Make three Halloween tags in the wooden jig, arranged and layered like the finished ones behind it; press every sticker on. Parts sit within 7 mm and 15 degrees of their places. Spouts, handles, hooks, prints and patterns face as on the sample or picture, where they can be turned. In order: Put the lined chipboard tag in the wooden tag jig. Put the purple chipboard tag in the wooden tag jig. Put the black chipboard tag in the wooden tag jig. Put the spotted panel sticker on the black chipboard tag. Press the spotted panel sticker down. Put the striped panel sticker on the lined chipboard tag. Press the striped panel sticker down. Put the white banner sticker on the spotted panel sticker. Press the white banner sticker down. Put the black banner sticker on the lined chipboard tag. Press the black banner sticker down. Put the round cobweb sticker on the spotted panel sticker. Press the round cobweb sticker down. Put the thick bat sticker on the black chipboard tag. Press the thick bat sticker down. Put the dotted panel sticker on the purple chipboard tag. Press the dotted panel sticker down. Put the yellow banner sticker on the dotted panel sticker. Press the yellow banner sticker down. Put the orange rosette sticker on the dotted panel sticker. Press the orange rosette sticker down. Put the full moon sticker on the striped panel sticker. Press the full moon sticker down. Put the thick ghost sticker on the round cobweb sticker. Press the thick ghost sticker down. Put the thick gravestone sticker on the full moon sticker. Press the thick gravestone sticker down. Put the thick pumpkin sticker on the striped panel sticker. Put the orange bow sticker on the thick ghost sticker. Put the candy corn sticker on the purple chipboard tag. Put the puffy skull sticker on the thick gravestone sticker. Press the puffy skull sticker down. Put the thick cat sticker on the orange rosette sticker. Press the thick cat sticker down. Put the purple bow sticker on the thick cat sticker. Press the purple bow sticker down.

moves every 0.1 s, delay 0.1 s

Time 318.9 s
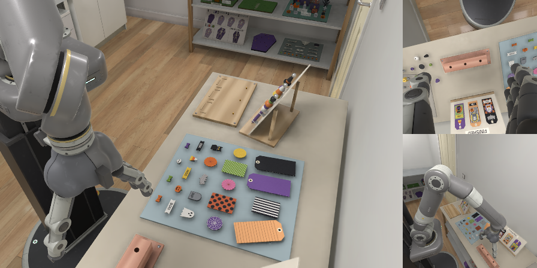C542 R455626334500600500560500580152t500408676i530590678m500590678r470590678e416497402

hold
Ri500503499r500503499
Ri500513494r500513494
Ri500521490r500521490
Ri500528482r500528482
Ri500521485r500521485
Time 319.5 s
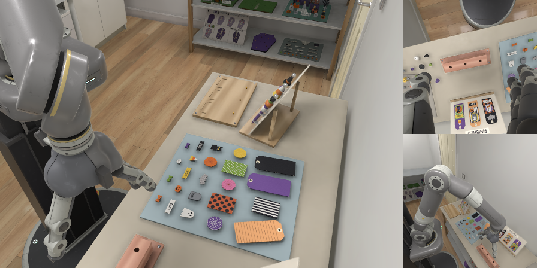C542 R455626334500600500560500580152t500408676i530606671m500590678r470606671e416497402

Ri500512490r500512490
hold
Ri500508494r500508494
Ri500507494r500507494
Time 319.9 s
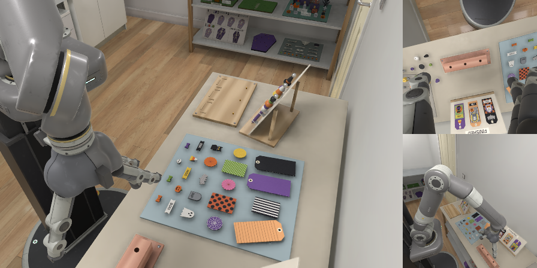C542 R455626334500600500560500580152t500407676i530618663m500590678r470618663e416497402

Ri500505496r500505496 B500500505
Ri500503497r500503497 B500500517
B500500534
R501500501i500502498r500502498 B500500549
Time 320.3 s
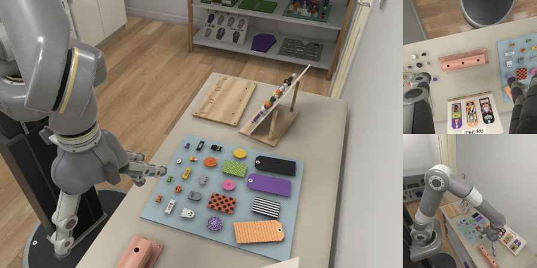C542 R459626336500600500557500582152t500407676i530623659m500590678r470623659e416497403

R502500502 B500500560
B500500566
B500500568
B500500565
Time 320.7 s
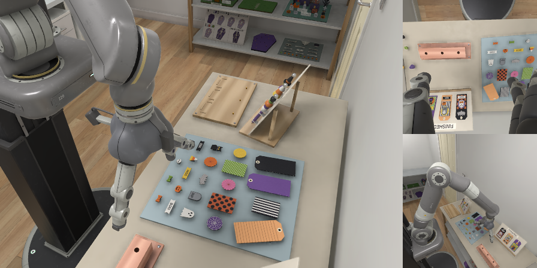C542 R477626353500600500541500591152t500407676i530623659m500590678r470623659e423497410

B500500558
B500500547
B500500532
R499500499 B500500516
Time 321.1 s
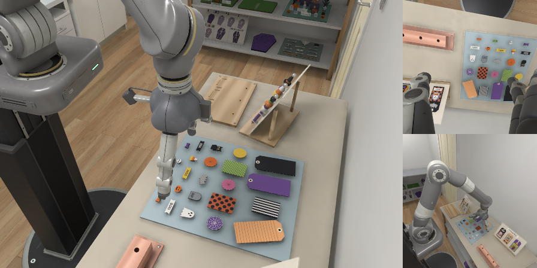C542 R491626370500600500526500597152t500407676i530623659m500590678r470623659e428497418

R499500498
R499500498
hold
hold
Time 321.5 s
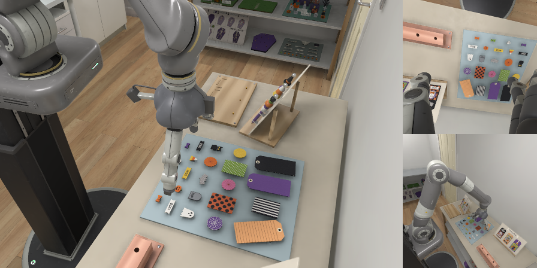C542 R491626371500600500524500597152t500407676i530623659m500590678r470623659e428497419

R505500499500499500500t500502500i500502498m500499500r500502498
R509501497500498500500t500510500m500490500
R511501497500498500500t500512500m500488500
R511501497500498500500t500511499m500489499
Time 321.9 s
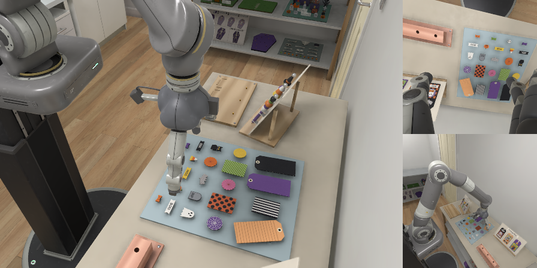C542 R494626371500600500522500597148t500413677i530622659m500584679r470622659e430498418

R513501497500497500500t500509499m500490499
R515503496500497500500t500507500m500489500
R518504495500497500500t500507500m500488500
R519504494500496500500t500506500m500488500
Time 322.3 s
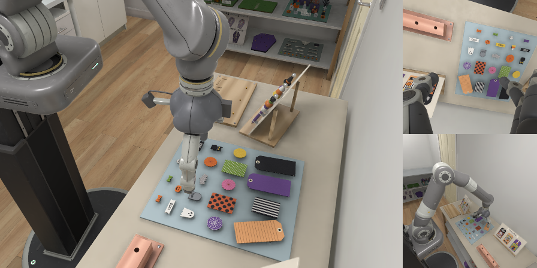C542 R500627369500600500519500598124t500424676i530622659m500571678r470622659e434500416

R519505495500496500500t500507500m500488500
R519506495500496499500t500507500m500488500
R519507495500497499500t500508499m500488500
R518509495500497500500t500509500m500488500
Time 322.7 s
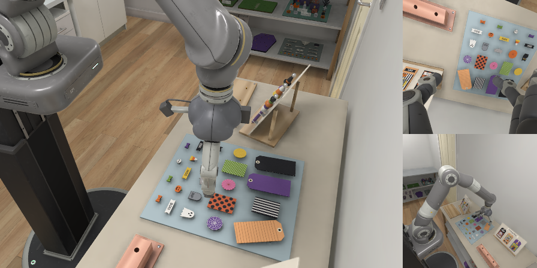C542 R509629367500600500513500599102t500431676i530622659m500556678r470622659e440504413

R518509495500496500500t500509500m500488500
R518509495499496499500t500509500m500488500
R517511495499497499500t500510500m500488500
R516512496500497499500t500510500m500488500
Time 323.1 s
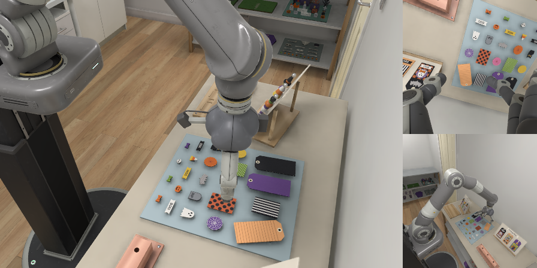C542 R516633365500600500507500600079t500440676i530622659m500543678r470622659e446510410

R516513496500497500500t500510500m500490500
R516513495500497500500t500511500m500495500
R515514496500497499500t500511500m500496500
R513515496500497499500t500512500
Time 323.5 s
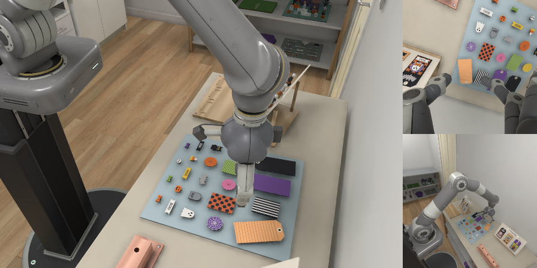C542 R524639363499600500503500600058t500452676i530622659m500532678r470622659e453516407

R512516496500497500500t500512500
R513516496t500501500m500498500
R513517497500498499500t500508498i500501499m500487496r500501499
R511517498499497499500t500504500i500503498m500501500r500503498
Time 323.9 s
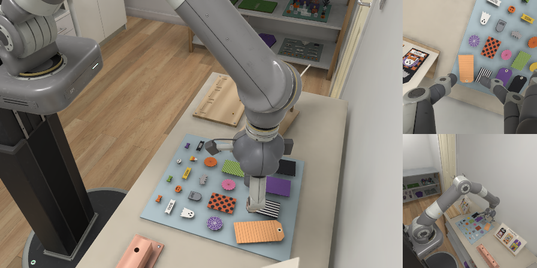C542 R529646361499600500499500600046t500461676i530622659m500530678r470622659e458522404

R509517497t500508498i500502498m500492498r500502498
R508518498500498500500t500516496i500498501m500484494r500498501
R508519498t500502500i500502498m500504501r500502498
R508519497500499499500
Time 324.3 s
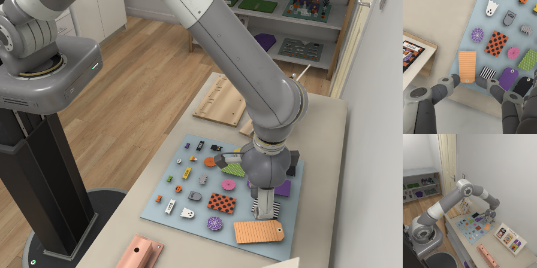C542 R534654360499600500496500600022t500471674i530622659m500517674r470622659e463528401

R506518498500499499500e509513498
R504517499m500507502
R504515499500499500500
R503515499
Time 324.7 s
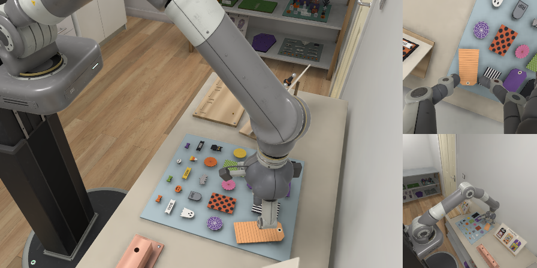C542 R536662360500600500494500600039t500468675i530625657m500530678r470625657e467535400

R502514499
R502513500
R502511500
R500509500
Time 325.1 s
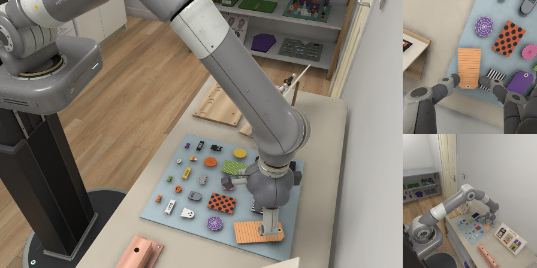C542 R537668359500600500494500600039t500468675i530625657m500530678r470625657e469539398

R500508500
R500507500
R500505500
hold
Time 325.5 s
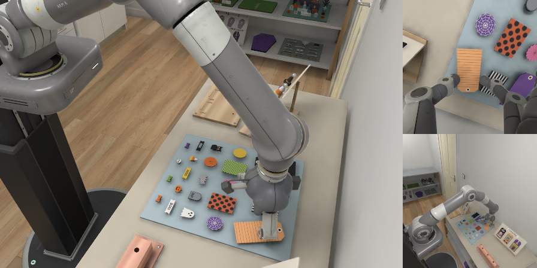C542 R537672359500600500494500600039t500468675i530625657m500530678r470625657e470541398

hold
R500499500500499500500
hold
hold
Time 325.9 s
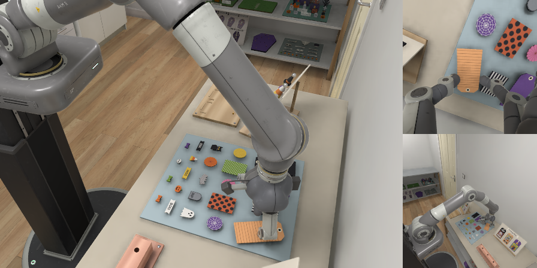C542 R537672359500600500493500600039t500468675i530625657m500530678r470625657e470542398

R500505500
R500510500
R501513500
R501511500499500499500
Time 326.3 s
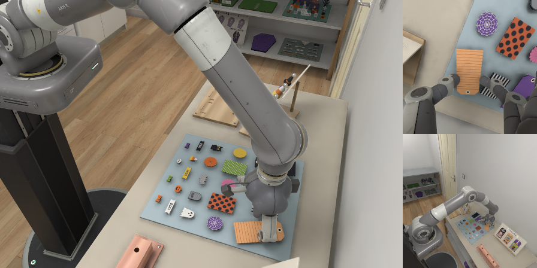C542 R537675359499600500493500600039t500468675i530625657m500530678r470625657e471543397

R500508500
R500506500
R500504500
R500503500
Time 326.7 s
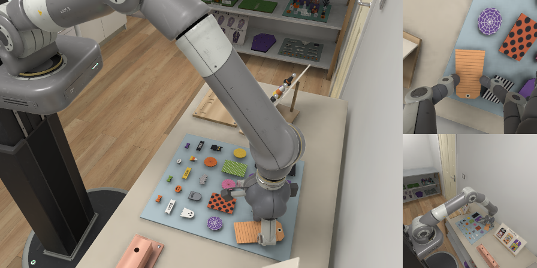C542 R538678359500600500493500600039t500468675i530625657m500530678r470625657e472545397

hold
hold
R500501500t500503501m500496500
R500500500t500504500m500495500
R500499500
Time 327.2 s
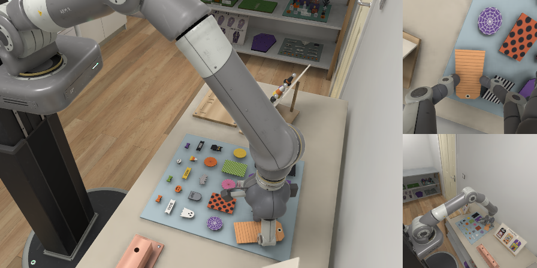C542 R538678359500600500493500600039t500468676i530625657m500530678r470625657e472545397

Rt500505500m500494500
Rt500505500m500495500
Rt500501500m500497499
Rt500504498i500496504m500493497r500496504
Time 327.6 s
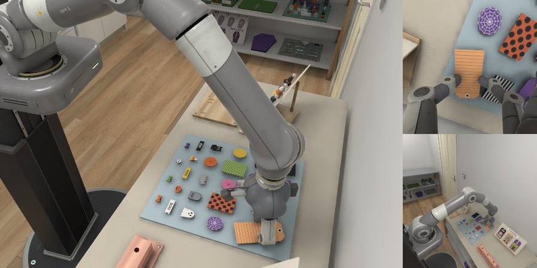C542 R538678359500600500493500600033t500471676i530625657m500527679r470625657e472545397

Ri500493506m500491497r500493506
hold
Ri500492506r500492506
Ri500492506r500492506
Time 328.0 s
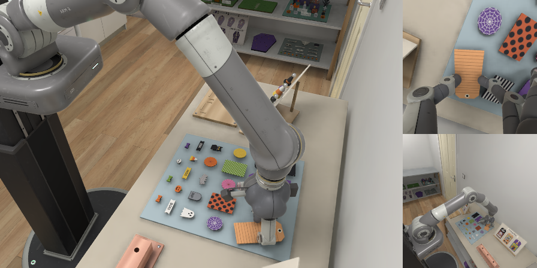C542 R538678359500600500493500600033t500470676i530618662m500526678r470618662e472545397

Ri500492506r500492506
R500499499i500492505r500492505
R500497499i500492505r500492505
R499494501
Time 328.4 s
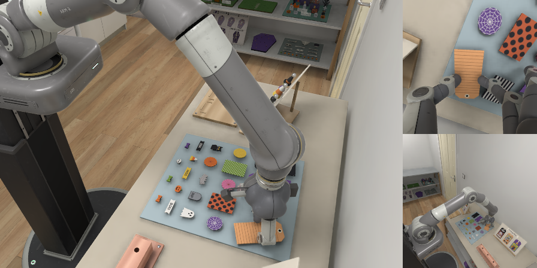C542 R538678359500600500493500600033t500470676i530609669m500526678r470609669e472545397

R496491505500501500500i500494504r500494504
R493489511
R486488522500502500500
R479489533500503500500
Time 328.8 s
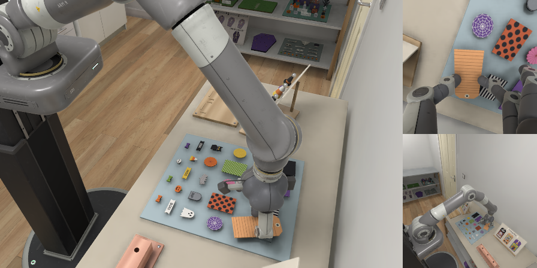C542 R535674362501600499494501600033t500470676i530603673m500526678r470603673e470541398

R476492540500504500500i500500499r500500499
R475495544500504501500
R476498546500505501500e494478528
R477500547500505501500i500499501r500499501e495481529
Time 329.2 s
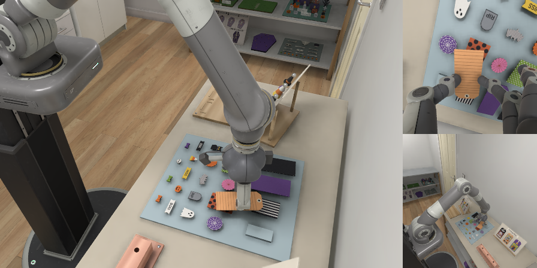C542 R525671380501600499500501600033t500470676i530602673m500526678r470602673e466529407

R479500549501504501500e495483527
R481500549501504500500
R484500549500505500500
R486500551500505501500
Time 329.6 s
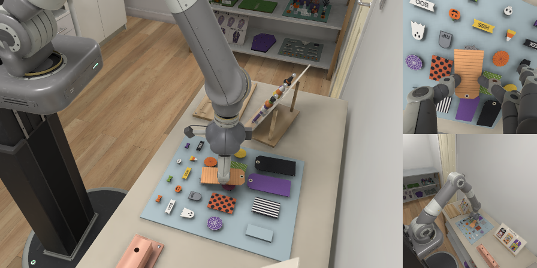C542 R516671402501600499508501600033t500470676i530601674m500526678r470601674e463521420

R489500552501504501500
R491500552501504501500
R493499551501504501500
R495500553500504500500
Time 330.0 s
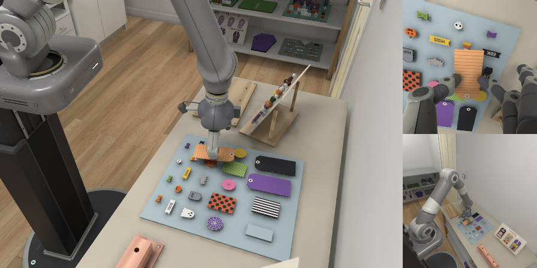C542 R511671424500600500514500599033t500470676i530600674m500526678r470600674e462517433

R498500553500504500500e497499537
R501500552501504500500
R504500552501504500500
R506500551500505500500
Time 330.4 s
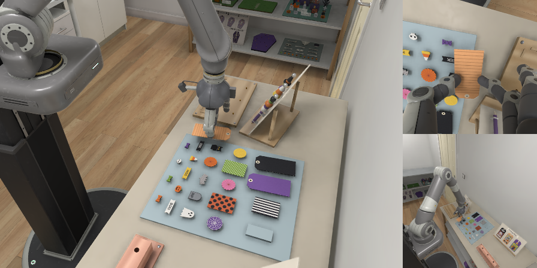C542 R510671448500600500521500598033t500470676i530600674m500526678r470600674e460516448

R508500552500505500500
R510500552500504500500
R512500551501504500500
R515500550501504500500e500512531
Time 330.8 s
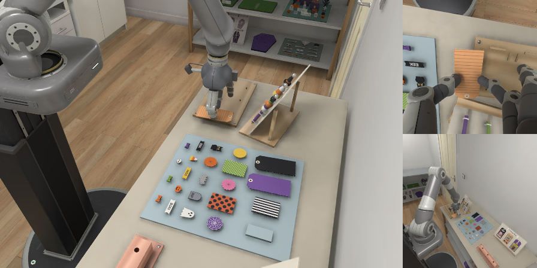C542 R514671470500600499528501596033t500470676i530600674m500526678r470600674e460519462

R517501549501504500500
R518503548500504500500
R517505541500504500500
R514507533501503499500
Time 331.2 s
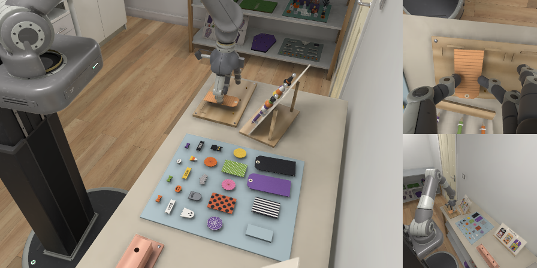C542 R521672492500600499534501594033t500470676i530600674m500526678r470600674e460526475

R510508523501502499500
R507509514
R504506506
hold
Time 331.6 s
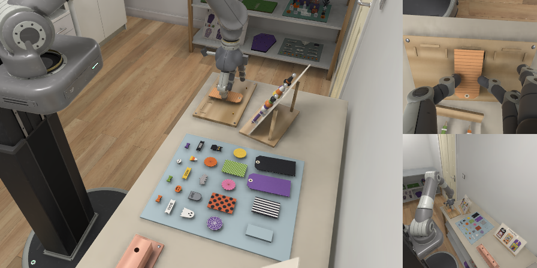C542 R525676501500600500537500593033t500470676i530600674m500526678r470600674e462532482

hold
hold
R501501500500500499500
R501501501
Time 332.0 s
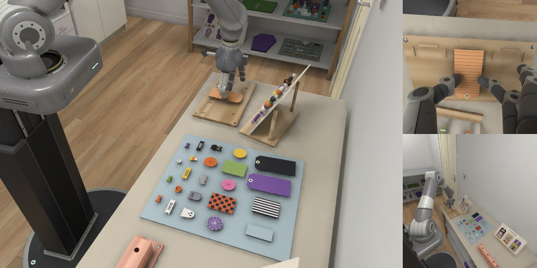C542 R526676501500600500537500593033t500470676i530600674m500526678r470600674e462533482

R500502501
R500503500
R500504499
R500504499
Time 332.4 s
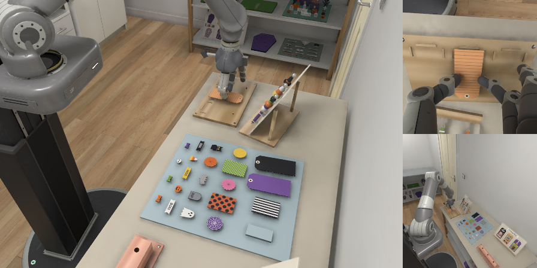C542 R526677501501600500537500593033t500470676i530600674m500526678r470600674e463533482

R500504500
hold
R500501500
hold
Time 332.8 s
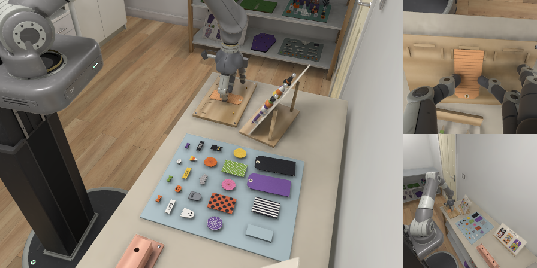C542 R526678501501600500537500593033t500470676i530600674m500526678r470600674e463534482

hold
Ri500503498m500493498r500503498
Rt500502500i500512493m500498499r500512493
Rt500498500i500516490m500503500r500516490
Rt500497500i500516489m500504500r500516489
Ri500511491m500505500r500511491
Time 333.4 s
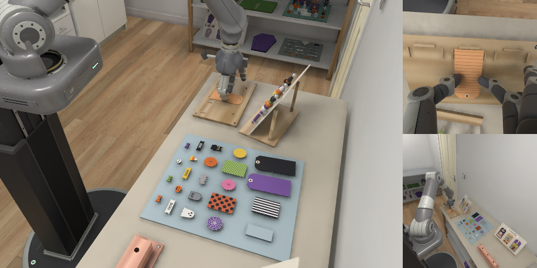C542 R526678501501600500537500593034t500470676i530613667m500527678r470613667e463534482

Rt500497500i500509492m500503500r500509492
Ri500507494r500507494
R500499500
R500497500
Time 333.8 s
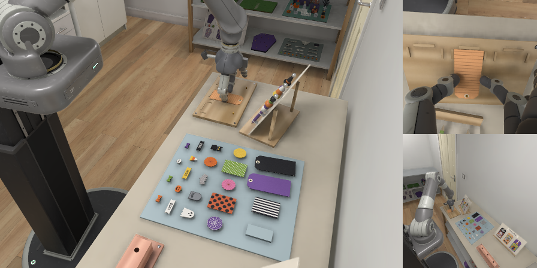C542 R526678501501600500537500593040t500467676i530623658m500531678r470623658e463534482

R500493500
R497488497500503500500t500501500
R493482492500507500500
R486479483500514500500
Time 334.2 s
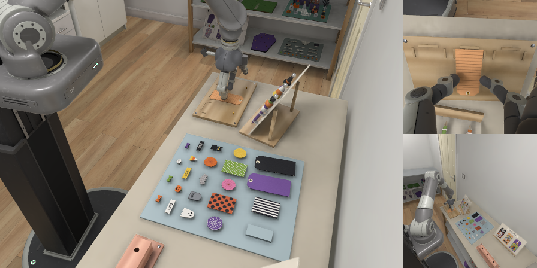C542 R525675500501600500540500592041t500467676i530625657m500531678r470625657e462532482

R477478472500523500500
R471482463500529500500e477473493
R470486459500532501500e479477492
R472491458500532501500e483481491
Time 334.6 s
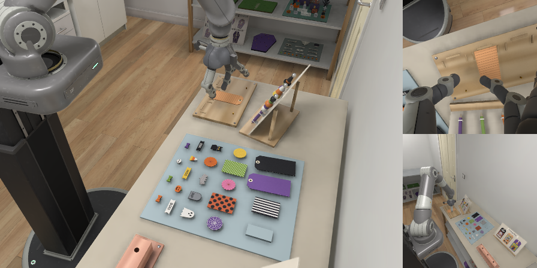C542 R515666487502600500570499572040t500467676i530625657m500531678r470625657e454521478

R475494456500532501500
R477496454500532501500
R480498453499532501500
R485500452499532501500
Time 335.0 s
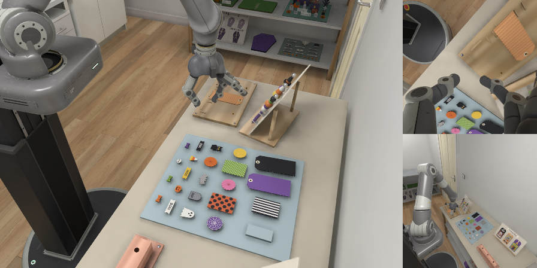C542 R504663468501600500596499530040t500467676i530625657m500531678r470625657e448513473

R490501451500532501500
R495500449500532500500
R501500449500532500500e510504491
R508500451500532500500e515509494
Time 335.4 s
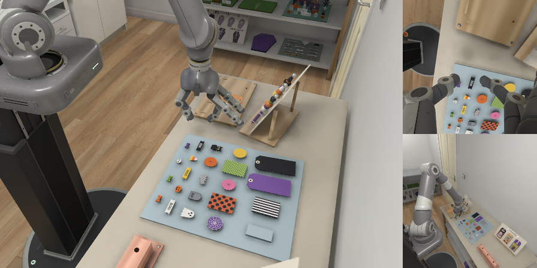C542 R501663446501600500598499480040t500467676i530625657m500531678r470625657e449511466

R515500453499532501500e519512493
R522500454500532501500e522516493
R527500456500531500500
R531500460499531499500
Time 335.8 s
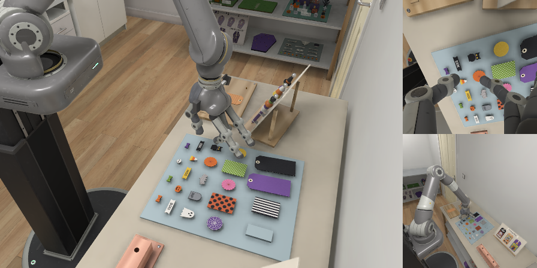C542 R508663425499600500577501436040t500467676i530625657m500531678r470625657e457517463

R535500464499532499500
R538502467500532500500
R540503468500532500500
R542506471500532499500
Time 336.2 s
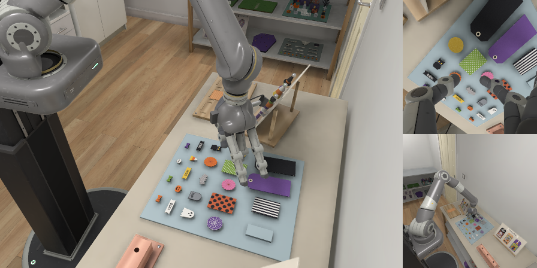C542 R524664409499600500537500407040t500467676i530625657m500531678r470625657e469529461

R543509474499532499500
R541512476499530499500e525543492
R538515480500526498500e521541490
R529517486500520498500
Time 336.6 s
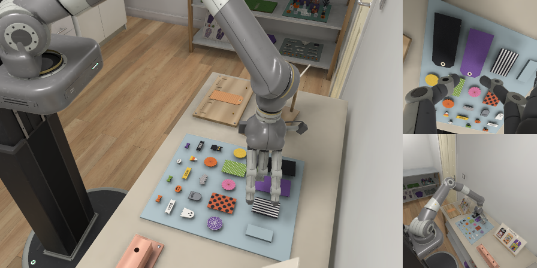C542 R542668398499600500490500400040t500467676i530625657m500531678r470625657e480546458

R518518492500513499500
R509514496500506499500
R503506498
R500501500
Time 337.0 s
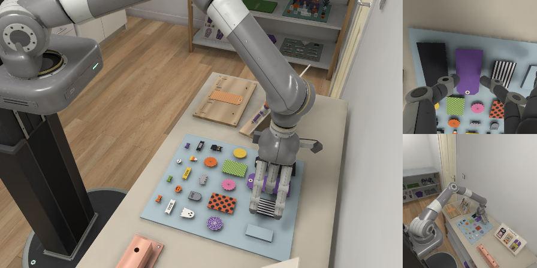C542 R549675395499600500473500404040t500467676i530625657m500531678r470625657e486559454

hold
hold
hold
R500503500
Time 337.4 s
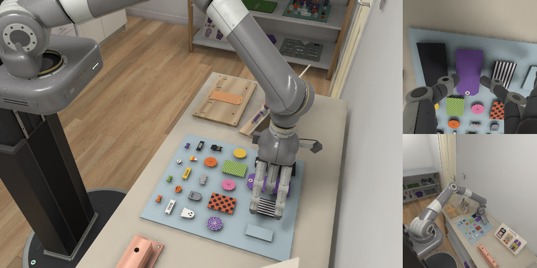C542 R549675395500600500474500403040t500467676i530625657m500531678r470625657e486559454

R500507500
R500508500
R500506501
R499504501
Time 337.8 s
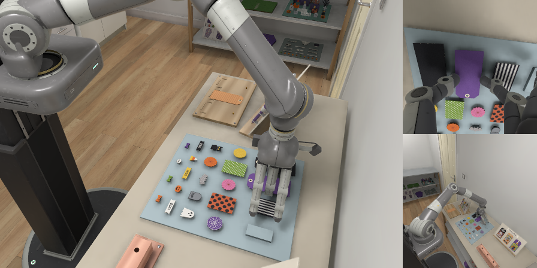C542 R549678395500600500474500403040t500467676i530625657m500531678r470625657e486560454

R499503500
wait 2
R500500500t500504500m500496500
R500499500m500495500
Rt500504500
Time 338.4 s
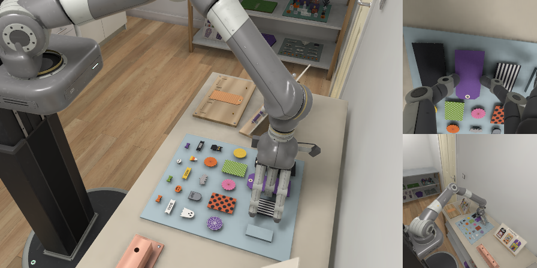C542 R549678395500600500474500403040t500468676i530625657m500530678r470625657e486560454

Rt500504500m500495500
Rt500504500m500499500
R501500500t500502500i500499501m500496499r500499501
Rt500504499i500493506m500492498r500493506
R500500500
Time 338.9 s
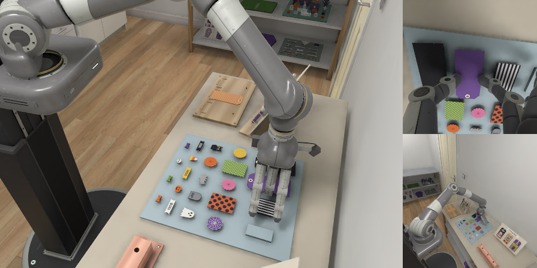C542 R549678395500600500474500403033t500471676i530625657m500528679r470625657e486560454

Ri500493506r500493506
Ri500492506r500492506
Ri500492506r500492506
Ri500492506r500492506
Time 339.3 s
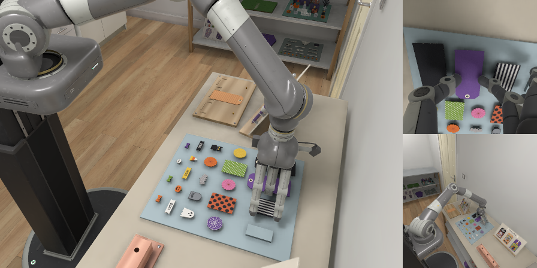C542 R549678395500600500474500403033t500471676i530617664m500527678r470617664e486560454

Ri500492505r500492505
R500497500
R499493500i500497502r500497502
R495490502500496500500i500497502r500497502
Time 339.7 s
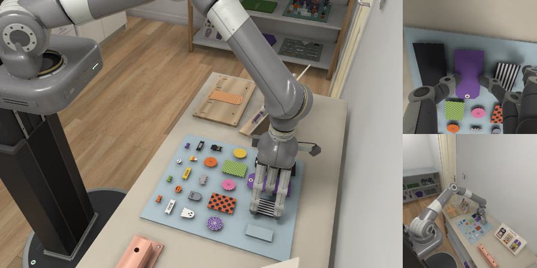C542 R549678395500600500474500403033t500471676i530607671m500527678r470607671e486560454

R488489506500491500500
R477489511500483500500i500498501r500498501
R468489515500476500500
R462492519500471500500
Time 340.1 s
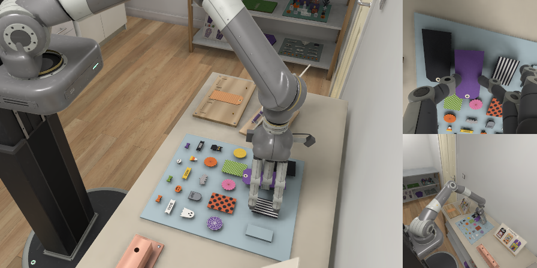C542 R544673398500600500488500401033t500471676i530604672m500527678r470604672e483552456

R459496522500468501500i500499500r500499500e480465510
R459498523500468501500
R460499524500468501500i500498501r500498501
R460500525500467501500i500497501r500497501
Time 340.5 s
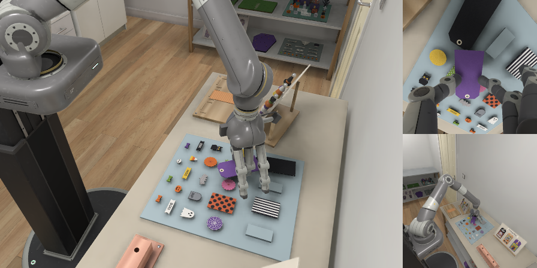C542 R527671407501600500534500406033t500471676i530603672m500527678r470603672e474536459

R461500526500467501500
R463500528500468501500
R464500530500468501500
R466500532500468501500
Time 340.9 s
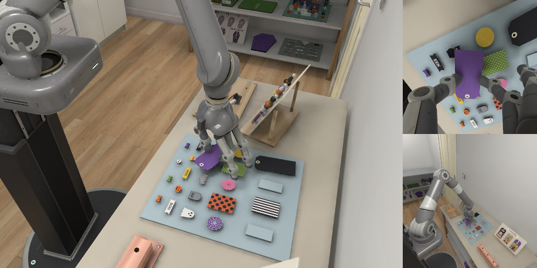C542 R509671419501600500576499435033t500471676i530600673m500527678r470600673e465523458

R469500535500468501500
R474500538500468501500e483486507
R480500541500468501500e485490511
R488500544500468501500e487493513
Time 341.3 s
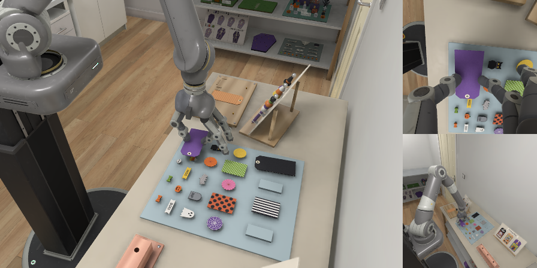C542 R496671434500600500598499479033t500471676i530600673m500527678r470600673e456515458

R495500545500468500500e490497515
R505500545500468500500
R514500544500468501500
R521500541501468501500
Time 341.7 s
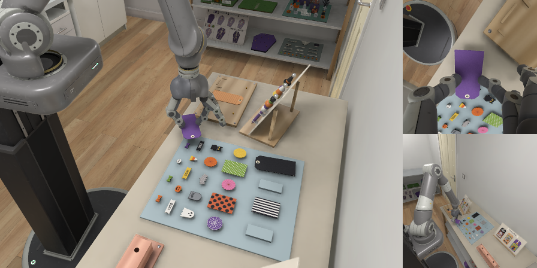C542 R493671454501600499596499528033t500471676i530600673m500527678r470600673e451513465

R527500538501468500500
R531501534500468500500
R533503532500469500500
R531505527501473500500
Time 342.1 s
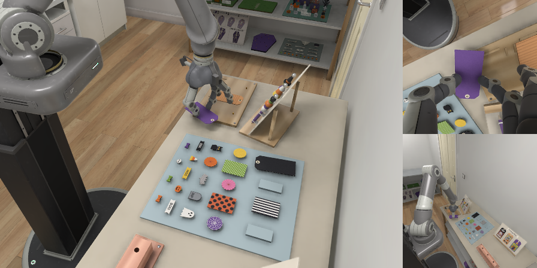C542 R504671471500600499571501571033t500471676i530600673m500527678r470600673e454517471

R527506520501477500500
R520508513501483500500
R513509509501489499500e509512504
R506506505500495499500e504506504
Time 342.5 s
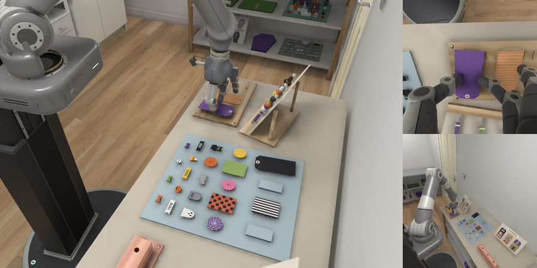C542 R516674480499600499541501591033t500471676i530600673m500527678r470600673e461524472

Re501501501
R500500499
hold
hold
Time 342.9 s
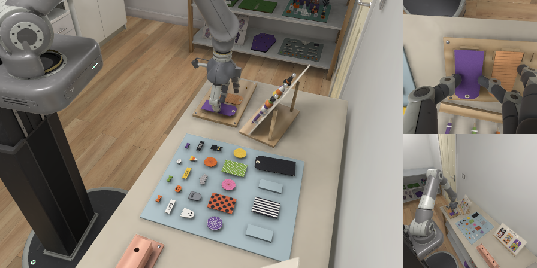C542 R518676481500600499537501593033t500471676i530600673m500527678r470600673e462526473

R499500500
R499501500501500499500
R499503500
R500504499500500500500
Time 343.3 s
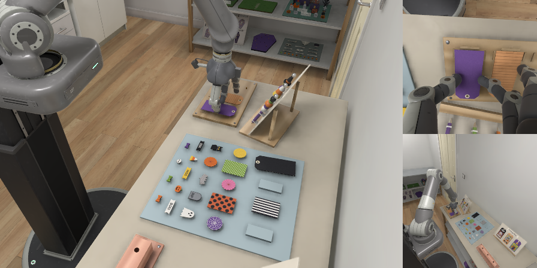C542 R518676482501600500537500593033t500471676i530600673m500527678r470600673e462526472

R500504500
R500503500
R500503500
R500502500
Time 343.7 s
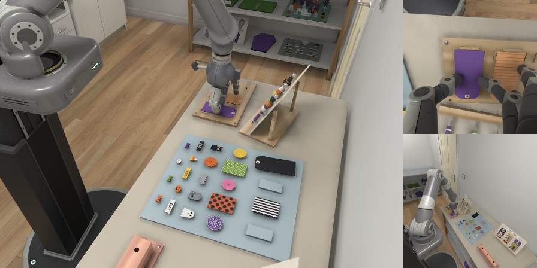C542 R518678482501600500537500593033t500471676i530600673m500527678r470600673e463527473

R500501500
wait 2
Ri500502499m500493498r500502499
Rt500501499i500511494m500498499r500511494
Rt500498499i500516490m500502499r500516490
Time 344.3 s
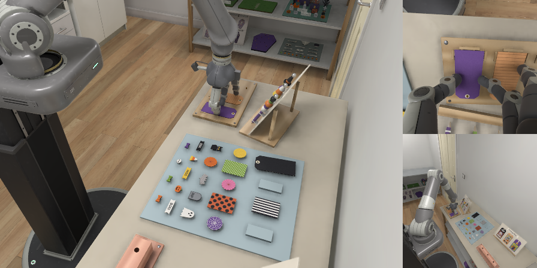C542 R518678482501600500537500593033t500471676i530600673m500527678r470600673e463527473

Rt500497500i500520487m500504500r500520487
Rt500496500i500516488r500516488
Rt500497500
Rm500501500
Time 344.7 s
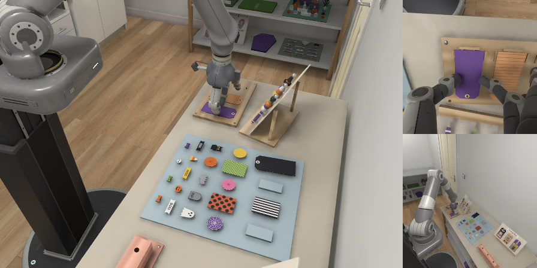C542 R518678482501600500537500593038t500469676i530621660m500529678r470621660e463527473

R500499499i500504496r500504496
R500497500
R500494500
R498487498500502500500
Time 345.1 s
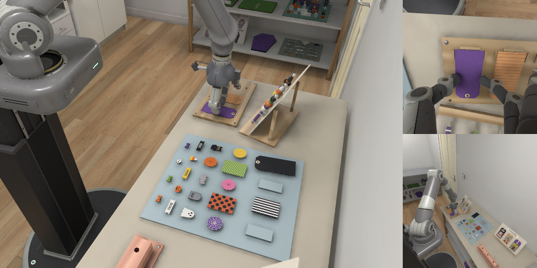C542 R518678481501600500537500593040t500467676i530622660m500530678r470621660e463527472

R496479494500505500500
R492473486500512500500
R485470475500522500500
R481471467500528500500e475476494
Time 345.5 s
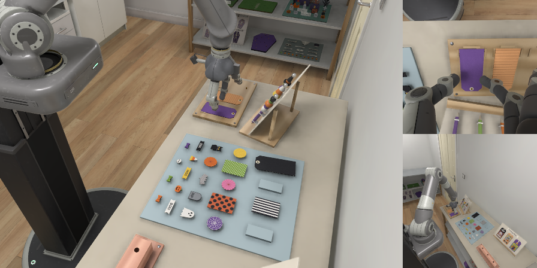C542 R516669478501600500546500589040t500467676i530622660m500530678r470622660e458520471

R480476464500531501500e477479494
R481482463500533501500
R483487461499533501500
R485490459499532501500
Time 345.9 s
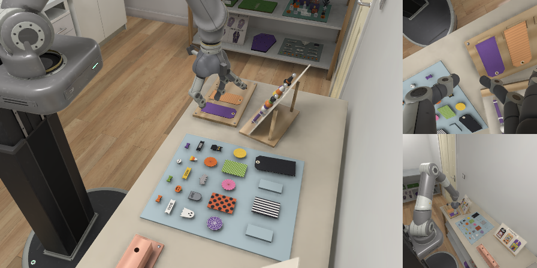C542 R508659463501600500581499559040t500467676i530622660m500530678r470622660e448510467

R487491458500532501500
R492493458500532500500
R497495458500532500500
R502497458500532501500
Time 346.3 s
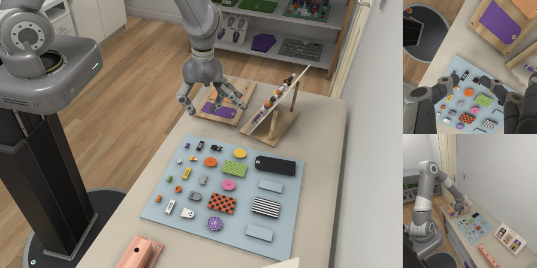C542 R502654445501600500599499513040t500467676i530622659m500530678r470622660e444507462

R510498459500533501500e514509500
R518499462499532500500
R526501467499532500500
R532502472500532500500
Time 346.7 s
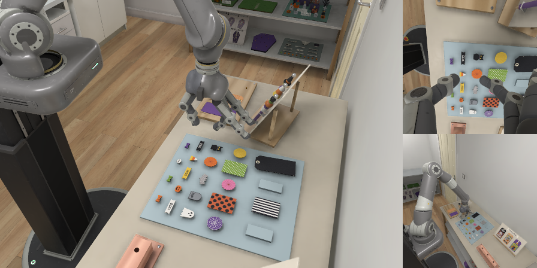C542 R506653427500600500593500464040t500467676i530622660m500530678r470622660e450510460

R536504478500532500500
R539505483499532499500
R541506487499532499500
R542509491500532499500
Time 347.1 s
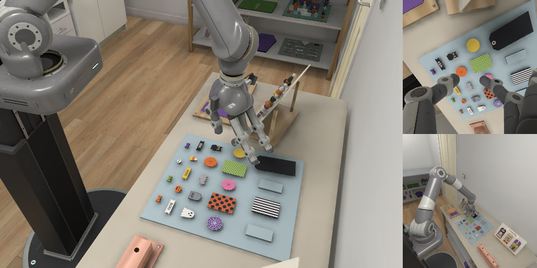C542 R522655417499600500564500423040t500467676i530622659m500530678r470622659e462522462

R542512493500532499500
R542514495500532499500e526542506
R543517497500532499500
R540522499500530499500
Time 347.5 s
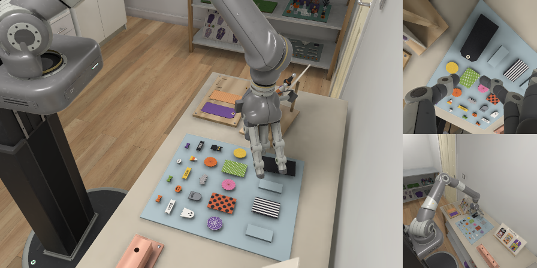C542 R540660414499600500520500402040t500467676i530622659m500530678r470622659e474539465

R535526499500526499500
R525527500500519498500
R514524500500510498500
R506516500500504498500
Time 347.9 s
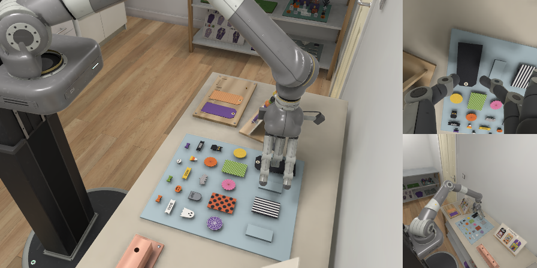C542 R555671413499600500481500402040t500467676i530622659m500530678r470622659e483557464

R502507500
hold
R499499500500500500500
hold
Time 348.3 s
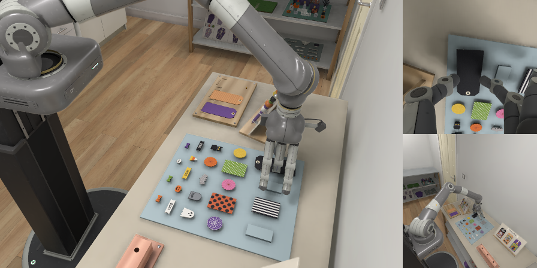C542 R557675414500600500477500403040t500467676i530622659m500530678r470622659e484561463

R500500499
R500502499
R499506499
R499508499
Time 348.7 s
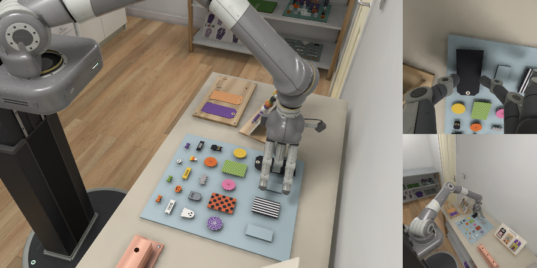C542 R557675414500600500477500403040t500467676i530622659m500530678r470622659e484561463

R500507500
R500505500
R500503500
R500502500
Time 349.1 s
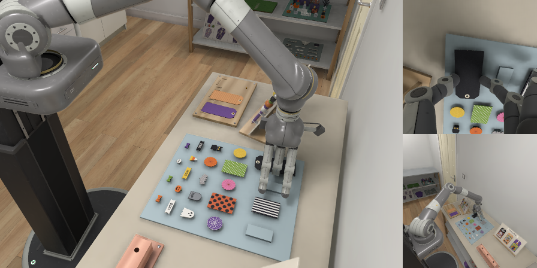C542 R557678413500600500477500403040t500467676i530622659m500530678r470622659e485563463

Rt500501500
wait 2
R500500500t500504500i500503497r500503497
R500499500
Rt500504500
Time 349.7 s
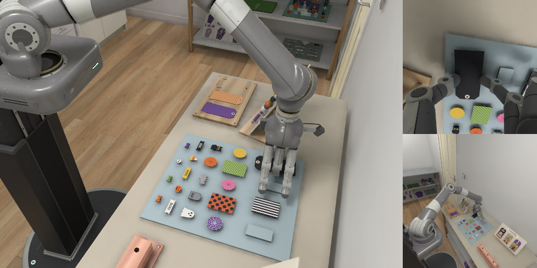C542 R557678413500600500477500403039t500468675i530622660m500531678r470622660e485563462

R500499500t500504500
Rt500504500
Rt500504500
Rt500501500i500503497m500496499r500503497
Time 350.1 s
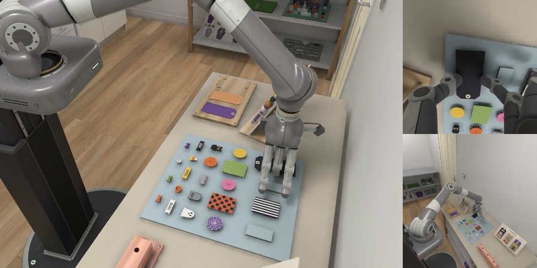C542 R557678413500600500477500403035t500473675i530621660m500531678r470621660e485563463

Rt500503499i500499500m500491498r500499500
Rt500503499i500496503m500491498r500496503
Ri500495504r500495504
Ri500496503r500496503
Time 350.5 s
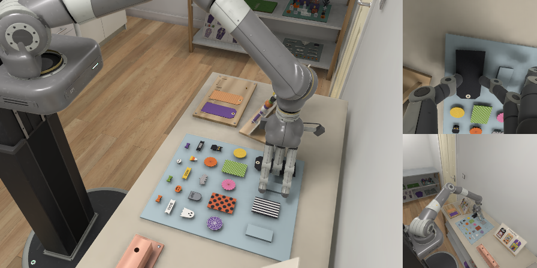C542 R557678413500600500477500403033t500473676i530615665m500529678r470615665e485563463

Ri500498501r500498501
Ri500499500r500499500
R500497500
R500493500
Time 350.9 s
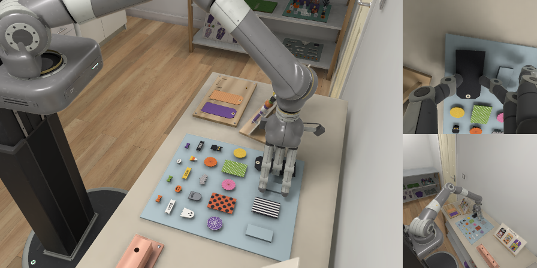C542 R557678413500600500477500403033t500473676i530607671m500529678r470607671e485563463

R499487500
R496481500500498500500e495488505
R489471501500493500500e491477507
R481462502500488500500
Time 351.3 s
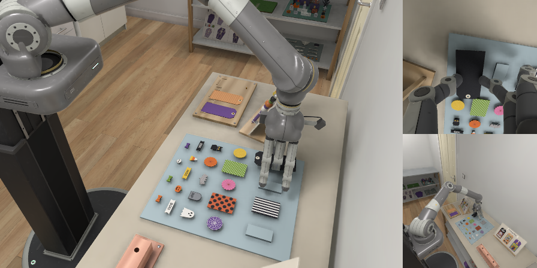C542 R556671413500600500479500402033t500473676i530605672m500529678r470605672e484559464

R471461504500482500500
R463464506500477501500
R458468510500474501500
R455473514500472501500
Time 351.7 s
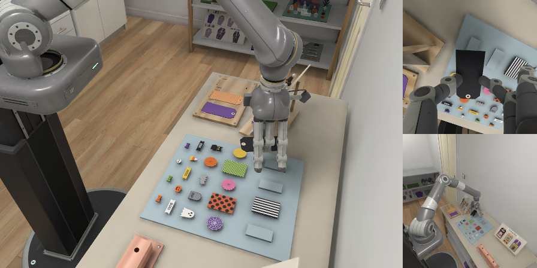C542 R542655415501600500509500400033t500473676i530605672m500529678r470605672e475540467

R454478520500470501500
R456481525499468501500e461461506
R460484532499468501500
R465487539500468502500
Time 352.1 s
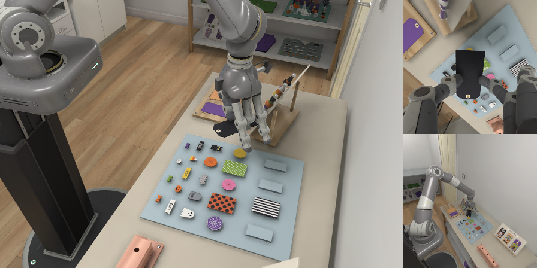C542 R523645425502600500552499415033t500473676i530605672m500529678r470605672e458520469

R473490544500467502500
R481493548499466501500
R488496552500467501500
R494497554500467501500
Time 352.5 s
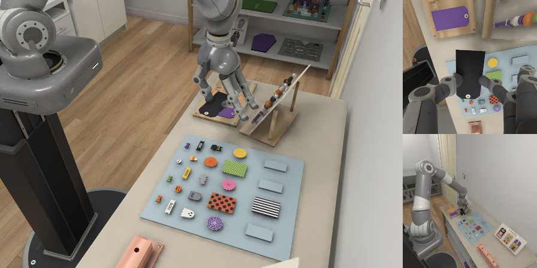C542 R512641445501600500587499451033t500473676i530605672m500529678r470605672e442508470

R501500553500467501500e492500511
R506502553500467501500e498505513
R510505553500468500500e504508512
R513506552500468500500e508510512
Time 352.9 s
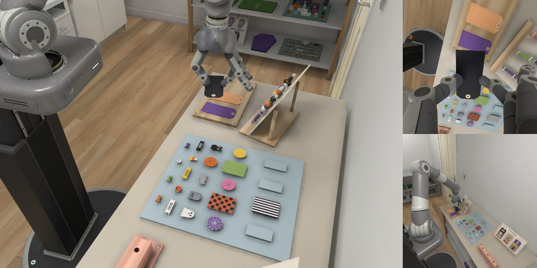C542 R513642468500600499600500499033t500473676i530605672m500529678r470605672e438508474

R515509550501468500500e512513513
R517512549501468500500
R518515548501469500500
R519518546501469500500
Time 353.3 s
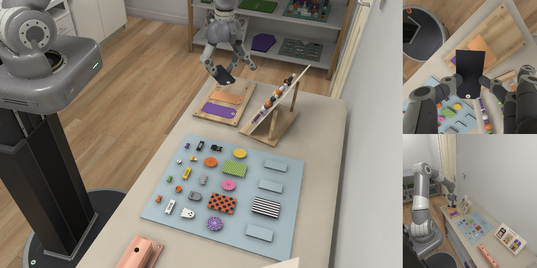C542 R519646491500600499588501547033t500473676i530605672m500529678r470605672e443513480

R520522544501470500500
R520526542501472499500
R519531538501474499500
R517535533500477499500
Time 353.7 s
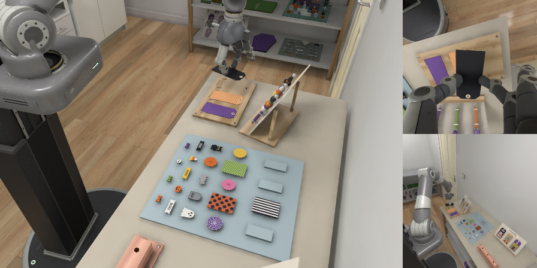C542 R528657510499600499559501581033t500473676i530605672m500529678r470605672e453525486

R514536525501483499500e518534513
R509534516501489499500
R505527508501494499500
R502519502
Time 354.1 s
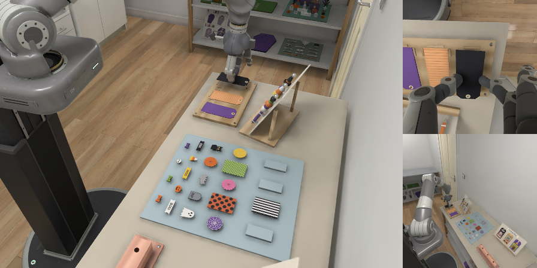C542 R533672520499600499538501593033t500473676i530605672m500529678r470605672e461540491

R501511499
hold
hold
hold
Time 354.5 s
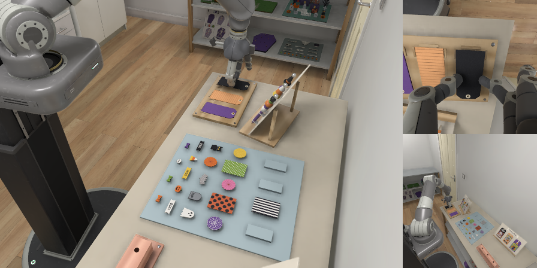C542 R533676520500600500537500593033t500473676i530605672m500529678r470605672e463544492

hold
R500500500500499500500
R500501501499499500500
R500502500
R500504500
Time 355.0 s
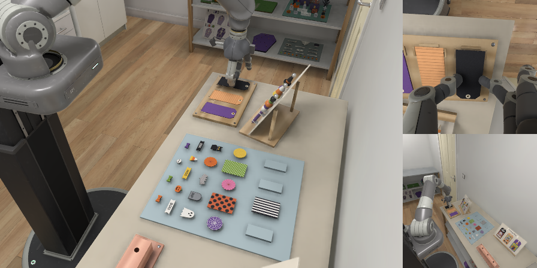C542 R533676520500600499537501593033t500473676i530605672m500529678r470605672e463544492

R500504499
R500504499
R500503500
R500502500
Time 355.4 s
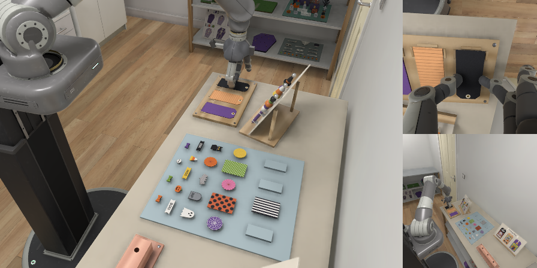C542 R533678520500600499537501593033t500473676i530605672m500529678r470605672e463545492

hold
hold
Ri500506496r500506496
Rt500502499m500495499
Rt500498500i500511492m500499500r500511492
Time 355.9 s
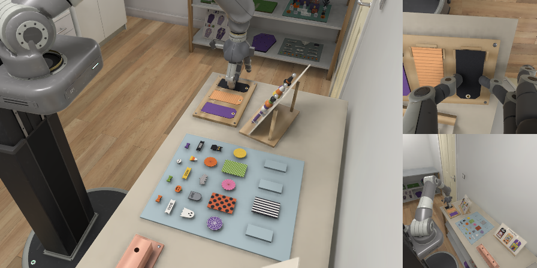C542 R533678520500600499537501593033t500473676i530606672m500529678r470606672e463545492

Rt500495500i500517487m500501500r500517487
Rt500495500m500502500
hold
Ri500505496r500505496
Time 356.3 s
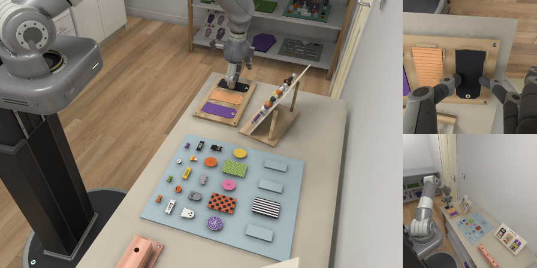C542 R533678520500600499537501593037t500469676i530618663m500529678r470618663e463545492

R500499500i500504496r500504496
R500498500i500502498r500502498
R500495500i500502498r500502498
R499492498
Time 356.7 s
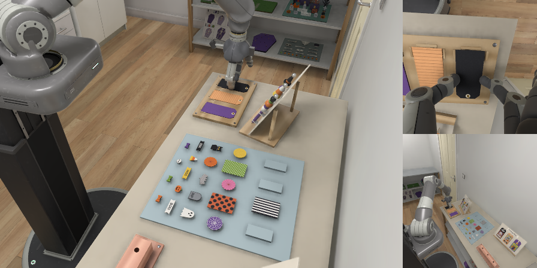C542 R533678520500600499537501593040t500467676i530624658m500530678r470624658e463545492

R497489490
R494487480
R490488467
R486491456
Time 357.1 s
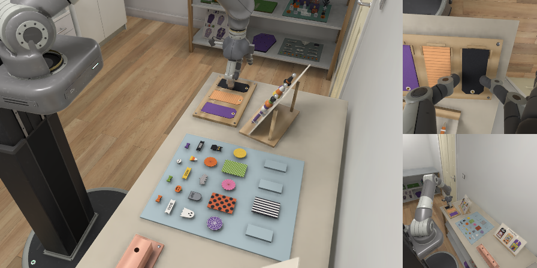C542 R532673516500600499537501593040t500467676i530624657m500530678r470624657e462540490

R485495450
R485498450500499501500e498480478
R486500450
R486500450
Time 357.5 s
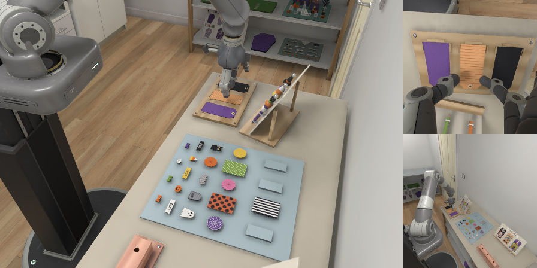C542 R526671496500600500536500593040t500467676i530625657m500530678r470625657e461529480

R487500449
R487499449
R488500450500499500500
R488500450
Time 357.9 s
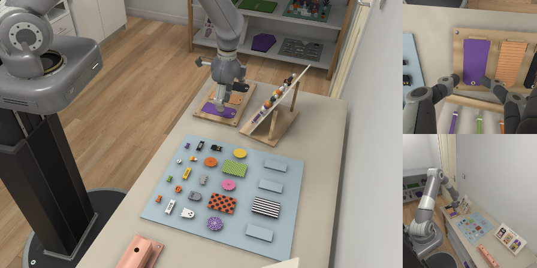C542 R520671473500600500536500593040t500467676i530625657m500530678r470625657e461523468

R489500449e501492475
R489500448
R490500449
R490500449
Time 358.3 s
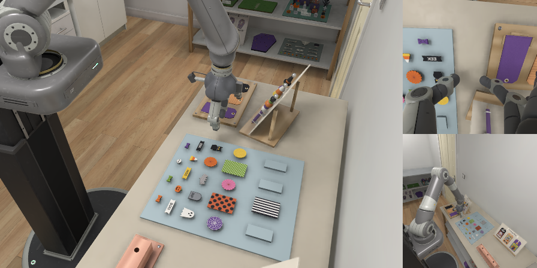C542 R515671451500600500535500594040t500467676i530625657m500530678r470625657e462519455

R492500448499499500500
R493500448
R494500449
R495500448500500500500
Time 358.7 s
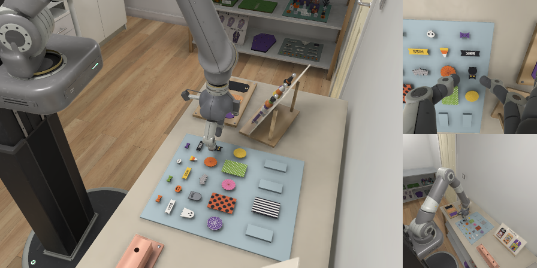C542 R512671428500600499534500594040t500467676i530625657m500530678r470625657e462517441

R497500448e501503471
R500500448500499500500e501505473
R503500449
R504501449
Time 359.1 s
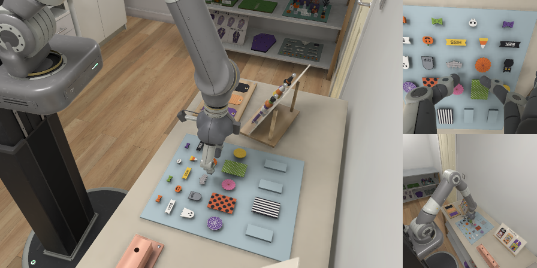C542 R511671406500600500533500594040t500467676i530625657m500530678r470625657e462518427

R507503453
R509506461
R509508473
R508509482
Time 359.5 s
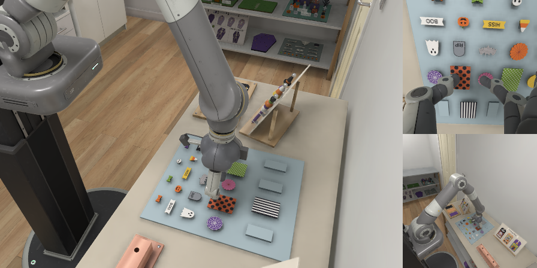C542 R514672385500600500533500595040t500467676i530625657m500530678r470625657e464523415

R504505491
hold
hold
hold
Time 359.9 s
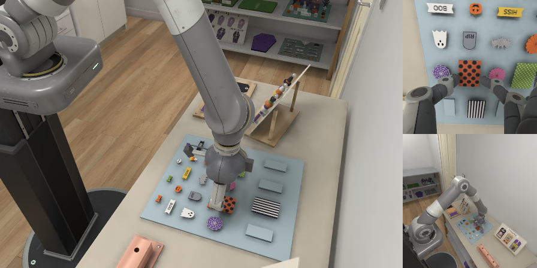C542 R516675380500600500533500595040t500467676i530625657m500530678r470625657e466526412

R500504500
R500506501
R500506501
R500505500500499500500
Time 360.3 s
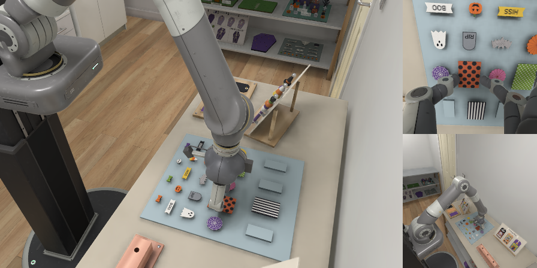C542 R516676381500600500533500594040t500467676i530625657m500530678r470625657e466527412

R500504500
R500503500
hold
hold
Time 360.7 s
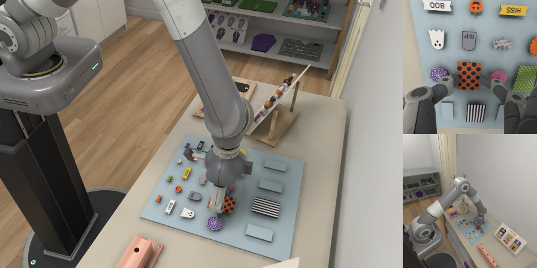C542 R516678381500600500532500595040t500467676i530625657m500530678r470625657e467528411

hold
Rt500508500m500492500
Rt500512500m500488500
Rt500508500m500493500
Rt500502499i500497502m500497499r500497502
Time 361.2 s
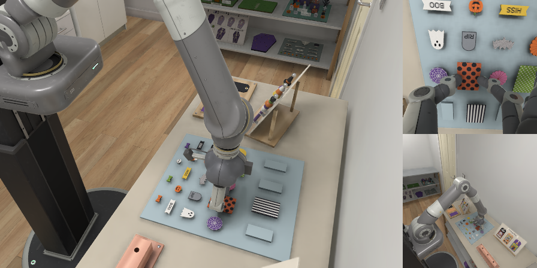C542 R516678381500600500532500595027t500474676i530625657m500524678r470625657e467528411

Rt500500499i500495504m500498498r500495504
Ri500494505m500498499r500494505
hold
Ri500496504r500496504
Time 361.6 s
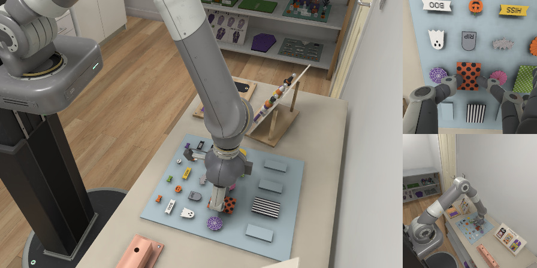C542 R516678381500600500532500595026t500474675i530620661m500523678r470620661e467528411

hold
Ri500497502r500497502
Ri500501499r500501499
hold
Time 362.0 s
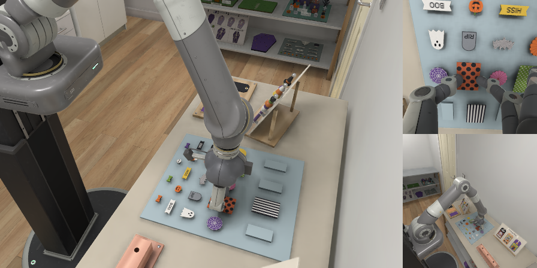C542 R516678381500600500532500595026t500474675i530616665m500523678r470616665e467528411

Ri500499500r500499500
Ri500498501r500498501
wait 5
R499499500
hold
hold
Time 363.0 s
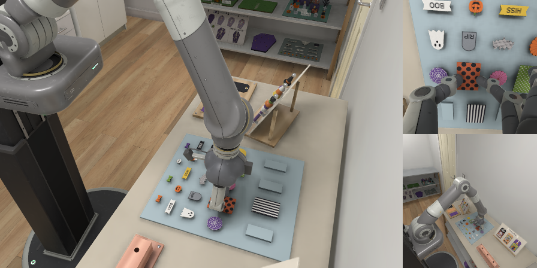C542 R516678381500600500532500595026t500474675i530616664m500523678r470616664e467528411

hold
R500497500
R500494500
R499491500
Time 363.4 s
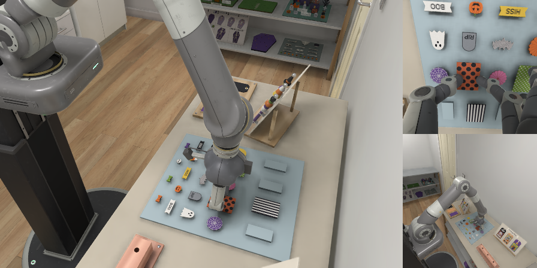C542 R515677381500600500532500595026t500474675i530616664m500523678r470616664e467528411

R500491500
R500494500
hold
hold
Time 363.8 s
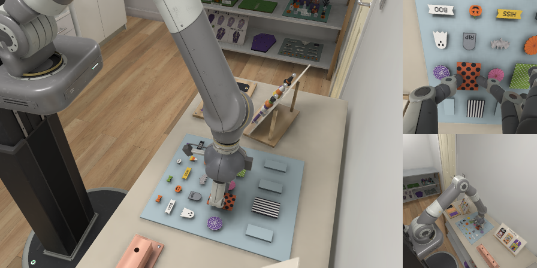C542 R515674381500600500532500595026t500474675i530616664m500523678r470616664e465526412

R500498502
R499496505
R498494512
R497494520
R496495532e498490522
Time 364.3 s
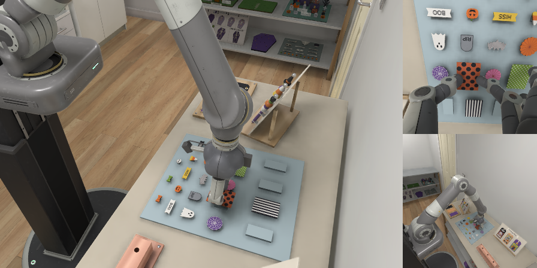C542 R515673383500600500532500595026t500474675i530616664m500523678r470616664e464524414

R494497544500501500500
R494498552
R494499554
R496499555
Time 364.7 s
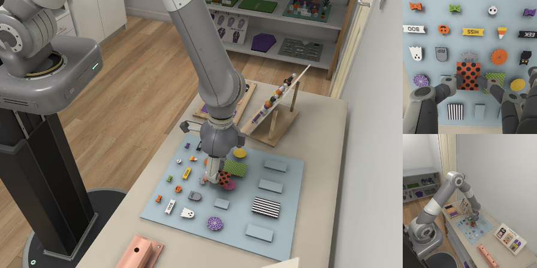C542 R513671401500600500533500594026t500474675i530616664m500523678r470616664e463519425

R497500555
R498500555500501501500
R500500555e498499536
R501500555e498500536
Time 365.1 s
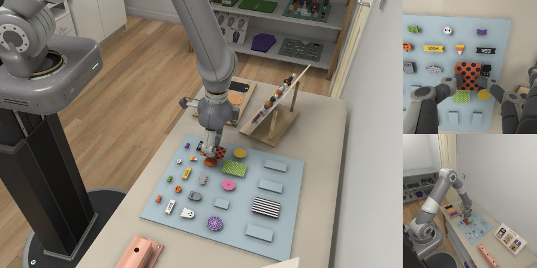C542 R511671425500600499533501594026t500474675i530616664m500523678r470616664e462517439

R502500556501500500500e497501534
R504500555
R505500554501501500500
R507500555
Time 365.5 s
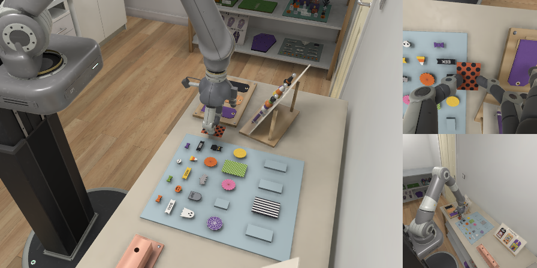C542 R512671450500600500534500594026t500474675i530616664m500523678r470616664e461518454

R508500555
R509500554
R510500554
R512499554500501500500
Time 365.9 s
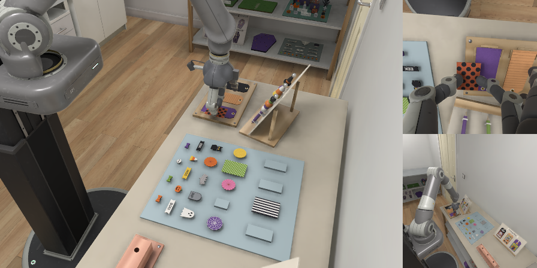C542 R515671474500600500535500594026t500474675i530616664m500523678r470616664e459521468

R513500554e496515532
R514500553e497517531
R515501552501500499500
R515503550
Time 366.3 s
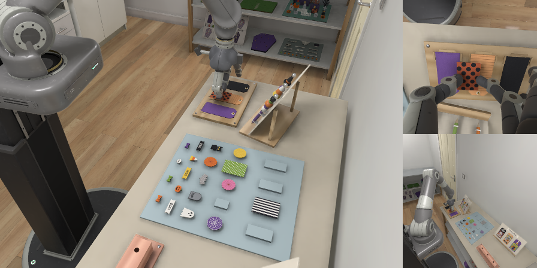C542 R521671498499600499536501593026t500474675i530616664m500523678r470616664e458528481

R515505545
R513506537
R510507527501501500500
R506508516
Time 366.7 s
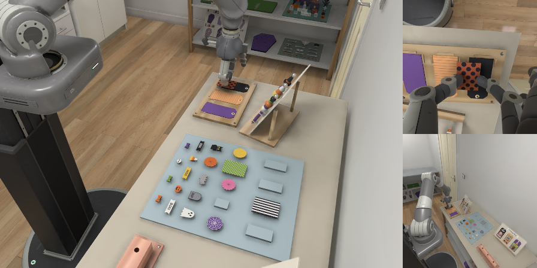C542 R527673518500600500536500593026t500474675i530616664m500523678r470616664e459537491

R504508509
R502508505
R500506502
R500503499500500499500
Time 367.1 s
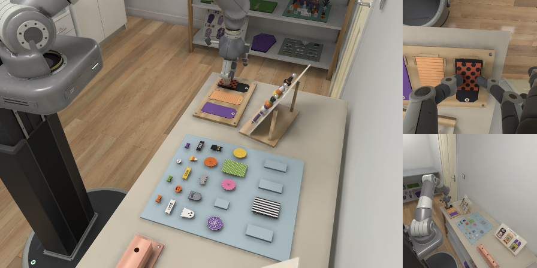C542 R529677523500600500537500593026t500474675i530616664m500523678r470616664e461542493

R500501499
hold
hold
Rt500501500
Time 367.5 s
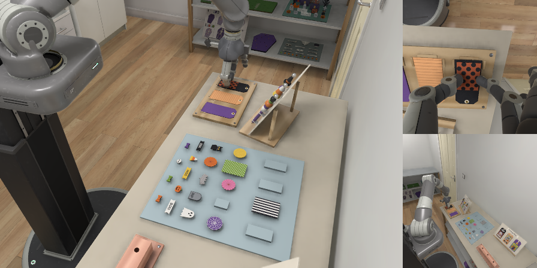C542 R529678523500600500537500593026t500474675i530616664m500523678r470616664e461543493

Rt500501500i500502499m500499500r500502499
R500498499t500499500i500506495m500502500r500506495
R500498500t500498500i500508493m500503500r500508493
R502496505501500500500t500497500i500507494r500507494
R505495510502500499500
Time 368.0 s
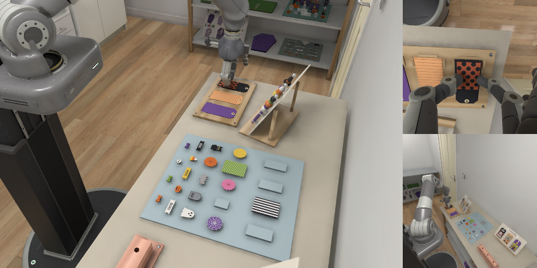C542 R529677523500600500537499593029t500473675i530621659m500525678r470621659e461542493

R506497512502500499500
R506500512502500499500
R504502508
R501504502501500500500
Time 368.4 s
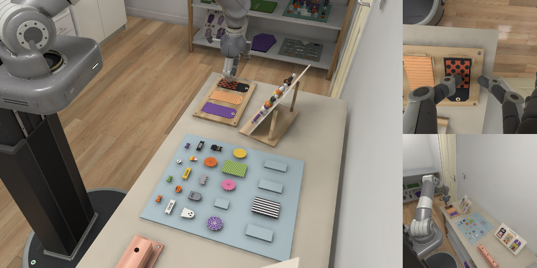C542 R531676528502600503537496593032t500471676i530625657m500526678r470625657e461544493

R500504499
R500504499
hold
Rt500500501
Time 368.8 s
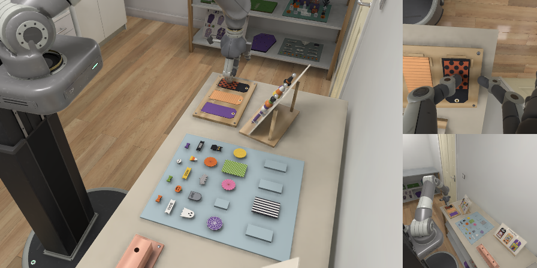C542 R531677528502600504537496593031t500472675i530625657m500526678r470625657e462545493

hold
hold
R500501500t500499501
R500499500
R500495500
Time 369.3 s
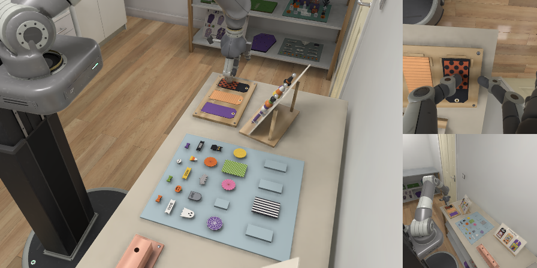C542 R532677529501600503537496593031t500471676i530625657m500526678r470625657e462545494

R499491498
R496489489
R493489479e494482492
R488491466
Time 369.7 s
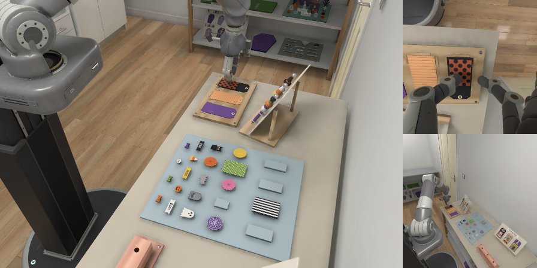C542 R530673525502600504537496593032t500471676i530625657m500526678r470625657e461541492

R485493456
R484496451
R484499450499500501500
R484500451499499501500
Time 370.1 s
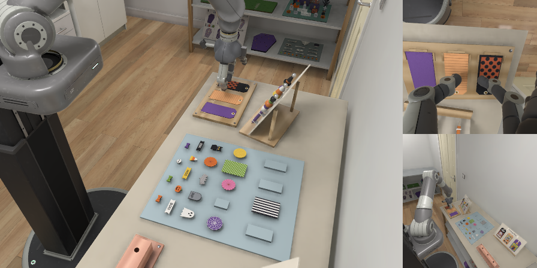C542 R524671506502600504537495593032t500471676i530625657m500526678r470625657e459530484

R485500450
R486500449e499486478
R487500449499500501500e500488478
R488500450e501489475
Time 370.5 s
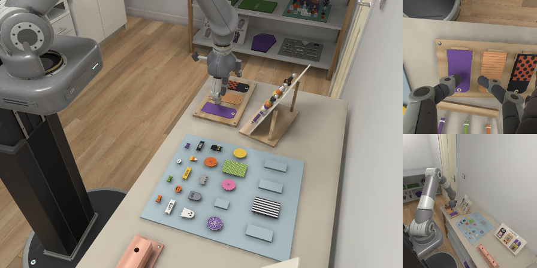C542 R518671484502600504536496593032t500471676i530625657m500526678r470625657e459523472

R489500449
R490500448499499500500
R491500448
R493500449
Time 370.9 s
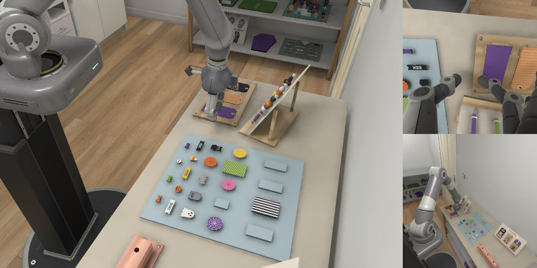C542 R513671462501600503535497594032t500471676i530625657m500526678r470625657e460518460

R495500448499500501500
R497500447
R498500448
R501500448499500500500e503501474
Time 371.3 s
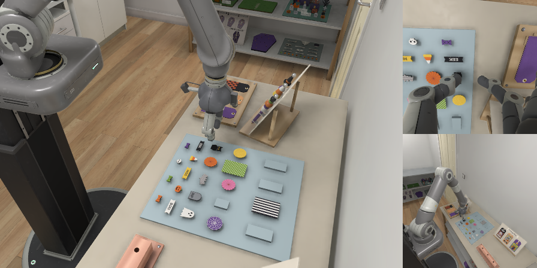C542 R511671439501600502535498594032t500471676i530625657m500526678r470625657e461517446

R504500448e504503476
R507500449e505505474
R510500449499499500500
R514500450
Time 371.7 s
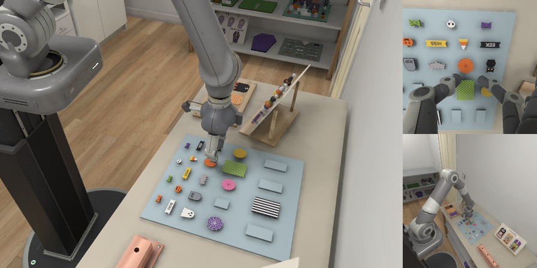C542 R514671416501600502534498594032t500471676i530625657m500526678r470625657e463518434

R519500452
R524500454
R528500456499499500500
R533500460
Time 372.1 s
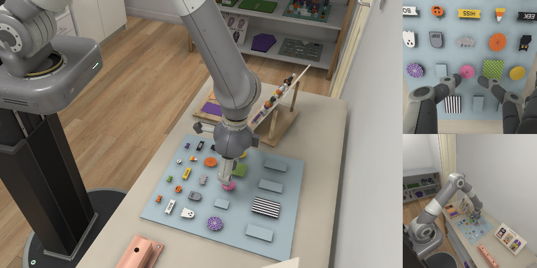C542 R523671395500600501533499594032t500471676i530625657m500526678r470625657e466523422

R536501465e516526487
R537504471499500500500
R534506478
R526508486
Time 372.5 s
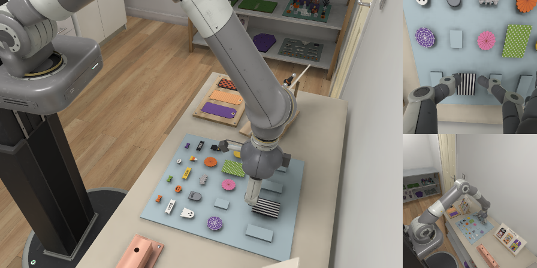C542 R538672380499600500533500595032t500471676i530625657m500526678r470625657e473535415

R518508491
R509505496
hold
hold
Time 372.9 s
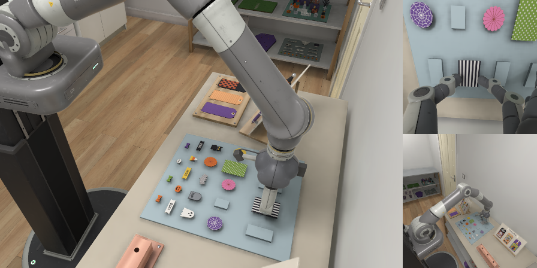C542 R545675377500600500533500594032t500471676i530625657m500526678r470625657e477543413

hold
hold
hold
R500500501
hold
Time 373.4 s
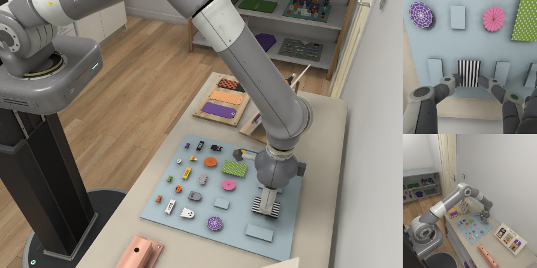C542 R545675377500600500533500594032t500471676i530625657m500526678r470625657e477543413

R501500500
hold
hold
hold
R499503500
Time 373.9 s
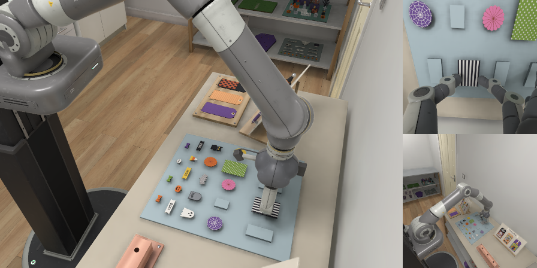C542 R545675377500600500533500594032t500471676i530625657m500526678r470625657e477543413

R499506500
R499506500
R500505500
R499504500
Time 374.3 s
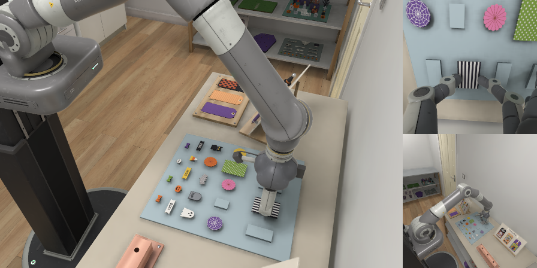C542 R545677377500600500533500594032t500471676i530625657m500526678r470625657e478544412

R499503500
R500502500
hold
hold
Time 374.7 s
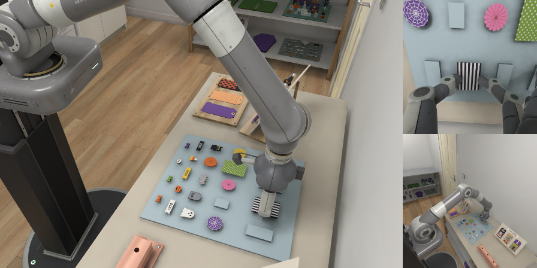C542 R545678377500600500533500594032t500471676i530625657m500526678r470625657e478545412

Rt500505499m500496500
Rt500506499
Rm500496500
Rt500505500m500501500
Rt500500501m500499500
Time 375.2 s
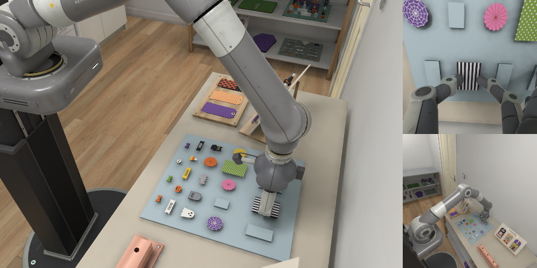C542 R545678377500600500533500594026t500475676i530625657m500524678r470625657e478545412

Rt500501500i500497503m500497499r500497503
Ri500495505r500495505
Rt500501499i500494505r500494505
Ri500495504r500495504
Ri500498501r500498501
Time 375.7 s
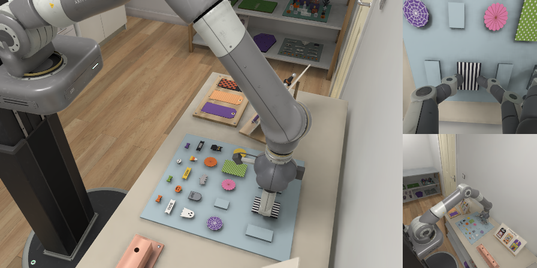C542 R545678377500600500533500595026t500475676i530620661m500524678r470620661e478545412

Ri500497502r500497502
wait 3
R500497500
R499493501
R495489504
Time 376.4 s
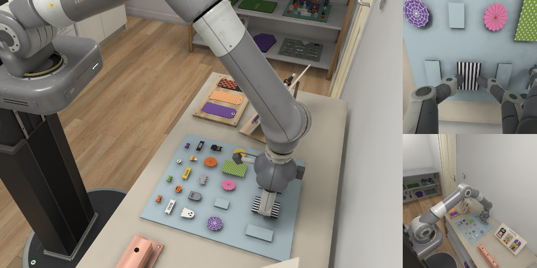C542 R545677377500600500533500595026t500475676i530616664m500524678r470616664e478545412

R489488510
R479488519
R469490529
R464493536
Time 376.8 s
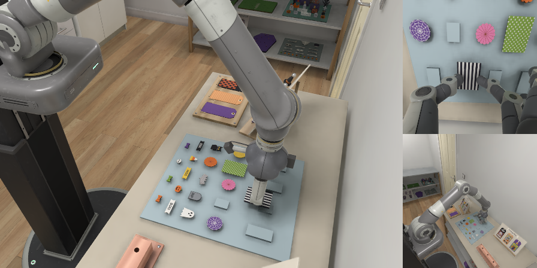C542 R538672383500600500533500594026t500475676i530616664m500524678r470616664e475537415

R464496539e486473524
R465498542500501501500
R467499544
R470500546
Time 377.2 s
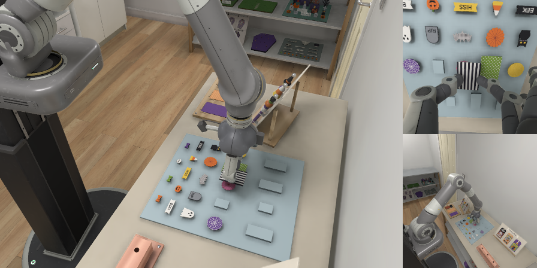C542 R522671401501600500533500594026t500475676i530616664m500524678r470616664e468525425

R473500547
R478500549500501501500
R481500552
R486500553
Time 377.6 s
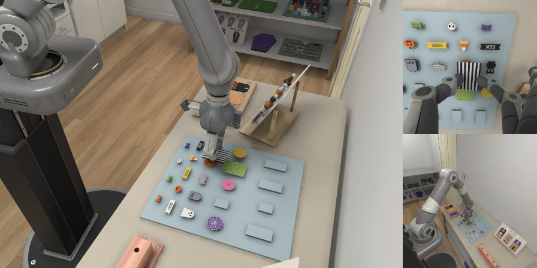C542 R511671422500600499534501594026t500475676i530616664m500524678r470616664e463518436

R490500553
R495500554501501500500e495499533
R500500555
R505500555
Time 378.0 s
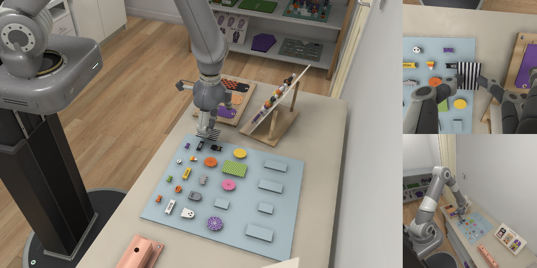C542 R507671446500600500535500594026t500475676i530616664m500524678r470616664e459515450

R509500553
R513500552
R516500552501501500500
R520500551
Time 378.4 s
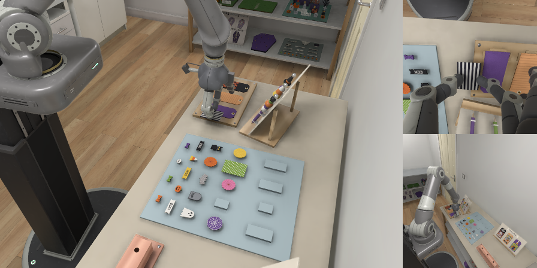C542 R512671469500600500536500593026t500475676i530616664m500524678r470616664e458518464

R522501549e502517531
R524503546500501500500e503520529
R523505542e506522523
R519507532
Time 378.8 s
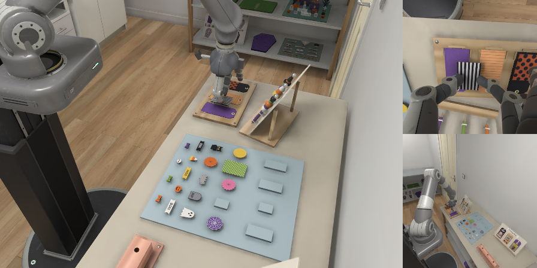C542 R521672491500600499537501593026t500475676i530616664m500524678r470616664e459526477

R515508522
R510508514
R506508508
R503508503
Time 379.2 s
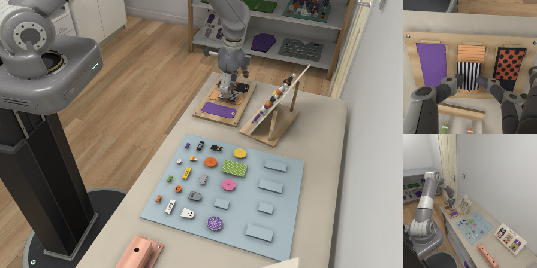C542 R527675500500600500537501593026t500475676i530616664m500524678r470616664e462533483

R501506500
R500503500
hold
hold
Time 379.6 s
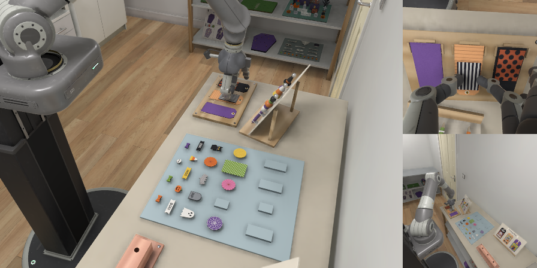C542 R528678500500600500537500593026t500475676i530616664m500524678r470616664e463536483

hold
R500500499
hold
R499500499
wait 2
R500500499
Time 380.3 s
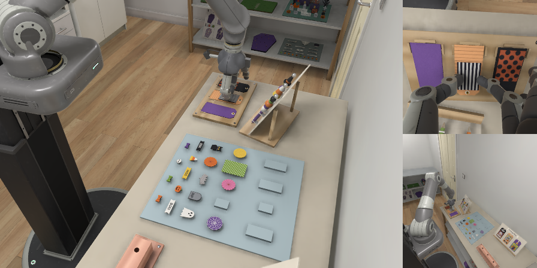C542 R528678500500600500537500593026t500475676i530616664m500524678r470616664e463535483

Rt500500499i500502499m500498500r500502499
Rt500498500i500506496m500501500r500506496
Rt500496500i500508494m500502500r500508494
Rm500502500
Ri500503497m500502500r500503497
hold
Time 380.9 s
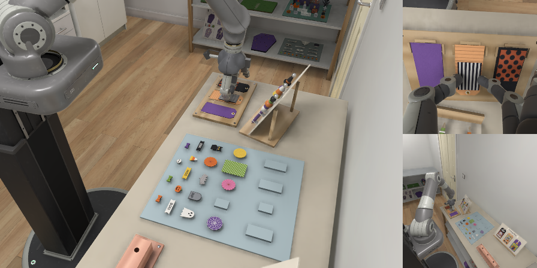C542 R528678500500600500537500593031t500472675i530623658m500526678r470623658e463535483

R500499500i500502498r500502498
R500498501i500504496r500504496
R502496505501500499500
R504495510502500499500
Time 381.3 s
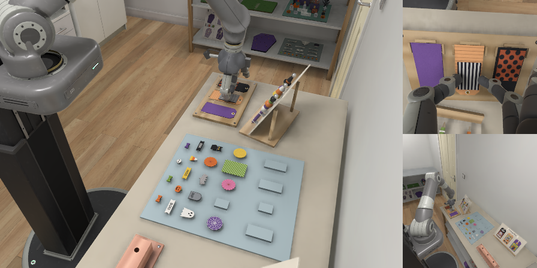C542 R528677500500600500537500593032t500471675i530622660m500527678r470622660e463535483

R505496513503500499500
R505499513503500499500i500503497r500503497
R503502508
R501503503
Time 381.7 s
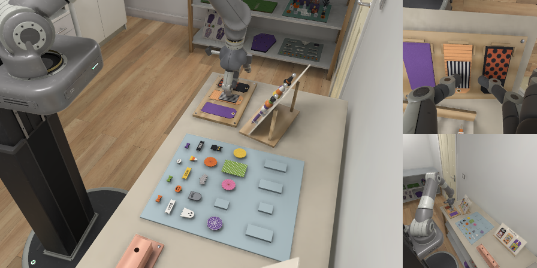C542 R530676506502600504537496593032t500471675i530622660m500527678r470622660e463535483

R500504501
R500504500
hold
Rt500500501i500503497
Rr500503497
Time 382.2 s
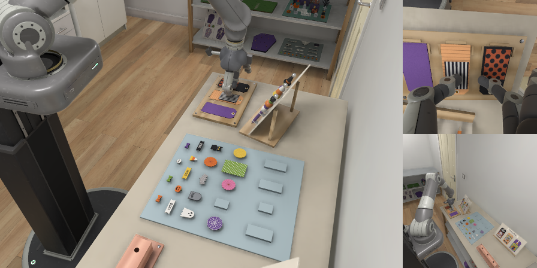C542 R530677506502600504537496593032t500471675i530621660m500527678r470621660e464536483

hold
Ri500503497
R500501500r500503497
R500499500
R500495500i500503497
R499492498r500503497
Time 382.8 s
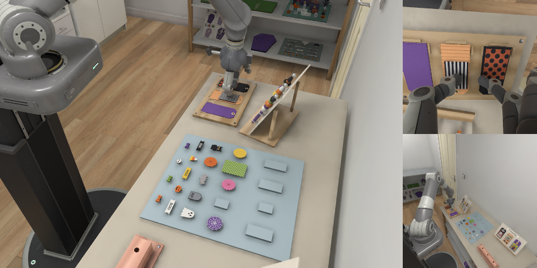C542 R530677506502600504537496593032t500471676i530619662m500527678r470619662e464536483

R495489489i500503497
R491488478i500503497r500503497
R487490465i500503497r500503497
R483494454500499500500r500503497e495480479
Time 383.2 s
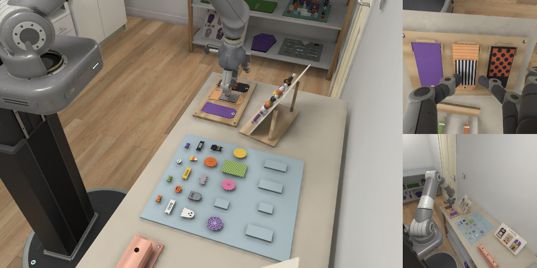C542 R527672500502600504537495593032t500471676i530617664m500527678r470618663e462531480

R481497450499499501500i500505496e496482478
R481499449r500505496e498484475
R481500449
R480500449i500505496
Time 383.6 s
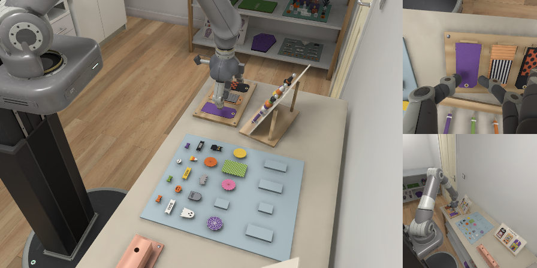C542 R519671478501600504536496593032t500471676i530619662m500527678r470617664e461523469

R480500450499499500500i500505496r500505496
R481500450r500504496
R481500450499500501500
R481500449499500501500r500504496
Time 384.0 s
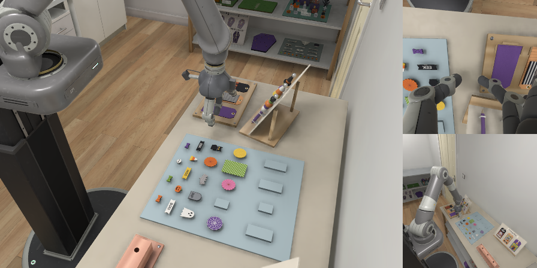C542 R511671456502600503535497594032t500471676i530624658m500527678r470621660e460517456

R481500450499499501500r500503497e497493473
R480500450e496494473
R480500450e496495471
R481500449499500500500r500503497
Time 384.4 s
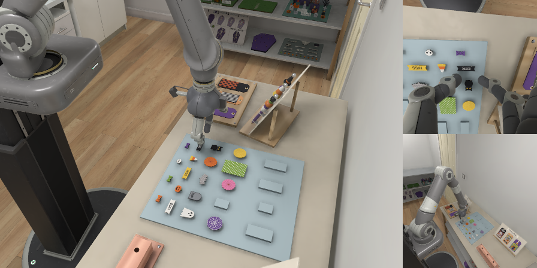C542 R502671433501600502534498594032t500471676i530625657m500527678r470620661e458514442

R481500449
R480500450499500501500r500503497
R480500450499499501500r500503497
R481500450r500503497
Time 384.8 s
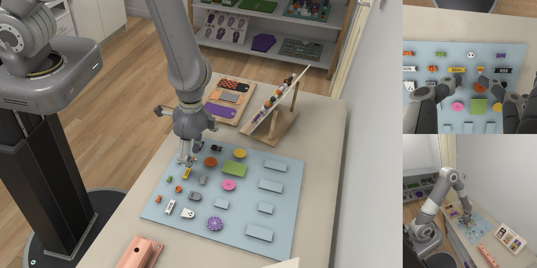C542 R494671411500600501534498594032t500471676i530625657m500527678r470618662e456512428

R481500450r500507494
R481501450499500500500
R483503454e495504476
R485505460e497506479
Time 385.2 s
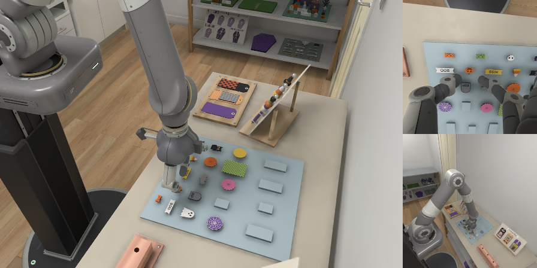C542 R486671389501600501533499594032t500471676i530625657m500527678r470623659e452512413

R488508470499499501500r500501499e499507481
R492510480
R497506490499500500500
R499502498
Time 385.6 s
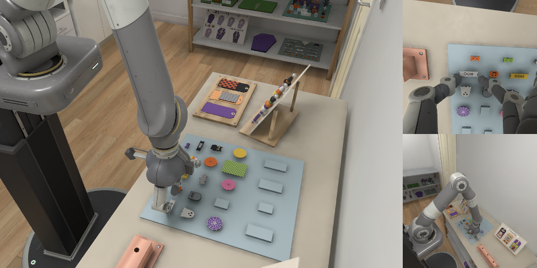C542 R481675377500600500532500595032t500471676i530625657m500527678r470624657e451515404

hold
hold
hold
hold
R500500501
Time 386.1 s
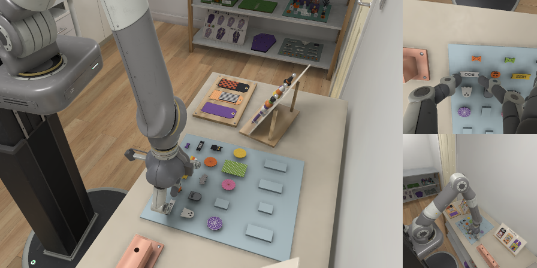C542 R481675377500600500532500595032t500471676i530625657m500527678r470625657e451515404

hold
hold
hold
R500502501
R501505501
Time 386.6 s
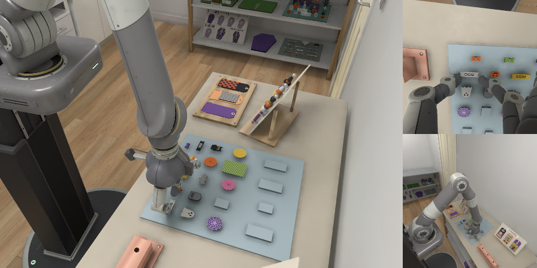C542 R481675377500600500532500595032t500471676i530625657m500527678r470625657e451515404

R501506501
R500505500
R500504500
R500503500
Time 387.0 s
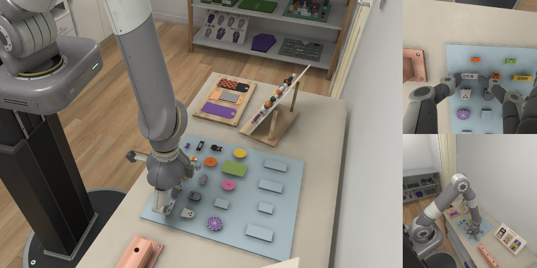C542 R481677378500600500532500595032t500471676i530625657m500527678r470625657e452517403

hold
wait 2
Rt500506500m500495500
hold
Rm500495500
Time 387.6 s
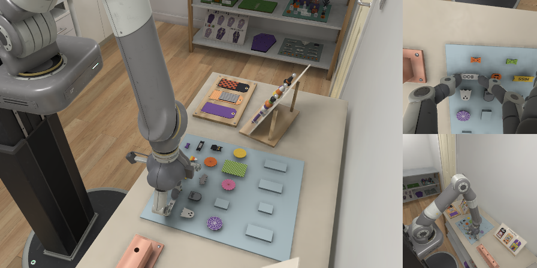C542 R481678378500600500532500595031t500472676i530625657m500526678r470625657e453518403

Rt500506500m500495500
Rt500505500m500495500
Rt500502499m500498499
Rt500502498i500497503m500496498r500498502
Ri500495504r500496503
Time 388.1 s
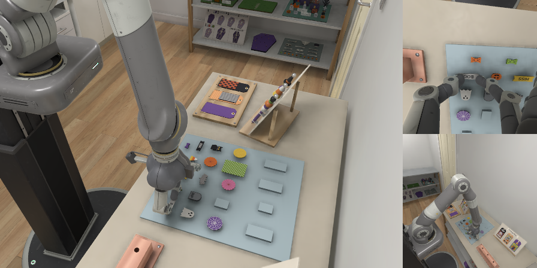C542 R481678378500600500532500595021t500477677i530625657m500522679r470625657e453517403

Ri500495504
Rt500503499r500497503
Ri500496503r500495504
hold
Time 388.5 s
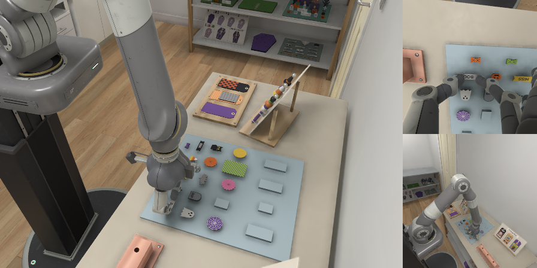C542 R481678378500600500532500595022t500476676i530619661m500522678r470621660e453518403

hold
hold
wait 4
R500497500
R500493501
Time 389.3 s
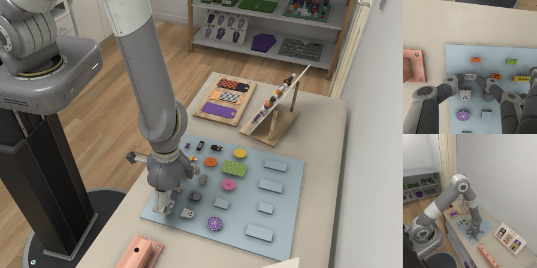C542 R481678378500600500532500595022t500477676i530617663m500522678r470616664e453518403

R502490507
R504489515
R509489528
R512490540
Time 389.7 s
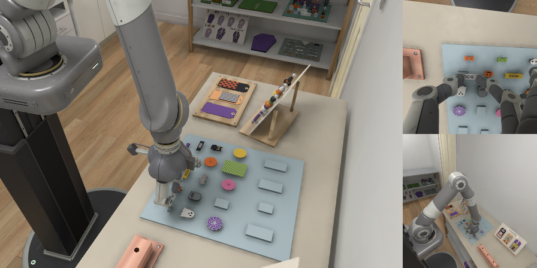C542 R483674382500600500532500595022t500477676i530617663m500522678r470616664e451515406

R514493548
R515497551500501500500
R516499553e509498537
R516499553e508500538
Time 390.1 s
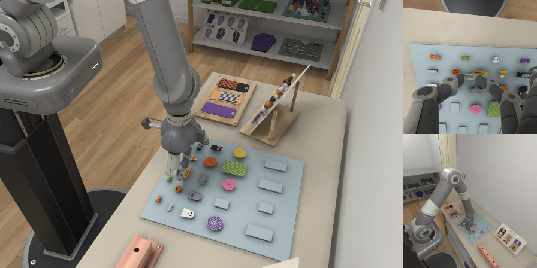C542 R489671404500600500533500594022t500477676i530617663m500522678r470616664e453511420

R516500553
R515500552
R515500552501501500500
R516500553
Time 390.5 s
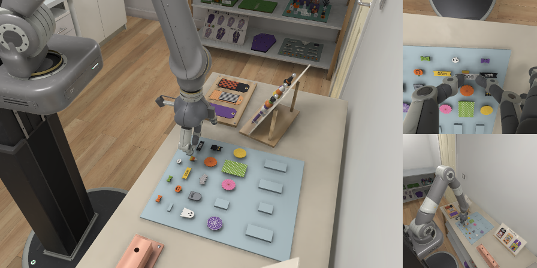C542 R496671427500600500534500594022t500477676i530617663m500522678r470616664e456512437

R516500552
R515500552
R515500552e500507537
R515500552500501500500e499508537
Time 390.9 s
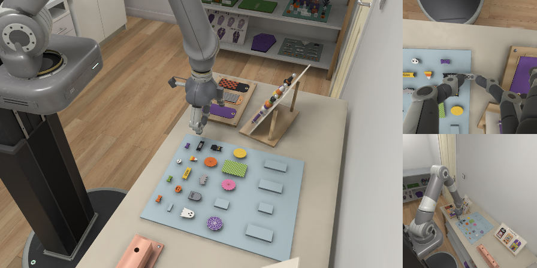C542 R502671450500600500534500594022t500477676i530617663m500522678r470616664e457514451

R516500553e499509533
R516500552e499510531
R516499552
R515500553
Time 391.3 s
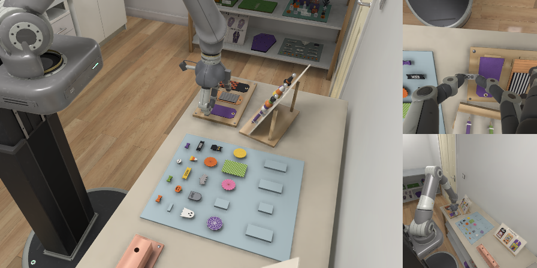C542 R509671473500600499535501594022t500477676i530617663m500522678r470616664e457518467

R515500553
R515500552501501500500
R515500552
R515500552e498519528
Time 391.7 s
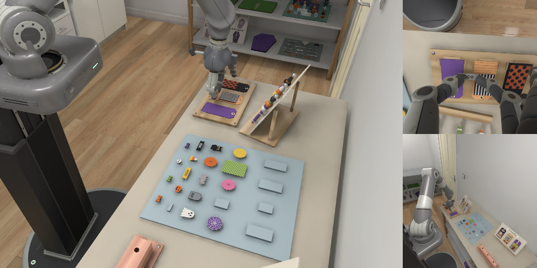C542 R516671497499600500536501593022t500477676i530617663m500522678r470616664e456524480

R515502550e498521527
R514504546e501521522
R511506536501501499500e503519516
R508507526
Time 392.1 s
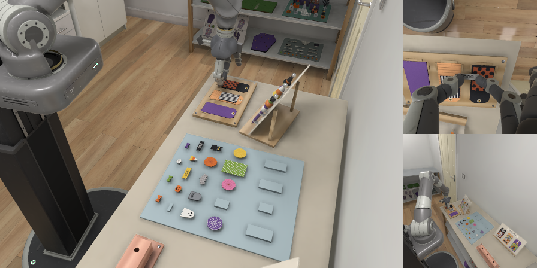C542 R522672518499600500537501593022t500477676i530617663m500522678r470616664e456533491

R505507517
R503507510
R502507504500500500500
R500506500
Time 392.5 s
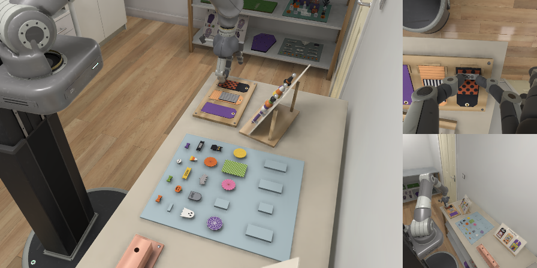C542 R524676525500600500537500593022t500477676i530617663m500522678r470616664e457539495

R500503499
hold
hold
R500500500
Ri500499501m500497499
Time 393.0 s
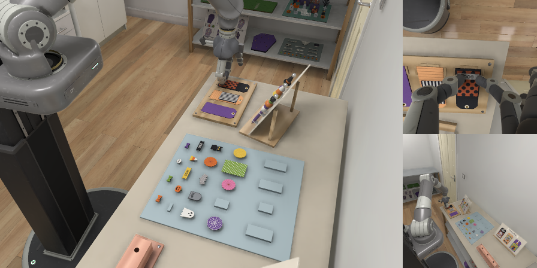C542 R524677525500600500537500593022t500477676i530617663m500522678r470616664e458541495

Rt500501499i500501499m500498499r500502499
Rt500499500i500505496m500501500r500506496
Rt500497500i500508493m500502500r500508493
Rt500497500m500503500
Rr500505496
hold
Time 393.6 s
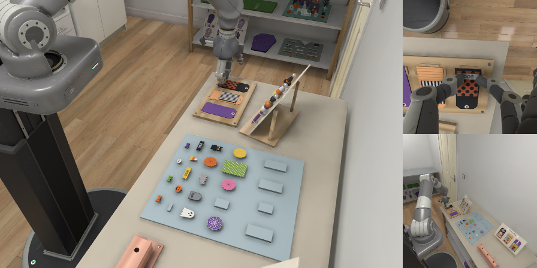C542 R524677525500600500537500593025t500475676i530623658m500523678r470621660e458541495

R500499500
R501498501
R502496504501500499500
R503496508502500499500
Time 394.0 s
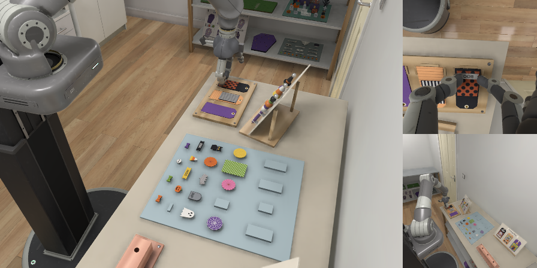C542 R524677525500600500537500593028t500474676i530624657m500525678r470625657e458541495

R504497512503500499500
R504499512503500499500
R502502507
R500504503
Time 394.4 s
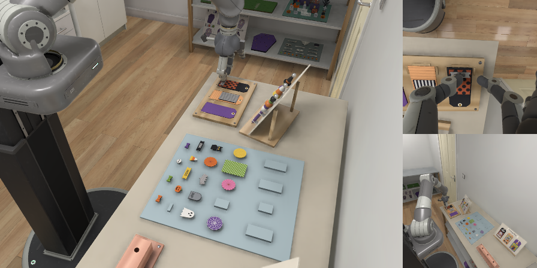C542 R526675529501600504537496593028t500474676i530624657m500525678r470625656e458541495

R500504501
R500503500
R500503500
R500503500
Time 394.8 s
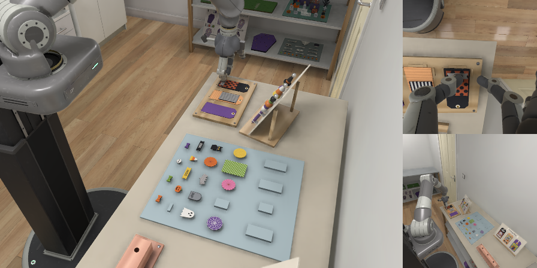C542 R526676530501600504537496593028t500474675i530624657m500525678r470625656e458542496

Rt500499501
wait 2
R500501500
R500498500
R500495499
R499492498
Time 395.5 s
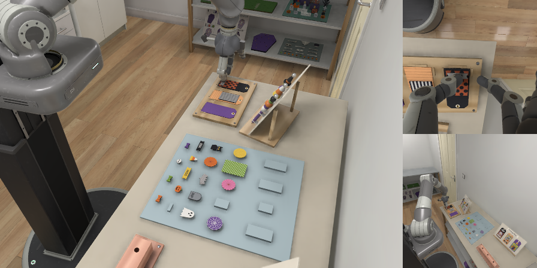C542 R526676530501600504537496593029t500473676i530624657m500525678r470625656e458542496

R497489490
R494488479
R491490465500499500500
R488494455t500501500
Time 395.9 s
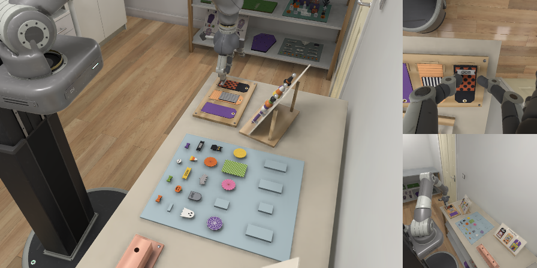C542 R524671524502600504537496593029t500473676i530624657m500525678r470625656e457536492

R487497450499499500500e497479480
R487499449
R486500450499500501500
R486500449499500501500
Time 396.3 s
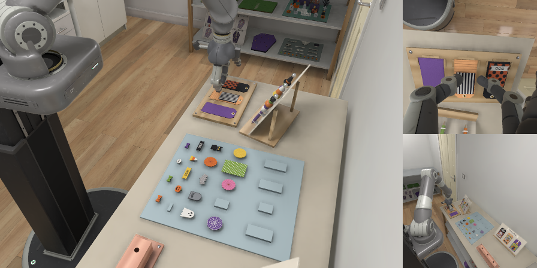C542 R519670502502600504536496593028t500473676i530624657m500525678r470625656e456527483

R487499449499499501500
R486500450499499501500
R487500451498499501500
R487500450e500490479
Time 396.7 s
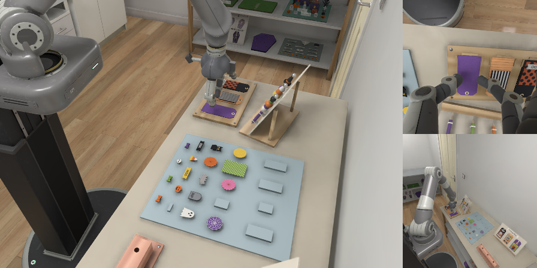C542 R513670480501600503535497594028t500474676i530624657m500525678r470625656e457520470

R486500450e500491477
R486500449499499500500
R487501449
R487502451
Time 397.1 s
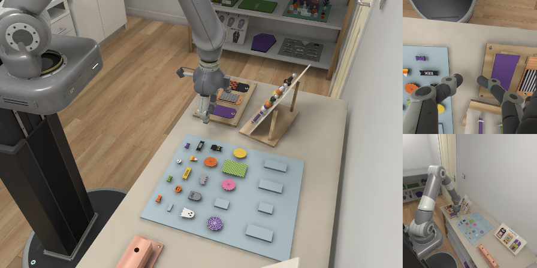C542 R507670458501600501533498594028t500474676i530624657m500525678r470625656e457516459

R488504456499500501500
R490506461499499501500
R492509471
R495510481499500500500
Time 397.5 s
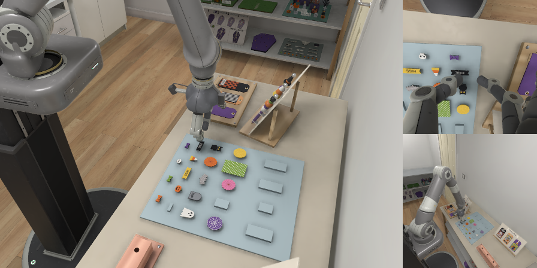C542 R502672439500600501532499595028t500474676i530624657m500525678r470625656e459514447

R497507491
hold
hold
hold
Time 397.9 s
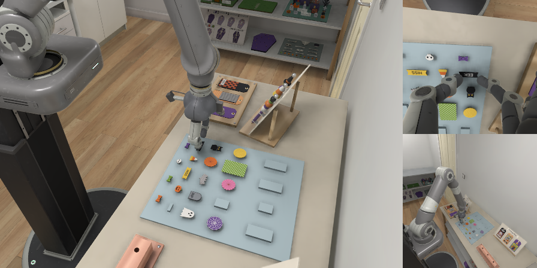C542 R501675436500600500532500595028t500474676i530624657m500525678r470625656e461516443

R500502500
R500505500
R500506500
R500505500
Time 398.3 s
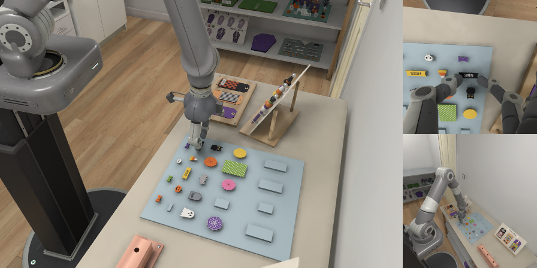C542 R501676436500600500532500595028t500474676i530624657m500525678r470625656e461517443

R500504500
R500503500
hold
hold
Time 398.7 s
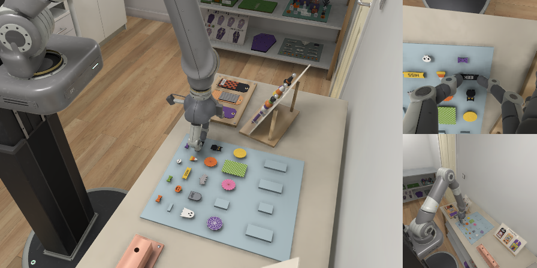C542 R501678436500600500532500595028t500474676i530624657m500525678r470625656e463518443

R500500500
hold
Rt500505500m500496500
Rt500506500m500495500
R499500500m500495500
Rt500505500m500495500
Rt500503499i500499501m500496499r500498502
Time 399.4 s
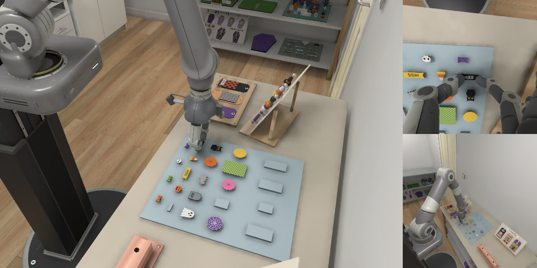C542 R501678436500600500532500595022t500477677i530624657m500522679r470625656e463518443

Ri500497503r500495504
Ri500496504
Ri500495504r500496503
Ri500494505r500495504
hold
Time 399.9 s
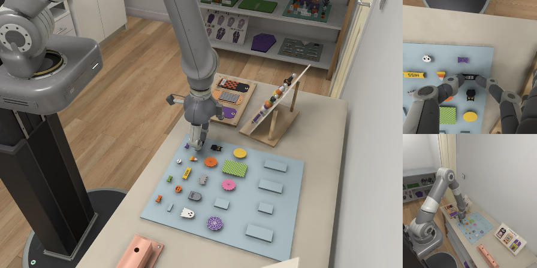C542 R501678436500600500532500595022t500477677i530621660m500522679r470620661e463518443

hold
R500497500
R500494500
R501491500
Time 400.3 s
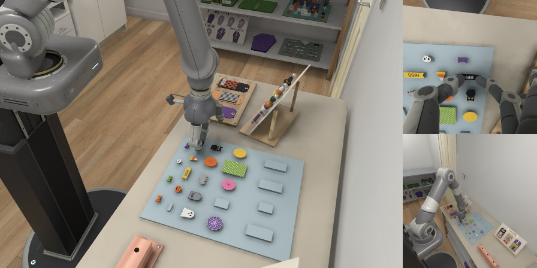C542 R501678436500600500532500595022t500477676i530617664m500522679r470616664e462518443

R500491500
R500494500
hold
hold
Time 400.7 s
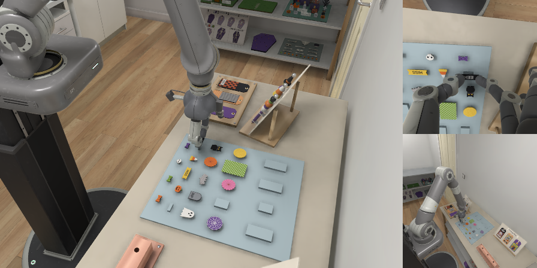C542 R501674436500600500532500595022t500477676i530616664m500522679r470616664e460515444

hold
R500497502
R501495505
R502494511e496497512
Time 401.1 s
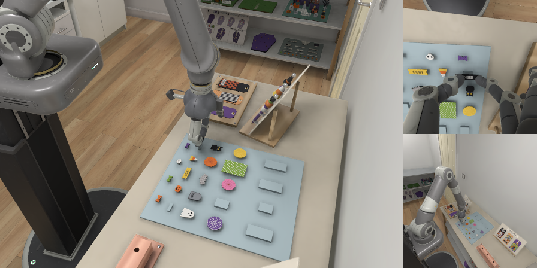C542 R501673436500600500532500595022t500477676i530616664m500522679r470616664e460515444

R504494519
R507494531
R510495543500501500500
R511497551
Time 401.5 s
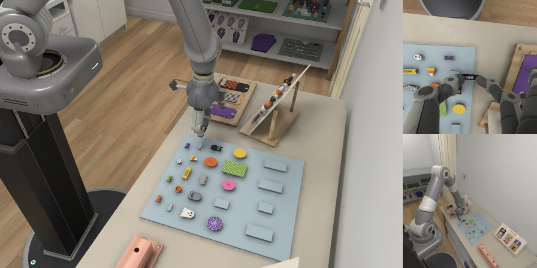C542 R503671447500600500533500594022t500477676i530616664m500522679r470616664e458514450

R512499553500501500500
R512500553500501500500
R512500554500501500500e496510535
R511500554e496511534
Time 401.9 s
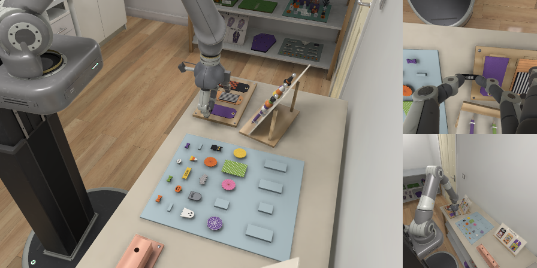C542 R509670470500600500534500594022t500477676i530616664m500522679r470616664e456517465

R511501554501501500500e497512530
R511503551
R511506547500501499500
R509508537
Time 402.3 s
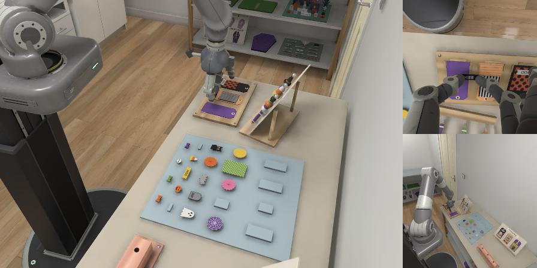C542 R513671493500600500536500593022t500477676i530616664m500522679r470616664e455523479

R506508527
R504508516501500500500
R502509510
R501509505
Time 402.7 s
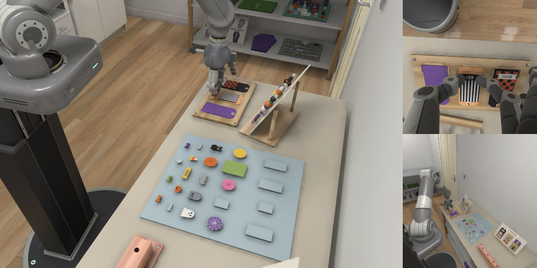C542 R516675504500600499537501593022t500477676i530616664m500522679r470616664e456529486

R500506502
R500503499
hold
R500500500
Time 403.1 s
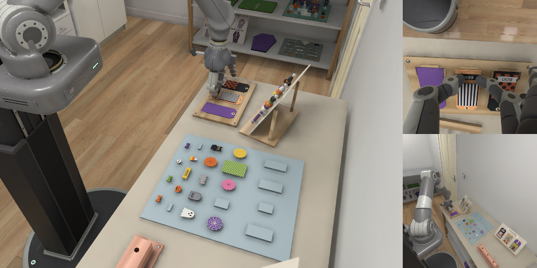C542 R516677505500600500537500593022t500477676i530616664m500522679r470616664e457531487

hold
hold
hold
Rt500502499m500497499
Rt500500499i500503497m500499499r500504497
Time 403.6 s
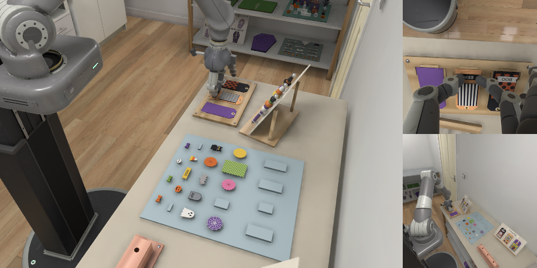C542 R516677505500600500536500593022t500477676i530616664m500522679r470616664e457531487

R500499500t500497499i500507494m500502499r500507494
R500498501t500496500i500508493m500503500r500508493
R502496505501500499500m500503500
R504495509502500499500t500498500
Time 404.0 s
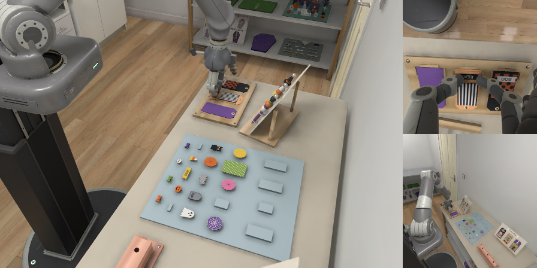C542 R516677506500600500536500593026t500475676i530623658m500523678r470623659e457531487

R505497512503500499500
R505500512503500499500
R503502507
R501503502
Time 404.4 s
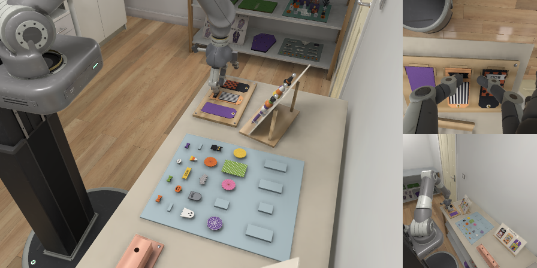C542 R518676511502600504536496593028t500473676i530624657m500525678r470624657e457531486

R500504500
R500504500
hold
R500503500
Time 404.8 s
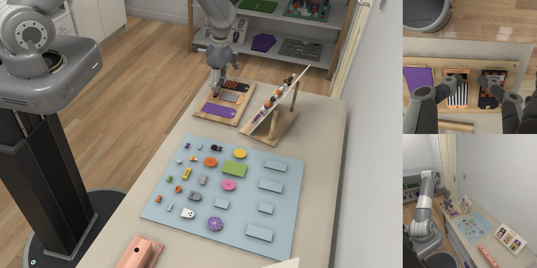C542 R518677511502600504536496593028t500474675i530624657m500525678r470624657e458532487

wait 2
R500501500t500499501
R500498500
R500495500
R499491498
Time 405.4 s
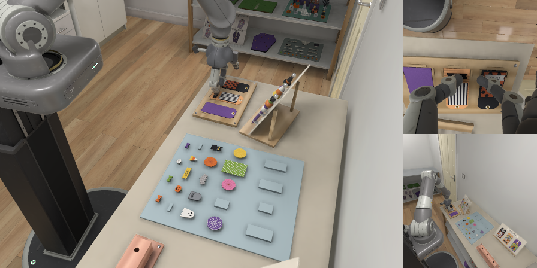C542 R518677511502600504536496593029t500473676i530624657m500525678r470624657e458531487

R497488489
R496488478
R494490464t500501500e497484482
R492493454
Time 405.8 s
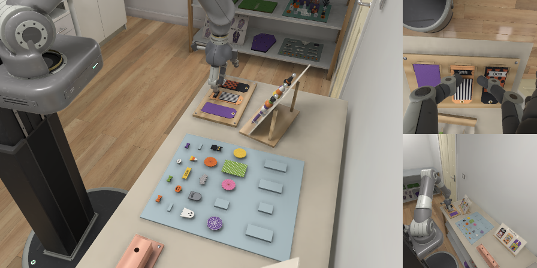C542 R517672506502600504536496593029t500473676i530624657m500525678r470624657e456527483

R492496449499499501500
R492498447
R492499447
R493500447
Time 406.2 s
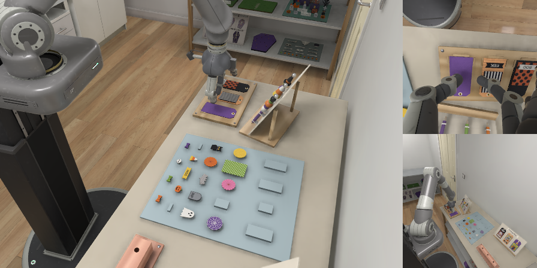C542 R514670485501600503535496593028t500473676i530624657m500525678r470624657e457520472

R494500448
R494500448e503494475
R494500447499499500500e502495475
R495500447
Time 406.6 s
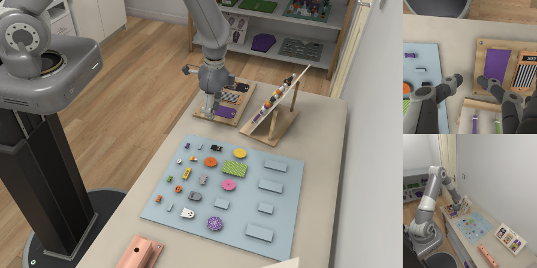C542 R511670461501600504535496593028t500473676i530624657m500525678r470624657e459517458

R496500447499500501500
R497500447499500501500
R497500447
R497500447499500500500
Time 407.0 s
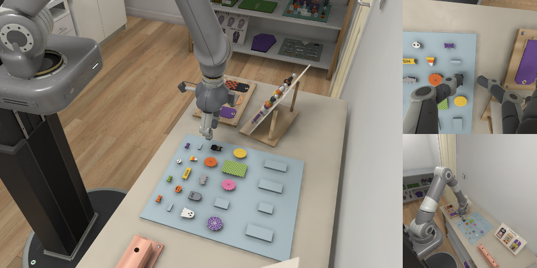C542 R509670438501600503534497594028t500473676i530624657m500525678r470624657e460516445

R498500447
R499500448499499500500
R500500447e502504475
R500500447
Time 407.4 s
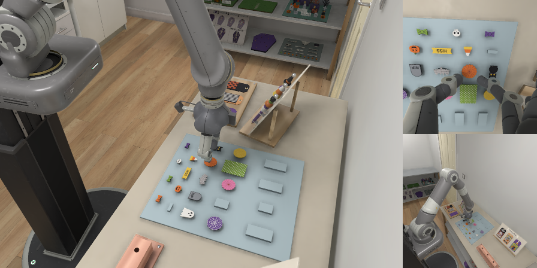C542 R509670415501600502533498594028t500473676i530624657m500525678r470624657e461516431

R500500448499500500500
R501500447
R502500447499500500500
R502502448
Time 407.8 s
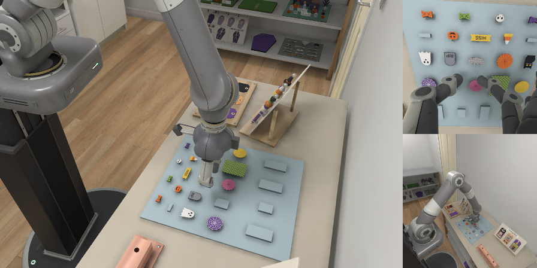C542 R509670392501600501533499594028t500473676i530624657m500525678r470624657e461519418

R503504453
R503507458499499500500
R502509470
R501510481e506512492
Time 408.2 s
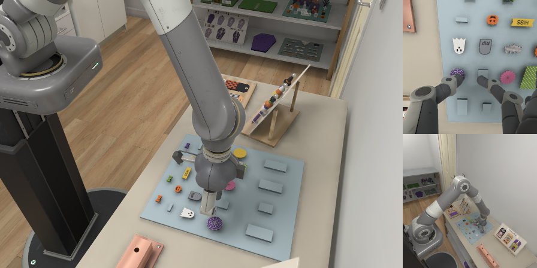C542 R510672370500600501532499595028t500473676i530624657m500525678r470624657e462525407

R501506491e505507498
hold
hold
R499500500
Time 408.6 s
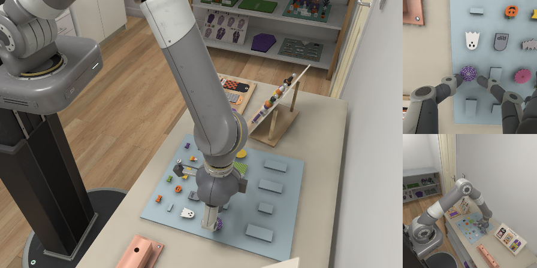C542 R511675365500600500532500595028t500473676i530624657m500525678r470624657e464528404

hold
R499503500
R499505500
R500506500
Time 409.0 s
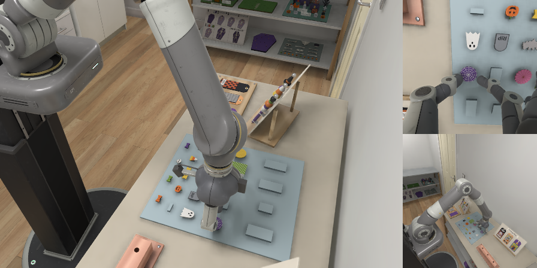C542 R510675365500600500532500595028t500473676i530624657m500525678r470624657e464528404

R500506500
R500505500
R500503500
hold
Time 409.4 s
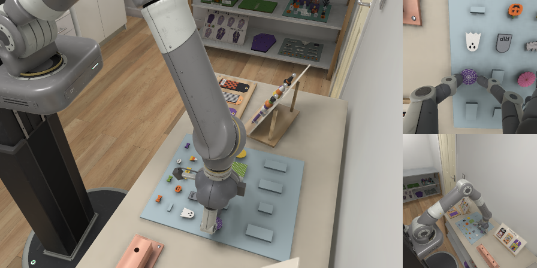C542 R510678365500600500532500595028t500473676i530624657m500525678r470624657e465530403

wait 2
Rt500506500m500491500
Rm500489500
Rm500493500
Rt500506500m500494500
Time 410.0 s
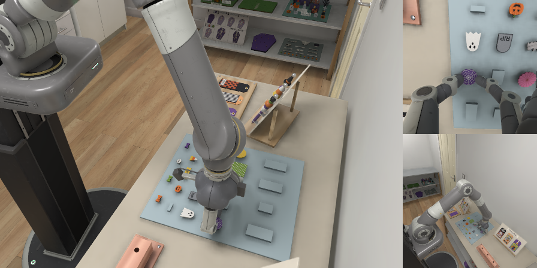C542 R510678365500600500532500595020t500477676i530624657m500519678r470624657e465530403

Rt500506500m500499499
Rt500502499i500499501m500495498r500499501
Ri500497503r500496503
Ri500496504r500496504
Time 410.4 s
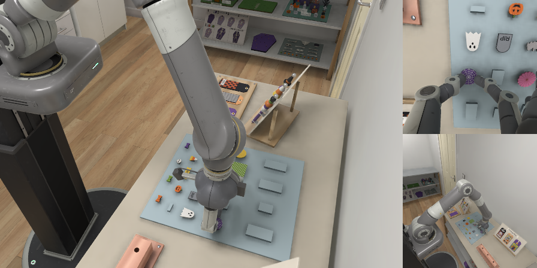C542 R510678365500600500532500595016t500480677i530624657m500519679r470624657e465530403

Rt500502499i500495504r500495504
Ri500494505r500496504
Ri500495504r500495504
hold
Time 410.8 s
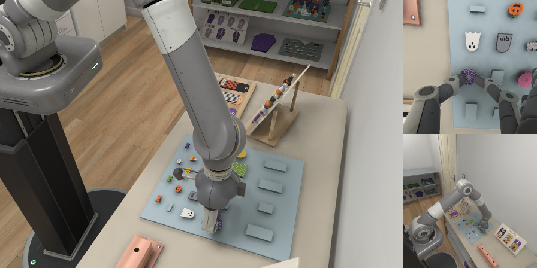C542 R510678365500600500532500595016t500479676i530619662m500518679r470619661e465530403

hold
hold
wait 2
R500497500
R499494501
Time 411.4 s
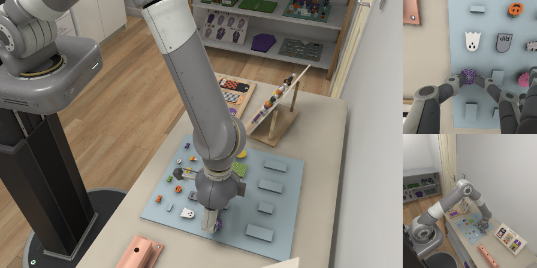C542 R510678365500600500532500595016t500479676i530616664m500518679r470616664e465530403

R499490506
R499488513
R498487527
R497489539500501501500
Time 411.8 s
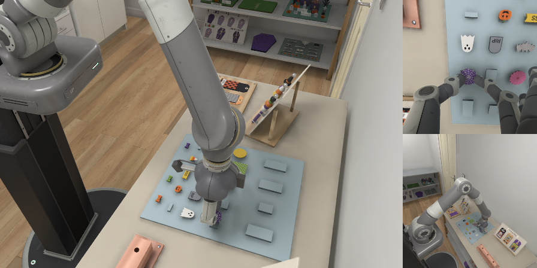C542 R510673369500600500532500595016t500479676i530616664m500518679r470616664e463526405

R497492549
R497495552
R498498553500500500500
R499499553e500492533
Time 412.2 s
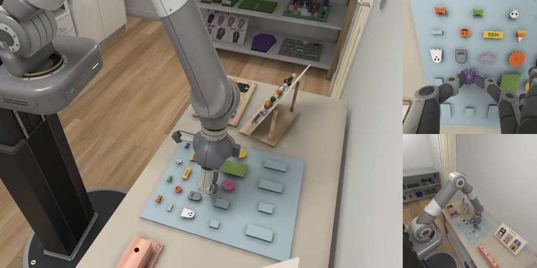C542 R508670391500600500533500594016t500479676i530616664m500518679r470616664e461520417

R500500554
R502500554
R502500553501501500500
R502500553
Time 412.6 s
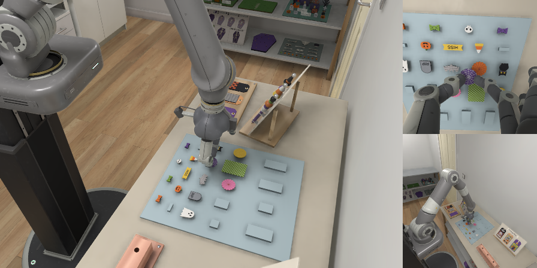C542 R509670414500600500533500594016t500479676i530616664m500518679r470616664e461517431

R504500554
R505500554
R506500553e499503537
R507500553500501500500e498504537
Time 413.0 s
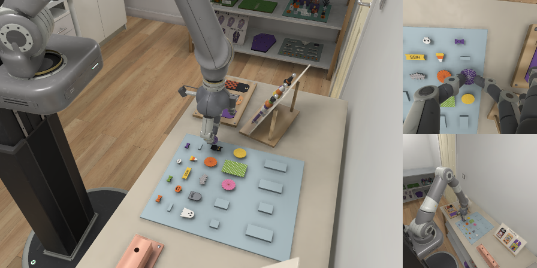C542 R510670438500600500534500594016t500479676i530616664m500518679r470616664e461516445

R508500553
R509500552
R510500552
R511500552
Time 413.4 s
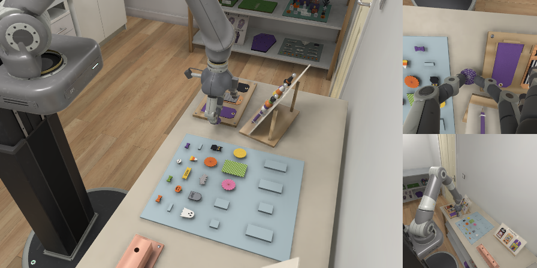C542 R514670461500600500535500594016t500479676i530616664m500518679r470616664e460518460

R512500552
R513499552501501500500e498513530
R514499551
R515500551
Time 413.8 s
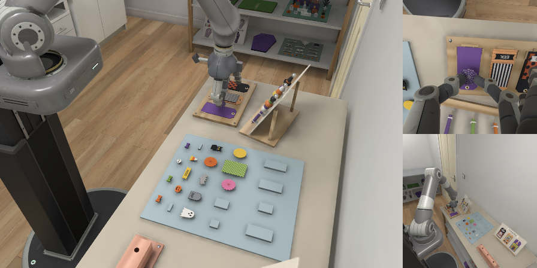C542 R519670484500600500536500593016t500479676i530616664m500518679r470616664e459523473

R516501551
R516501550
R516503547
R515505542
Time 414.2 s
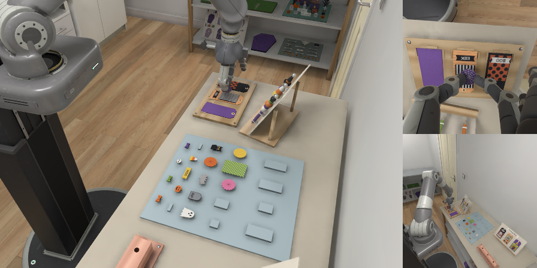C542 R526671507500600500536500593016t500479676i530616664m500518679r470616664e459531484

R513507533
R510507524
R506508515
R503508509
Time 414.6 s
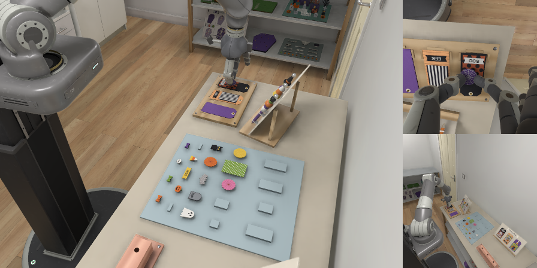C542 R531674520500600500536500593016t500479676i530616664m500518679r470616664e461540491

R501508503500501500500
R501506501
hold
hold
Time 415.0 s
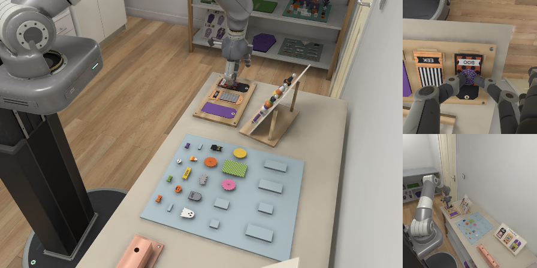C542 R532677522500600500537500593016t500479676i530616664m500518679r470616664e462544493

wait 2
Ri500499500
Rt500501499i500502499m500497499r500502499
Rt500499499i500506495m500501499r500506496
Rt500498500i500509493m500503500r500508494
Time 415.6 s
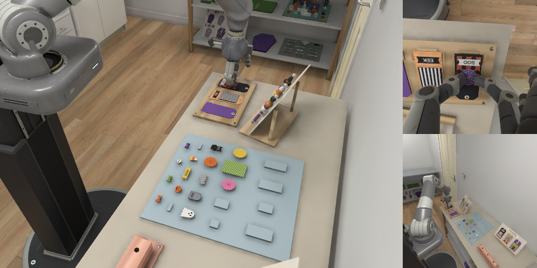C542 R532677522500600500537500593016t500479676i530616664m500518679r470617664e462544493

Rt500498500m500504500
Rt500498500m500503500
hold
R500499500r500501499
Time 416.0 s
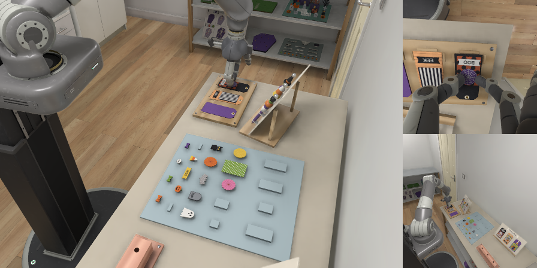C542 R532677522500600500537500593021t500477676i530624658m500521678r470624658e462544493

R500498500
R502497504501500499500e498500503
R503496508502500499500
R504497510503500499500
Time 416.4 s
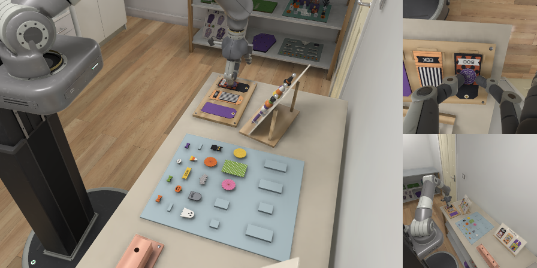C542 R532676522500600501537499593022t500476676i530625657m500522678r470624657e462544493

R504499510503500499500
R503502506
R501503502
R500504500
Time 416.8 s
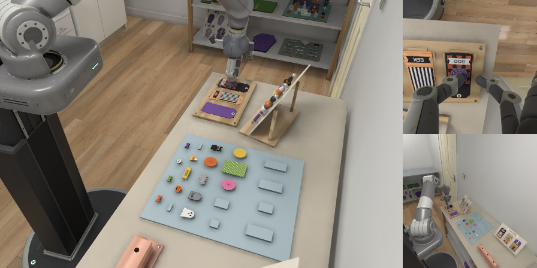C542 R534676526502600504537496593022t500476676i530625657m500522678r470624657e462544493

R500504499
hold
hold
Rt500499501
hold
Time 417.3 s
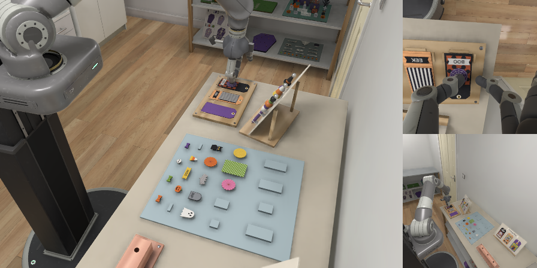C542 R533676526501600504537496593021t500477675i530625657m500522678r470624657e462545493

hold
R500501500t500498501
R500498500
R500495500t500498501
R500491498t500499500
R497489489t500501500
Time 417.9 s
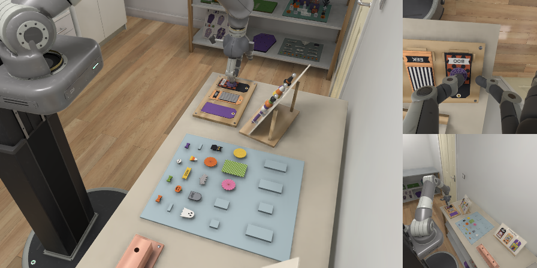C542 R534675526502600504537496593023t500476676i530625657m500522678r470624657e462544493

R494488477t500501500
R491490462500499500500
R488494452
R486497447e498478478
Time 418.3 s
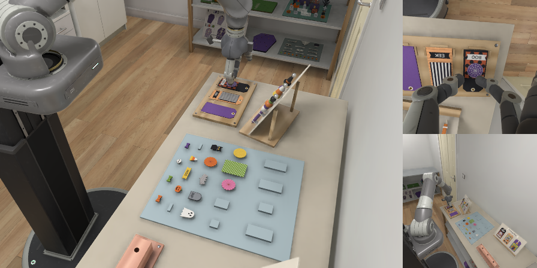C542 R531671514502600504536496593022t500476676i530625657m500522678r470624657e461536488

R486499446499499501500
R486500447
R487500447
R487500446499500501500
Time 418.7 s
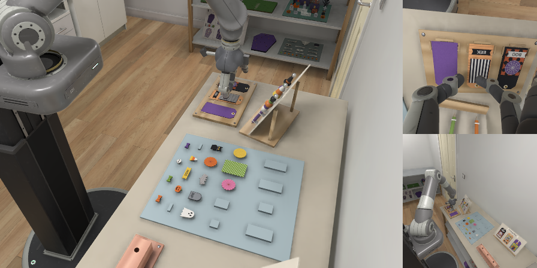C542 R525670491501600504535496594022t500477676i530625657m500522678r470624657e461527477

R486500446
R486499447499499500500
R487499447499499500500e500490476
R487500446e500492476
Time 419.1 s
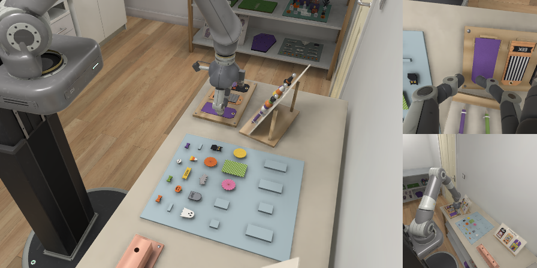C542 R519670467501600503534497594022t500477676i530625657m500522678r470624657e461521463

R487500447499499501500e501493472
R486500447
R486500446
R486500446499500500500
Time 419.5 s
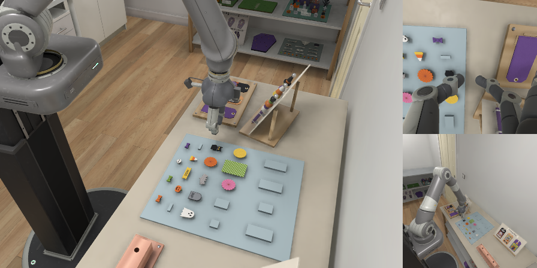C542 R513670443501600502533498594022t500477676i530625657m500522678r470624657e461517451

R487500447498499500500
R487501447
R487502448
R487504451499500501500e500502474
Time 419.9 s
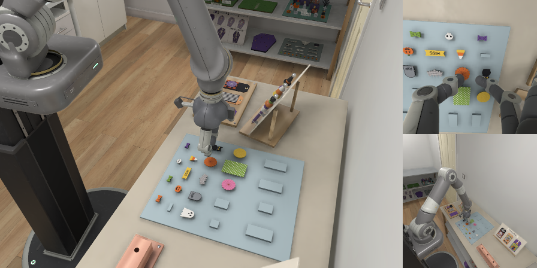C542 R507671420501600501532499595022t500477676i530625657m500522678r470624657e461515436

R489506457499499501500e502505478
R492509469e503506482
R495510479
R497507490
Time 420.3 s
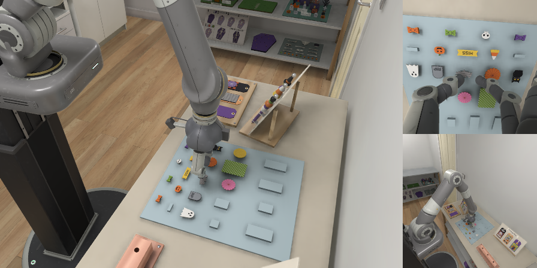C542 R503674403500600500531500595022t500477676i530625657m500522678r470624657e461517425

R499502497
hold
hold
R500503500
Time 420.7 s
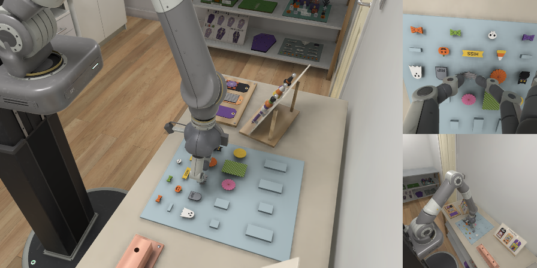C542 R503675402500600500531500595022t500477676i530625657m500522678r470624657e462518423

R500506500
R501506501
R500505501
R500504500
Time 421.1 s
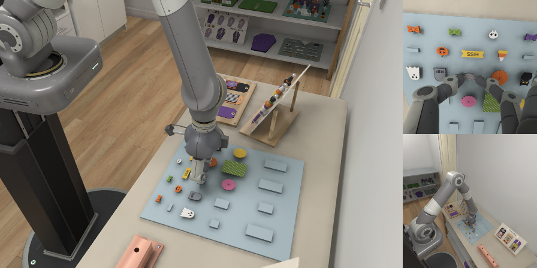C542 R503677402500600500531500595022t500477676i530625657m500522678r470624657e463520423

R500503500
hold
hold
hold
Rt500506500m500495500
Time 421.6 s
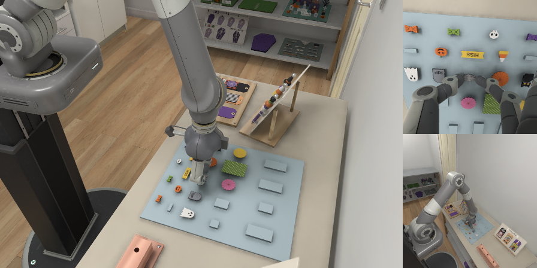C542 R503678402500600500531500595022t500477676i530625657m500522678r470624657e464521423

hold
Rm500495500
Rt500501500m500495500
Rt500503499i500499501m500496499r500498502
Ri500497502r500495504
Ri500496503m500497498r500494505
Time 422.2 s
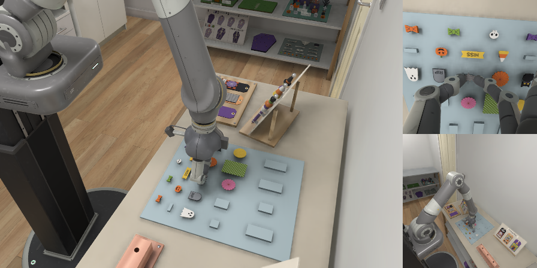C542 R503678402500600500531500595016t500479677i530625657m500518679r470624657e464520423

Ri500497503
Ri500495504r500496503
hold
hold
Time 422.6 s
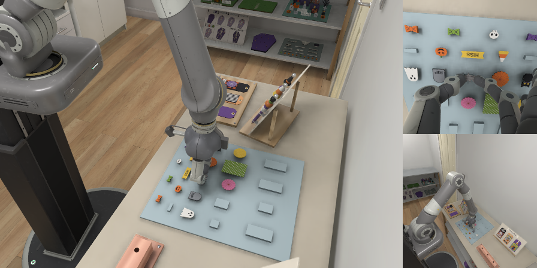C542 R503678402500600500531500595016t500479677i530620661m500518678r470619662e464521423

hold
hold
Ri500499501r500499501
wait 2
R500497500
R500494501
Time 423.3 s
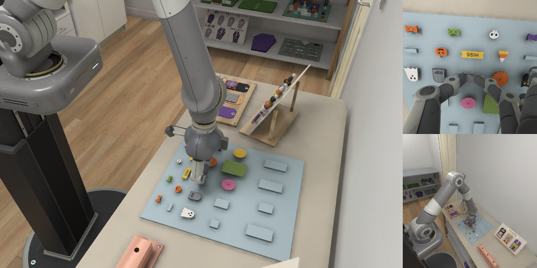C542 R503678402500600500531500595016t500479677i530616664m500519678r470616664e464521423

R501490505
R504488512
R508488525
R512489537500501500500
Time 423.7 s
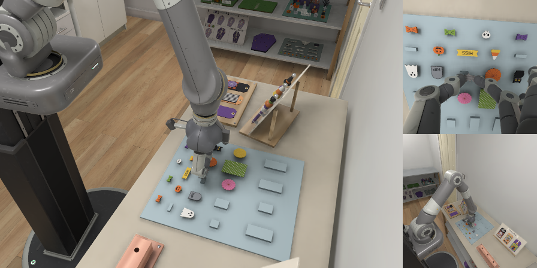C542 R504673405500600500531500595016t500479677i530616664m500519678r470616664e462518425

R515492545
R517495548
R517498550500501500500e504503536
R517500551
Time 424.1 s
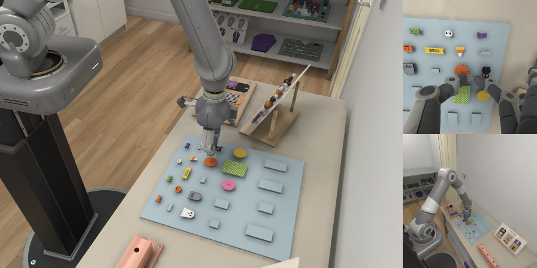C542 R511670425500600500532500595016t500479677i530616664m500519678r470616664e461516437

R517500551
R517500550
R517500550500501500500
R516500550
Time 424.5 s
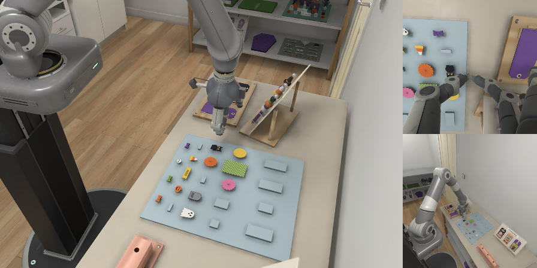C542 R518670448500600500533500594016t500479677i530616664m500519678r470616664e463519452

R516500550501501500500e500510530
R517500550e500512530
R517500550e500513528
R517500551500501499500e501514526
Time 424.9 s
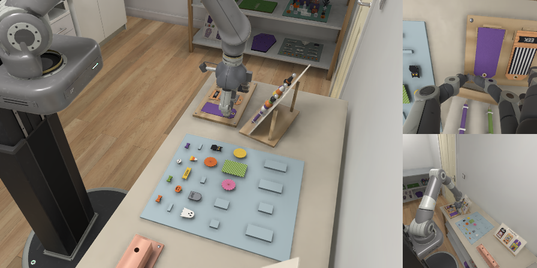C542 R525670470500600500534500594016t500479677i530616664m500519678r470616664e463524466

R517500550e501515525
R517500550e501517525
R517500550
R516501549501501500500
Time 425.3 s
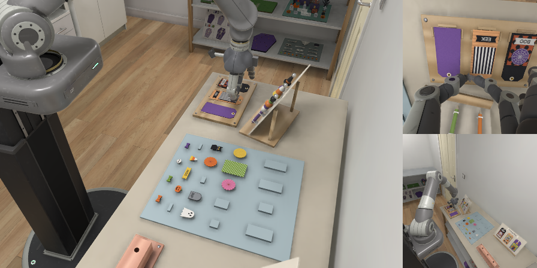C542 R533670493500600499535501594016t500479677i530616664m500519678r470616664e463531478

R515504546
R514507542
R511508533
R508508524
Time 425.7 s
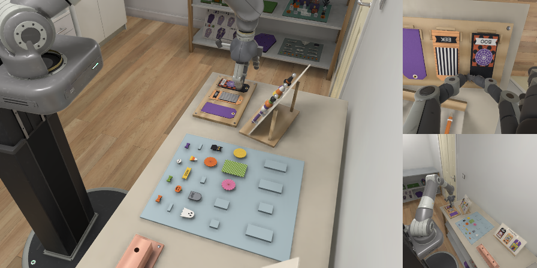C542 R539673512499600500536500593016t500479677i530616664m500519678r470616664e465541487

R505508514
R503508508
R501508503
R501506501
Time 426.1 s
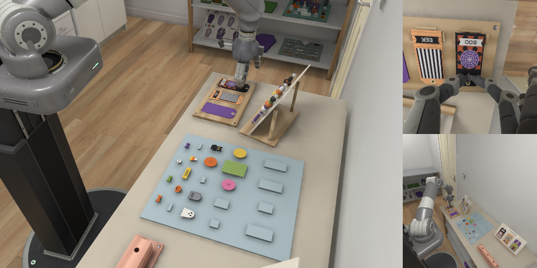C542 R541676518500600500536500593016t500479677i530616664m500519678r470616664e467548490

R500503499
hold
R500500500500501500500
R500500500
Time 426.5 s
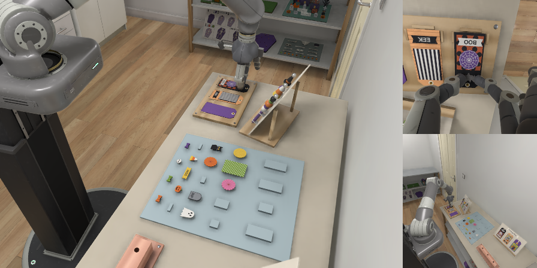C542 R541678518500600500537500593016t500480677i530616664m500519678r470616664e467549490

hold
hold
hold
hold
hold
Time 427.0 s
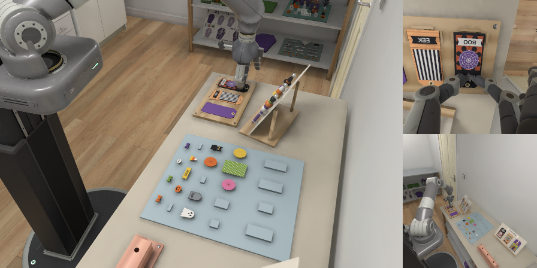C542 R541678518500600500537500593016t500480677i530616664m500519678r470616664e467549490

R499500499
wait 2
R500500500
Rt500501499m500497499
Rt500497499i500504497m500501499r500504497
Rt500493500i500507494m500506500r500508494
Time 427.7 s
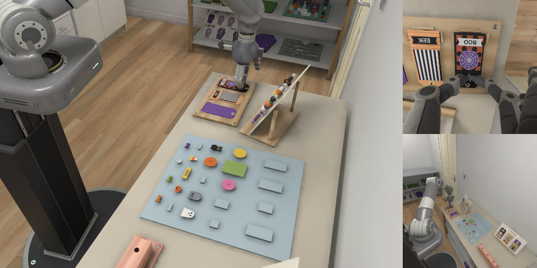C542 R541678518500600500537500593016t500480676i530616664m500519678r470616664e467549490

Rt500491500i500508493m500507500r500508493
Rt500493500
hold
hold
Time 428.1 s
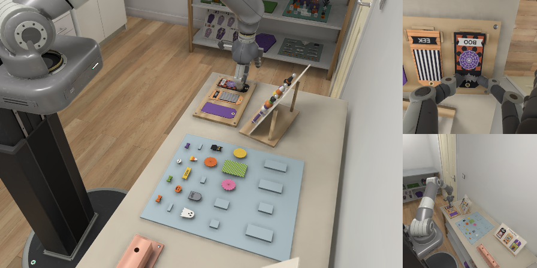C542 R541678518500600500537500593030t500472676i530624658m500526678r470623658e467549490

hold
R500499500
R500498500
R501497502
R503496507501500499500
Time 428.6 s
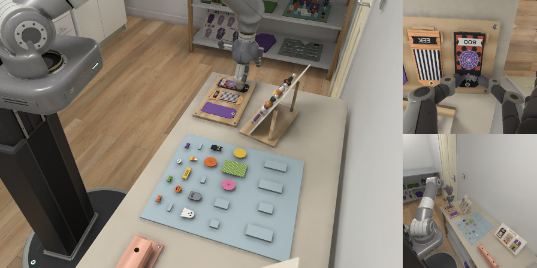C542 R541677518500600500537500593032t500471676i530624657m500526678r470624657e467549490

R506496512502500499500
R507498514503500499500
R505501510503500499500
R502503504
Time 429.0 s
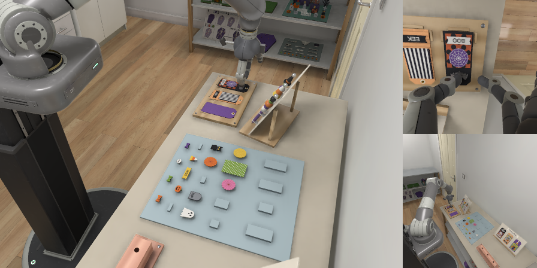C542 R543676523501600503537496593032t500471676i530624657m500526678r470624657e467550490

R501503501
R500504500
R500504500
Re498503504
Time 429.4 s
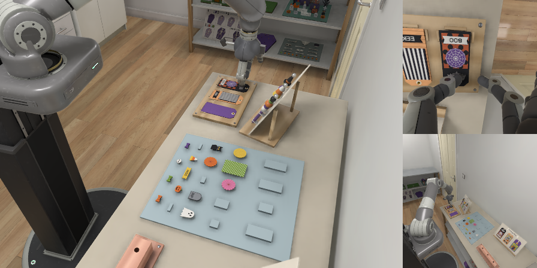C542 R544677524502600504537496593032t500472676i530624657m500526678r470624657e468551490

hold
hold
hold
R500501500
R500498500t500499501
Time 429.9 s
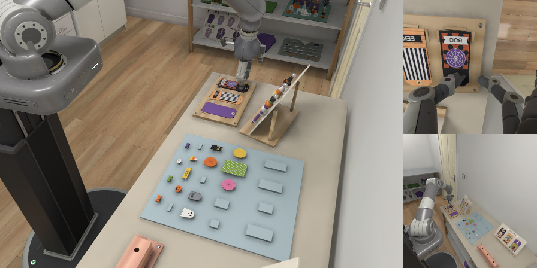C542 R544677524501600504537496593031t500472675i530624657m500526678r470624657e467552491

R500495500
R499491499
R492488493
R484488486t500501500
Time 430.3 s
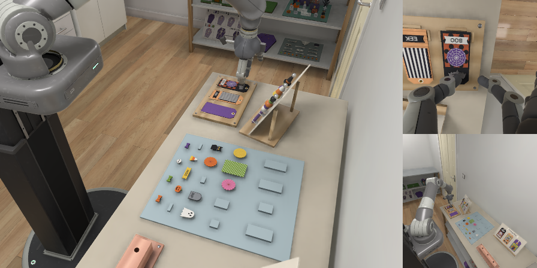C542 R543674523502600504537495593033t500471676i530625657m500526678r470624657e467550491

R474489477
R466492469499499500500
R463496464
R463499463
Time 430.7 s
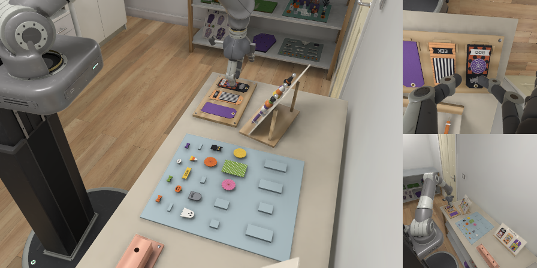C542 R531670512502600504536495593032t500471676i530625657m500526678r470624657e461536487

R464500462499500501500
R466500460
R467499460
R468500459499499501500e492481483
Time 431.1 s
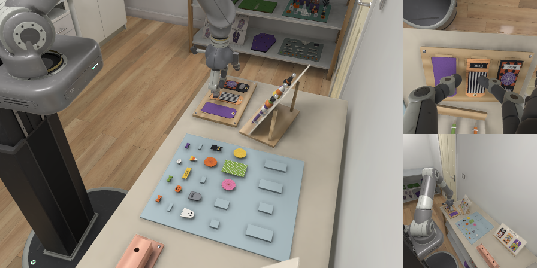C542 R516670495502600503536496593032t500471676i530625657m500526678r470624657e456524478

R469500458e493484483
R471500457
R474500455499500501500
R478500453
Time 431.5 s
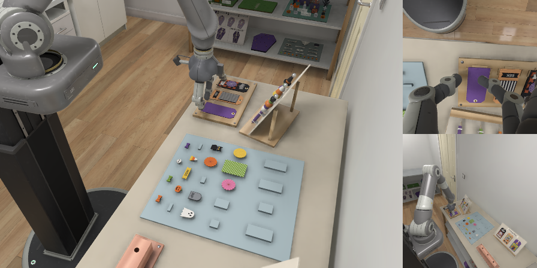C542 R502670476502600503535497594032t500471676i530625657m500526678r470624657e453516469

R482500452499499501500
R486500451
R493500449499500501500
R500500449499500501500
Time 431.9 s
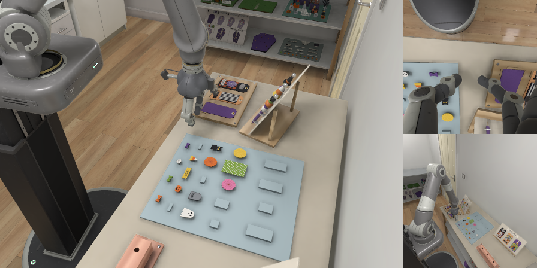C542 R495670455501600502534498594032t500471676i530625657m500526678r470624657e453511456

R508500450
R516500451e509506477
R524500454499500500500e512509482
R531500459499499500500e514512482
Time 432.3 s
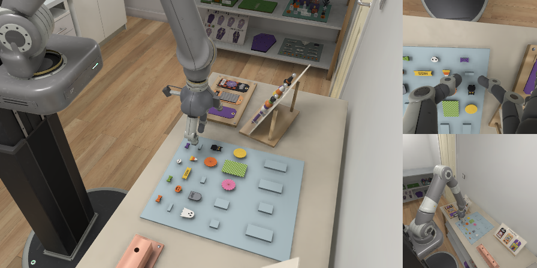C542 R500670433500600502534498594032t500471676i530625657m500526678r470624657e456512443

R536501463
R539502467499500500500
R537504473499500500500
R533507479
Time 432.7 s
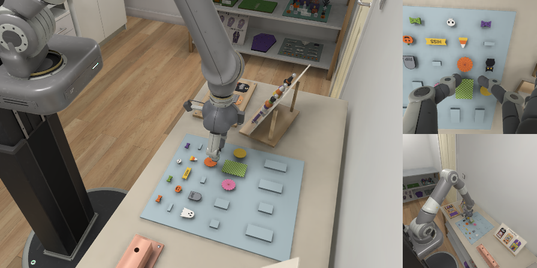C542 R516671418500600501533499594032t500471676i530625657m500526678r470624657e463518435

R526509486
R518510491
R508506496
R502502499
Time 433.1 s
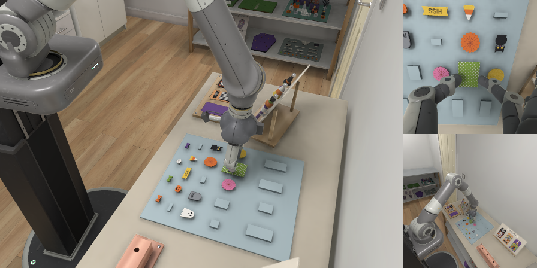C542 R526675412499600500533500594032t500471676i530625657m500526678r470624657e470526431

hold
hold
R500502501499499500500
R500505501
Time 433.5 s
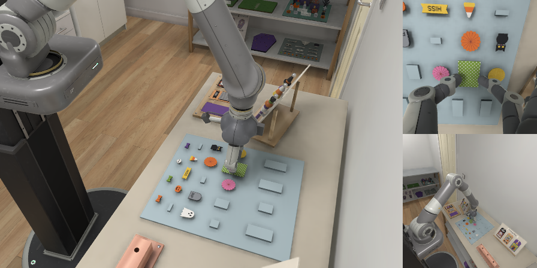C542 R526675412500600500533500594032t500471676i530625657m500526678r470624657e470527431

R500506500
R500505500
R499504500
R499503500
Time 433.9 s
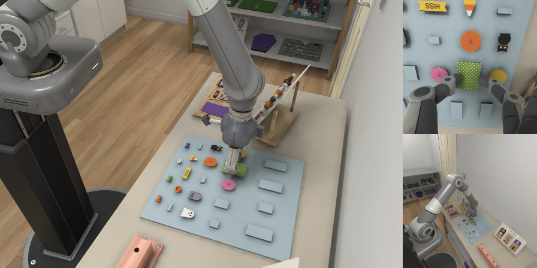C542 R526677412500600499532501595032t500471676i530625657m500526678r470624657e472528432

hold
hold
hold
R500500500t500506500m500494500
hold
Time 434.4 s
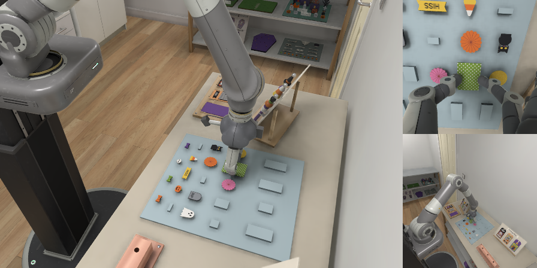C542 R526678412500600499532501595032t500471676i530625657m500526678r470624657e472529431

Rt500506500
Rt500501499m500497499
Rt500502499i500497503m500496499r500497503
Ri500494505m500496498r500496504
Ri500493506r500495504
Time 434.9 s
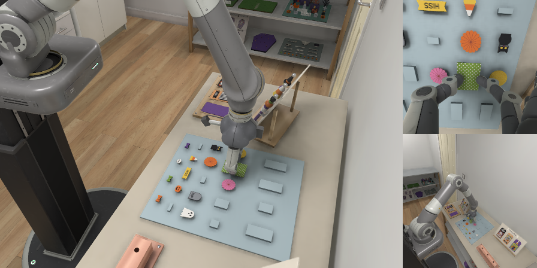C542 R526678412500600500532500595025t500475676i530624658m500523679r470623658e472529431

Rr500494505
Ri500496503r500495504
hold
hold
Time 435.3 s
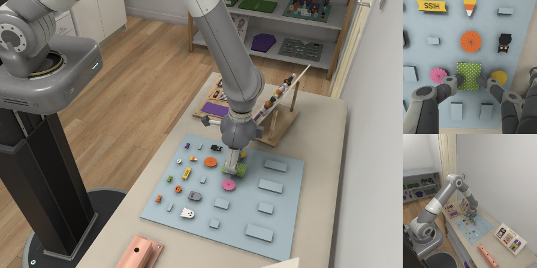C542 R526678412500600499532501595026t500475676i530617663m500523678r470617663e472529431

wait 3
R500497500
R499493500
R494489502
R486487506
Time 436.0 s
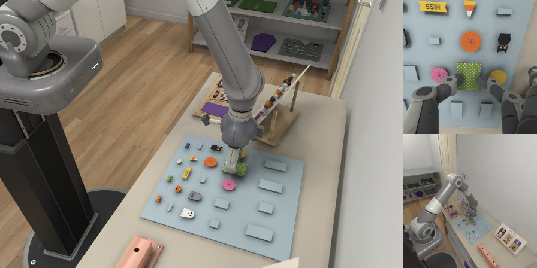C542 R526677412500600499532501595026t500475676i530616664m500523678r470616664e471528432

R475487514
R466489524500501500500e481478515
R465492535e482480522
R471496545500501500500e485485526
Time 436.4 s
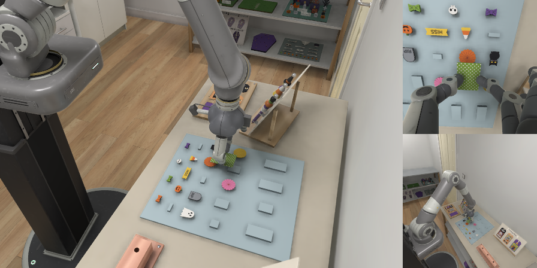C542 R516671418500600499533500595026t500475676i530616664m500523678r470616664e464519435

R481499551e489491530
R489500553500501501500e492496532
R496500555e494500533
R500500555501501501500e496502534
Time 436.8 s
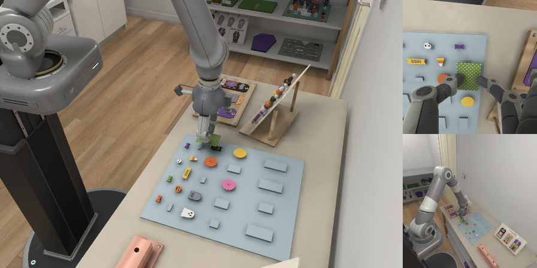C542 R507670439501600499534500594026t500475676i530616664m500523678r470616664e459515448

R505500555e497505533
R508501554500501500500
R510504552
R511506548501501500500
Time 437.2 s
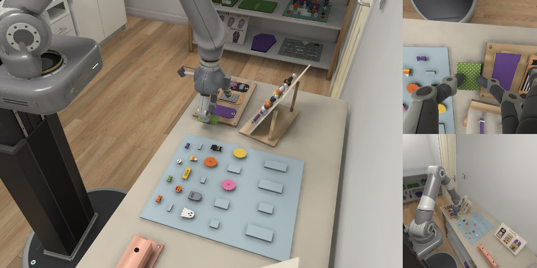C542 R508671463500600499536501593026t500475676i530616664m500523678r470616664e457517463

R510507537
R508508526
R505509517
R503509510
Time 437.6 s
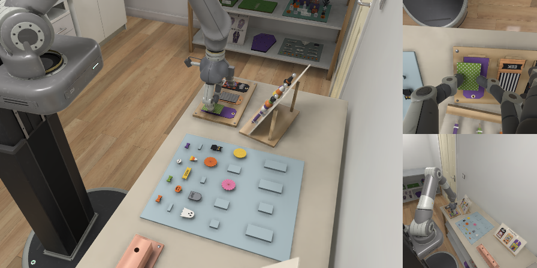C542 R512674480500600500537500593026t500475676i530616664m500523678r470616664e458522473

R502508504
R500506501
R500503500
hold
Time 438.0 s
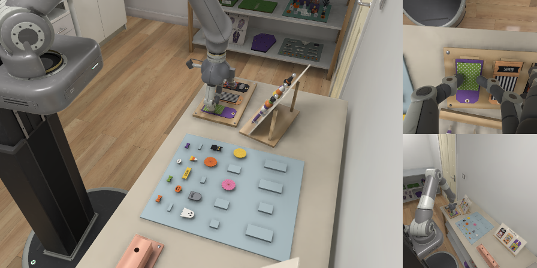C542 R513677483500600500536500593026t500475676i530616664m500523678r470616664e460525474

hold
Rr500499500
Rt500501499i500502499m500498499r500501499
Rt500498500i500506495m500501500r500506495
Rt500497500i500508493m500503500r500509493
Rt500497500
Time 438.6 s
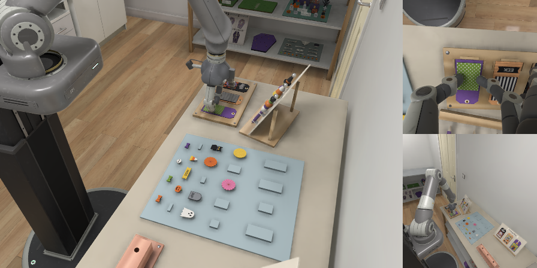C542 R513677483500600500536500593026t500474676i530618663m500523678r470617663e460525474

hold
hold
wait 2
R500499500
R500498501
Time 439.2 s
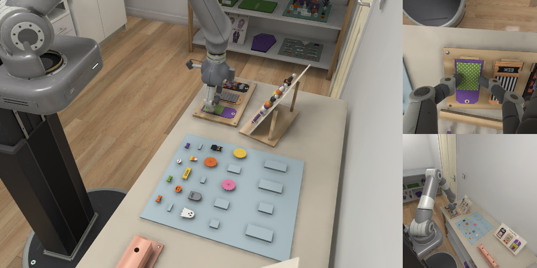C542 R513677483500600500536500593032t500471676i530624657m500526678r470624657e460525474

R502496505501500499500
R504495510502500499500
R506497512502500499500
R506500512502500499500
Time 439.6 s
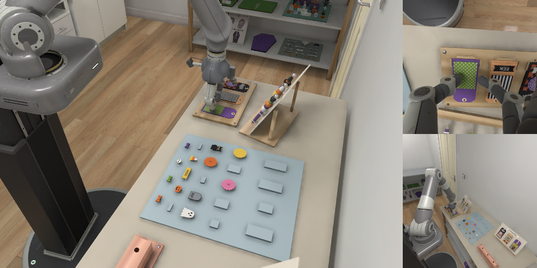C542 R514676486501600502536498593032t500471676i530624657m500526678r470624657e460525474

R503503508
R501503503501500500500
R500504501
R500504500
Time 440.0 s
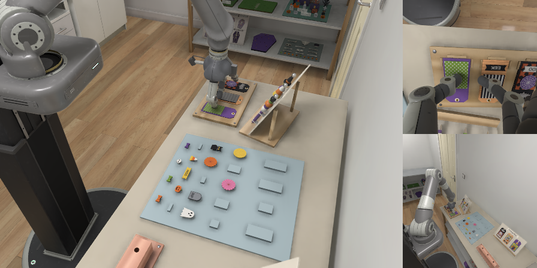C542 R516677489501600504536496593032t500471676i530624657m500526678r470624657e461526474

hold
hold
R500501500
R500498500
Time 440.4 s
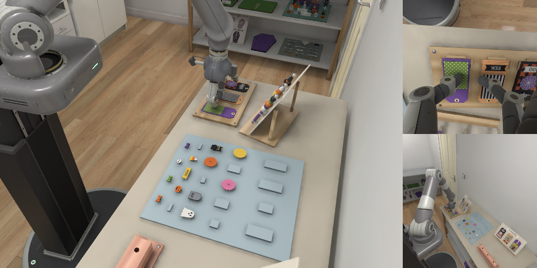C542 R516677489501600503537496593032t500472676i530624657m500526678r470624657e461526475

R500495500
R499492498
R497489490
R494487479e493487490
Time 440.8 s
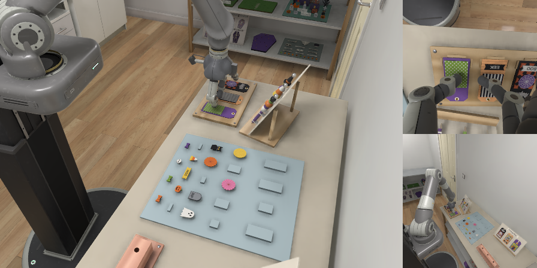C542 R516675489501600504536496593032t500471676i530624657m500526678r470624657e460525474

R490489466
R487493456499499500500
R485497451
R484499450
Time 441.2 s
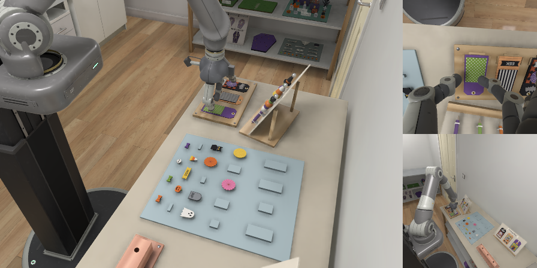C542 R512671475502600503536496593032t500471676i530624657m500526678r470624657e457518466

R485499450499500501500
R485499450
R485500451499499501500
R485500451e499495475
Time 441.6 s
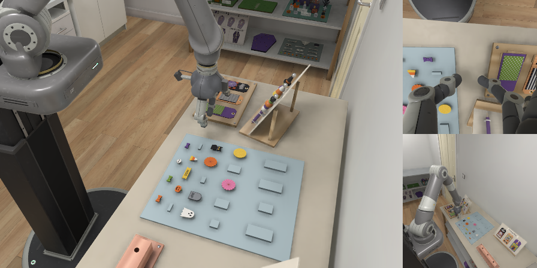C542 R505670453501600503535497593032t500471676i530624657m500526678r470624657e457514453

R485500451e498496476
R485500450498500500500e498497473
R485501450e498498471
R485502451499500501500
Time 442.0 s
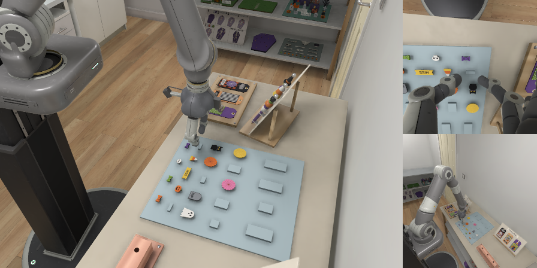C542 R499670432501600501534498594032t500471676i530624657m500526678r470624657e456512440

R487504456
R488507462499499501500
R491509472
R494510482499500500500
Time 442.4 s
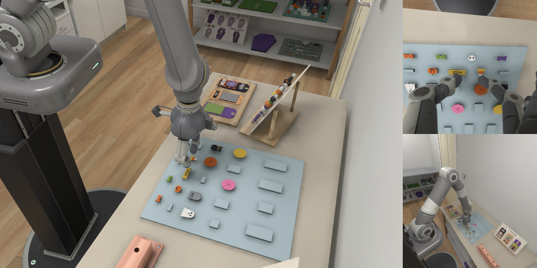C542 R493672412500600501533499594032t500471676i530624657m500526678r470624657e456512427

R497507491
hold
hold
hold
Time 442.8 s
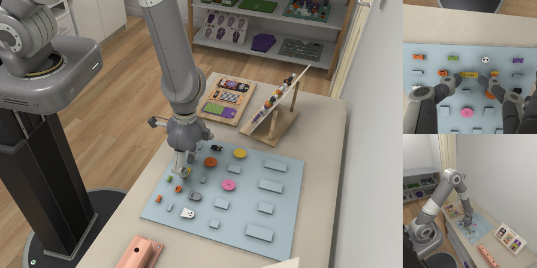C542 R491675407500600500533500594032t500471676i530624657m500526678r470624657e458514423

hold
R500502500
R500505500500499500500
R500506500
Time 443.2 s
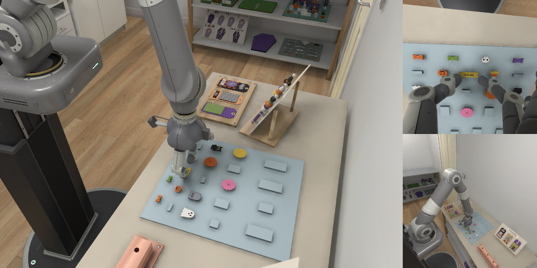C542 R491675407500600500533500594032t500471676i530624657m500526678r470624657e458514424

R500506500
R500504500
R500502500
R500501500
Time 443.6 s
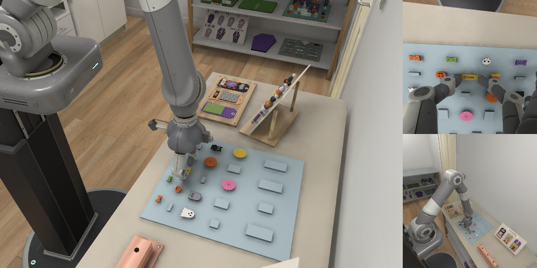C542 R491678407500600500532500595032t500471676i530624657m500526678r470624657e459516423

hold
hold
Rt500504500m500495500
Rt500505500
Rt500505500m500495500
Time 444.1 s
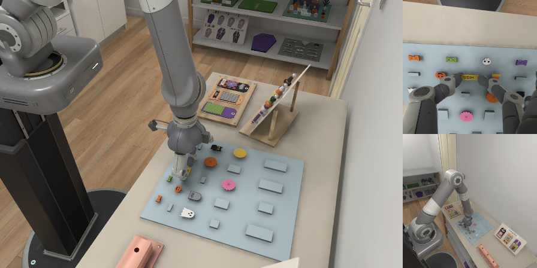C542 R491678407500600500533500595031t500472676i530624657m500526678r470624657e460516422

Rt500505500m500495500
Rt500505500m500495500
Rt500505500m500499500
Rt500502499i500498502m500496498r500498502
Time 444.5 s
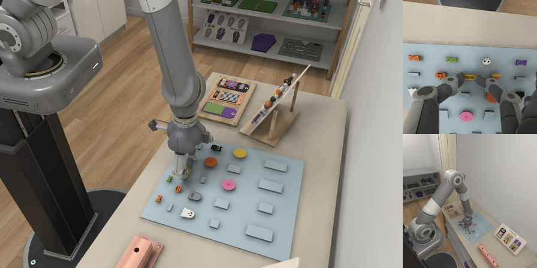C542 R491678407500600500533500595021t500477677i530624657m500522679r470624657e460516422

Ri500497503r500495504
Ri500496504
Ri500494505r500496503
Ri500494505r500496503
hold
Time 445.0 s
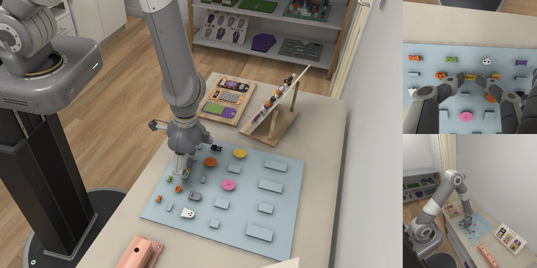C542 R491678407500600500533500595022t500476676i530621660m500521678r470619661e460516422

hold
hold
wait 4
R500497500
R500493501
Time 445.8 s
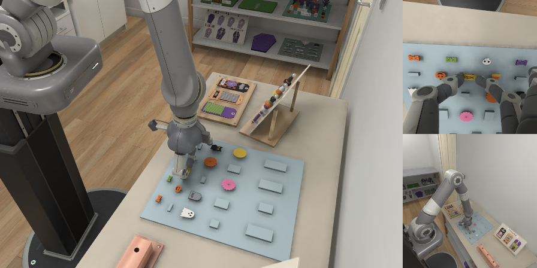C542 R491678407500600500533500595022t500476676i530616664m500521678r470616664e460516422

R502490506
R505488513
R510488526
R515489539
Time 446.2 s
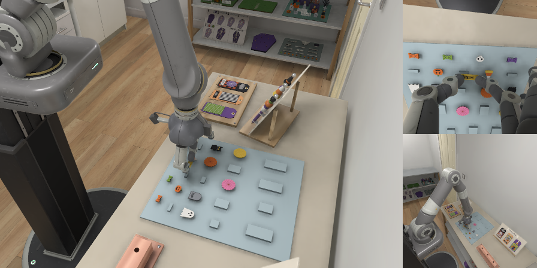C542 R493673411500600500533500595022t500476676i530616664m500521678r470616664e457514426

R518492547500501500500e501498538
R519495550
R519498551500501500500
R519500550
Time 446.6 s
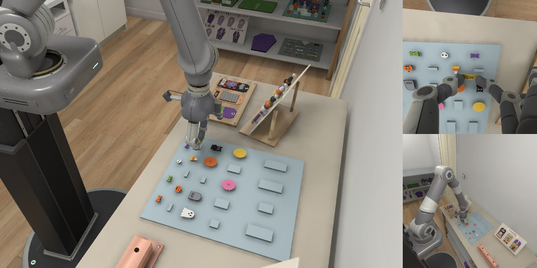C542 R500670432500600500534500594022t500476676i530616664m500521678r470616664e457512441

R519500551
R519500551500501500500
R519501551
R519501550501501500500e502511531
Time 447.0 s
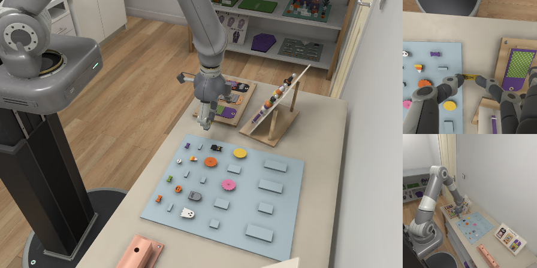C542 R509670454500600499535501594022t500476676i530616664m500521678r470616664e458516455

R518503548
R516505544
R513507534
R510507525500501499500
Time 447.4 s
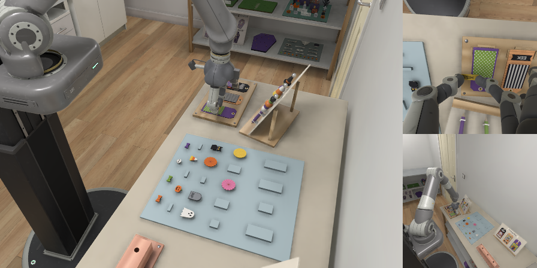C542 R516672475499600500536501593022t500476676i530616664m500521678r470616664e460521468

R507508516
R503508509
R501507504
R501506500
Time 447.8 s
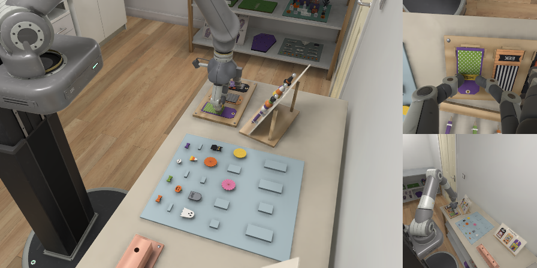C542 R518676481500600499537501593022t500476676i530616664m500521678r470616664e461526474

R501504499
R500501500
hold
hold
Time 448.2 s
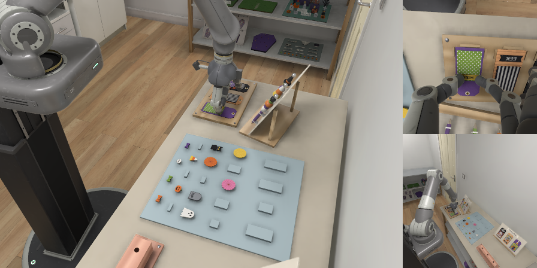C542 R519677481500600499537500593022t500476676i530616664m500521678r470616664e462527474

Ri500499500r500499501
Rt500501499i500502499m500498499r500501499
R500499500t500499500i500506495m500501500r500506496
R500498500t500497500i500508493m500503500r500508493
R502496504501500500500i500506495m500504500r500507494
R504495509502500499500i500505496m500503500r500504496
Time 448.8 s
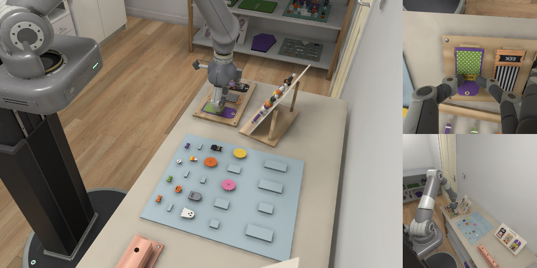C542 R519677481500600500537500593023t500475676i530619662m500522678r470620661e462527474

R505497512503500499500
R505500512503500499500i500504496
R503502506i500502498
R501503502
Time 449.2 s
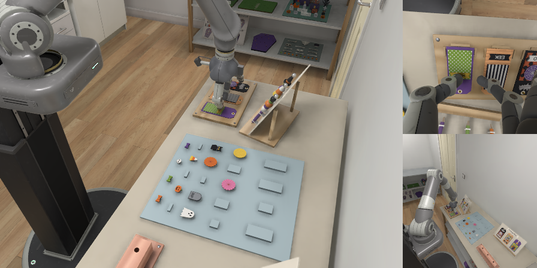C542 R521675486501600503537496593028t500473676i530623658m500525678r470624657e462526473

R500504500
R500504500
hold
R500503500
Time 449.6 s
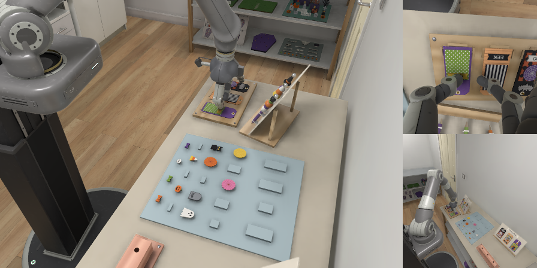C542 R521676486502600503537496593028t500474676i530625657m500525678r470624657e463527473

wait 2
R500501500
R500498500
R500495500
R499491498
R498489491
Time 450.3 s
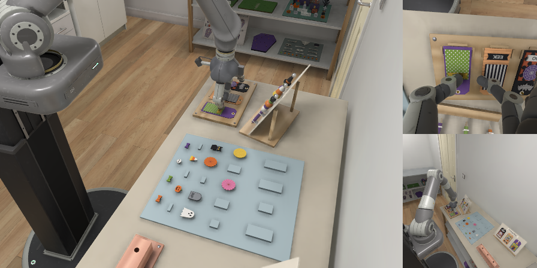C542 R521676486502600503537496593028t500473676i530625657m500525678r470624657e462527473

R497489481
R494491467500499500500e497489484
R492494457
R491497453499499501500
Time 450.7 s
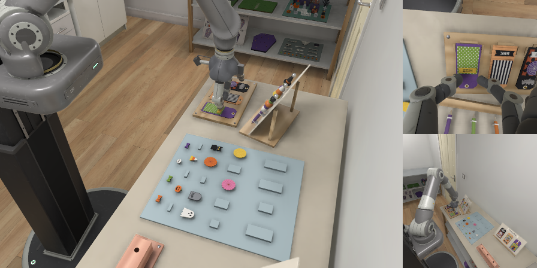C542 R519671478502600504536496593028t500473676i530625657m500525678r470624657e461522468

R492499452
R492500452
R491500452499499500500
R491500452498499500500
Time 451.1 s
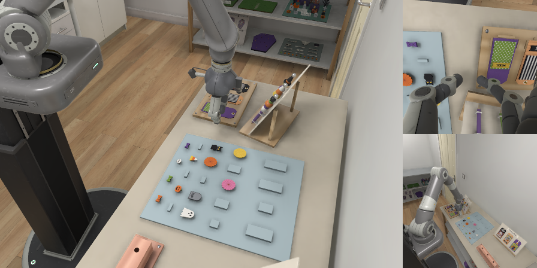C542 R516670457501600503535497594028t500473676i530625657m500525678r470624657e461518456

R491500452498499501500
R491501452e501499477
R492502453e501500477
R492504458499499500500
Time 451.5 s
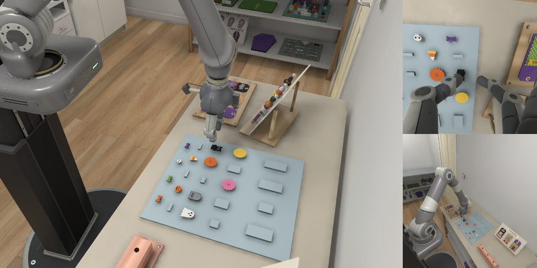C542 R512670436501600501533499594028t500473676i530625657m500525678r470624657e461517445

R493507465
R495509474
R497509483499500501500
R499506492
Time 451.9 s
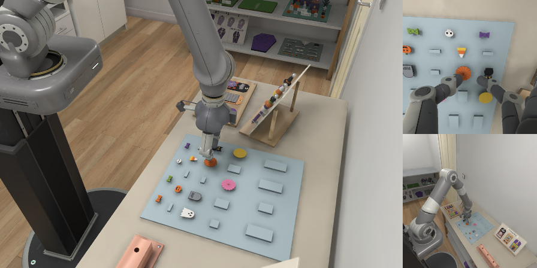C542 R509673420500600501532499595028t500473676i530625657m500525678r470624657e463518435

hold
hold
hold
R499503500
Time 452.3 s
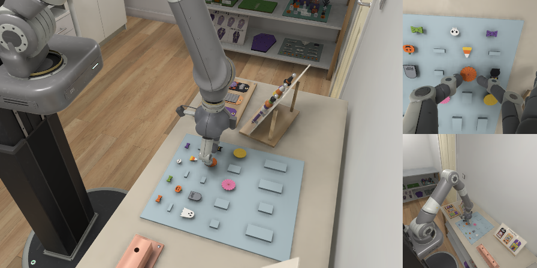C542 R509675418500600500532500595028t500473676i530625657m500525678r470624657e464519434

R499506500
R500506500
R501505500
R500504500
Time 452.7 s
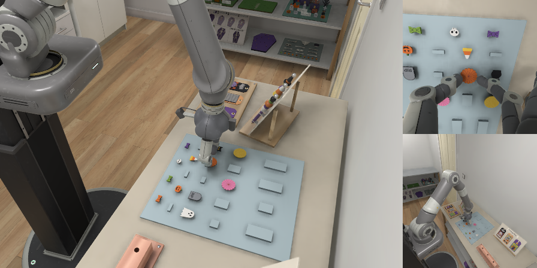C542 R509677418500600500532500595028t500473676i530625657m500525678r470624657e465520434

R500503500
hold
hold
hold
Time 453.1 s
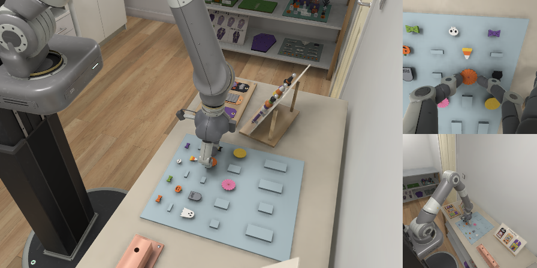C542 R509678418500600500532500595028t500473676i530625657m500525678r470624657e466521434

Rt500509500m500492500
Rt500502499i500499500m500498499r500500501
Rt500502499i500496503m500497499r500498502
Rt500505500i500501500m500495500r500500501
Rt500504501m500497501
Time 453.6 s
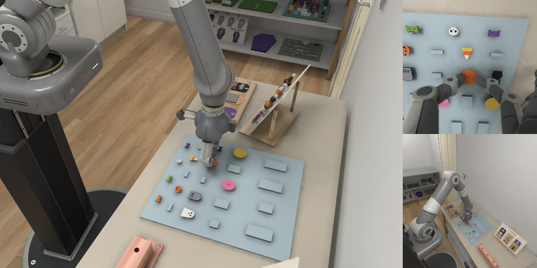C542 R509678418500600500532500595021t500477675i530622658m500521677r470624657e466521434

Rm500497501r500501499
Rm500501500
Rt500502499i500498502m500496499r500498502
Ri500495505r500495504
Ri500494505r500493505
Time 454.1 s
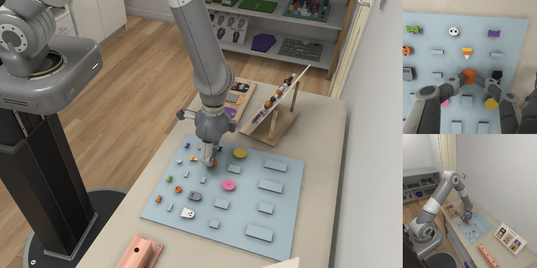C542 R509678418500600500532500595016t500480676i530624657m500519678r470624657e466521434

Ri500494505r500496503
Ri500498502r500496503
Ri500497502
hold
Ri500499501
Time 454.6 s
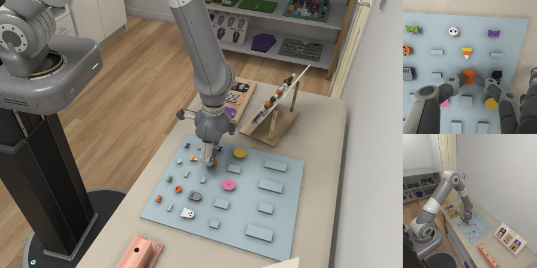C542 R509678418500600500532500595016t500479676i530617663m500519678r470617663e466521434

Ri500499501r500499501
hold
Ri500500499
Ri500501499
Ri500499500
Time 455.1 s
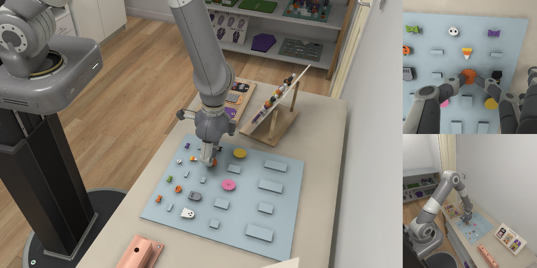C542 R509678418500600500532500595016t500479676i530616664m500519679r470616664e466521434

hold
R500498500
R500495500
R500492503
R500489509
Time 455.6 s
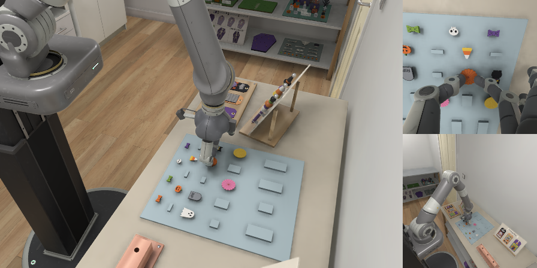C542 R509677418500600500532500595016t500479676i530615665m500519679r470616664e465521434

R500488520
R501488534500501500500
R502490545
R502493551500501500500
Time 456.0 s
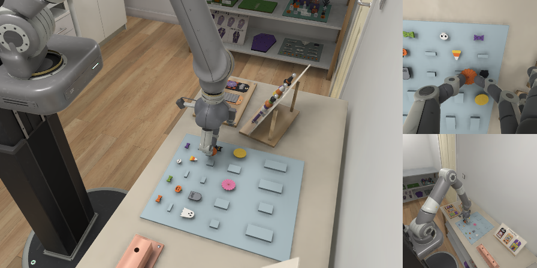C542 R509672427500600500533500594016t500479676i530614665m500519679r470616664e462517440

R502497553500501500500e494499536
R502499554500501500500e495502537
R501500554500501500500e495503534
R502500554500501500500e495504532
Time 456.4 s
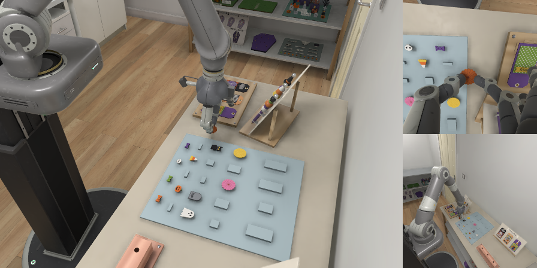C542 R510670450500600500535500594016t500479676i530615665m500519679r470616664e459516455

R502502552501501500500e495506530
R501505549501501500500e497509528
R501506541
R501507531
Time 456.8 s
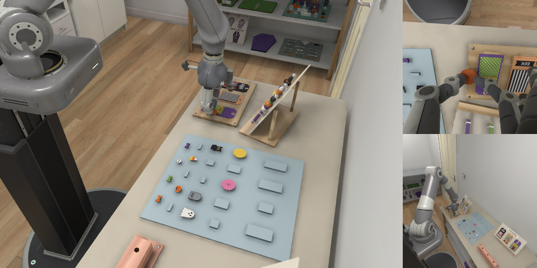C542 R510671473500600500536500593016t500479676i530615665m500519679r470616664e457519469

R501508521500501500500
R501508513
R500508507
R500507502
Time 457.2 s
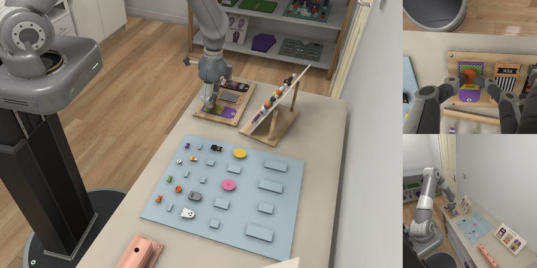C542 R511675483500600499537501593016t500479676i530615665m500519679r470616664e457523476

R500505499
hold
R500500500
hold
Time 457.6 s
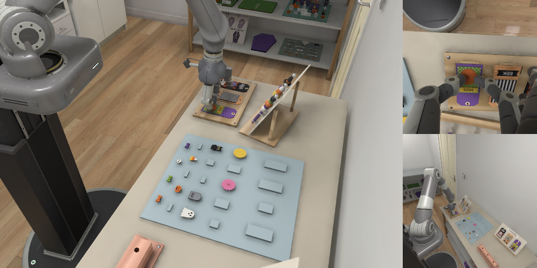C542 R511677484500600500537500593016t500479676i530615665m500519679r470616664e458524476

hold
Ri500501500
Rt500501499i500502499m500497499r500501499
Rt500499499i500505496m500500499r500505496
Rt500498500i500508494m500502500r500508493
Rt500497500i500508493m500503500r500508493
Rm500503500
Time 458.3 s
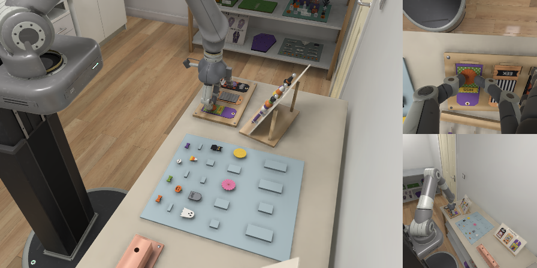C542 R511677484500600500537500593018t500478676i530621660m500519678r470621660e458524476

Rr500503498
R500499500
hold
R501497502501500500500
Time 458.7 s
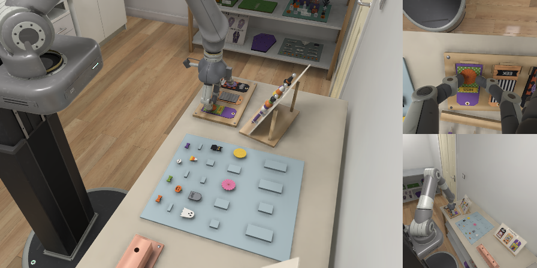C542 R511677484500600500537500593022t500476676i530624657m500521678r470626656e458524476

R502495506502500499500
R504496509502500499500
R504499511503500499500
R503501509
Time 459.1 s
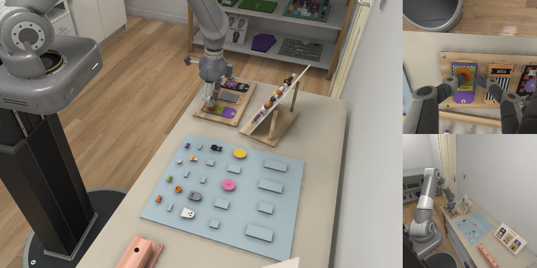C542 R512675487501600502537497593022t500476676i530624657m500521678r470625657e458523475

R501503503
R500504501
R500504500
R500503500
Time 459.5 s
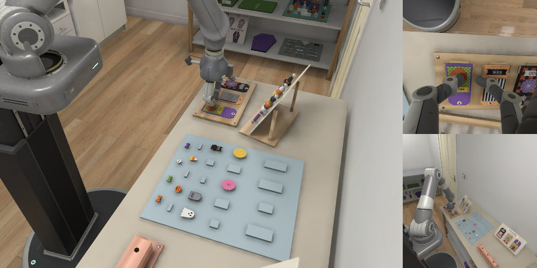C542 R512676489501600504537496593022t500476676i530625657m500521678r470625657e459524475

R500503500
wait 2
R500501500
R500498500
R500494500
R501491498
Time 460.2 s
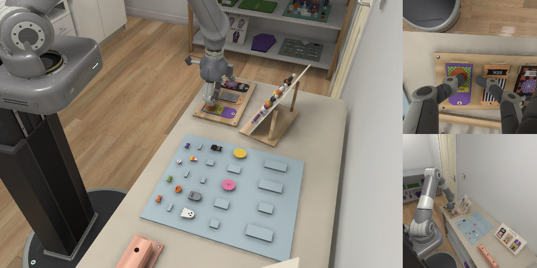C542 R512676489501600503537496593022t500476676i530625657m500521678r470625657e459524475

R503490491500497500500
R506490482500493500500
R509491470500488500500
R511494461500485500500
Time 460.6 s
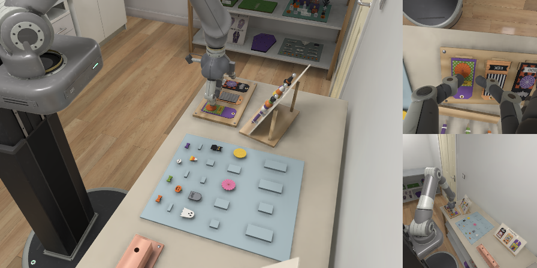C542 R514672485502600504532496595022t500476676i530625657m500522678r470625657e458521471

R512496458499484500500
R513498458499484500500
R513500458499484500500e510502475
R512500458499484500500e509504476
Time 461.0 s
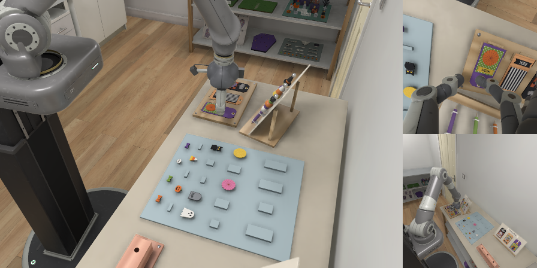C542 R519670467501600503509497600022t500476676i530625657m500522678r470625657e462520458

R513500458499483500500e508504474
R513500458499483500500
R513501457499484500500
R512503458499484500500
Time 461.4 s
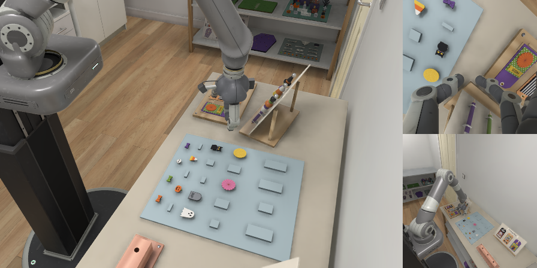C542 R525670449500600502483498598022t500476676i530625657m500522678r470625657e466522447

R511505462499486500500
R510506468499488499500
R507508476499491499500
R504509484499494500500
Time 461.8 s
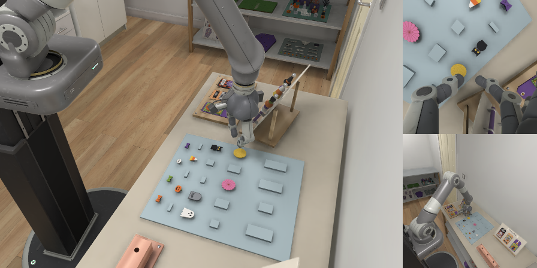C542 R530672432500600501462499592022t500476676i530625657m500522678r470625657e469525435

R502506491499497500500
hold
R500500500
hold
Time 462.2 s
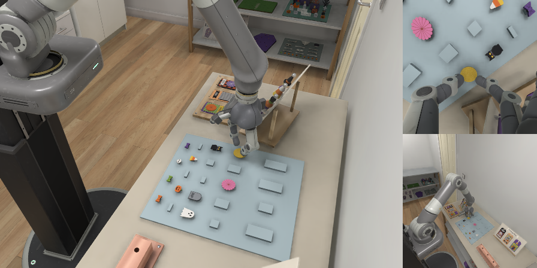C542 R531675427500600500456500590022t500476676i530625657m500522678r470625657e471527432

hold
hold
R500502500
R500505500
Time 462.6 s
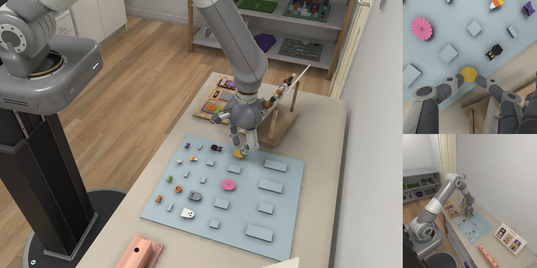C542 R531675428500600500456500590022t500476676i530625657m500522678r470625657e471527433

R500507500
R500506500
R500504500
R500502500
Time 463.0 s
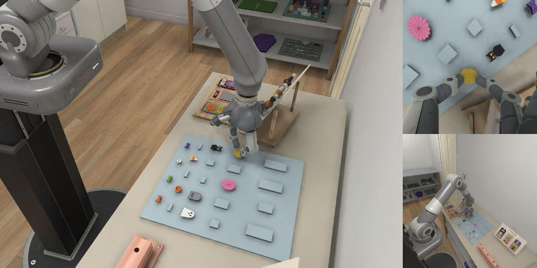C542 R531677428500600500456500590022t500476676i530625657m500522678r470625657e472529432

R500501500
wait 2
Rt500504500m500496500
Rt500505500m500495500
Rm500495500
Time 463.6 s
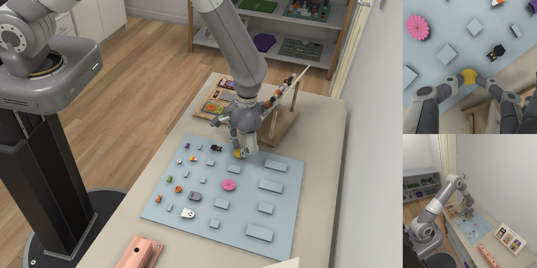C542 R531678428500600500456500590020t500477676i530625657m500520678r470625657e473530432

Rt500505500m500499500
Rt500501500m500498499
Rt500502499i500497503m500496498r500498502
Rr500496503
Ri500496504r500496504
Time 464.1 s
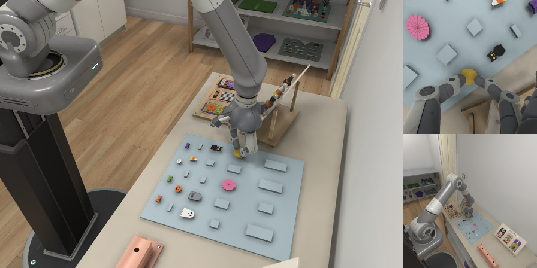C542 R531678428500600500456500590016t500479676i530624658m500519678r470624658e472529432

Ri500494505
Ri500494505r500495504
Rr500497503
hold
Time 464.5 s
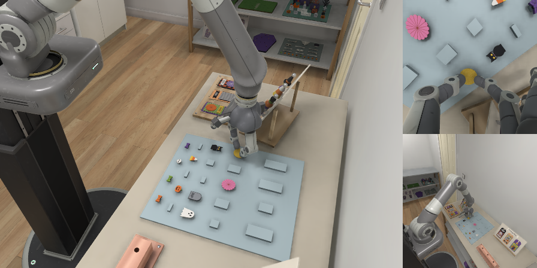C542 R531678428500600500456500590016t500479676i530618663m500519678r470619662e473530432

Rr500498501
Rr500499500
hold
Ri500499500r500499501
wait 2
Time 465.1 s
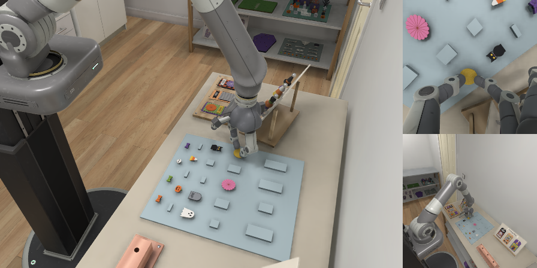C542 R531678428500600500456500590016t500479676i530616664m500519678r470617663e473530432

R500497500
R499494501
R497490505
R494488511
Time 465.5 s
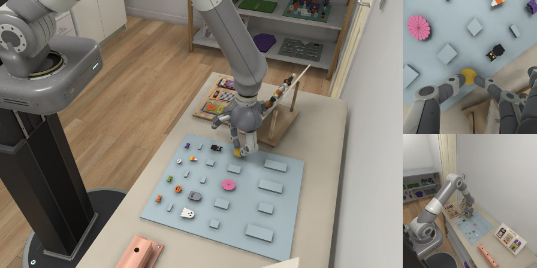C542 R531677428500600500456500590016t500479676i530615664m500519678r470615665e472529432

R489488523
R484489535
R483492544500501500500e489487528
R484495548e491491531
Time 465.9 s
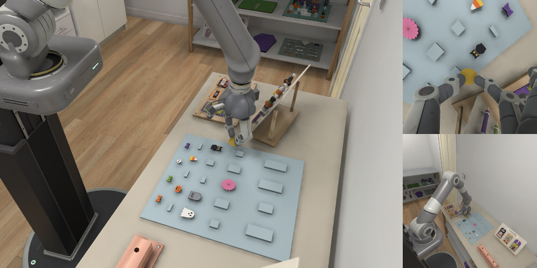C542 R527672437500600500456500590016t500479676i530615664m500518678r470615665e468523438

R488498551500501501500e493495531
R492499552e495499530
R497499553500501500500e496502530
R501500553501501500500e498505529
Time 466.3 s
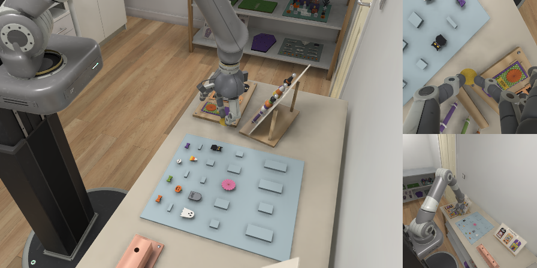C542 R521670459500600500458500591016t500479676i530615664m500518678r470615665e464521452

R506501552
R511502550500501500500
R513503547
R514505542
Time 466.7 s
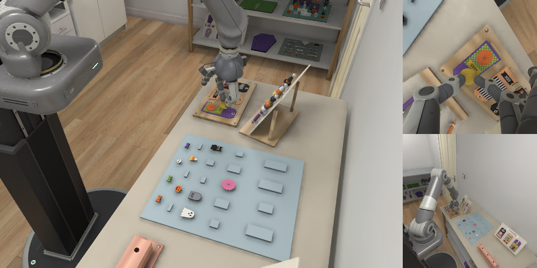C542 R523671482500600500460500591016t500479676i530615664m500518678r470615665e464524465

R513507532501501500500
R510508522
R507508514
R504508508
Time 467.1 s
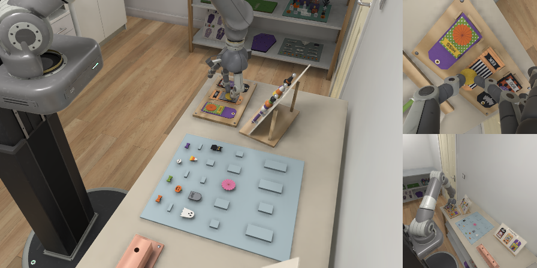C542 R529673497499600500461500592016t500479676i530615664m500518678r470615665e467532472

R502507503
R501506500
hold
hold
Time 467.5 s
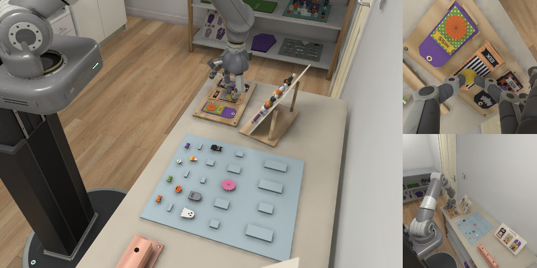C542 R530677499500600500461500592016t500479676i530615664m500518678r470615665e468535474

hold
R500500500
hold
Rt500501499i500503499m500498499r500502498
Rt500499500i500506496m500501500r500506495
Rt500497500i500508493m500503500r500509492
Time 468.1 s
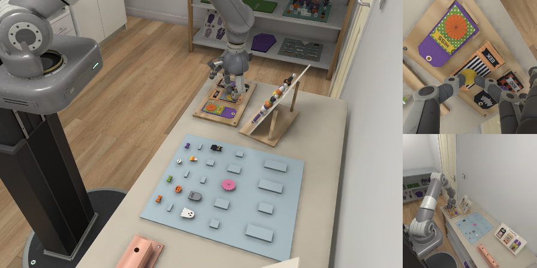C542 R530677499500600500461500592016t500479676i530618663m500519678r470616664e468535474

hold
Ri500505496r500505496
Ri500503497
R500499500
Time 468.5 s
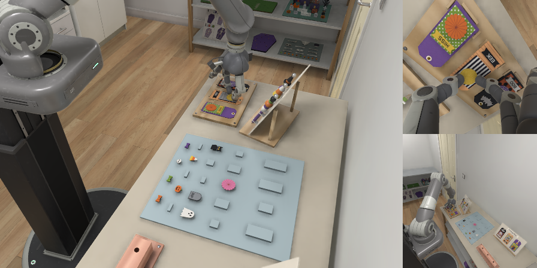C542 R530677499500600500461500592022t500476676i530620661m500521678r470625657e468535474

R500498500i500505496
R498496504501500500500i500503497
R496495507502500501500i500503497
R495497510502500501500i500505496
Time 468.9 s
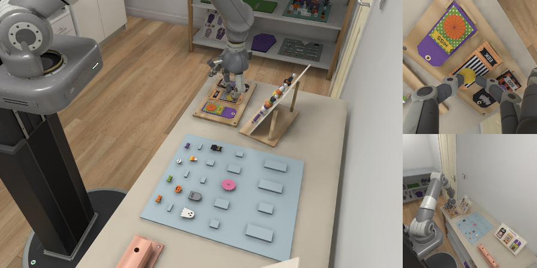C542 R529676501500600501461499592022t500476676i530620662m500521678r470625657e468534473

R496500510503500501500i500503497
R497502507i500503497
R499504502i500505496
R499504500i500505496
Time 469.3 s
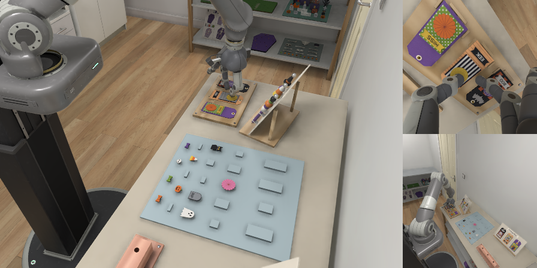C542 R528676504498600504461496592022t500476676i530617663m500521678r470625657e468534473

R500504500i500505496
Ri500505496
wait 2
R499501500i500502498
R500498500
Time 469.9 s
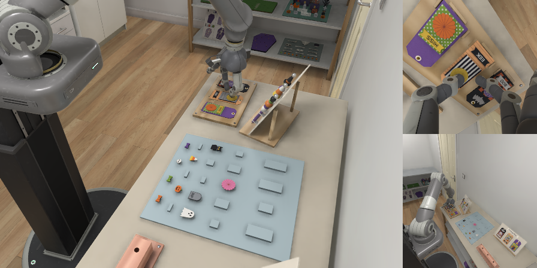C542 R528676504499600504461496592021t500477676i530623659m500521678r470625657e468535473

R500495500i500503497
R500491500
R499487500
R500485500e493491501
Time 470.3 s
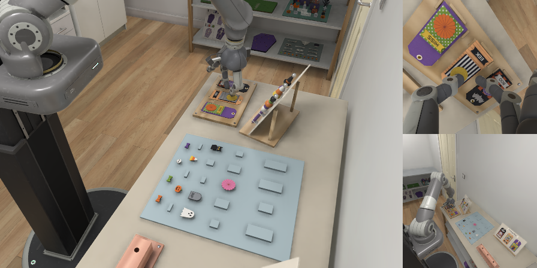C542 R528674504499600504461496592022t500476676i530622659m500521678r470625657e468533472

R500490500
hold
hold
R500500499
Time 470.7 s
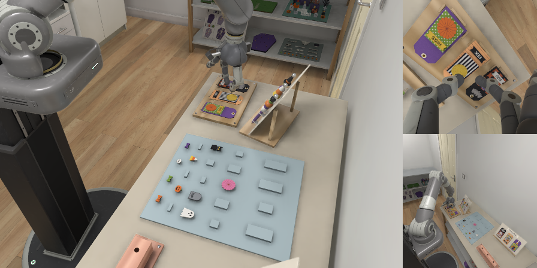C542 R528670504499600504461496592022t500476676i530622659m500521678r470625657e466531473

hold
Rt500490504m500510503
Rt500468507m500532506
Rt500445504m500554504
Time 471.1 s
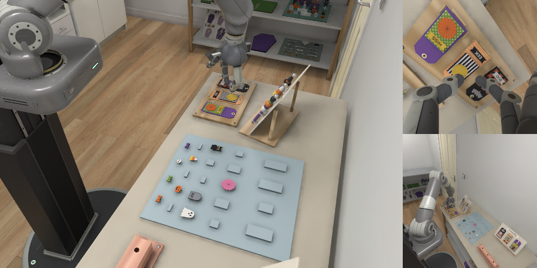C542 R528670504498600504461496592024t500475676i530622659m500523679r470625657e466531473

Rt500444498m500557497
Rt500454493m500542494
hold
hold
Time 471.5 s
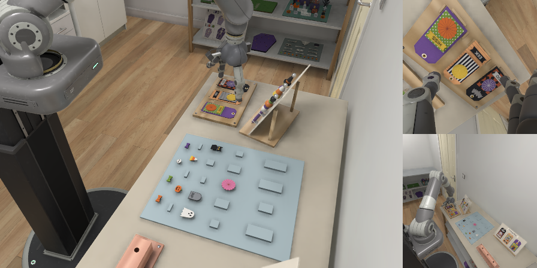C542 R528670504498600504461496592139t500420680i530622659m500582681r470625657e466531473

hold
R498500493500501500500t500503499i500502498m500497499
R496500486500502500500t500511499m500489499
R495499481500503500500
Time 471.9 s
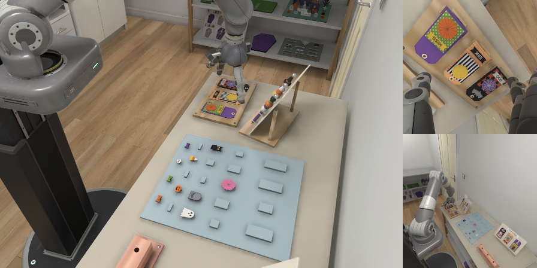C542 R527670503498600504461496592152t500408676i530622659m500589679r470625657e466530472

R495499479500503500500t500510499i500503497m500489499
R493500475500504500500t500508500m500488500
R492500471500505500500t500508500m500487500
R492499469500505500500t500507500m500487500
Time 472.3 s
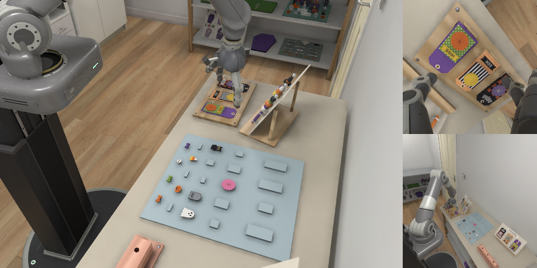C542 R525670494499600504466496594130t500421676i530621660m500575678r470625657e465527467

R492500469499504500500t500507499m500488500
R491500470499504500500t500507499m500487500
R491500470500505500500t500507500m500487500
R492500469500505500500t500508500m500487500
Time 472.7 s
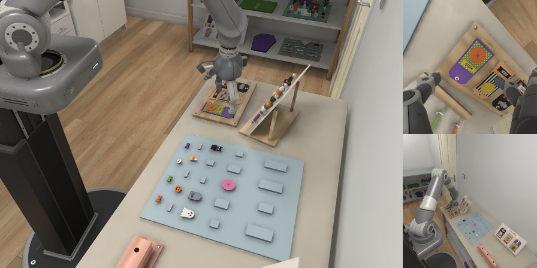C542 R521670480499600504472496596107t500429676i530621660m500559678r470625657e464523461

R492500469500505501500t500509500m500488495e497494489
R492500470499505501500t500510500m500488490e497494490
R491499469499505500500t500510500m500487483e497494486
R491499469500504500500t500510500m500488487e497494485
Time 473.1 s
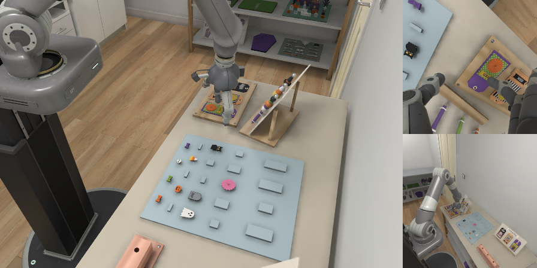C542 R518670467499600504480496598082t500438676i530621660m500543674r470625657e463520455

R492500469500504500500t500510500m500489492
R492500470499505500500t500510496m500490497
R492500470499505500500t500512490m500494499
R492500469500505500500t500512486m500494499
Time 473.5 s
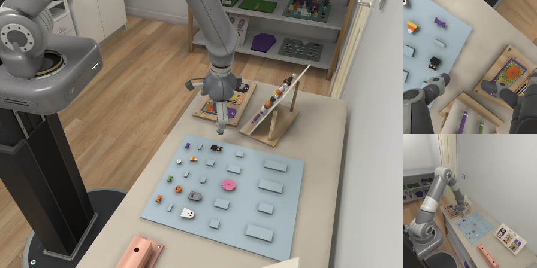C542 R514670453500600504487496599057t500449675i530621660m500529661r470625657e462517448

R491500469500505500500t500513485m500496500
R492500469500505500500t500511490
R491500470500505500500t500509494
R491500470500505500500t500506499
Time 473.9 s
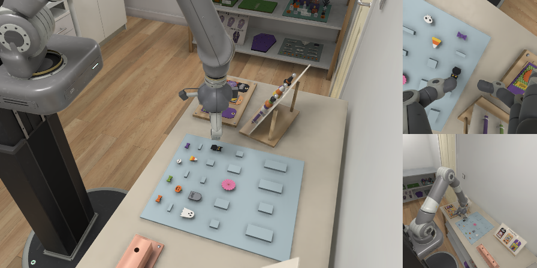C542 R511670439500600504494496600035t500465659i530621660m500524660r470625657e461516440

R492500469499504500500t500505500
R492500469499504501500t500506501
R492500470500505501500t500505499i500503497m500496498r500499501
R492500470500505500500t500503500i500504497m500499500r500499500
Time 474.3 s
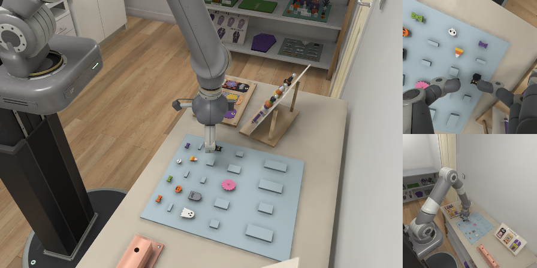C542 R507670426500600503501497600028t500472658i530621660m500523660r470625657e459515432

R491500469499505500500t500502499i500503497m500495498r500499501e497499488
R491500470499505500500t500505498i500499501m500490496r500496504e497500489
R492500470500505500500t500501501i500502498m500502501r500504496e497500486
R492500469500505500500t500500501r500503497
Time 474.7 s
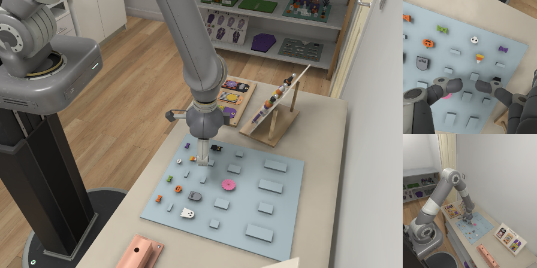C542 R503670413500600503509497600020t500475657i530623659m500518658r470622660e458514426

R492500469500504500500
R491500470500504500500i500503497
R491500470499505500500
R492501470499505500500i500504496
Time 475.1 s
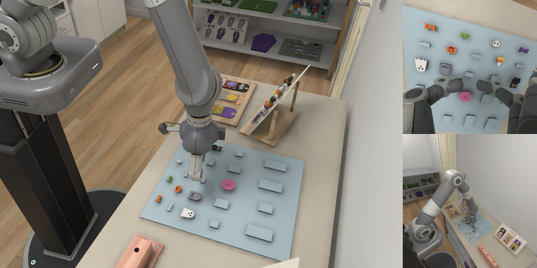C542 R500670399501600503516497599024t500476658i530622660m500522660r470625657e456515418

R492502470500505500500
R492503470500505500500
R492504472500504500500i500504496
R493505475499504500500i500503497
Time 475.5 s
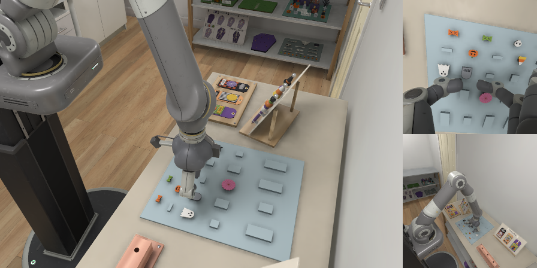C542 R496671386501600503523497597024t500475658i530622660m500523660r470625657e455516410

R494506477499504500500
R495507481500503500500
R496508485500502500500
R497508488
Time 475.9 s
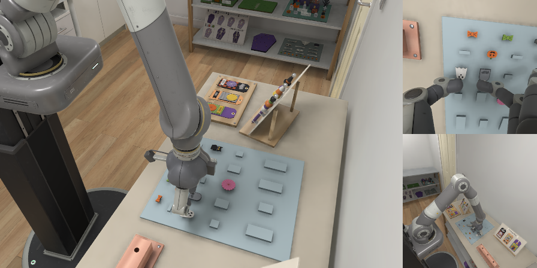C542 R494674376501600503528497596024t500475658i530621660m500523660r470625657e455519404

R498507492500501500500i500503497
R498504496
R499502499
Ri500503497
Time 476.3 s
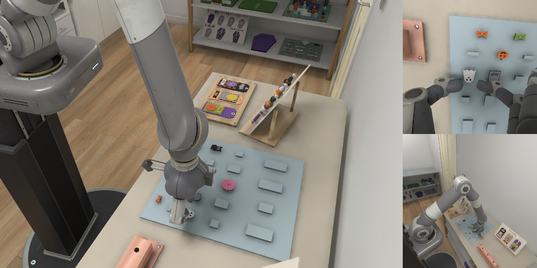C542 R493677372501600503530497595024t500475658i530620661m500523660r470625657e455521401

hold
hold
Ri500503497
R500502500499501500500
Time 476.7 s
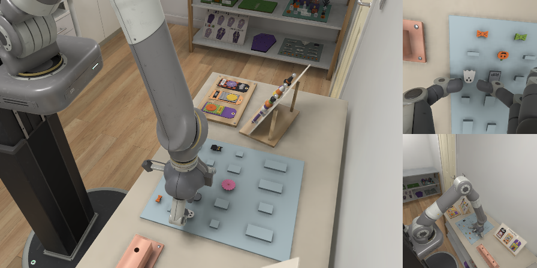C542 R493677372501600503530497595024t500475658i530619662m500523660r470625657e455521400

R500506500i500503497
R500509500500501500500i500507494
R500510500500502500500i500507494
R500509500e507506500
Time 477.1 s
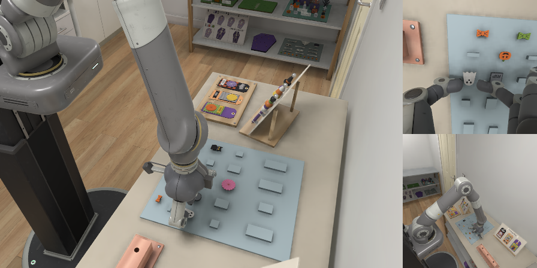C542 R493680372501600502532498595024t500475658i530620662m500523660r470625657e457523400

R500506500
R500505500
hold
R500502500
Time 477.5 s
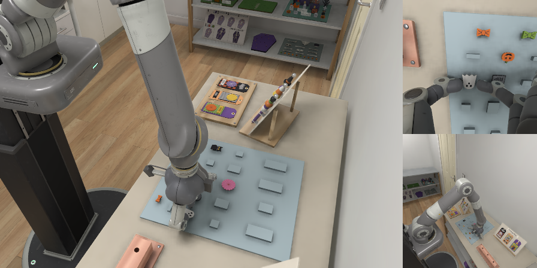C542 R493683372501600502532498595024t500475658i530624657m500523660r470625657e459525400

R500501500
hold
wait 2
Rt500505500m500495500
hold
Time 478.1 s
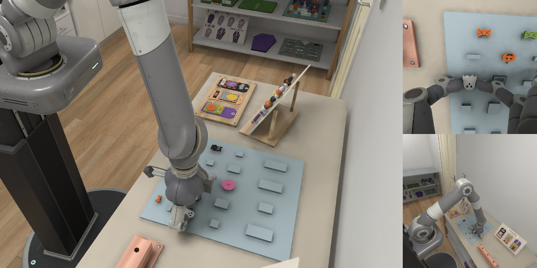C542 R493683372501600502532498595024t500475658i530625657m500523660r470625657e459525399

Rm500495500
Rt500500499m500499499
Ri500498502m500499499r500496503
Ri500497503r500494505
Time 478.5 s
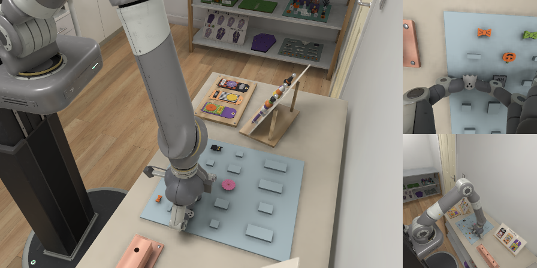C542 R493683372501600502532498595018t500478658i530625657m500519660r470625657e459525399

Rt500501499i500496503m500498499r500493506
Ri500497503
Ri500498502r500496503
Ri500496503
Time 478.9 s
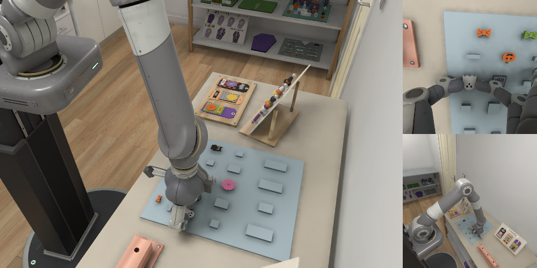C542 R493683372501600502532498595018t500477658i530621661m500519660r470618663e459525399

Ri500498502
Ri500499500
hold
hold
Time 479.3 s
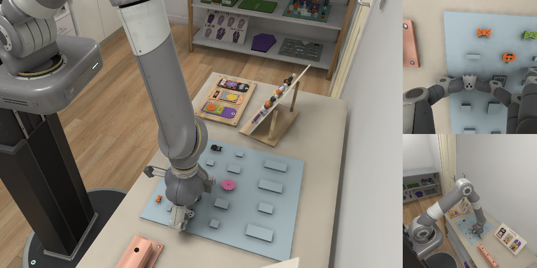C542 R493683372501600502532498595018t500477658i530616665m500519660r470616664e459525399

R500496500
R500493501
R501489506
R503488514
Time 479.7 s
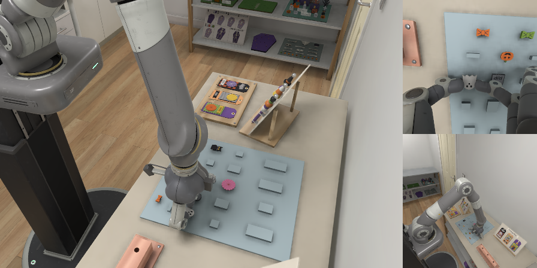C542 R493681372501600502533498595018t500477658i530614666m500519660r470616664e458524400

R507488528
R511488541501500500500
R513491550
R514495553501501500500
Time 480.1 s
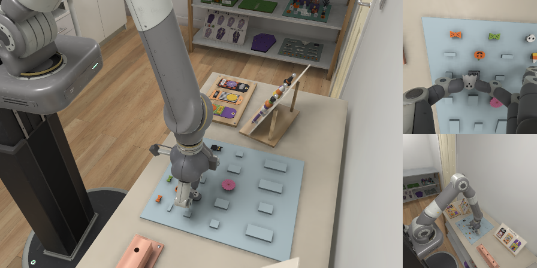C542 R496676386502600502533497594018t500477658i530614666m500519660r470616664e458519408

R514499554e509497536
R515500553
R514500554
R514500553501501500500
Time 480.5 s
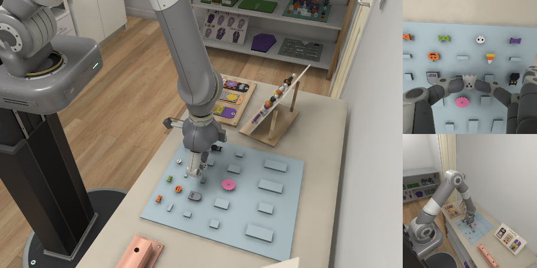C542 R503675410501600503534497594018t500477658i530614666m500519660r470616664e461517424

R514500553
R514500553
R514500553501500500500
R514499553e501504535
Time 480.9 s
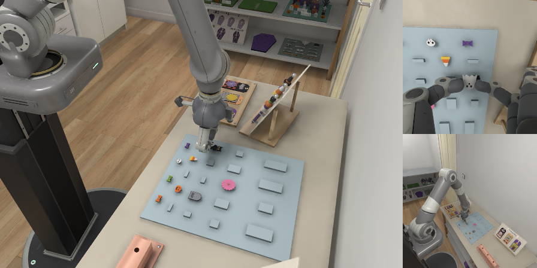C542 R508675433501600504534496594018t500477658i530614666m500519660r470616664e463518438

R514499553e500505537
R514500554501501499500e500506534
R514501554
R514500553
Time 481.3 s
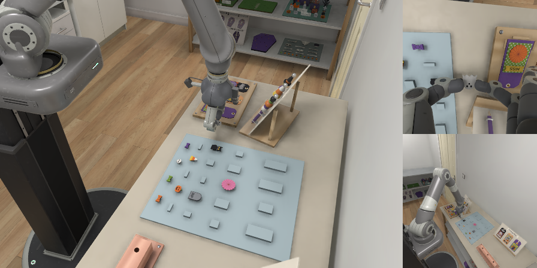C542 R514675457502600504536495593018t500477658i530614666m500519660r470616664e463520454

R514500553501500500500
R514500553
R514500553501500499500
R514499553
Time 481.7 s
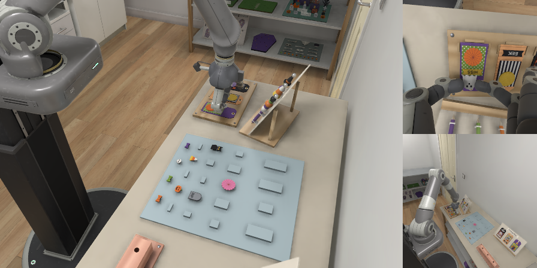C542 R521675481502600505536495593018t500477658i530614666m500519660r470616664e463525468

R514499553501501499500e496516531
R514500553
R513503551
R513505546501500500500
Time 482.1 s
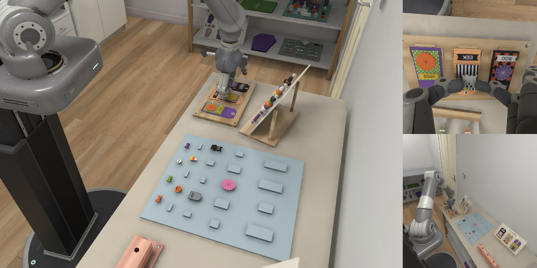C542 R527675504503600506537494593018t500477658i530614666m500519660r470616664e461532481

R510506537
R507507527501500499500
R504507517
R503508510
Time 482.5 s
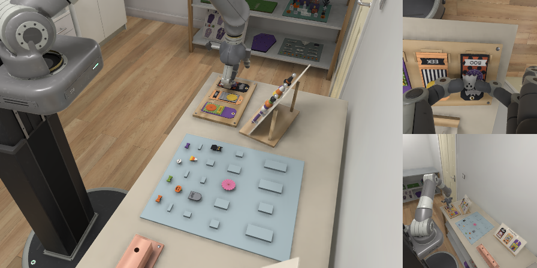C542 R530678519502600506537494593018t500477658i530614666m500519660r470616664e462540490

R502507505
R500507501
hold
hold
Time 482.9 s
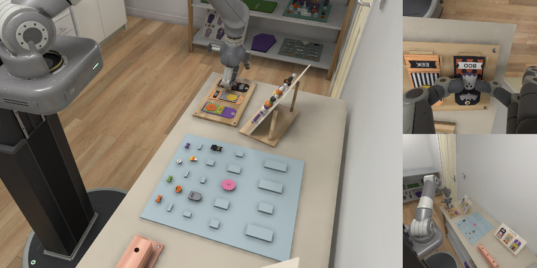C542 R531681521503600506537493593018t500477658i530614666m500519660r470616664e463543491

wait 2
Ri500505496
Rt500501500i500502499m500499500
R500499500t500499500i500501500m500501500
R500498501t500497500m500502500
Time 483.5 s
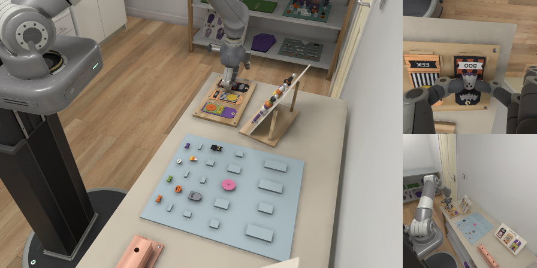C542 R531681521503600507537493593018t500477658i530615666m500519660r470616664e463543491

R502496505m500503500
R504495509501500500500t500498500i500504497m500504500r500504497
R505497512502500499500i500507494r500506495
R505500512502500499500i500506495r500507495
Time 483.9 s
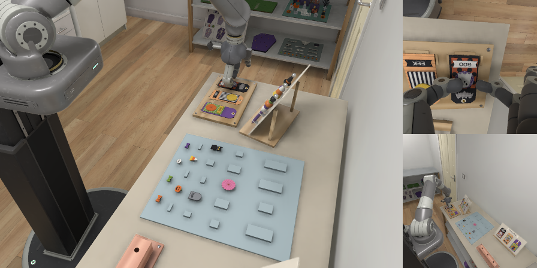C542 R532680524503600508537492593024t500475658i530615665m500522660r470617663e463543491

R503502508i500505495r500505496
R501503503i500505496r500503497
R500504500r500501499
R500503499r500504496
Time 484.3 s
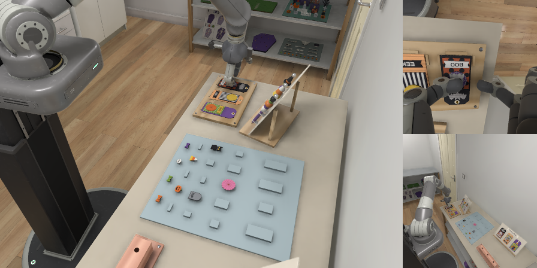C542 R534680527504600509537491592025t500475657i530618663m500523660r470621660e463545492

R500503500i500505495r500505496
Ri500504496
R500502500t500499502
Ri500505496r500501499
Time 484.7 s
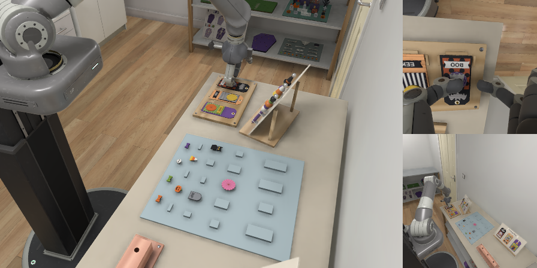C542 R533681527504600509537491592025t500475657i530620661m500523660r470624657e464546492

hold
R500500500t500499502
R500498500i500501499
R500494500t500499502e498496501
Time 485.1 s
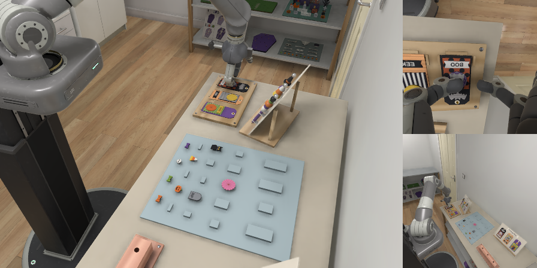C542 R533680527504600509537491592025t500475658i530625657m500523660r470625657e464545492

R499491498e497493500
R497489490t500500499e497488495
R495489478e497483489
R491490464e499479482
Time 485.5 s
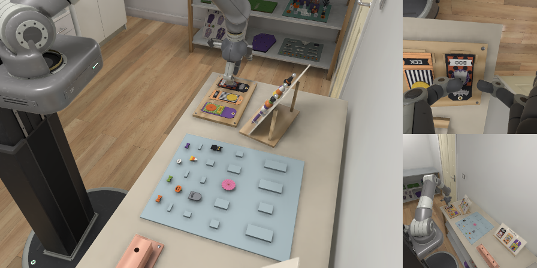C542 R533677524504600509537490592026t500474659i530625657m500523660r470625657e462542491

R488494454500499501500e499477478
R487497449499499501500e501480476
R487499448e501482475
R486500449e502484474
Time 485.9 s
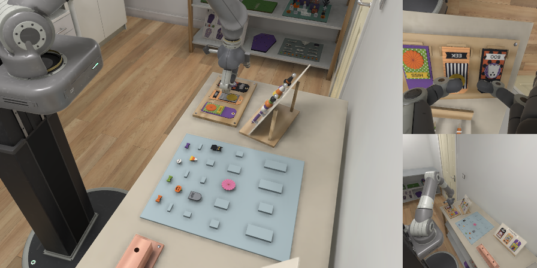C542 R528674504504600508536491593025t500475658i530625657m500523660r470625657e462533482

R486500449499500501500
R486500449
R487500449498499501500
R487500449
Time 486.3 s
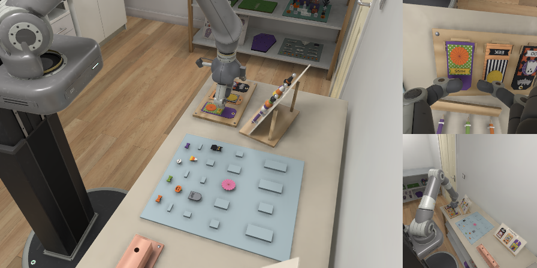C542 R522674481503600508536492593025t500475658i530625657m500523660r470625657e463526470

R486499449
R486500449
R487500449499500500500
R487500449e500494475
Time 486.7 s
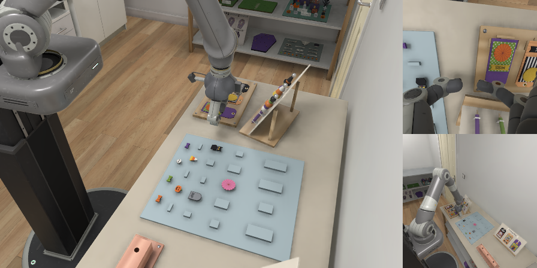C542 R516674459503600507535493593025t500475658i530625657m500523660r470625657e463521456

R487500449499499501500e499495475
R486500449e499496472
R486500449499500501500e498496470
R487500449498500500500
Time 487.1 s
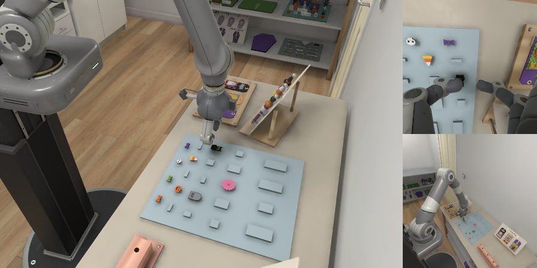C542 R510674436502600506534494594025t500475658i530625657m500523660r470625657e463518443

R486500449
R486500449499500501500
R487500449499500501500
R487501450
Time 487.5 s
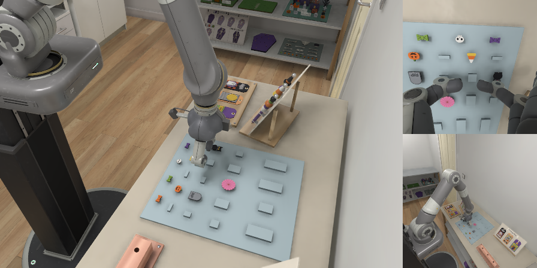C542 R504674414502600504533496594025t500475658i530625657m500523660r470625657e462517429

R487503450499499500500
R488506454
R490508460499500501500e501508480
R492510471
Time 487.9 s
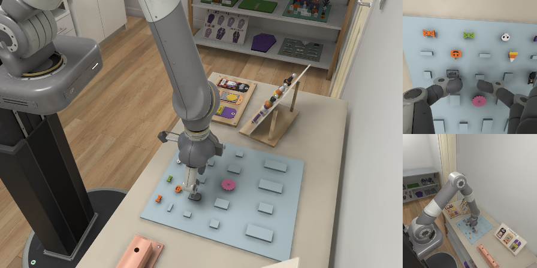C542 R499676393501600503533496594025t500475658i530625657m500523660r470625657e460519415

R495511483499500500500
R498507491
hold
hold
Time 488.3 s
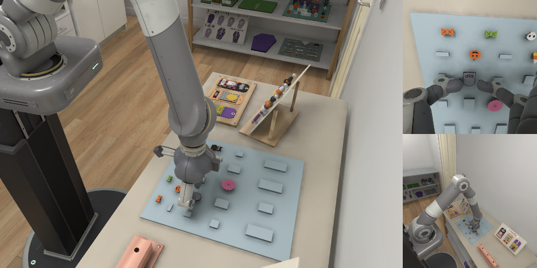C542 R497680386501600503533497594025t500475658i530625657m500523660r470625657e461522409

hold
R499503500
R499506500500499500500
R500506501
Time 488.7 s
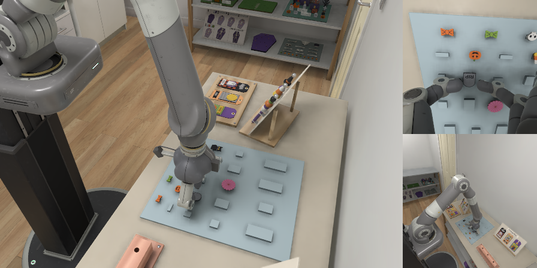C542 R497681386501600503533497595025t500475658i530625657m500523660r470625657e461522409

R501505500
R500504500
R500503500
hold
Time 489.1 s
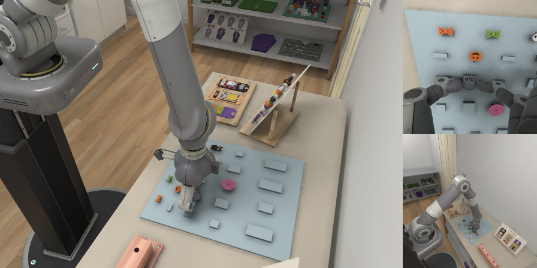C542 R497683386501600503532497595025t500475658i530625657m500523660r470625657e462524408

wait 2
Rt500505500m500495500
hold
Rm500495500
Rt500499500m500499500
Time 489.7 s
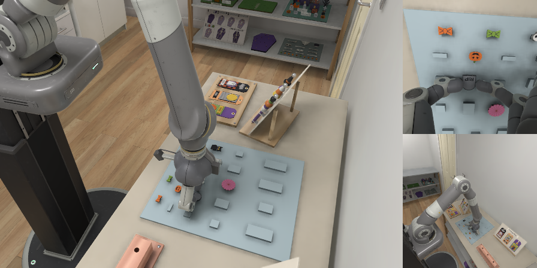C542 R497683386501600503532497595020t500477658i530625657m500520660r470625657e462524408

Rt500499499i500497502m500499499r500497502
Ri500496504r500496504
Rt500502499i500495505m500498499r500494505
Ri500494505r500494505
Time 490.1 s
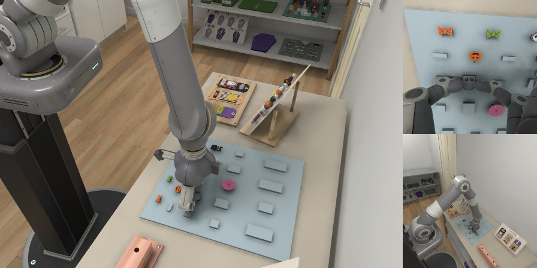C542 R497683386501600503532497595019t500476658i530622659m500519660r470622659e462524408

Rt500502500i500497502r500496503
Rr500497503
Ri500504496
Rr500498501
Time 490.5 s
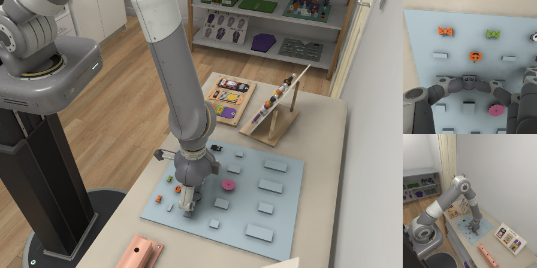C542 R497683386501600503532497595018t500477658i530614666m500519660r470617663e462524408

Rr500501499
hold
Rr500499500
hold
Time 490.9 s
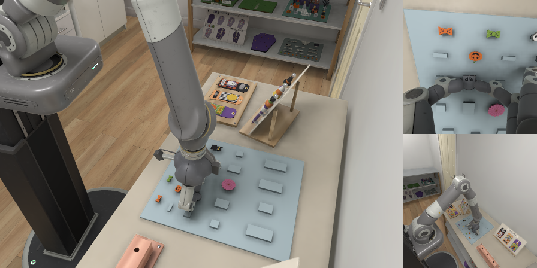C542 R497683386501600503532497595018t500477658i530613666m500519660r470616664e462524408

hold
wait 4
R500497501
R501493502
R502489506r500501500
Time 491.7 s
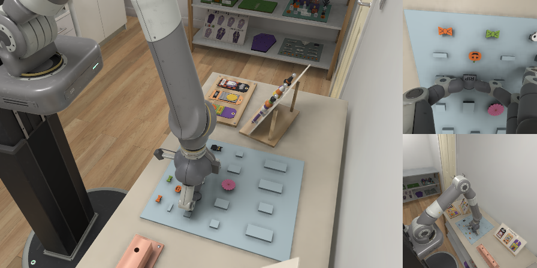C542 R497682386501600503532497595017t500478658i530613666m500518659r470614665e462524408

R504487513t500501500m500499500
R508487527i500511491m500500501r500510493
R512488541500501500500i500509492m500499500r500505496
R515491549t500501500i500507494m500499500r500502499
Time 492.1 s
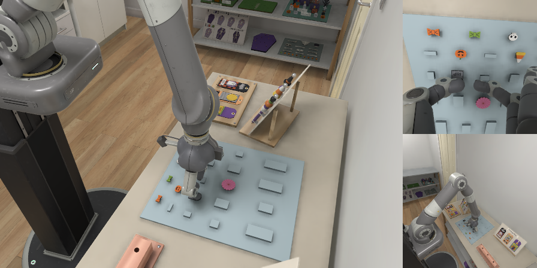C542 R500677395501600503532497595016t500478658i530617664m500517660r470619662e461520414

R515494552i500505496r500503497e505496536
R516497553501501500500t500502500i500499500m500499500r500499500e506499536
R516499553i500503497m500501501r500504496e505501534
R515500553i500502498e504502532
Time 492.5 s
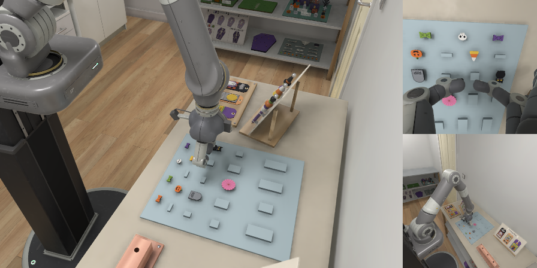C542 R506674418501600503534497594014t500479658i530622659m500516659r470621660e462518430

R511500538501500500500e503502523
R505500516
hold
hold
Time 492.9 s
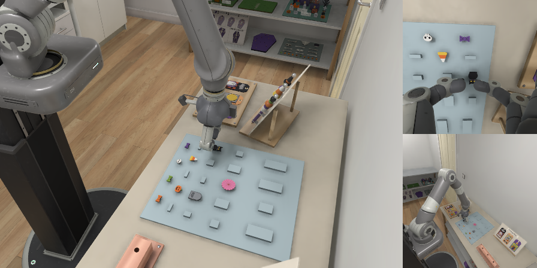C542 R510674431501600503534496594014t500480658i530625657m500517660r470624657e464519440

R497500490500500500500t500495500m500506500
R494500480
R490499467t500495500
R488499458
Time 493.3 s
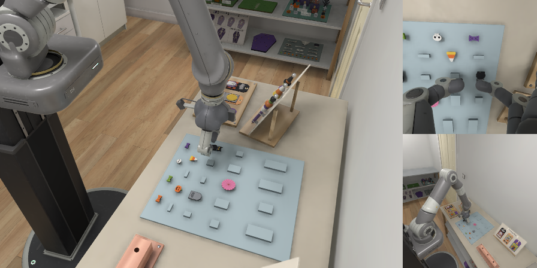C542 R509674425501600503534496594022t500477658i530625657m500522660r470624657e463518437

R487500455
R486501454499499500500
R486502454
R487503455e497504475
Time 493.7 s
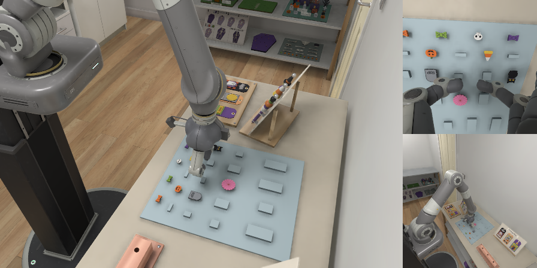C542 R503675405501600503533497594025t500475658i530625657m500523660r470624657e461518424

R489506460
R490508467
R493510476
R496510485499500500500
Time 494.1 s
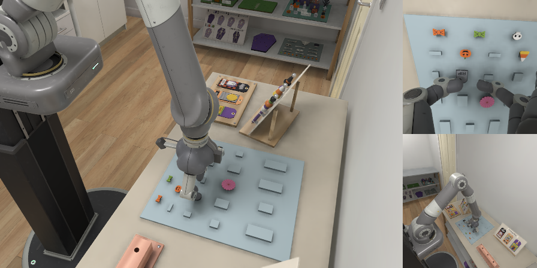C542 R498677389501600503533497594025t500475658i530625657m500523660r470624657e460520413

R498507493
hold
hold
hold
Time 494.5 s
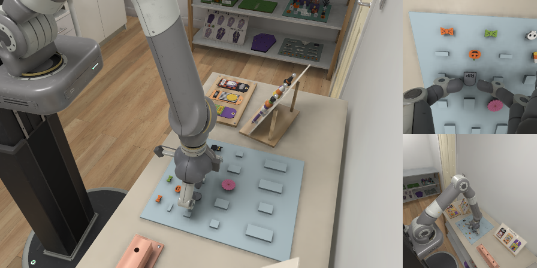C542 R497680386501600502533497594025t500475658i530625657m500523660r470624657e461522409

hold
R500503501
R500505501
R500506501
R500505500
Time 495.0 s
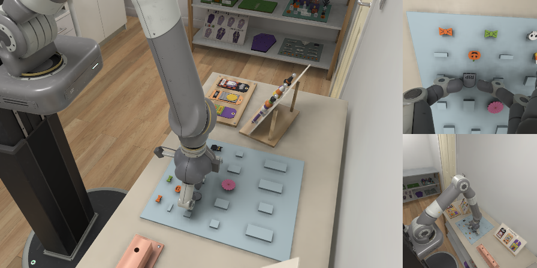C542 R497681386501600502533498594025t500475658i530625657m500523660r470624657e462523409

R500504500
R500503500
hold
hold
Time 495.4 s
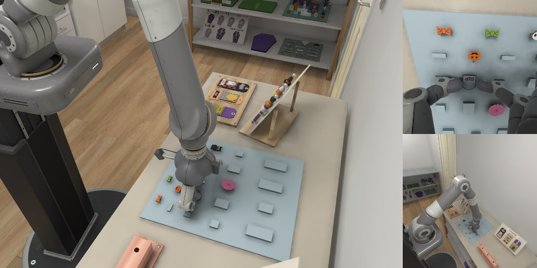C542 R497683386501600502533498594025t500475658i530625657m500523660r470624657e463524409

hold
hold
hold
R499500500
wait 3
Rt500506500m500495500
hold
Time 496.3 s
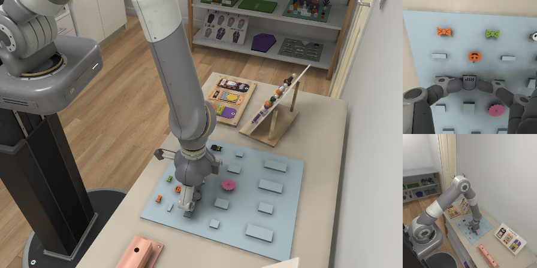C542 R497683386501600502533498594025t500475658i530625657m500523660r470624657e463524409

Rt500502500m500498500
Rt500501499i500497503m500498498r500497503
Ri500495505r500496504
Rt500502499i500493505r500494505
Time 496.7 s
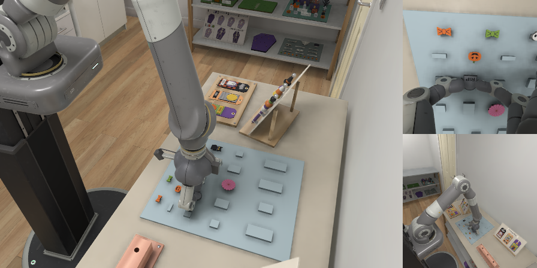C542 R497683386501600502533498594019t500478658i530624657m500520660r470624657e463524409

Ri500494505m500498499r500492506
hold
Ri500496503m500498500r500495504
hold
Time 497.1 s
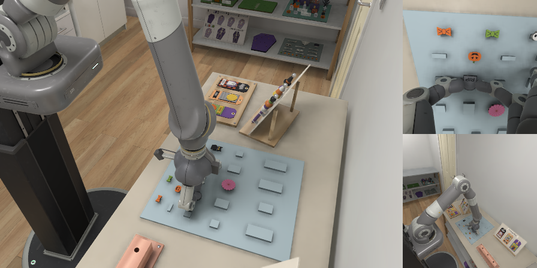C542 R497683386501600502533498594018t500478658i530618663m500520660r470616664e463524409

hold
hold
hold
hold
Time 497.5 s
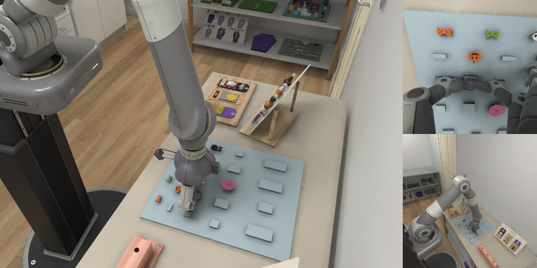C542 R497683386501600502533498594018t500479658i530614665m500520660r470614666e463524409

R500496499
R500493500
R501489506
R504487514
R509486528
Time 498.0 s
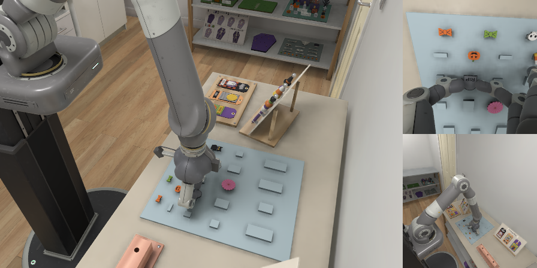C542 R497680387501600502533497594018t500479658i530614665m500520660r470613666e461522410

R512488540
R514491548501500500500
R515494552e505496535
R516497553501501500500
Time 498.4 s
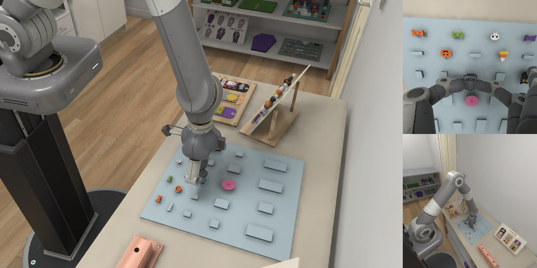C542 R502675403501600503533497594018t500479658i530614665m500520660r470613666e461518421

R516499553
R516500553501500500500
R516500553
R515500553501500500500
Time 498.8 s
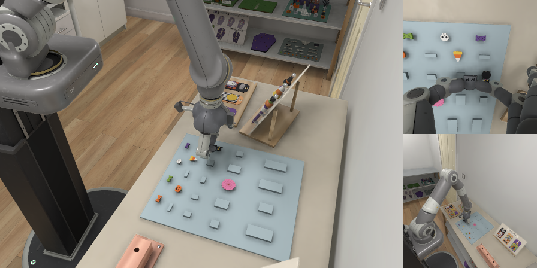C542 R509674426501600504534496594018t500479658i530614665m500520660r470613666e463518437

R515500553
R515500553501500499500e501506534
R516500553
R516499553501501499500
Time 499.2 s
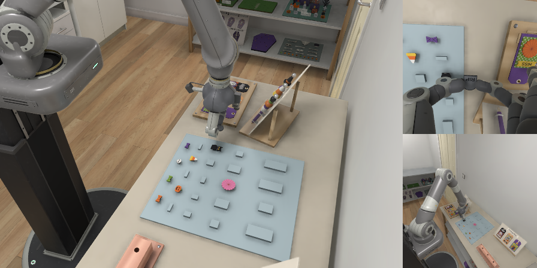C542 R515674450501600504534495594018t500479658i530614665m500520660r470613666e464520451

R515500552
R515500552501500500500
R515501552
R515503550501500499500e500515529
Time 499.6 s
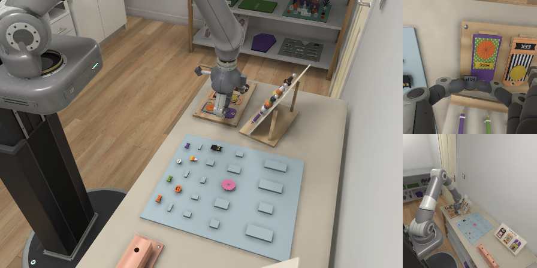C542 R522674473502600505535495594018t500479658i530614665m500520660r470613666e464525465

R514505546
R511507537
R508508527501500500500
R505509516
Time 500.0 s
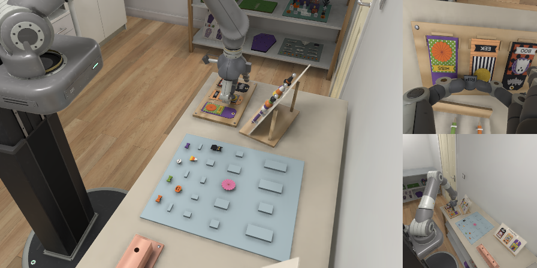C542 R528676493502600505535494593018t500479658i530614665m500520660r470613666e464532477

R503508510
R501508504
R500506501
hold
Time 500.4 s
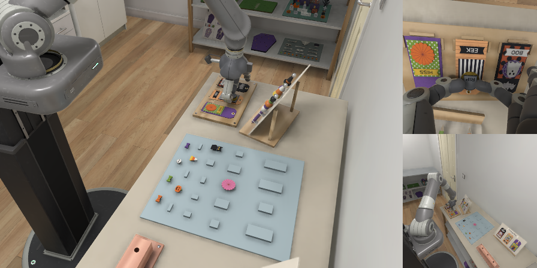C542 R530680499502600506535494593018t500479658i530614665m500520660r470613666e466536479

R500501499
hold
hold
Ri500499501
Rt500501500i500499500m500499500
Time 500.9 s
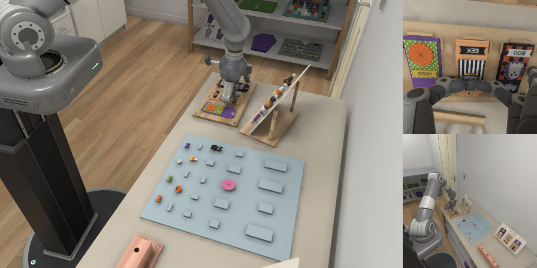C542 R530681498502600506535493593018t500479658i530614665m500520660r470613666e466536479

R500499500t500499500i500500499m500501500
R500498501t500497500i500501499m500502500
R502496505501500500500m500503500
R505495509502500499500t500497500i500505497r500505497
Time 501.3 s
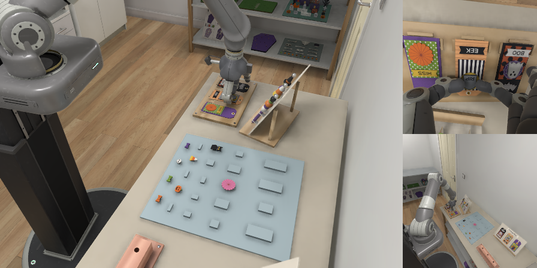C542 R530681499502600506535493593021t500478658i530614665m500521660r470613666e466536479

R506496512502500499500t500498500i500507495r500508494
R506499513502500499500i500508494r500508493
R504502509i500506495r500506495
R501504502i500504497r500504496
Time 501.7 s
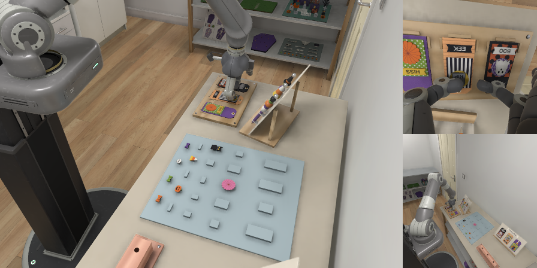C542 R532680504503600509535490593025t500475658i530621660m500523661r470620661e466537480

R500503500i500502498r500503497
R500503500i500501499
R500503500
Rt500499501i500502498
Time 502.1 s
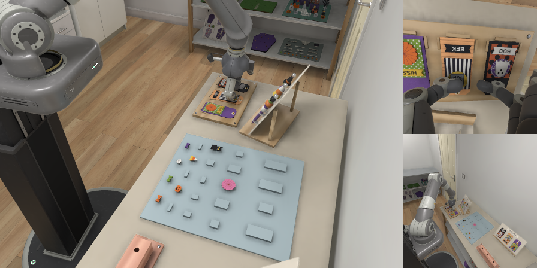C542 R532681504503600509535490593024t500476657i530621660m500523661r470624657e467538480

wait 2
R500500500t500498502
R500497500
R500494500
R500491498
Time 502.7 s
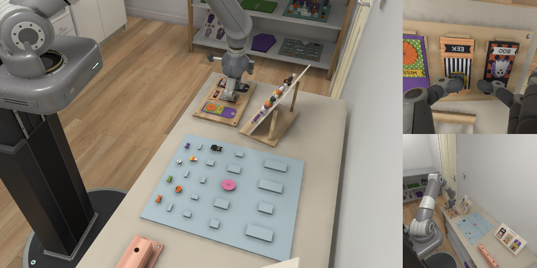C542 R532680504503600509535490593025t500475658i530621660m500523661r470624657e467537480

R496489490t500500499
R491489480i500505496e494486492
R486491467499500500500
R482494457
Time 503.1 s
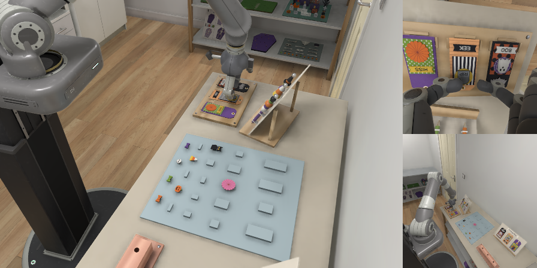C542 R530676500504599510535490593026t500474658i530621660m500523661r470624657e465533477

R480497452499500501500i500501499
R479499451
R479500451499500501500
R480499451
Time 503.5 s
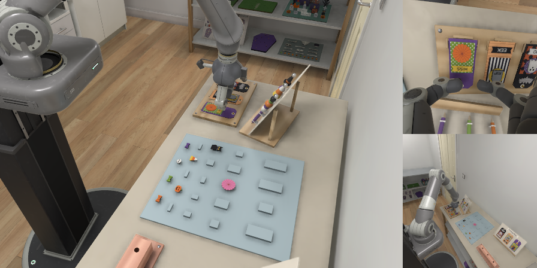C542 R522674480503600508535491593026t500475658i530625657m500523661r470624657e463525466

R480500452499500501500
R480500452498500501500e497491477
R479500452e497491477
R479500452499500501500e497492474
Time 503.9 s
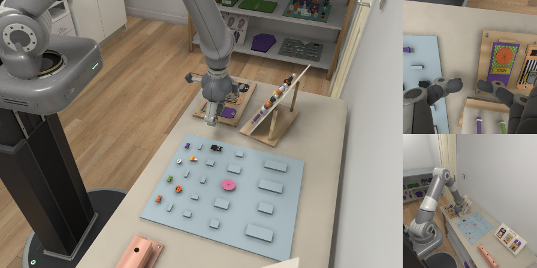C542 R513674458503600507535493593026t500475658i530625657m500523661r470624657e462519454

R480500451499500501500
R479500451
R479500452499500501500
R479500452498500501500
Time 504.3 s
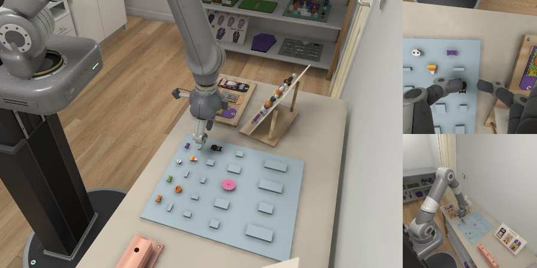C542 R504674437502600506535494594026t500475658i530625657m500523661r470624657e461516440

R480500451
R480500452
R480501452499500501500
R480503453
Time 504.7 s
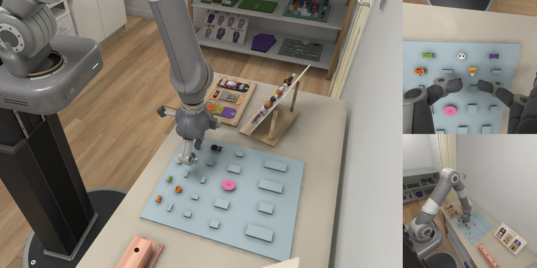C542 R496674416501600504535495594026t500475658i530625657m500523661r470624657e458514426

R482506457499500500500e497503475
R484508462498500500500e499505478
R488511473e501508481
R493511483e503509486
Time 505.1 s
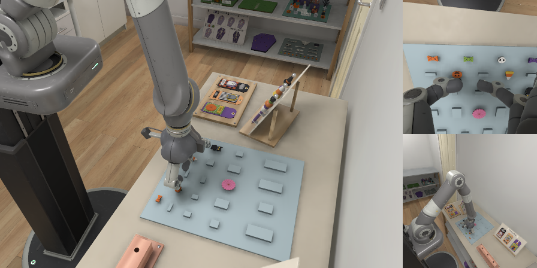C542 R487677397501600503534497594026t500475658i530625657m500523661r470624657e456516414

R497507492
hold
hold
hold
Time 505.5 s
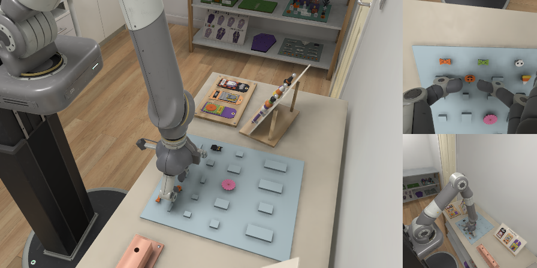C542 R486680392501600502534497594026t500474658i530625657m500523661r470624657e457518410

R500503500
R500505500500499500500
R500506500
R500505500
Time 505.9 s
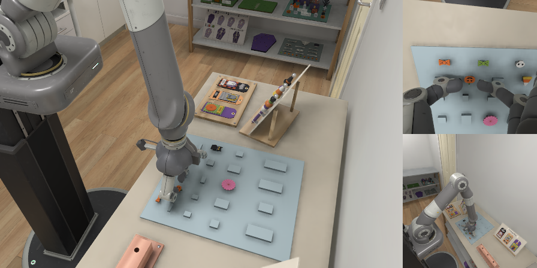C542 R486681392501600502534498594026t500474658i530625657m500523661r470624657e457519409

R500504500
R500503500
hold
hold
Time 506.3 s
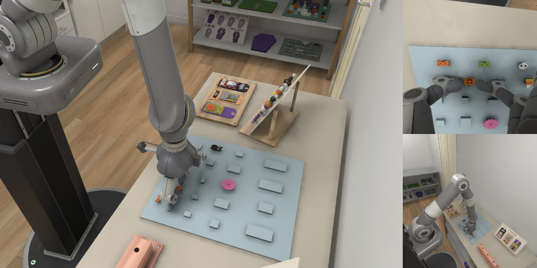C542 R486683392501600502533498594026t500474658i530625657m500523661r470624657e459520408

hold
R499500500t500505500m500494499
hold
R499500500
Rt500504500m500496500
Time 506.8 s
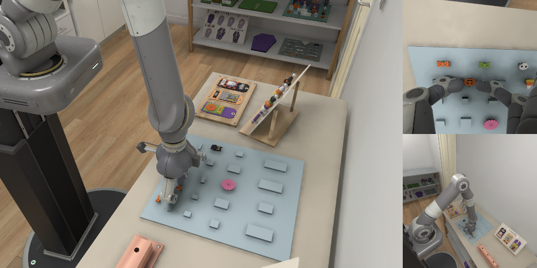C542 R485683392501600502533498594018t500478658i530625657m500519660r470624657e459520408

Rm500500501
Rt500503500m500501500
Rt500499499i500498501m500498498r500499501
Ri500496503r500497503
Rt500500499i500494505m500496499r500496504
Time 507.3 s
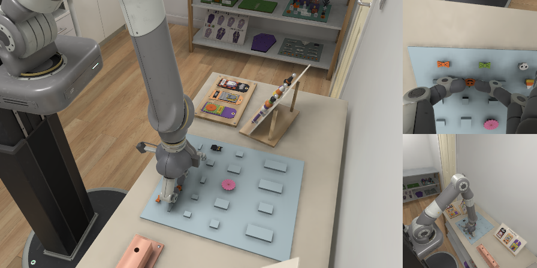C542 R485683392501600502533498594015t500480658i530623658m500518660r470624657e458520408

Rm500497500r500495505
Ri500496504m500498500r500494505
Ri500496503r500497503
Rr500499500
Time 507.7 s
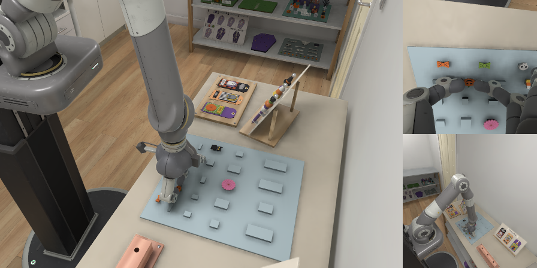C542 R485683392501600502533498594015t500479658i530619662m500517660r470618663e458520408

Ri500499501r500499500
Ri500499500
R500497500r500498501
R500493501i500499500r500499501
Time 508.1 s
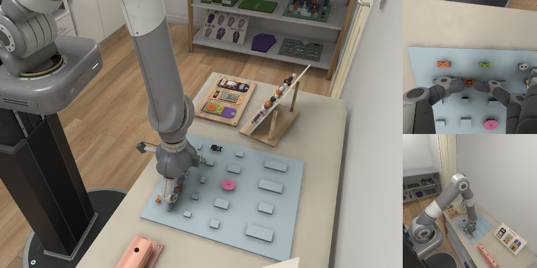C542 R485683392501600502533498594015t500479658i530616664m500517660r470616663e458520408

R502490506
R504488513
R509486525
R513487538
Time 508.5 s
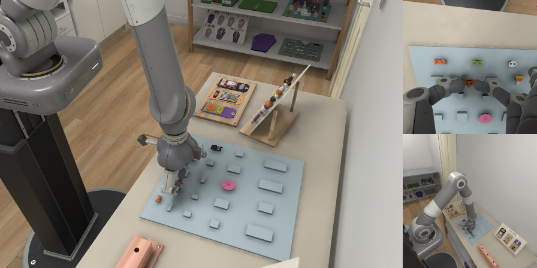C542 R487678396501600502534498594015t500479658i530616664m500517660r470616664e457517412

R516491547501501500500
R517495550
R517497550e506499537
R517498551501500500500e506501537
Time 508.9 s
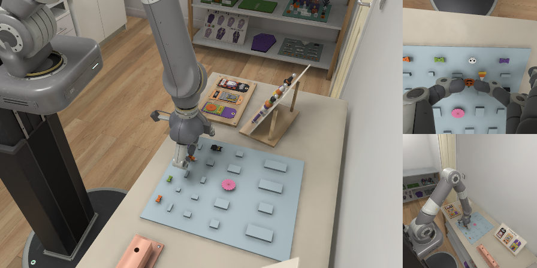C542 R493675416501600503534497594015t500479658i530616664m500517660r470616664e458514426

R517500552
R518500551501501499500
R517500551
R517500551
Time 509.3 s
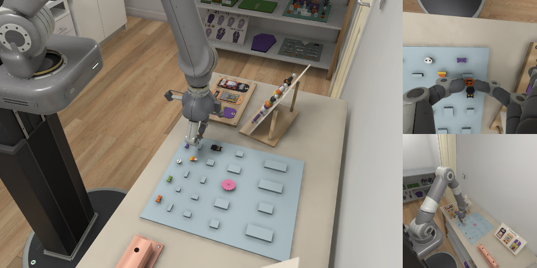C542 R501674439502600504536496593015t500479658i530616664m500517660r470616664e460515442

R517500551501500500500
R518500552e500508533
R517500551502501499500e500509534
R517499551e499509532
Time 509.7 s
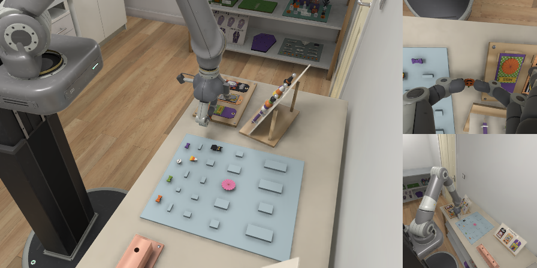C542 R508675462501600505536495593015t500479658i530616664m500517660r470616664e460518457

R518500551e499511529
R517502550
R516504548501501500500
R515506544
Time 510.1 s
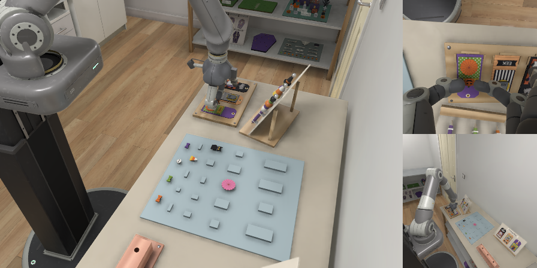C542 R516675484502600505537494593015t500479658i530616664m500517660r470616664e460523471

R512508534
R508508525501500499500
R505508515
R503508508
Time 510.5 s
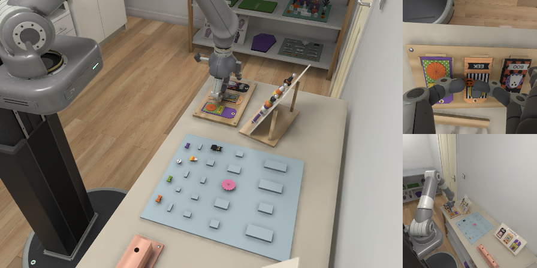C542 R520678498502600506538494592015t500479658i530616664m500517660r470616664e461530480

R501508504
R500507501
hold
hold
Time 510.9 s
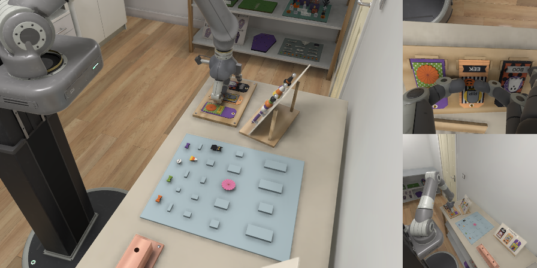C542 R521682500502600506538493592015t500479658i530616664m500517660r470616664e463533481

hold
R500500500t500501500m500499500
Rt500501500m500499500
Rt500498500m500502500
Rt500497500m500503500
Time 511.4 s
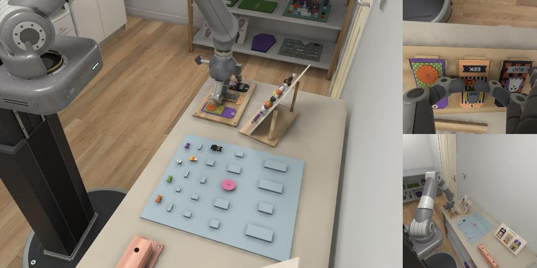C542 R521682500502600506538493592015t500479658i530616664m500517660r470616664e463533481

hold
Ri500504497m500503500r500504497
Ri500507495r500506495
Ri500507495r500507494
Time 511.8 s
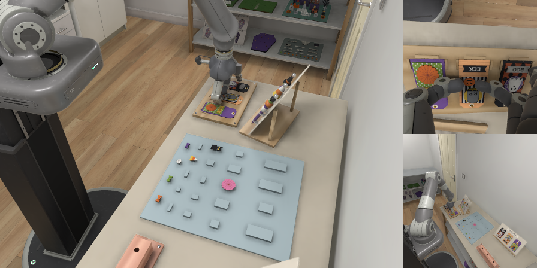C542 R521682500503600506538493592021t500476658i530617663m500520660r470617663e463533481

R500499500i500505496r500506495
R500498500i500502498
R501497502
R503496506501500500500i500501499
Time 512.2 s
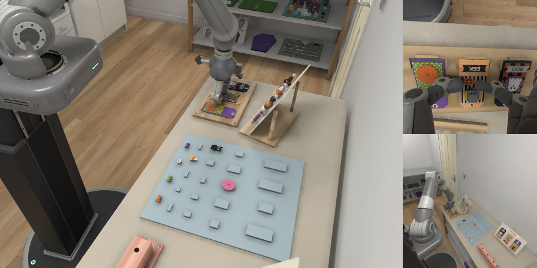C542 R521681500503600506538493592022t500476658i530623658m500521660r470624657e463533481

R505496509502500499500i500501499
R506498511502500499500t500501500
R505501509
R503503504501500500500
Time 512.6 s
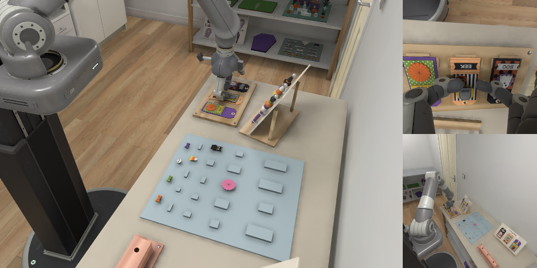C542 R523680504503600509537491592022t500476658i530624657m500521660r470624657e463533481

R501504501
R499504499
R499503500
R499503500t500499501
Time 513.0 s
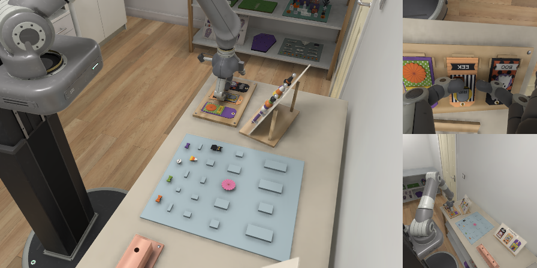C542 R524681505504600509537490592020t500477657i530624657m500521660r470624657e464534481

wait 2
R500500500
R500497500t500498502
R499494500e496496503
R499491499e494494502
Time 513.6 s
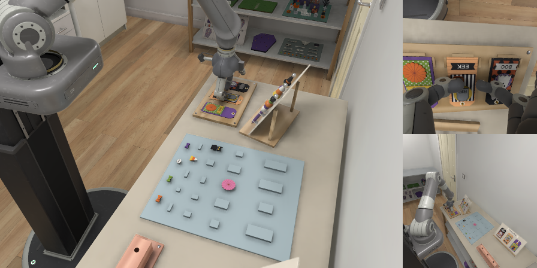C542 R524681505503600509537490592021t500477658i530624657m500521660r470624657e463534481

R496489491t500500499
R492488481
R487489467499500500500
R482492457
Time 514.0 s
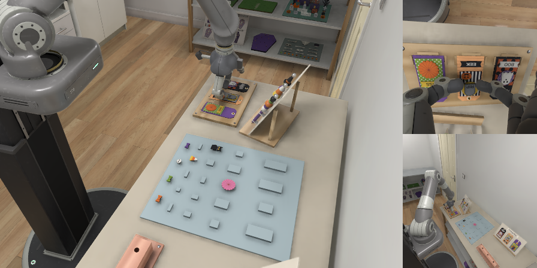C542 R521676499504599509537490592022t500476658i530624657m500521660r470624657e461529479

R480496453499499501500
R480498452
R479500452499499501500
R479500452
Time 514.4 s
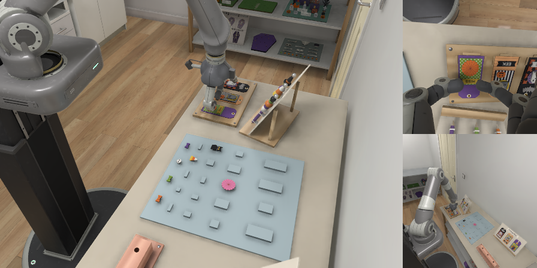C542 R513674478503600508536491593021t500477657i530624657m500521660r470624657e460521467

R480500453e498490475
R480500452499500501500e498491476
R479500452498499501500e498491472
R479500452e498492470
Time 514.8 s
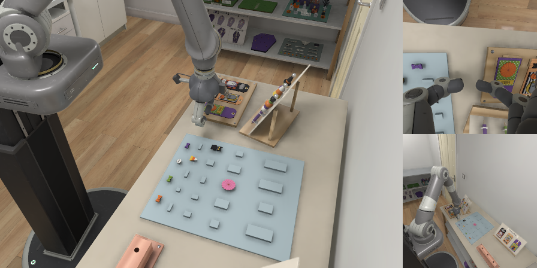C542 R504674457503600507536492593021t500476657i530624657m500521660r470624657e459517454

R480500452
R480500453499500501500
R480500452
R480500452498500500500
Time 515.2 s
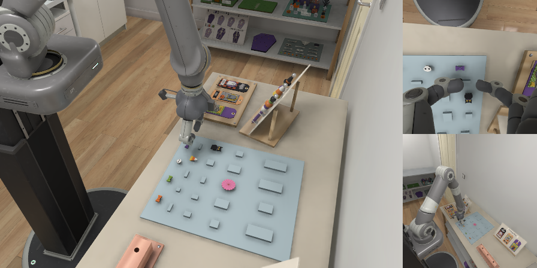C542 R495674436502600506535494593021t500476657i530624657m500521660r470624657e458513440

R479500452
R479500453499499501500
R480500453499499501500
R480500452
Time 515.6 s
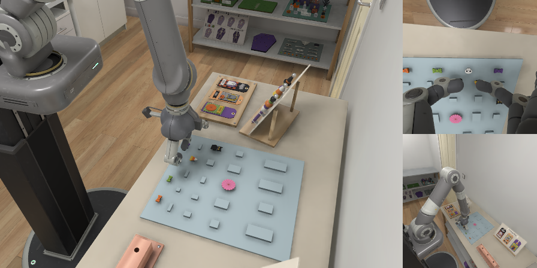C542 R486674415502600505534495594021t500476657i530624657m500521660r470624657e455512425

R480501452499500501500
R480503453e493503475
R482505458498500501500e495505477
R485507464e496506477
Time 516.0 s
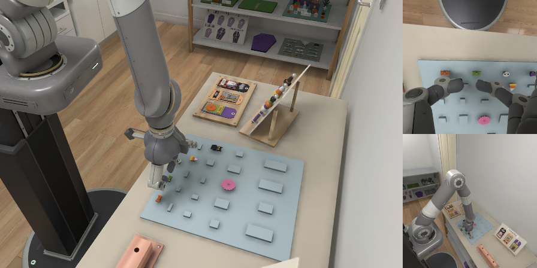C542 R477675394501600504534496594021t500476657i530624657m500521660r470624657e451512411

R488510473499500500500e499508480
R492511483
R497507492
hold
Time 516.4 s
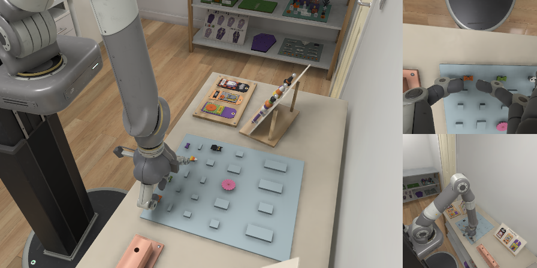C542 R473679384501600503534497594022t500476657i530624657m500521660r470624657e449515401

hold
hold
R500503500500499500500
R500506500500498500500
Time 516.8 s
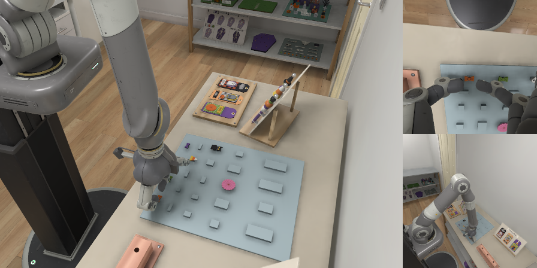C542 R473680383501600502533497594022t500476657i530624657m500521660r470624657e450516401

R501506500
R500505500
R500504500
R500503500
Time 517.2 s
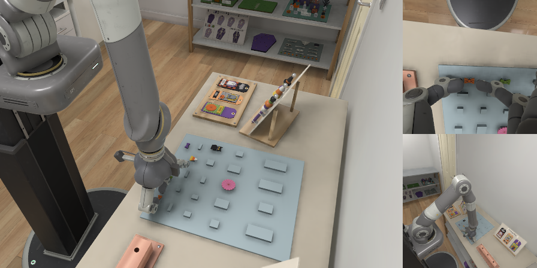C542 R473682384500600503532497595022t500476657i530624657m500521660r470624657e451518400

hold
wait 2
R499500500t500505501m500495500
hold
Rm500495500
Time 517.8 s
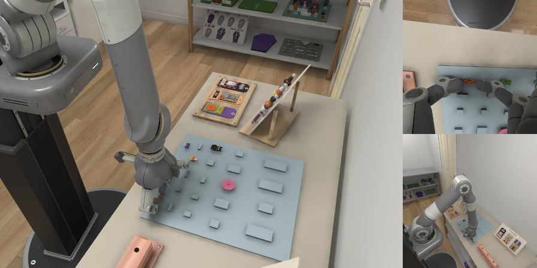C542 R473683384501600503532497595021t500477658i530624657m500521660r470624657e452518399

Rt500504500m500496500
Rt500500499i500499501m500498499
Ri500496504r500496503
Ri500495505r500494505
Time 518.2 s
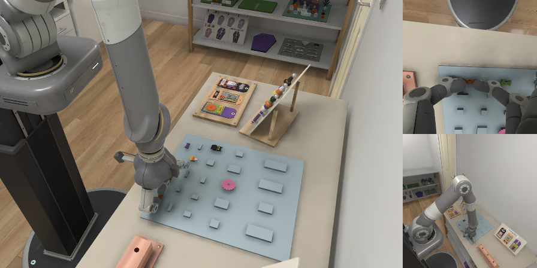C542 R473683383501600503532497595012t500481658i530624657m500516661r470624657e451518399

Rt500501499i500493505m500497499r500493506
R499500500i500498502
Ri500499500r500496503
Ri500498502
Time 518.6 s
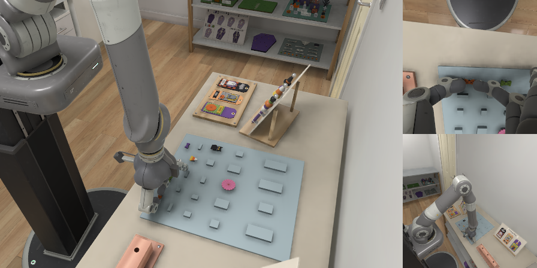C542 R473683384501600502532497595012t500480658i530619662m500516660r470618663e451518399

Ri500499501
hold
hold
R500497500
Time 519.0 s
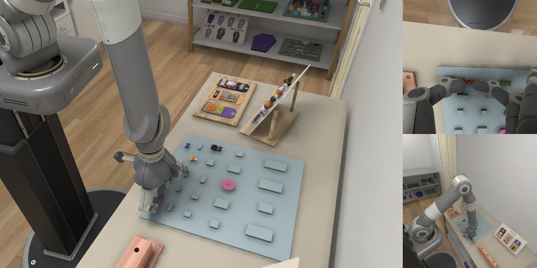C542 R473683384501600503532497595012t500480658i530618663m500516660r470615664e451518399

R501493501
R502490506
R505488512
R511487525
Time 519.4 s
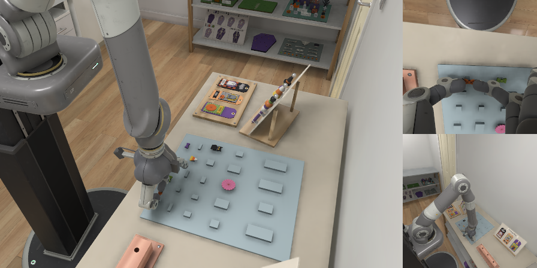C542 R473679385501600503532497595012t500480658i530619662m500516660r470615664e450516401

R516488537
R519491545
R520494549
R520497550501500500500
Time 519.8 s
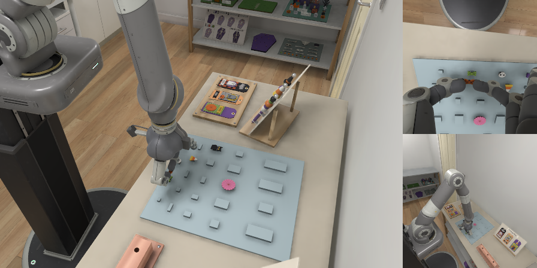C542 R480675402501600502532498595012t500480658i530619662m500516660r470615664e452512414

R521499550e510501535
R521500549e510502536
R521500550501499499500e508503535
R521500550
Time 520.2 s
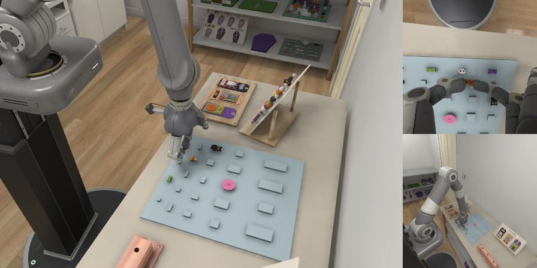C542 R489674424501600503532497595012t500480658i530619662m500516660r470615664e456512430

R521500549
R521500549501500500500
R521500550
R521500549
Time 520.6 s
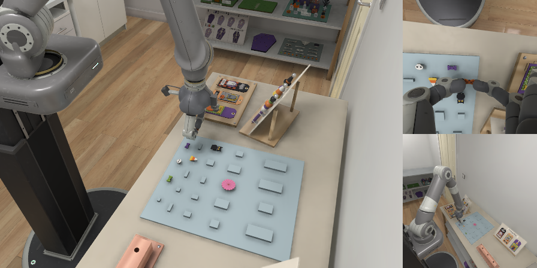C542 R498674446501600504532496595012t500480658i530619662m500516660r470615664e459514446

R520500550
R521500550501500499500
R521500550e500510531
R521499549e500512531
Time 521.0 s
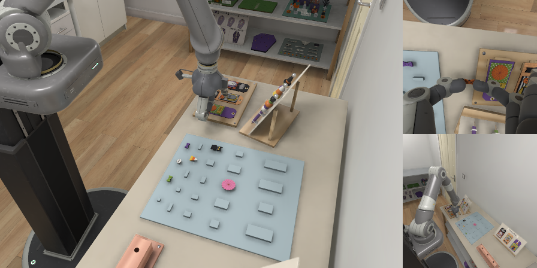C542 R508675468501600504532496595012t500480658i530619662m500516660r470615664e459518461

R521499550501499500500e500513529
R521500549e500515527
R520500549501500499500e500516526
R520500550e500517526
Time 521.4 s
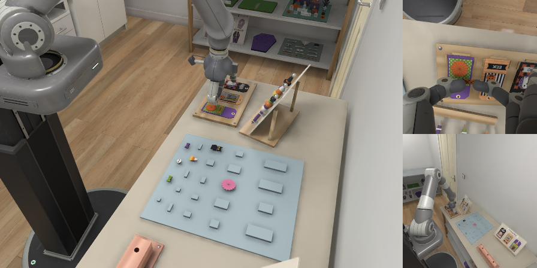C542 R517674490501600505531495595012t500480658i530619662m500516660r470615664e459524474

R521500549501500499500e501519525
R520502546e502521523
R518504543e503521520
R514506534e504519515
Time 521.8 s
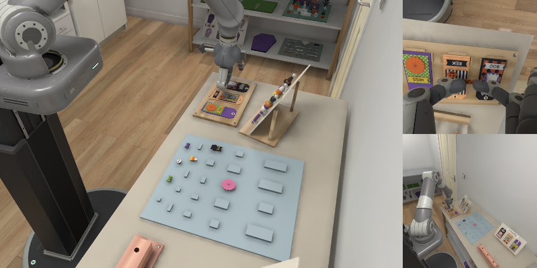C542 R525675511502600505532495595012t500480658i530619662m500516660r470615664e459533486

R510507524502500499500e504516511
R507507515
R504507509
R502506505
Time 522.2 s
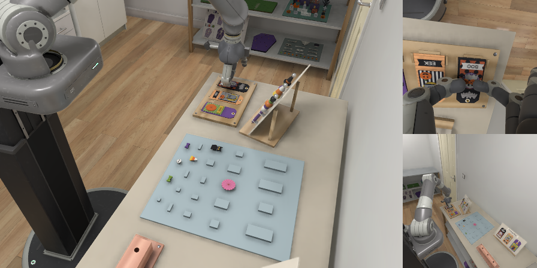C542 R529678521502600506532493595012t500480658i530619662m500516660r470615664e461540492

R500506501500500500500
R500503499
R500501499
hold
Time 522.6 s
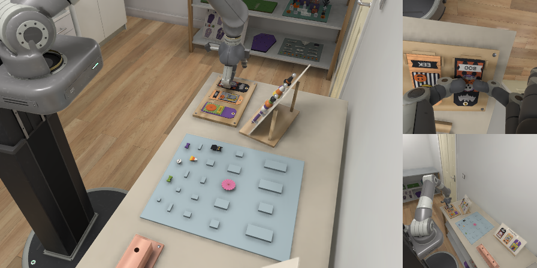C542 R530680522502600506532493595012t500480658i530619662m500516660r470615664e462543492

hold
Rt500501500m500499499
Rt500501500m500499500
Rt500498500m500502500
Rt500497500m500503500
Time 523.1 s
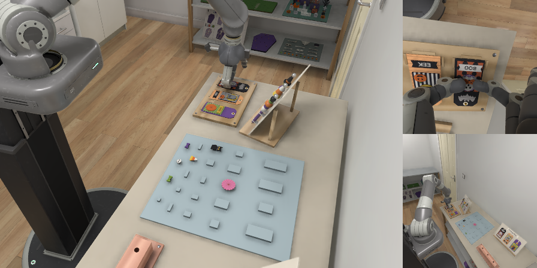C542 R530680522502600506532493595012t500480658i530619662m500516660r470615664e462543492

Rt500496500m500504500
Rt500498500i500503498m500504500r500504497
Ri500504496r500507495
Ri500505496r500507494
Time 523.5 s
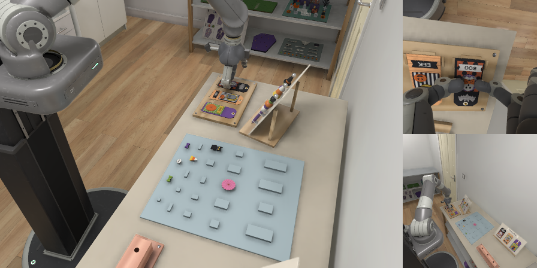C542 R530680522502600506532493595019t500477658i530620662m500520660r470617663e462543492

R500499500i500505496r500505496
R500498500r500502498
R501497502
R502496506501500500500r500504496
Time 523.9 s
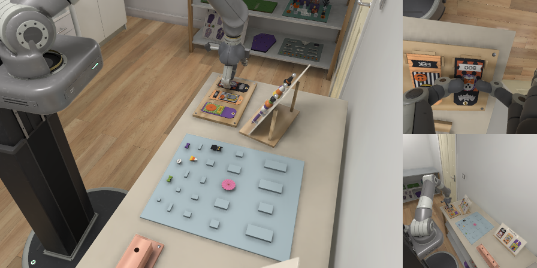C542 R530680522502600506532493595020t500477658i530624658m500520660r470621660e462542492

R503496510502500499500r500504496
R504498511502500499500
R502500509r500503497
R501503505501500500500
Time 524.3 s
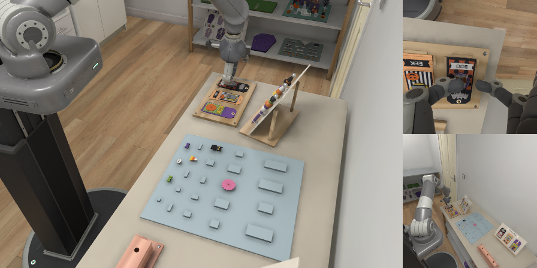C542 R531679526503600509532491594020t500477658i530625657m500521660r470621660e462543492

R500504501
R500504499
R500503499r500503497
R500503500
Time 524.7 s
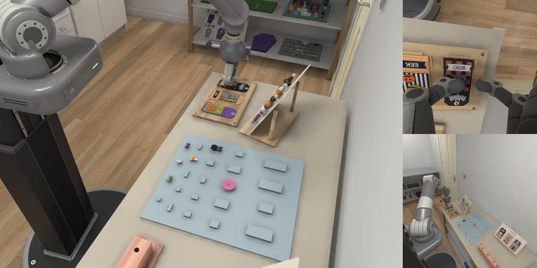C542 R531680527503600509532490594020t500478657i530625657m500521660r470620661e462544493

Rt500500501
Rr500503497
hold
R500501500r500503497
R500499500r500506494
R500496500t500499502
R500493500r500507494
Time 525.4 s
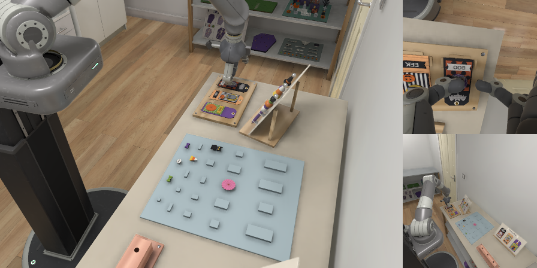C542 R531679527503600509532490594020t500478658i530625657m500521660r470618663e462544493

R498490494t500499500
R494488485t500500499r500503497
R490489472499500500500r500503497
R486491459
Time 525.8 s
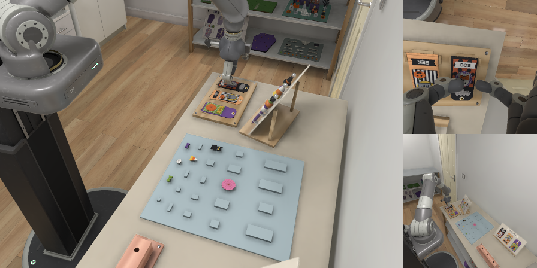C542 R530675523503600509531490594020t500477658i530625657m500521660r470622660e461539490

R483495452499500501500r500505496
R482498449e497479478
R482499449499500501500
R482500450498500501500r500501499
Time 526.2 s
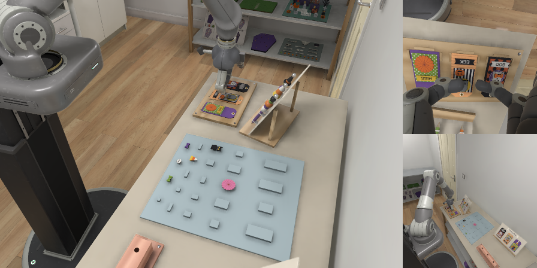C542 R522673502503600508531491595020t500477658i530625657m500521660r470624657e460529481

R482500450
R482500450
R482500449499501501500
R482500449498501501500
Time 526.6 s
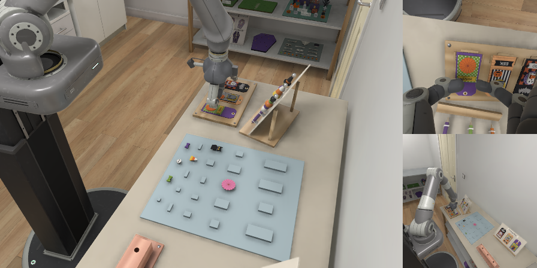C542 R515673479502600507531493595020t500477658i530625657m500521660r470625657e460522469

R482500450
R482500450e499491476
R482500449498500501500e499492476
R482500450e499493473
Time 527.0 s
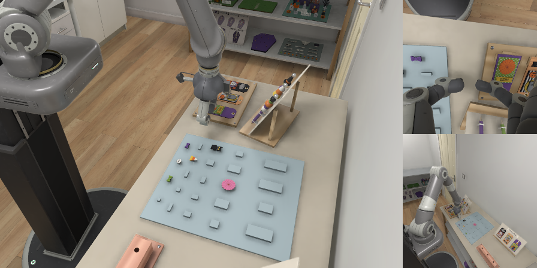C542 R507673457502600505532494595020t500477658i530625657m500521660r470625657e459517457

R482501450e499495471
R482503449499500501500e500497470
R483506453
R485509458498501500500
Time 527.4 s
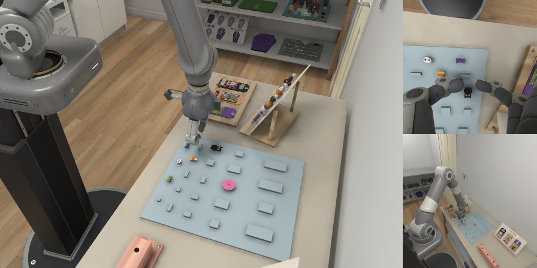C542 R499674435501600504532496595020t500477658i530625657m500521660r470625657e459515443

R487511467
R492513477
R496511487
hold
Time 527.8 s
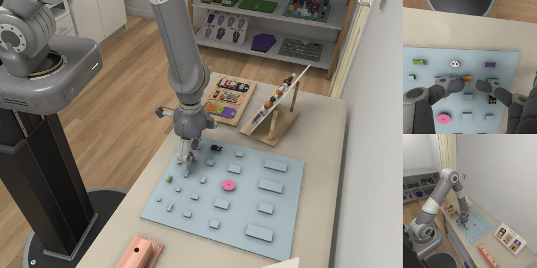C542 R494679422501600503533497595020t500477658i530625657m500521660r470625657e461517432

hold
hold
hold
R500503499
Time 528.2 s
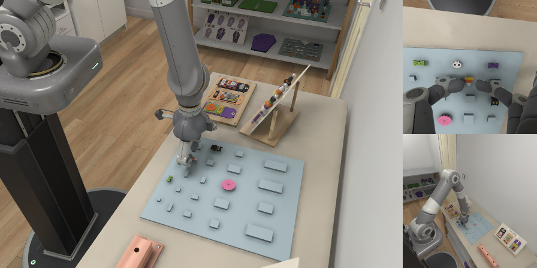C542 R494680422501600502533497595020t500477658i530625657m500521660r470625657e462517431

R500506500
R500507500
R500505500
R500504500
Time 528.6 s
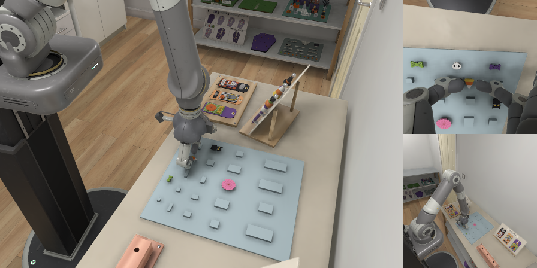C542 R494682421501600502533498594020t500477658i530625657m500521660r470625657e464519430

R500503500
hold
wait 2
Rt500505500m500494500
hold
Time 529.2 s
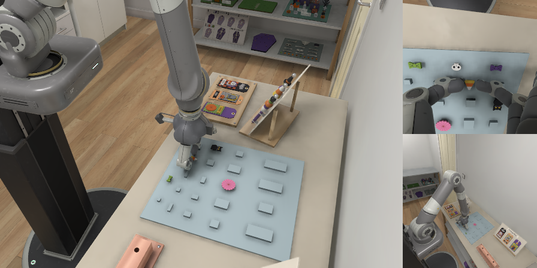C542 R494683421501600502533498595020t500477658i530625657m500521660r470625657e464520430

hold
Rt500504500m500497500
Rt500499499i500499501m500498498r500499501
Rt500499499i500497503m500497498r500496503
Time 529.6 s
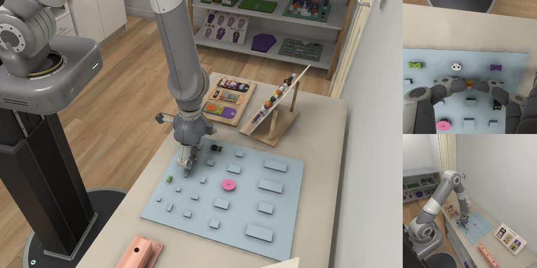C542 R494683421501600502533498594012t500481658i530625657m500516661r470625657e464520430

Ri500496504r500496504
Rt500501499r500495504
Rm500498500r500495504
hold
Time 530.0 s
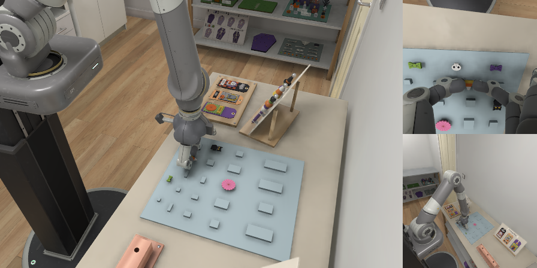C542 R494683421501600502533498595012t500480658i530621660m500515660r470620661e464520430

Ri500499501r500496503
hold
hold
hold
R500497500
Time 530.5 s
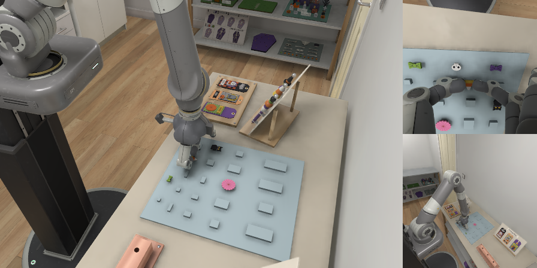C542 R494683421501600502533498595012t500480658i530620661m500515661r470616664e464520430

R500493501
R502489505
R505487511
R512485522
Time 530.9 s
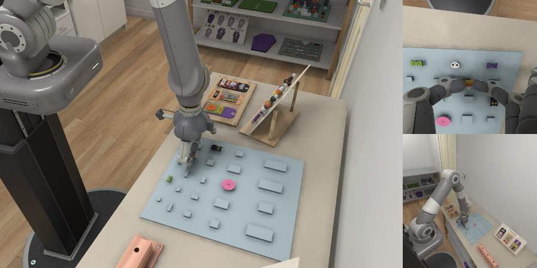C542 R495680423501600502533497594012t500480658i530620661m500515661r470616664e463518431

R519485534501501500500
R523488543
R524493546501501500500e500503536
R524497548501501500500e503506535
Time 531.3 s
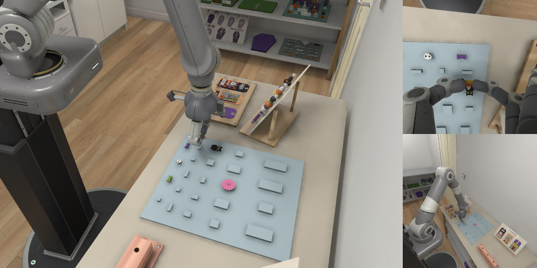C542 R503674438501600503534496594012t500480658i530620661m500515661r470616664e460515442

R525499548501501500500e504508531
R525501547501501499500e504511528
R524503546502501499500e505513527
R523506544502501499500e507515525
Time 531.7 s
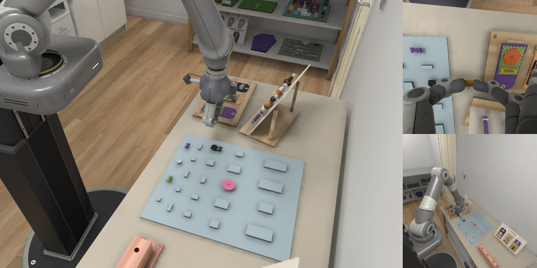C542 R514674460502600505535495593012t500480658i530620661m500515661r470616664e462519457

R521509540501501499500e508517522
R516511531
R512511522501501499500
R507510513
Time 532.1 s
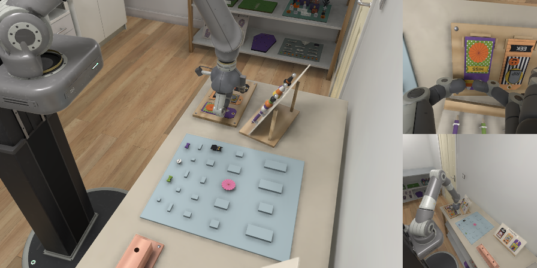C542 R522678476502600505537494593012t500480658i530620661m500515661r470616664e465526468

R504509507
R501508503
R500507501
hold
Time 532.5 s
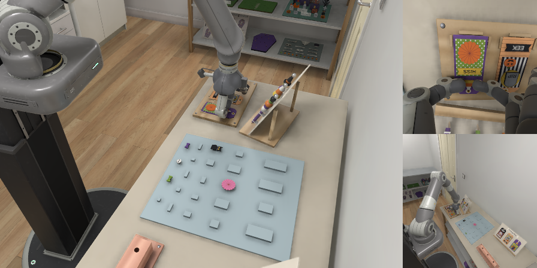C542 R524682479503600506537493593012t500480658i530620661m500515661r470616664e467530470

hold
hold
hold
Rt500501500m500499499
Rt500501500m500499500
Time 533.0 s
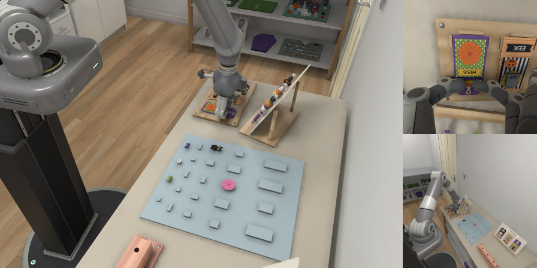C542 R524682479503600506537493593012t500480658i530620661m500515661r470616664e467531469

Rt500498500m500502500
Rt500497500m500503500
Rt500496500m500504500
Rt500499500i500502498m500504500r500504497
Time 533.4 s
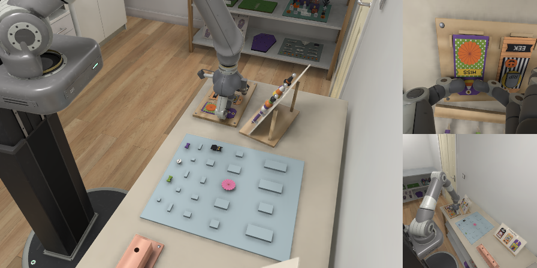C542 R524682479503600506537493593015t500478658i530620661m500517661r470616664e467531469

Ri500503497r500507495
Ri500504496r500507494
Rr500505495
R500499500r500503497
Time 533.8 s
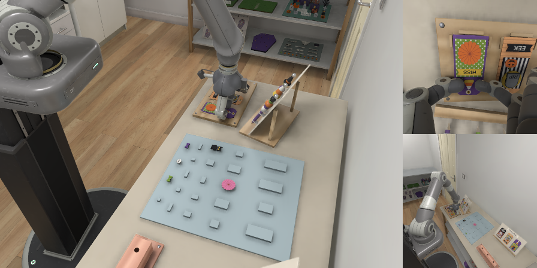C542 R524682479503600506537493592019t500478658i530619662m500520661r470621660e467531469

R502497502r500503498
R505495505501500500500
R507496508502500500500
R508498510502500499500
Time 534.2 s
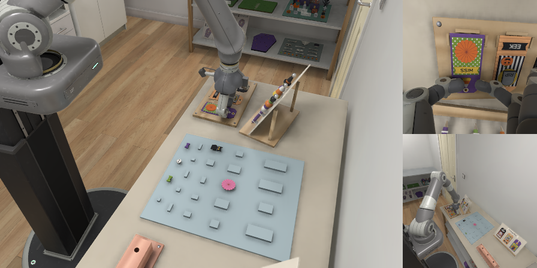C542 R525681480503600507537492592019t500478658i530619662m500520661r470625657e467531470

R506501508
R503503504501500500500
R501504501
R500504499
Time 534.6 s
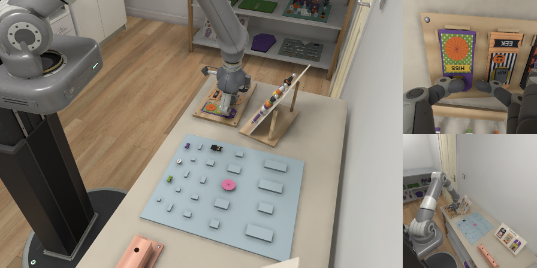C542 R527682483503600509537491592019t500478658i530619662m500520661r470625657e468532470

R500503500
hold
hold
R500500500t500499502
R500498500
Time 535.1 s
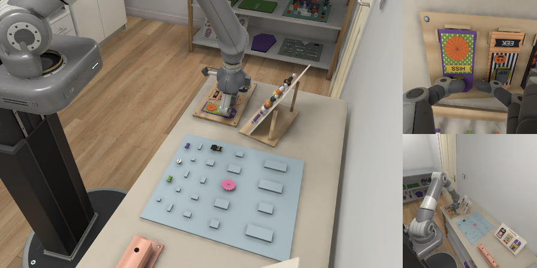C542 R527682483503600509537491592018t500478657i530619662m500520661r470625657e469533470

R500494500
R499491498
R494487492
R488485483499499500500t500501499
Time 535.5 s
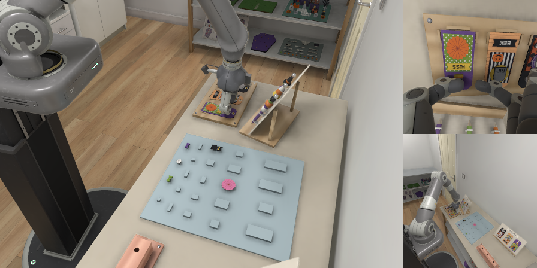C542 R527679482503600509537490592019t500477659i530619662m500520661r470625657e467531469

R481485470
R474489460499498501500
R471494455499498501500e491482477
R470497454498499501500
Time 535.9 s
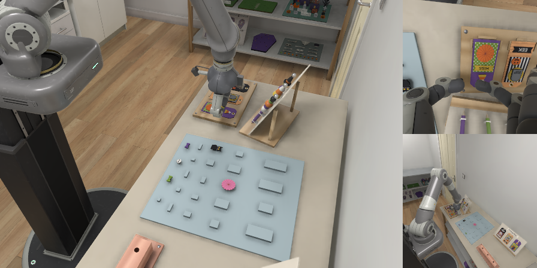C542 R518674468503600508535492593019t500478658i530619662m500520661r470625657e463522461

R469499455498499501500
R470500455498498501500
R470500454498498501500
R470500455
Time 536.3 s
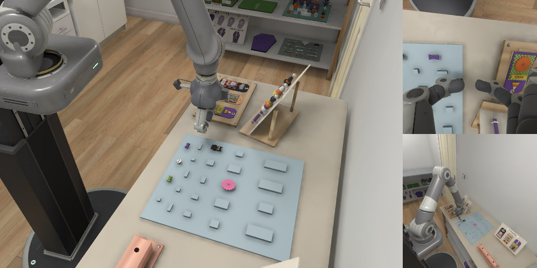C542 R504673448502600505533494594019t500478658i530619662m500520661r470625657e460516450

R470502455498499501500
R471504456498498501500
R473507460
R476509464499499501500
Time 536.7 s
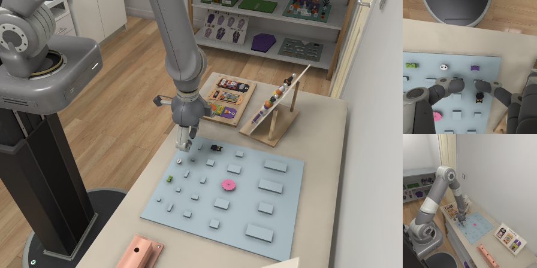C542 R492674428502600504531496595019t500478658i530619662m500520661r470625657e457513436

R483512474499499501500
R489513484
R495508493
R499502498499500500500
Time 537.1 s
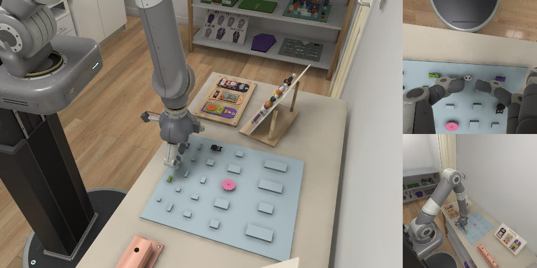C542 R485679418501600503530497595019t500478658i530619662m500520661r470625657e459515425

hold
hold
R500503500500502500500
R500506500500503500500
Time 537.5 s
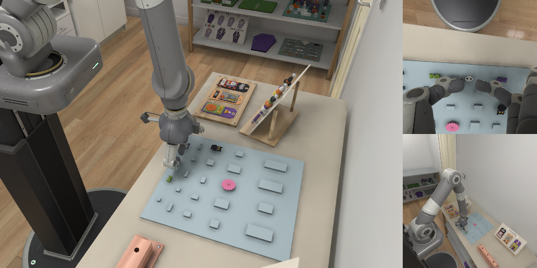C542 R485680418501600502530498595019t500478658i530619662m500520661r470625657e459515425

R500507500
R500505500
R500504500
R500503500
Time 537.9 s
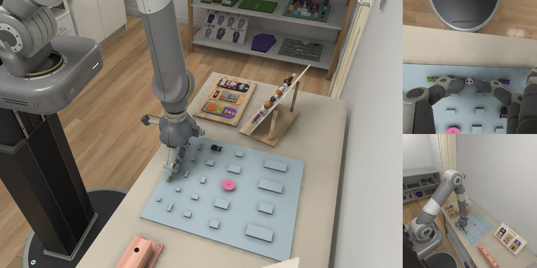C542 R485682418501600502532498595019t500478658i530619662m500520661r470625657e461517425

hold
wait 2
Rt500505500i500505495m500494499
hold
hold
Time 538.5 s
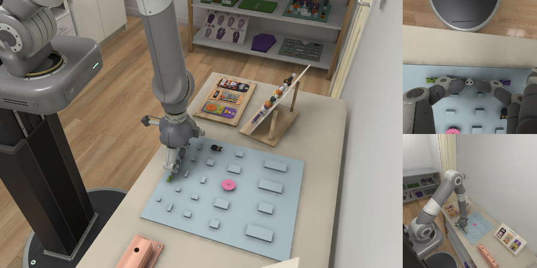C542 R485683418501600502532498595017t500479658i530619662m500519661r470625657e462518424

Rt500504500m500497500
Rt500500499i500505496m500499499r500499501
Rt500499499i500503497r500497502
Ri500502499r500496503
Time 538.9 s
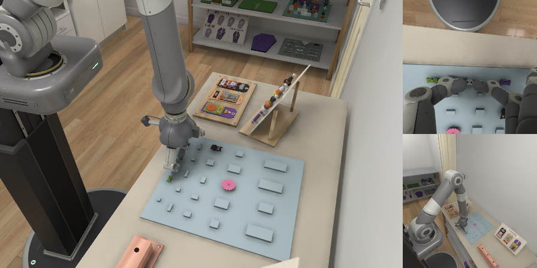C542 R485683418501600502532498595009t500482658i530619662m500515660r470625657e461518424

Rt500501499m500498499r500497503
Ri500500499m500498500r500495504
Ri500499501r500495504
Ri500496503r500496503
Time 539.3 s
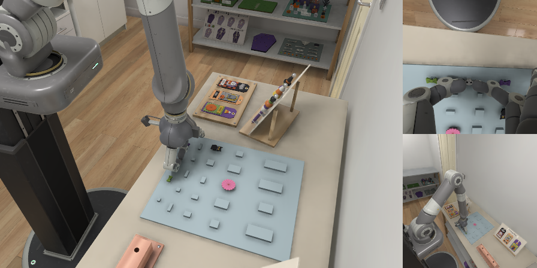C542 R485683418501600502532498595010t500481657i530620661m500514659r470621660e462518424

Rr500497502
Ri500498501
Rt500501500i500499501
hold
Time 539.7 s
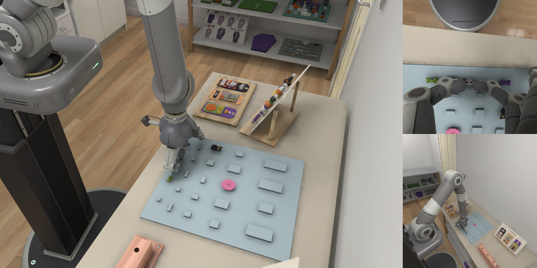C542 R485683418501600502532498595010t500481657i530616664m500514660r470615664e461518424

hold
R500497500
R500493501
R503489505i500501499m500498499e494492514
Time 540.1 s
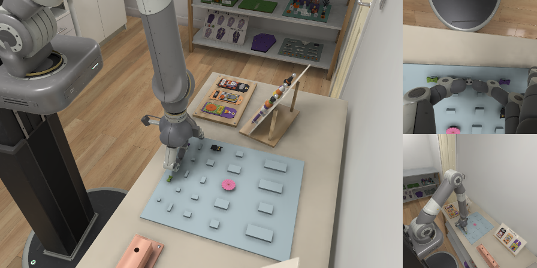C542 R485682418501600502532498595010t500481658i530616664m500514660r470615664e461517424

R507486512e493491520
R515485524e494492527
R521486536i500499500e497494534
R525489543501501500500e499498537
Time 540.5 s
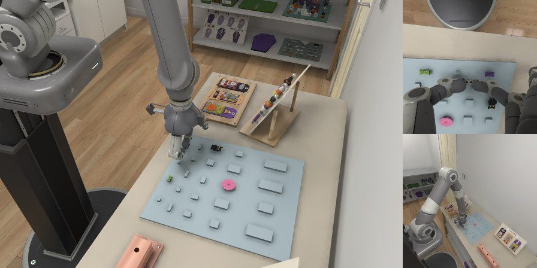C542 R489676426501600502532497595009t500481658i530617664m500514660r470615664e458514432

R527494547
R528497547
R528499548501500500500
R528500548
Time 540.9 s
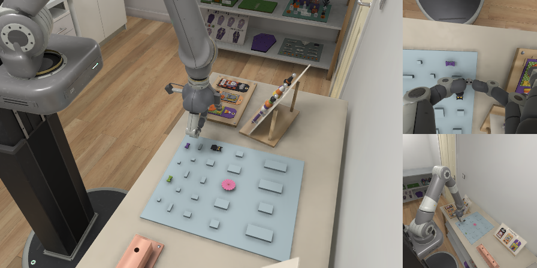C542 R501673446501600503533497594009t500481658i530615664m500514660r470615664e458514449

R528500547501500499500
R528499547
R528500548502500499500e503514529
R528501548e504516529
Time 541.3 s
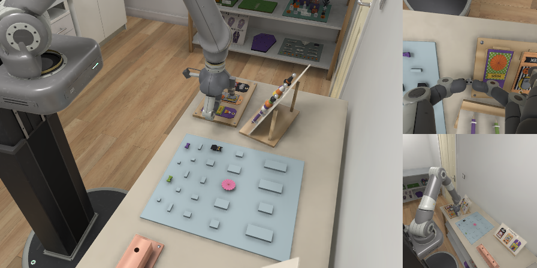C542 R514673468501600504533496594009t500481658i530615664m500514660r470615664e460519462

R528501547
R527503545501501499500
R525505542
R519507533
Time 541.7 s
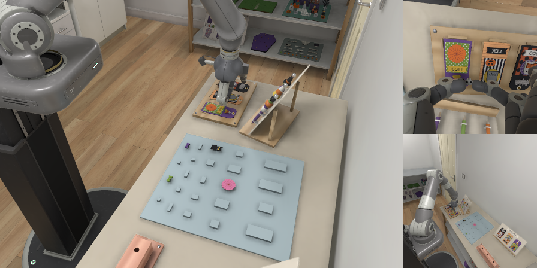C542 R525674488502600505534494594009t500481658i530615664m500514660r470615664e462527474

R514508524
R509509515
R505509509
R502508504
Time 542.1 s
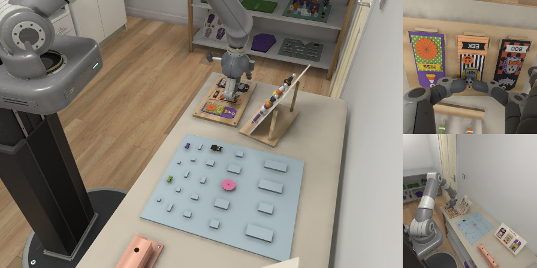C542 R531678498502600505534494594009t500481658i530615664m500514660r470615664e465535480

R501506501
R500503499
R500501499
hold
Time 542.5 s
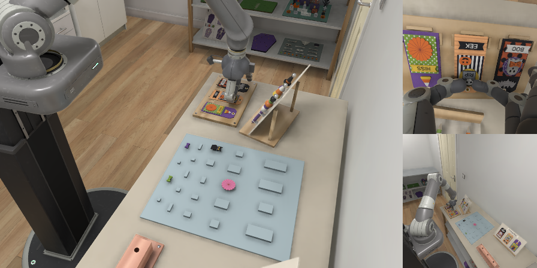C542 R532680498502600506534494594009t500481658i530615664m500514660r470615664e466537481

hold
Rm500499499
Rt500501500m500499500
R500499500t500498500m500502500
R500498501t500497500m500503500
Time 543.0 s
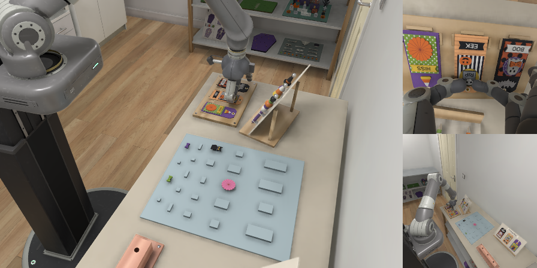C542 R532680498502600506534494594010t500481658i530615664m500514660r470615664e466537481

R501496505501500500500t500495500m500505500
R503494509502500499500i500504497m500507500r500505497
R504496511502500499500i500507495m500505500r500507495
R504500512502500499500i500507495r500507494
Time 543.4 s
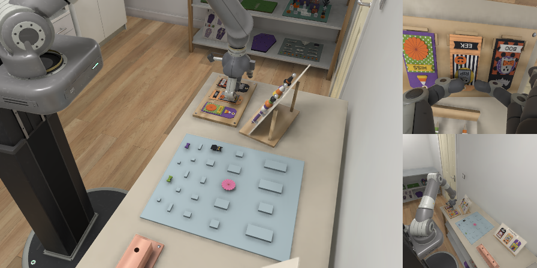C542 R532678501503600508534492594019t500477658i530617663m500519660r470618663e466536480

R503503508i500506496r500504496
R501503503r500502498
R500503500r500505496
R500504499i500501499r500505496
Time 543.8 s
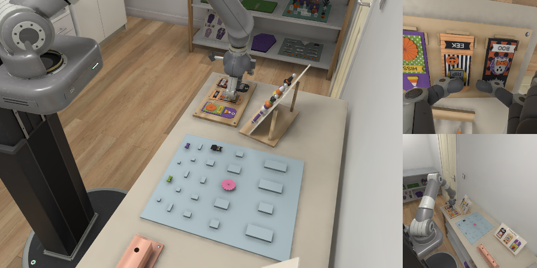C542 R533679504504600509534490594022t500476658i530623658m500521660r470619662e466538481

Rr500505496
hold
Rr500501499
Rt500499502
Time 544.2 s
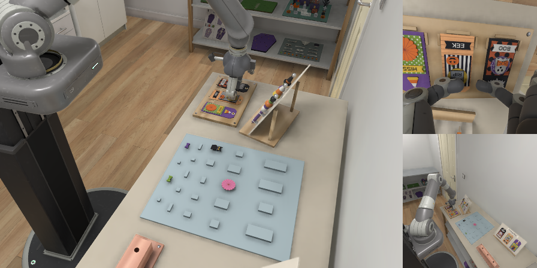C542 R533680504504600509534490593021t500477657i530623659m500521660r470625657e467538481

R500502500
R500500500
R500498500t500498502
R500495500
R499491498
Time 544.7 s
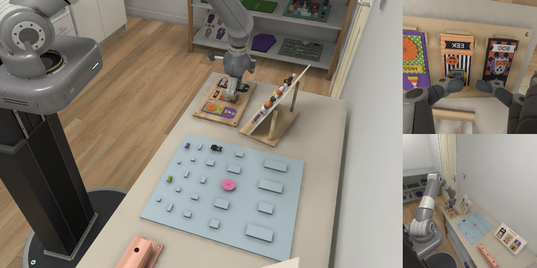C542 R533679504504600509534490594022t500476658i530623659m500521660r470625657e466538481

R497489490t500500499e495490497
R494488479
R490490466499500501500
R487493456
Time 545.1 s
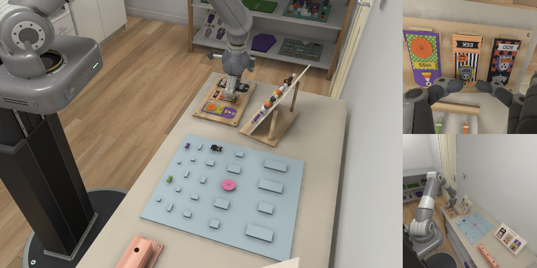C542 R532674498504600509534490594022t500476658i530623658m500521660r470625657e464533479

R485497451498499501500
R485499450
R485500450498500501500
R485500450498500501500e499490479
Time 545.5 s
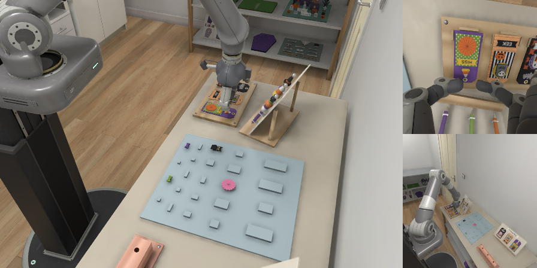C542 R525673476503600507533492594022t500476658i530623658m500521660r470625657e464526468

R484500450498500501500e499491480
R484500451498500501500e500492477
R485502451498500501500e501494475
R486505451e502497475
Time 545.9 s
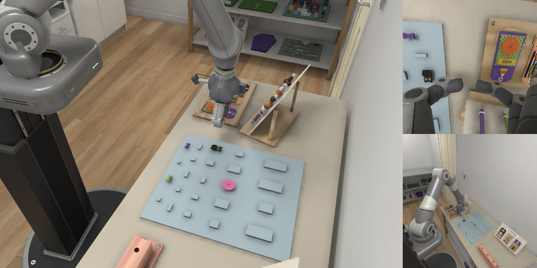C542 R519673454502600504533495594022t500476658i530623658m500521660r470625657e464522457

R487508456499500501500
R488510463498500501500
R492512473
R495512483
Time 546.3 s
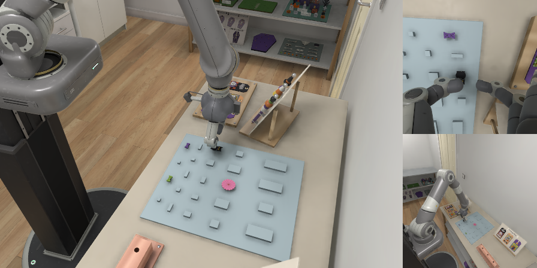C542 R513677436501600503533497594022t500476658i530623658m500521660r470625657e466521447

R497508492
hold
hold
hold
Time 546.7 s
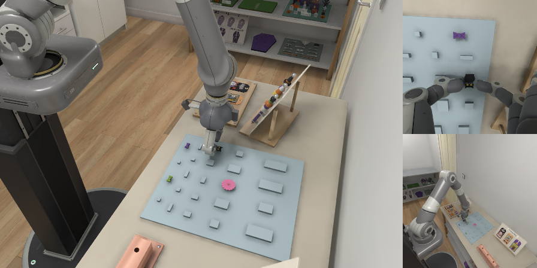C542 R512680433501600502533498594022t500476658i530623658m500521660r470625657e468523444

R501503500500499500500
R501505500
R500506500
R500505500
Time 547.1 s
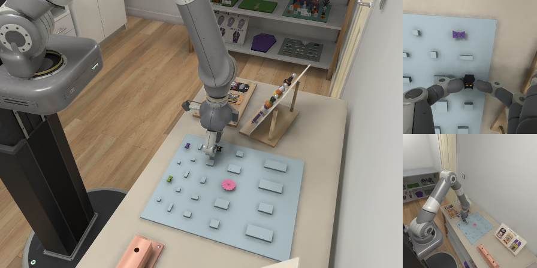C542 R512681433501600502532498595022t500476658i530623658m500521660r470625657e468524443

R500504500
R500503500
hold
hold
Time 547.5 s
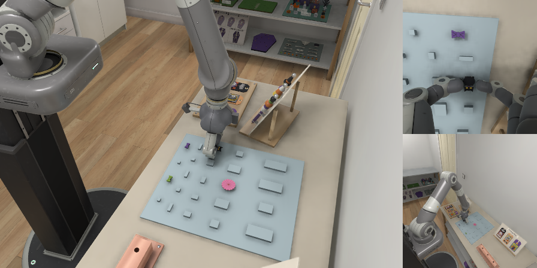C542 R512683433501600502532498595022t500476658i530623658m500521660r470625657e469525443

hold
Rt500505500m500495500
hold
Rm500495500
Rt500499500m500499500
Rt500500499i500499500m500499499r500497502
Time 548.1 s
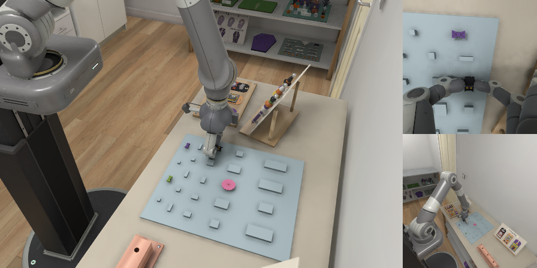C542 R512683433501600502532498595016t500479658i530623658m500518660r470625657e469525443

Ri500498501r500496504
Rt500501499i500498502m500498499r500495505
Rr500494505
Ri500502498r500497502
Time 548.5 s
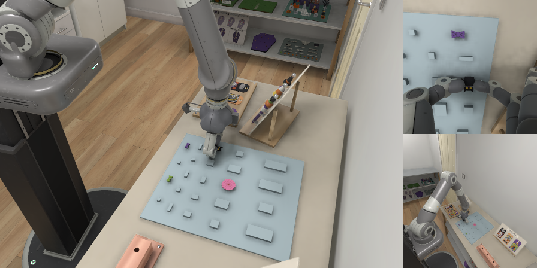C542 R512683433501600502532498595016t500478658i530618663m500517660r470621660e469525443

hold
hold
hold
hold
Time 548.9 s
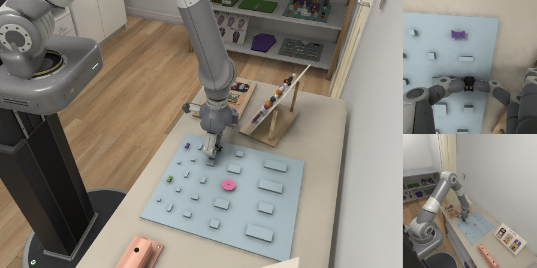C542 R512683433501600502532498595016t500478658i530615665m500517660r470614666e469525443

hold
R500497500
R500493501
R499489505
R499486511
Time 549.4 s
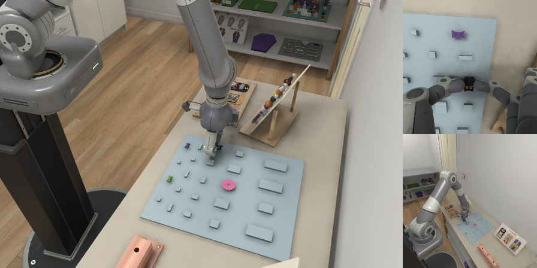C542 R512681434501600502532498595016t500478658i530615665m500517660r470613666e469524443

R499485524500501500500
R498485537501501500500
R497488547501501500500
R497492551501501500500e489495531
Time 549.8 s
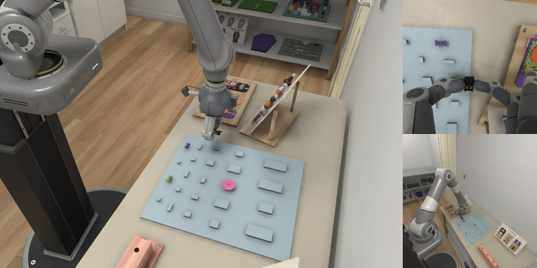C542 R512675446501600503533497594016t500478658i530615665m500517660r470613666e464520450

R497498552501501500500e491499532
R497501552502502499500e493502529
R497504549e495505526
R497507544501501500500e497507523
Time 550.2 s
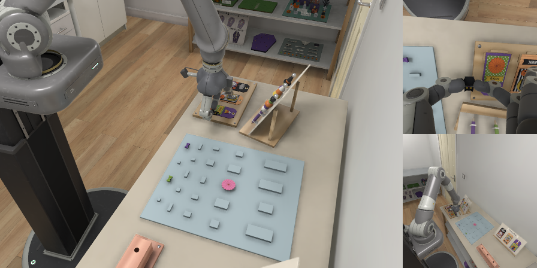C542 R510674469502600505536495593016t500478658i530615665m500517660r470613666e459519463

R498509535501501500500e500509518
R499510525e502508513
R500510514501500499500e504507507
R500509508e504506503
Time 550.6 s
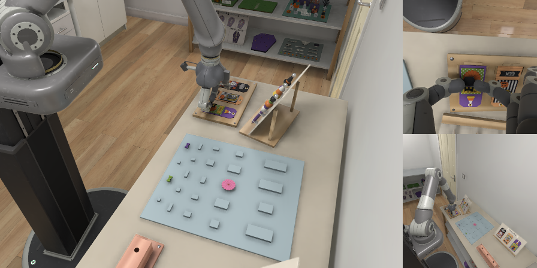C542 R509678483502600505536494593016t500478658i530615665m500517660r470613666e459523472

R499508503e504505500
R500506500e504504499
R500503499e503502499
Re501500499
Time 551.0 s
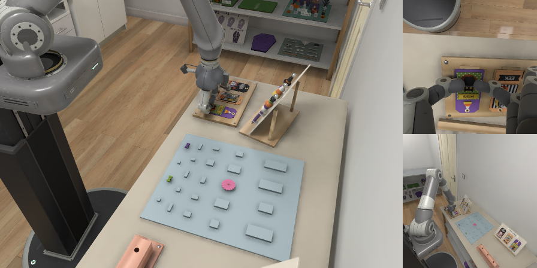C542 R509681484503600506536494593016t500478658i530615665m500517660r470613666e461525473

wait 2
Rt500501500i500502498m500499500r500503498
Rt500499500i500501500m500499500r500501500
R500499500t500498500m500502500
R500498501t500497500m500503500
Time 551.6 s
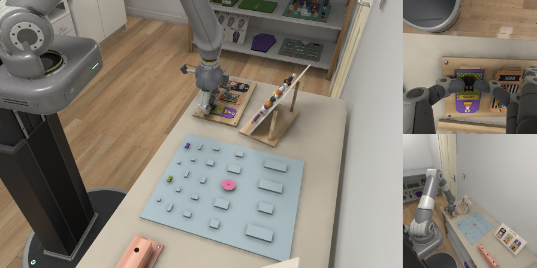C542 R509681484503600506536493593016t500478658i530613667m500517660r470614666e461525473

R503496504501500500500t500498500i500503498m500504500r500503498
R506495508i500506495m500503500r500507495
R508497510502500499500i500507494r500508494
R508500511502500499500i500507494m500501500r500506494
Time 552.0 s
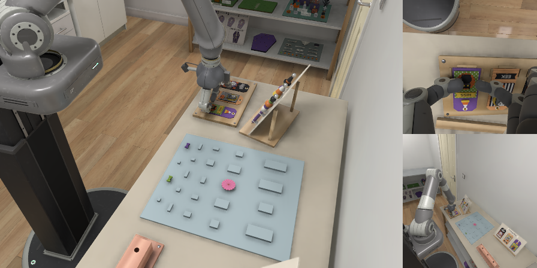C542 R510680486503600507536493593021t500476658i530617664m500520660r470617664e460525473

R505502506r500505495
R502503502i500503497
R500504500
R499504500i500501499r500502499
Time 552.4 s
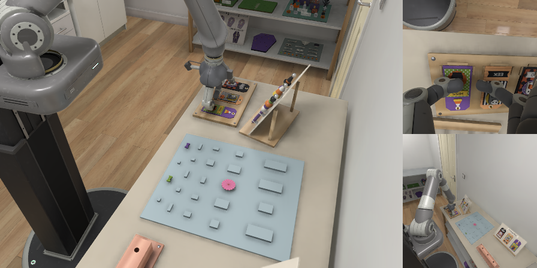C542 R513680489503600509536491593022t500476658i530624658m500521660r470623658e461526473

hold
Rt500500501
R500502500
Rt500500502
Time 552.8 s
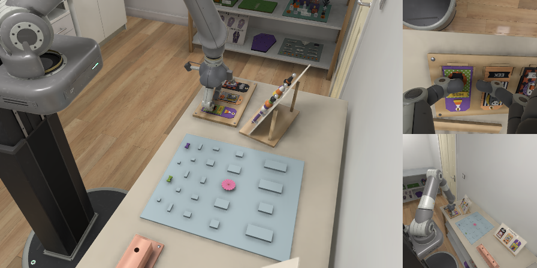C542 R513681489503600508536491593022t500477657i530625657m500521660r470625657e462526474

hold
R500500500t500499502
R500498500t500499502
R500495500t500499502
R499491499
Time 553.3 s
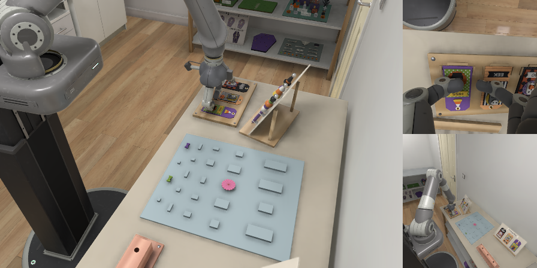C542 R513680489503600509536491593022t500476658i530625657m500521660r470625657e461526474

R496488492t500500499
R493487483
R488489470499499501500
R484491460e494485481
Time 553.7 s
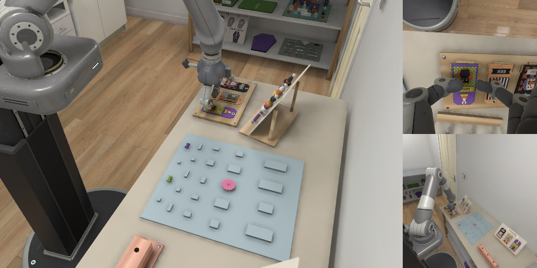C542 R511675484504600509536491593022t500476658i530625657m500521660r470625657e459522470

R481495456498499501500e495487479
R481498454498499501500e497489477
R481499454498499501500
R481500454498499501500
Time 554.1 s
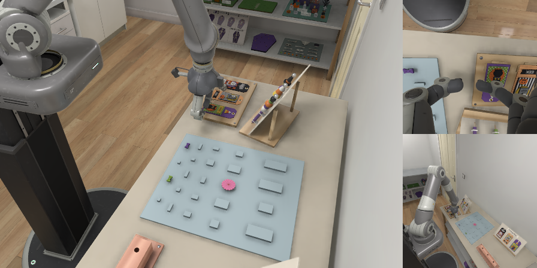C542 R503673464502600506534493594022t500476658i530625657m500521660r470625657e457516461

R481503455498499501500
R481505456498499501500
R484507461498499501500
R486509467498499501500
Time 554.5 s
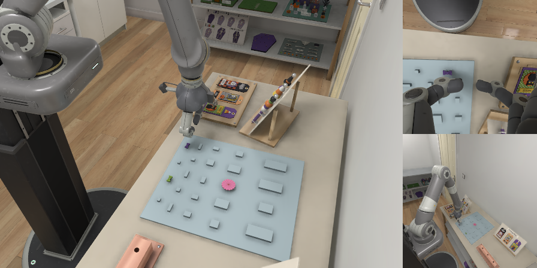C542 R494675445501600504533496594022t500476658i530625657m500521660r470625657e457514448

R490512476
R494512485
R497507493
hold
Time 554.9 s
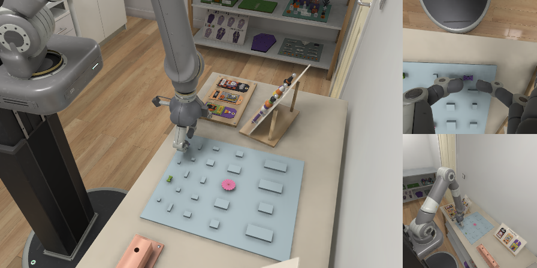C542 R491679435500600503532497595022t500476658i530625657m500521660r470625657e461516440

hold
R500503500
R500506500
R500507500
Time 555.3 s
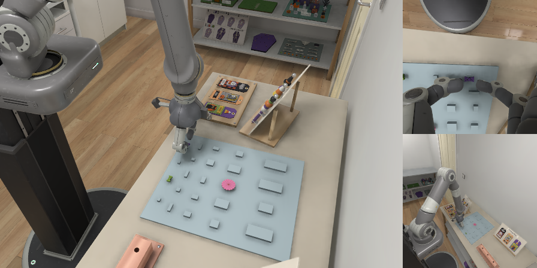C542 R490680435501600502532497595022t500476658i530625657m500521660r470625657e461516440

R500505500
R500504500
R500503500
hold
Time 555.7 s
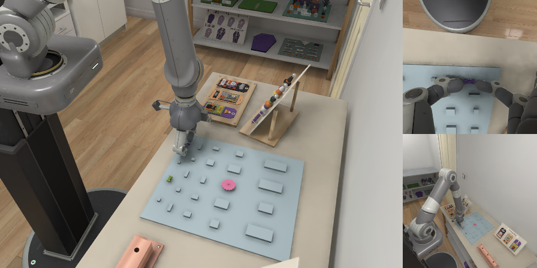C542 R491683435501600502532498595022t500476658i530625657m500521660r470625657e463518439

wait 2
Rt500505500m500495500
hold
Rm500495500
Rt500504500m500496500
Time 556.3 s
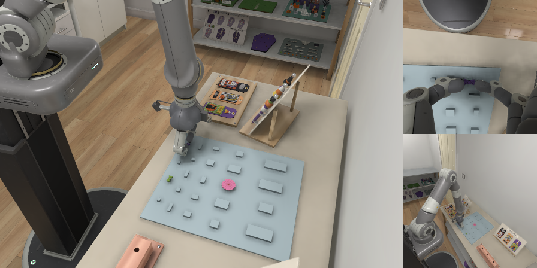C542 R491683435501600502532497595017t500479658i530625657m500518660r470625657e464519439

Rt500503500
Rt500499499i500498502m500499499r500499501
Ri500495504r500497503
Rt500501499i500494505m500497499r500496503
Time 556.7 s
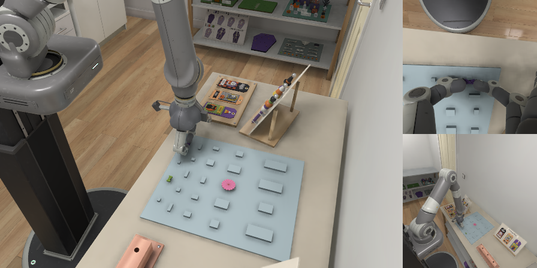C542 R490683435501600502532497595013t500480658i530624657m500516660r470625657e463518439

Ri500495504r500496503
Ri500496503r500497502
Ri500496503r500495504
Rm500497499
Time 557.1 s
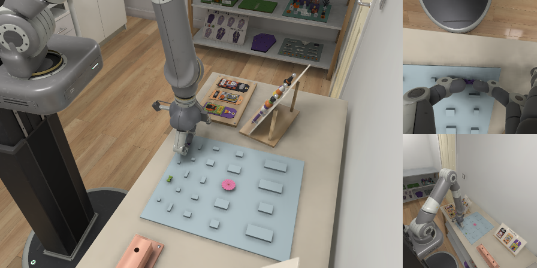C542 R491683435501600502532497595012t500480658i530618662m500515660r470620661e464519439

hold
hold
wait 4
R500497500
R500493501
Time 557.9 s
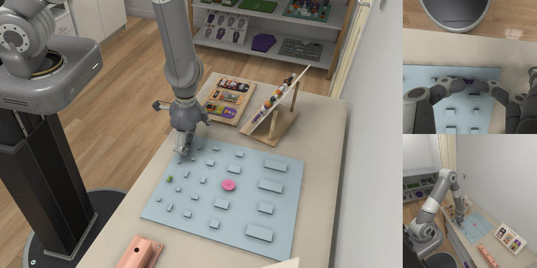C542 R491683435501600502532497595012t500480658i530616664m500515660r470616664e464519439

R502489505
R504487511
R509486524
R515486536501499500500e490494532
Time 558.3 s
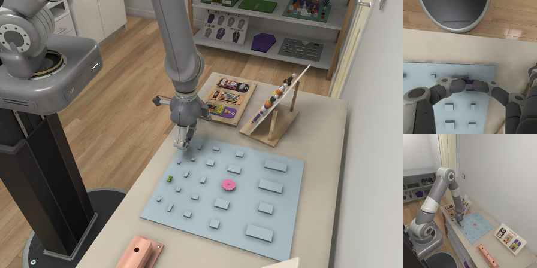C542 R491678438501600503532497595012t500480658i530616664m500515660r470616664e460516442

R517489544501499500500e493498534
R519493548501500499500e495501533
R519497550
R519500550501499500500
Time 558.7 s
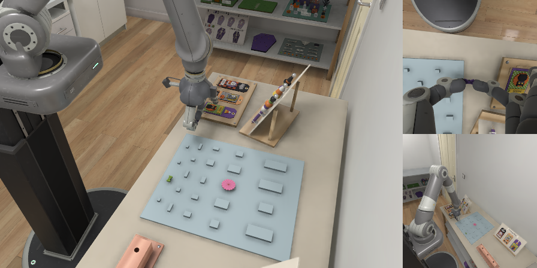C542 R498674456501600504532496595012t500480658i530616664m500515660r470616664e457514456

R518503547502499499500
R516505541
R512507532
R509508524
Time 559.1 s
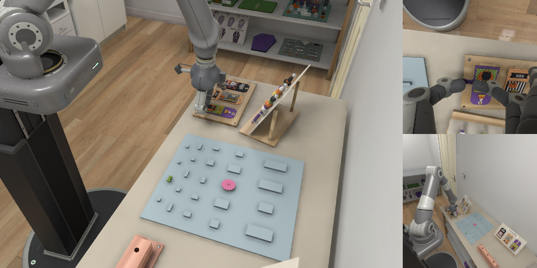C542 R506675476502600505531494595012t500480658i530616664m500515660r470616664e457519468

R506509515
R504509508501500500500
R502508503
R500506501
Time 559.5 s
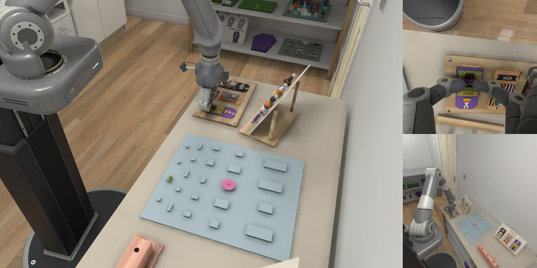C542 R509678484502600506531494595012t500480658i530616664m500515660r470616664e460524473

R500503500
hold
hold
hold
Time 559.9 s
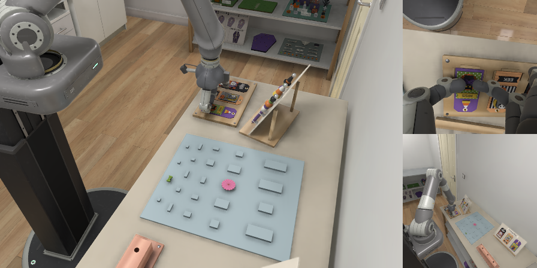C542 R509680484502600506531494595012t500480658i530616664m500515660r470616664e461525472

Rt500501500m500499499
Rt500501500m500499500
R500499500t500498500m500502500
R500498501t500497500m500503500
R501496504501500500500t500496500m500504500
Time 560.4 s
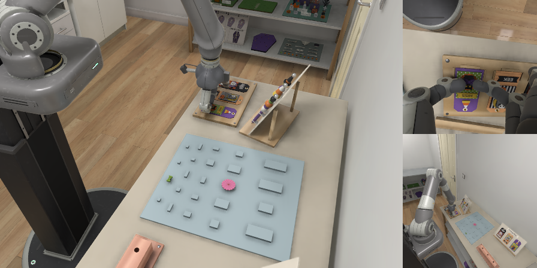C542 R509680484502600506531494595012t500480658i530616664m500515661r470616664e461525472

R502495508t500498500i500504497m500504500r500504497
R503497510502500499500i500506495r500506495
R504500511502500499500i500507494r500507494
R503502507i500506495r500506495
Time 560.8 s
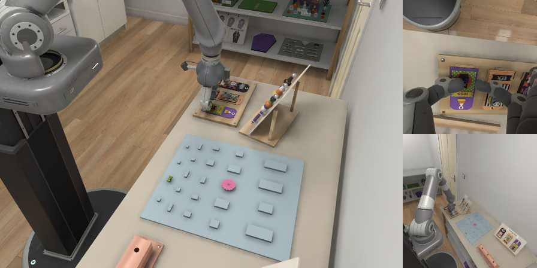C542 R510679487503600508531492595019t500477658i530618662m500520661r470618662e460524472

R500503503
R499504500
R500504499t500501500
hold
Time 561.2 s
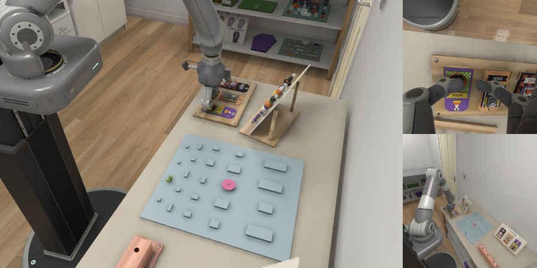C542 R511680489503600509531491595020t500477658i530624657m500520661r470625657e461525473

hold
hold
R500500500
R500498500t500499502
R500494500e496496500
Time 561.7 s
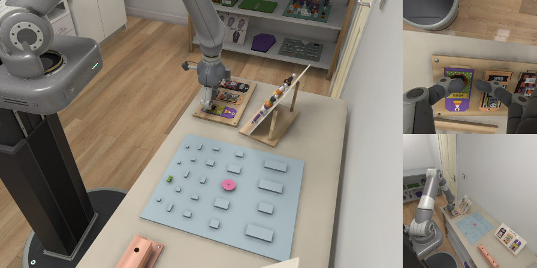C542 R511680489503600508531491595019t500478657i530624657m500520661r470625657e461525473

R500489500501500500500e493493500
R499479500t500500499
R498468499500500500500t500500499
R493457498
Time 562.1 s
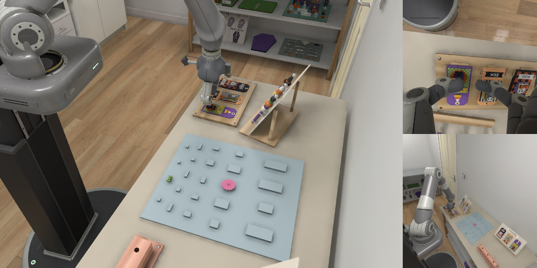C542 R511673489503600509531490595020t500477658i530624657m500520661r470625657e458522472

R486451496499500501500
R480452493498500501500
R474456490497500501500
R467461488496500502500
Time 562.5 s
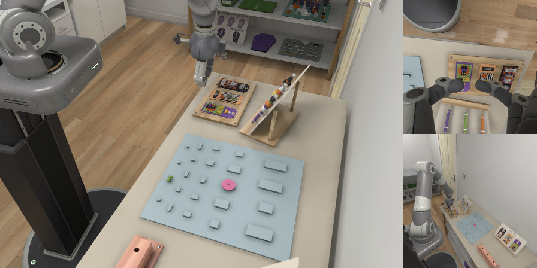C542 R504652487503600508531492595020t500477658i530624657m500520661r470625657e443508468

R461466487496500502500
R459475486496500502500
R459483486496500502500
R466491488496500502500
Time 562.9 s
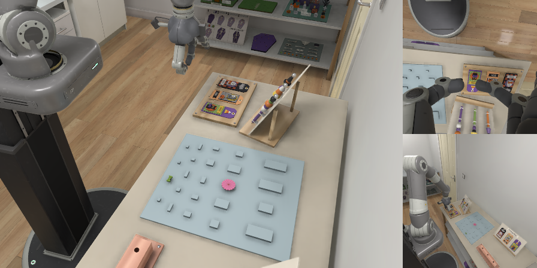C542 R487639481502600503531497595020t500477658i530624657m500520661r470625657e425497461

R474497491
R486500495
R496500498499500501500
hold
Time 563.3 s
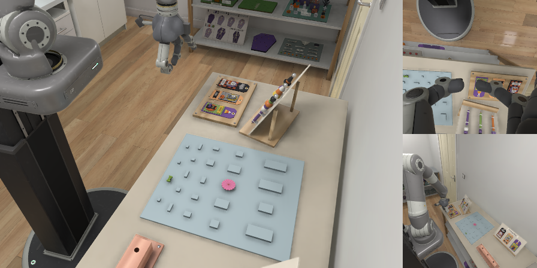C542 R478637478501600500531499595020t500477658i530624657m500520661r470625657e416494456

hold
R500500500
Rt500492508i500496504m500508507r500495504
Rt500473519i500485512m500530518r500485512
Rt500447521i500474518m500548519r500474517
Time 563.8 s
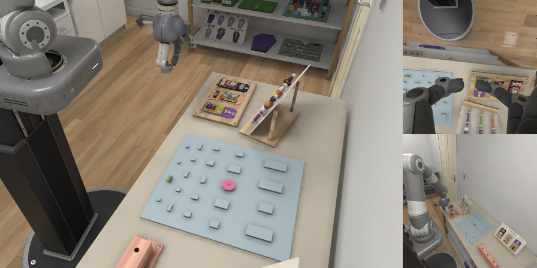C542 R478637477500600500531500595022t500477659i530624657m500521662r470624658e417494456

Rt500443513i500475516m500556511r500473516
Rt500452501i500479511r500479511
Ri500487505r500488505
Rt500486496m500512497
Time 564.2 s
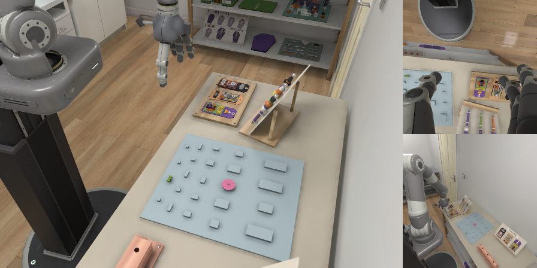C542 R478637478500600500531500595134t500421680i530598675m500578681r470596676e417494456

Ri500497501
Rm500506499
hold
hold
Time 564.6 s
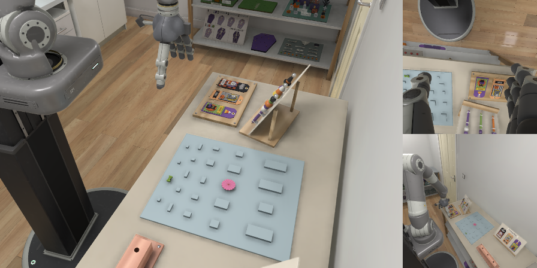C542 R478637478500600500531500595152t500408676i530591678m500590678r470590678e417494456

hold
hold
hold
hold
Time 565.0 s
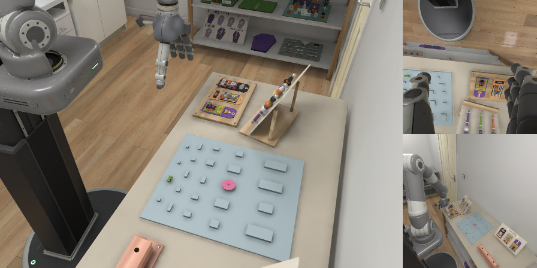C542 R478637478500600500531500595152t500407676i530590678m500591678r470590678e417494456

hold
hold
hold
hold
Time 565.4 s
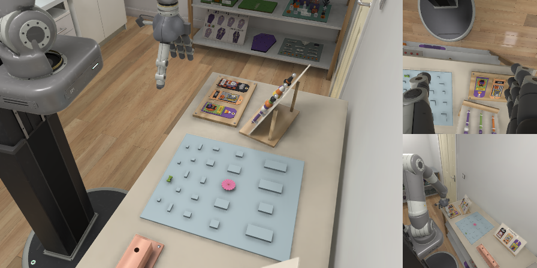C542 R478637478500600500531500595152t500407676i530590678m500591678r470590678e417494456

done
